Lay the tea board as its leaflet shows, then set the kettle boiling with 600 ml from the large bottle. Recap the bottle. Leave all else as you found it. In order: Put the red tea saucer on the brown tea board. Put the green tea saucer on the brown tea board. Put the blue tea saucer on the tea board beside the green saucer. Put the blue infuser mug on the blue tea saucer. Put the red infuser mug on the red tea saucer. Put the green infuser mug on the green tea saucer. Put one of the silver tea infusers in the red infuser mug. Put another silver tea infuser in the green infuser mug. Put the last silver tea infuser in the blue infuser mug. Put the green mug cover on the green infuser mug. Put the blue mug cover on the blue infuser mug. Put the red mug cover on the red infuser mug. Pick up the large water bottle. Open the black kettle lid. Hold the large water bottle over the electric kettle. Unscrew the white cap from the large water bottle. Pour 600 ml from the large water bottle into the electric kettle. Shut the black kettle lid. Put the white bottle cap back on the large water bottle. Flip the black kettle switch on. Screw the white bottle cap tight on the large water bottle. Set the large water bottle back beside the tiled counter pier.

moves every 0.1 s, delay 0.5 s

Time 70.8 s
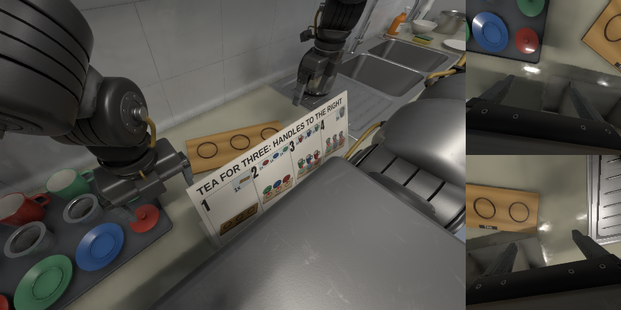C552 R563585374500600500580500561110e610507335 L469588291500600500580500561110e410514275

hold
R504500503e500497498 L499499499500499499500
R510500508e499493495 L497497499499497496500e489498493
R519499514e498488492 L493494498498493492500e477495484
R526499519e496485491 L489492498497490488500e466492474
R531499524e493484492 L486492497496487486500e461493469
R533499526e493489496 L485494496495486485500e460499468
R532500525 L484497496495485486500e460510472
R530500523 L482501497494484488500
R525501518 L480505497493483490500
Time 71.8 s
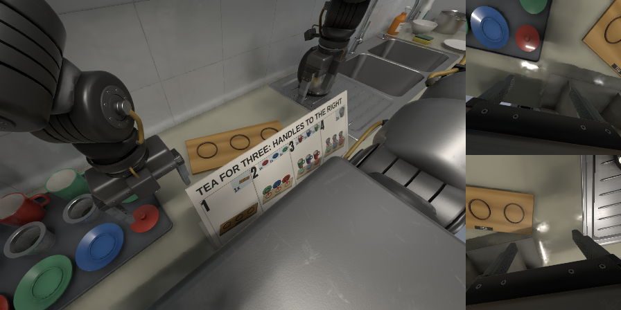C552 R569585378500600500579501561110e609503333 L467587290509600498574494567110e403512270

R517500513 L478508497493482491500
R509500506 L477509496493481493500
R503499502 L476510496493481495500
L475512496493480497500
L475515497494480500500
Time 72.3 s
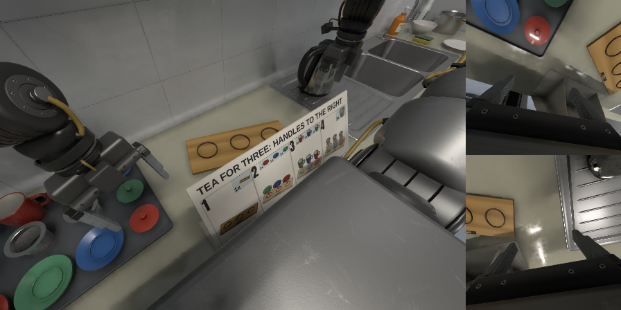C552 R585585390499600500579501561110e607501333 L458586289532595495552488585110e384517257

L474518497495480503500
L474521497496481506500
L475524498497482508500
L477526498498484510500
L482523498499488509500
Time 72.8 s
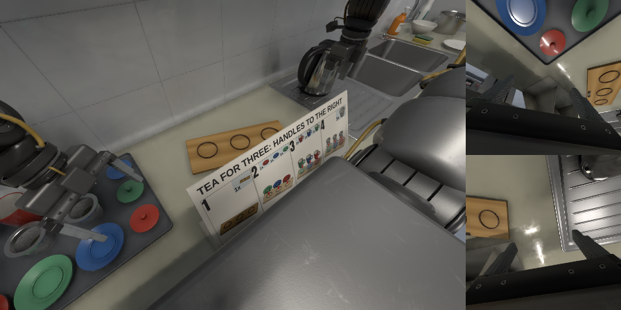C552 R587585392500600500580500561110e607501334 L447591287541591496520495598110e372527247

L488516499500492507500
L494509499500496504500
hold
hold
L500500500500500500500
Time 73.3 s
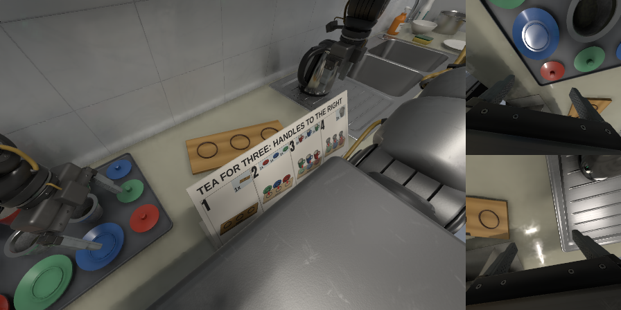C552 R587585392500600500580500561110e607501334 L435603286529596502492500600110e369531244

hold
B498500500
B489500500
B474500500
B460500500
B452500500
B454500500
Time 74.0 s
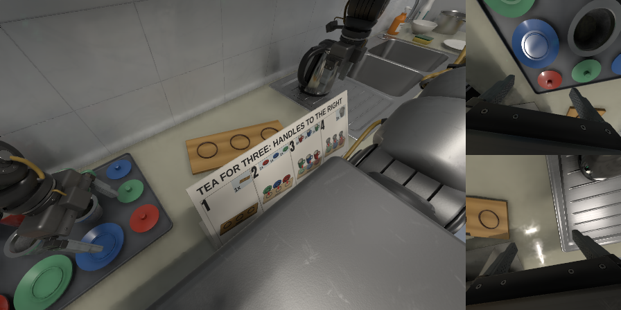C552 R587585392500600500580500561110e607501334 L433605286526597503488500599110e369532244

B464500500
B480500501
hold
hold
hold
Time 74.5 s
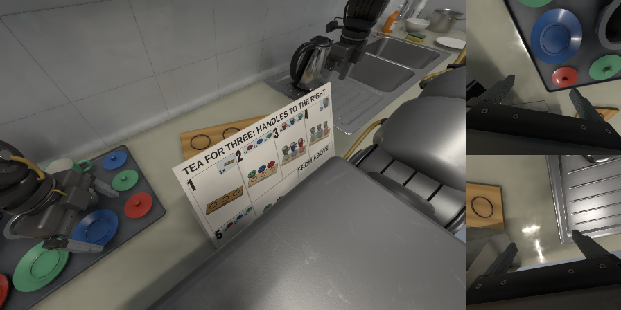C552 R587585392500600500580500561110e607501334 L433605286526597503488500599110e369532244

hold
hold
hold
hold
L492500498500497499500
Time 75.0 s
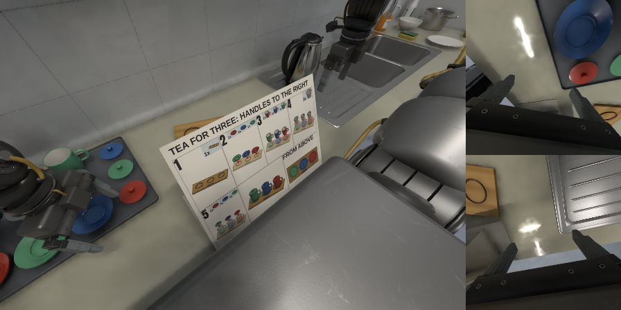C552 R587585392500600500580500561110e608501333 L434605286526597503488500599110e370532244

L484499494501493498500
L470498488502487497500
L459498484503483497500
L452499482503480496500
L451499483503480496500
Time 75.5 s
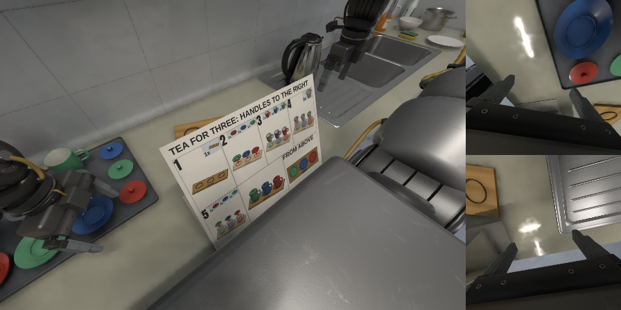C552 R587585392500600500580500561110e607501334 L433605286526597503488500599110e369532243

L452498483503480496500
L452497483504479496500
L451498482504479496500e495510439
L450499482503479496500e498510443
L450498483503480496500e502508449
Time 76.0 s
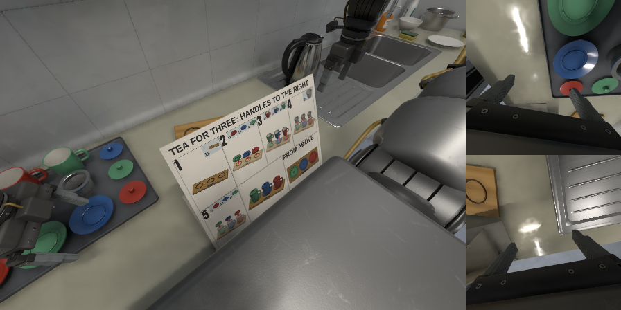C552 R587585392500600500580500561110e607501334 L416604280529595514463498593110e358537219

L451498483503479496500
L451498483503480496500
L451498482503480496500
L453500483503481496500
L458504485503482497500
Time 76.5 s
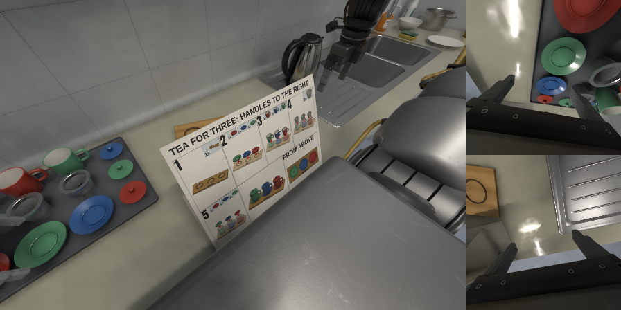C552 R587585392500600500580500561110e607501334 L394604272529592528436497577110e355541195

L471513490502488498500
L485521495501493499500
L495521499
L499515500
L500506500
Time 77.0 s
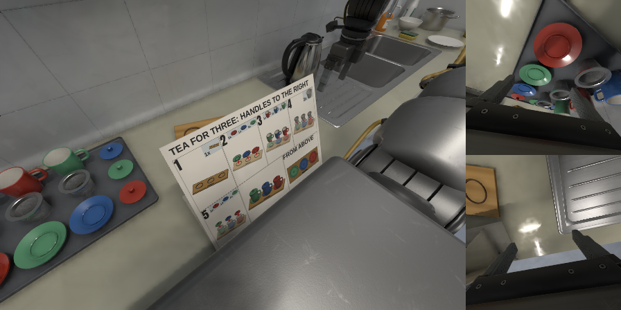C552 R587585392500600500580500561110e607501334 L368603263523587543412499548110e358547171

hold
hold
hold
hold
L501502500500497500500
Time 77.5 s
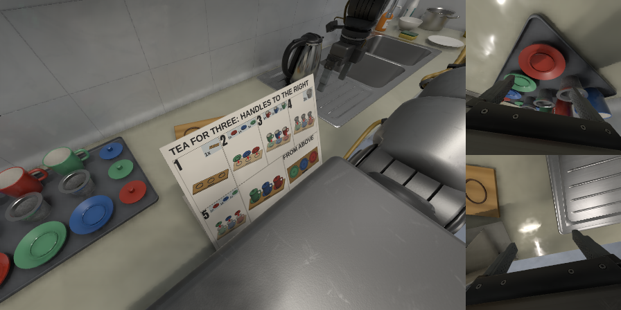C552 R587585392500600500580500561110e607501334 L362610261520586546408500540110e359550169

L503504499500494500500
L505507499500490500500
L506510498500488500500
L505516498500490500500
L503521499500494500500
L501522500
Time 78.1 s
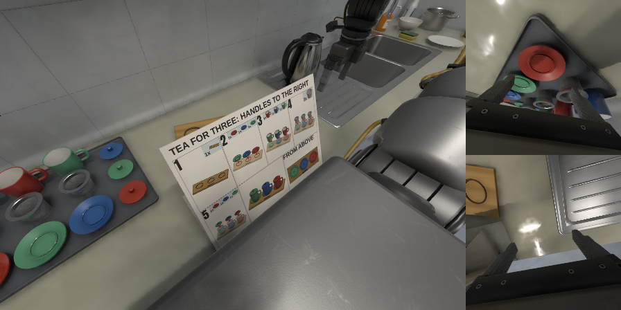C552 R587585392500600500580500561110e607501334 L362611261520587546408500539110e359551168

L500519500
L500515500
L500512499
L500507500
hold
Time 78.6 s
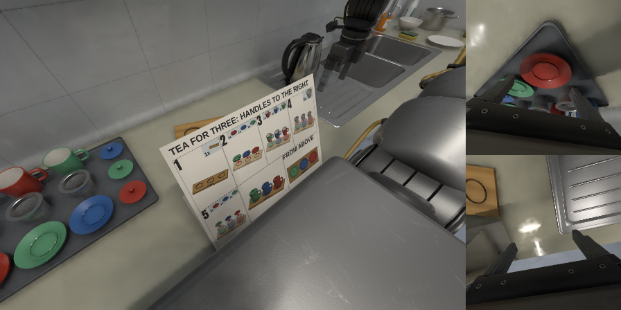C552 R587585392500600500580500561110e607501334 L364617260512587549403500524110e360553166

hold
L500499500500500500492
hold
hold
L500500500
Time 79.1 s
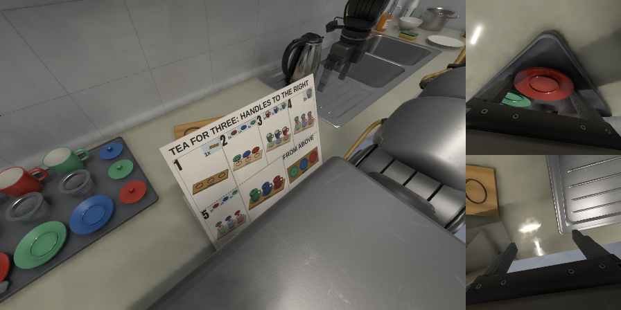C552 R587585392500600500580500561110e607501334 L365625260512587548403500524110e360555166

hold
L500500500500500500495
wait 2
L500491500
L500480500
L501463502e501486501
L504452505e499481505
L508446514
L513450524
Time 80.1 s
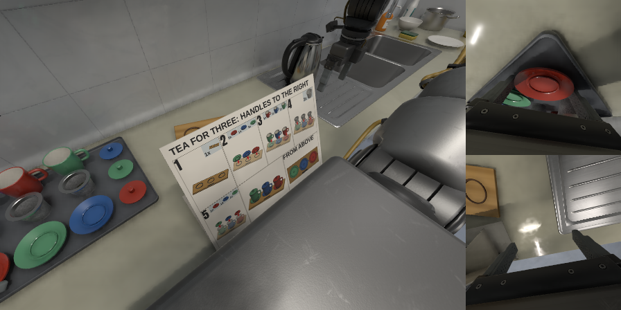C552 R587585392500600500580500561110e607501334 L365625260512587548403500524105e360555166

L519460536
L524472545
L527484550
L528493552
L528498553e498489558
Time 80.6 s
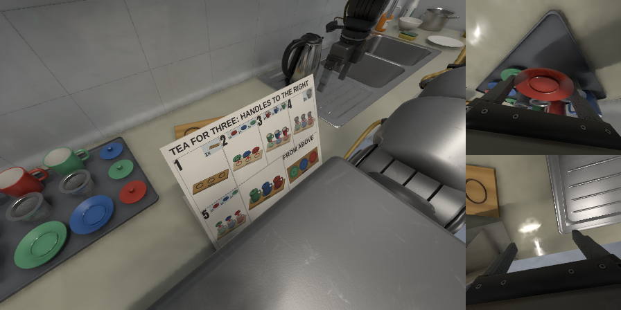C552 R587585392500600500580500561110e607501334 L366605264512587549403500523105e359547171

L528499552e502489558
L528499552e505490557
L529499553
L529500553
L528500552
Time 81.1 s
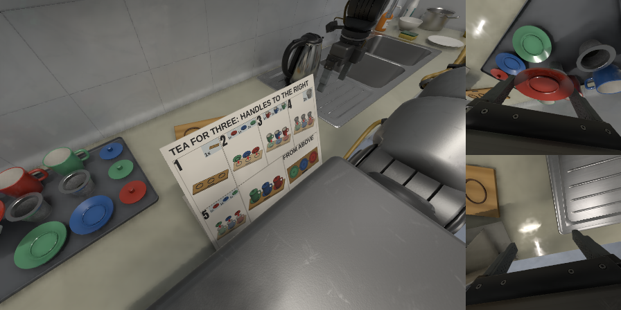C552 R587585392500600500580500561110e607501334 L379595286512587548403501524105e355540197

L527500549
L523499543
L517499532
L511499520
L505499509
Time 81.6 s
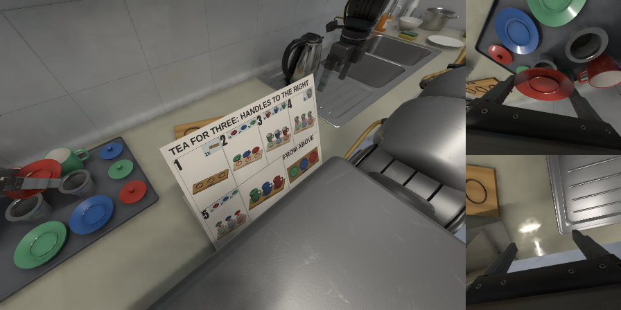C552 R587585392500600500580500561110e607501334 L393594312512587548403501524105e360536226

hold
hold
hold
hold
B500500497
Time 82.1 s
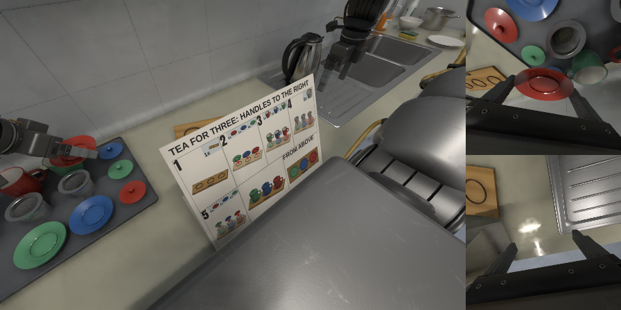C552 R587585392500600500580500561110e607501333 L402594329512587548403500524105e366536241

B500500489
B500500476
R502500500 L501500500 B500500463
L502500501 B500500450
R503500499 B500500440
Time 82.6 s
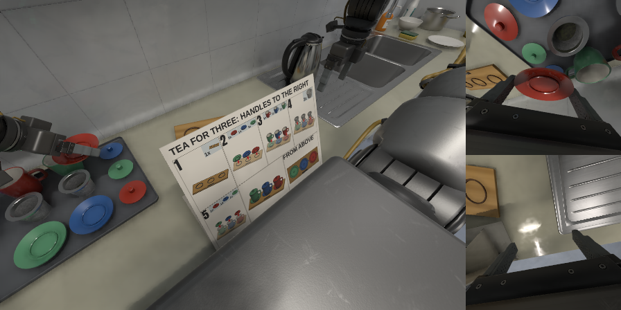C552 R587585392500600500580500561110e607501334 L402594329512587548403500524105e366536241

L502499501 B500500432
B500500426
R501500499 B500500423
B500500419
B500500420
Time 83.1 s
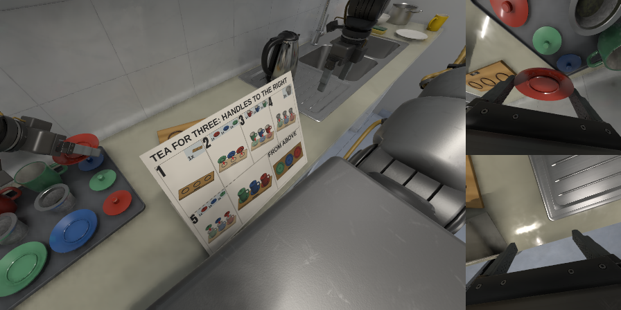C552 R587585392500600500580500561110e607501333 L402594329512587548403501524105e367536241

B500500422
B500500427
B500500434
B500500442
R499499500 B500500452
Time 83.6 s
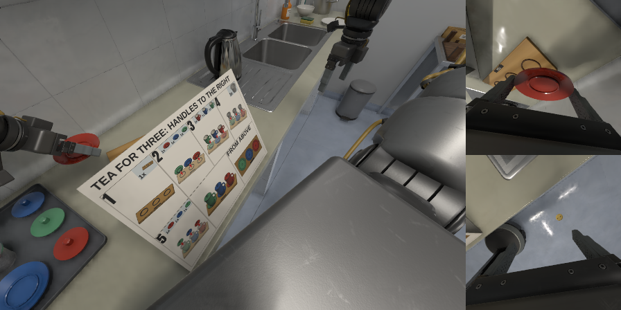C552 R588585391500600500580500561110e604501336 L402594330512587548403500524105e366536237

B500500464
R498499500 L499500499 B500500476
L498500498 B500500489
R497499500
hold
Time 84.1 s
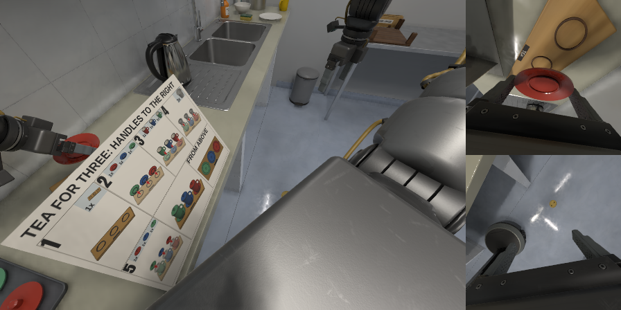C552 R587585391500600500580500561110e605501335 L402594330512587548403500524105e366536239

hold
hold
hold
L502504504
L505511509
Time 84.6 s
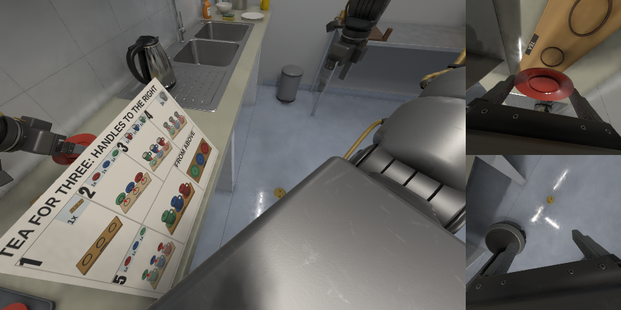C552 R587585392500600500579500561110e607501334 L402594329512587548403500524105e366536241

L509522517
L513529524
L514531526
L514528524
L511522519501500501500
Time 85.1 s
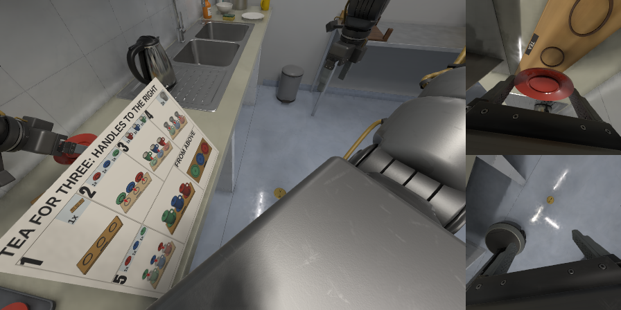C552 R587585392500600500580500561110e607501334 L403596331512587548403500524105e367537243

L509518515
L505512510
L503507506
L501503503
hold
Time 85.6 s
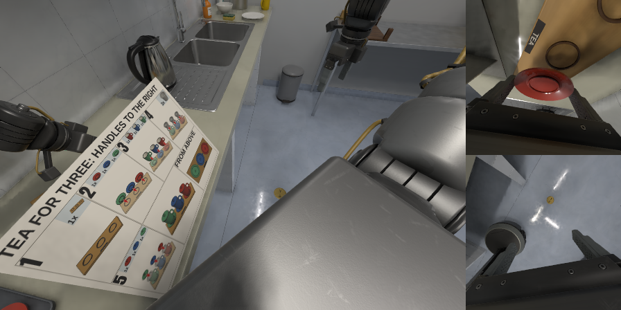C552 R587585392500600500580500561110e607501333 L409610342512587548403500524105e373545254

hold
hold
hold
L503500508
L506501517
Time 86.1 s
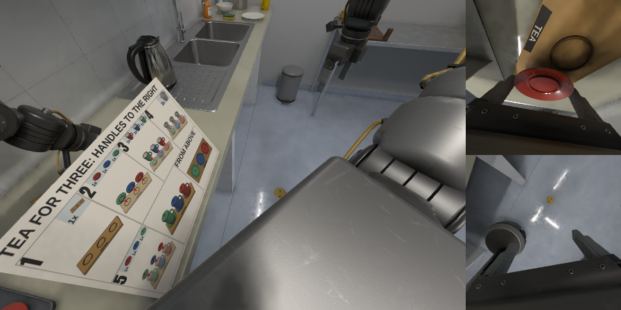C552 R587585392500600500580500561110e607501334 L411613345512587549403500524105e375547257

L509503527
L510504532
L511506533
L509508528
L506510517
L502511507
L500510501
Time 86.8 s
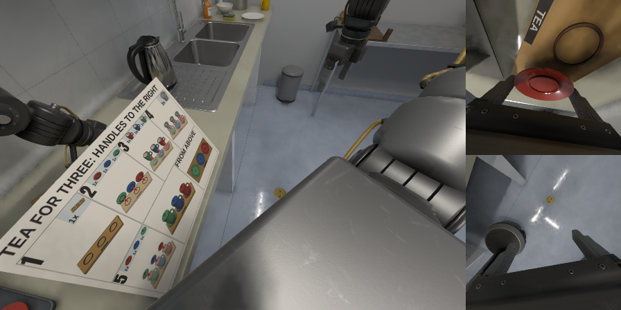C552 R587585392500600500580500561110e607501334 L413614353512587548403500524105e382548265

L499509500
L500508499
L500507499
hold
L500502500
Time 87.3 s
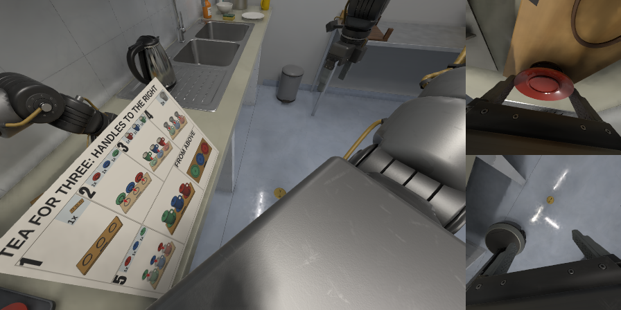C552 R587585392500600500580500561110e607501334 L416619362512587549403500524105e388551271

hold
hold
L500501501500500500514
hold
hold
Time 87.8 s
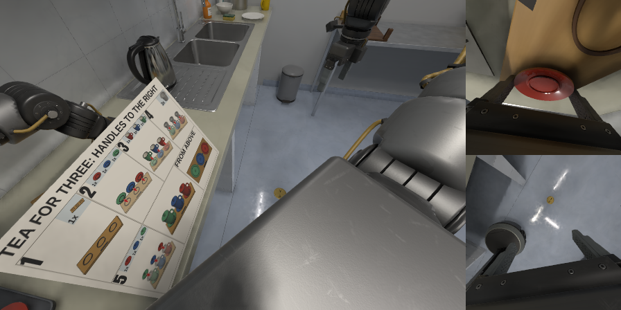C552 R587585392500600500580500561110e607501334 L416622362512587549403500524105e388553271

hold
L500496500
L500488499
L500475498
L499462497500501500500
L496461487499503500500
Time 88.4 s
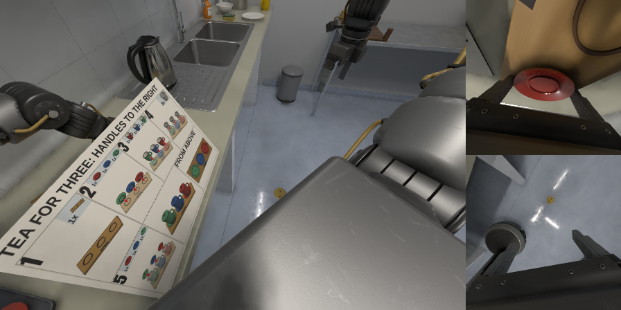C552 R587585392500600500580500561110e607501334 L416622362512587548403500524110e388553271

L490472470499505500500
L485486454498507500500
L483494448498508500500
L483496447498508500500
L484498447498508501500
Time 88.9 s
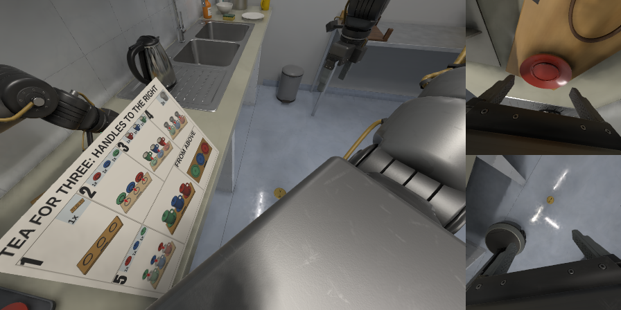C552 R587585392500600500580500561110e607501334 L416610361513587548403500525110e387545269

L484499447498508501500e473496457
L484499446497509501500e475494455
L484498447497508500500
L485498452498508500500
L488499462498506500500
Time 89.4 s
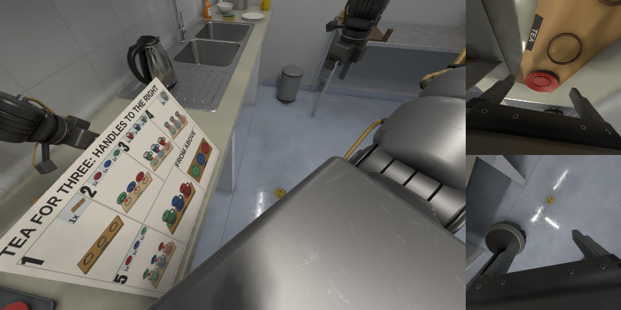C552 R587585392500600500580500561110e607501334 L408605337517588545407499537110e371542251

L492500475498504500500
L496500487
L499500494499501500500
L500500498
hold
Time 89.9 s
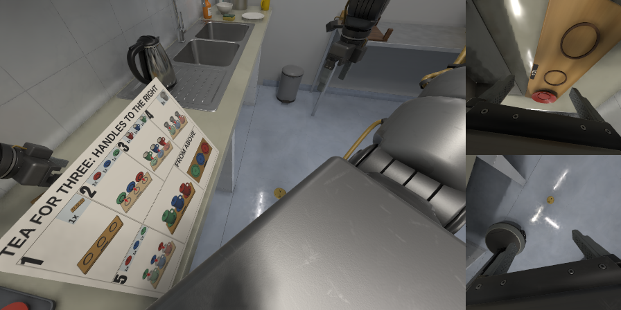C552 R587585392500600500580500561110e607501334 L401604315521589540412499548110e362541234

hold
B500500504
B500500516
B500500534
R497499500 L498501499 B500500551
L497501498 B500500562
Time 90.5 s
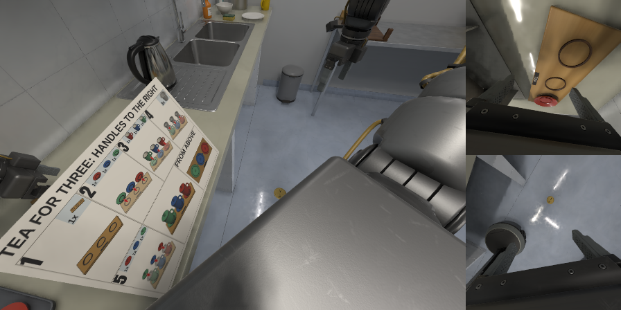C552 R587585392500600500580500561110e607501334 L400604310522590538413500550110e360541228

R497499500 B500500568
B500500568
L500499499 B500500562
B500500550
L501499500 B500500534
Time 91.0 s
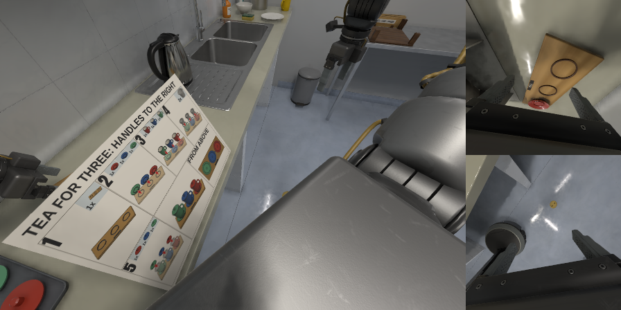C552 R586585392500600500579500561110e607501334 L399604310522590538413500550110e360541228

R502500500 L502500501 B500500517
hold
R503501499 L502500502
L501499501
hold
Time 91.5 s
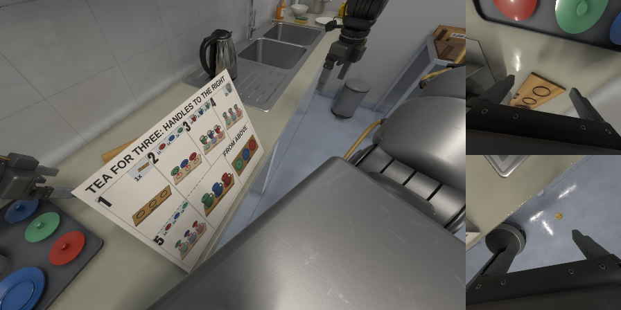C552 R586585392500600500579500561110e607501334 L399604310522590538413500550110e360541227

hold
hold
hold
L498500492500502501500
L495499482499505501500
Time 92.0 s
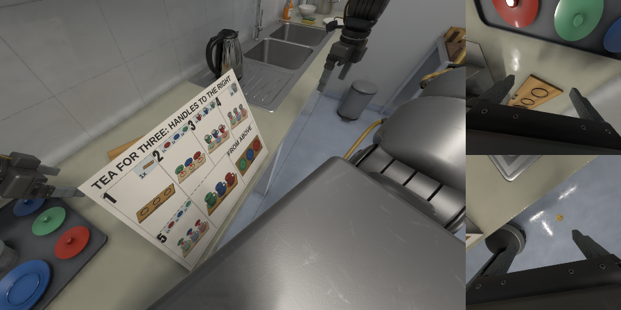C552 R587585392500600500580500561110e607501334 L400604310522590538413500550110e360541228

L490499466499510502500
L488498454498514502500
L485499446498517503500
L484499444497518503500
L484499443497518503500
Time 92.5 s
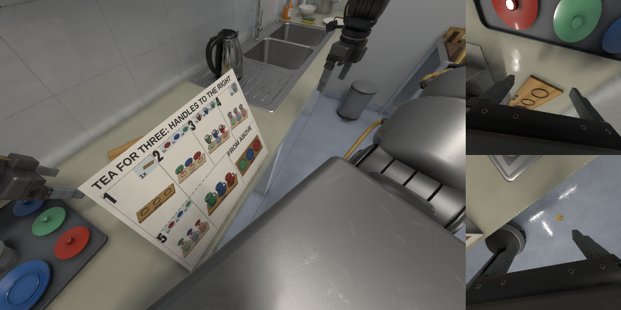C552 R587585392500600500580500561110e607501333 L399604308522590537414500551110e359541227

L484498443497517503500e499492454
L484499442497517503500e503486455
L484498443497518503500e505484456
L484498443497518503500e507487458
L484498443497518504500e509487459
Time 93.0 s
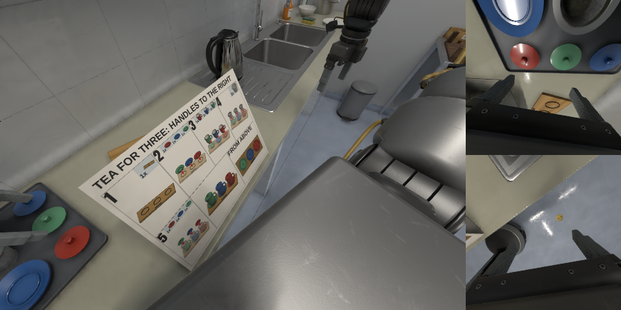C552 R587585392500600500580500561110e607501334 L392603282527592528432498573110e355540205

L484499443497517504500e511487460
L484499445497517503500e511491464
L485502450497515503500e509499468
L487507458497513503500e507503475
L491515472498509502500e504506485
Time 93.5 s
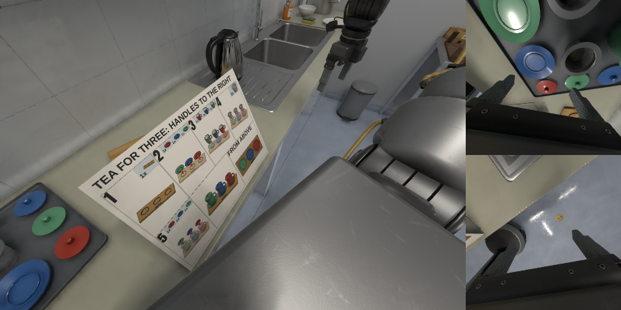C552 R587585392500600500580500561110e607501334 L384603255527595516456498590110e358534182

L495520486
L498519496
L499513499
L500506500
hold
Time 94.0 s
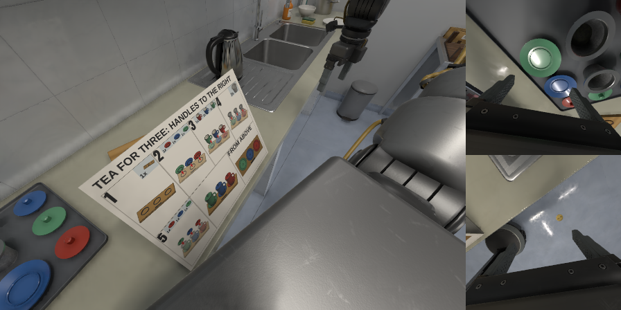C552 R587585392500600500580500561110e607501334 L377605233525596507479499598110e362534167

hold
hold
hold
L499507499
L499514498
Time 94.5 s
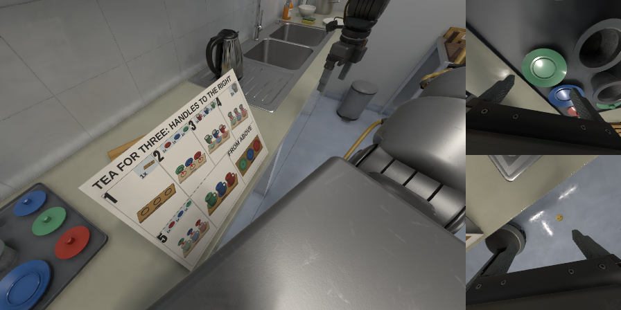C552 R587585392500600500580500561110e607501334 L377611231526597506480500598110e361536167

L499521497499500500500
L499524498
L500522500
L500518500
L500513500
L500511499
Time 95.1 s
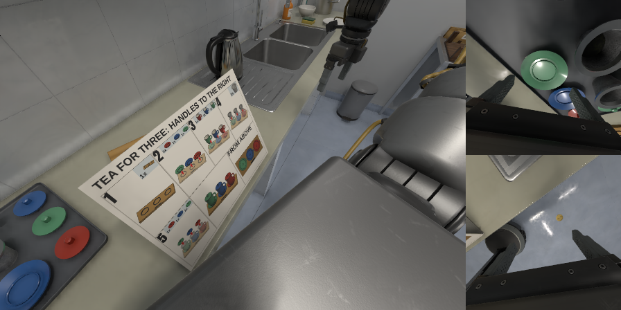C552 R587585392500600500580500561110e607501334 L376615231525597505480500598110e361538167

L500506500
hold
hold
L500500500500500500492
hold
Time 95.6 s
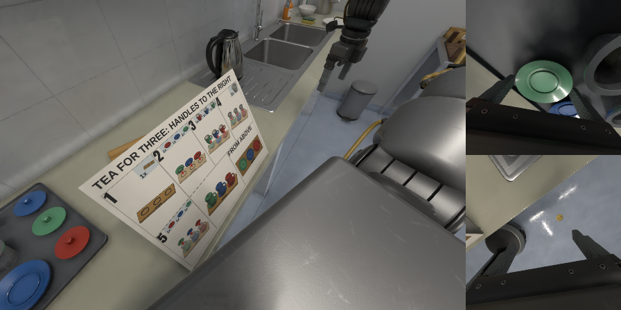C552 R587585392500600500580500561110e607501334 L376624231525597505480500598110e360541169

L500500500
hold
L500500500500500500495
hold
hold
L500492500
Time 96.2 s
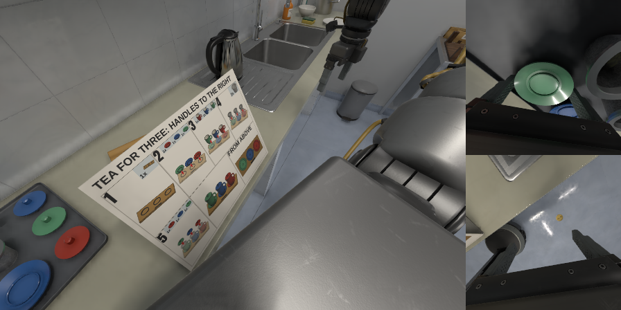C552 R587585392500600500580500561110e607501334 L376625231525597505480501598106e360541169

L500481500
L501465503e503485497
L503456509e502479504
L507460525500499500500e499473520
L511474541500497500500e496473536
L513488552500496500500e495475549
L514495556500496500500e495481553
L515499556501496500500e497486554
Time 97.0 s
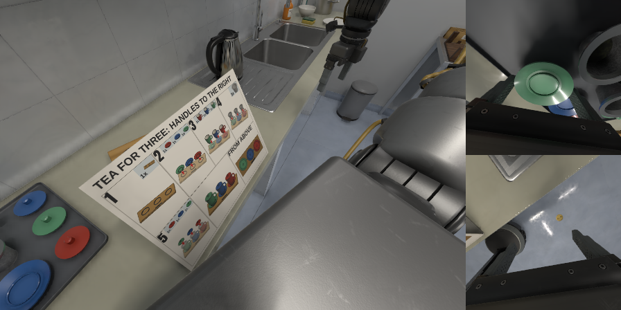C552 R587585392500600500580500561110e607501334 L377613232525597505479500598106e361537168

L515501556501496500500e499490554
L515502556501496499500e502492555
L515502557501496499500e505494555
L515503557501496500500
L515504557501495501500
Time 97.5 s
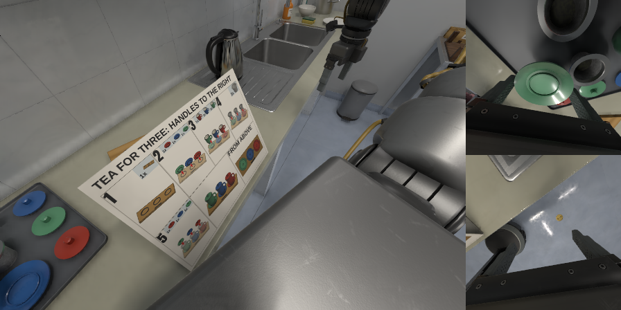C552 R587585392500600500580500561110e607501333 L382606253525597506475501597106e359526185

L515504556501495500500
L515504557501496500500
L515504557501496500500
L515505556501496500500
L515505556501496500500
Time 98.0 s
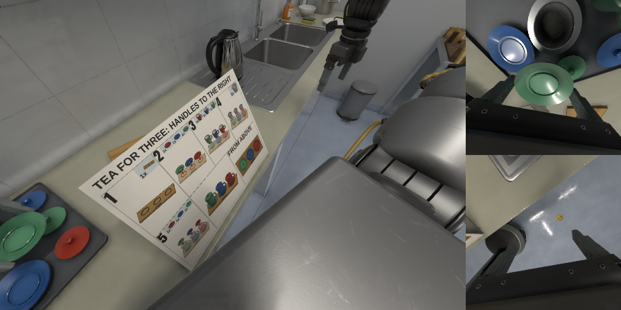C552 R587585392500600500580500561110e607501334 L391607283524597508467501595106e362522218

L514506555501496501500
L513507551501496501500
L511508546501496501500
L509507537500497500500
L506506529500498500500
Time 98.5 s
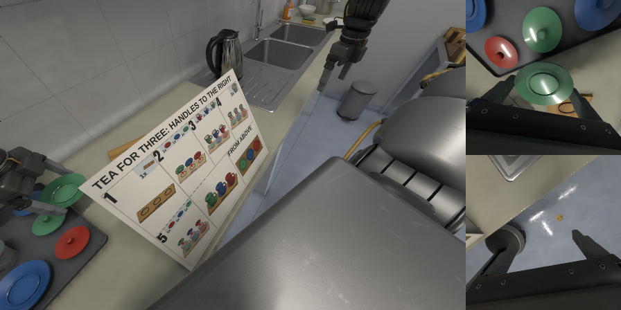C552 R587585392500600500580500561110e607501334 L398610311524597510461501592106e371525244

L504504519501498500500
L502503512
L501501506
hold
L500499500
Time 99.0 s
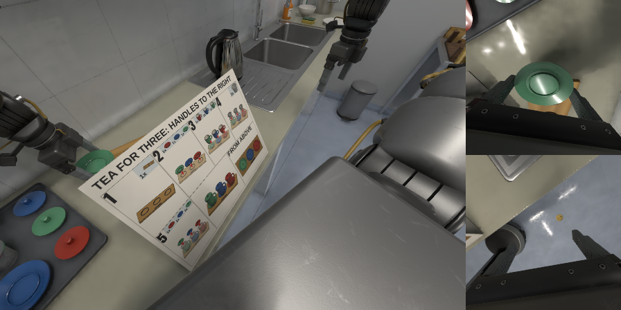C552 R587585392500600500580500561110e607501333 L404613331523597511456501590106e383529262

hold
hold
hold
L506501506
L514502513
L522503520
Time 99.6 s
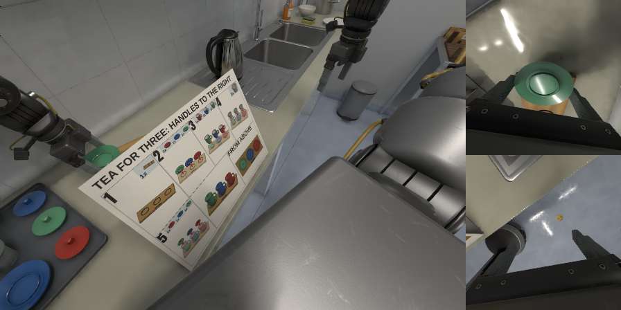C552 R587585392500600500580500561110e607501334 L405614335523597512455500589106e385530265

L527503524
L528505525
L525507523
L516510515
L506512506
L500512500
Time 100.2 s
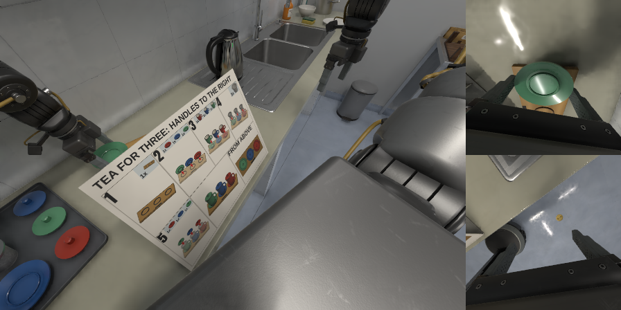C552 R587585392500600500580500561110e607501334 L412615341523597512455500589106e392532271

L499510499
L500508499
L500507500
hold
hold
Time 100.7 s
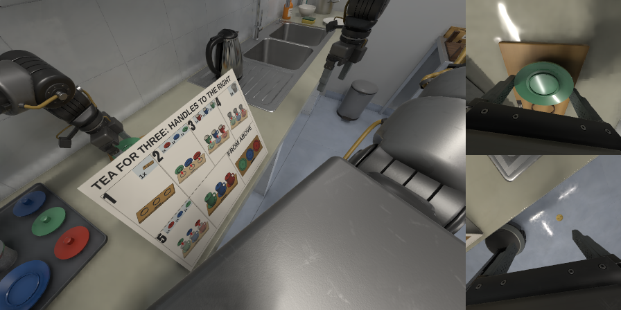C552 R587585392500600500580500561110e607501333 L419620348523597512455500589106e400536277

hold
L500502500500500500514
hold
hold
hold
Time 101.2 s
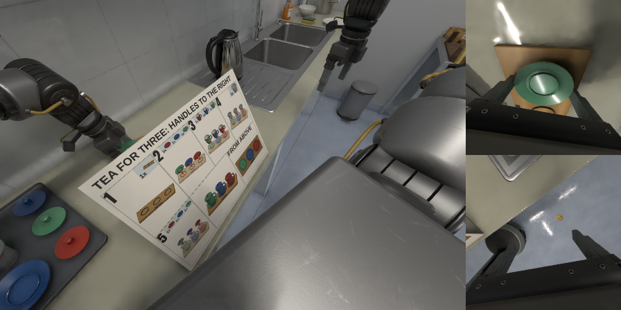C552 R587585392500600500580500561110e607501334 L419622348523597512455500589106e400538278

L500498500
L500490500
L499480499
L498465495
L496457487500501499500
L491465470501503498500
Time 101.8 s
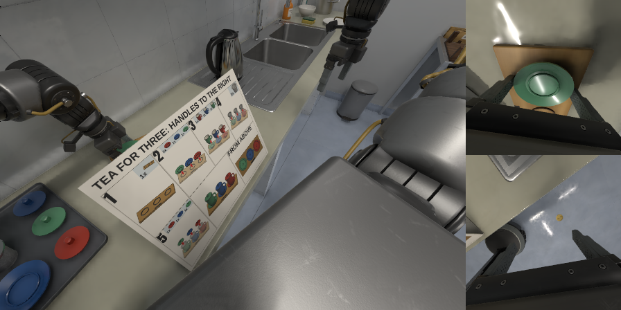C552 R587585392500600500580500561110e607501334 L419623348523597512455500589110e400538278

L487482454501504496500
L482494443501504495500
L481497441501505495500
L482497441501505495500
L484496441501505495500e463497445
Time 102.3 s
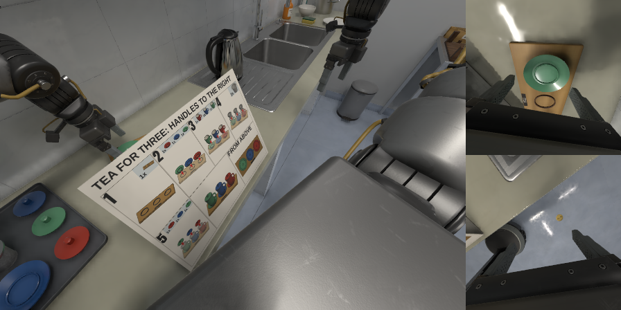C552 R587585392500600500580500561110e607501333 L417608343524596512457500590110e395528272

L484497442501505495500
L483498441501505495500
L483498441501505495500
L483497441501505495500
L483497441501505495500
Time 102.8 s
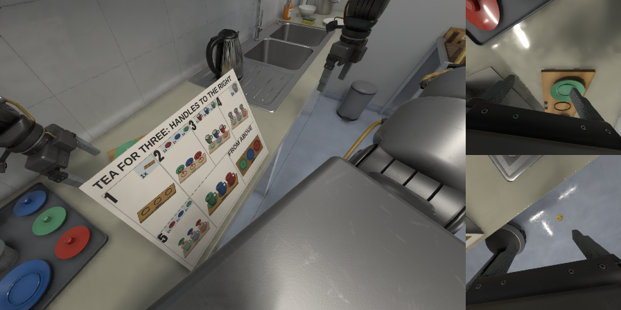C552 R587585392500600500580500561110e607501334 L409605315532594513464500593110e372526246

L483497441501505495500
L482497441500505495500
L483498442500505495500e495506442
L484500446501505496500e498507446
L486504452501504496500e500510453
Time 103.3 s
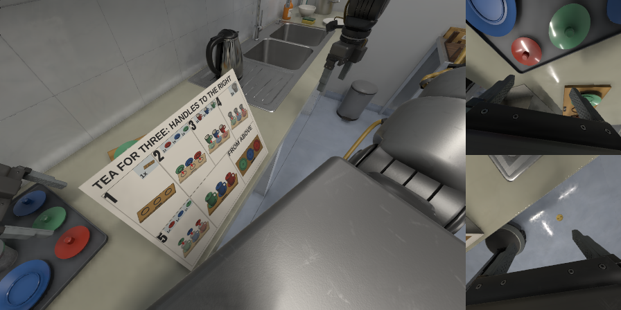C552 R587585392500600500580500561110e607501334 L401603287540591512471500596110e360527217

L490513468
L495521483
L499521495499501500500
L499515499
L500507500
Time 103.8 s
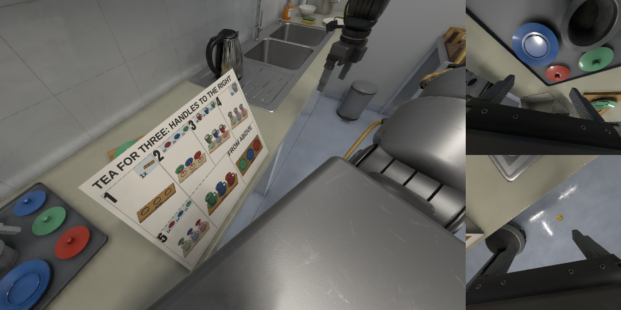C552 R587585392500600500580500561110e607501334 L393603262547588511478499598110e357530194

hold
hold
hold
hold
L500507500
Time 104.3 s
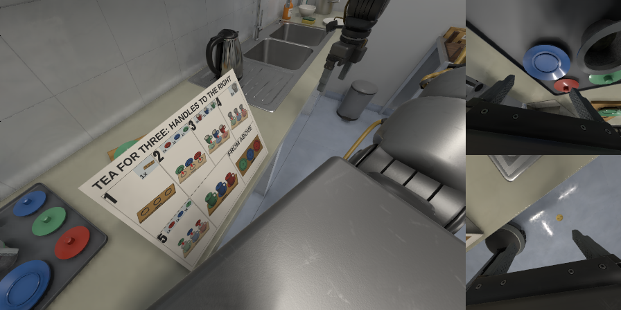C552 R587585392500600500580500561110e607501333 L391611256549587510480500598110e357536187

L500514499500500499500
L500521499
L499523499
L499522499
L500518500
L500514500
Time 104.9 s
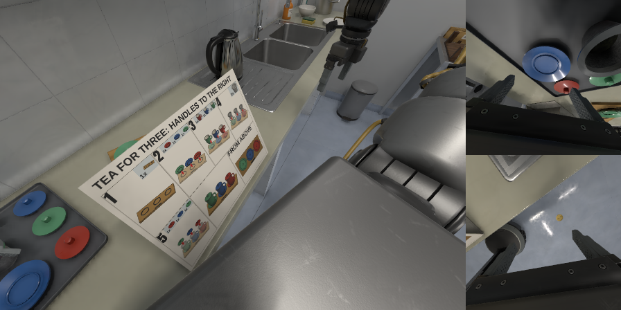C552 R587585392500600500580500561110e607501334 L391613256549587510480500598110e356537187

L500511500
L500506500
hold
hold
L500500500500500500492
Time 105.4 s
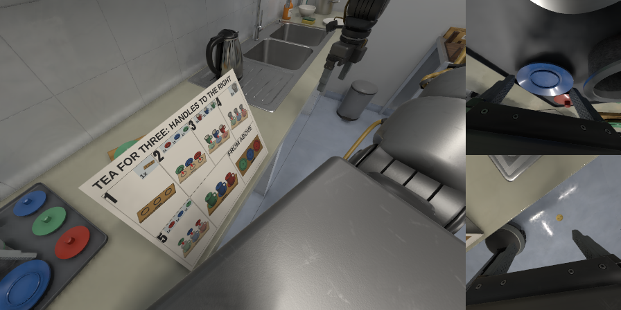C552 R587585392500600500580500561110e607501334 L391623256549586510480500598110e355542189

hold
L500500500
hold
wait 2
L500491500500500500495
L501481501e502488498
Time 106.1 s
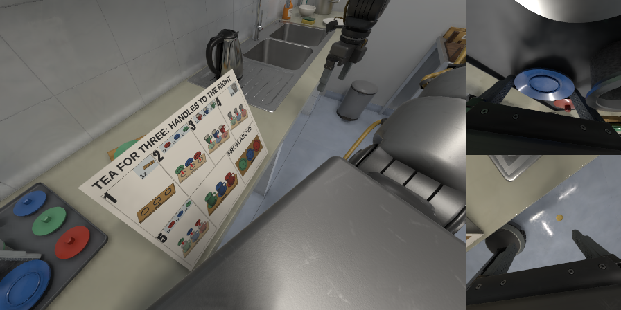C552 R587585392500600500580500561110e607501334 L391625256549586510480500598107e355543189

L504467508500498500500
L509461518500496500500
L515470534500492500500
L521487547500489500500
L524500554500487500500
L524502556500487500500e502498547
L524502556501487500500e504498547
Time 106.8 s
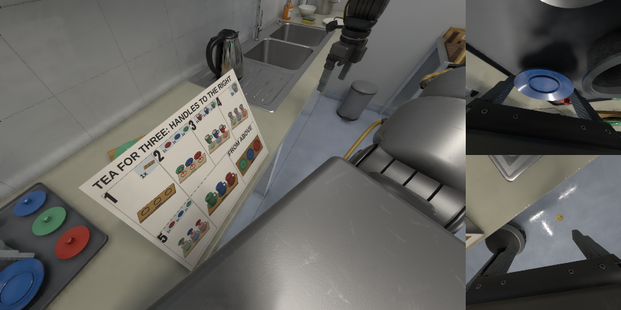C552 R587585392500600500580500561110e607501334 L392618257549586510479500598106e356539189

L524501555501487500500e507499548
L525501556501486500500
L524502556501486500500
L524502557501486500500
L524502556501487500500
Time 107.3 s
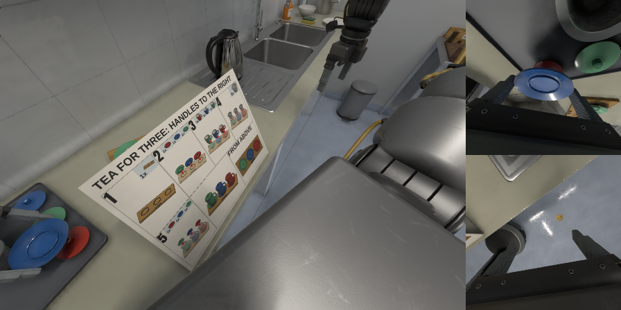C552 R587585392500600500580500561110e607501333 L403611281546587519460501592106e357535210

L524502556501487500500
L523502555501487501500
L523502555500486501500e527501548
L523502554500487500500e531499547
L522501551501488500500e531503543
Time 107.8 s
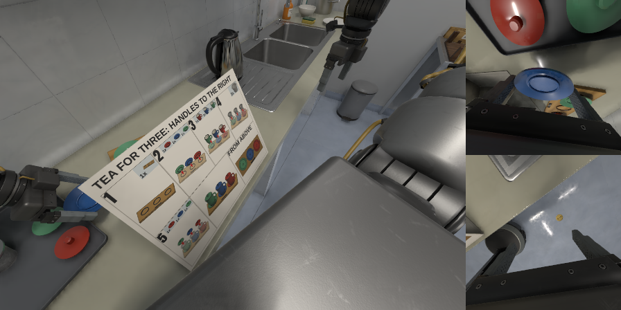C552 R587585392500600500580500561110e607501334 L415612308541587529441501581106e363536234

L519501546501489501500e529504536
L515501538501490501500e526504530
L511501529501492500500e522502523
L507500520501495500500e515501515
L504500512500497500500e510502510
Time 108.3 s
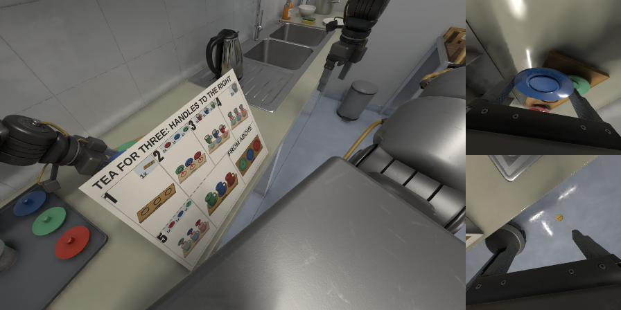C552 R587585392500600500580500561110e607501334 L426613335533587537425501566106e377537257

L502500506e505501505
hold
hold
hold
hold
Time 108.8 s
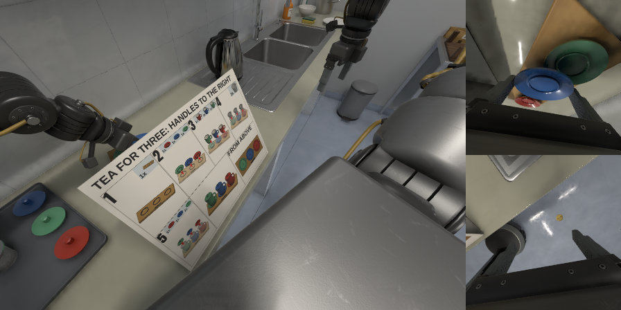C552 R587585392500600500580500561110e607500333 L433613350528587541417500556106e386538268

hold
L504500507
L509501516
L515503525
L518504530
L519505531
L516507527
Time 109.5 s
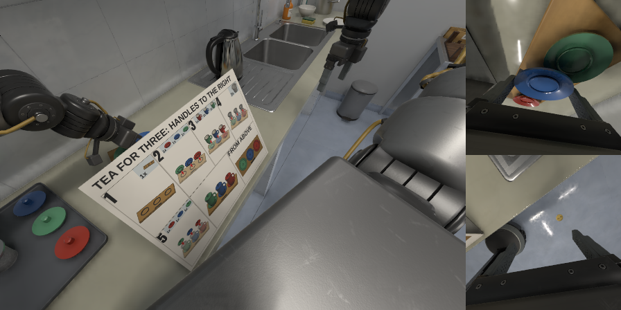C552 R587585392500600500580500561110e607501334 L433614351528587541417500555106e387539268

L510510516501499500500
L504512506
L500511501
L500509500
L500508500
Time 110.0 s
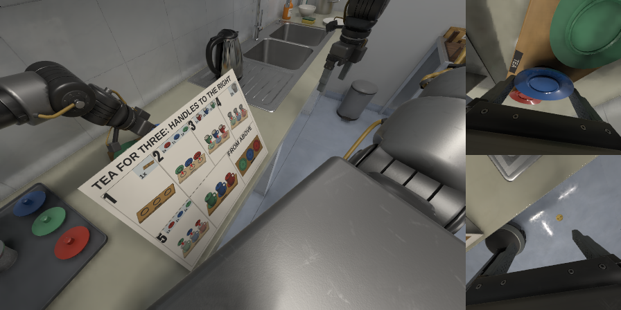C552 R587585392500600500580500561110e607501333 L442616365528587541417501555106e401542279

L500507500
hold
L500501499
hold
hold
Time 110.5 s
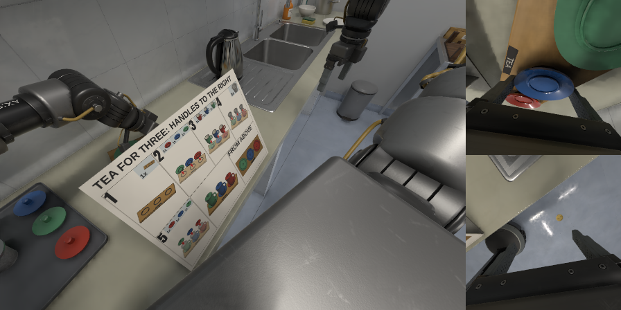C552 R587585392500600500580500561110e607501334 L443621367528587542416500555106e403545281

L500501499500500500514
hold
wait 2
L500495500
L500487500
L498474499500500500482
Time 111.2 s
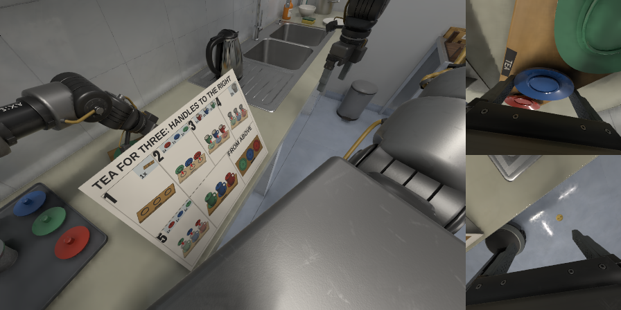C552 R587585392500600500580500561110e607501334 L443622367527587542416500555106e403546281

L496460496
L487459486500498500500
L474471472500495500500
L464486462500494500500
L459493458500493500500
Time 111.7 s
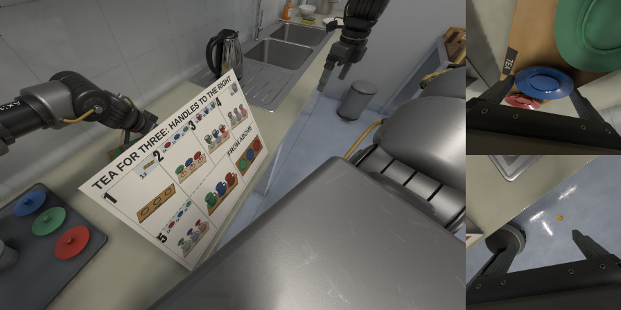C552 R587585392500600500580500561110e607501334 L443619367527587542416500555110e403543280

L458495456500493500500
L459496456499493500500
L460495457499493500500
L460495458500493500500e468494455
L458495457500493500500e470494452
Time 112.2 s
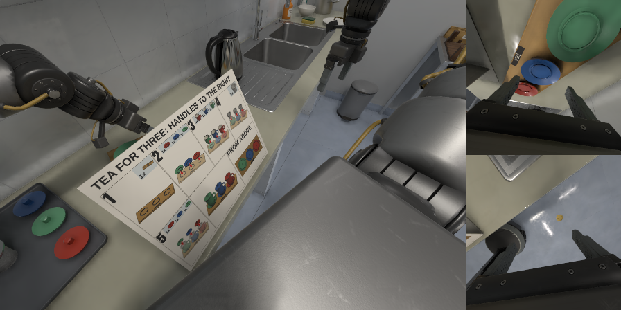C552 R587585392500600500580500561110e607501334 L434606358525586544413500550092e392535272

L459496456499493500500e473497452
L459496457499493500500e476498451
L460495457500493500500e479499450
L460495457500493500500e482499449
L459495457499493500500e484501448
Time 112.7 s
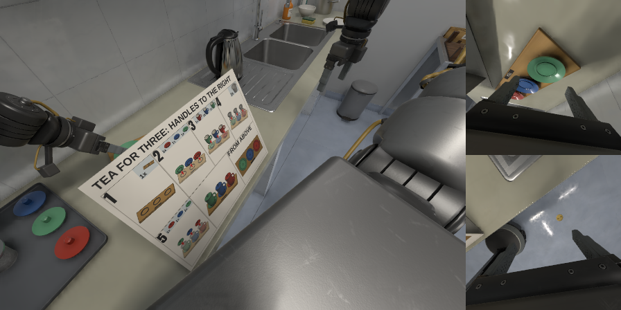C552 R587585392500600500580500561110e607501334 L412603335519586547408499538092e370532246

L459495457499493500500e488501449
L459495457499493500500e490503448
L460495457500493500500e493504448
L460495457500493500500e496505449
L459495457500493500500e499505451
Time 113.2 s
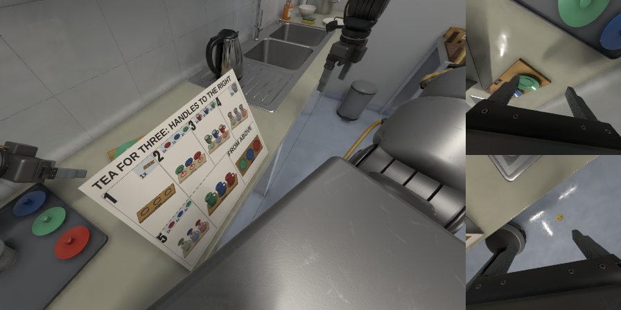C552 R587585392500600500580500561110e607501334 L392600314513586549404499526092e360532221

L460495457499493500500
L459495457499492500500
L460495457500492500500
L460495458500493500500
L459495457500493500500
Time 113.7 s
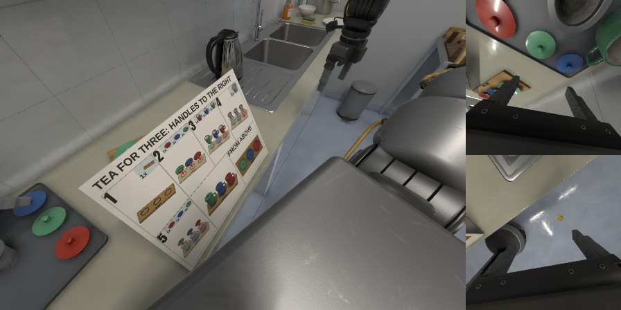C552 R587585392500600500580500561110e607501334 L374598295508586550401500516092e356534200

L460495457499493500500
L459495457499493500500
L460495457500493500500
L460495457500493500500
L460495457500493500500
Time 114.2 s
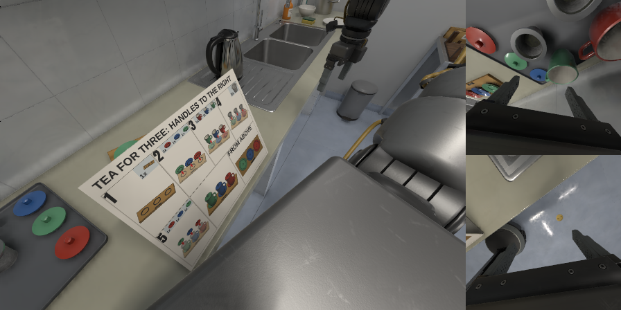C552 R587585392500600500580500561110e607501334 L354596274501586550400500503092e358538178

L459495458499492500500e507502483
L461497460499493501500
L465499464499494501500
L474507472499495500500
L484517484
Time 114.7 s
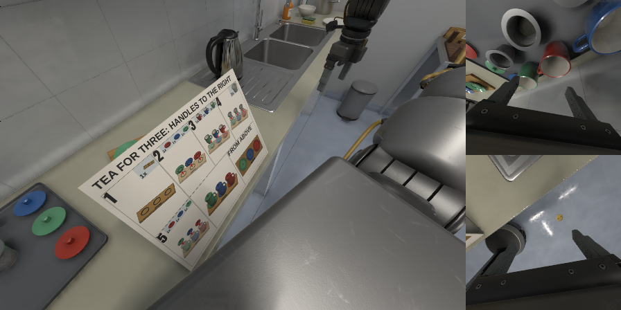C552 R587585392500600500580500561110e607501334 L334593252496586550400500492092e362543163

L494522493
L498517498500499501500
L500509500
hold
hold
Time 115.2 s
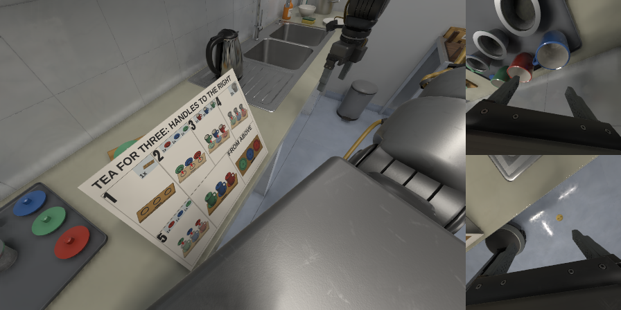C552 R587584392500600500580500561110e607501334 L316593233491587549402501481092e364545157

hold
hold
L500500500
hold
hold
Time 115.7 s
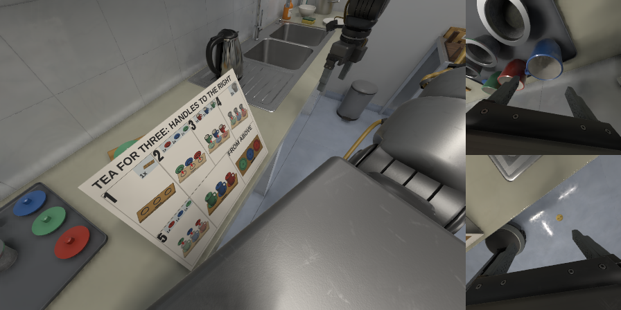C552 R587585392500600500580500561110e607501334 L315599232490587549402500480092e365547155

L502504498
L503510496
L504517495
L503521496
L502521498
L500519499
L500516499
L500513499
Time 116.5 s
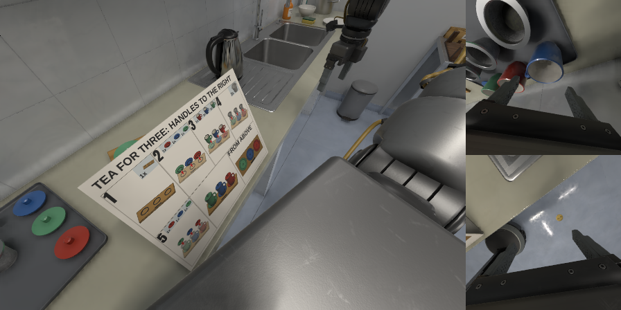C552 R587585392500600500580500561110e607501334 L316603231489587549402500479092e366549154

hold
L500502500
hold
L500500501500500500477
hold
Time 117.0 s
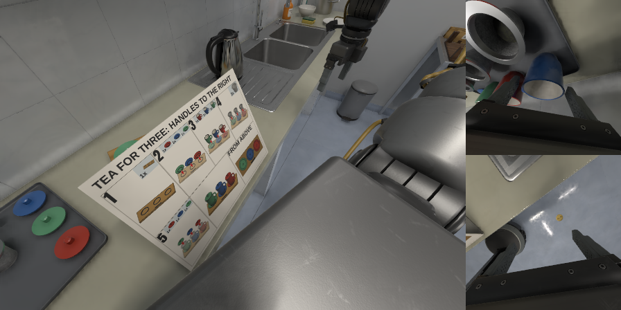C552 R587585392500600500580500561110e607501334 L316612230490587549402500479092e366551152

L500500500
hold
hold
hold
L500500500500500500495
hold
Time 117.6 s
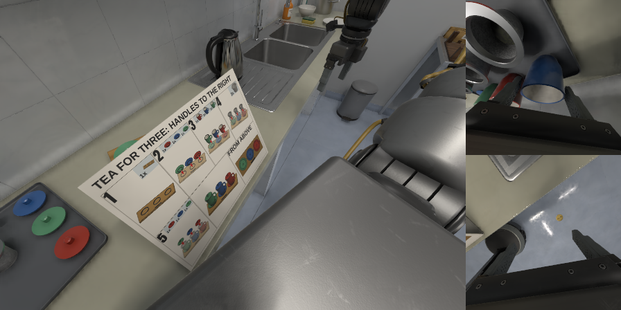C552 R587585392500600500580500561110e607501334 L316612231490587549402500480073e366551152

hold
L500491500
L500481500
L501463501
L503451503
L508443508500501500500
L515446514e496479512
L526458525500503500500
L534473534500503500500
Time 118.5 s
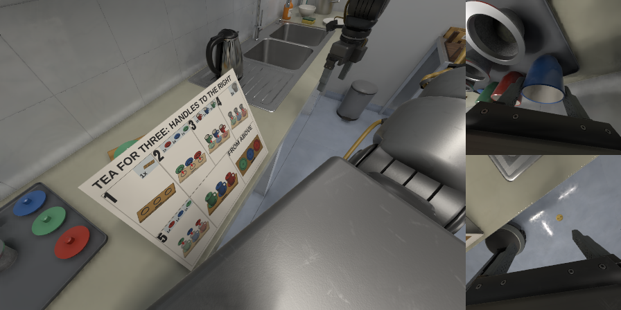C552 R587584392500600500580500561110e607501334 L316608230490587549402500479073e366550153

L540487539500504500500
L542493541500504500500
L543497541500504499500
L544499542500504499500
L544500542501504499500e494486524
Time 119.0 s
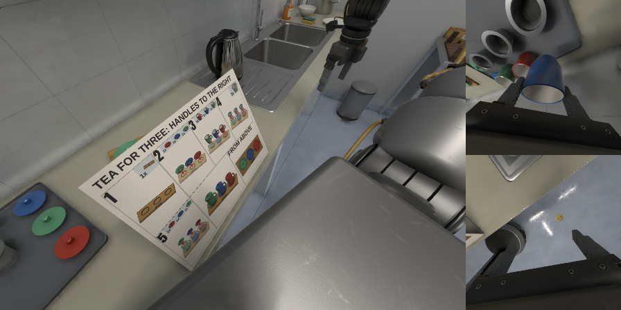C552 R587585392500600500580500561110e607501334 L324585237490587549402500482073e364542158

L544501542501504500500e494484527
L544502542501503500500e494484531
L544503542500503500500e493486537
L543504542500504499500e495485541
L543504542500504499500
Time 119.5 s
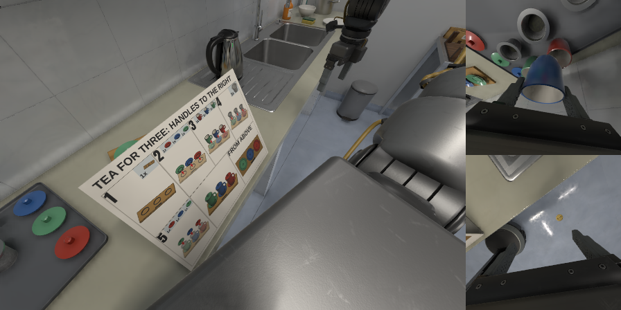C552 R587585392500600500580500561110e607501334 L344582257493587549401500487073e361537167

L543504541500504500500
L543504541501504500500
L543504542501504500500
L543505541500503500500e506487554
L543504541500503500500e510487556
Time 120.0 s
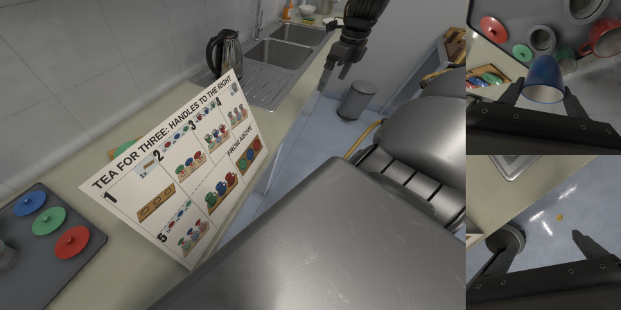C552 R587585392500600500580500561110e607501334 L365584278497587549400500493073e359529186

L543505541500504500500e512490555
L543505541501504500500e515493554
L542505541501504500500e518495553
L542506540501503500500e521497553
L543508540500503500500e524498553
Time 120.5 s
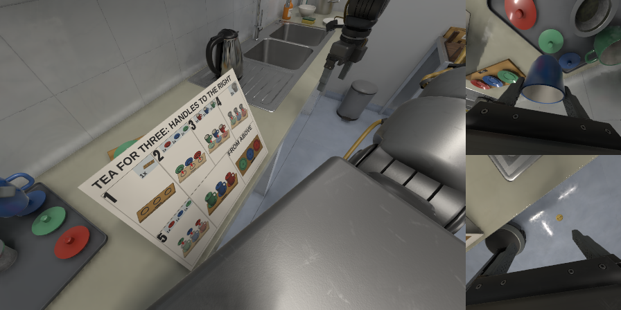C552 R587584392500600500580500561110e607500334 L386586298499587550400500499073e361523212

L542508540500503500500e526501551
L542510540500504500500e528504549
L541511540501504500500e530506546
L541512539501503500500e532507544
L538512536501503500500e531508539
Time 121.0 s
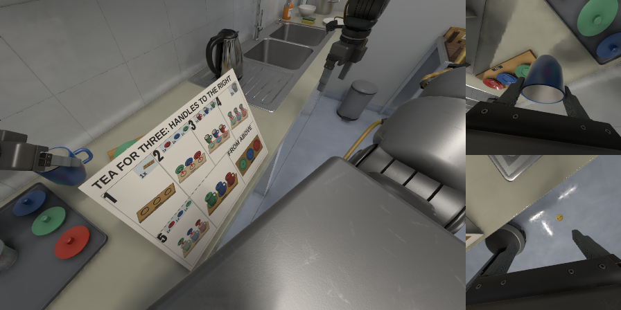C552 R587585392500600500580500561110e607501334 L407590318502587550400500505073e370521239

L534512532500503500500
L527511526500502500500
L521508521501502500500
L514506514
L508503508
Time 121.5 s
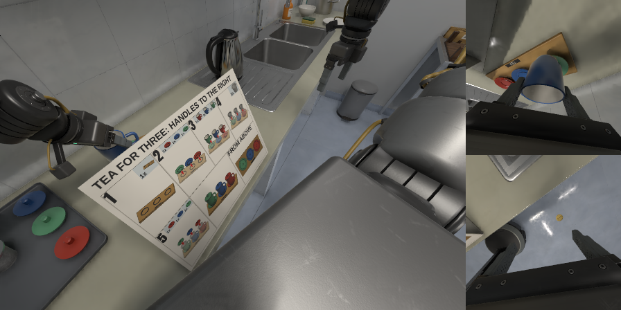C552 R587585392500600500580500561110e607501334 L428595338505587550401500511073e385523262

L504501503
hold
hold
hold
hold
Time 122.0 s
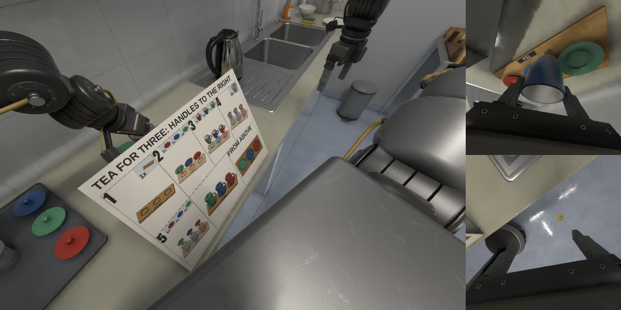C552 R587585392500600500580500561110e607501333 L439600349507587550401500514073e394527271

hold
L501500508
L502501517
L504503527
L504503533
L505504535
L505504532
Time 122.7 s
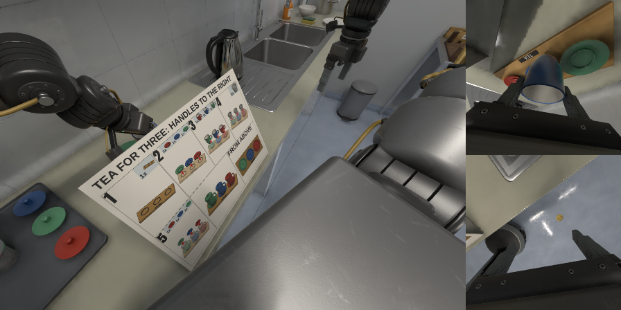C552 R587585392500600500580500561110e607501334 L440600350507586550401500514073e395527272

L504507522
L502510510
L500510502
L499508500
L499507500
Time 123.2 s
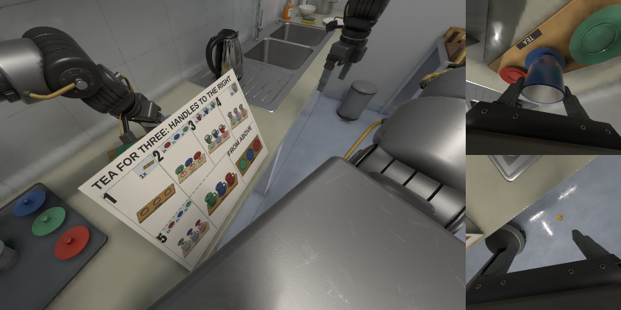C552 R587585392500600500580500561110e607501333 L442602365507587549401500514073e406531280

L500506500
L500504499
L500501499
hold
hold
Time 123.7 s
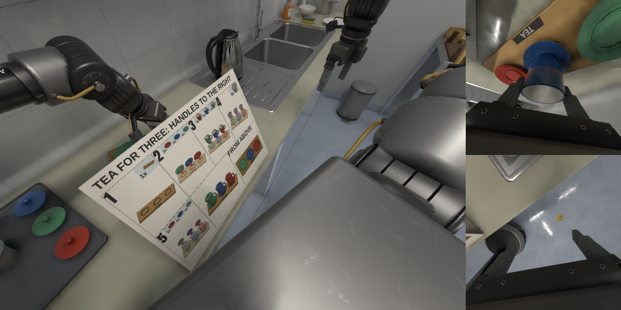C552 R587585392500600500580500561110e607501334 L443607368507586550401500514073e408534282

L500502500499500500519
hold
L500501500
hold
L500494499
L500486499
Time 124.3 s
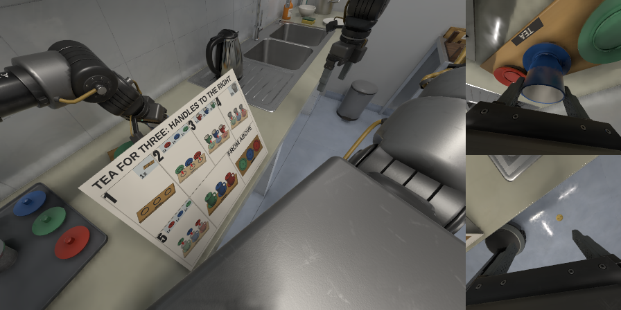C552 R587585392500600500580500561110e607501334 L442608368507586550401500514073e408535282

L499472499500499499500
L498458498500498499500
L492457493499494498500
L485472484497488496500
L478489477495484494500
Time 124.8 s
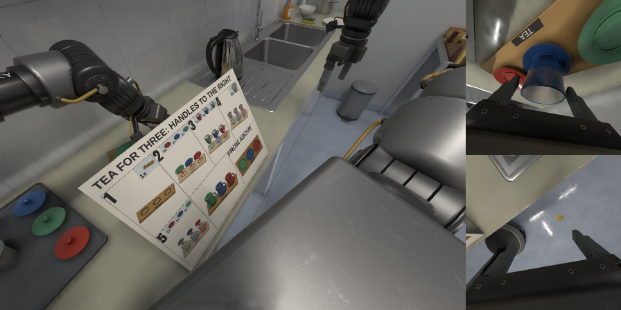C552 R587585392500600500580500561110e607501334 L443608368507587549401500514092e408535282

L475498475494482494500
L475501475493481494500
L476501475493481493500e484496488
L477501475493482493500
L476500475493482493500
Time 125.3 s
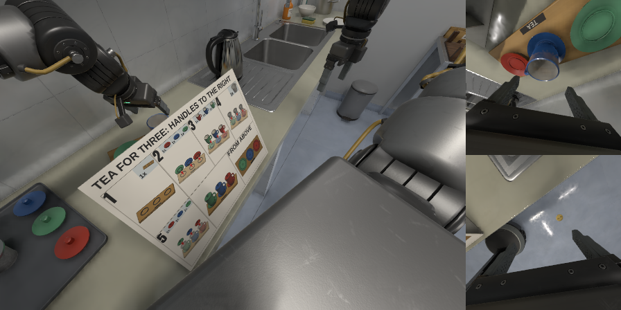C552 R587585392500600500580500561110e607501334 L439592364505588548400504503092e404525277

L477500475493482493500e486492486
L477501475493482492500e486490485
L478501475492483492500e487487483
L478501475492483492500e487492485
L478500475492483492500e485496484
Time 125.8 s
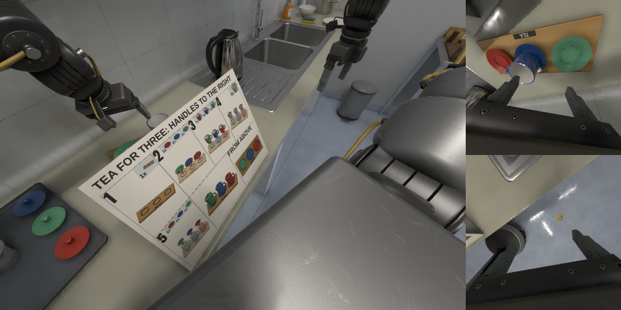C552 R587585392500600500580500561110e607501334 L428592353501592540404513474092e398524272

L478500475493483492500e485495483
L478500475493483491500e485495482
L478500475493483491500
L478500475492483491500e484499482
L479500476493483491500e486496481
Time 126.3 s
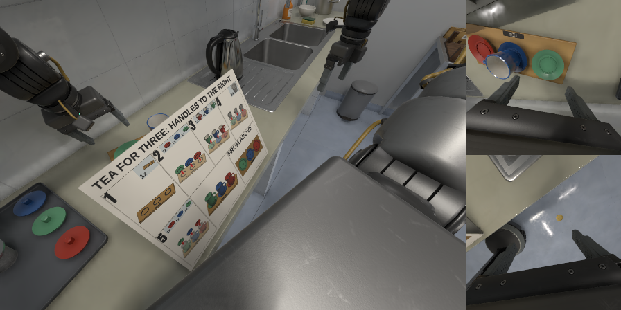C552 R587585392500600500580500561110e607501334 L417592341503596529419520445092e391520265

L478500476493483491500e485498480
L479500475493483491500e484503480
L478499475493483491500e484502479
L479500476494483490500e485499477
L478499476494483490500
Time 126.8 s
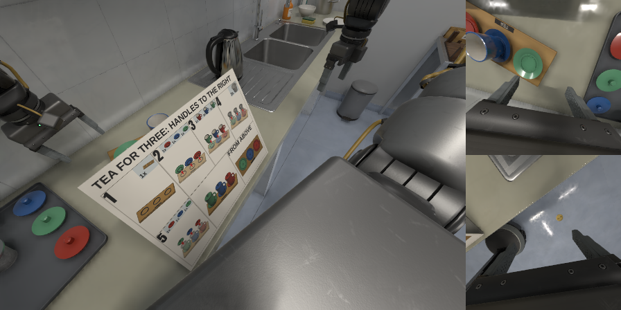C552 R587585392500600500580500561110e607501334 L405592328512598519444522420092e381518254

L479499476495483490500
L479499476495482491500
L479500477495482491500
L478500477496482491500e486505473
L478500477496482491500e488501471
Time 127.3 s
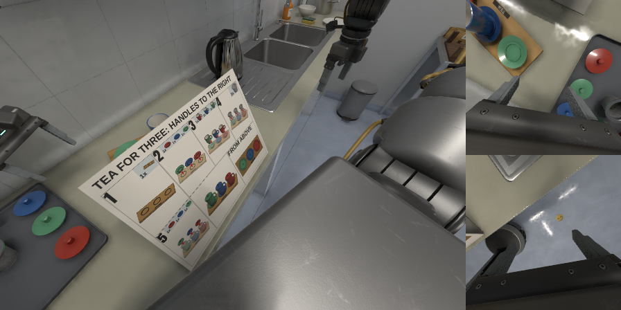C552 R587585392500600500580500561110e607501334 L394592316523596513474519405092e373519243

L478499476497482491500
L478498477497482491500
L477500477498482491500
L477500477498482491500
L477499477498481492500
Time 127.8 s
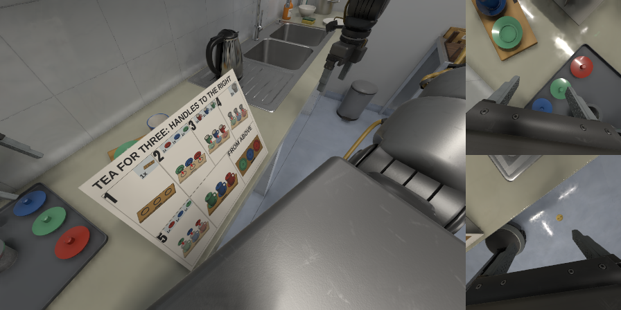C552 R587585392500600500580500561110e607501334 L384592305534593514506513401092e366522230

L477499478498481492500
L477499478499481493500
L476499477500481493500
L475499477500480494500
L475500477500480495500
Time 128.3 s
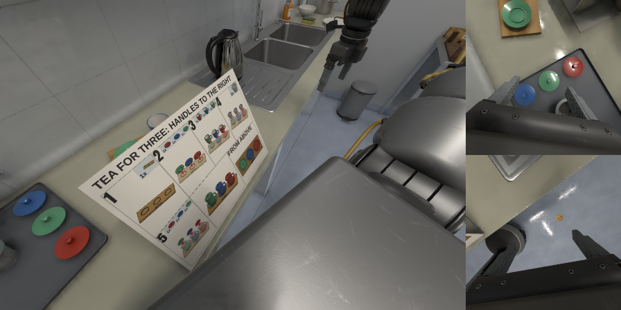C552 R587585392500600500580500561110e607501334 L373591293542588522538505408092e360527215

L475500478501480496500e499509463
L475499478501480496500
L474499478502480497500
L474499478502480497500
L473500477502480498500
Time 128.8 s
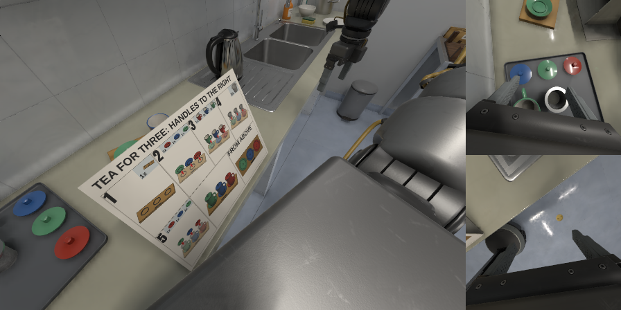C552 R587585392500600500580500561110e607501334 L361591283542583536566498425092e357533198

L473499477502480499500
L473500477503480501500
L473499478503480502500
L473501478503480502500
L476503480503482502500
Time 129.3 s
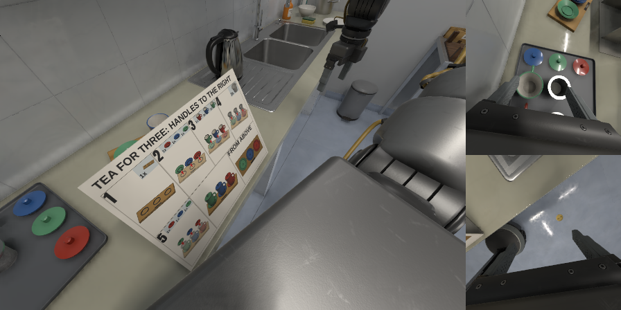C552 R587585392500600500580500561110e607501334 L348590272532580551587495452092e357539180

L481510484502486502500
L489519490501492502500
L495522496
L499518499500499500500
L500510500
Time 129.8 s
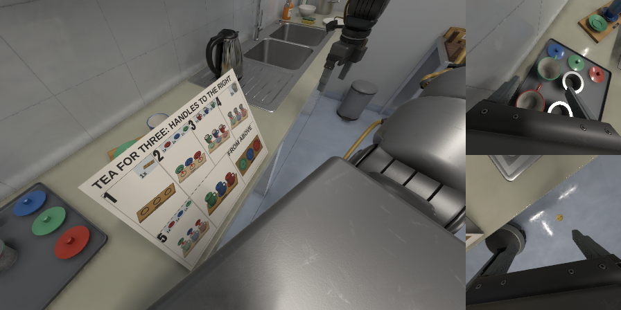C552 R587585392500600500580500561110e607501334 L335591261512577562599498484092e361545165

hold
L500501500
hold
hold
hold
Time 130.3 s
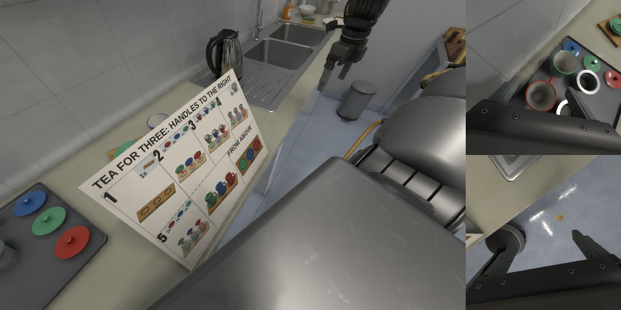C552 R587585392500600500580500561110e607501334 L331599257504577564600500494092e362548161

L501504498
L502510497
L502517496
L501521498
L500522499
L500519500
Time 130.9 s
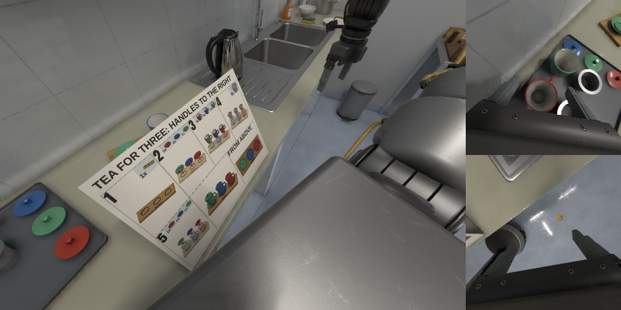C552 R587585392500600500580500561110e607501334 L331599257504577564600500494092e362549161

L500515499
L501512499
L500506500
L500503500
hold
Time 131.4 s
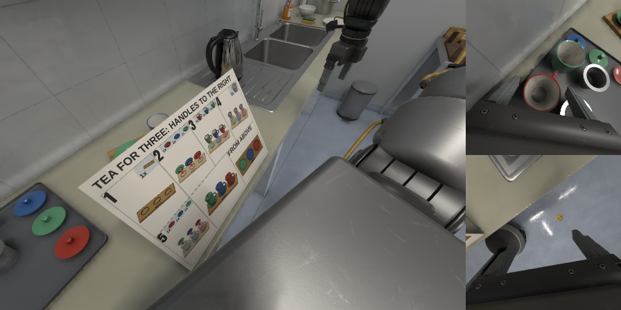C552 R587585392500600500580500561110e607501334 L331608256504577564600500494092e363551160

L500500500500500501477
hold
hold
hold
hold
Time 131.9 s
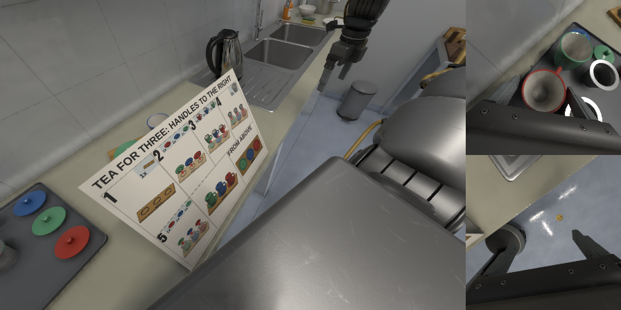C552 R587585392500600500580500561110e607501334 L331612256504577564600500494092e363552159

hold
L500500500500500499495
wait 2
L501492500
L501482500
L500465501
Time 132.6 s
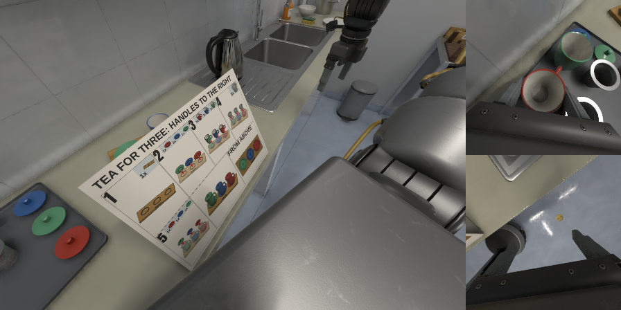C552 R587585392500600500580500561110e607501334 L331612256503577564600501494073e363552159

L501453501
L503444503
L507444507e498481508
L515455518
L525468529
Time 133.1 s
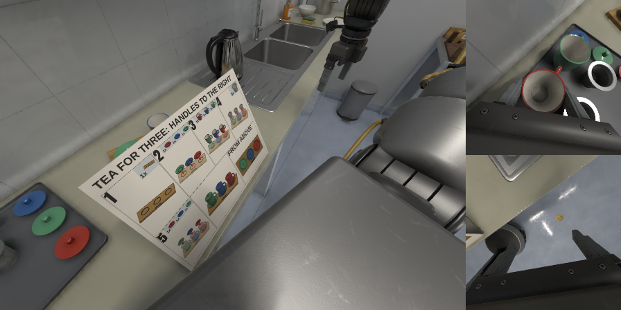C552 R587585392500600500580500561110e607501334 L331609256504577564600500494073e363551159

L533483537
L537492541
L538500542
L538502542
L538504542e493490532
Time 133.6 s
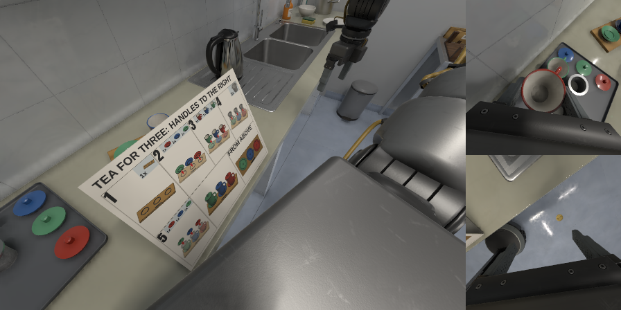C552 R587584392500600500580500561110e607501334 L335584261504577564600500494073e361543164

L539505542e494489535
L539506542
L538506542
L537506542
L537508541
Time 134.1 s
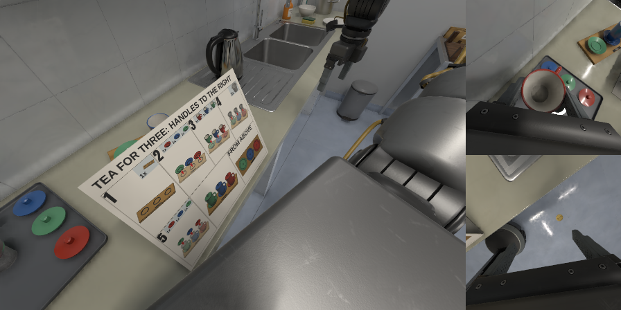C552 R587584392500600500580500561110e607501334 L351582278504577564600500494073e358540175

L538510541e502494549
L537511540e505494549
L533513537
L529514532
L521511523
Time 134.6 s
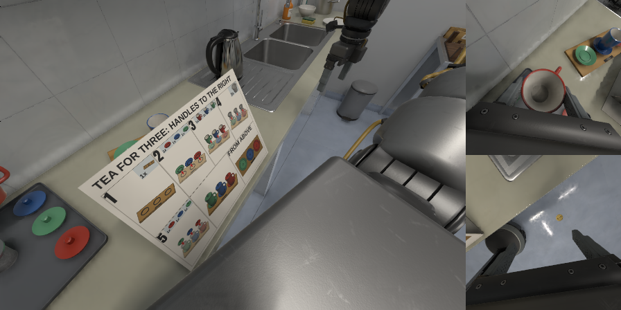C552 R587585392500600500580500561110e607501334 L372586301504577564600500494073e356536200

L514507514
hold
L502500501
hold
hold
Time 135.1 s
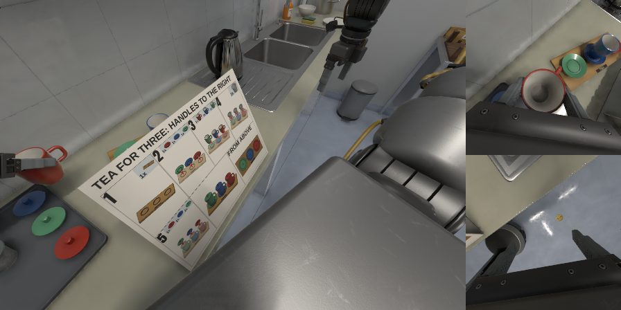C552 R587585392500600500580500561110e607501333 L388592319504577564600500494073e359535221

B500500499
B500500489
B500500471
R502500499 L502499500 B500500454
L503499501500500501500 B500500447
R503501500 L503499501 B500500452
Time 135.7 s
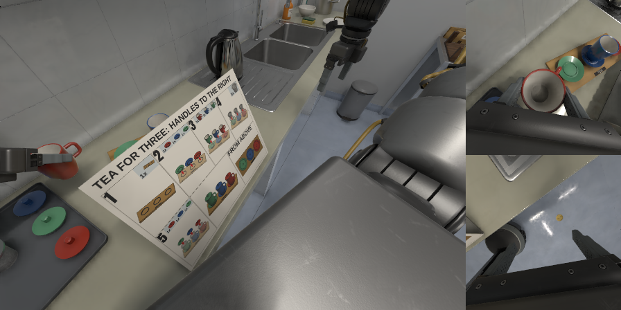C552 R587585392500600500580500561110e607501334 L391593322504577564600500494073e359536223

B500500466
hold
R496498499 L496500497
L497500498
hold
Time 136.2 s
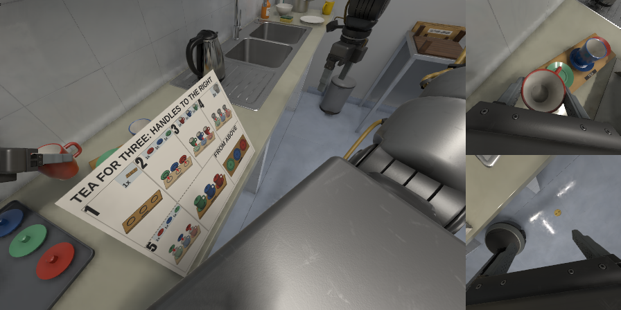C552 R587585391500600500580500561110e607501333 L391593322504577564600500494073e359536224

hold
hold
hold
hold
L496500507
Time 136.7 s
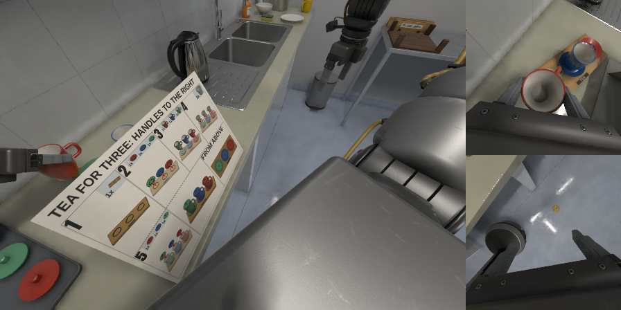C552 R587584392500600500579500561110e607501334 L391594322504577564600500494073e360536224

L493500518500501500500
L489501534
L486502546500502500500
L485503554501502500500
L486503556501502500500e520501545
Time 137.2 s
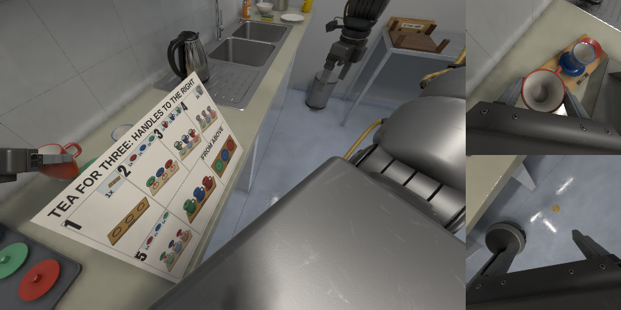C552 R587585392500600500580500561110e607501334 L391593322504577564600500494073e360536224

L491503558501503500500
L498502558501503501500
L508503557501503501500
L517504555500503501500
L529504549500503500500
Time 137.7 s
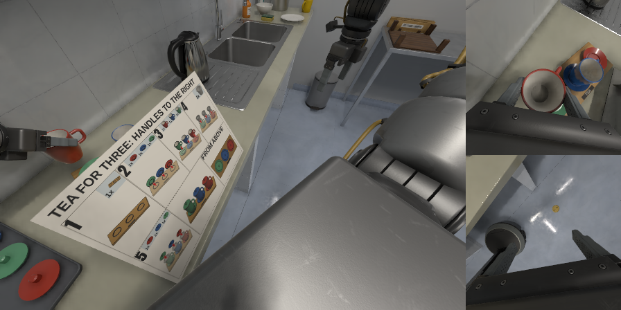C552 R587585392500600500580500561110e607501333 L385595342506577564600500491073e365538240

L540504542501503500500
L549503532501504500500
L554503524e533500527
L556502516500503500500
L558503510500503500500
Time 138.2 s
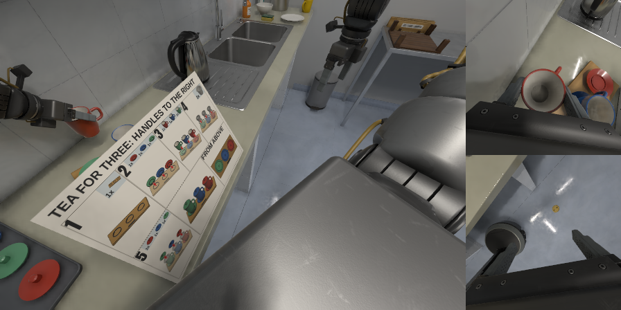C552 R587585392500600500580500561110e607501333 L387597369510577563599500485073e383540265

L555502505500503500500
L550502502
L540501499500502500500
L532501499
L521500499
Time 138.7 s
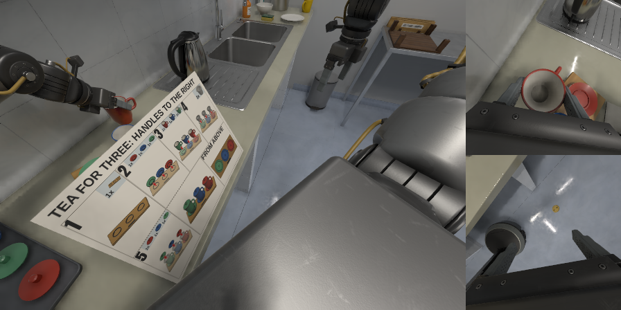C552 R587585392500600500580500561110e607501333 L409599382512577563598500481073e396541276

L513500499
L506500499
hold
hold
hold
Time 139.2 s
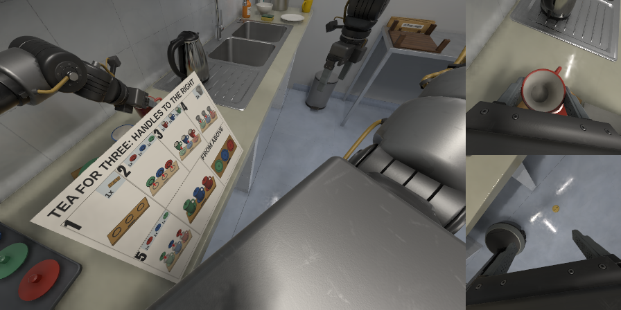C552 R587585392500600500580500561110e607501334 L432600383515577562597500477073e404542281

hold
L504501495
L509503490501501500500e493497496
L513506485e491500496
L514509484
L510510489
L504510496
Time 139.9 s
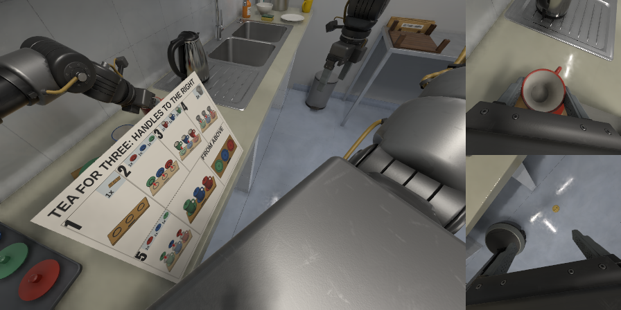C552 R587585392500600500580500561110e607501333 L435600383515577562597500477073e404542281

L501508500
L500507500
L500506499
L499506499
hold
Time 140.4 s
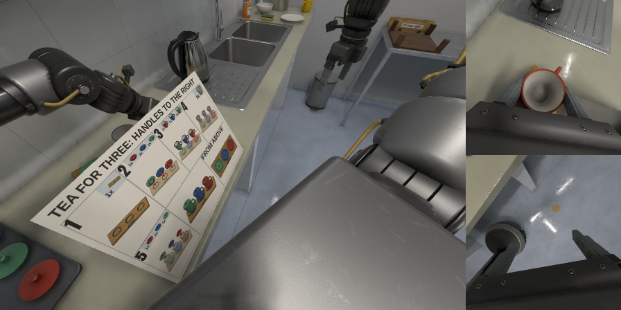C552 R587585392500600500580500561110e607501334 L440604378515576563597500476073e401544280

hold
hold
L500502500500500500519
hold
hold
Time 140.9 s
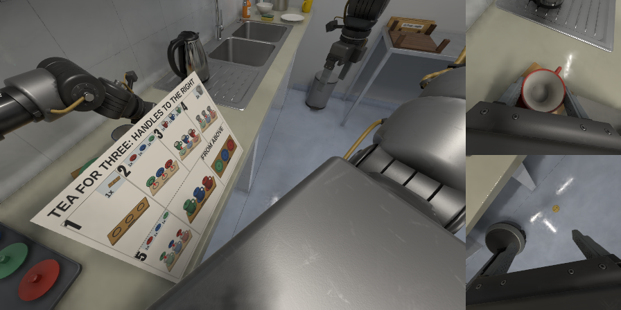C552 R587585392500600500580500561110e607501334 L440607378515576563597500476073e401546280

L500500500
hold
hold
L500495500
L500487500
L499473499
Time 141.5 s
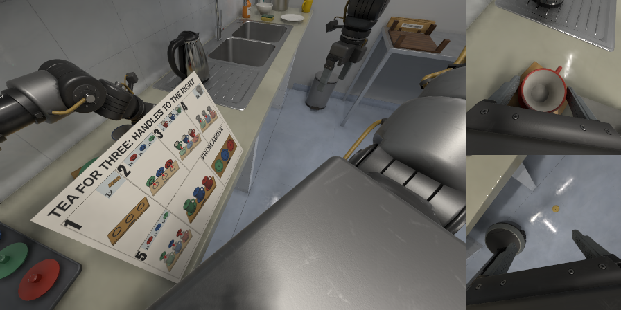C552 R587585392500600500580500561110e607501333 L440608378515576563597500476092e401546280

L498459497
L491457488500498500500e492470490
L479469473499496500500e476474478
L467486461499495500500
L462495456500494500500
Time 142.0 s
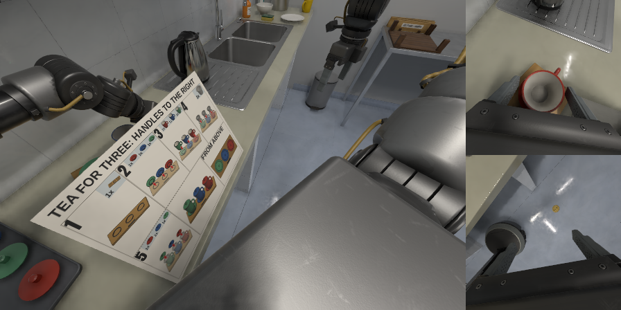C552 R587585392500600500580500561110e607501333 L440603377515576563597500476092e401543279

L461500455500494500500
L462501454500493500500e462500462
L462501454500493500500e464498459
L462500454499493500500e467499458
L462501453499494499500e469500456
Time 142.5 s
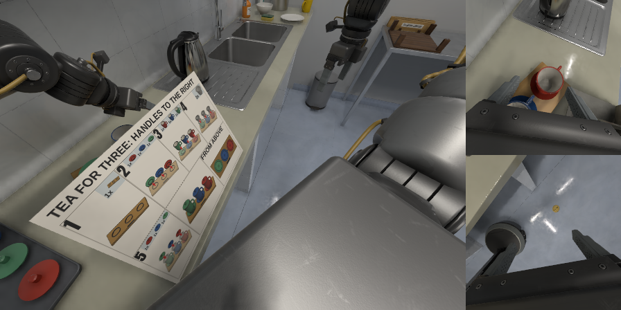C552 R587585392500600500580500561110e607501334 L430590364511576564598500482092e389534269

L462501453499494499500e472500455
L462501454500494500500e474499452
L462500455500494500500
L462500454500493500500
L463501454499493500500
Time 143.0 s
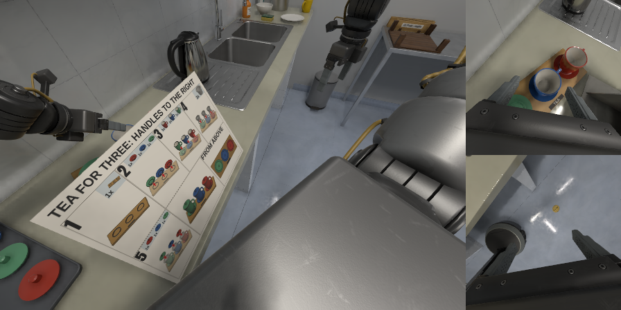C552 R587585392500600500580500561110e607501334 L411590342504576564600500494092e371534249

L462501454499494500500
L462501454499494500500
L462500454500493500500e491504445
L463500455500493500500e494504445
L462500454500494500500e497507443
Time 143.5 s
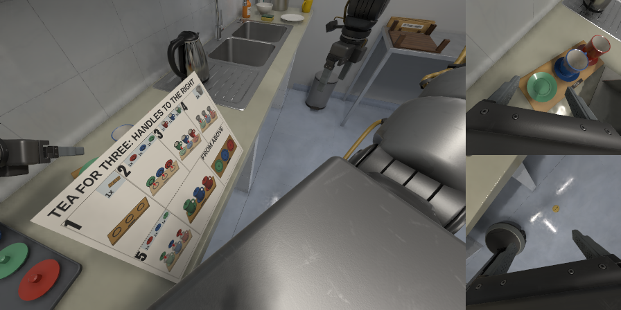C552 R587585392500600500580500561110e607501334 L393590320497576565600500505092e360535225

L463500454499494500500
L462500454499493500500
L463500455500493500500
L462500454500493500500
L463500454500494500500
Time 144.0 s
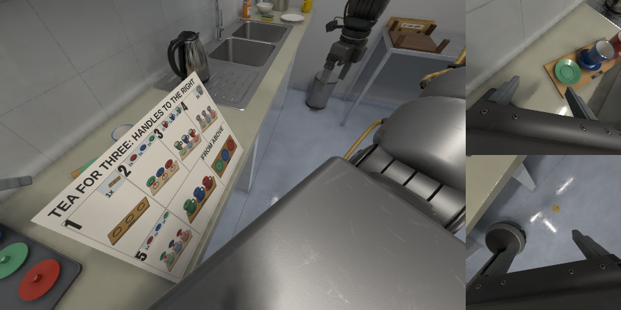C552 R587585392500600500580500561110e607501334 L374590297490576564599500515092e355538197

L462500453500494500500
L463501455500493500500
L464502456499493500500
L469505461499494500500
L476511470500496500500
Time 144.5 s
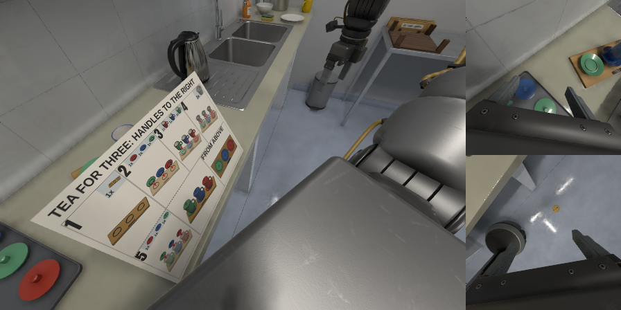C552 R587585392500600500580500561110e607501334 L355590275483576562596500526092e359544172

L486519484
L494521494500499500500
L498517499
L500510500
hold
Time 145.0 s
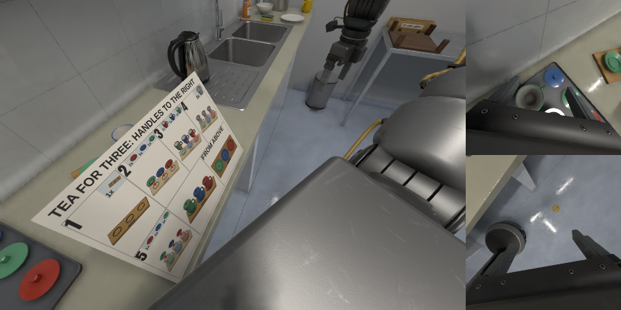C552 R587585392500600500580500561110e607501334 L340592256478577560594500535092e364549157

hold
hold
hold
hold
L500504498
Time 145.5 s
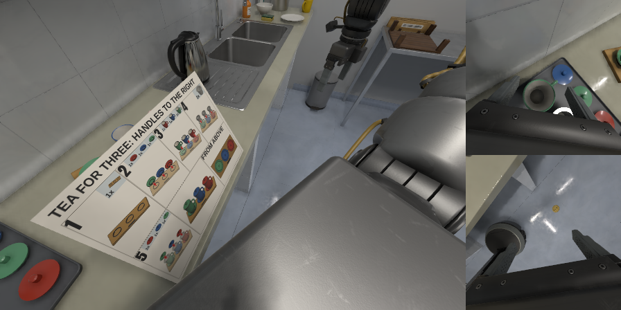C552 R587585392500600500580500561110e607501334 L338599253477576560593500536092e366552152

L500510496
L500518496
L500522498
L500522498
L499518499
L500514499
L500512500
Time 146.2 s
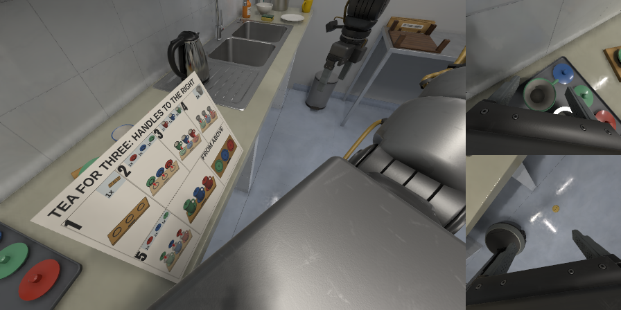C552 R587585392500600500580500561110e607501334 L338601253477577560593500536092e367552151

hold
hold
hold
L501500500500500500477
hold
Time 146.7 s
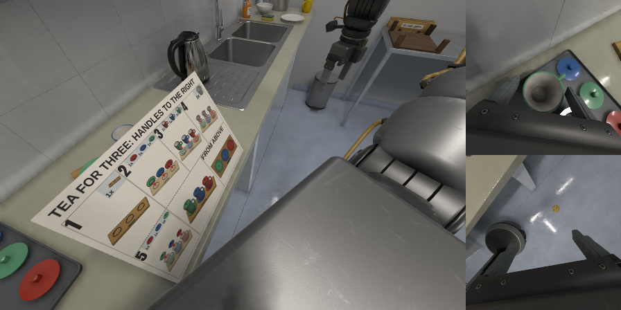C552 R587585392500600500580500561110e607501334 L338610252477577560593500536092e367554150

hold
hold
hold
hold
L500492500500500500495
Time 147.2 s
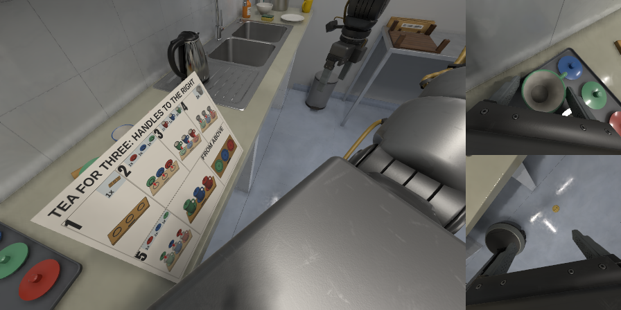C552 R587585392500600500580500561110e607501334 L338612252477576560593500536075e367554150

L501483501
L505472509500501501500
L512468520500502501500
Re500500500 L521476534500504500500e485487529
L528489544500505500500
L530498548500505500500
L532500549500506500500
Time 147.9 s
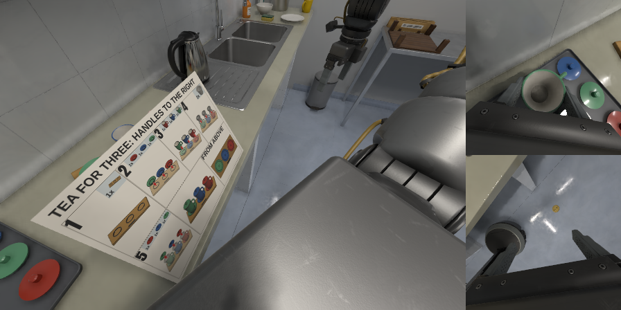C552 R587585392500600500580500561110e607501334 L338609252477577560593500536073e367554150

L532499549500506500500
L532499549500506500500e488489552
L532499549500506500500e491488553
L532498549500506500500
L532498548500506500500
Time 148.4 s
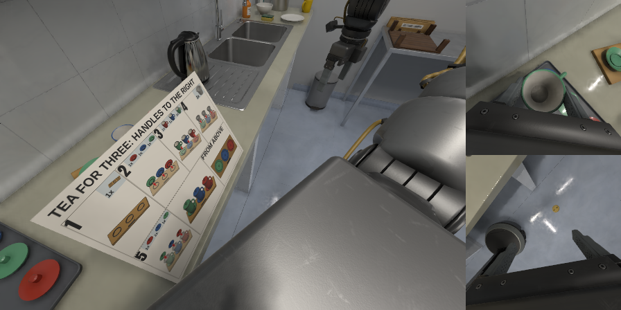C552 R587585392500600500580500561110e607501334 L348601268480577561595500531073e361549165

L532499548501505500500
L531498548501505500500
L532499548501506500500e507493555
L532499548500506500500
L531499547500506500500
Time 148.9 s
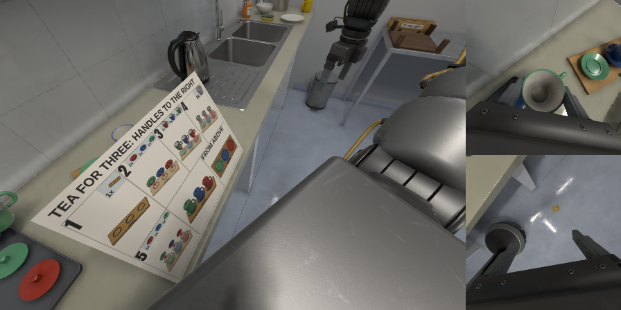C552 R587585392500600500580500561110e607501334 L365601295487577562598500520073e355543196

L529498543500505500500
L525498539501504500500
L521498531501503500500
L516499525500503500500e511498526
L511499516500502500500e508496517
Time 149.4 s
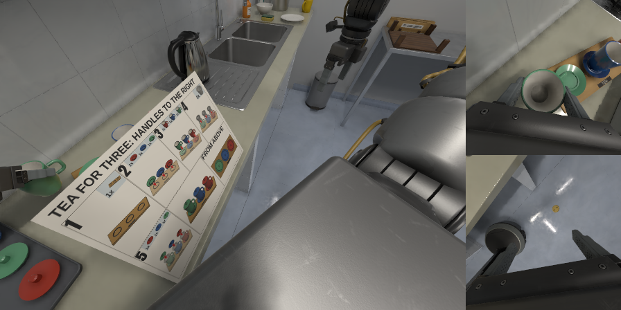C552 R587585392500600500580500561110e607501334 L379600316492577564599500511073e357541218

L507499510
L503499504
L501499501
hold
L500499500500501500500
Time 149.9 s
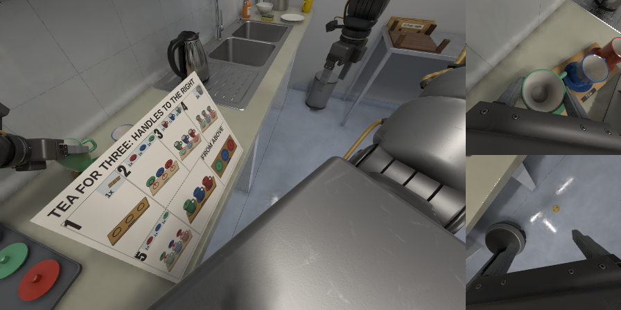C552 R587585392500600500580500561110e607501333 L392600335497577564600500504073e364540238

hold
hold
hold
L505501495
L511504491
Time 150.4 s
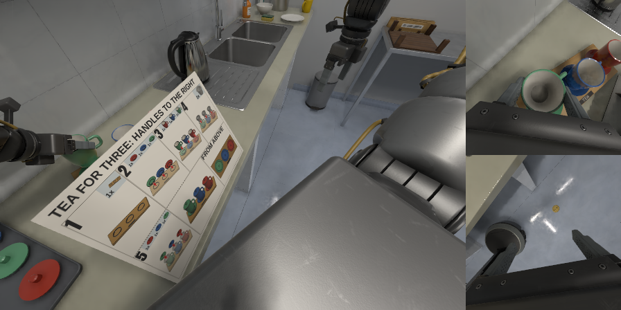C552 R587585392500600500580500561110e607501334 L393600337498577564600500504073e365540240

L515507488
L515510489
L510510492
L504509497
L501508499
L500507500
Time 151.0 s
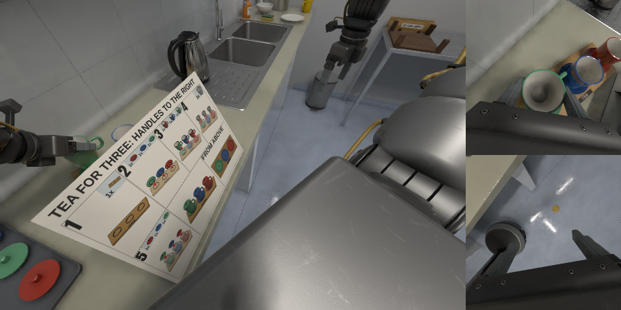C552 R587585392500600500580500561110e607501334 L395601335498577564600500503073e364541239

L500507500
L500505500
L500504499
hold
hold
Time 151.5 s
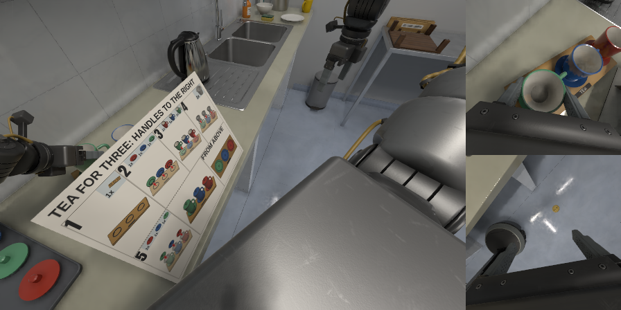C552 R587585392500600500580500561110e607501334 L399605333498577564600500503073e364543239

L500502500500500500519
hold
hold
L500501500
hold
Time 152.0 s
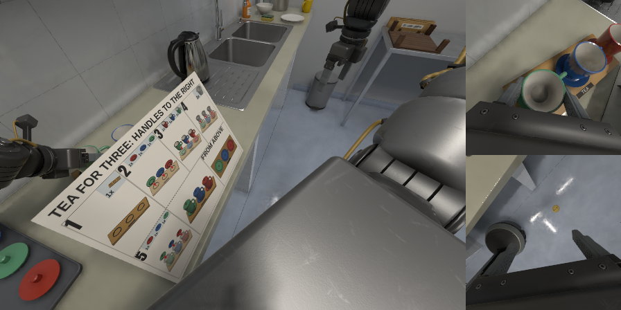C552 R587585392500600500580500561110e607501334 L399607333498576564600500503073e364545239

hold
L500498499
L500491500
L499480499500500500505
L498465497500501500500e502473495
L496456490500502500500
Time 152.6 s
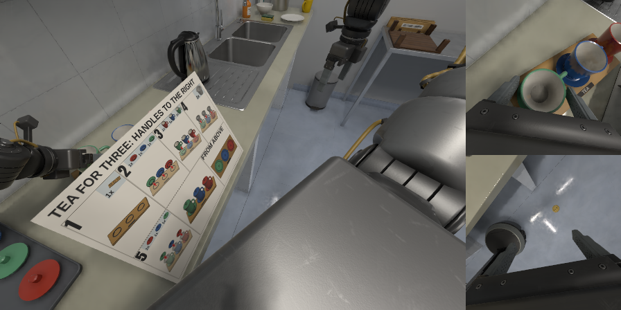C552 R587585392500600500580500561110e607501334 L399608333498576564600500503092e364545239

L490466474500506500497
L483484457499510500500
L477498447499512500500
L476501444500513500500
L477503444500513500500e487512430
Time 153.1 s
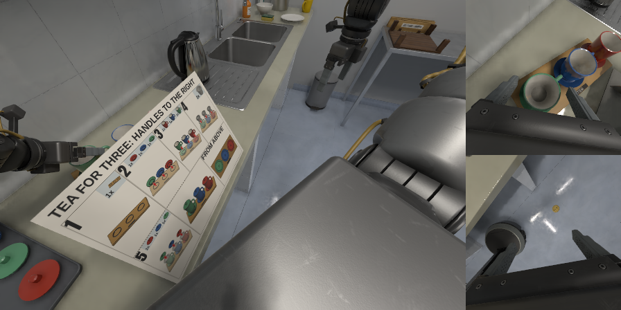C552 R587585392500600500580500561110e607501333 L398598332498576565600500502097e364540238

L478502444500513500500e493510431
L478502444500513500500
L478502443500513499500
L477503443499513499500
L477503444499513500500
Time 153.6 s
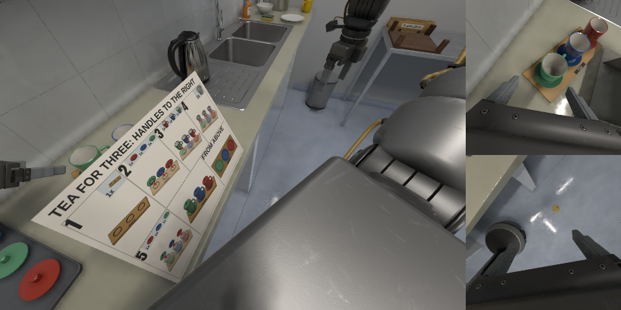C552 R587584392500600500580500561110e607501334 L389592308510576564599501483094e356539208

L477502444500513500500
L478502445500513500500
L477502444499513500500
L477503445499513500500
L479505449499512500500
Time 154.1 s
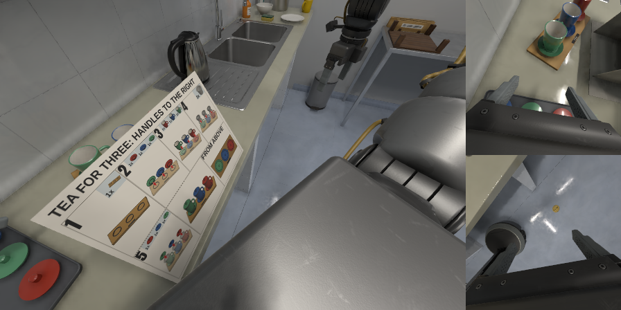C552 R587584392500600500580500561110e607501334 L377593280524577560593500462094e357545177

L482508455500511500500
L488516470499507500500
L493523484499504500500
L497522495
L499514499
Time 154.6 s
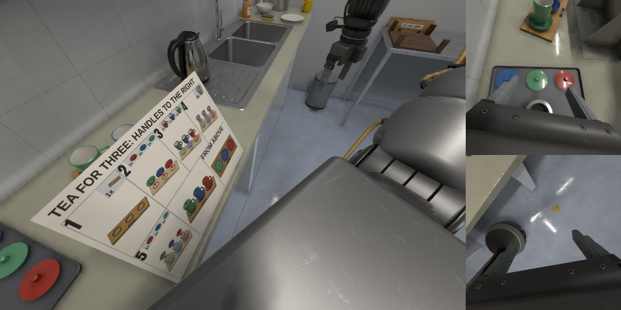C552 R587585392500600500580500561110e607501334 L366594254536576553582501443094e363549158

L500507500
hold
hold
hold
hold
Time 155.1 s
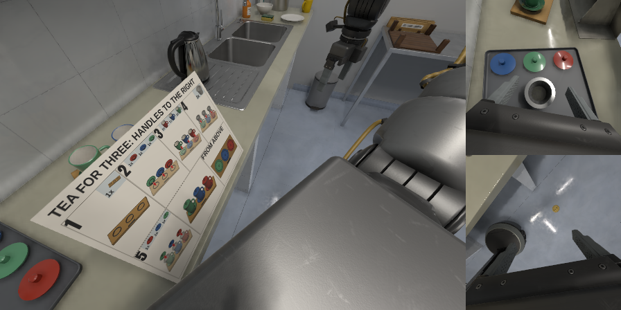C552 R587585392500600500580500561110e607501334 L363602245540577550578500438094e365551155

L500506499
L500512498
L500519497
L500521498
L500520499
L500516500
L500512500
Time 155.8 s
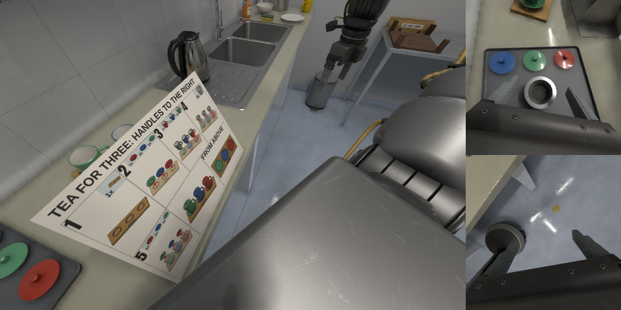C552 R587585392500600500580500561110e607501334 L363604245540577550578500438094e365552154

L500509500
L500506500
hold
hold
L500499500500500500480
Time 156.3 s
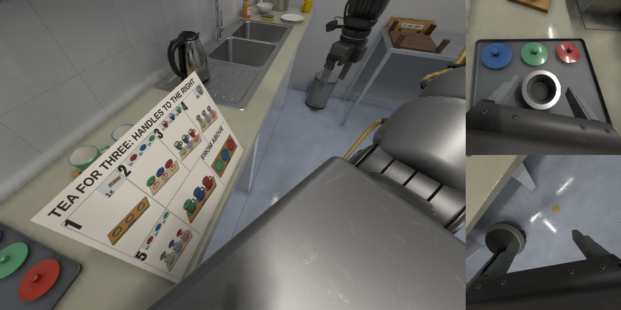C552 R587585392500600500580500561110e607501334 L363613244540577550578500437094e365554154

hold
hold
hold
hold
hold
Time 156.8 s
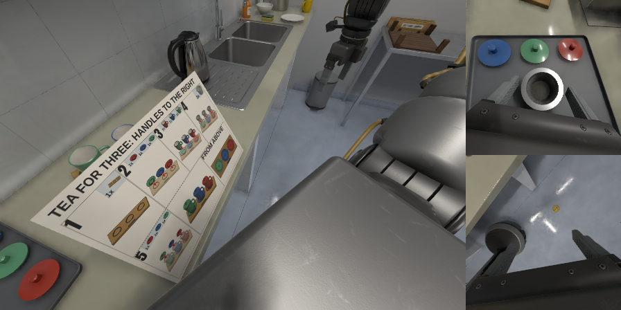C552 R587585392500600500580500561110e607501334 L363615244540577550578500438094e365554154

L500491500500500500496
L500479500
L501462503
L504451507e498487504
L510446517500499500500
L516451528
L523466540500498499500
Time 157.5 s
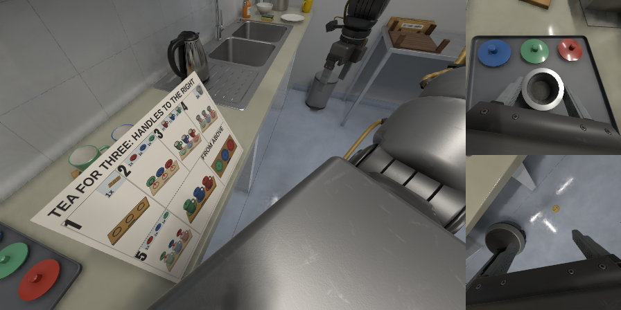C552 R587585392500600500580500561110e607501334 L363613244540577550578500438077e365553154

L526478548500498499500
L528490552500497499500
L529496553500497500500
L530499554501497500500
L530500554501497500500e491489547
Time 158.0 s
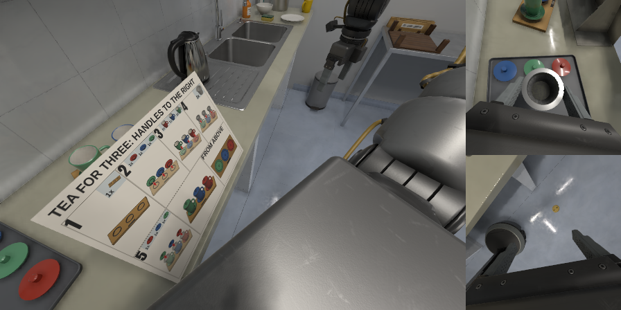C552 R587585392500600500580500561110e607501334 L367591252539577551579501439077e362546161

L530500554501497500500
L530500554501497500500
L530500554501497500500
L529500555501497500500
L529500554500497500500
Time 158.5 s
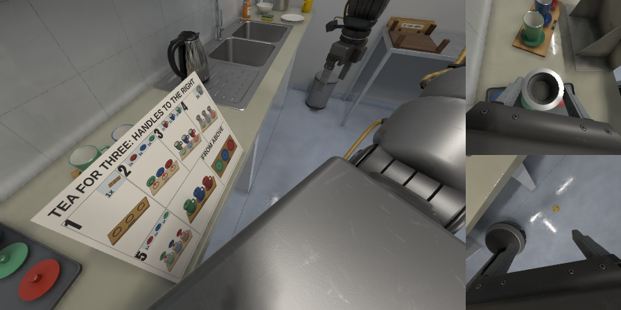C552 R587585392500600500580500561110e607501334 L380587275537577552582500442077e357543177

L529501554500497500500e509493559
L530500555501496500500e513492558
L529500555501496500500e517493558
L530500554501497500500e520496557
L529500554501497500500e524496556
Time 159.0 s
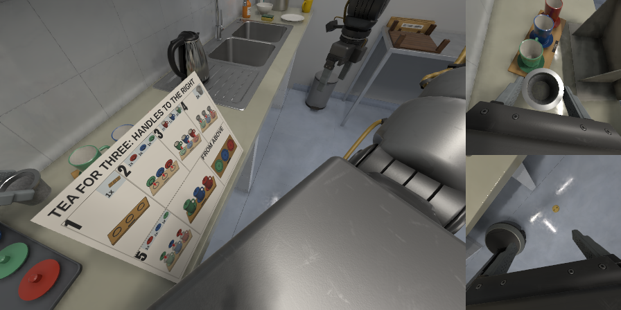C552 R587585392500600500580500561110e607501334 L395587301535577554584500446077e356538204

L529500554501497500500
L529500555500497501500
L529500555500497501500
L529501554501496500500
L529501554501496500500
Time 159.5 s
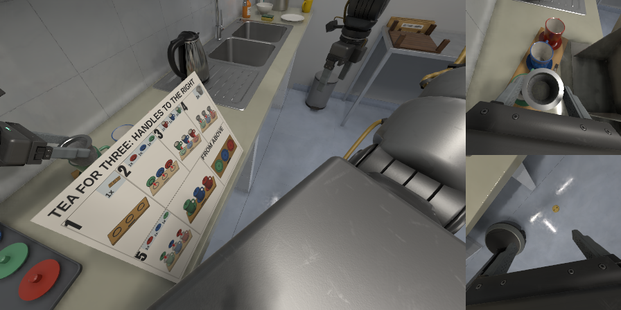C552 R587585392500600500580500561110e607501334 L411587330532577556587499451077e365535238

L528500554501496500500e546496545
L526500551e548497542
L524500546501497501500e547499536
L520501538
L515500530501498501500
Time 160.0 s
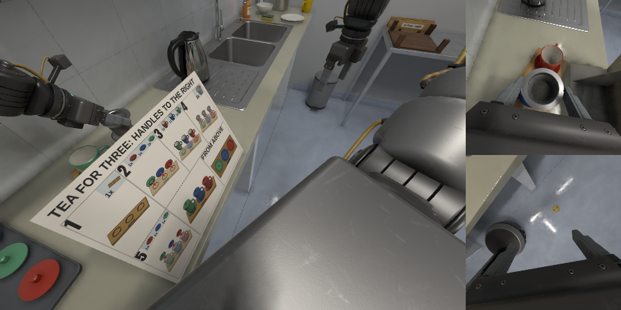C552 R587585392500600500580500561110e607501333 L426587357529577557589499455077e382534263

L509499521501498500500
L505500513
L502500506
L500500502
hold
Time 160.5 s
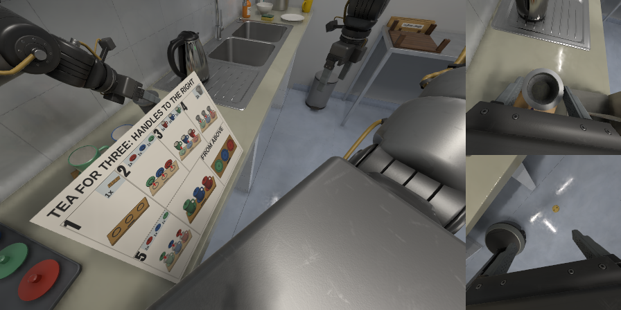C552 R587585392500600500580500561110e607501333 L438587379527577558591500459077e404534279

hold
hold
L499500492
L499502485
L498508480
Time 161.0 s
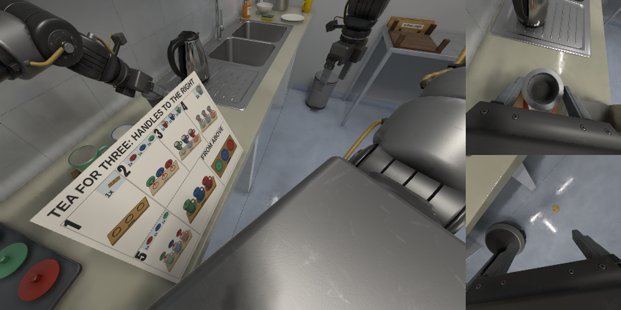C552 R587585392500600500580500561110e607501333 L441587384526576559592500460077e408534282

L499515482
L500522489
L501526496
L500525499
L500520500
L499514499
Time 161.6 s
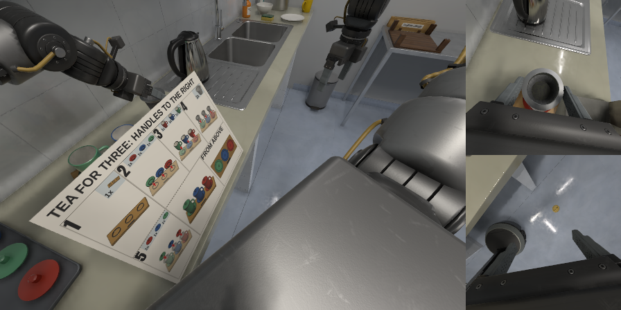C552 R587585392500600500580500561110e607501333 L440588379526576559592500460077e403535279

L500511499
L500509500e501500501
L500507501e501501501
L500504500
hold
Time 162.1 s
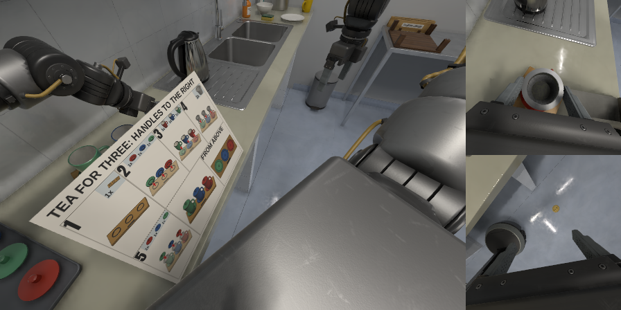C552 R587585392500600500580500561110e607501333 L440600376526576559592500460077e399543278

L499502499499500500500
hold
hold
hold
L500502499500500500517
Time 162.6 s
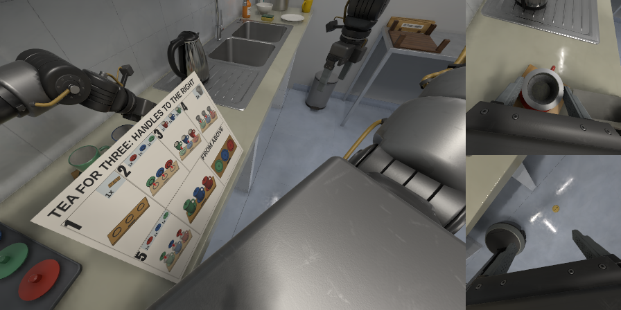C552 R587585392500600500580500561110e607501334 L440603377526576559592500460077e399544278

hold
hold
L500501500499500500500
hold
hold
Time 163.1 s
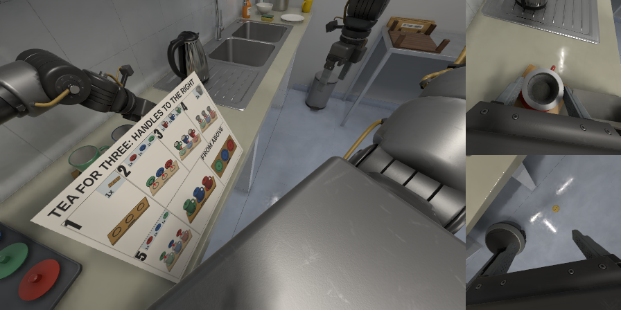C552 R587585392500600500580500561110e607501334 L440603377526576559592500460077e399544279

L500495500
L499486500
L497473496
L492460489
L483462477
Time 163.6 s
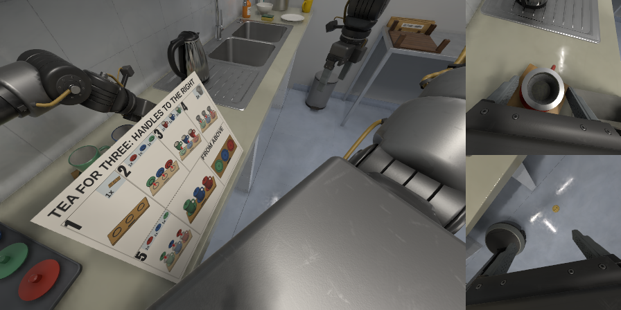C552 R587585392500600500580500561110e607501334 L440603377526577559592500460094e399544279

L473478464e464485469
L465496454e455495461
L462503451e454502457
L462504451e457505455
L462504450e460504452
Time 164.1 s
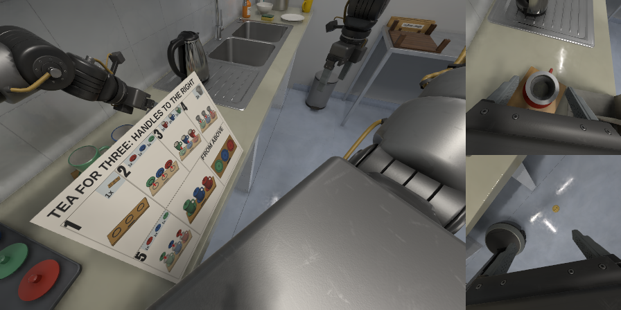C552 R587585392500600500580500561110e607501333 L437590373525577559592500460094e395536274

L463504449e463504449
L463504450e467504448
L462505450e471505447
L462505451
L462505449
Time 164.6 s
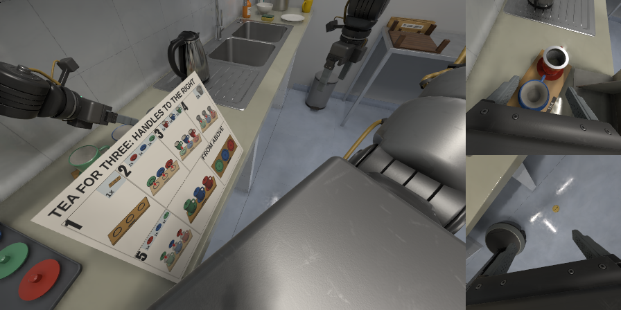C552 R587585392500600500580500561110e607501334 L422589352525576559592500461094e378536258

L463504450
L463504450
L463504451e489505442
L464504453
L466503456
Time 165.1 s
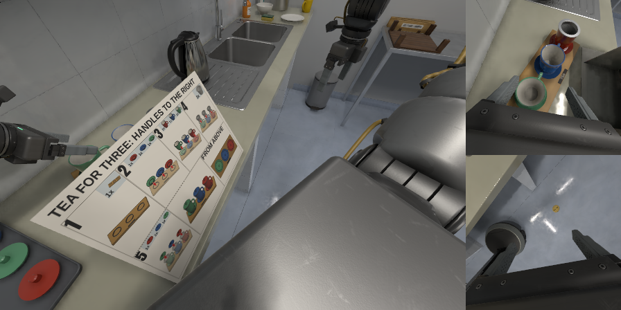C552 R587585392500600500580500561110e607501334 L401591326525576559592500460094e360538227

L473502464
L481502474
L490501486
L495501495
hold
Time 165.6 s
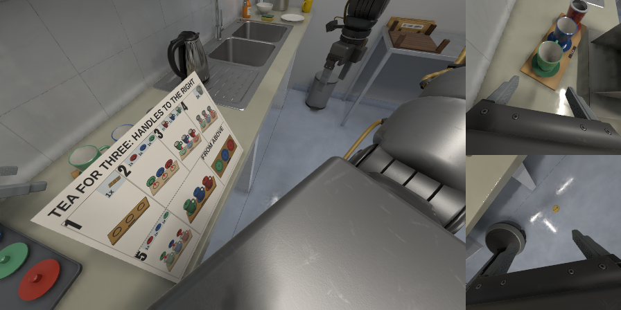C552 R587585392500600500580500561110e607501334 L385593304525577559592500460094e355541205

hold
hold
B500500501
B500500509
B500500525
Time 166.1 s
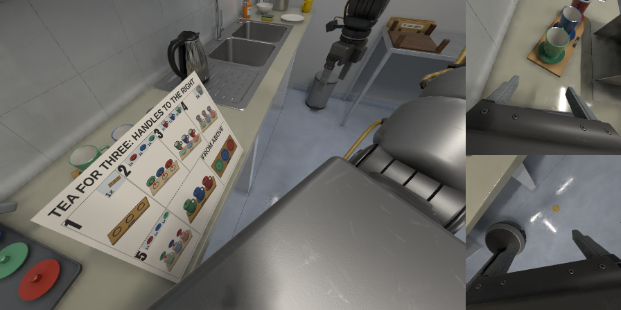C552 R587585392500600500580500561110e607501334 L378593295526577559592500460094e355543192

R499500500 L499500499 B500500543
R497499500 L498500497 B500500557
B500500567
R498499500 L499500498 B500500570
B500500566
B500500558
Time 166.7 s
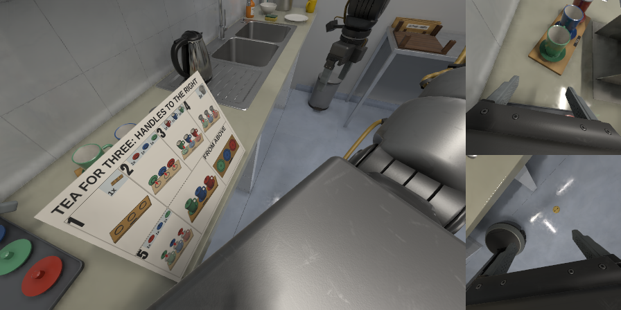C552 R587585392500600500580500561110e607501333 L378593295525577559592500460094e354543192

B500500546
L501500501 B500500529
R502500499
R503501499 L502499502
hold
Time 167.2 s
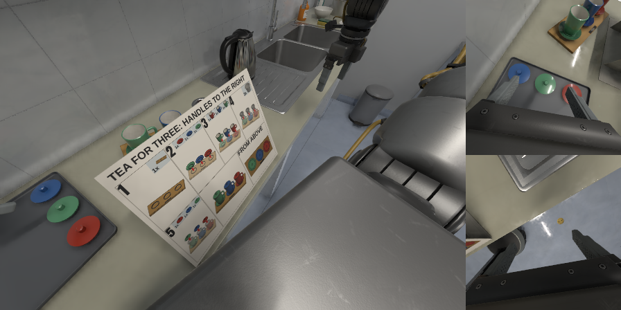C552 R586584392500600500579500561110e605501336 L378593294526577559592500460094e356543189

R501500500
hold
hold
hold
hold
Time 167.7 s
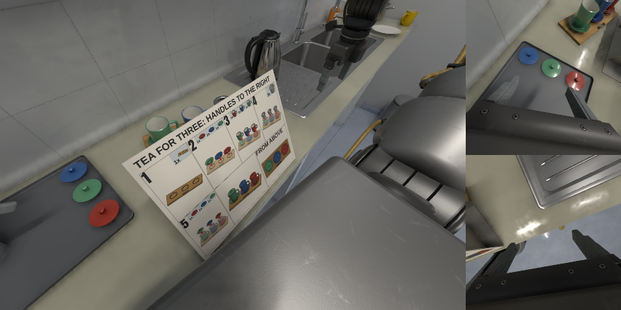C552 R587585392500600500580500561110e607501334 L378593295526577559592500460094e355543192

L495500494500498500500
L488500486500496500500
L478500473500493500500
L470500464500490500500
L465501458500488500500
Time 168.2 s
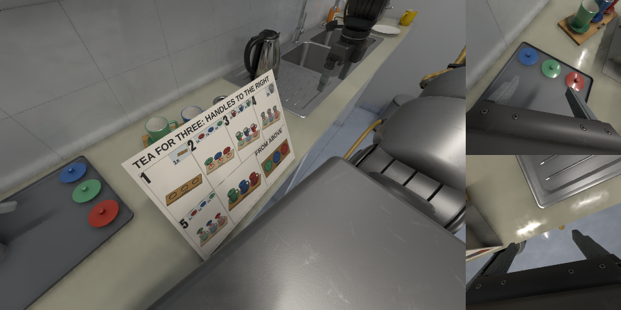C552 R587584392500600500580500561110e607501334 L378593295526577559592500460094e355543192

L463501457500488500500
L463501456500488500500
L462501456500487500500
L463500456500487500500
L464501457500488500500
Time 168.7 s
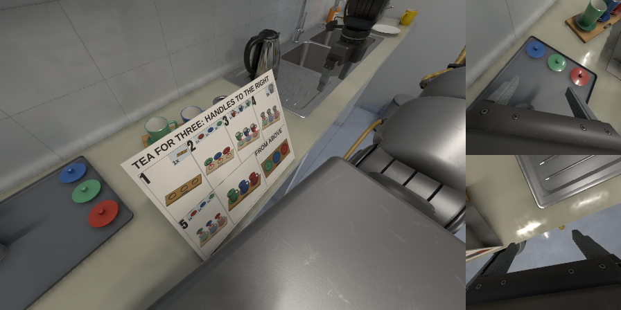C552 R587585392500600500580500561110e607501334 L369593284519577561596500471094e357546177

L468504461500489500500
L473510468499491500500
L482517479499494500500
L491521490
L498519498500499501500
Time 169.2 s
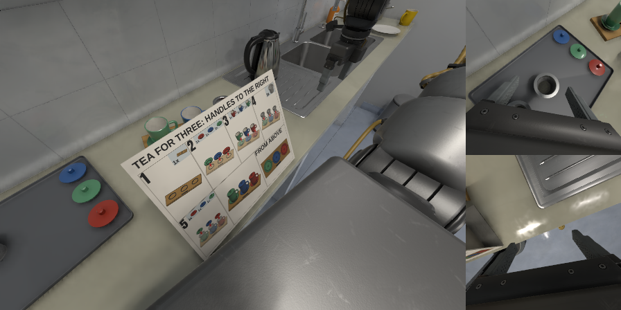C552 R587585392500600500580500561110e607501334 L352594264507576564599500489094e362549161

L500512500
L500505500
hold
hold
hold
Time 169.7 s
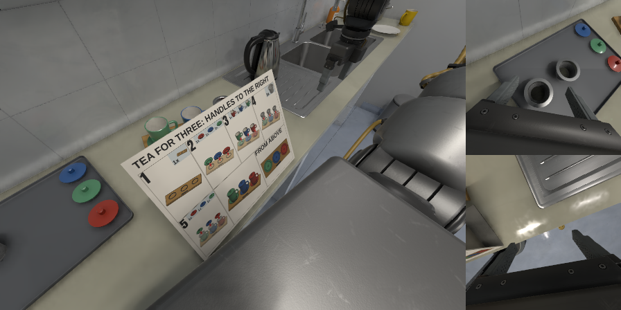C552 R587585392500600500580500561110e607501334 L340600251499577564600499502094e367553151

hold
L501506500
L501513499
L500520498500500499500
L499522499
L500519500
L500516500
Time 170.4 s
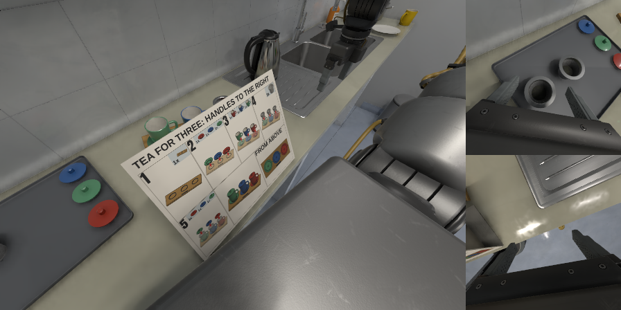C552 R587585392500600500580500561110e607501334 L340603251498577564600500503094e367553150

L500511500
L500510499
hold
L500503500
hold
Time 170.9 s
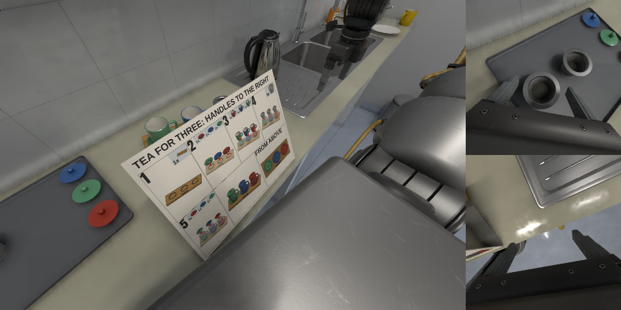C552 R587584392500600500580500561110e607501334 L341612251499577564600500502094e368554150

L501500500500500500480
hold
hold
hold
hold
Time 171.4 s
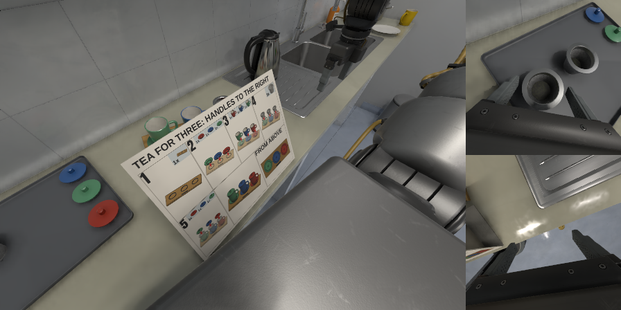C552 R587584392500600500580500561110e607501334 L340615251499577564600500502094e368555150

hold
L500491500500500500496
L500481501
L501464502
L504452505
L510447513
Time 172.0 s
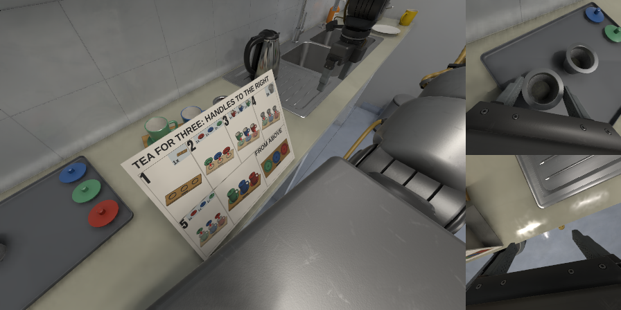C552 R587585392500600500580500561110e607501334 L341615251499577564600500503077e368555150

Re500500500 L518451522e490486519
L526464533e487485527
L531475540e486484530
L535488544e485487535
L536494545e486487539
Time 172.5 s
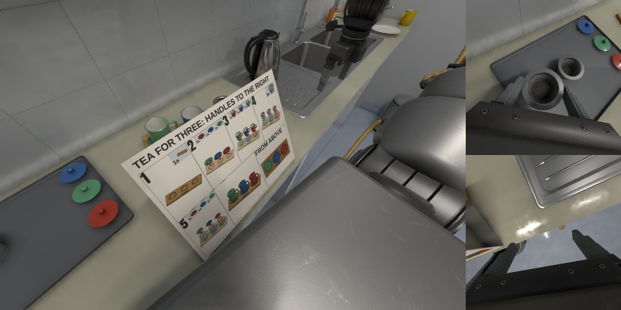C552 R587584392500600500580500561110e607501334 L342598253498576565600500503077e367552152

L537498546500500500500e486488544
L538500546e488487548
L537500546e490487551
L537500545e493487553
L537499545e496487556
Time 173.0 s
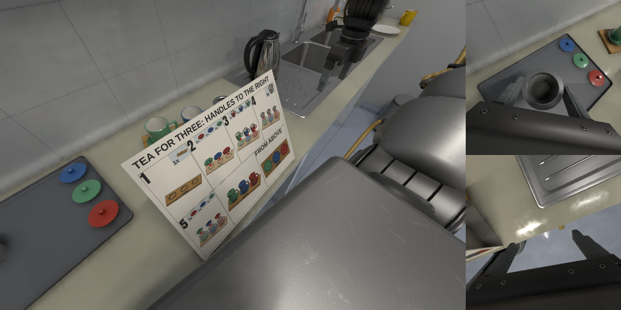C552 R587585392500600500580500561110e607501334 L357587271498577564600500503077e360545167

L537500545e499489558
L537500546e503488560
L538500546
L537499546
L537499546
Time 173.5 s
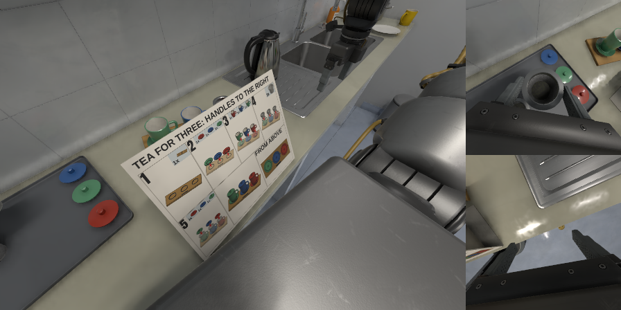C552 R587585392500600500580500561110e607501334 L376587294498577564600500503077e356538193

L537499545
L538500545e523491557
L537499545e526491554
L537499546e529492552
L537499546
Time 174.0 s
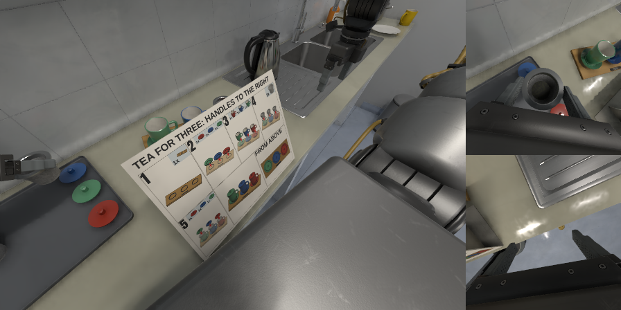C552 R587585392500600500580500561110e607501334 L392587314499577564600500503077e358534217

L537499545
L536499545
L536499544
L534500542e539497538
L531500537
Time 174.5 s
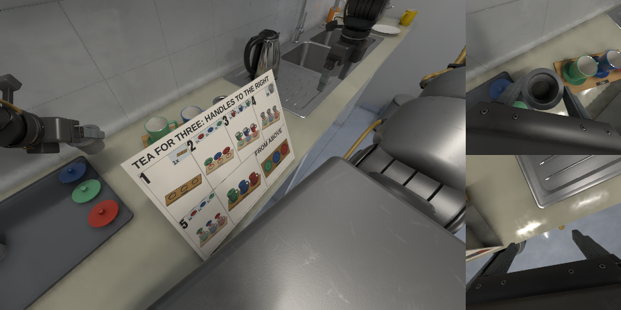C552 R587585392500600500580500561110e607501334 L412587339499577564600500503077e373530250

L525499531
L519499524
L512499516
L507499509
L503499504
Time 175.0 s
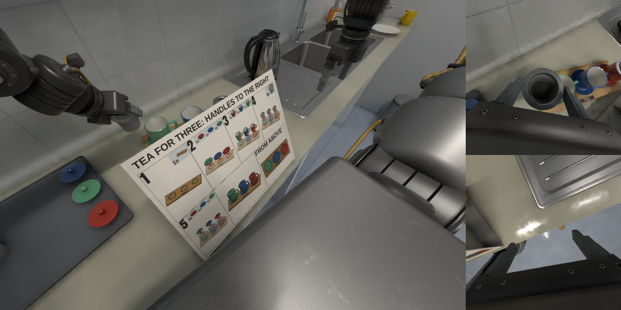C552 R587585392500600500580500561110e607501333 L428587358499577564600500503077e388530266

hold
hold
hold
hold
L506501496
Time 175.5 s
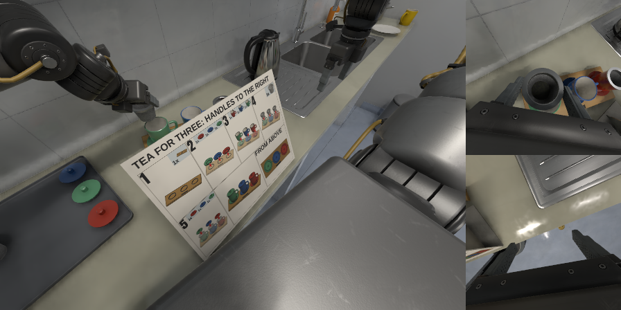C552 R587585392500600500580500561110e607501333 L435587368498577564600500503077e399530275

L513502491
L517508489
L515514490500500501500
L509522494
L504526497
L500524499e498513502
L500520499
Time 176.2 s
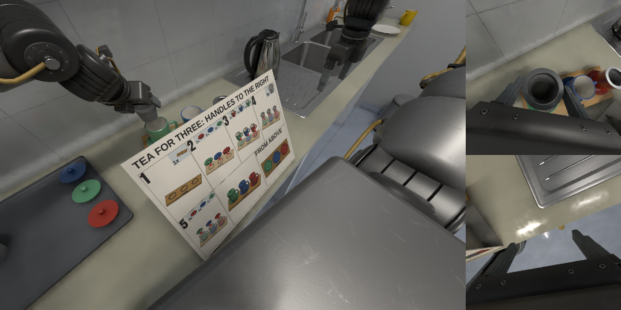C552 R587585392500600500580500561110e607501333 L438587367499577564600500503077e400530276

L500514499
L500511499
L499509500
L499508500
hold
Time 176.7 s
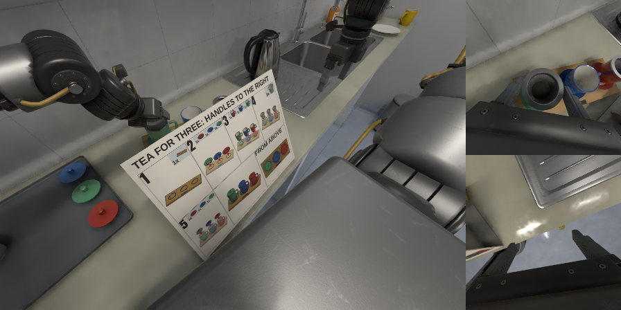C552 R587585392500600500580500561110e607501333 L442598364498577564600501503077e400536277

hold
L500502500500500500517
hold
hold
hold
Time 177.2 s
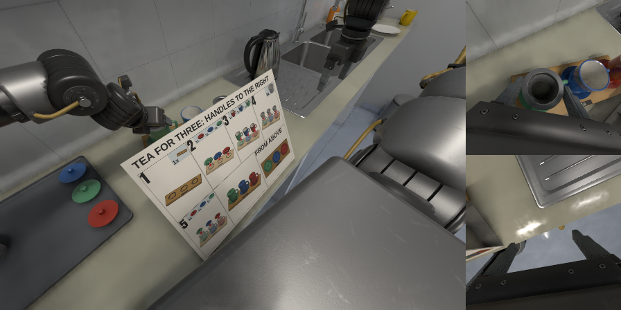C552 R587584392500600500580500561110e607500334 L442603364498577564600500503077e399539278

L500498500
L500489499
L499479499
L494466494
L488459487500501500500e489471485
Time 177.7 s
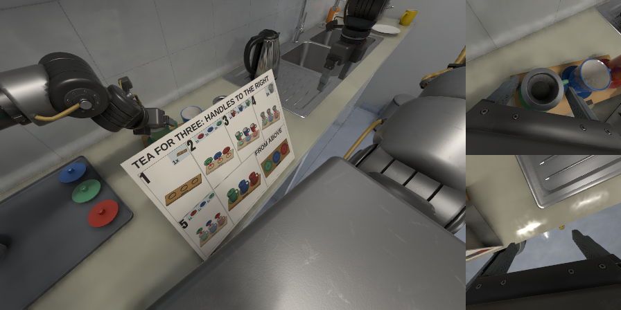C552 R587584392500600500580500561110e607501334 L442603364498577564600500503094e399540278

L476469473500502500500e473477474
L465486462500503500500e459489464
L458500456499504500500
L457503455500504500500
L458504455500504500500
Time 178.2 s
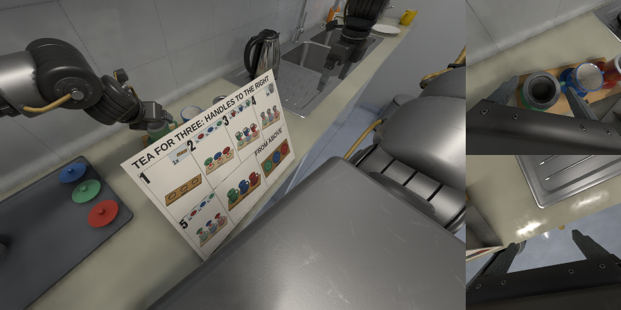C552 R587585392500600500580500561110e607500333 L440594362498577564600500503094e397532275

L460504455499504500500
L459504454499504500500e463508445
L459504454499504499500e466508441
L458504455500504499500e470510439
L458503455500504500500
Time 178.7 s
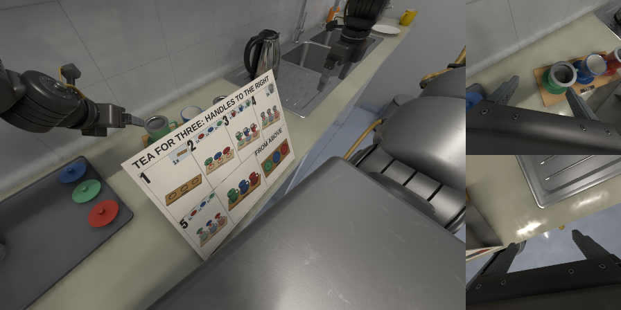C552 R587584392500600500580500561110e607501334 L423589344501576565600501497094e376532255

L458504454500504500500
L460504455499503500500
L460504455499503500500
L460502456500504500500
L459503456500504500500e498509438
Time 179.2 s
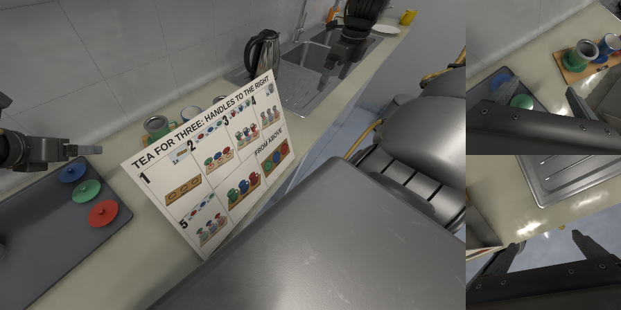C552 R587585392500600500580500561110e607501334 L405590324506577564600500491094e363535232

L458503455500504500500
L458503455500503500500
L459503456500503500500
L463506459499503500500
L467509464499503500500
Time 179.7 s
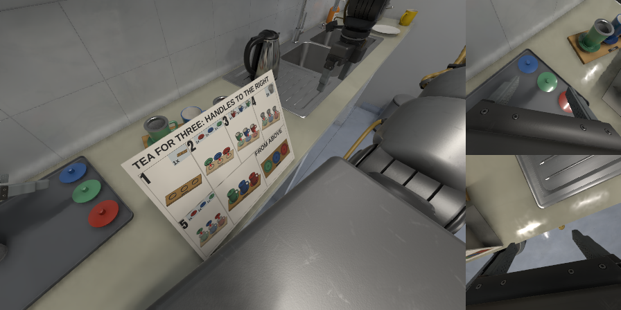C552 R587585392500600500580500561110e607501334 L383592300510577564599500484094e355543195

L478516476
L488522487500501500500
L497521496
L499515499
hold
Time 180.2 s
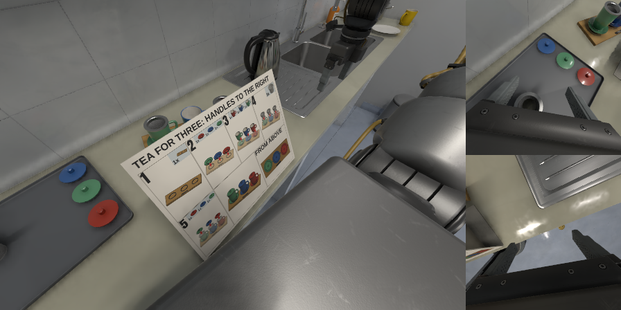C552 R587584392500600500580500561110e607501334 L365593280513577563598500479094e357547175

L500502500
hold
hold
hold
L501506500
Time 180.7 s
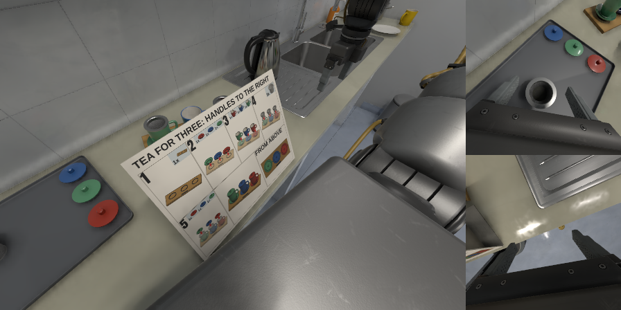C552 R587584392500600500580500561110e607500334 L359602273515577562597500477094e359550169

L502512499
L502519498
L501522498
L500520499
L500516500
L501512500e500500500
L501510500
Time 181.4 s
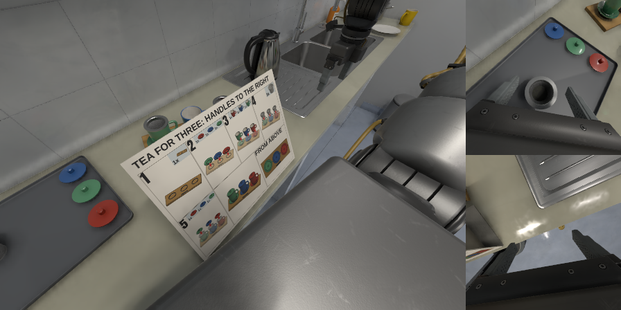C552 R587584392500600500580500561110e607501334 L359605273515577562597500477094e359551169

L500506500
hold
hold
L500499500500500500480
hold
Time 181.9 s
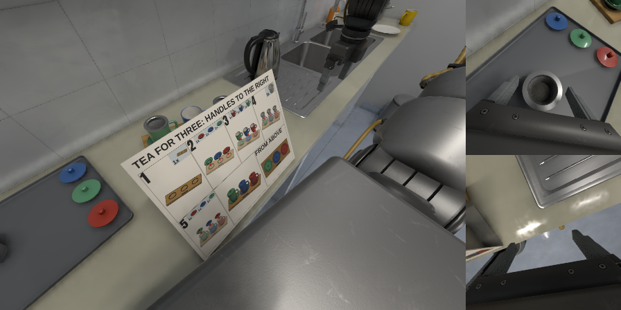C552 R587584392500600500580500561110e607501334 L359614273515577562597500477094e359554168

hold
hold
hold
hold
L500491500500500500496
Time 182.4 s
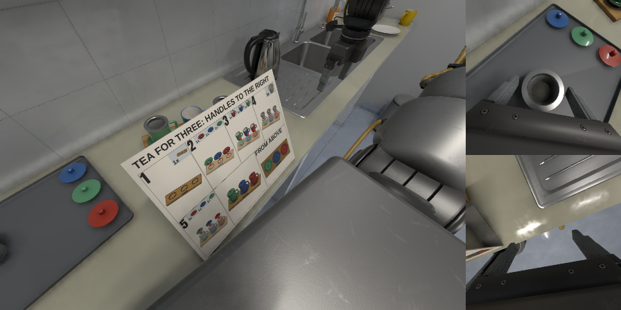C552 R587584392500600500580500561110e607501334 L359615273515577562597500477093e359554169

L501481501
L504466508
L508457517
L513459527
L516467532
L514479528
L509486519
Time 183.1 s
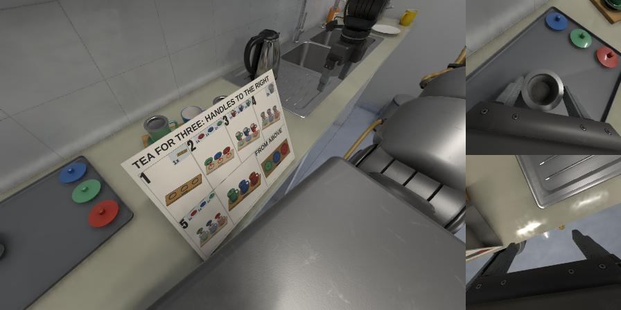C552 R587584392500600500580500561110e607501334 L360610273514577562597500477077e359552169

L504493508
L501497502
hold
hold
hold
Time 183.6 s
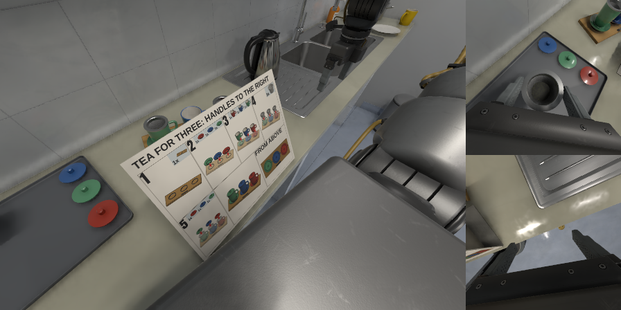C552 R587585392500600500580500561110e607501333 L366594285515577562597500477077e356546181

B500500497
B500500487
B500500471
R502500500 L501499501 B500500455
R503501500 L502499502 B500500443
R503501500 L502499502 B500500434
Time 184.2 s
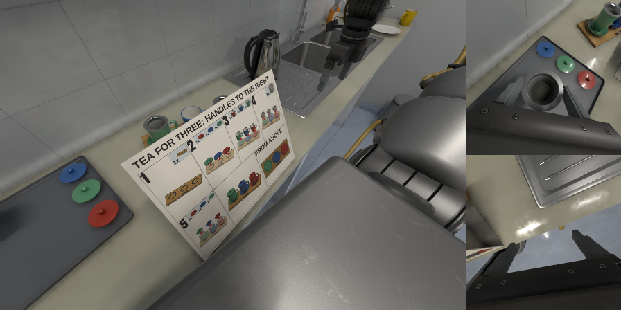C552 R587585392500600500580500561110e607501334 L366593287515577562597500477077e356546182

B500500428
R501499499 L500500500 B500500423
B500500424
B500500427
B500500433
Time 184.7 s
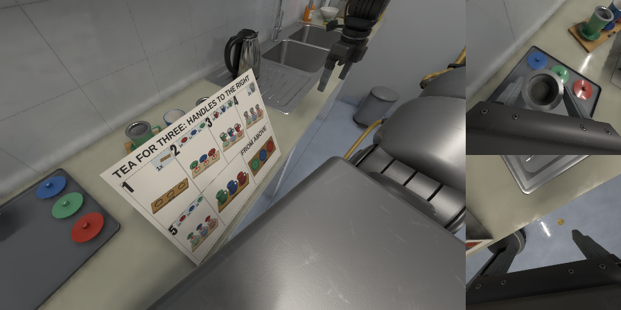C552 R587585391500600500580500561110e610501331 L366593287515577562597500477077e355546186

B500500444
B500500456
R498499499 L499500498 B500500471
R497499500 B500500486
R497500501 L499500498
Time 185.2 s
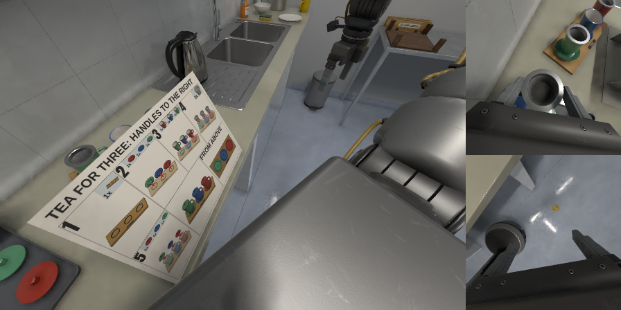C552 R587585391500600500580500561110e610501331 L366593288515577562597500477077e355546186

hold
L499500499
hold
hold
hold
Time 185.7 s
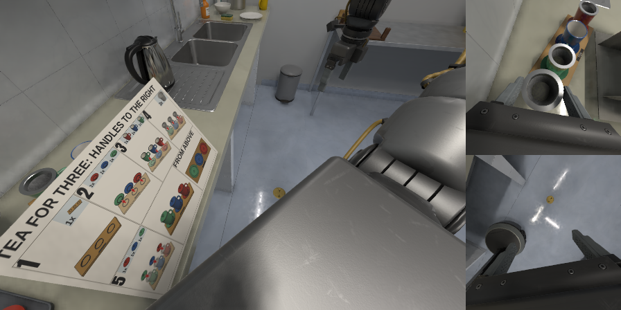C552 R587585391500600500579500561110e607501334 L366593287514577562597500477077e356546182

hold
L503495504500501500500
L507488511
L514480522500503500500
L519475531500504500500
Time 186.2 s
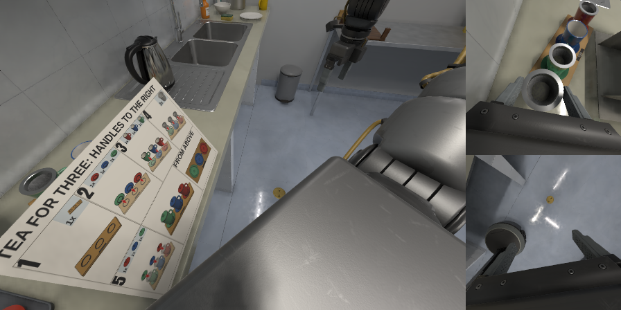C552 R587585392500600500580500561110e607501334 L366593287515577562597500477077e356546182

L524475540500505500500
L527480543500506500500
L529487545500506500500e504486551
L529490546501506500500e506487548
L528493546501506500500
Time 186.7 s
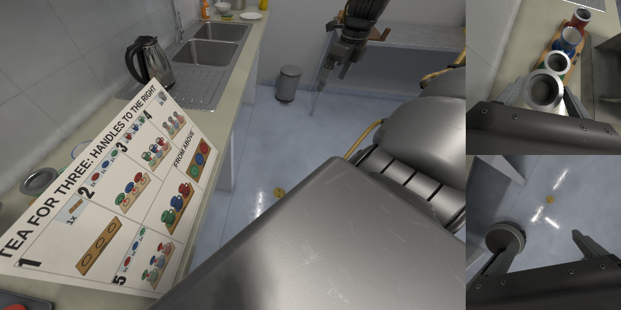C552 R587584392500600500580500561110e607501334 L370588293517577562597500474077e355544187

L529495547500506500500
L529499546500506500500
L529502545500506500500
L525508540501505500500
L521512534501505500500
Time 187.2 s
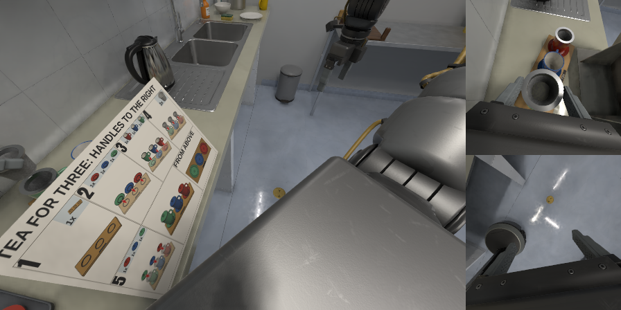C552 R587585392500600500580500561110e607501334 L385580316523577560593500464077e357536215

L516514526501504500500
L512513520
L508510513500501500500
L505507508500501500500
hold
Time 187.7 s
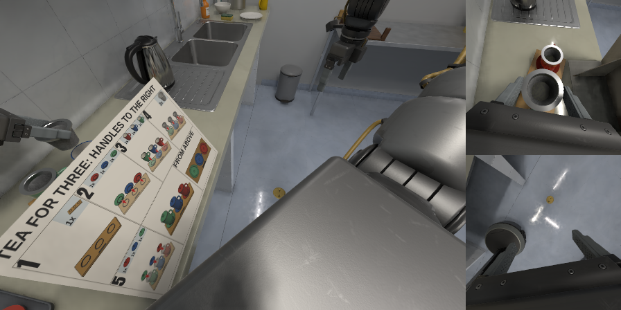C552 R587585392500600500580500561110e607501333 L397581335529577557589500455077e363535234

hold
hold
hold
hold
L498500493e497497493
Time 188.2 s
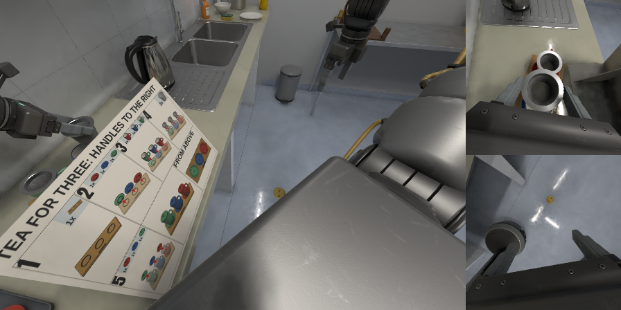C552 R587585392500600500580500561110e607501334 L401587343531577556588500452077e367538244

L495502485
L493507480
L493514481
L495521488
L498525496
L500525500
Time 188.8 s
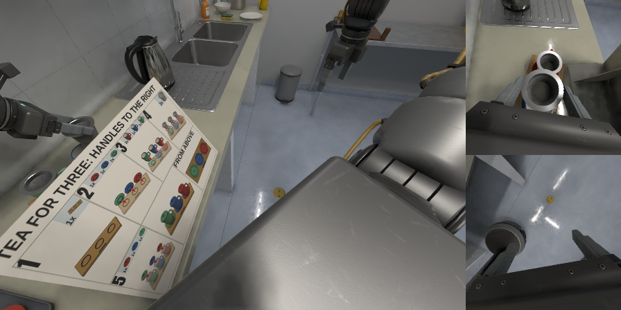C552 R587585392500600500580500561110e607501333 L401587342531577556588500452077e366538241

L501521500
L500515499
L500512499
L499509499
L500508500
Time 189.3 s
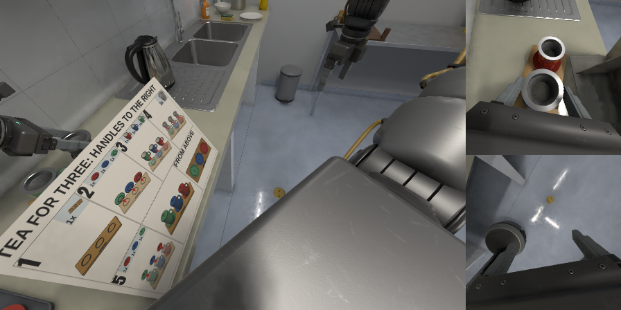C552 R587584392500600500580500561110e607500334 L399595336531577556588500452077e363544237

hold
hold
hold
hold
L500502500499500500517
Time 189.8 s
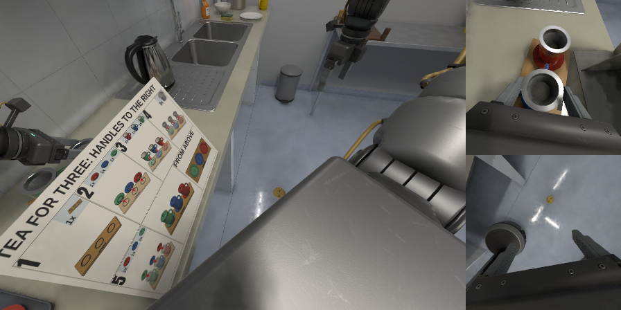C552 R587584392500600500580500561110e607500334 L399602336531577556588500452077e362548237

hold
hold
hold
hold
hold
L500494499
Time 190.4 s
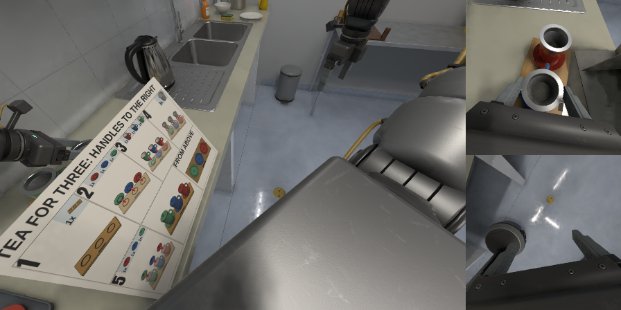C552 R587584392500600500580500561110e607501334 L399602336531577557588500452077e362548237

L500486500
L499473498e501481498
L498459494e500472493
L494456481500500501460
L488467465498500501460
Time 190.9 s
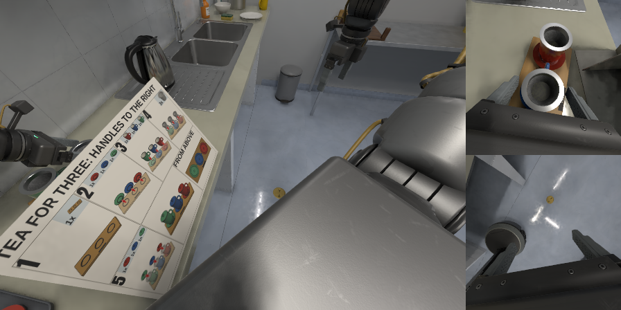C552 R587584392500600500580500561110e607500334 L399603336531577556588500452094e362548237

L482483451497500501460
L479493445497500501500
L479499443497501501460
L480501443497501501471
L480501443497501501500e494500447
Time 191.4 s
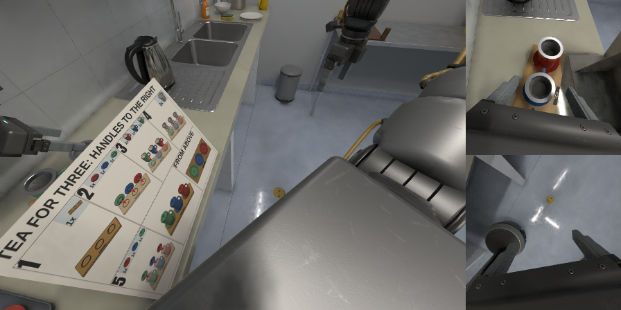C552 R587585392500600500580500561110e607501333 L397588331530577556588501452094e362540234

L480501442497500501500
L480501443497500502500
L480501442496500502500
L480501443
L480501444497500501500
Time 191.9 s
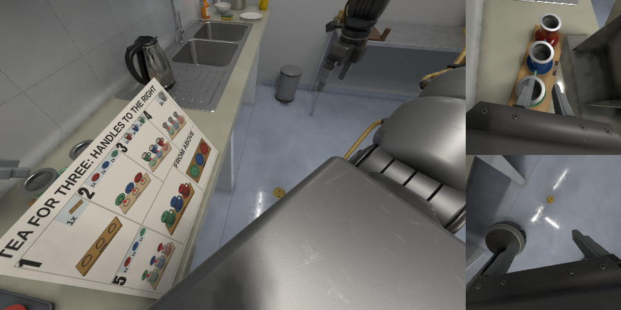C552 R587585392500600500580500561110e607501334 L387585305529580553588500452035e356538211

L480502443497500501500
L480503443496501501500
L480510445496501501500
L481521449497500502500
L485533459
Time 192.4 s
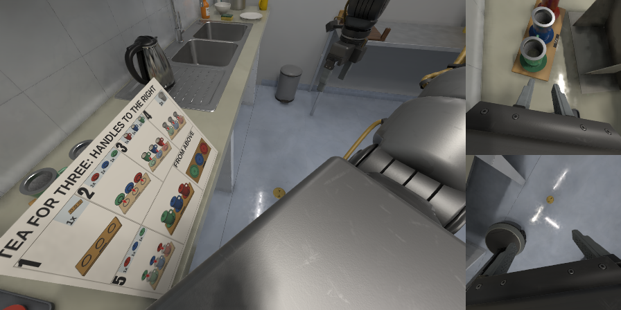C552 R587585392500600500580500561110e607501334 L377585277526583549588500452035e356539185

L490540472498500501500
L495540485
L498536494
L500527498
L500517499
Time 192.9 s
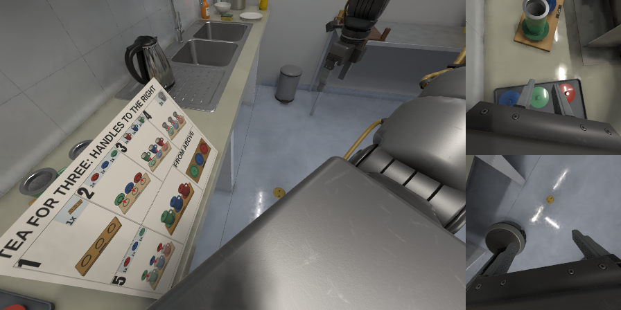C552 R587585392500600500580500561110e607501334 L368591251524586545588500452035e361545163

L500510499
L500504500
hold
hold
hold
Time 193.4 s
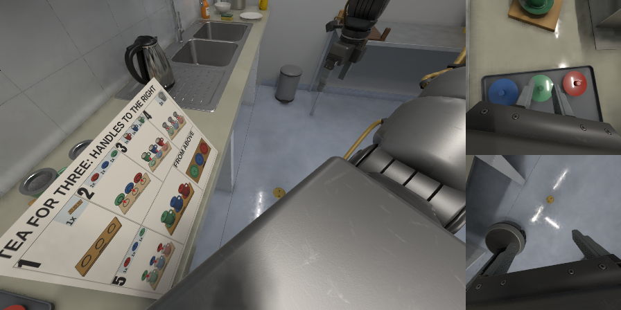C552 R587585392500600500580500561110e607501334 L366607245524587544588500452035e365551155

hold
L500506499
L500513499
L500520499
L500522499
L500519499
L500515500
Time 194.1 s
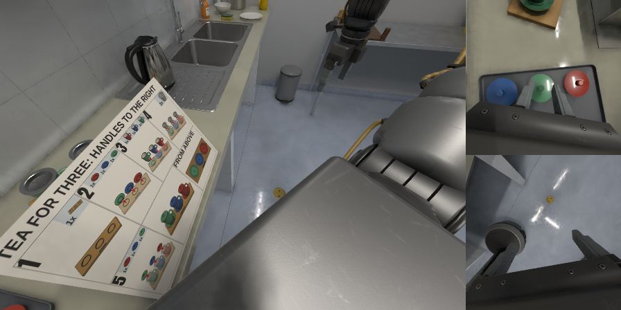C552 R587585392500600500580500561110e607501334 L366609245524587544588500452035e365552155

L500512500
L500510500
L500506500
hold
hold
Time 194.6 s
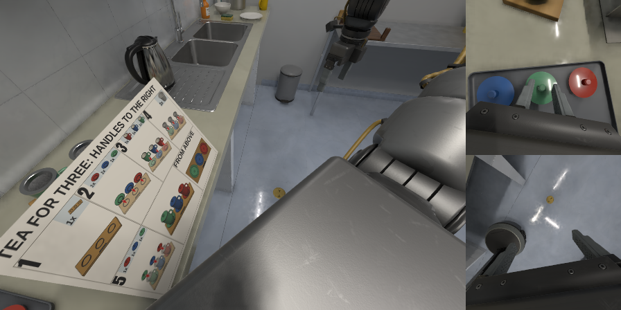C552 R587585392500600500580500561110e607501334 L366618245524587544588500452035e365554155

L500500499500500500476
hold
hold
hold
hold
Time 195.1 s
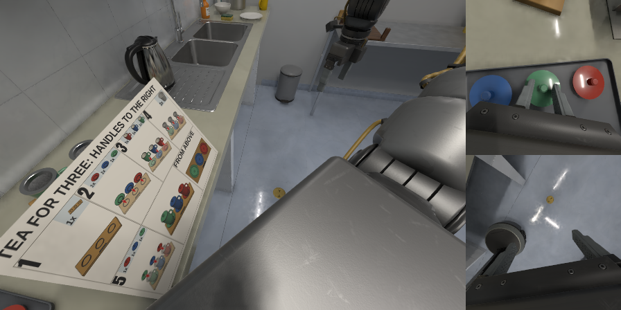C552 R587585392500600500580500561110e607501334 L366621245524587544588500452035e365554155

hold
L500500500500500500495
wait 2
L500490500
L500479501
L501462503
L502450507e497486507
L505444517e493480517
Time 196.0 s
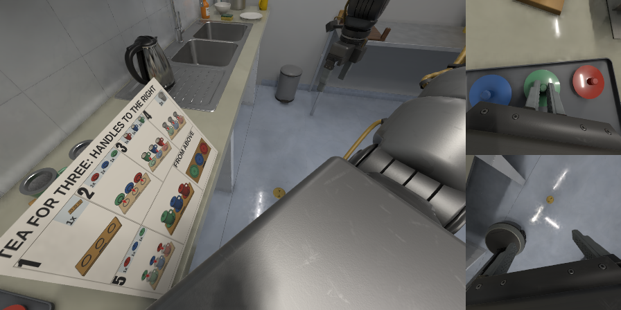C552 R587585392500600500580500561110e607501334 L366621245524587544588500452015e365554155

L509449527e489479529
L513461540e486479539
L516472549
L517485555
L518493557
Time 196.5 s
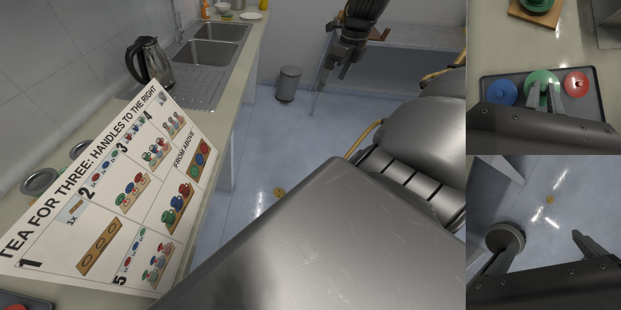C552 R587585392500600500580500561110e607501334 L367604248524587544588500452015e364550158

L518498558
L519499559
L519500559
L518500558
L517500554e505491553
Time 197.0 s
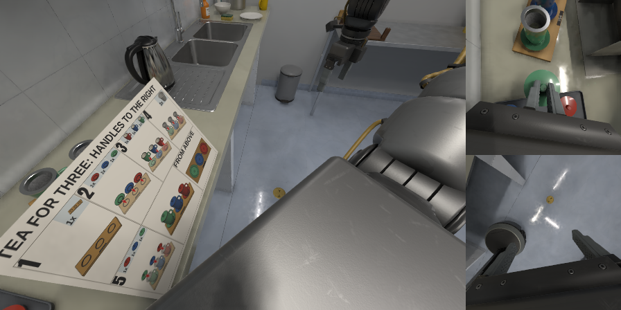C552 R587585392500600500580500561110e607501334 L374591271524587543588500452015e357540180

L515499549
L513499541
L510499532
L506500522
L504500513
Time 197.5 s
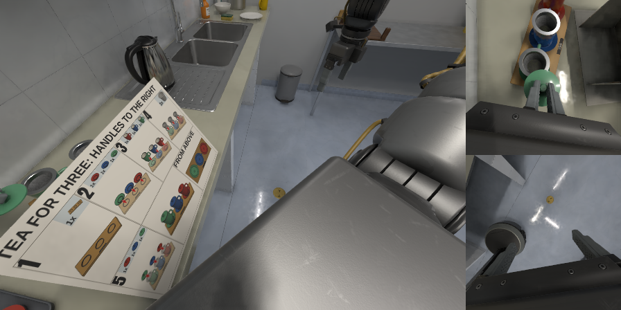C552 R587585392500600500580500561110e607501334 L383591299524587543588499452015e356537209

L502500506
hold
hold
hold
hold
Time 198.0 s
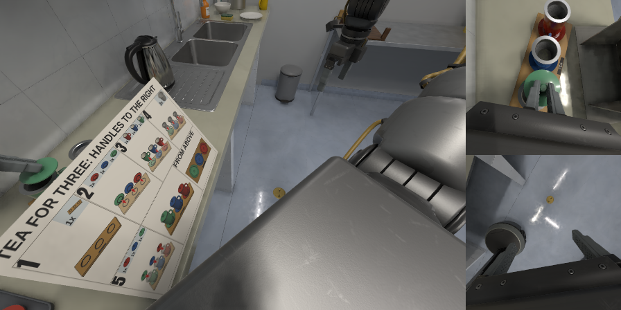C552 R587585392500600500580500561110e607501333 L388591313524587544588500452015e359535222

L493502495
L487504490
L484507488
L486508489
L491508493
L496508498
L500508500
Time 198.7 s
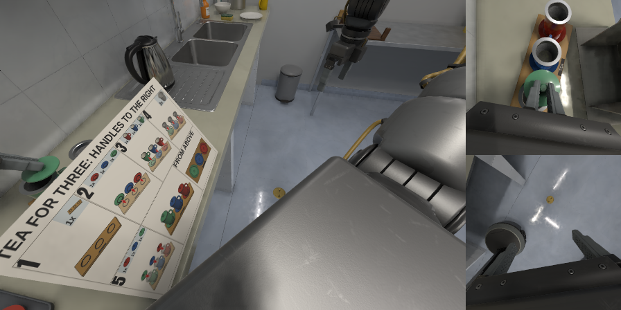C552 R587585392500600500580500561110e607501333 L386591313524587544588500452015e359535222

L500508500
L500507499
L500506499
L500504500
hold
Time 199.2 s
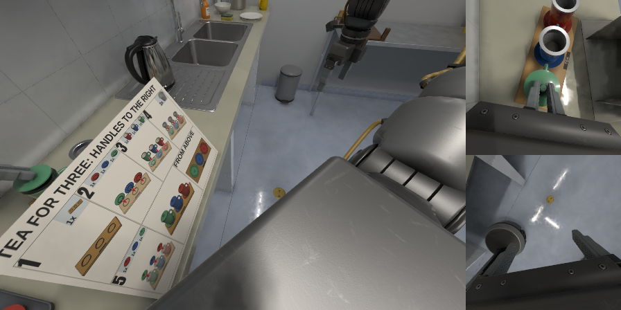C552 R587584392500600500580500561110e607501334 L382595310524587544588500452015e358538219

hold
L500501500500500500520
hold
hold
hold
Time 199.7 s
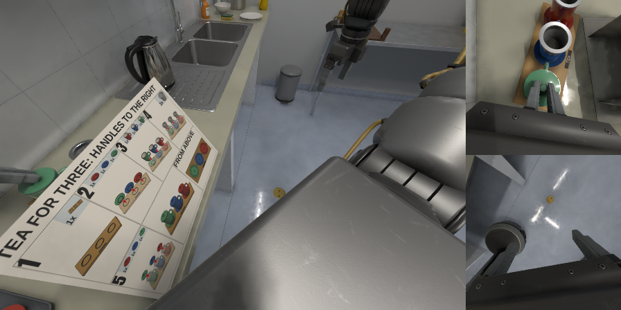C552 R587584392500600500580500561110e607501334 L382598310524587544588500452015e357540219

L500496500
L500488500
L496479495500499500500
L489473485500496500500
L481479471500493500500e497489469
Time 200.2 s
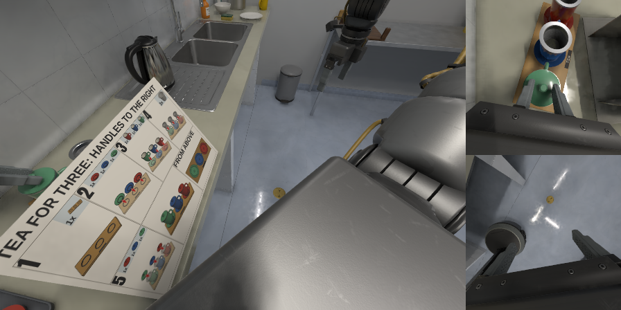C552 R587585392500600500580500561110e607501334 L382598310524587544588500452035e357540219

L474493460500490500500e495498457
L469506453500489500500e494508448
L467511452500488499500e496513447
L467511452500488500500e499513448
L468511452499488500500e502512450
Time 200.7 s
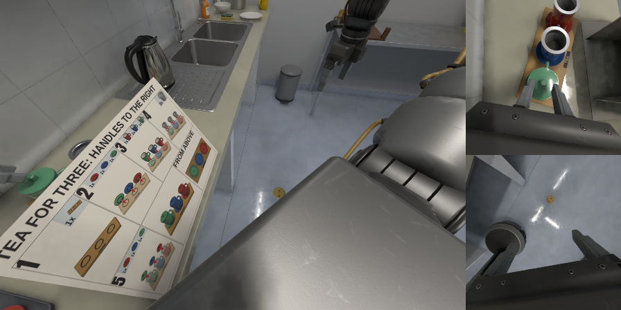C552 R587585392500600500580500561110e607501333 L379590306522587545589500455035e357536216

L468511452499488500500e505511453
L467511451500488500500
L467511451500488500500
L467511451500489500500
L469512455499489500500
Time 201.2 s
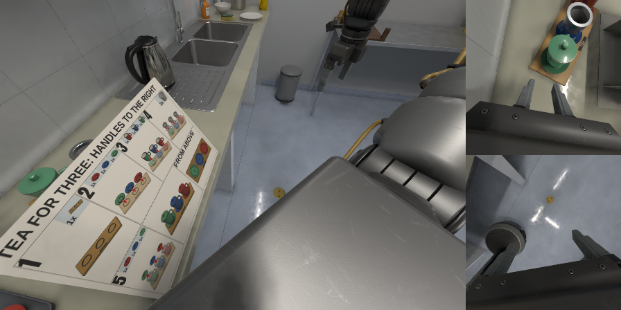C552 R587585392500600500580500561110e607501334 L363593282512587549597500475035e356540187

L472514459499490500500
L480517470500492500500
L489522482
L496523493500498500500
L498517499
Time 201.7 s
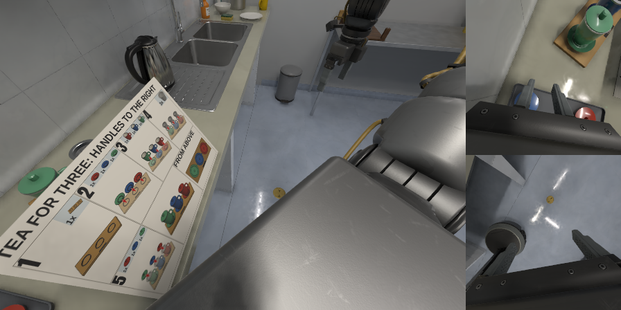C552 R587584392500600500580500561110e607501334 L348598260504586550600500493035e359545169

L499509500
L500504500
hold
hold
hold
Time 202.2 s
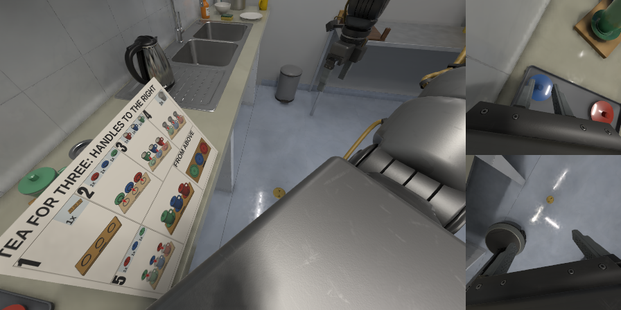C552 R587584392500600500580500561110e607501334 L341608250499587550600500502035e363551158

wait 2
L500505499
L500512498
L500520498
L500522499
L500520500
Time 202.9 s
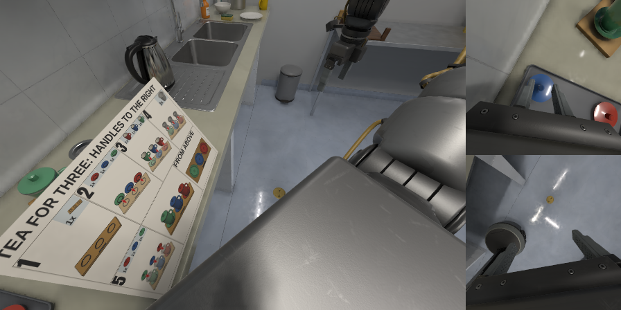C552 R587584392500600500580500561110e607501334 L341609250499587550600500502035e363551158

L500515500
L500512500
L500510499
L500506500
hold
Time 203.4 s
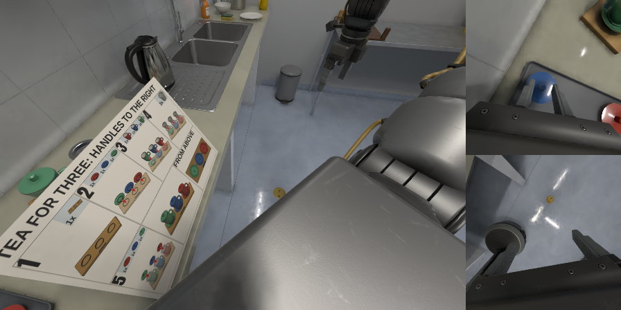C552 R587584392500600500580500561110e607501334 L341616249499587550600500502035e364553158

hold
L500500500500500500476
hold
hold
hold
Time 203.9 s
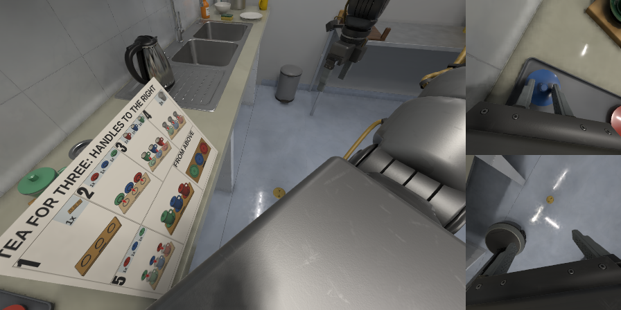C552 R587584392500600500580500561110e607501334 L341621249499587550600500502035e363554158

hold
L500499500500500500495
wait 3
L500491500
L500480500
L501463500
L501450500
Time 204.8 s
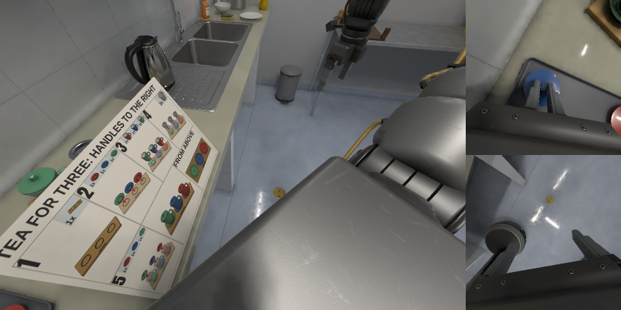C552 R587584392500600500580500561110e607501334 L341621249499587550600499502015e363554158

L502441502500501500500e499482507
L504441505499502500500
L509443512499504500500
L515451520499507500500
L524468533500511500500e492476529
L532485543500515500500e493473532
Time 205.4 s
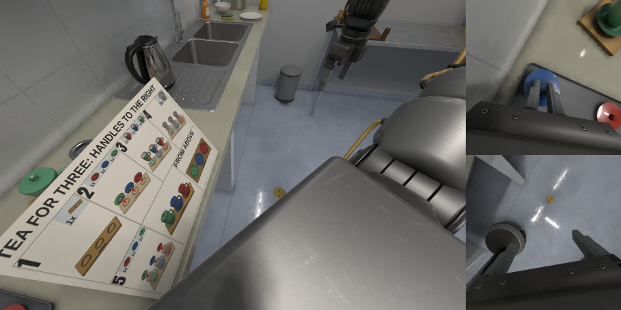C552 R587584392500600500580500561110e607501334 L341606249499586550600500502015e363550158

L537497548500517500500
L537500549500517500500
L537502550501517500500
L537501549501517499500
L537503548500517499500
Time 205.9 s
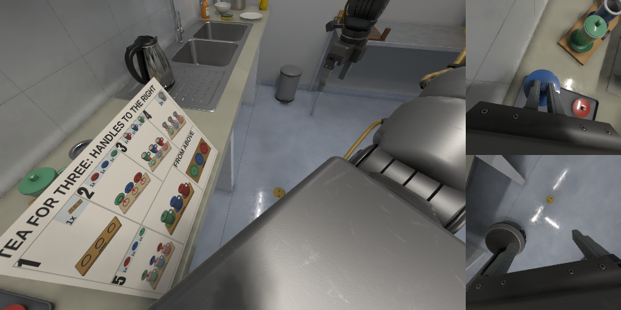C552 R587584392500600500580500561110e607501334 L348584259505587549600500491015e360538170

L537503548500517500500e500489552
L538503549501517500500e503490553
L537502548501517500500e506491554
L536503547500517500500e508497557
L536504547500517500500
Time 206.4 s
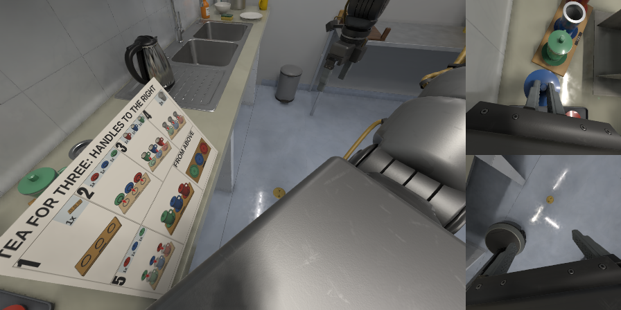C552 R587584392500600500580500561110e607501334 L366584283519587546593500463015e357533193

L536506546500517500500
L536506546501516500500
L533506543501515500500
L530507539501514500500
L524507532501512500500
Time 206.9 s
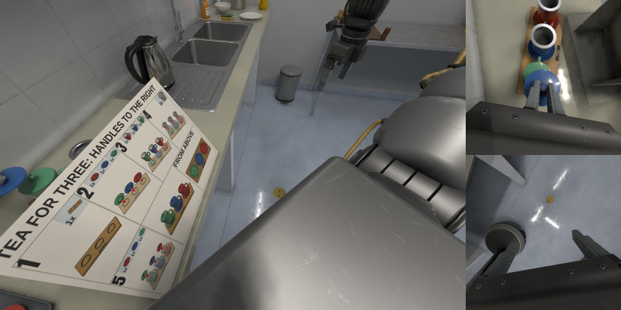C552 R587584392500600500580500561110e607501334 L385586307531587538578500437015e360529221

L520506526500509500500
L513503517500506500500
L508502510
L503501504501501500500
hold
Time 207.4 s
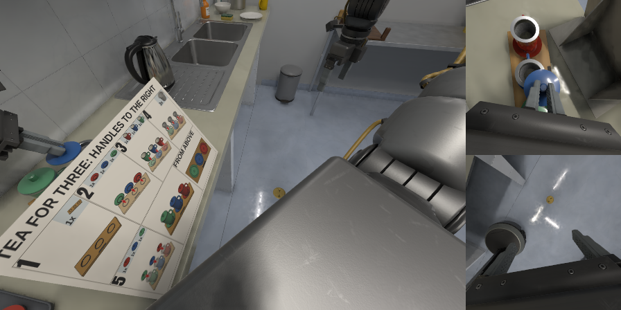C552 R587585392500600500580500561110e607501334 L399588326540587530560500420015e369529242

hold
hold
hold
L493501501
L485504502
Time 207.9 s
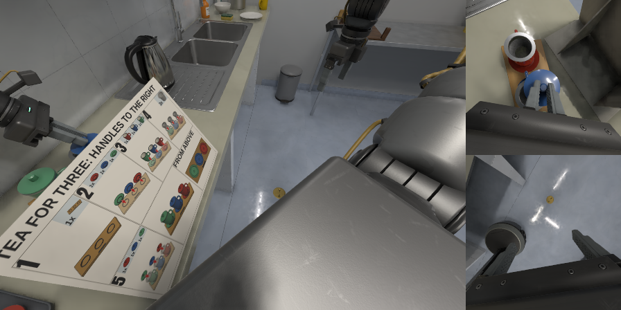C552 R587585392500600500580500561110e607501334 L406591334543587526552500415015e375529252

L480506502
L482508502
L489509501
L496508501
L499508500
L499507500
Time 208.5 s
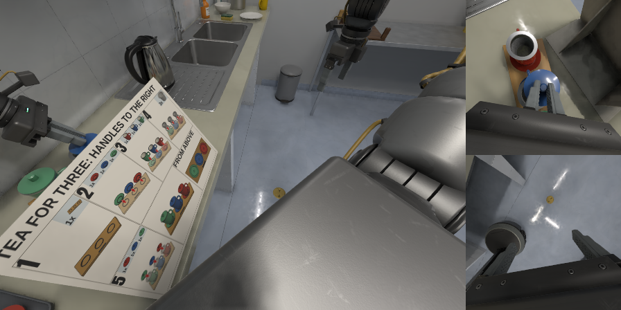C552 R587585392500600500580500561110e607501334 L402591335543587526552500415015e375530253

L500508499
L500506500
L500504500
L500501500
hold
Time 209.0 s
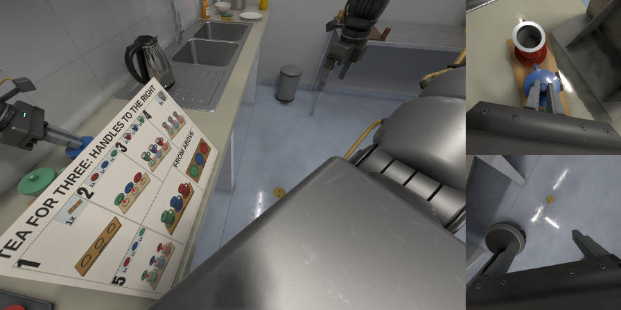C552 R587585392500600500580500561110e607501334 L398596335543587526552500415015e375532253

hold
L500501500500501500520
hold
hold
hold
hold
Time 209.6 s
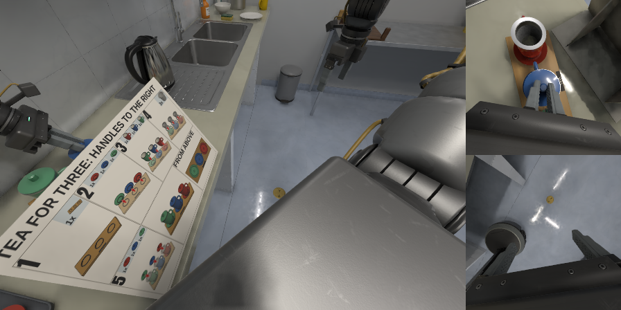C552 R587585392500600500580500561110e607501334 L398598335543587526552500415015e375533254

hold
L500496500
L500488500
L499478494e500483493
L499472482500501500500
L498477466500502500500
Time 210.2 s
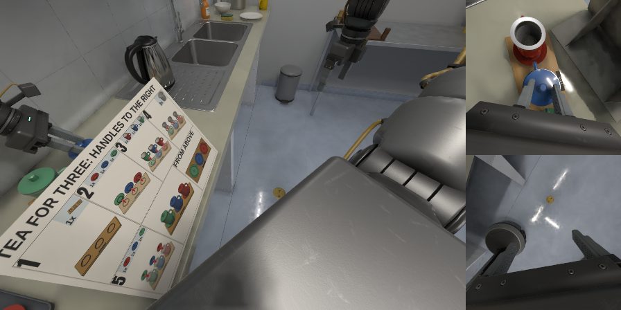C552 R587584392500600500580500561110e607501334 L398598335543587526551500414035e375533254

L497491452500504500500
L495504443500505500500
L495508441500505500500
L496509441499505500500
L497508441499505500500
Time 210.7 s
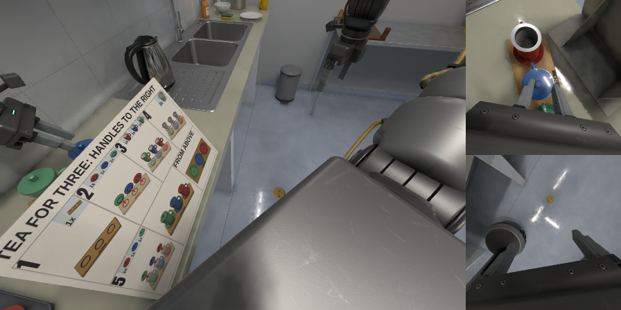C552 R587585392500600500580500561110e607501333 L398590331543587525551500414035e374528250

L497508441499505499500e485506448
L497508441500505499500e488506446
L496508441500505499500
L496509441499505500500
L496509441499505500500
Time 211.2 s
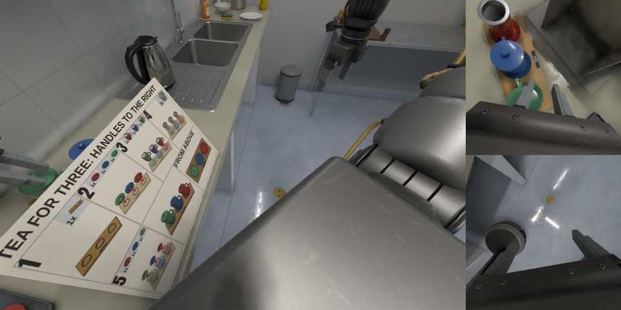C552 R587585392500600500580500561110e607501334 L396591304544587522544500410035e362529228

L497509441499505500500
L497508441500505499500
L496508440500505499500
L496510444500505500500
L497512451499505500500
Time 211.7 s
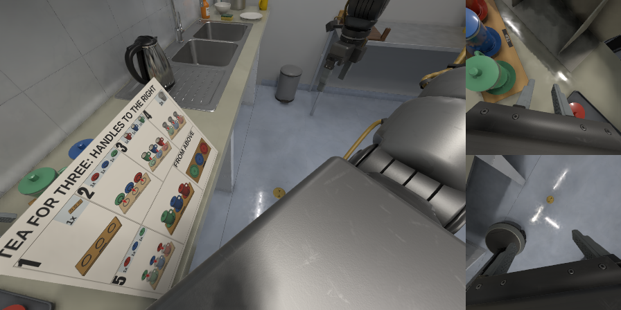C552 R587585392500600500580500561110e607501334 L394596272546587518537500407035e356534197

L498516464
L499522479
L500522492
L500517498
L500509500
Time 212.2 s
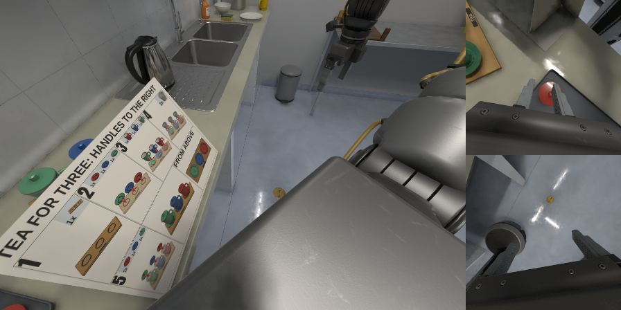C552 R587584392500600500580500561110e607501334 L393600246547587515529501404035e359541173

hold
hold
hold
hold
hold
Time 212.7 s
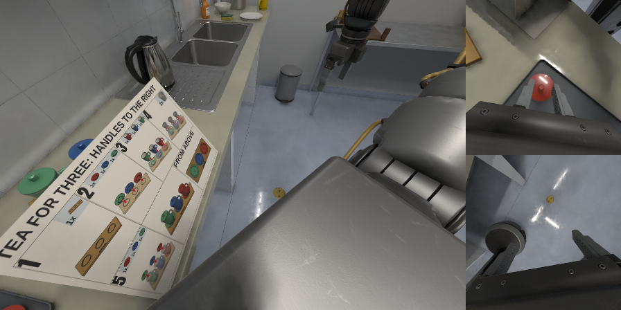C552 R587585392500600500580500561110e607501334 L392609240548587514528500404035e360546168

L500506499e501497500
L500513499
L500519499
L499522500
L499520500
L500516500
L500512500
L500510499
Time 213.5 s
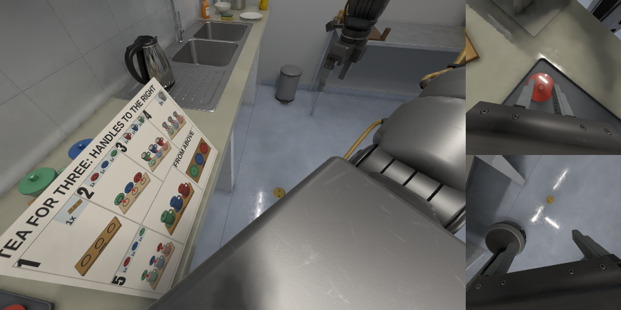C552 R587584392500600500580500561110e607501334 L392611240548587514528500404035e360545168

L500506499
L500502500
hold
L500500500500501500476
hold
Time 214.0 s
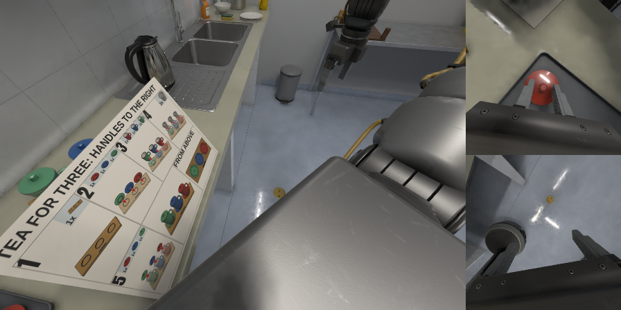C552 R587584392500600500580500561110e607501334 L392620240548587514528500404035e359548169

hold
hold
hold
hold
L500500500500500500495
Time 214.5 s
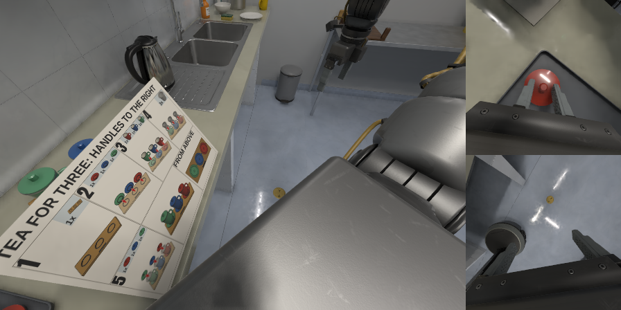C552 R587584392500600500580500561110e607501334 L392621239548587513527500404024e359549169

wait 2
L500490500
L500478500
L500461501
L501449502500499500500
L502441505
L503441511500498500500e502471507
L506451524500496500500e500468518
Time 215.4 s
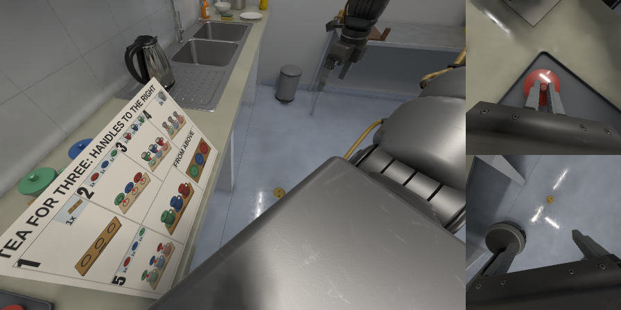C552 R587584392500600500580500561110e607501334 L392619239548587513527500404015e359548169

L509464539500494499500
L512481551500491499500
L513492559500490499500
L514499562500489500500
L515500562501489500500
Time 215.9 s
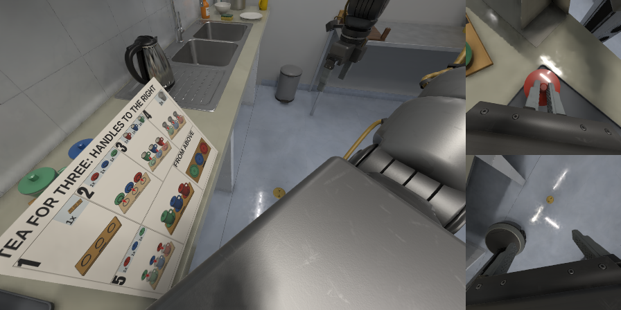C552 R587584392500600500580500561110e607501334 L393592244547587516531501405015e360536171

L515500562501488500500
L514501562501488500500
L514501562501488500500
L513502562501488500500
L513501562501489500500
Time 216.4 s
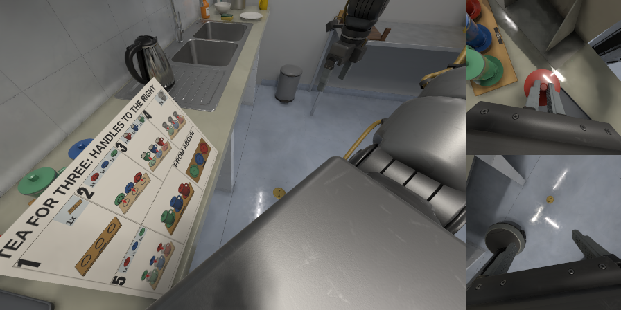C552 R587584392500600500580500561110e607501334 L400587271544587522545499411015e358529193

L513502562501489500500e515496553
L514501562501488501500
L514502561501488501500
L514502562501488500500
L513503561501489500500
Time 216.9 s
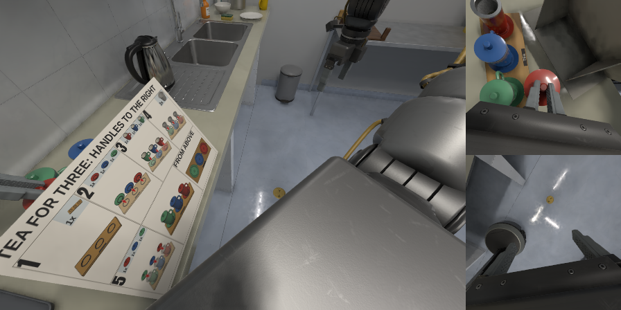C552 R587584392500600500580500561110e607501334 L406587298540587529560499420015e359528215

L513503562501488500500
L512503561501489501500
L512503557500489501500
L511503552500490501500e538501541
L509503544501491500500e534501533
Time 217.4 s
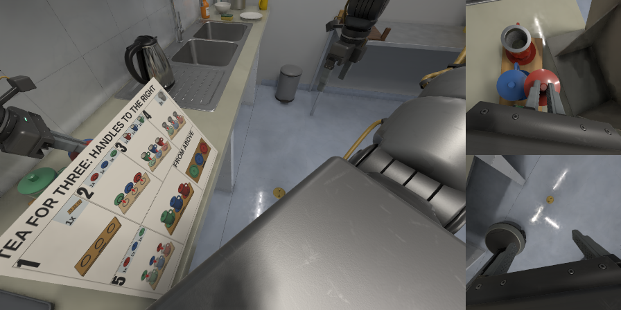C552 R587585392500600500580500561110e607501334 L413588328534587536574499433015e369527241

L506503535501493500500
L503502523501495501500
L502501514501497501500
L500501506
L500500502
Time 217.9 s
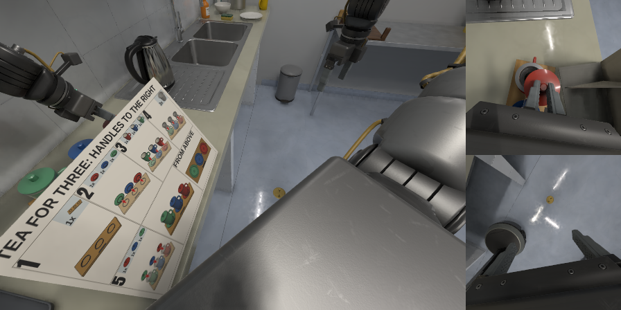C552 R587585392500600500580500561110e607501333 L420590358526587542585499448015e389528267

hold
hold
hold
L493502496
L486505492
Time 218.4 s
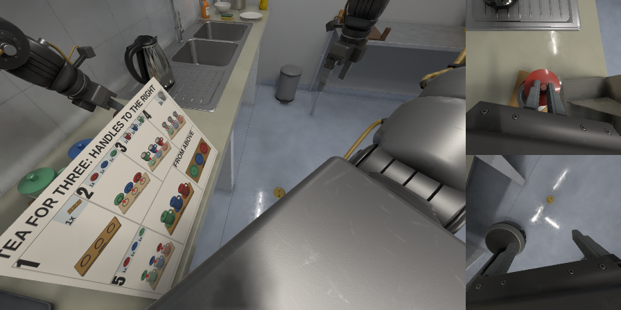C552 R587584392500600500580500561110e607500334 L421590365524587544588500452015e395528272

L483507490
L484509490
L491509494
L496508497
L500507500
L500508500
L500508500
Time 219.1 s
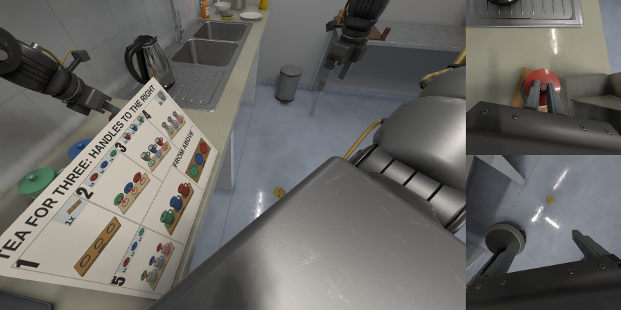C552 R587584392500600500580500561110e607500334 L416592362524587544588500452015e391530269

L500506500
L500503500
hold
hold
L500502500500500500520
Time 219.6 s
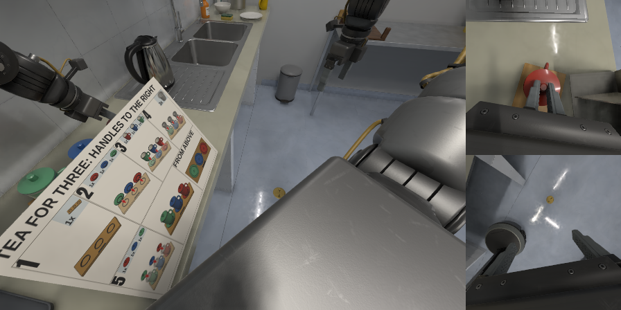C552 R587584392500600500580500561110e607500334 L414596361524587544588500452015e389532269

hold
hold
hold
hold
hold
L500496500
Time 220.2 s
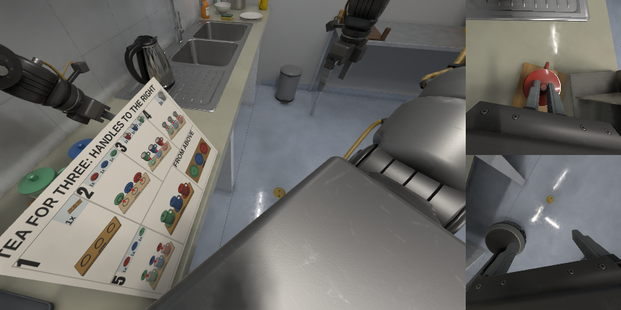C552 R587584392500600500580500561110e607501334 L414597361524587544588500452016e389533269

L500487500
L497475494499500500500
L493465482497500501500
L486467467496500502500e488471478
L481477453495500503500e479475469
L476490444493500504500e473482462
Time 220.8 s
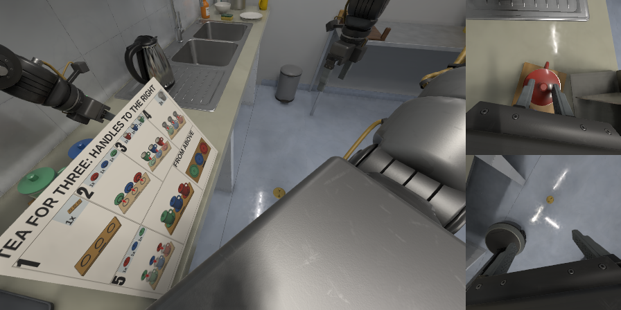C552 R587584392500600500580500561110e607500334 L415596361524587544588500452035e389532269

L475498441492500504500e473488461
L475503442492500504500e475492462
L475506441492500504500e477495463
L476507442492500504500e479496462
L475508441492500503500e481496462
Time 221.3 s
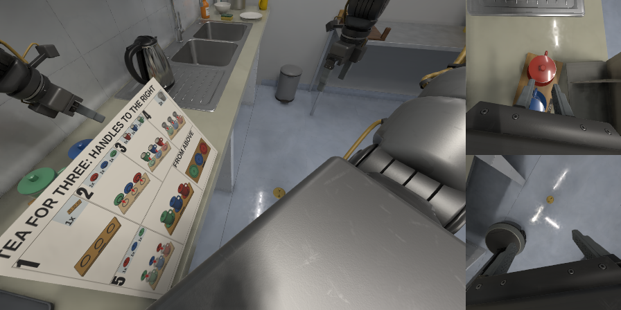C552 R587585392500600500580500561110e607501334 L407584345520590538588500452035e382521257

L475509441492500503500e485490460
L475510441492500504500e487490460
L476511441492501504500e490489460
L476511442492501504500e492491461
L476512442492500503500e492495461
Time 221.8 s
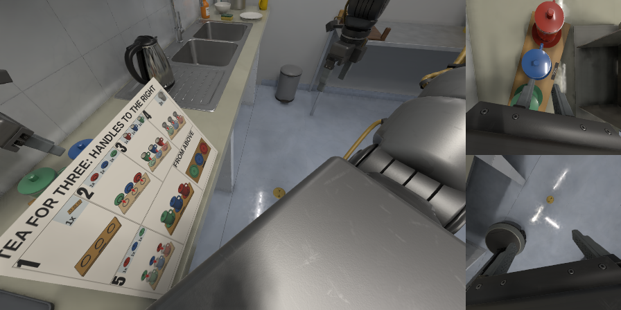C552 R587585392500600500580500561110e607501334 L397586319514595528588501452035e372519242

L476514443492500504500e492500462
L476516444493500504500e495498463
L476518444493500504500e496500464
L478520447493500503500e495504467
L480523451493500503500e493512471
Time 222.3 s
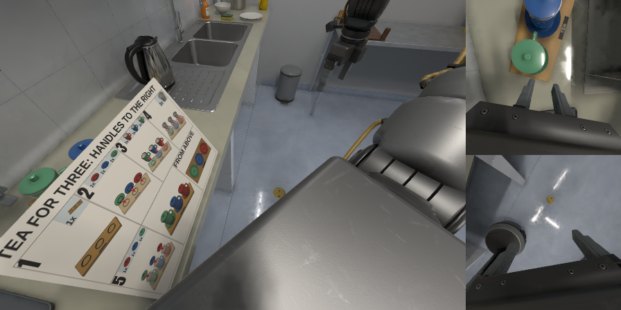C552 R587585392500600500580500561110e607501334 L385591291508598516588500452035e366515222

L484520461494500503500
L489515473
L494508485498508501500
L497504494499522501500
L499501499499537501500
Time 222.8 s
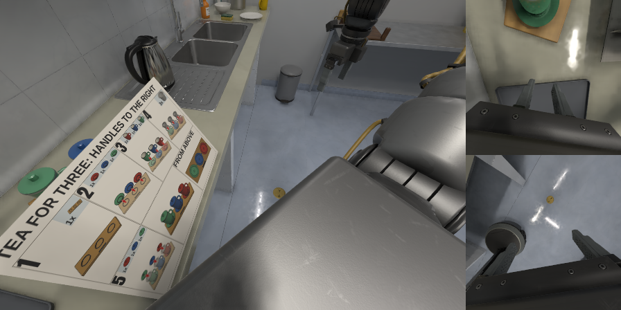C552 R587584392500600500580500561110e607501334 L372601262502600504588500452035e362516200

L500500500500548500500e502496503
L500500500500553500500
L500499500500555500500
L500500500500555500500
L500500500500555500500e501497500
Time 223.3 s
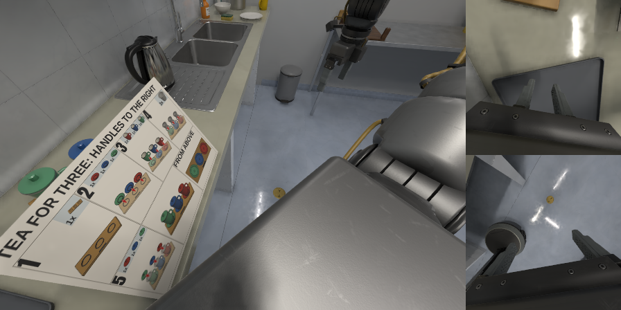C552 R587584392500600500580500561110e607501334 L369605254500600500577500436035e361519196

L500500500500556500500
L500499500500556500500
L501500500500556500500e501497500
L500500500500556500500
L500500500500556500500
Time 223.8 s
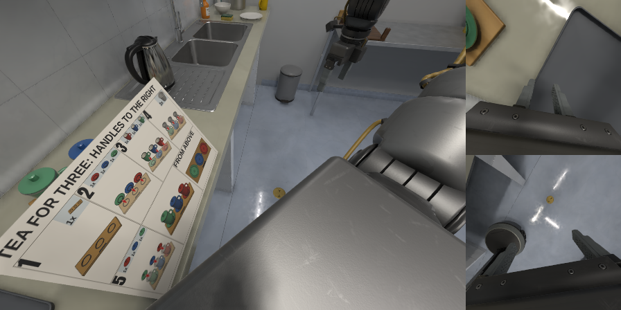C552 R587585392500600500580500561110e607501334 L369605254500600500488500401035e361518196

L500500500500556500500
L500500500500556500500
L500500500500555500500
L500500499500556499500
L500500500500555499500e501497499
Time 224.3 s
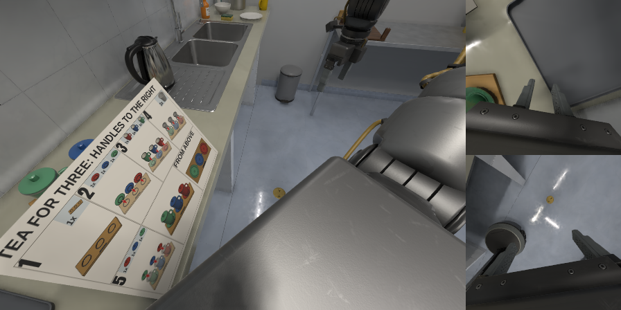C552 R587585392500600500580500561110e607501334 L369605254500600500418500443035e362517196

L500500500500552500500
L500500500500546500500
L500499500500533500500
L500499500500517500500
L500500500500505500500
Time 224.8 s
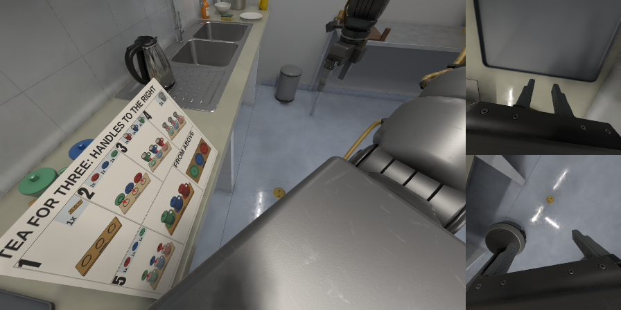C552 R587585392500600500580500561110e607501334 L369605254500600500406500534035e361518196

hold
hold
hold
B496500499
B490500497
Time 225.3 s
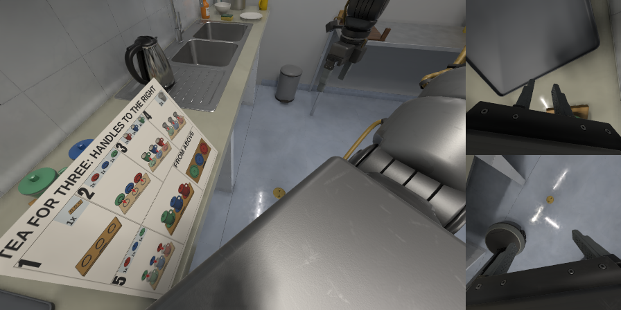C552 R587585392500600500580500561110e607501334 L369605254500600500439500579035e362517196

B483500494
B476500492
B468500489
B461500487
B454501485
B449501484
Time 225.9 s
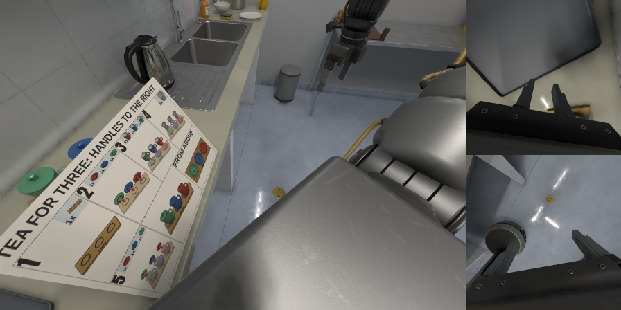C552 R587585391500600500580500561110e608501333 L369606254500600500439500579035e362517196

B444501483
B439501482
B434501480
R501499499 B430501478
R502499498 L501499499 B429502478
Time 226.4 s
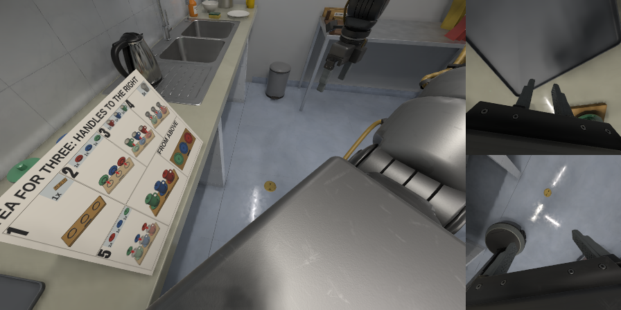C552 R587585392500600500580500561110e610501331 L369605254500600500439500579035e364517195

B426502476
B425502478
B424501478
B424502477
B425502477
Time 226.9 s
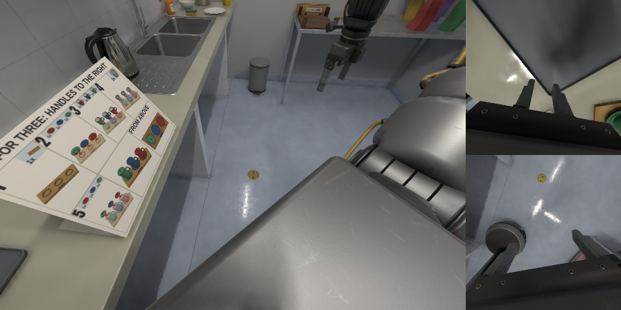C552 R587585392500600500580500561110e610501330 L369605254500600500439500579035e364517195

B427502477
B429501480
B432501480
B435501480
B440501480
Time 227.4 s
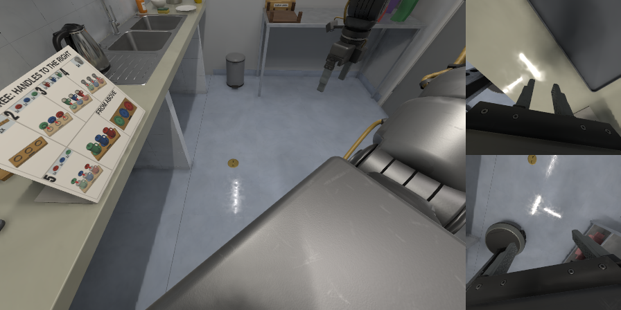C552 R587585392500600500580500561110e610501330 L369605254500600500439500579035e364517195

B445501483
L499500500 B450501485
R498500501 B456501486
B462501489
B469501491
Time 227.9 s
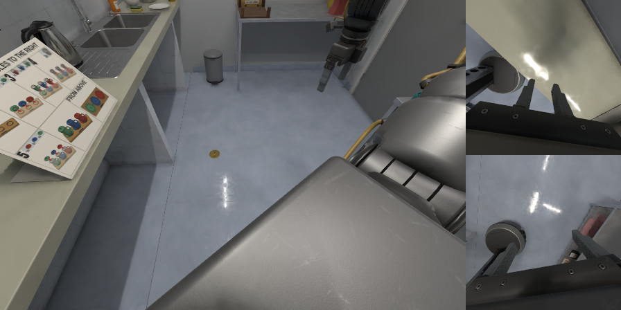C552 R587585392500600500580500561110e609501331 L369605254500600500439500579035e363517195

B476500494
B484500496
B491500498
B497500499
B500500505
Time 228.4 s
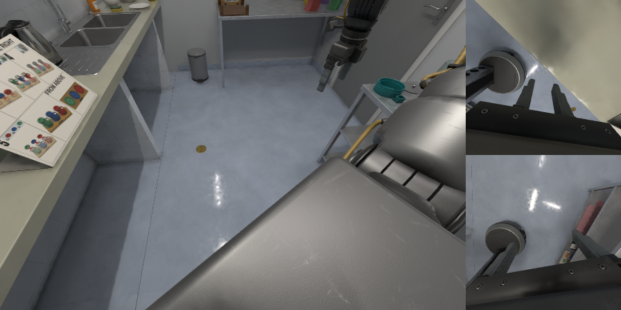C552 R587585392500600500579500561110e607501334 L369605254500600500439500579035e361517197

B501500512
B500500521
R499499500 B500500528
B500500535
R498500500 B500500542
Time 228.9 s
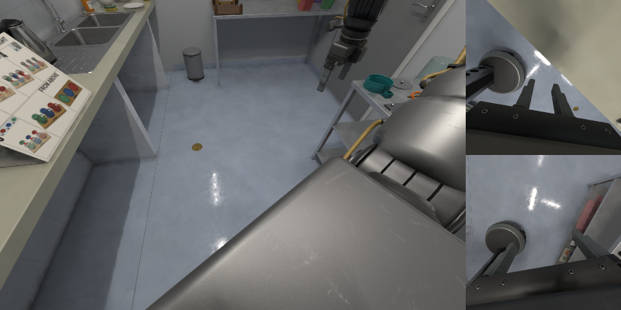C552 R587585392500600500579500561110e607501334 L369605254500600500439500579035e362517196

B500500548
L500500499 B500500554
B500500560
R499499500 B500500566
L499500499 B500500571
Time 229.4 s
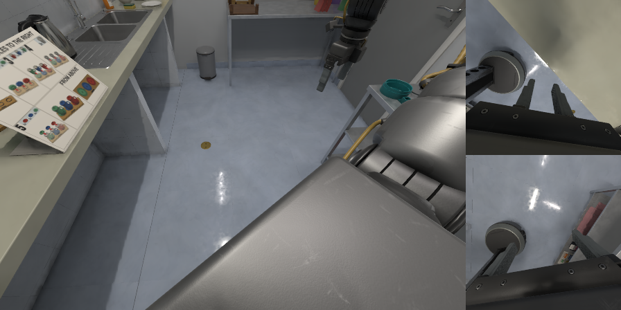C552 R587585392500600500580500561110e605501336 L369605254500600500439500579035e362517194

B500500574
B500500579
L500500499 B500500581
B500500584
B500500586
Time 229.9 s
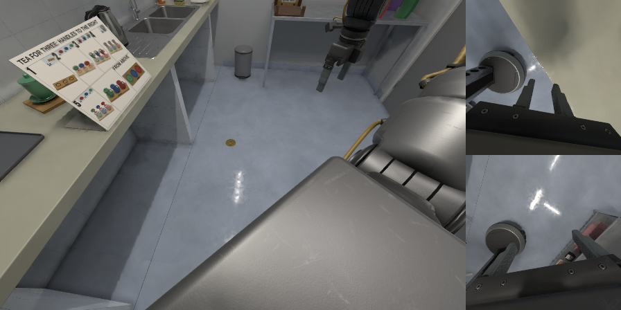C552 R586585392500600500579500561110e604501337 L369605254500600500439500579035e362517192

B500500588
B500500589
B500500590
B500500587
R500500500 B500500588
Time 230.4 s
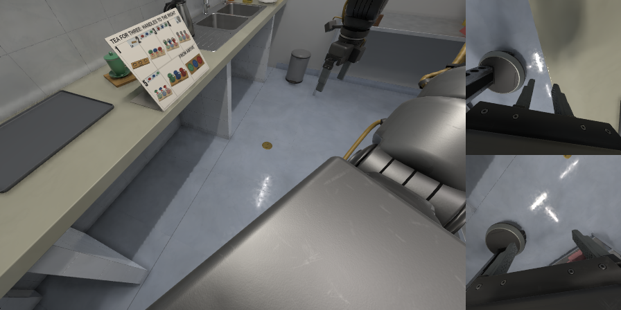C552 R586585392500600500580500561110e603501337 L369605253500600500439500579035e363517191

B500500587
B500500584
B500500581
B500500578
B500500574
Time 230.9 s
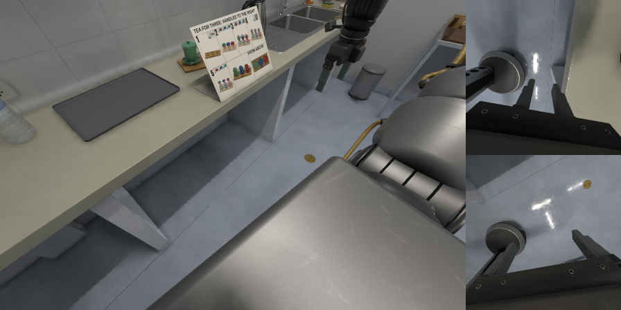C552 R586585392500600500580500561110e603501337 L369605253500600500439500579035e363517191

B500500568
R501500499 B500500563
B500500558
B500500553
B500500547
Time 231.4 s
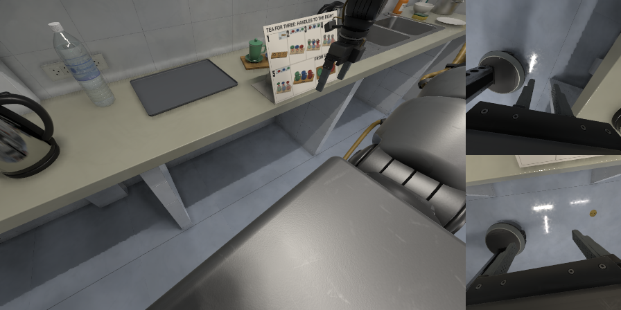C552 R586585392500600500580500561110e604501337 L369605253500600500439500579035e363517192

L501500501 B500500540
R501500500 B500500533
B500500526
R502500500 B500500519
R501500499 B500500511
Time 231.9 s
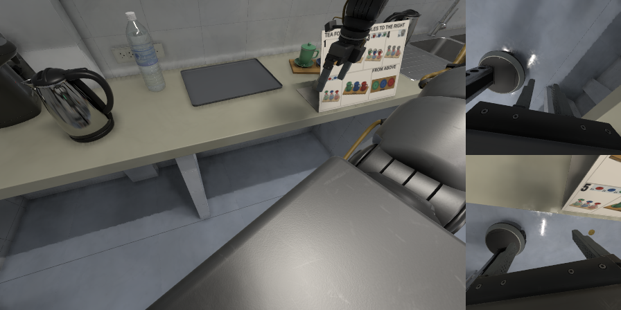C552 R586585392500600500580500561110e607501334 L369605253500600500439500579035e362517196

R501500499 L500499501
B506500501
R501500500 B517500500
B529500500
B541500499
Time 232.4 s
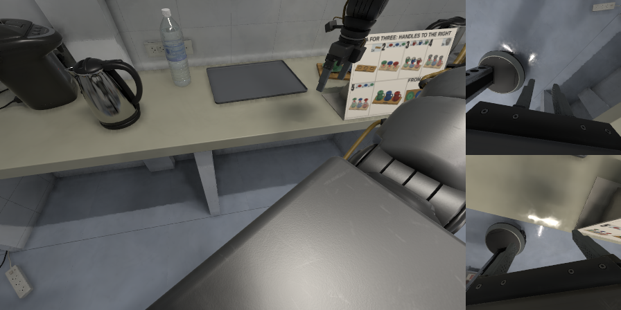C552 R587585392500600500580500561110e607501334 L369605254500600500439500579035e362517196

B550500499
B557500499
B564500500
B568500500
B570500500
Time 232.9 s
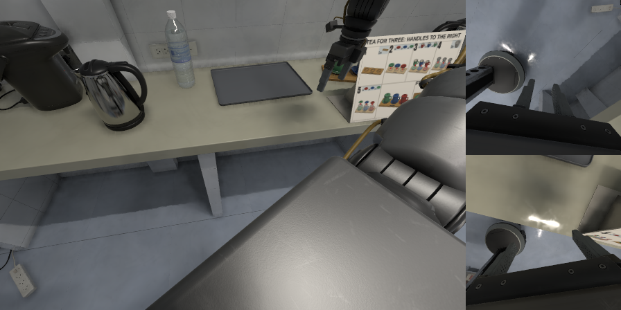C552 R586585392500600500579500561110e605501337 L369605254500600500439500579035e360517199

B569500500
B567500500
B563500500
B554500500
L501500499 B546500500
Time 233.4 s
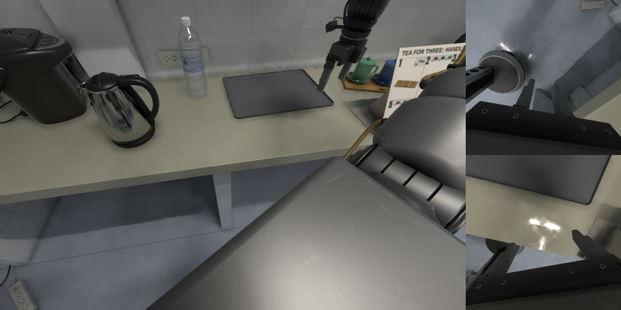C552 R586585392500600500579500561110e607501334 L369605254500600500439500579035e361517197

B537500500
B525500500
B513500500
hold
hold
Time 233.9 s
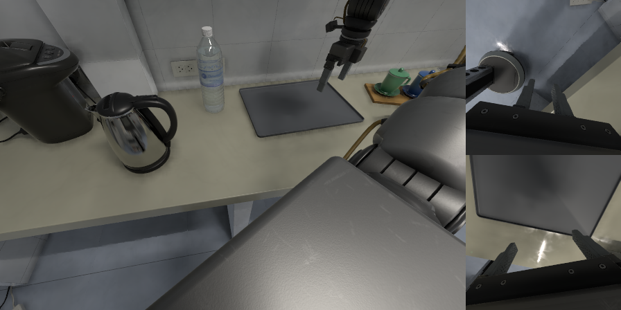C552 R587585392500600500580500561110e606501335 L369605254500600500439500579035e361517197

hold
hold
hold
hold
hold
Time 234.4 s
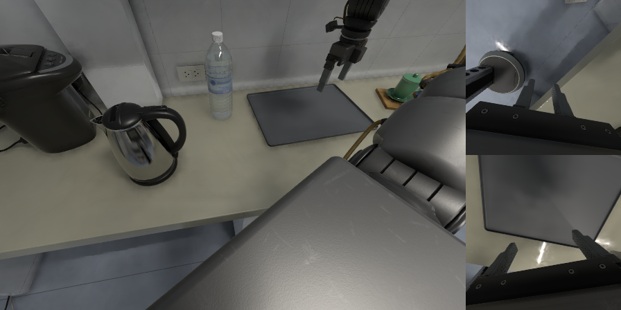C552 R587585392500600500580500561110e607501333 L369605254500600500439500579035e362517196

R500500499
R495501501501499503500
R488502503503497506500
R479503505506495510500
R473503506509494514500
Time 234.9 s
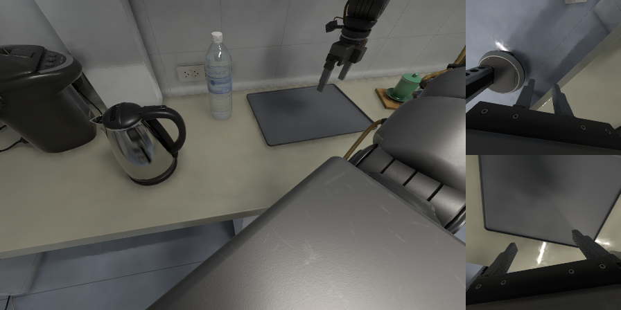C552 R587585392500600500580500561110e607501334 L369605254500600500439500579035e362517196

R469504506510493517500
R467504507510492518500
R466504507509492517500
R466504507509492517500
R466504506510492517500
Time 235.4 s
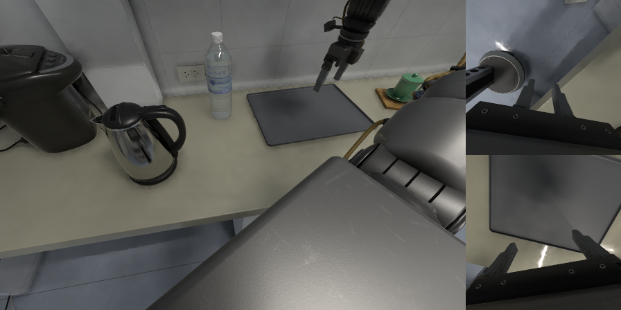C552 R582586393493600504577503564110e611503333 L369605254500600500439500579035e362517196

R467503506510492518500
R467502506510492518500
R467502506510493518500
R466502506510493517500
R466501506510492517500
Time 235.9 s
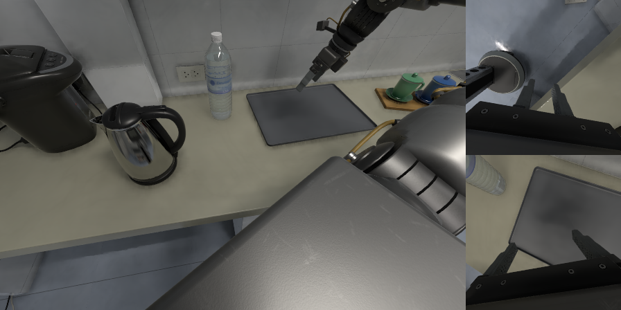C552 R566588396464592516566513574110e623519330 L369605254500600500439500579035e362517196

R467501505510492518500
R468501505510492518500
R469502505510492518500
R469501505510492518500
R469501504509493518500
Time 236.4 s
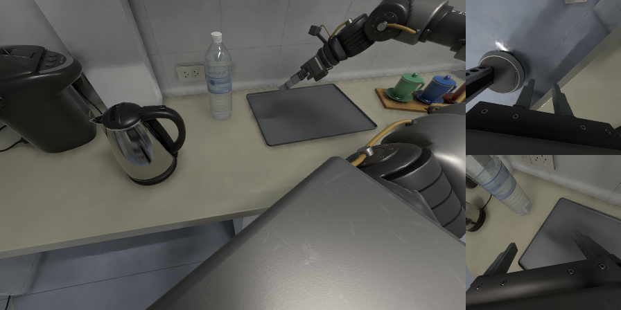C552 R548589399434571525550516585110e630537329 L369605254500600500439500579035e362517196

R470501504509493517500
R470501504510493517500
R470501504510493517500
R471501503509493517500
R474501503508493515500
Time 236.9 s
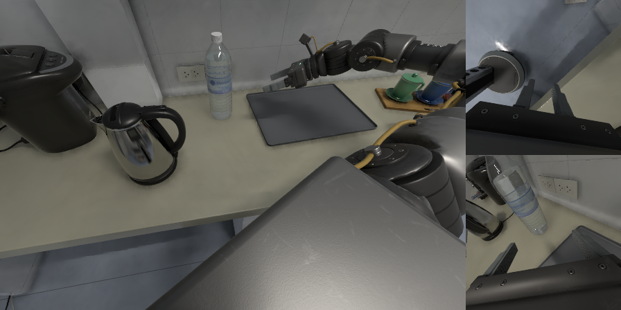C552 R532589402413544523532514594110e629546333 L369605254500600500439500579035e362517196

R479501502507494513500
R484500502506496510500
R489500501504498507500
R493499501502499504500
R496500500501499502500
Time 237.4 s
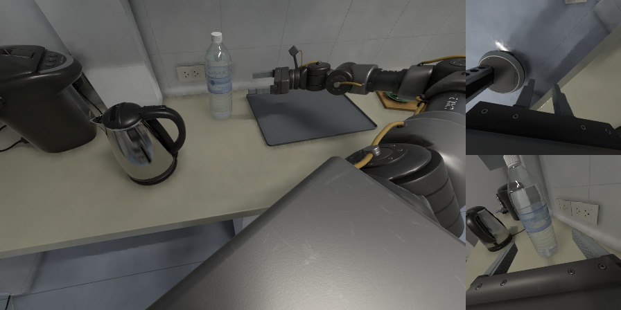C552 R519590404403517517519506598110e623557340 L369605254500600500439500579035e362517196

hold
hold
hold
hold
R492499498
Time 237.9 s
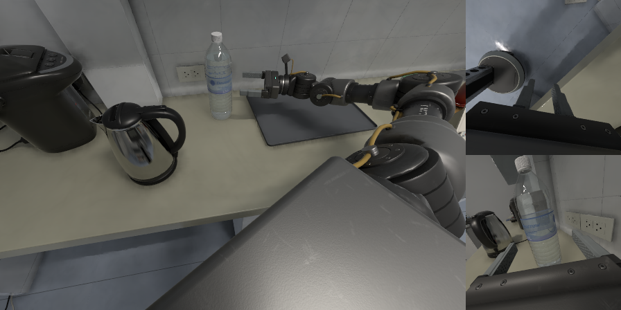C552 R511590404401501512512500599110e617567345 L369605254500600500439500579035e362517196

R482499497
R469499498
R461500500
R459501501
R463500502
R472500503
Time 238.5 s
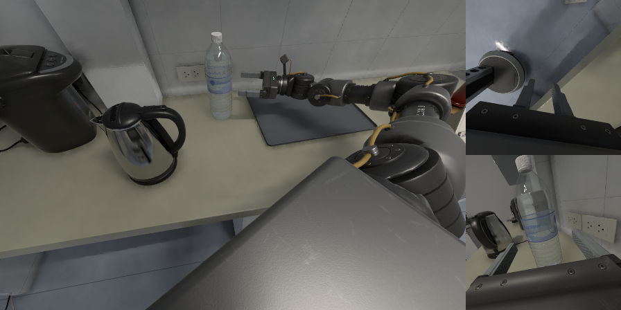C552 R508590404401500511511500599110e616568346 L369605254500600500439500579035e362517196

R479499502
R485500502
R488499502
R492500501
hold
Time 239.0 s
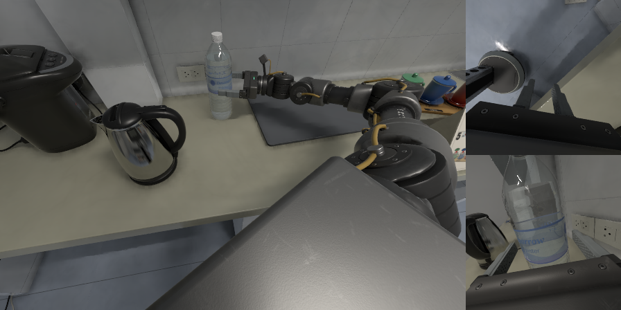C552 R490590405401500511511500599110e606576353 L369605254500600500439500579035e362517196

hold
R501500499500500500471
hold
R500500500
hold
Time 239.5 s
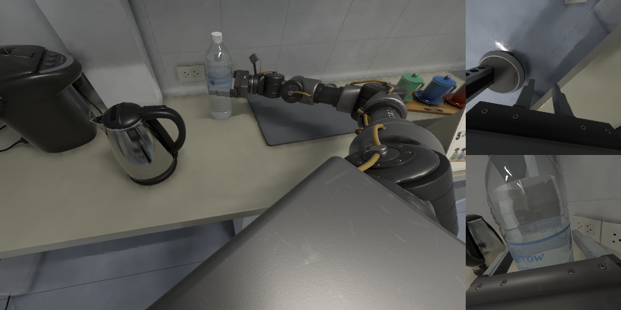C552 R485590405401500511511500599110e603577355 L369605254500600500439500579035e362517196

hold
hold
hold
R500500500500500500497
hold
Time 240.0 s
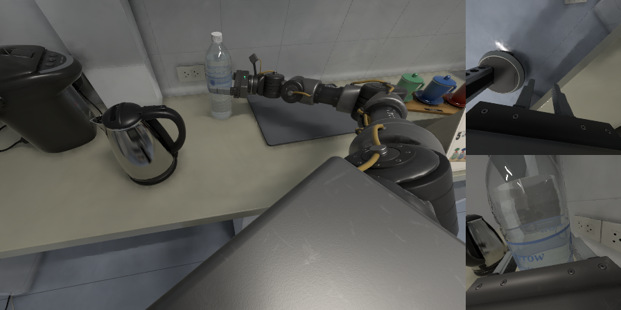C552 R485590405401500511511500599083e602578355 L369605254500600500439500579035e362517196

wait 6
R500492500
R499482499
R494468492
R487457482
R477463466
R471476458
R469487457
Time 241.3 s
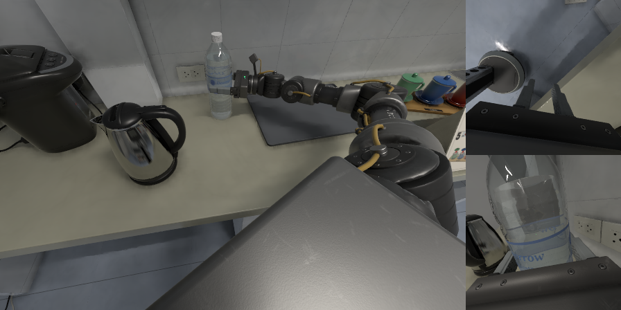C552 R485590405401501511511500599083e602577355 L369605254500600500439500579035e362517196

R472490463e489504506
R481491472e490503505
R488492480e494502503
R495494489e498501501
Re498500501
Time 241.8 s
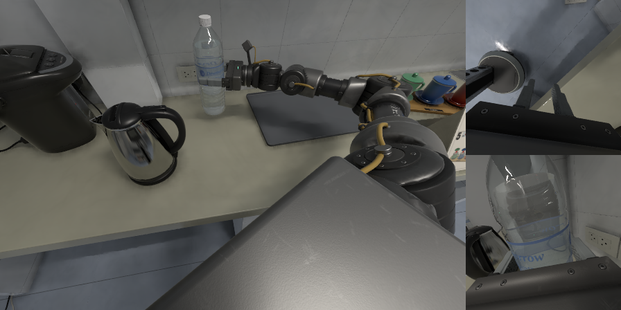C552 R476577393401501511511500599083e601575356 L369605254500600500439500579035e362517196

hold
hold
hold
hold
hold
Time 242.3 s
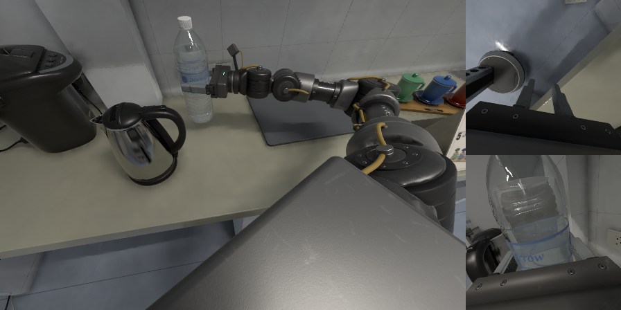C552 R468575383401500511511500599083e598576357 L369605254500600500439500579035e362517196

R500496498
R500496497
hold
R501496498
hold
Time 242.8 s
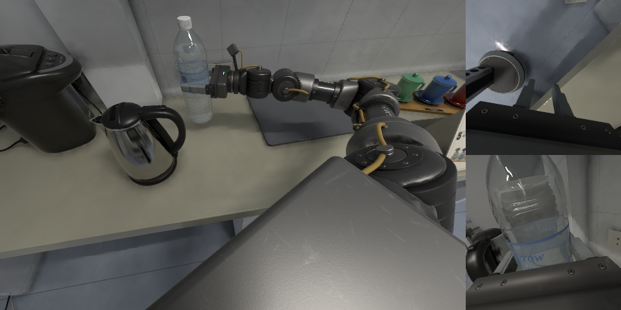C552 R468575383401500511511500599083e598576357 L369605254500600500439500579035e362517196

hold
R500495498 L500498499
R500490498e500491500 L500493499e500493500
R500482498e500483500 L500485498e500485500
R501474499e500476500 L501477498e500478500
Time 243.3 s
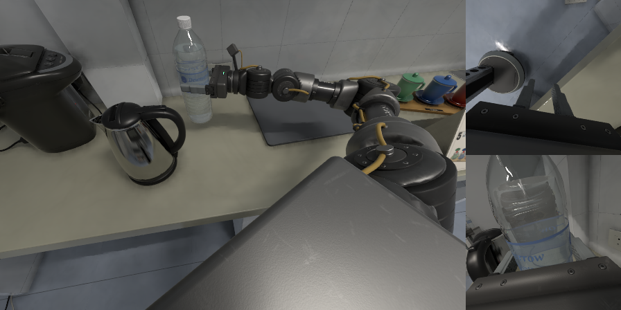C552 R468575382401500511511500599083e598576357 L369605254500600500439500579035e362517196

R501469498e500474500 L501472498e501475499
R501467498e500474501 L501470499e501474499
R500469498e500475501 L500473499e501475500
R500474498e500477500 L500477498e500478500
R500476498e500478500 L500480498e499479500
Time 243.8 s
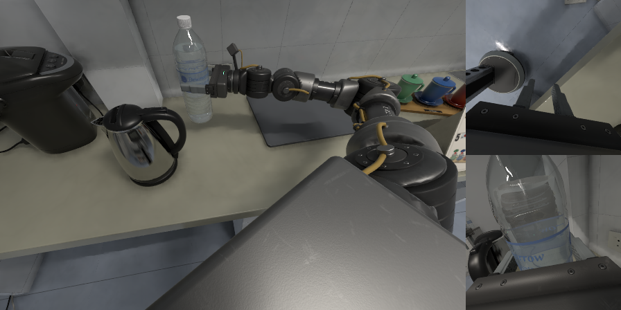C552 R468575382401500511511500599083e598576357 L369605254500600500439500579035e362517196

R500474499e500477500 L500478498e500477500
R501475499e500477500 L501478498e500477500
R501473498e500476500 L501476499e500477500
R501477498e500477500 L501480499e499479501
R500482498e500481500 L500486498e499483501
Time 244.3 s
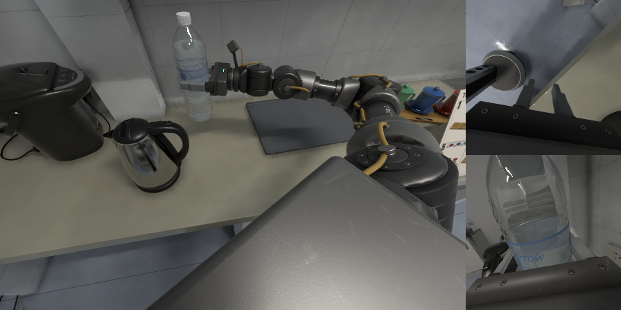C552 R468573382401500511511500599083e598575357 L369603254500600500439500579035e362516195

Re501491499 L500494498
hold
hold
hold
hold
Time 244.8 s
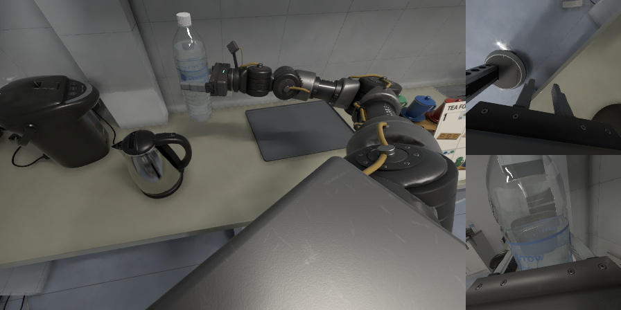C552 R468574382401500511511500599083e598575357 L369604254500600500439500579035e362516196

hold
B498500495
B493500483
B487500467
R505496498 L503497499 B480501452
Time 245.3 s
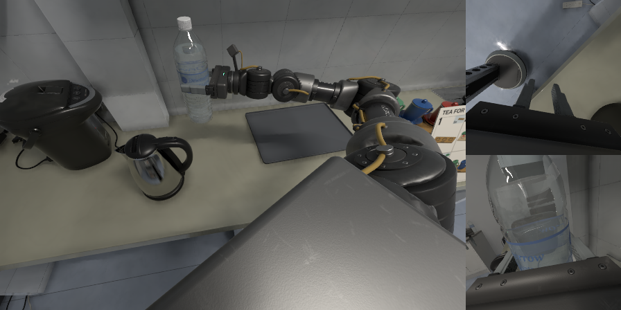C552 R468575382401500511511500599083e598576357 L369606254500600500439500579035e362517196

R507495498 B475501440
B471502431
L502499498 B469502427
R500496497 B468502424
B470502428
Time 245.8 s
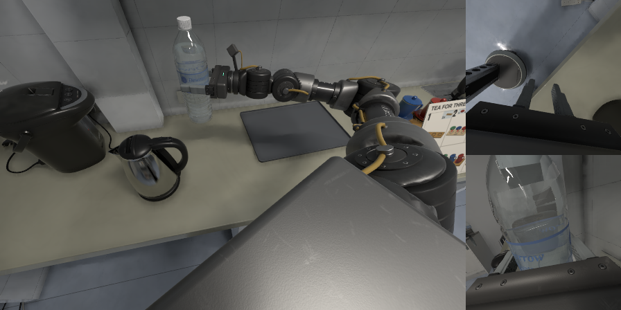C552 R468575382401501511511500599083e603576354 L370606254501600500439501579035e363517198

B471502430
B474502440
B479501452
L499500498 B486501466
R495497498 L497501497 B492500481
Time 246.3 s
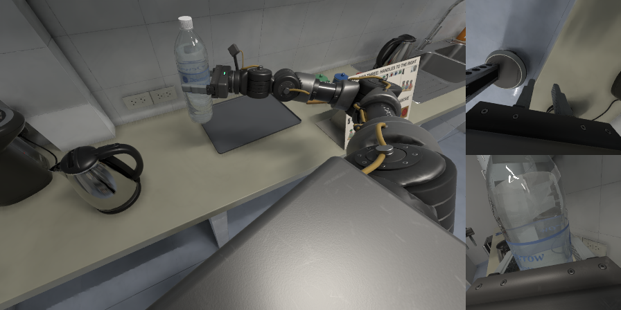C552 R469575382401500511511500599083e603576353 L369605254500600500439500579035e362517199

hold
R495497499 L498501498
hold
R501496498
hold
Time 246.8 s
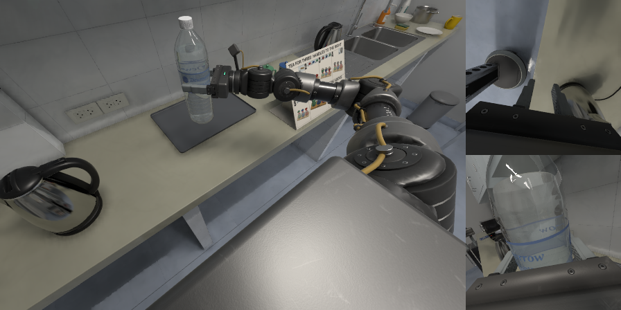C552 R469575383401500511511500599083e599576357 L369605254500600500439500579035e361517197

hold
hold
hold
R493497492502499499500 L500492504501500499540
R486497485505497499500 L500483512503500497540
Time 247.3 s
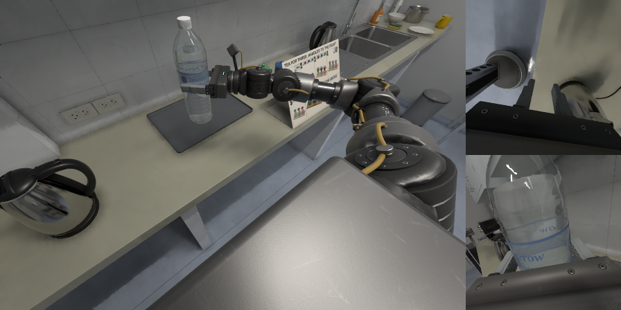C552 R468575382401500511511500599083e598576357 L369606254500600500439500579035e362517196

R473497473510493498500 L499472526505500494540
R463498466513491497500 L498467537507500491540
R456498459515490495500 L497467549509500489540
R455499459515490495500 L497471554510500487533
R456498459515490496500e454499515 L497476557510500487500
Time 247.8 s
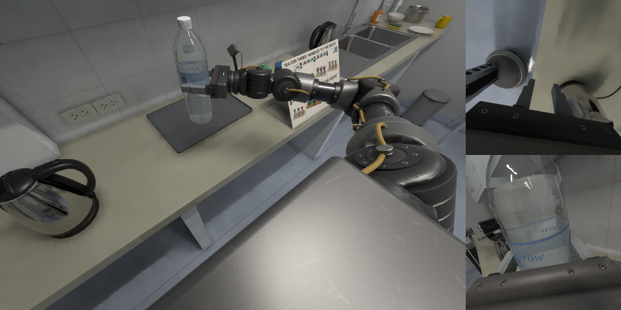C552 R467575381401501510510499599083e596577358 L369604255501600501439500579039e362516196

R456499458515489496500 L498478559511500487500
R460498461514490496500 L498485556510500488500
R465498466513491496500 L498492551510500488500
R472498472511493497500 L498501541508500490500
R478497477508495498500 L499506532507500493500
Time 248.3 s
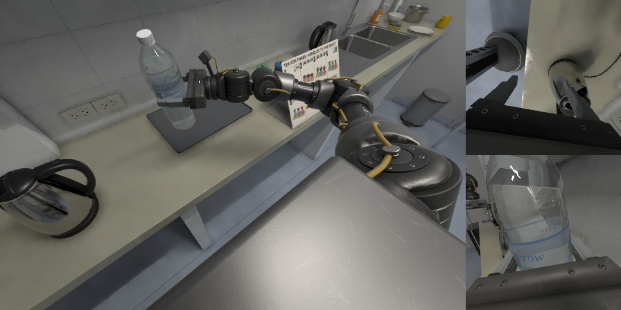C552 R448576365400507496494476597083e577580365 L368589277518597513439501579110e364513207

R485497484505497498500 L500507520505500496500
R492497490504498499500 L501505511503499497500
R498497495 L501502504
hold
hold
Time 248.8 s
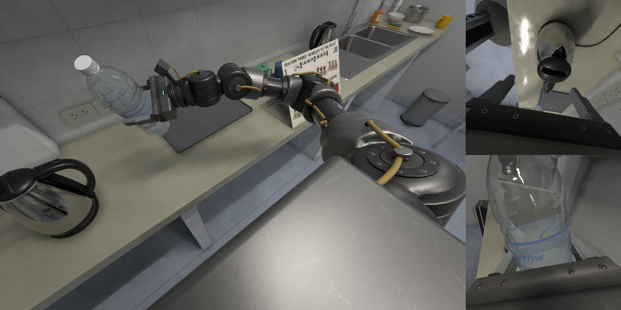C552 R430577348403516483478457587083e557578368 L367585302537589527440501580110e366518223

R501496499
R501496499501500500500
hold
hold
hold
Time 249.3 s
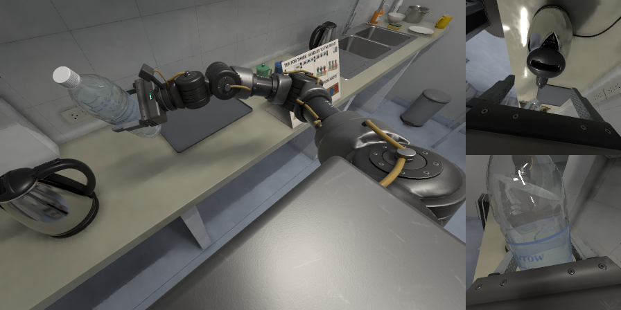C552 R426577345403518482475454585083e554578369 L367587307540587530439501579110e365520225

hold
hold
L502498498
L502498497
hold
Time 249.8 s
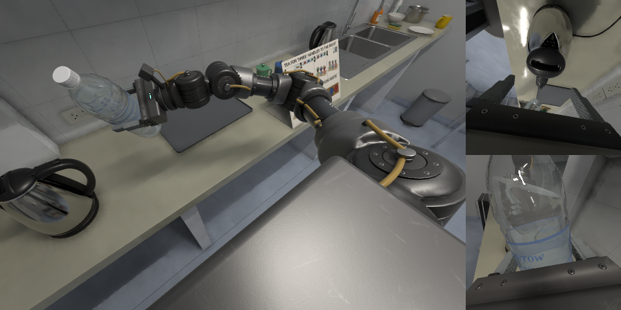C552 R426577345403518482475454585083e554578369 L367587307540587530439500579110e365520225

hold
hold
L502506499501498500500
L504515499501497500500
L503525498500496500500
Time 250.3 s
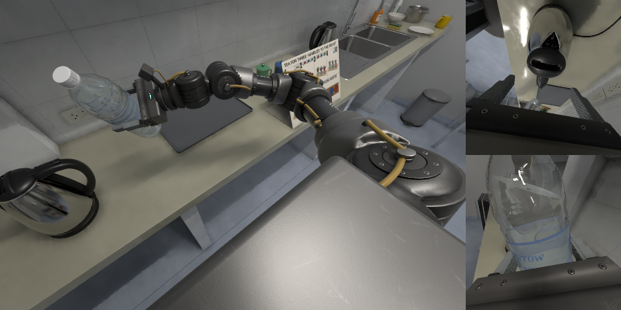C552 R426577345403518482475454585083e554578369 L367587307540587530439500579110e365520225

L502529498
L501526498
L502520498
R502496499 L501514499e498505499
L501511499
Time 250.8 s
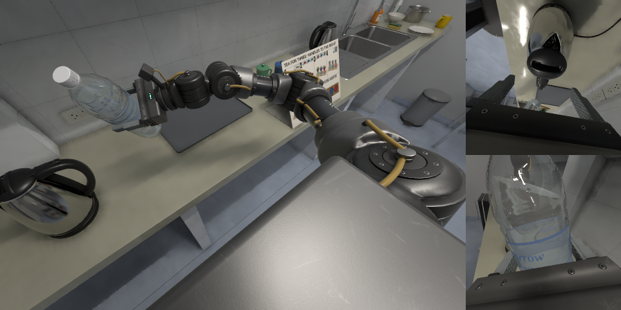C552 R426577345403518482475454585083e554578369 L367589307539586532437500578110e363522223

L501505499
L501502498
hold
L501499499500500500482
hold
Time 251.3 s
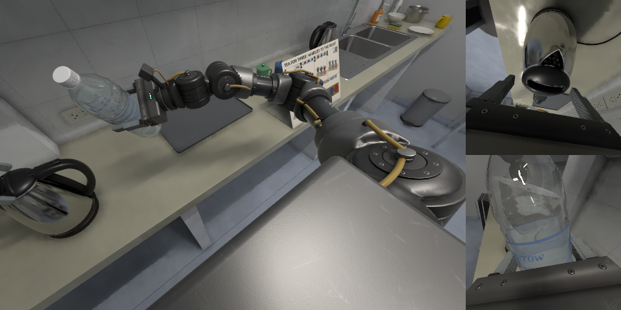C552 R426577345403518482475454585083e554578369 L368601307539586532436500577110e361529223

hold
hold
hold
hold
L502499498500500501497
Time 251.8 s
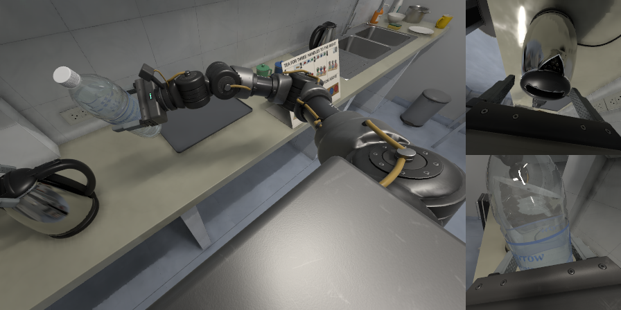C552 R426577345403518482475454585083e554578369 L368603307539586532436501577110e361529223

hold
hold
hold
L501497498
L501494498501500500500
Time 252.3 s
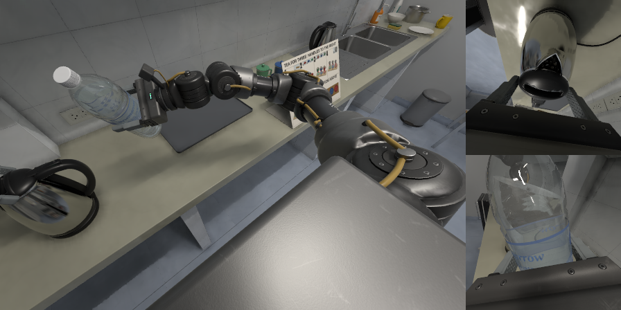C552 R426577345403518482475454585083e554578369 L368603307539586532436501576094e361529223

L502488498
L502482500
L504478502
L507479504
L510480506
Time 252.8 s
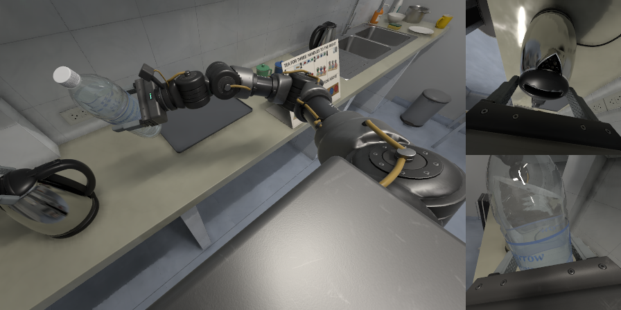C552 R426577345403518482475454585083e554578369 L368603307538587532435500576094e361529223

L512481508
L514483509
L515486510
L515490511
L515493511
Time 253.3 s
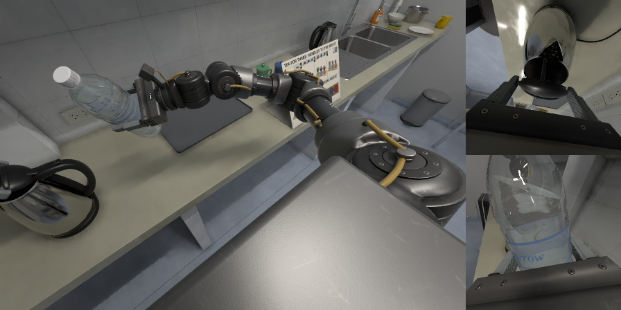C552 R426577345403518482475454585083e554578369 L369595308538587532435500576094e363524224

L513496509
L510498506
L506499503
L504499501
hold
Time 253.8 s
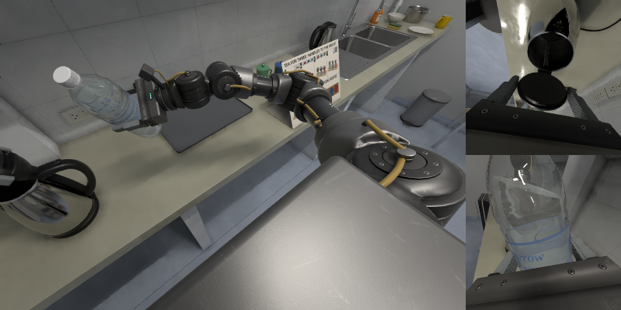C552 R426577345403518482475454585083e554578369 L375589313538587532435500576094e365522227

L502499499500500500516
hold
hold
hold
L500498497
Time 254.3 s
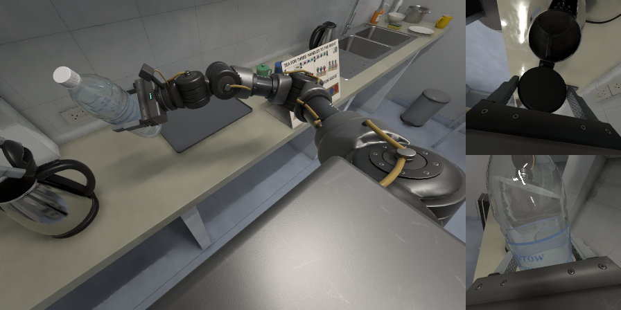C552 R426577345403518482475454585083e554578369 L379588316538587532435500576094e366522230

L497491495
L493481492
L487467487
L482455482
L480447480501501501500
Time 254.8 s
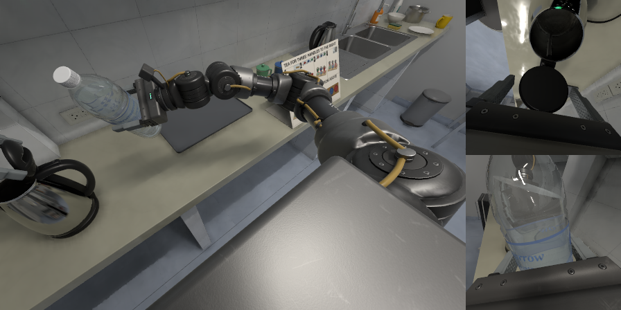C552 R426577345403518482475454585083e554578369 L379588316538587532435500576110e366522230

L482445480501502502500
L485444481501504503500
L489444482502506504460
R502497499 L496443485503509506460
L503445487504512509460
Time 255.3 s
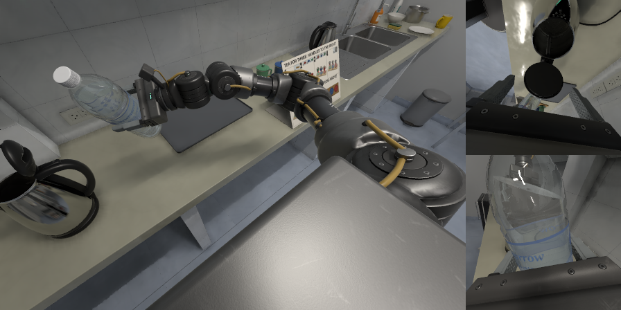C552 R426577345403518482475454585083e554578369 L374577312538587532435500576110e368515226

L512453491505515511460
L518463495506516511470
L523474500506517511500
L525481503506517511500
L528487505506517512500
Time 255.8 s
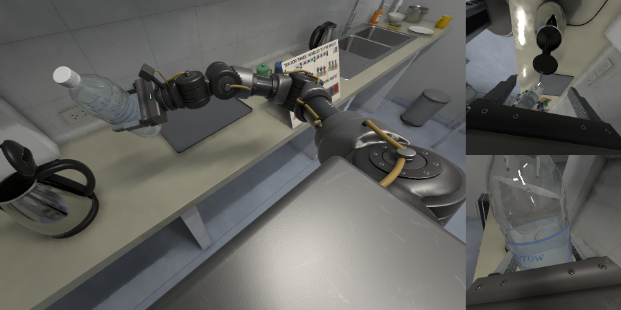C552 R426577345403518482475454585083e554578369 L367548303536588532444493582088e381494224

L530490506506516511500
L532492507506516511500
L533495508506516511500
L534497509507517511500
L534499510507517511500
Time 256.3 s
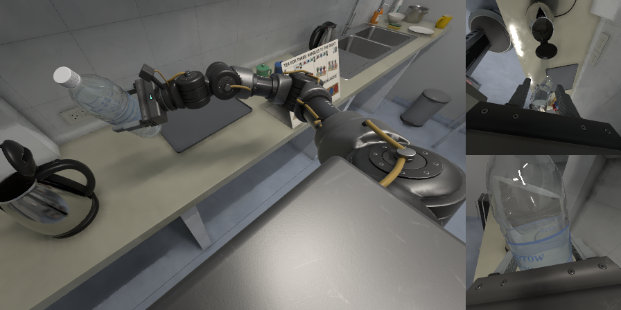C552 R426577345403518482475454585083e554578369 L376533303528590532471476593050e389484220

L534499510507517511500
L535499510506517511500
L534498510506516511500
L535498510506516511500
L535498510507516511500
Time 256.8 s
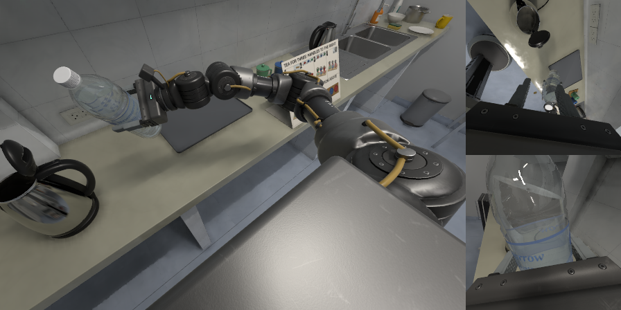C552 R426577345403518482475454585083e554578369 L390531307520592535500464593050e392481218

L535499510507516511500
L534499510506517511500
L534499510506517511500
L532499510506515510500
L529500509506513509500
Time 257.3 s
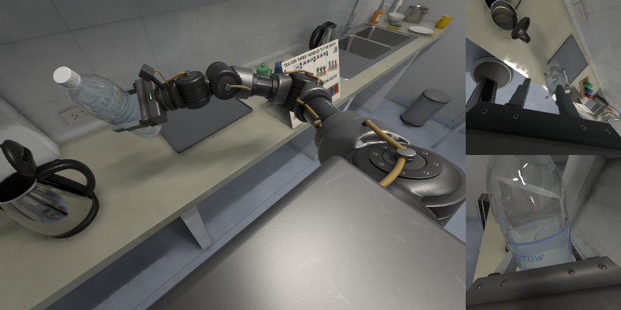C552 R426577345403518482475454585083e554578369 L407530313513591540533458585050e396478219

L523506510504510507500
L516512511503507505500
L509513509
L504510506501502501500
hold
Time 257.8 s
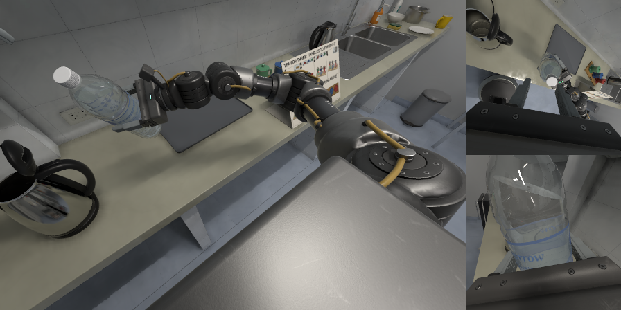C552 R426577345403518482475454585083e554578369 L423530318508588546562459567050e403475222

L501501499
hold
hold
hold
hold
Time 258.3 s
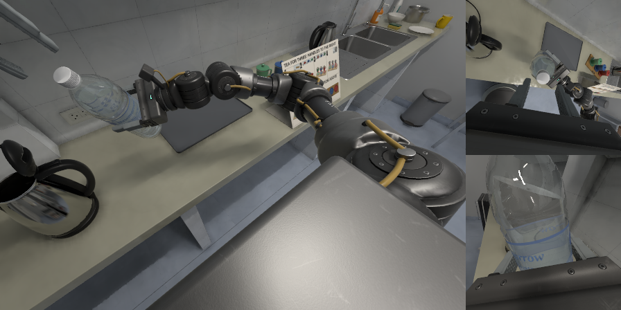C552 R426577345403518482475454585083e554578369 L430535323507587549572462558050e405475227

L501507501500501501500
L502514504500503502500
L503519507
L503518509
L502516508500501500500
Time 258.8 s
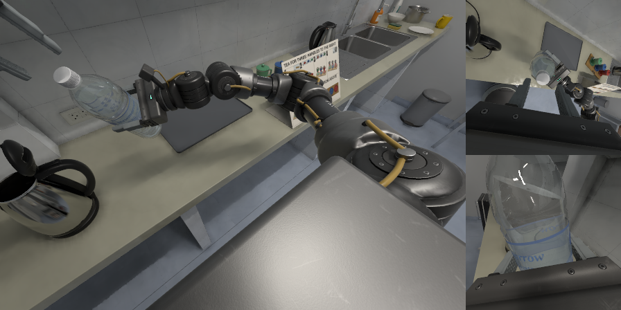C552 R426577345403518482475454585083e554578369 L430536324507587549572462557050e405475227

L501511506
L501506502
hold
hold
L501498498501500500474
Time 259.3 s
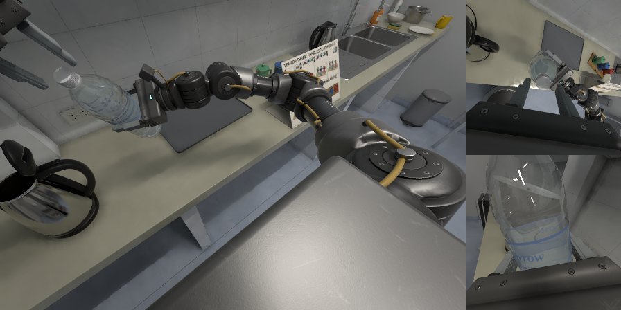C552 R426577345403518482475454585083e554578369 L431543327507587549575463555050e404478233

hold
hold
L501499498
hold
hold
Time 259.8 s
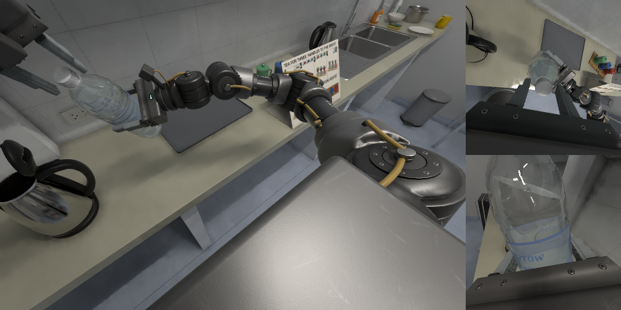C552 R426577345403518482475454585083e554578369 L431546329507587549575463555050e404479234

hold
hold
L501499498500500500492
hold
hold
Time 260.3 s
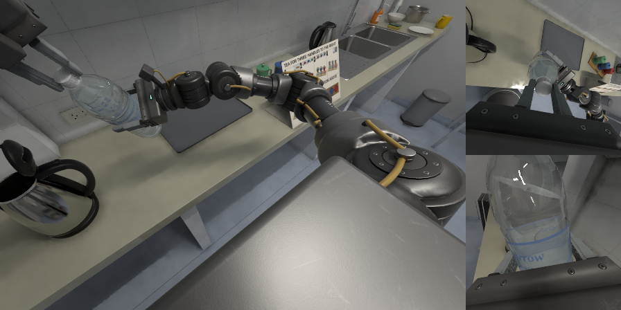C552 R426577345403518482475454585083e554578369 L431545329507587549575463555031e404479234

R501496499501502501500 L501499498499486493500
R501496500501503502500 L501499498498472485500
R501495501501506503500 L501499499497457476500e494505504
R500495502502508504500 L500499499496450472500
R500495501502510505500 L500499498496447470500
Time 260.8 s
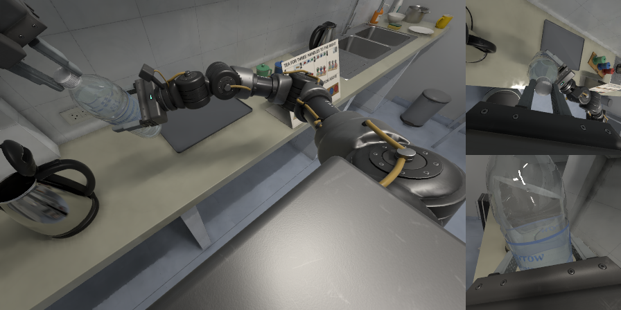C552 R426577345403518482475453585083e554578369 L431545329507587549575462555031e404479234

R500496500501509505500 L501500497496448470500
R501496500501508505500 L501500497496449471500
R501496500501507504500 L501499498495449471500
R501495501501506504500 L501499498495449471500e496507505
R501495501501506504500 L501499498495449471500
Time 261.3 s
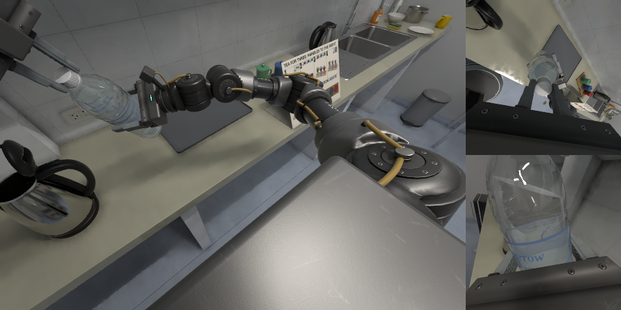C552 R426577346402515488482452586083e554581368 L431545329507587550520450584031e400482235

R500495500501506504500 L501500497496449471500
R500495500501506504500 L501499497495449470500
R500495500501506504500 L501499497495449470500
R501495501500507504500e498509496 L502499498495449470500
R501496501500507504500 L503500498496449470500
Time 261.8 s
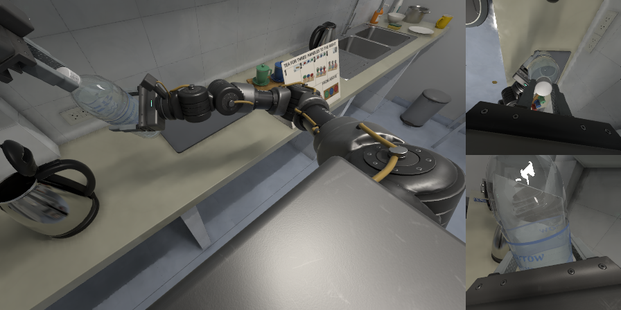C552 R426576347400508501497450587083e554587366 L431545329507586550428469562031e397486238

R501496501500507504500 L503500497496449470500e496507505
R500496500500506504500 L502500497496450470500
R499495500500506504500 L501499497496450470500
R500495500500507504500 L501499498496449470500e499503503
R500496500500507504500 L502499498495449470500e501499500
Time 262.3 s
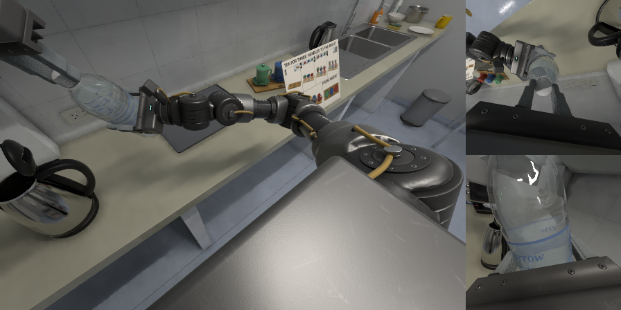C552 R426576347401502512509449586084e553593364 L431545329506586550403517482031e394491241

R500495499500506504500 L503498498496450470500
R501495499500506504500 L503498497496449471500e500499499
R500496499500507504500 L502499497496449470500e500499499
R500496499500507504500 L501499498496449471500e500499499
R500496499500506504500 L501499498496450471500e500499499
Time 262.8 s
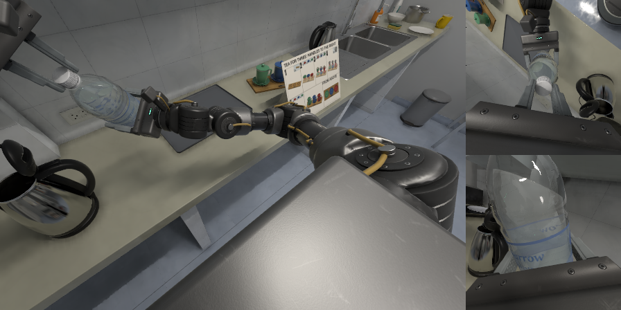C552 R426576348403495523522449583084e550602359 L430545329506587550468549419031e393493243

R500496499500506504500 L501499498497449471500
R500495499501506504500 L501499498496449471500e500499498
R501496499501506504500 L501499498496449471500e501499498
R501495499501506503500 L501498498497454474500
R501496499501505503500 L501499497497462479500
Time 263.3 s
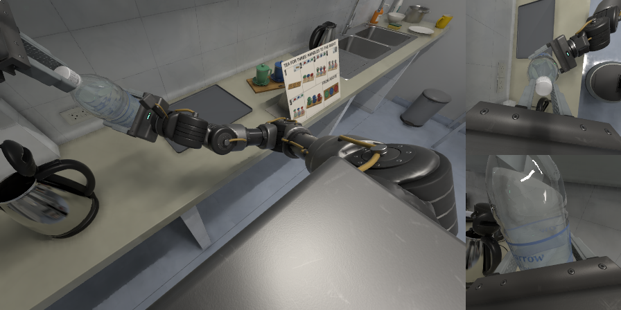C552 R426575349406489533535451580083e545611352 L431545328506587549563535430031e393493243

L501499498498477487500
L500499499499490495515
L501499498
hold
hold
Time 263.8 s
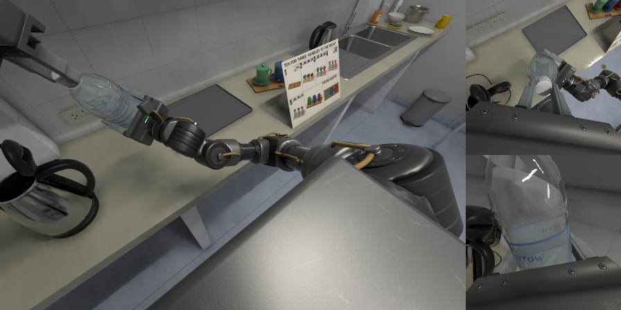C552 R427574350411483543545453576083e539620344 L431544328507587550600491501031e392493243

L501499498
hold
L501499499500502501500
R500496498501498499500 L501499499501513508500
R500497497501496498500 L501499498502527515500e503493496
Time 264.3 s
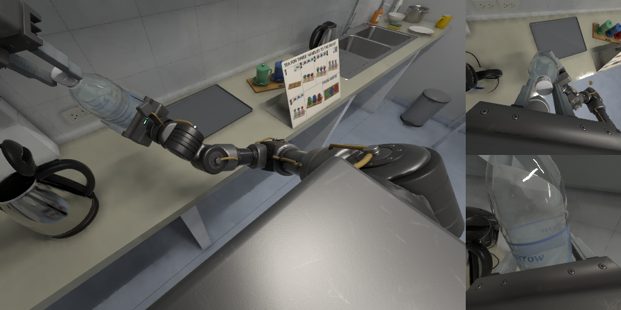C552 R427574350412482544547453575083e539621343 L431544328507587550597483515046e392494243

R500496497500494497500 L501499498503539522500
R501498498500494497500 L501499498504546526500
R501497498501494497500 L501499498504549528500
R500498498501494496500 L501499498504550529500e507490494
R500497497501493496500 L501499499504550529500
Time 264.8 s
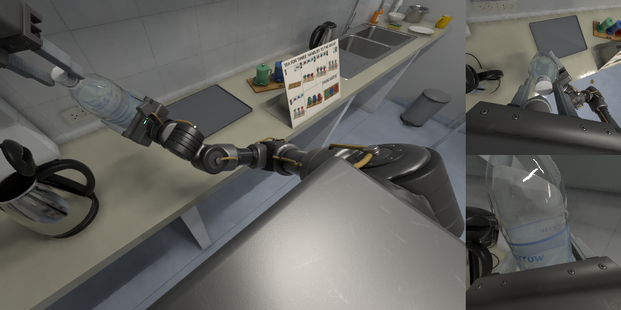C552 R426574350411483542545453576083e540619345 L431544328507587549599490505046e393493243

R501497497500493496500 L501499498504551529500
R501497497500494496500 L501499498504551529500
R500497498501494496500 L501499498504550528500e508490493
R500498498501494496500 L501499498504549528500
R501498498501494497500 L501498498504550529500
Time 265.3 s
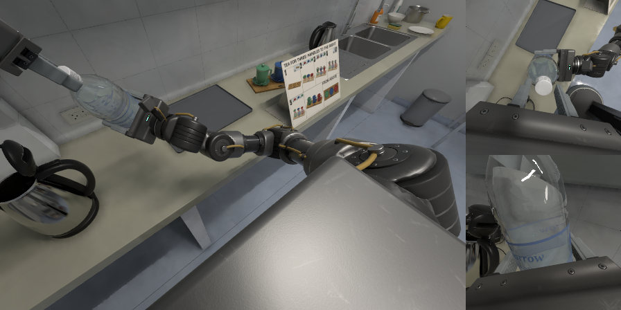C552 R426575349406489533534452580083e546610354 L431545328507587549568532434046e395489240

R501497498501494497500 L501498498504551529500
R501497497501493496500 L501499499504551529500
R501496498500494496500 L501499499504550529500e509490494
R501497497500494496500 L501500499504550529500
R501498497501494497500 L501499498504550528500
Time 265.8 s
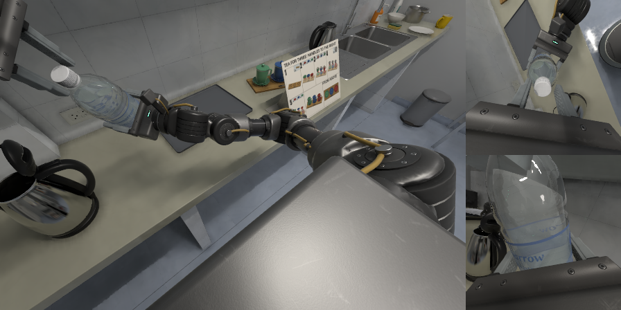C552 R426575348403495522522451584083e550600360 L431545328507587549477549416046e398484237

R501497497501493497500 L501499498504550528500
R501497498501494496500 L501498498504551529500e510491494
R501497498501494496500 L501499498504550529500
R501498497501494496500 L501499498504550529500
R501498497500494497500 L501499498504550528500e511492495
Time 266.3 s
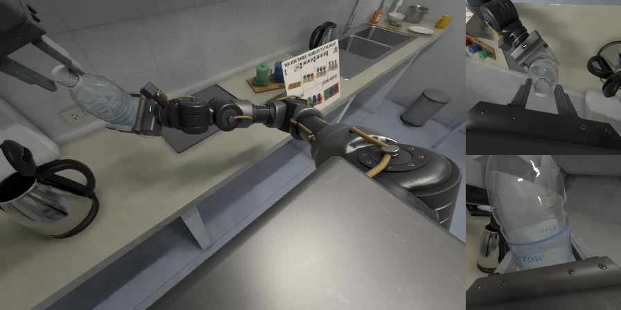C552 R426576347401501512509450586083e553592364 L431545328506587549406522473046e402481235

R501497497500494497500 L501499499504550528500
R502497497500494496500 L501499498504550528500e507495497
R502497498501493496500 L501499498504550529500e502498499
R501497498501494496500 L501499498504550529500e499500501
R501498497501494497500 L500499499504550528500
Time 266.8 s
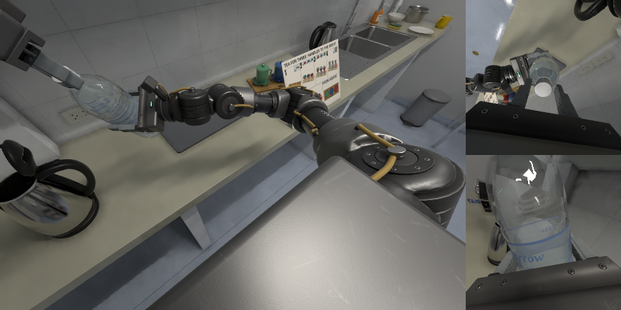C552 R426577346400508501497450587083e554586366 L431545328506587550420475554046e407477232

R501497497500494497500 L501499499503549528500
R502498498500494497500 L501499498503544525500
R502496498500495497500 L502499498503537521500
L501499498502523513500
L500499498501510506500
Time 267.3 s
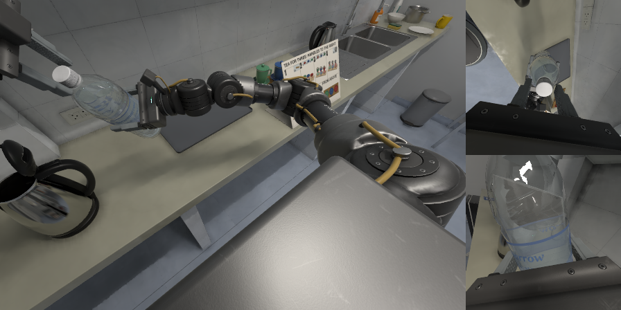C552 R426577346402514489484452586083e554581368 L431545328507587550505450586046e408475231

L500499498
L501499498500500500478
hold
hold
hold
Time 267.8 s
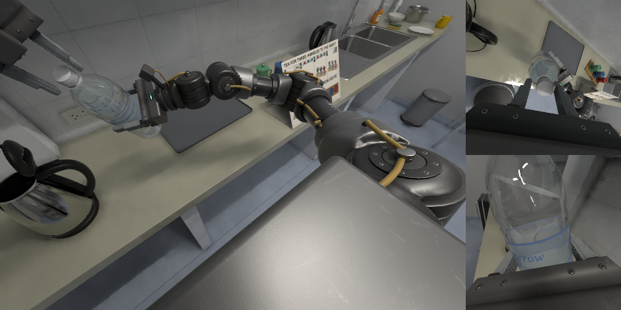C552 R426577345403518482475454585083e554578369 L431545328507587549567459562046e411473230

hold
hold
L500499498500500500492
hold
hold
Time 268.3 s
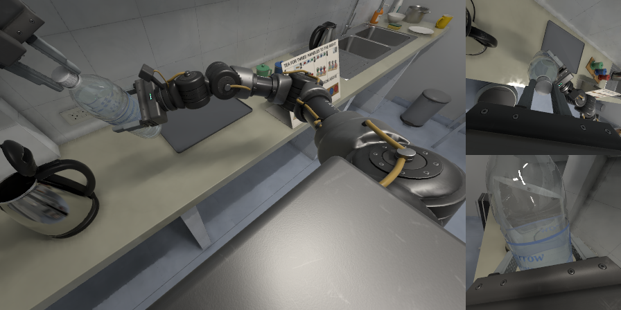C552 R426578345403518482475454585083e554578369 L431545328507587549568460561031e412473230

R502496499501501502500 L501499498499486493500
R501496499501503503500 L501499498498472485500
R501496500501505504500 L500499498497460477500
R501495500501506504500 L500499498497454474500
R501496501501506504500 L500499498496450472500
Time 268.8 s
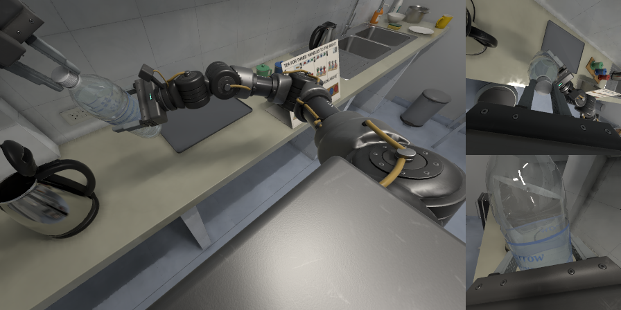C552 R426577345403519482475454585083e554578369 L431545328507587549568460561031e412473230

R501495500501506504500e501507498 L501499498496449471500
R501495501501507505500e501508498 L501500498496450471500
R501495501500507505500 L501500498496450472500
R501495501500506504500 L501500498495450472500
R501495501500506504500 L501499497495450471500e493506505
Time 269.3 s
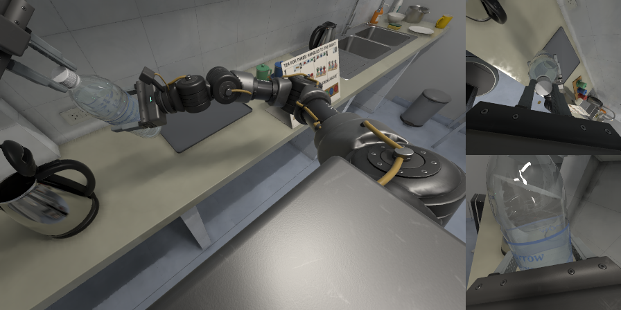C552 R426577346402515489483452586083e554581368 L431545328507586550510450586031e407476232

R501495501500506504500 L501500497495450471500
R501495500500507504500 L501500496495450472500
R501495500500507505500 L502500497495450471500
R501495501500507505500 L502500497495450471500
R500495501500506504500 L501500497495450471500e494507506
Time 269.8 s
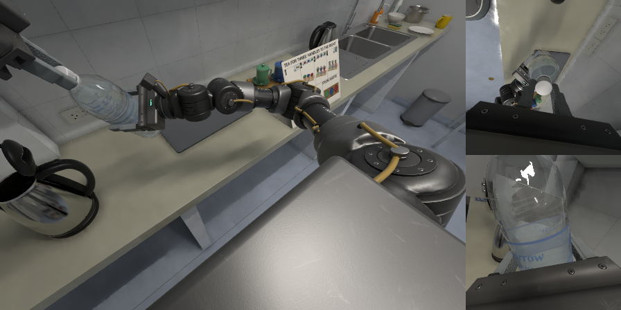C552 R426576346400508500496450586084e554586366 L431544329507586550423473557031e402480234

R500495501500506504500 L501500497496450471500
R500495500499506504500 L502500497496450471500
R500496500499507504500 L502500497495451471500
R500495501499507504500 L502499497495451471500e496507506
R500496501499507504500 L502500497495450470500
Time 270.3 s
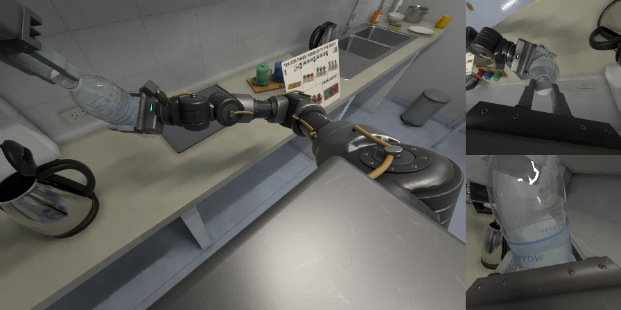C552 R426576347401501511509449585084e553593364 L431544328506586550405520478031e398485237

R500495500500507504500 L503499497496450471500
R500495500500507504500 L503499497496451471500
R500495499500506504500 L503499497496451471500e497507506
R500496500500506503500 L502500498496450470500
R500496499500506504500 L502499498496450470500e498505504
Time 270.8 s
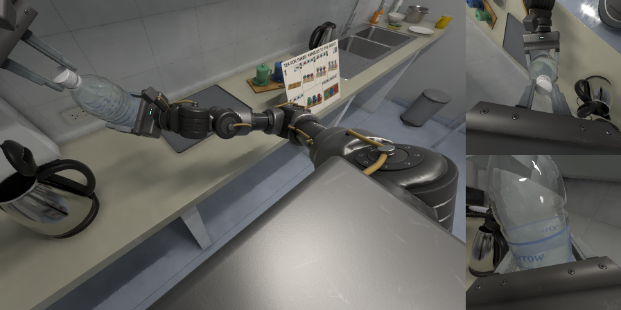C552 R426576348402495521521449584084e550601359 L430544328506586550472549418031e395489240

R500495500500507504500 L502499498496450471500e500500500
R500496499500507504500 L502499498496450471500
R501495499500506504500 L502498497496451472500
R500496498500505503500 L501499497496456474500e497506504
R500496499500505503500 L500499498497464479500e500500500
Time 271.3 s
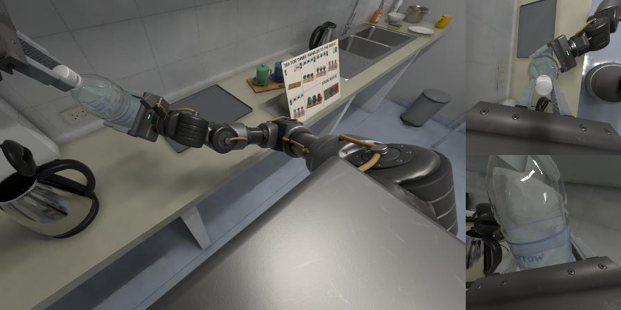C552 R426575349406489532533450580083e546611353 L431544328506586550564535432031e392492242

L501499498498478487500
L502498498500491495500
L502495496500498499500e502495495
L501491494e503491491
L500487491e503490490
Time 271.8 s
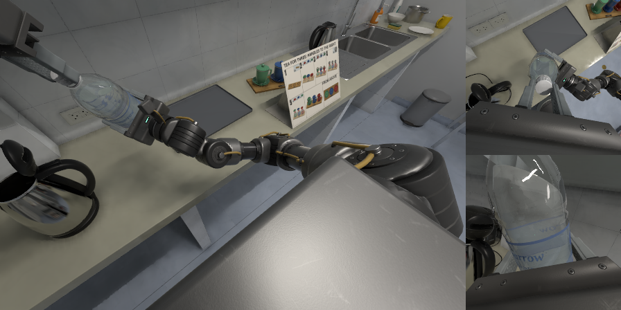C552 R427575350411484542544452576083e540619345 L431544328507587549600491502031e392493243

L500487491e501493491
L500491493
hold
hold
hold
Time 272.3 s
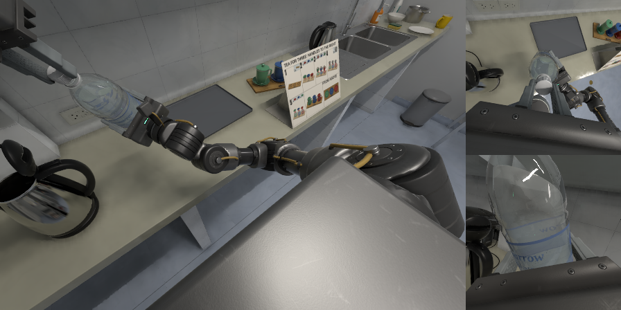C552 R427575350412482543546454576083e539620343 L431542327507587549597484515031e393491240

hold
R500497496500499500500 L501492494
R499498491499498499500 L498486488501501500500
R497499484496496499500 L491490476504505500500
R495500477493493498500e496494505 L483502464508509499500
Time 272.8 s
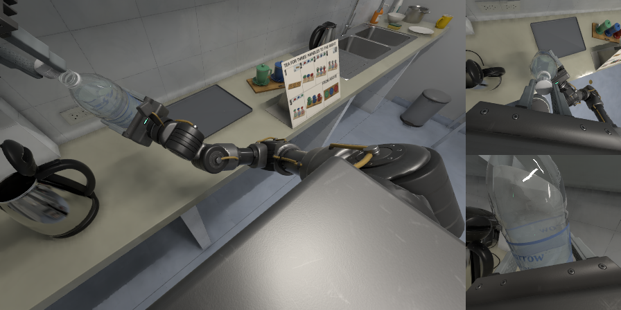C552 R427575350412483543546454576083e539620344 L430539325507587549597484515031e393490239

R492501468490490497500e496490508 L477515458511512498500
R489502462488489497500e494487511 L474523457511514497500
R489504459487488496500 L475527459511515498500
R491503459486487496500 L476528460512515498500
R492503459485487496500 L478527460512515498500
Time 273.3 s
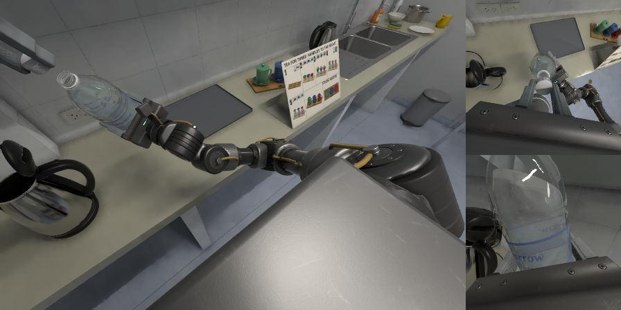C552 R425575346410486541543457580083e537620343 L428536319509585551598484511031e385491230

R491503458485486496500 L477527459512515498500e474555433
R489504459486486496500 L476527458512515498500
R489504461486487496500 L476527458512514498500
R488506462485487496500 L476527458511515498500
R488505464485487496500 L477527459511515498500
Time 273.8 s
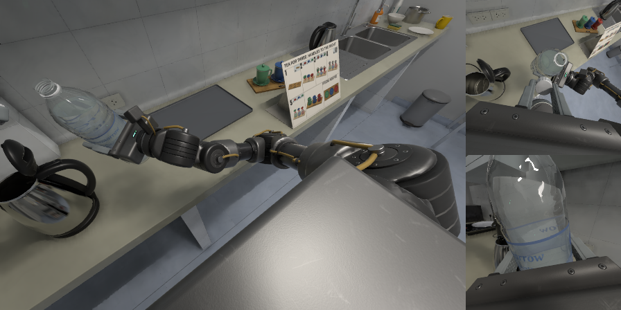C552 R421578328403499523523476594083e534612350 L416548300525573564597481484031e363515203

R486505465486486496500 L477526459512515498500
R486505467486487496500e482487502 L477527458512514498500
R484506467485487496500e481493497 L476527458512514499500
R483506469485487496500e482496495 L477526459512514499500
R482506471484487496500e482499493 L478525462511514499500
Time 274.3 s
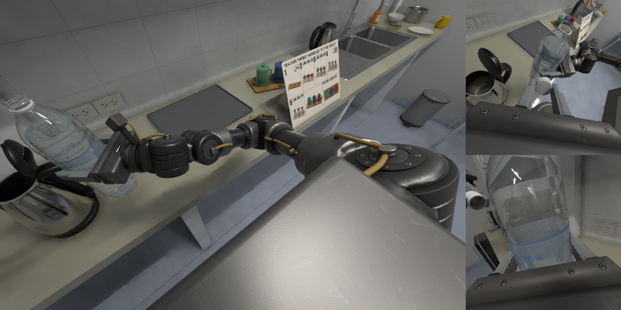C552 R415582309400509500500502600083e527601355 L404562280544559568589484457031e360540170

R482506474484487496500e482500492 L481522466509512499500
R480506475484487496500e481503489 L485518472508510499500
R479506476484487497500e481504487 L489514478506508499500
R479506476484487497500e480505485 L493509485504506499500
R479507477484487496500e479505484 L496505490
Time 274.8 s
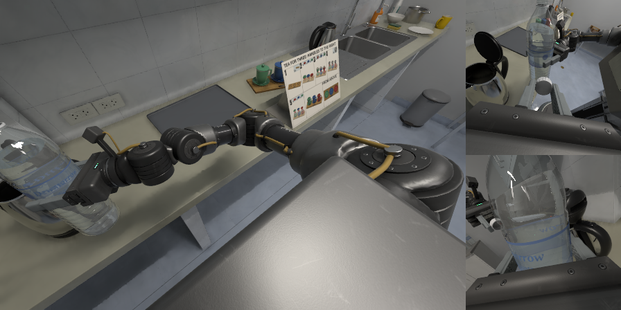C552 R408586294403512477480525595083e519599354 L393574262560545566577492436031e367551151

R480507478484488495500e479506481 L499502495501502500500
R481508480484489495500e480507480
R485511483483491494500e485509481
R489515488483494492500e489512482
R494516493485497491500e496513486
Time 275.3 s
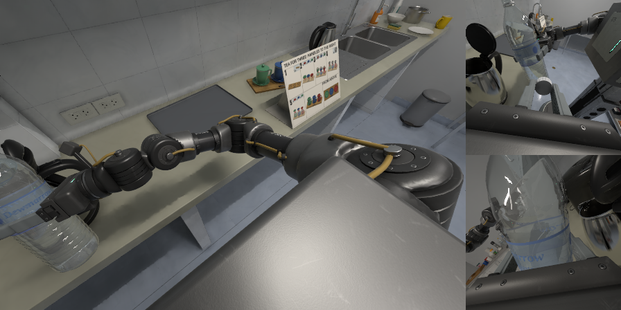C552 R396591280413508451462553576083e508601346 L385582249572534561565499424031e371554146

R498515497487499491500e500512489
R500512499490500492500e502510492 L502499500
R501509500491500494500e502508494
R501506500494500496500e502505497
R501503500496500497500e501503498
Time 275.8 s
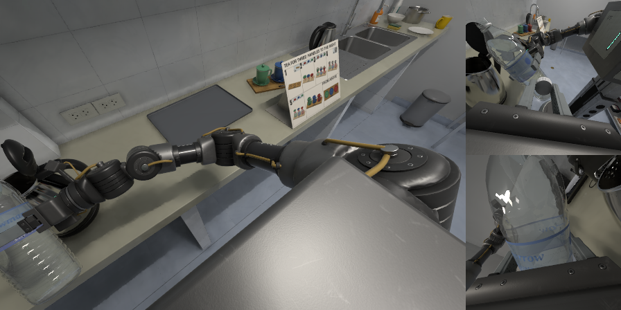C552 R388599272423501436459575552083e501606337 L384583248572534560564499423031e371554146

R501499500
R502498499498500499500
hold
hold
R501496500
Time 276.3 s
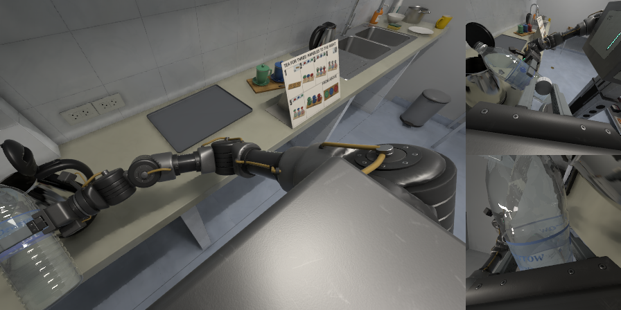C552 R388605271424500435467585540083e502610335 L384583248572534560564499423031e370554146

hold
hold
hold
hold
R501497500 L502500501
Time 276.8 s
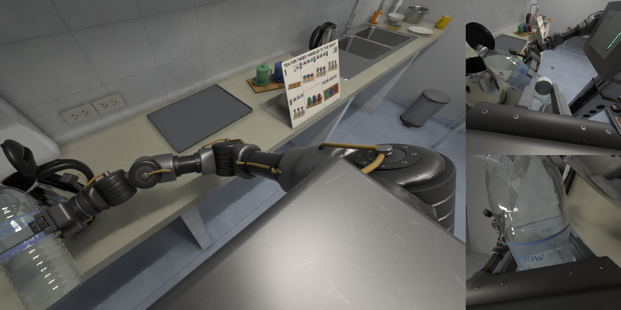C552 R388606271424500436468586539083e502611334 L384583248572534560564499423031e370554146

hold
hold
R502497500
hold
hold
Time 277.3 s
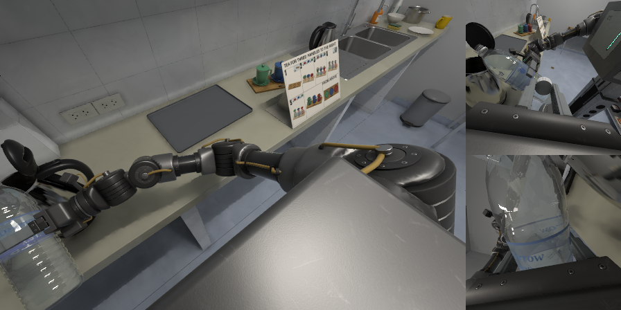C552 R388606271424500436468586539083e502610334 L384583248572534560564500423031e370554146

hold
hold
hold
hold
hold
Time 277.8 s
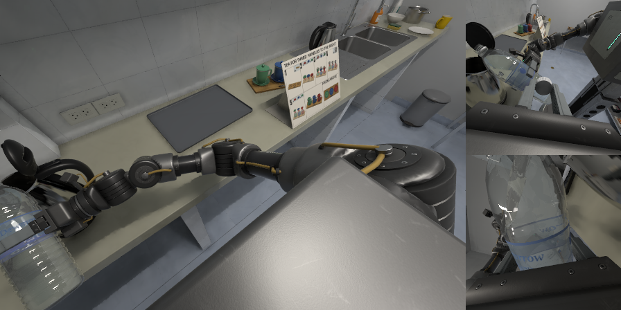C552 R388606271424500436468586539083e502610334 L384583249572534560564499423031e370554146

hold
R502496500497500498500
R503495500496500497500
R505494499495500496500
R506494499495500496500
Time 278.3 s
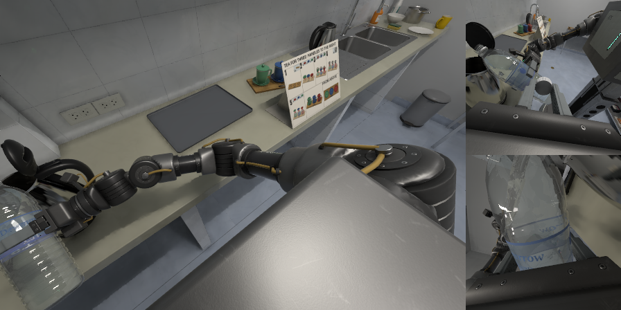C552 R388606271424500436468586539083e502610334 L384583248572534560564499423031e370554146

R506493498494500495500
R505493499494500495500
R504492498493500495500
R503492498493500495500
R503491497493500495500
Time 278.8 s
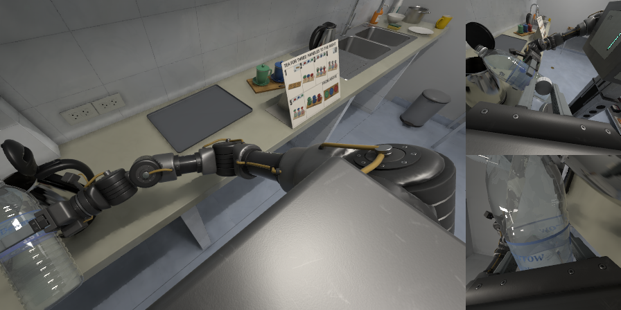C552 R389605271424500436471589535083e503611334 L384583248572534560564499423031e370554146

R503491497494500495500
R503491497494500495500e499498501
R503491498493500495500e499498502
R503491498493500495500
R502492499494500495500
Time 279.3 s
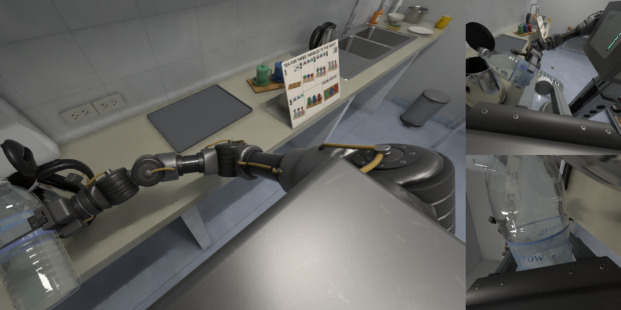C552 R390603271423500436478594526083e504612334 L384583248572534560564499423031e370554146

R502491499495500496500
R502493499496499497500
R502494498497500498500
R501495499497500499500
R501496499498500499500
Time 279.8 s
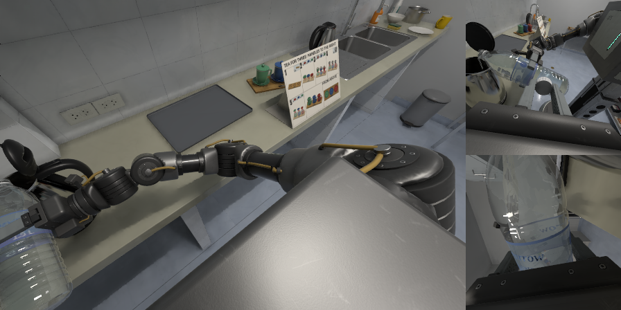C552 R391600270423500436486598517084e503612334 L384583248572534560564499423031e370554146

R501497500498500499500
R501496500498500498500
hold
hold
R502497499499500499500
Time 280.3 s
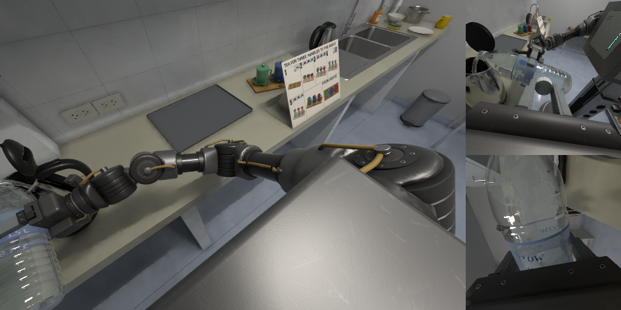C552 R391598269424500435490599512084e503612334 L384583248572534560564500423031e370554146

R502496499498500499500
hold
hold
R501496500499500499500
hold
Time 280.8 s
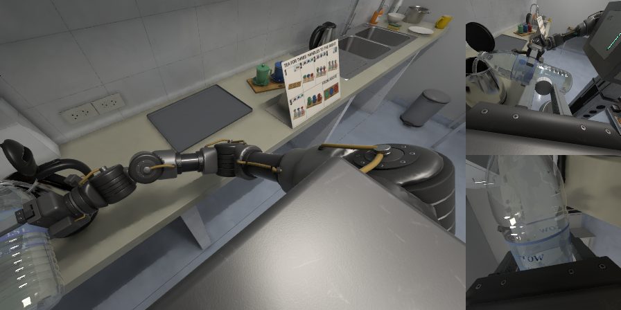C552 R391598270424500435491599511083e503612334 L384583248572534560564499423031e370554146

R501496500498500499500
hold
hold
R501496500499500499500
hold
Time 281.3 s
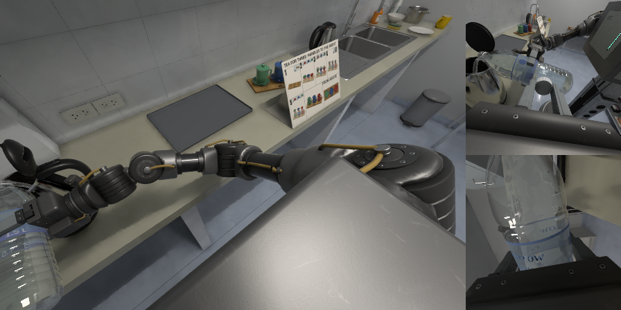C552 R391598269424500435492599509083e503612334 L384583248572534560564499423031e370554146

hold
R502497499498500499500
hold
hold
hold
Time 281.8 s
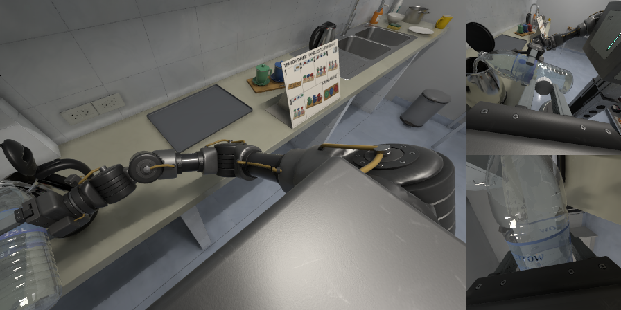C552 R391597270424500435493599508083e503612334 L384583248572534560564500423031e370554146

R501497500499500499500
hold
hold
R501497499499500499500
hold
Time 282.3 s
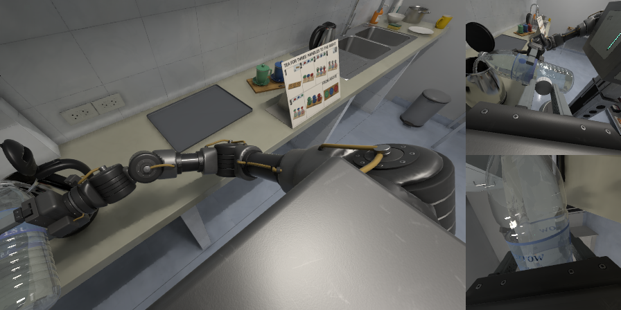C552 R391597269424500435494600507083e503612334 L384583248572534560564500423031e370554146

R501496500498500499500
hold
hold
hold
hold
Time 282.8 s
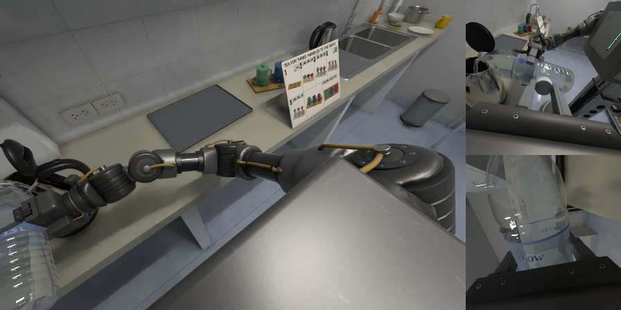C552 R391597269424500435495600507083e502612334 L384583248572534560564500423031e370554146

R501497499499500499500
hold
hold
R501497500
R501497500498500499500
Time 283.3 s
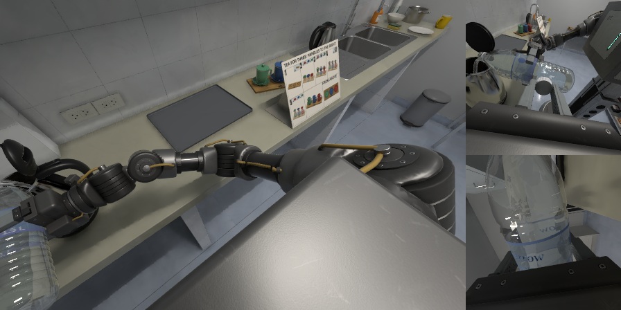C552 R391597269424500435495600506083e503612334 L384583248572534560564500423031e370554146

hold
R501497500
hold
R501496500
R502497500499500499500
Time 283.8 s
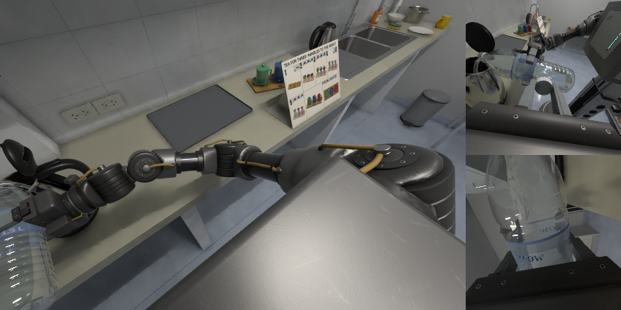C552 R391596269424500435496600505083e502612334 L384583248572534560564500423031e370554146

hold
R501497500
hold
hold
R501497499498500499500
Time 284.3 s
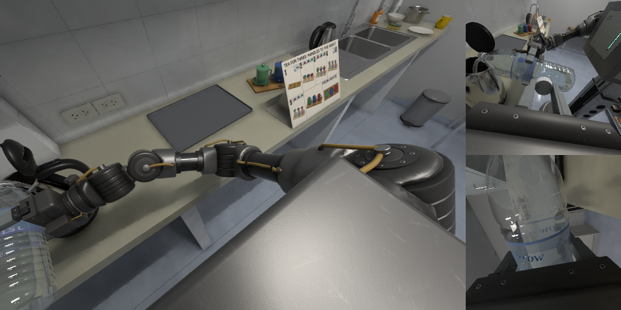C552 R391596269424500435496600504083e502612334 L384583248572534560564500423031e370554146

hold
R501496500
hold
hold
hold
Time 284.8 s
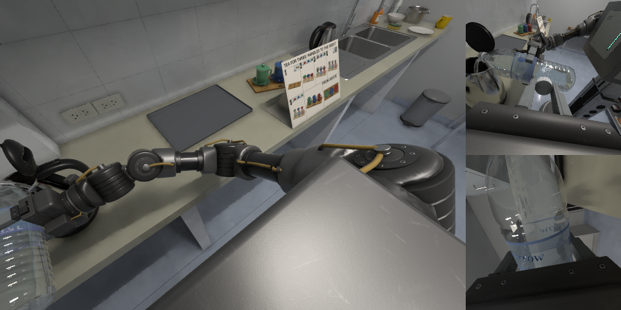C552 R391596269424500435497600504083e502611334 L384583248572534560564500423031e370554146

R502497499499500499500
hold
R501496500
hold
hold
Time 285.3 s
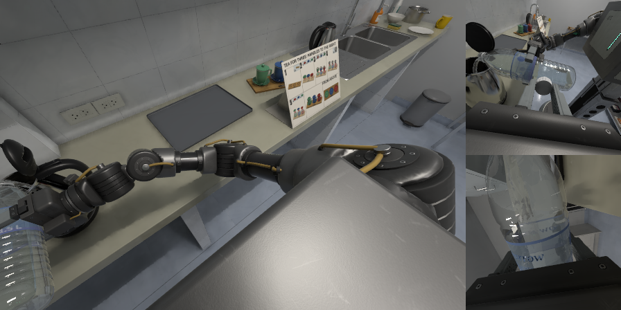C552 R391595269424500435498600503083e502612333 L384583248572534560564500423031e370554146

hold
hold
hold
hold
hold
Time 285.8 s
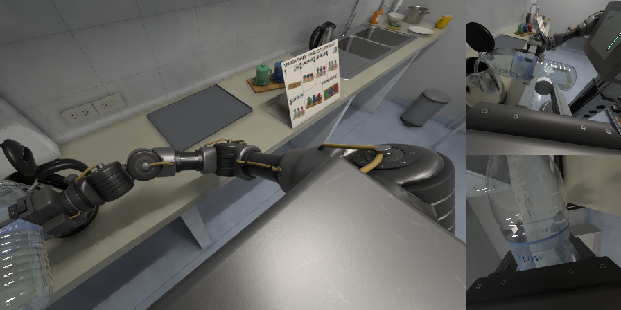C552 R391595270424500435498600502083e502611334 L384583248572534560564500423031e370554146

hold
hold
hold
hold
hold
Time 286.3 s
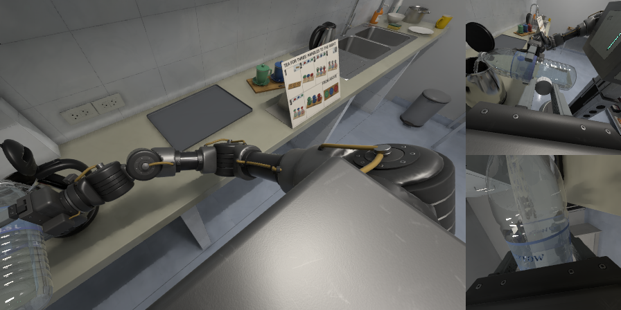C552 R391595269424500435498600502083e502611334 L384583248572534560564500423031e370554146

hold
hold
hold
R501498499499500499500
hold
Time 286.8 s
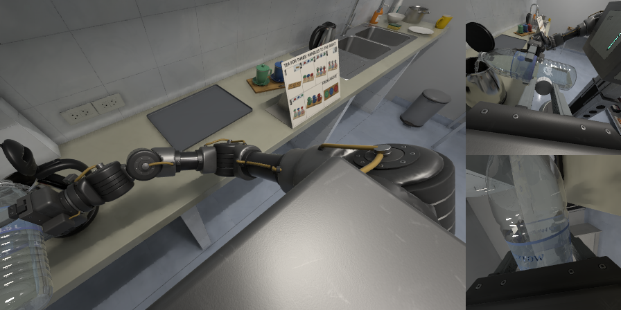C552 R391595269424500435498600502083e502611334 L384583248572534560564500423031e370554146

R501497500
R501497500499500500500
hold
hold
hold
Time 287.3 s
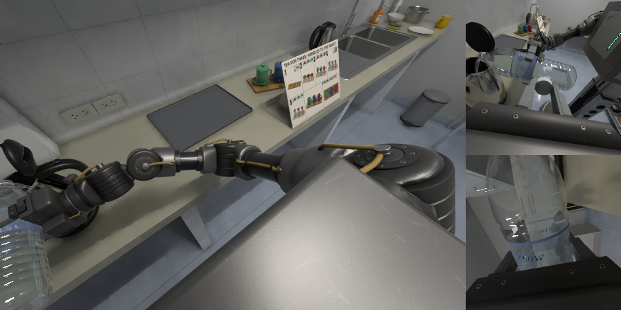C552 R391595269424500435499600502083e502611334 L384583248572534560564500423031e370554146

R501497500499500499500
hold
hold
hold
R501498500499500500500
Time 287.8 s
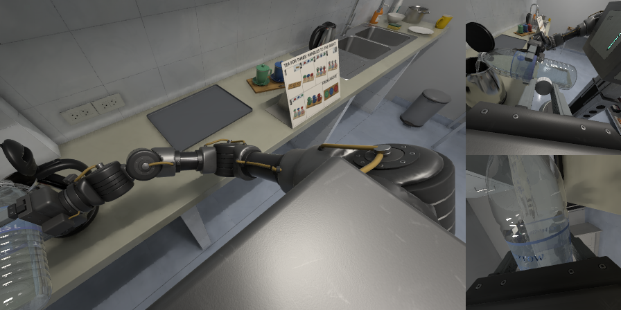C552 R391594269424500435499600501083e502611333 L384583248572534560564500423031e370554146

hold
R501497500
hold
hold
R501498499499500499500
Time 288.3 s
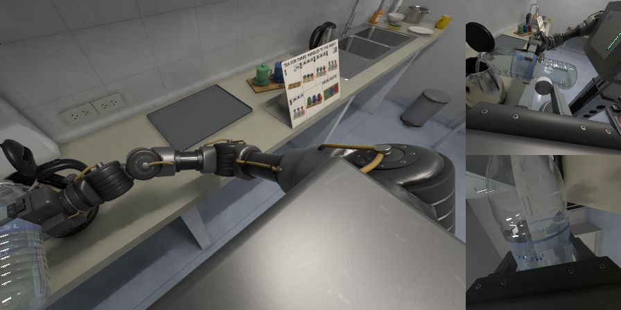C552 R391594269424500435500600501083e502611334 L384583248572534560564500423031e370554146

hold
hold
hold
hold
R501501500501500501500
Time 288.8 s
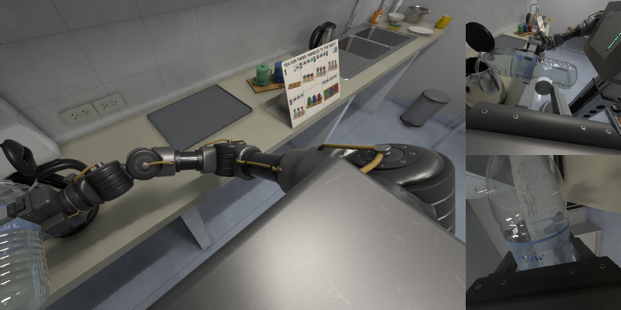C552 R391594270424500435500600500083e502611333 L384583248572534560564500423031e370554146

R501504500503500503500
R501507500506500505500
R501507500507500506500
R501506500506500505500
R501504500504500504500
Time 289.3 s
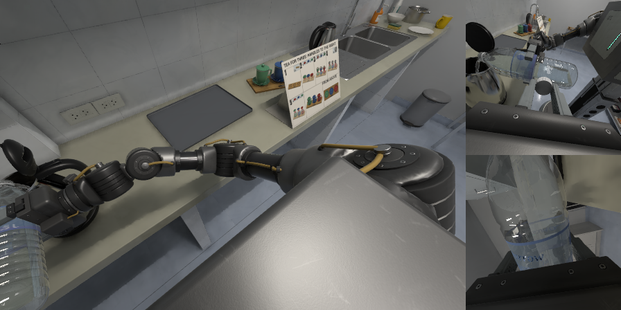C552 R391594269424500435500600500083e502611333 L384583249572534560564500423031e370554146

R501502500502500502500
R501500500501500501500
hold
hold
hold
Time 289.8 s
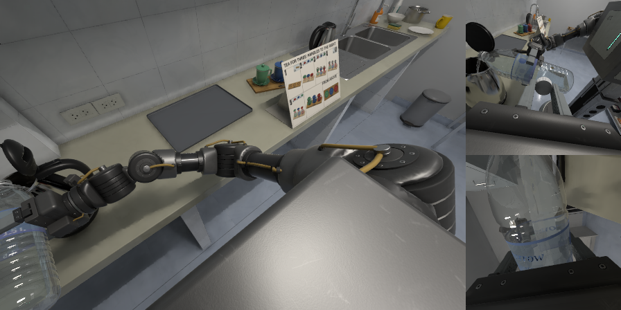C552 R391598269424500435492599510083e503612333 L384583248572534560564500423031e370554146

hold
hold
hold
hold
hold
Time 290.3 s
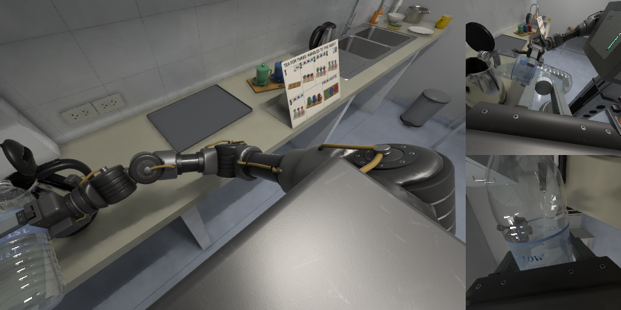C552 R391598269424500435490599512083e503612334 L384583249572534560564500423031e370554146

hold
hold
hold
hold
hold
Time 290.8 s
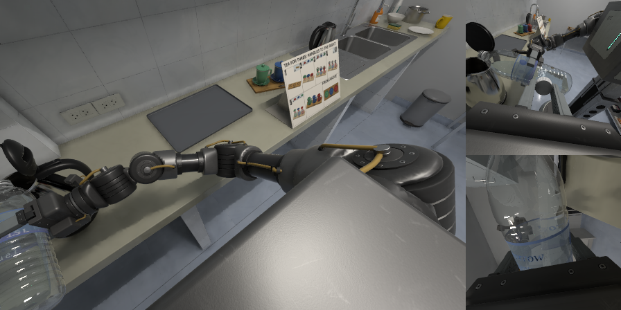C552 R391598269424500435490599512083e503612334 L384583249572534560564500423031e370554146

hold
hold
hold
hold
hold
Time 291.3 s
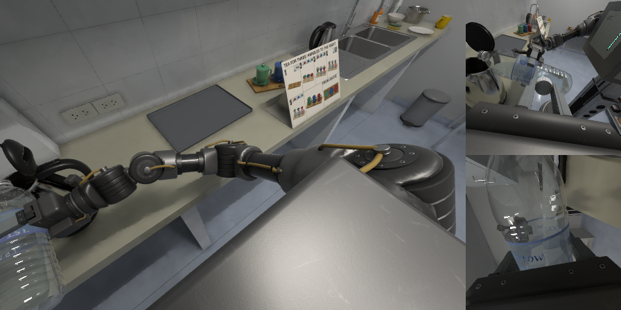C552 R391598269424500435490599512083e503612334 L384583248572534560564500423031e370554146

hold
hold
hold
hold
hold
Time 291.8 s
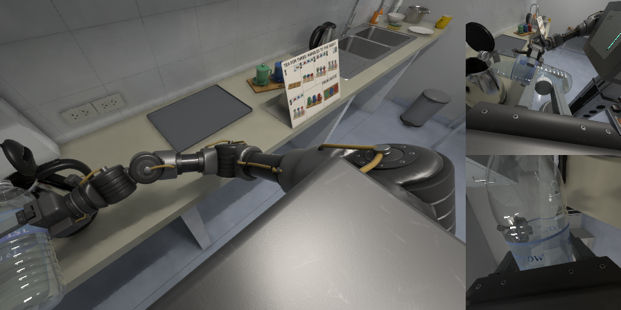C552 R391598269424500435490599512083e503612334 L384583249572534560564500423031e370554146

hold
hold
hold
hold
R500497500501500501500
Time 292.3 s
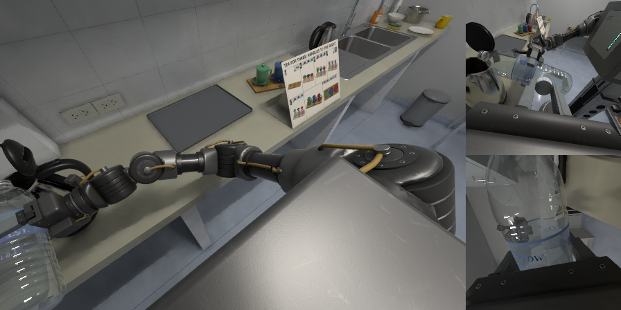C552 R391598269424500435490599512083e503612334 L384583248572534560564500423031e370554146

R499497501503500503500
R498496501508500507500
R498495502511500510500
R498494502514500512500e497489507
R498494502514500512500e497488508
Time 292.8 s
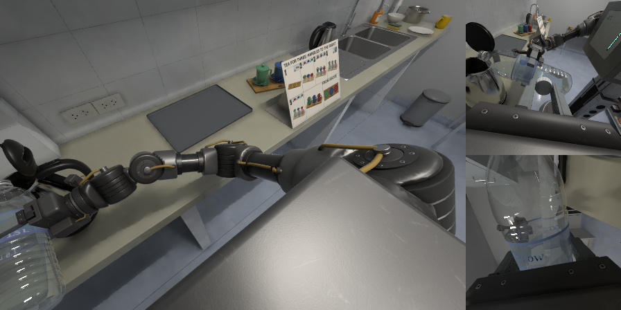C552 R391598269424500435490599512083e503612334 L384583249572534560564500423031e370554146

R497494502514500512500
R497494503515500512500 L501499500500499501500
R498494504515501512500 L501495505498497501500
R501494506515502511500 L501491511496495502500
R506492509515504510500 L502485520492491504500
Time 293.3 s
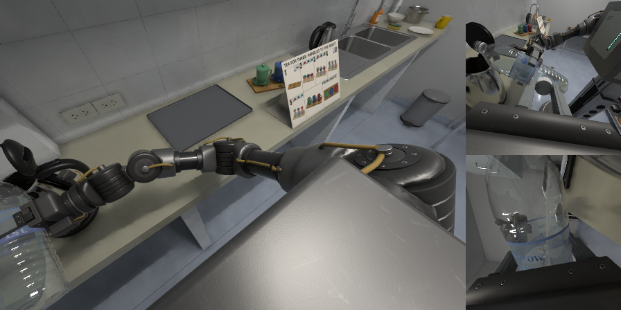C552 R390597270424500435477593527083e502609335 L384583249572534560564500423031e370554146

R512490514515507508500 L503480528490488506500
R518489518515510506500 L503479532488486506500
R521489522514511504500e520492520 L503481533487485505500
R522488524514512503500e521491520 L502484533486484505500
R522488524514513503500e521491519 L502487532486485504500
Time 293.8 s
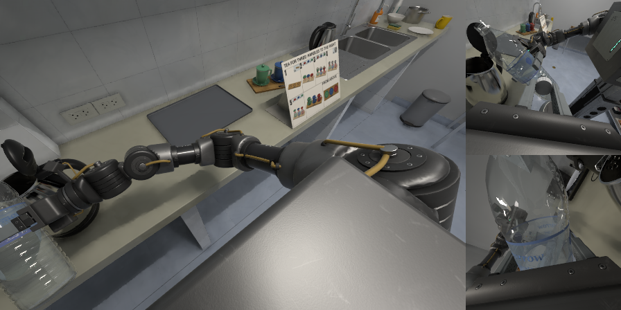C552 R389595272423501436459575552083e501605339 L385582250570537562567498426031e370554147

R522488523514513503500e520493516 L502489532486485503500
R522489524514513503500e519494514 L503490531486485502500
R521488526514513504500e519496513 L503491531486485502500e490471544
R521489527514513504500e519497512 L503492531486485501500
R519489529514513504500e518499509 L503493530486485500500
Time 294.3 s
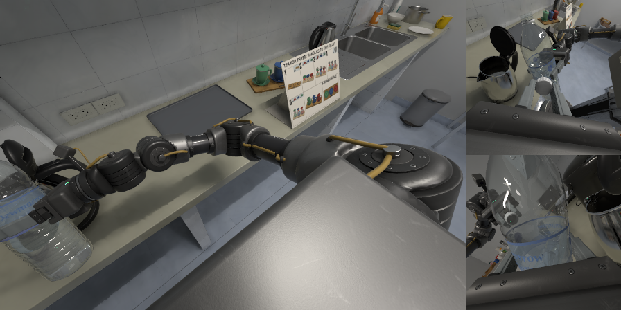C552 R398590282412509453464550578083e511600349 L385573267548557566584491447031e363547160

R518489530514513504500e518501507 L503493530486485499500
R516489532514513504500e518504505 L503494530486485498500
R516490532514513504500e518508502 L504494530486485497500
R515491535514513504500e519513499 L504494530486484497500
R514491536515513504500e518518495 L505494530487484496500e513472549
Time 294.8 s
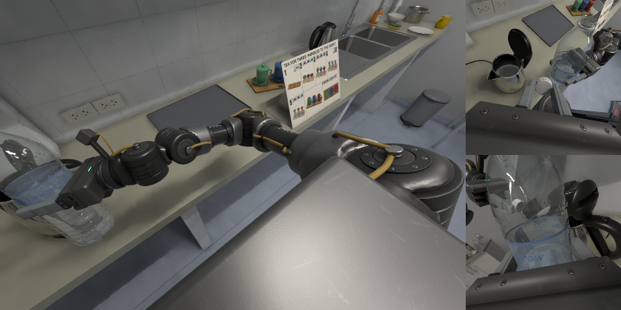C552 R408586295403512477481525595083e520598355 L386568282531574560595483473031e358533183

R513491537515514504500e517522491 L505495530487485495500e519470545
R513491537515514504500e515525488 L505496530488485494500e522468542
R512492538515513504500e515527485 L505496530488485493500e522475542
R510491540515513504500e513526483 L505497530489485493500e522484543
R510492541515513504500e510524483 L506500529489485492500e522486542
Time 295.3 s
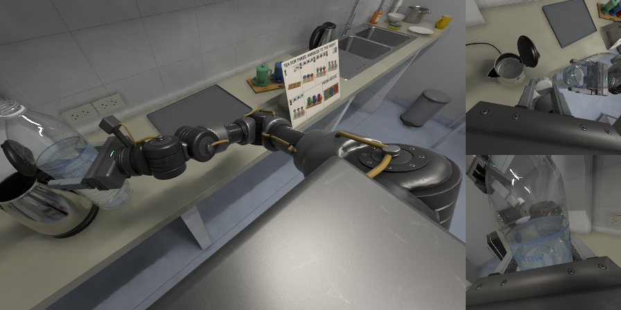C552 R415582309400509499499502600083e528601356 L387566295521585549597476499031e360522203

R510492540515514505500e508521484 L506503530489485491500e524489542
R510493538514513505500e507517487 L506506530490485491500
R509492533513511504500e506513490 L506512529491485491500
R507493528511509503500e505509493 L505524524493488492500
R505494521509508503500e503506495 L503534517495491494500
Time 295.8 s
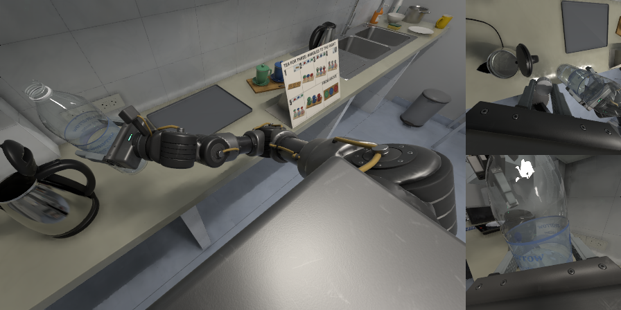C552 R422577330403499524524474594083e536614349 L390564312521592534589468533031e372508229

R503496514506506502500e502504497 L501532508
R501496507504503501500e501503498 L500521501500498499500
R501496503e501501500 L501510498
Re500501500
Re500500501
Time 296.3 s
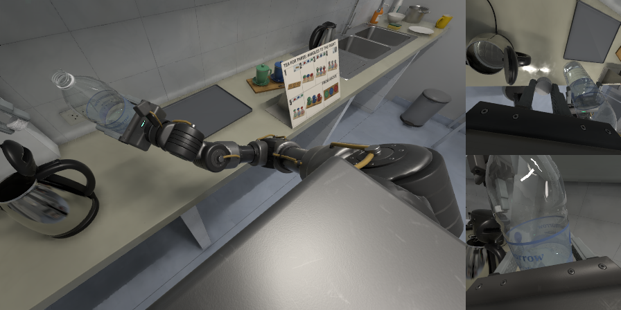C552 R426575346409486540542457580083e539620344 L392571326528593524573463557031e379512246

Re500500500
Re500499501
Re500499501
Re500499501
Re500499500 L499499499
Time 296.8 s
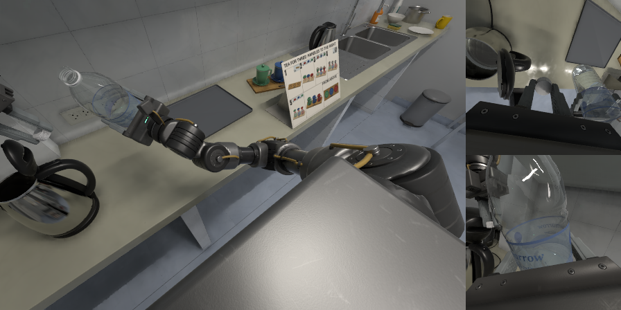C552 R427574350411483543546454576083e539620344 L393579327529593524571462560031e377516247

Re500500500
Re500500501 L499500499
Re500499501
Re500499501
Re500499501
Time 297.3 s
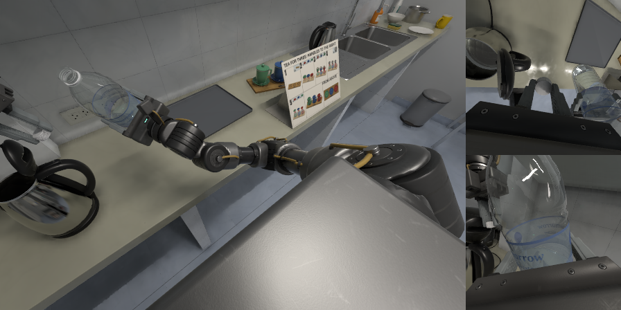C552 R427574350411483543546454576083e539620344 L393579327529593524571463560031e377516247

Re500500501
Re500499501 L501499499
Re500499500 L498499497
Re500499500 L493499492
Re500500501 L488499488
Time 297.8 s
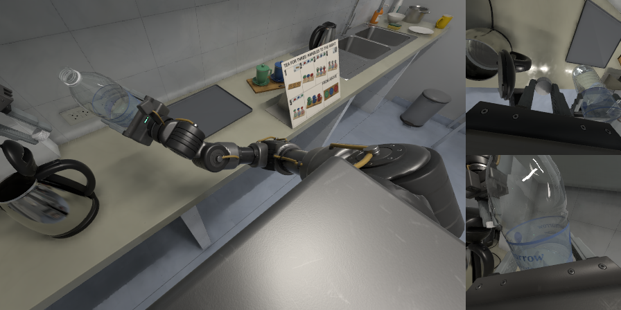C552 R427574350411483543546454576083e539620344 L392579327529593524571463560031e377516247

Re500500501 L485499485
Re500499501 L483499485
Re500499501 L484499486
Re500499501 L485500486
R500498499501501500500e500500501 L485501486
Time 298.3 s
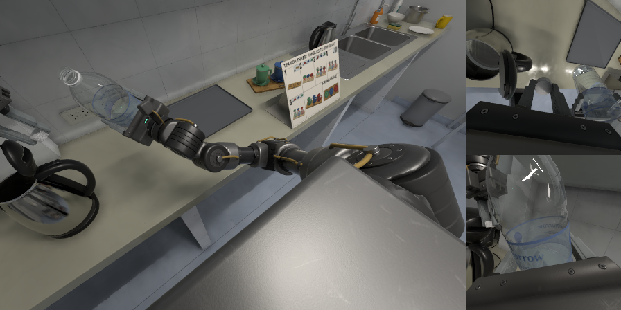C552 R427574350411483543546454576083e539620344 L390579325528593524571463560031e376516245

Re499499501 L486500486
L487499487
L494500493
L503501502
L516504512
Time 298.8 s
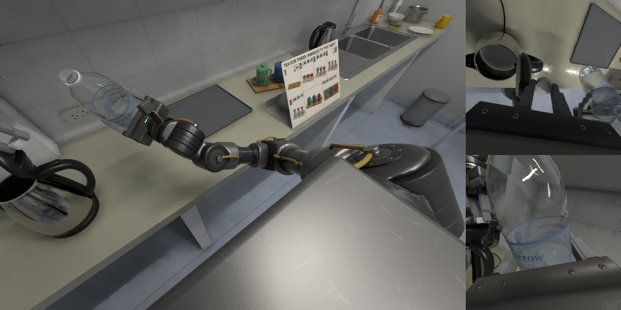C552 R427574350411483543546454576083e539620344 L383579320529593524571462560031e373516240

L525508521
L528514522
R501498500 L523517518
L516517512
L508512506
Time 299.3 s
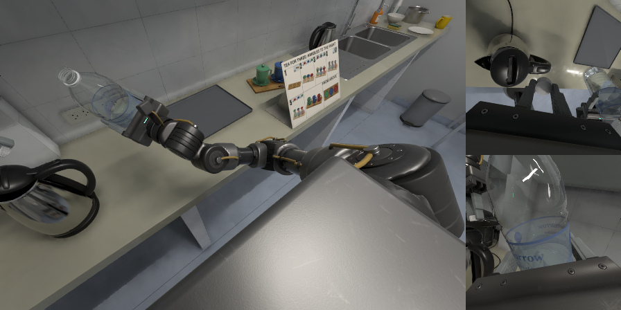C552 R427574350412483544546454576083e539620344 L380580317529593524571462560031e372516238

L504507502
L502502501
hold
hold
hold
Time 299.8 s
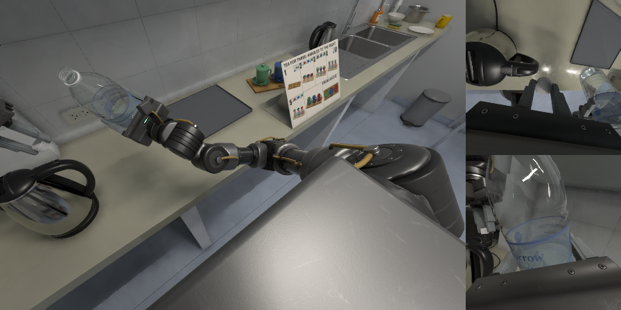C552 R427574350412483544546455576083e539620344 L389586325528593524571463560031e374521245

hold
L500506499
L500513500
L500519501
L500518501e498508501
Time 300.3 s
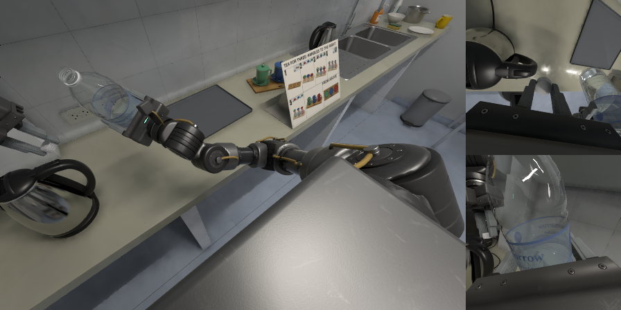C552 R427574350412483544546454576083e539620344 L390588326528593524571463560031e373522246

L500515499
L501510499
L501508499
L501507499
hold
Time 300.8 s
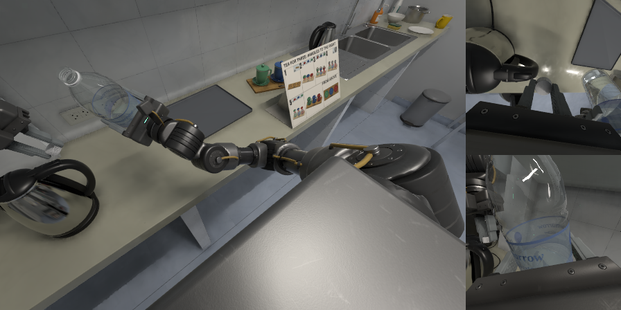C552 R427574350412483544546454576083e539620344 L390593326529593524571463560031e373526246

L500500499
L500492499
L500481499
L500462500
L501448499
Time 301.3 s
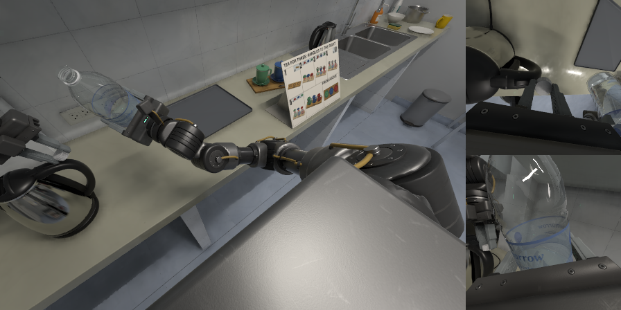C552 R427574350412483544546454576083e538620344 L390598326529593524571463560031e372527246

L503439499500501500500
L506438499500501501500e521460500
L508438499502502502500e523458498
L511439499503503503500e526456494
L517441498504505505500e527459493
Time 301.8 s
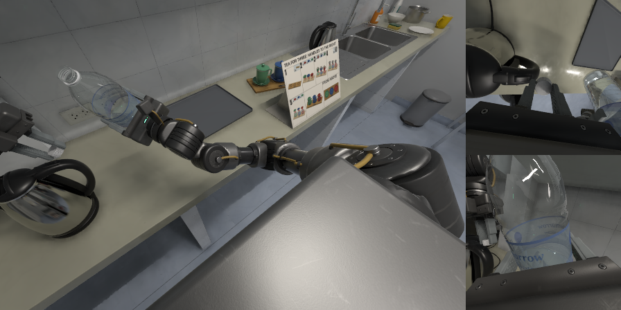C552 R427574350412483544546454576083e539620344 L390589326529593525571462560031e375520246

L523443498505506506500e526462491
L531449497507508508500e521469488
L538455497509510510500
L543466497511511512500
L544476497512512512500
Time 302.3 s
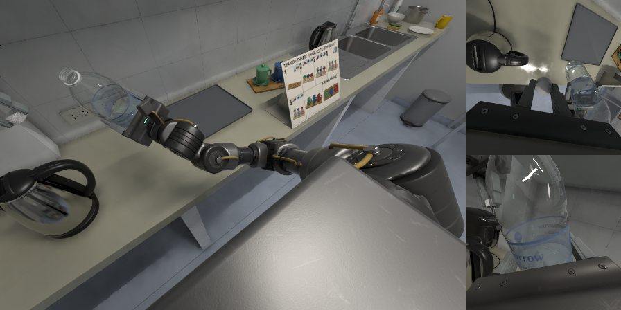C552 R427574350412483544546454576083e539620344 L393562326527593526573463557031e383505245

L542487496511512512500
L539492496510511511500
L534496497508509509500
L527498498506507506500
L518499499504505504500
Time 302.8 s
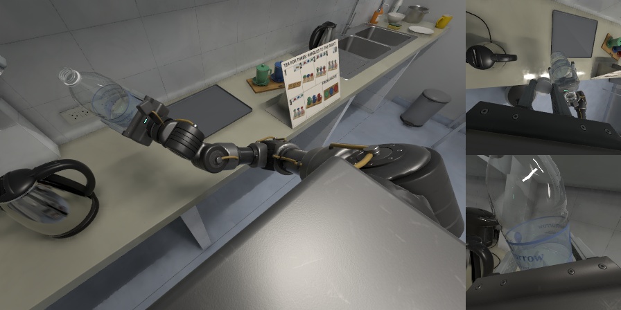C552 R427574350412483544546454576083e539620344 L410537325516592536587469539031e393488238

L511500499503503503500
hold
hold
hold
L501499499
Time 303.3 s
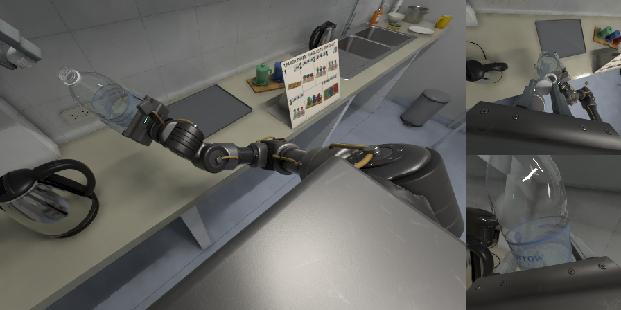C552 R427574350412483544546454576083e539620344 L427535324508588547596480521031e395486235

hold
hold
hold
L503504501
L505508504
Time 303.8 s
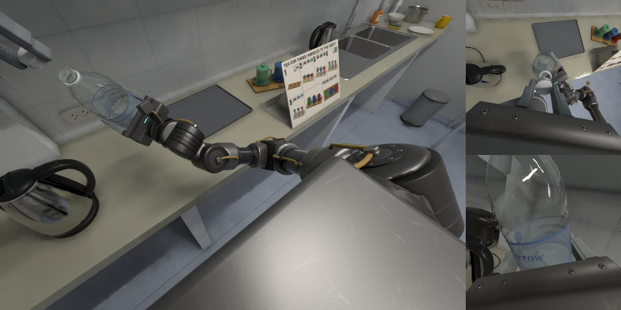C552 R427574350412483544546454576083e539620344 L429535324508587549596481519031e395485235

L506512506
L504513508
L503512506
L502510505
L501507503
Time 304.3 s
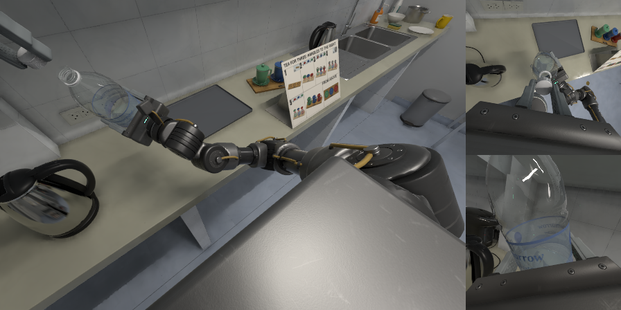C552 R427574350412483544546454576083e539620344 L429536324508587548596481519031e395486237

L501506502
L501505502
L501505502501502501500
R500498499501498499500 L501503501501513507500
R500497497501496498500 L501502501503527515500
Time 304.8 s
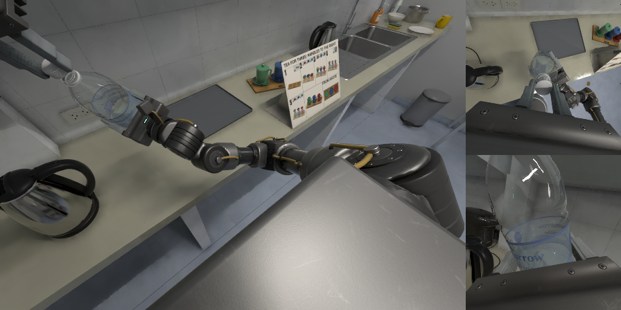C552 R427574350412483544546454576083e539620344 L431541328508587548596481519031e395489240

R500496497501494498500 L501500500504540522500
R500497497501494497500 L502501500504547526500e506492494
R500497497501493497500 L501501501504550528500
R500497497501493496500 L502501500505551528500
R499497497501493496500 L502501500505551528500e506492494
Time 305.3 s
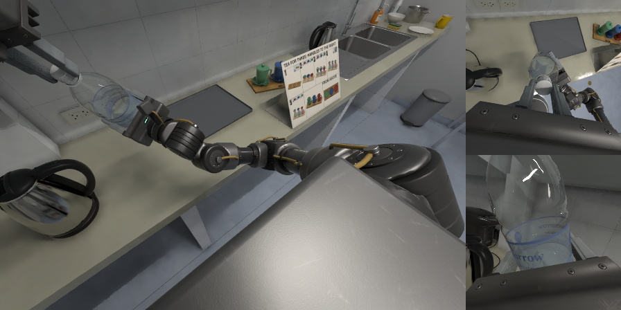C552 R427575350411484543545454577083e540618346 L431543329507587548599487509031e395489241

R499497497501494496500 L502501500505551528500
R499497497501494496500 L502502500504551528500
R500497498501494496500 L502502500504552528500e507492495
R500497498501494496500 L502502500504551528500
R500497498500494496500 L502502500504551527500
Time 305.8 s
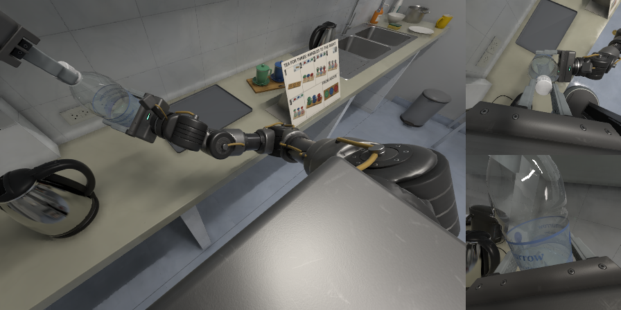C552 R427575349407489534535453581083e545611353 L431543329507587548578525443031e398486239

R500497498500493496500 L502502500504551527500e508493495
R500497498500493496500 L502502500504552528500
R500497498500494496500 L502503499504551528500
R500497498500494496500 L502503499504552528500
R500497498500494497500 L502503499504552528500e509493496
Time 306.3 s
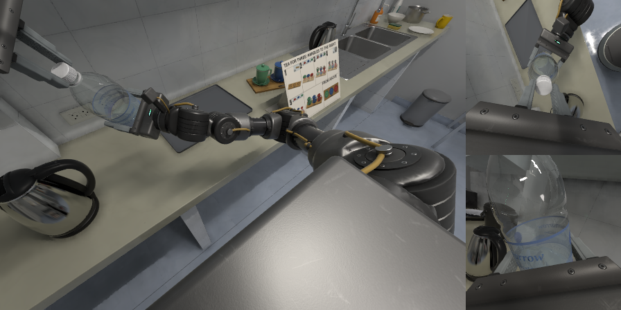C552 R426575349403495523522451585083e551599360 L431543329506587549483549415031e402480235

R500497498500494497500 L501503499504551528500
R500497498499494497500 L501503499504551528500e505497499
R501497498499493496500 L502502499504551528500
R500497498499493497500 L501503499503551528500e498502502
R500497499499494497500 L501503499503551528500
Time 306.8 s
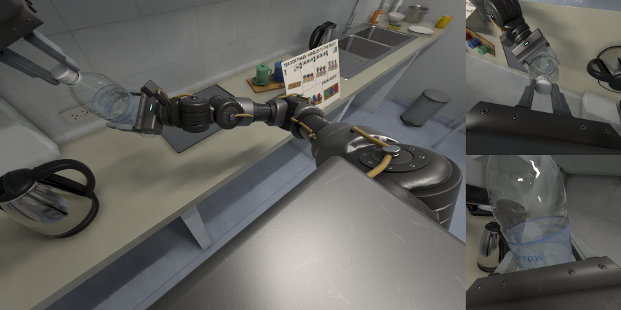C552 R426575348401502513510450586083e553592364 L431543329507587549413529460031e406477233

R500498498499494497500 L501504499503551528500e498502503
R501497498499494497500 L501503499504551528500e500500501
R501497498499493496500 L501503499504551528500e498502502
R501497498499493496500 L501503499504551529500e499501502
R501497498499494497500 L501503499504551529500e498502503
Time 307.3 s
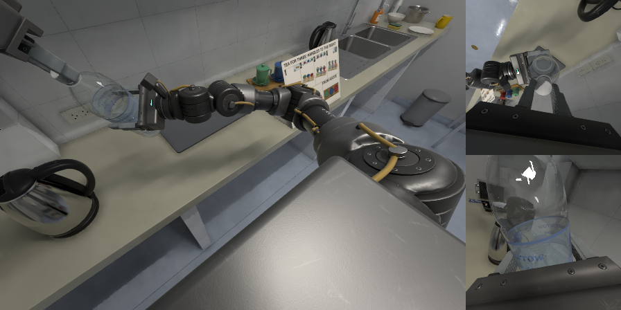C552 R426576347400508500496451587083e554585367 L431543330507587549416478550031e409475232

R501498498499494497500 L501503499503550528500
R501498498499494497500 L500503499503546525500
R501497498499495497500 L501503499503538521500
R501497498500497499500 L501502499502524513500
L501502499500510506500
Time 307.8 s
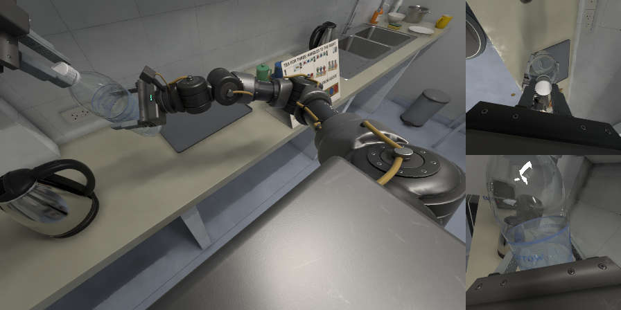C552 R426576347402515489483453586083e554579369 L431543330507587550498450587031e409475232

hold
hold
L501502499500500500515
hold
L501502499
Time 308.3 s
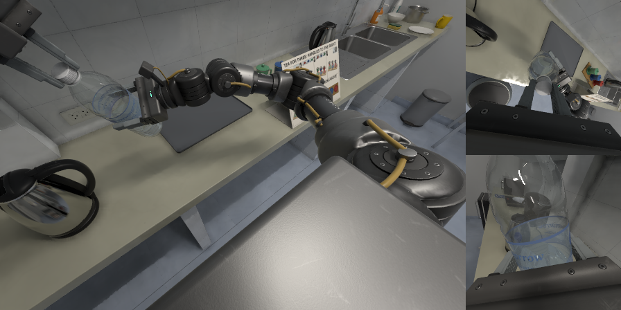C552 R426577346404519482475454585083e554577369 L431544330508587549561457566031e411474231

hold
L500499499500498499500
R501499500501502501500 L500499499499487492500
R501498500501504502500 L500499499498474485500
R500498500501505503500 L501499499497462478500
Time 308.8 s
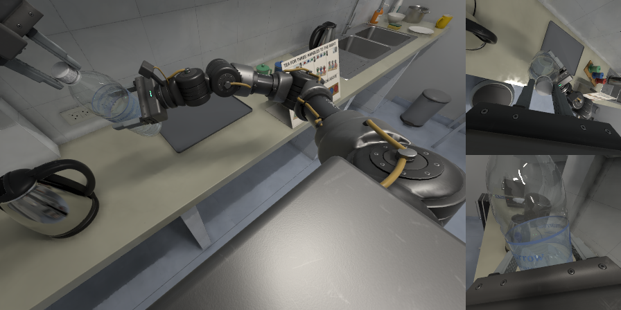C552 R426576346403518482475454585083e554577369 L431544329507587549563458566043e412474232

R500498500502506503500 L501499499496454475500
R500498500502506503500 L501500499496451473500
R501497500501506504500e501507498 L500500499496450472500
R501497500501506504500 L500500499496450472500
R500498500501507504500 L500499499496450472500
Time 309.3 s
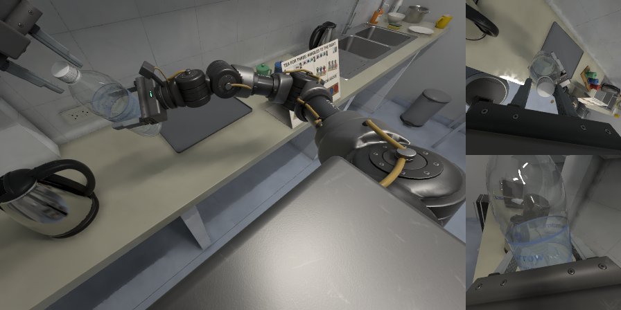C552 R426576346403517485479454586083e554579369 L431544330508587549540452578046e409476233

R500497500501507504500 L501499499496450472500
R500497501501507504500 L501500499496450472500
R501498501502506503500 L501499499496450472500e492507505
R501498500502506504500 L501500499496450472500
R501497500501506504500 L501499499496450472500
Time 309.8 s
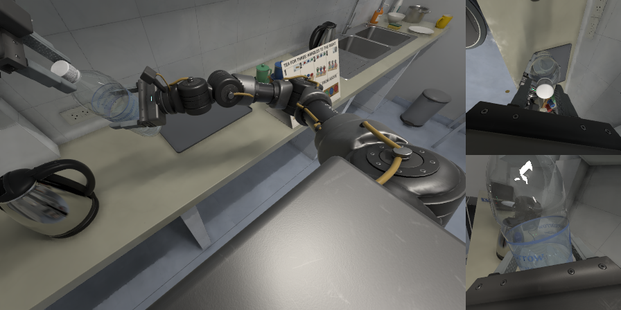C552 R426576347401511494489452587083e555582368 L431544330508587549457459580046e404479234

R500498499501506504500 L500500499496450472500
R500497500501506504500 L500499499496450472500e495507505
R500498500501506504500 L500500499496450472500
R501497500501507504500 L501499499496450472500
R501497500501507504500 L501499499496450472500
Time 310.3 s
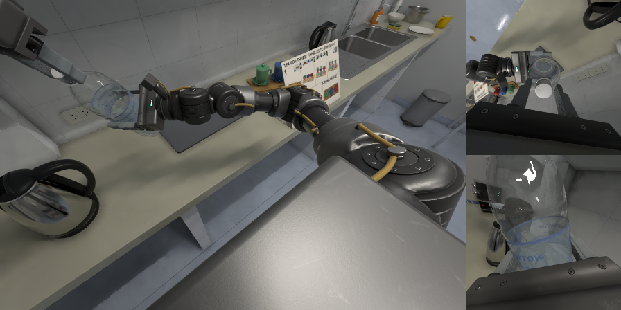C552 R426575348400505506502451587083e554588366 L431544330507587549401499516046e400483237

R501497500502506504500 L501500499496450472500
R500498500501506503500 L500500499495451473500e496507506
R500497500501506504500 L500500499495450472500
R501497500501506504500 L501500499496450472500
R501498500501506504500e491520487 L501500499496450472500
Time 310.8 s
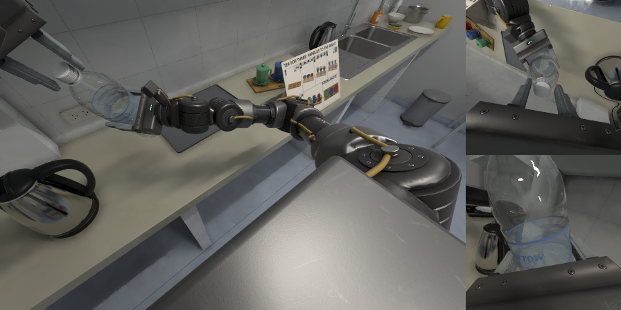C552 R426575348402498518517451586083e551597362 L431544330507587549440543432046e395489241

R501497500501507504500 L501499499496451473500e500502501
R500497499501507504500 L500499499496450472500e502498499
R501497499501506504500 L501499498496450472500
R501497500501506504500 L501499498496450472500e500499499
R501498500501506504500 L501500499496452473500
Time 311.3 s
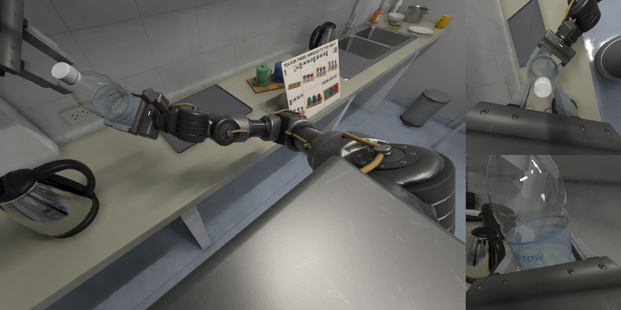C552 R426575349404493527527452583083e548604358 L431545330507587549524546414046e393492244

R500498500501506504500 L501499499496456475500e499501501
R501498500501505503500 L501500499497463479500
Re495506493 L500499499498477487500
hold
hold
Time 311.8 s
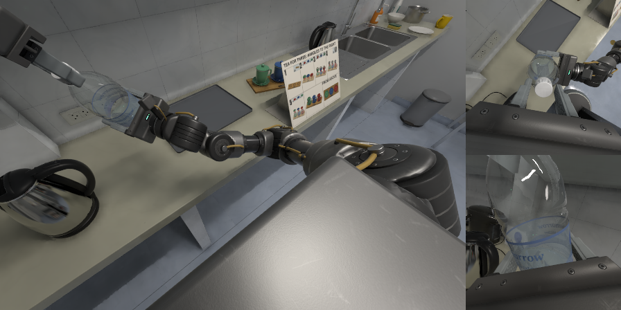C552 R427574350409486538540453579083e542616348 L431544330507587549596507474046e393493244

L501500499500500500478
hold
hold
hold
hold
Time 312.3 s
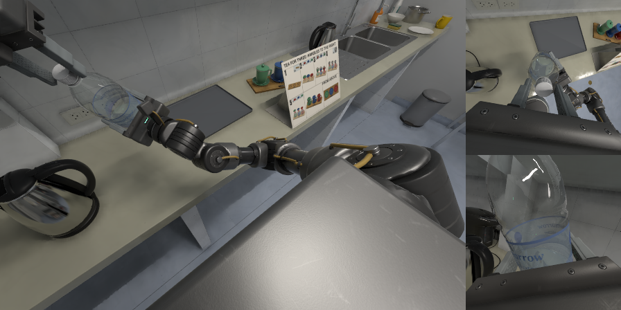C552 R427574350411483543546454576083e539620344 L431544330508587548597482517046e393494245

hold
L501499499501503502492
R500497498501498499500 L501499499502514508500
R500498498501496498500 L500499499503527515500
R500498498501495498500 L501499500503538521500e504492494
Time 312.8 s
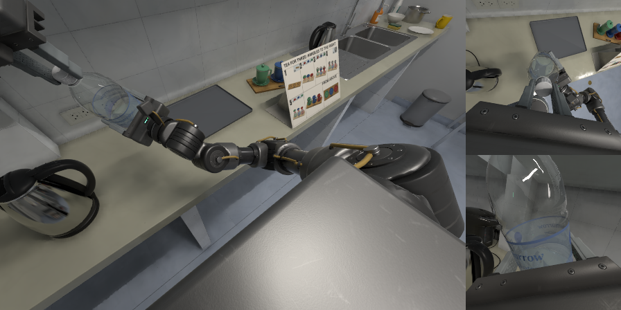C552 R427574350411483543546454576083e539620344 L431545330508587548597482517031e393494245

R500499498501494497500 L501500500504545525500
R500498498501494497500 L501499500504549527500
R500498497501493496500 L501499499505550528500
R499498497501493496500 L501499499505551528500e505491492
R500499498501493496500 L501500499505550528500
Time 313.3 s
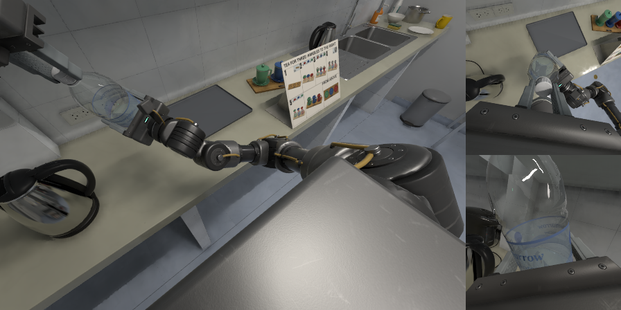C552 R427574350410484541544454577083e541618346 L431544330508587549600492499031e393494245

R500499498501494496500 L501500499505550528500
R500498499501494496500 L502499499505550527500
R500498499500494496500 L501499499504550527500e505491493
R500499499500494496500 L501500499504551528500
R500499498500494496500 L501500499504551527500
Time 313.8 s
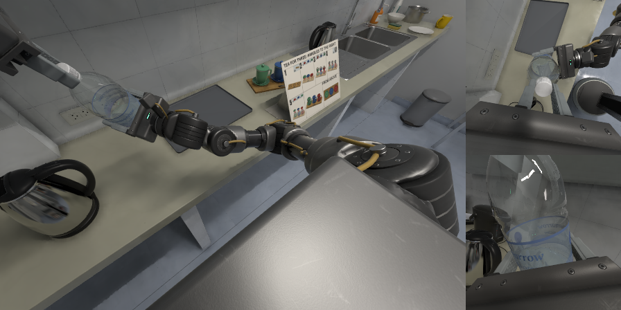C552 R426575349405490531531452582083e547607356 L431544330507587548554537425031e396488241

R500498499500493496500e507480511 L501500499505551527500e506492492
R499498499500493496500e507480511 L501499499504550527500
R500498499500494496500 L501499498504550527500
R500498498500494497500 L502499498504551527500
R500498499500494497500 L501500498504550527500
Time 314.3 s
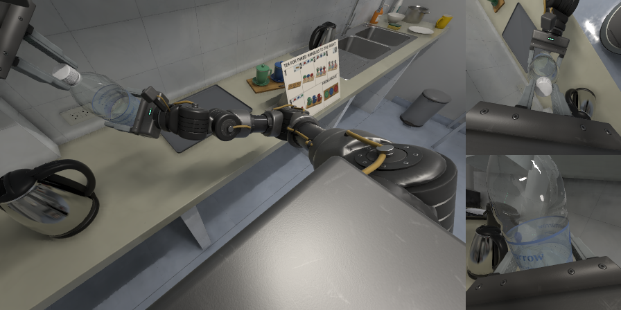C552 R426575348402496520519451585083e551598361 L431545330506587549461547421031e399484238

R500498499500494497500 L501500498504550527500
R500498500500494496500 L501500498504551527500
R500498499499494497500 L501499498504551528500e510491494
R500497499500494497500 L501499498504550528500
R501498499500494497500 L501500498503550528500
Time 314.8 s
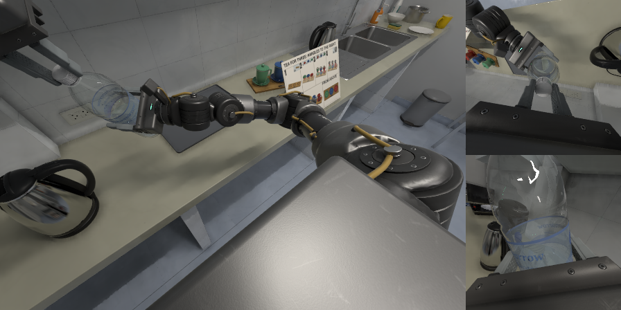C552 R426575347400503509506451587083e553590365 L431545330507587549402515486031e403480235

R501498500500494496500 L501500498503550527500e504497498
R500498500499494497500 L500500498503550528500
R500498500500494497500 L500499498503550528500e499501500
R500498500500494497500e499489503 L500500498503550528500
R501498500500494496500 L500500498503549527500
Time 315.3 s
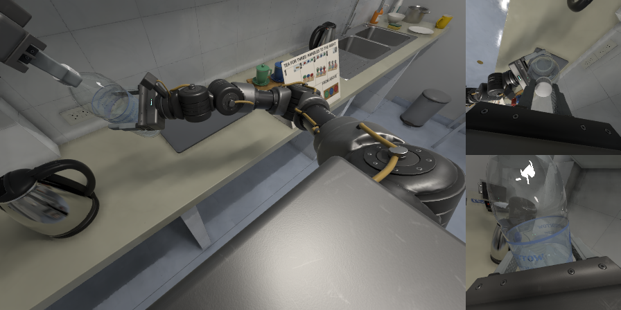C552 R426576347400510498494451587083e554584367 L431545330507586550429469563031e408476233

R501498500500495497500 L500499498503545525500
R501498499499495498500 L501499497502538521500
L501499497501524514500
hold
L501500498500506504500
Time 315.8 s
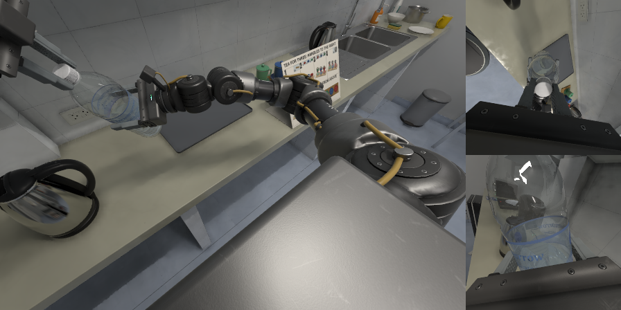C552 R426576346402516487481453586083e554578369 L431545330508587549518450585031e410475233

R501499500499497498500
hold
hold
L501499497500504502529
hold
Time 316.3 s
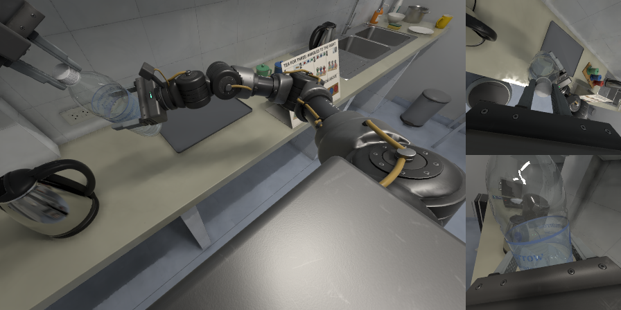C552 R426576346403517485478453586083e554578369 L431545330508587549559456568031e411474232

hold
hold
hold
L500499499500500501500
L500496497
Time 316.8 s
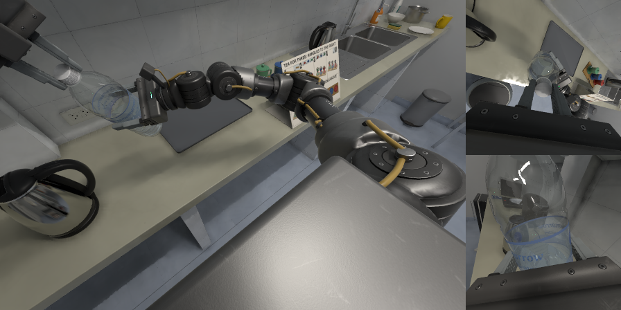C552 R426576346403517485479453586083e554578369 L431545330508587549560456567031e411474232

L499491494
L501485488499500501500e502495489
L504481480497500504500e505493487
L510488476494500507500e515491492
L516505478490500510500
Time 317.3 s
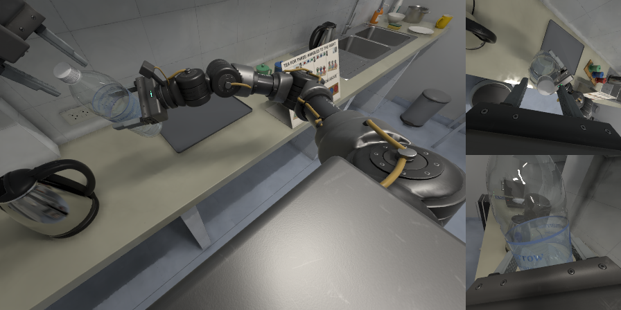C552 R426576346403518482475455586083e554577369 L431545330508587549563458565060e412474232

R499499502501501500500 L521520482488500513500
R494501508499504501500 L522526485487500514500
R485506516497508503500e490511497 L520524485488499513500
R476511524494513504500e484519494 L517522485489499512500e532501520
R470514529493516505500e478523492 L513516488491500509500e522503518
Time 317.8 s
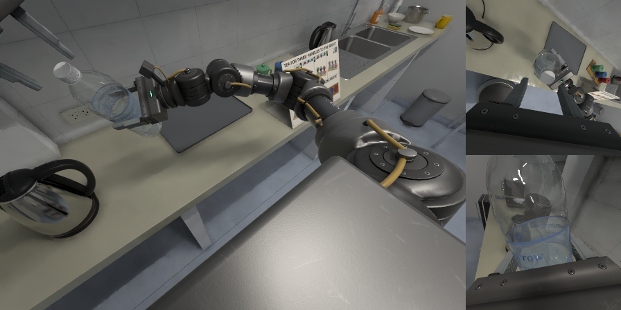C552 R426576346403518482475455586083e554577369 L432539323504589546564463567060e414471227

R467516532492517505500e474525490 L509511491494500506500
R467516533492518505500e471525488 L505506495497500503500
R468515534491518505500e469525486
R469514533491518506500e467524484
R469515533491518506500e464522482
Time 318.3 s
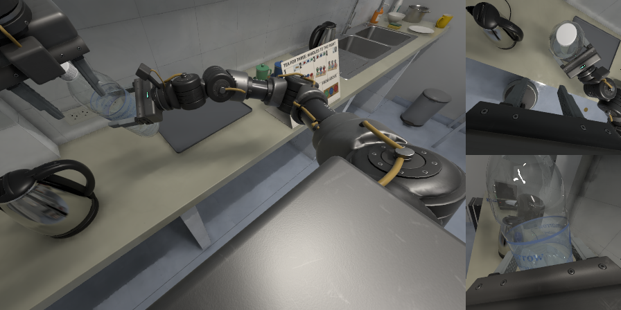C552 R419580353401514493488460591083e547584367 L442550315482595526569494572060e434469237

R469516533491519505500e461520479
R469515533491518505500e458516478
R469515533491518505500e455512475
R470515532491518505500e453507474
R472515531491518505500e450503471
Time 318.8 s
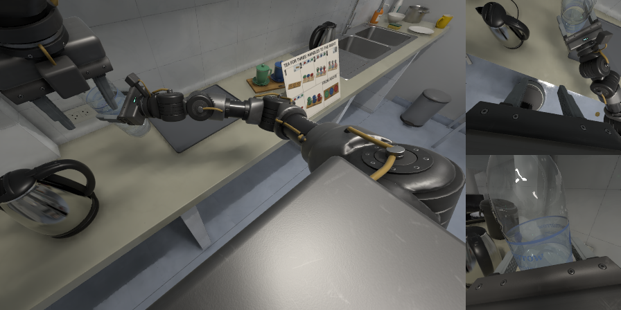C552 R405587369402506517515472595083e536593362 L444553313478595522569500572060e437469238

R474516527491516505500e451499470
R480517521493513504500e458497472
R488521511496508502500e471499478
R496520505498504501500e484502486
R499514501e492502492
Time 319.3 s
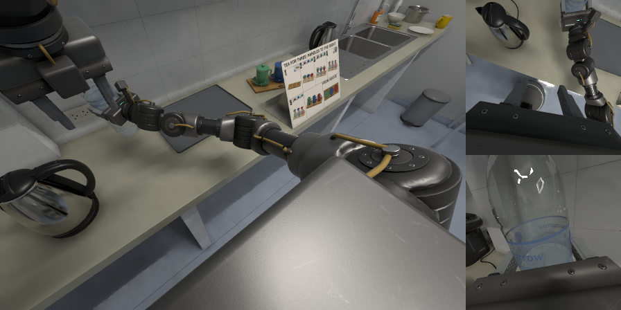C552 R389596386411501546545489589083e515601350 L444553313478595522569500572060e437469238

R500506499
hold
R500499498
hold
hold
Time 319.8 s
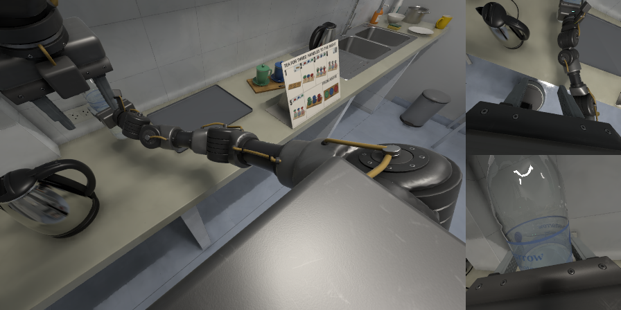C552 R381607396421501561561500579083e497601338 L444553313478595522569499572060e437469238

hold
hold
hold
R500497498 L501499499
hold
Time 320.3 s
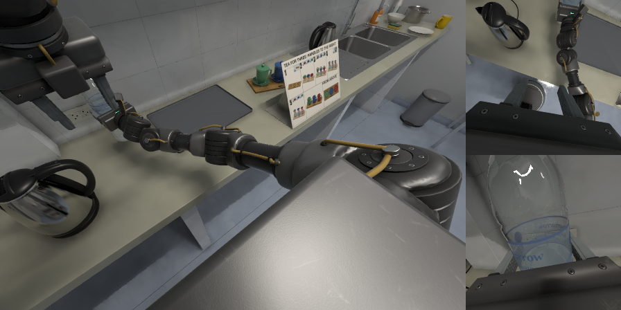C552 R380609396421502561561501579083e497602337 L444553313478595522569499572060e437469238

hold
hold
R499504501
R497511503
R497517504
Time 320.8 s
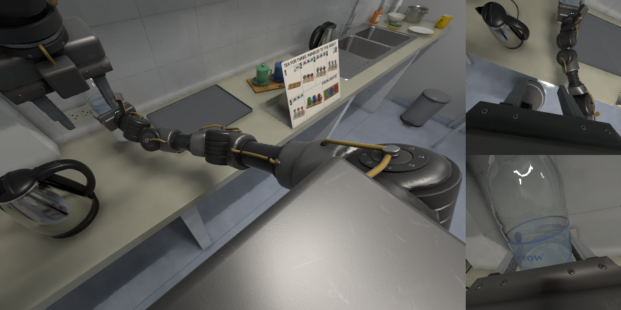C552 R380609396421502561561501579083e497602337 L444553313478595522569499572060e437469238

R498517502 L501500499
R500515501
R501511499
R501507500
R501505499
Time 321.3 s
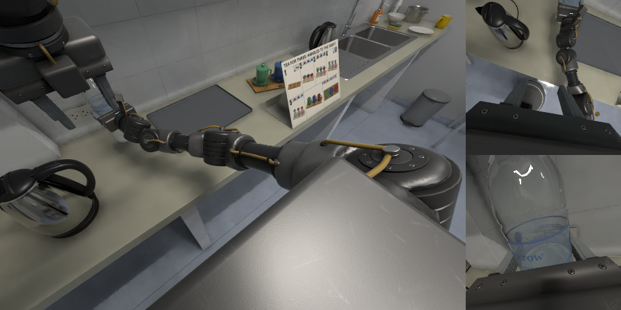C552 R380611396421502561561501579083e495601336 L444553313478595522569500572060e437469238

R500503499
hold
hold
hold
R500504500499500500527
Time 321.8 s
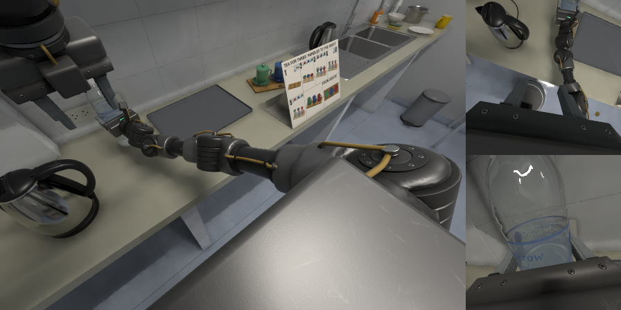C552 R379618397421502561561501579083e491601331 L444553313478595522569500572060e437469238

hold
hold
hold
hold
hold
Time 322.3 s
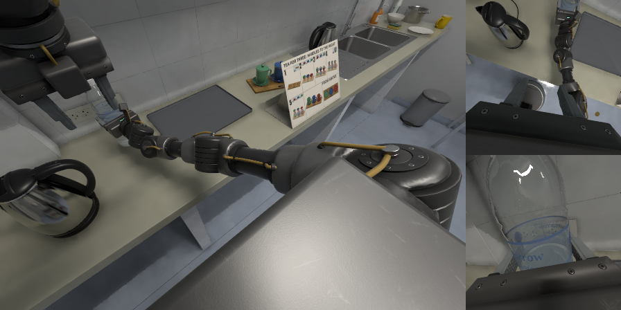C552 R379618397421501561561500579083e490601331 L444553313478595522569500572060e437469239

R502499499
R504499497
R509500493
R519500486
R528499480e544525519
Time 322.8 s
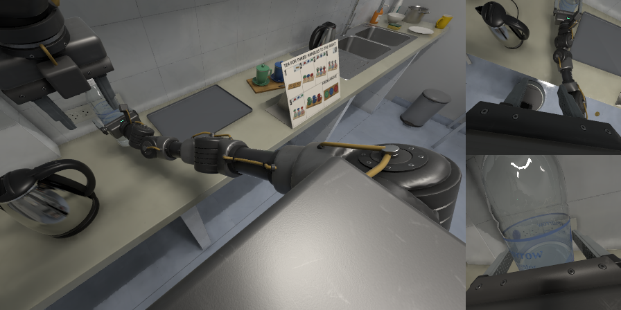C552 R379620397421501561561501579110e490601330 L444553313478595522569499572060e437469238

R533494476
R533490474
R530485476
R523482481
R515484488
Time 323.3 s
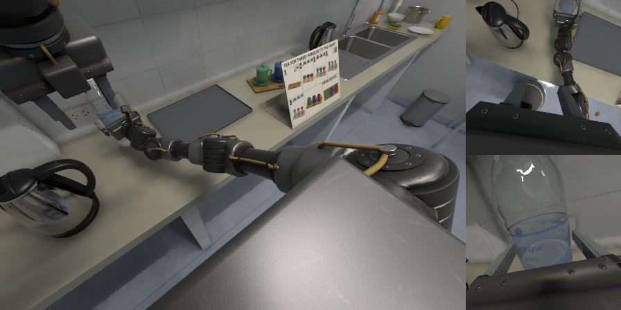C552 R383619394421502561561501579110e497606334 L444553313478595522569499572060e437469239

R509489493
R504494497
hold
hold
hold
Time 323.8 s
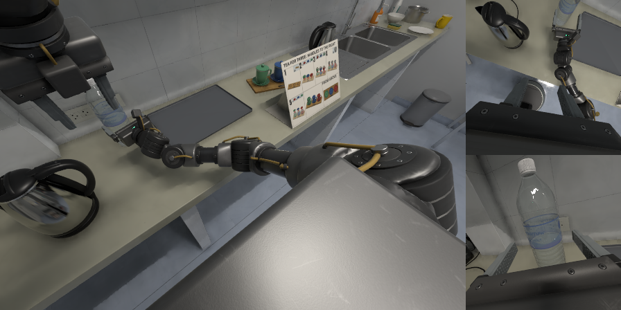C552 R398613382421502561561501579110e518615341 L444553313478595522569499572060e437469239

hold
R500500500
R499501501
hold
hold
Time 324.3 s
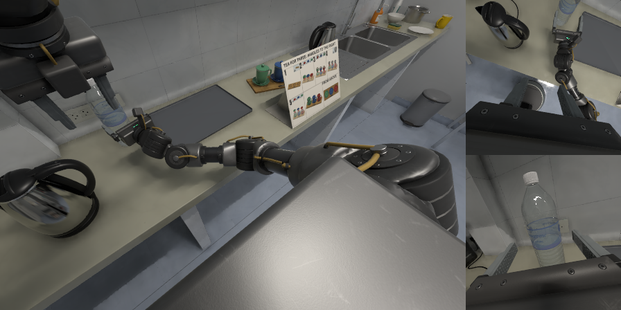C552 R400611381421501561561501579110e519616342 L444553313478595522569499572060e437469238

hold
hold
hold
hold
hold
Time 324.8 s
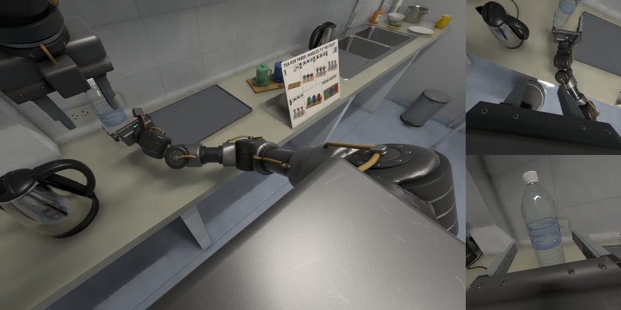C552 R400612381421501561561501579110e519616341 L444553313478595522569499572060e437469238

hold
hold
hold
hold
hold
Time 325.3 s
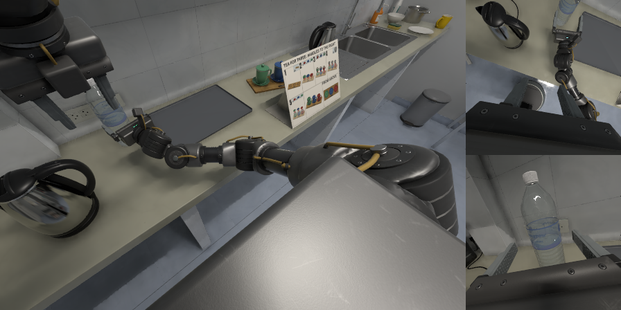C552 R400612381421501561561501579110e518615341 L444553313478595522569499572060e437469238

hold
hold
hold
hold
hold
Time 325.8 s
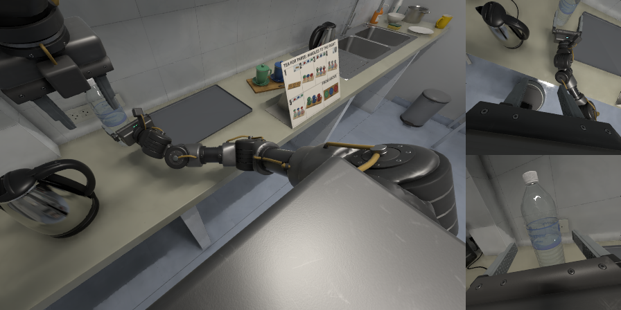C552 R400612381421501561561501579110e518615341 L444553313478595522569499572060e437469238

hold
hold
hold
hold
hold
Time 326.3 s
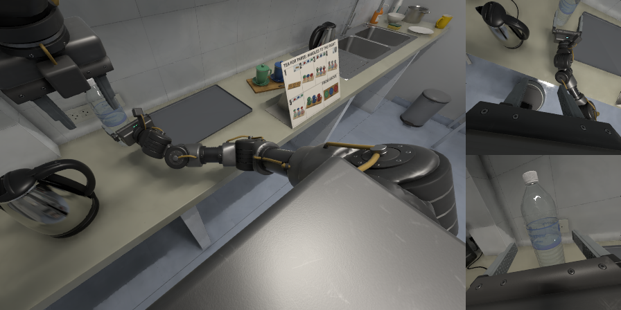C552 R400612381421501561561501579110e519615341 L444553313478595522569499572060e437469238

done
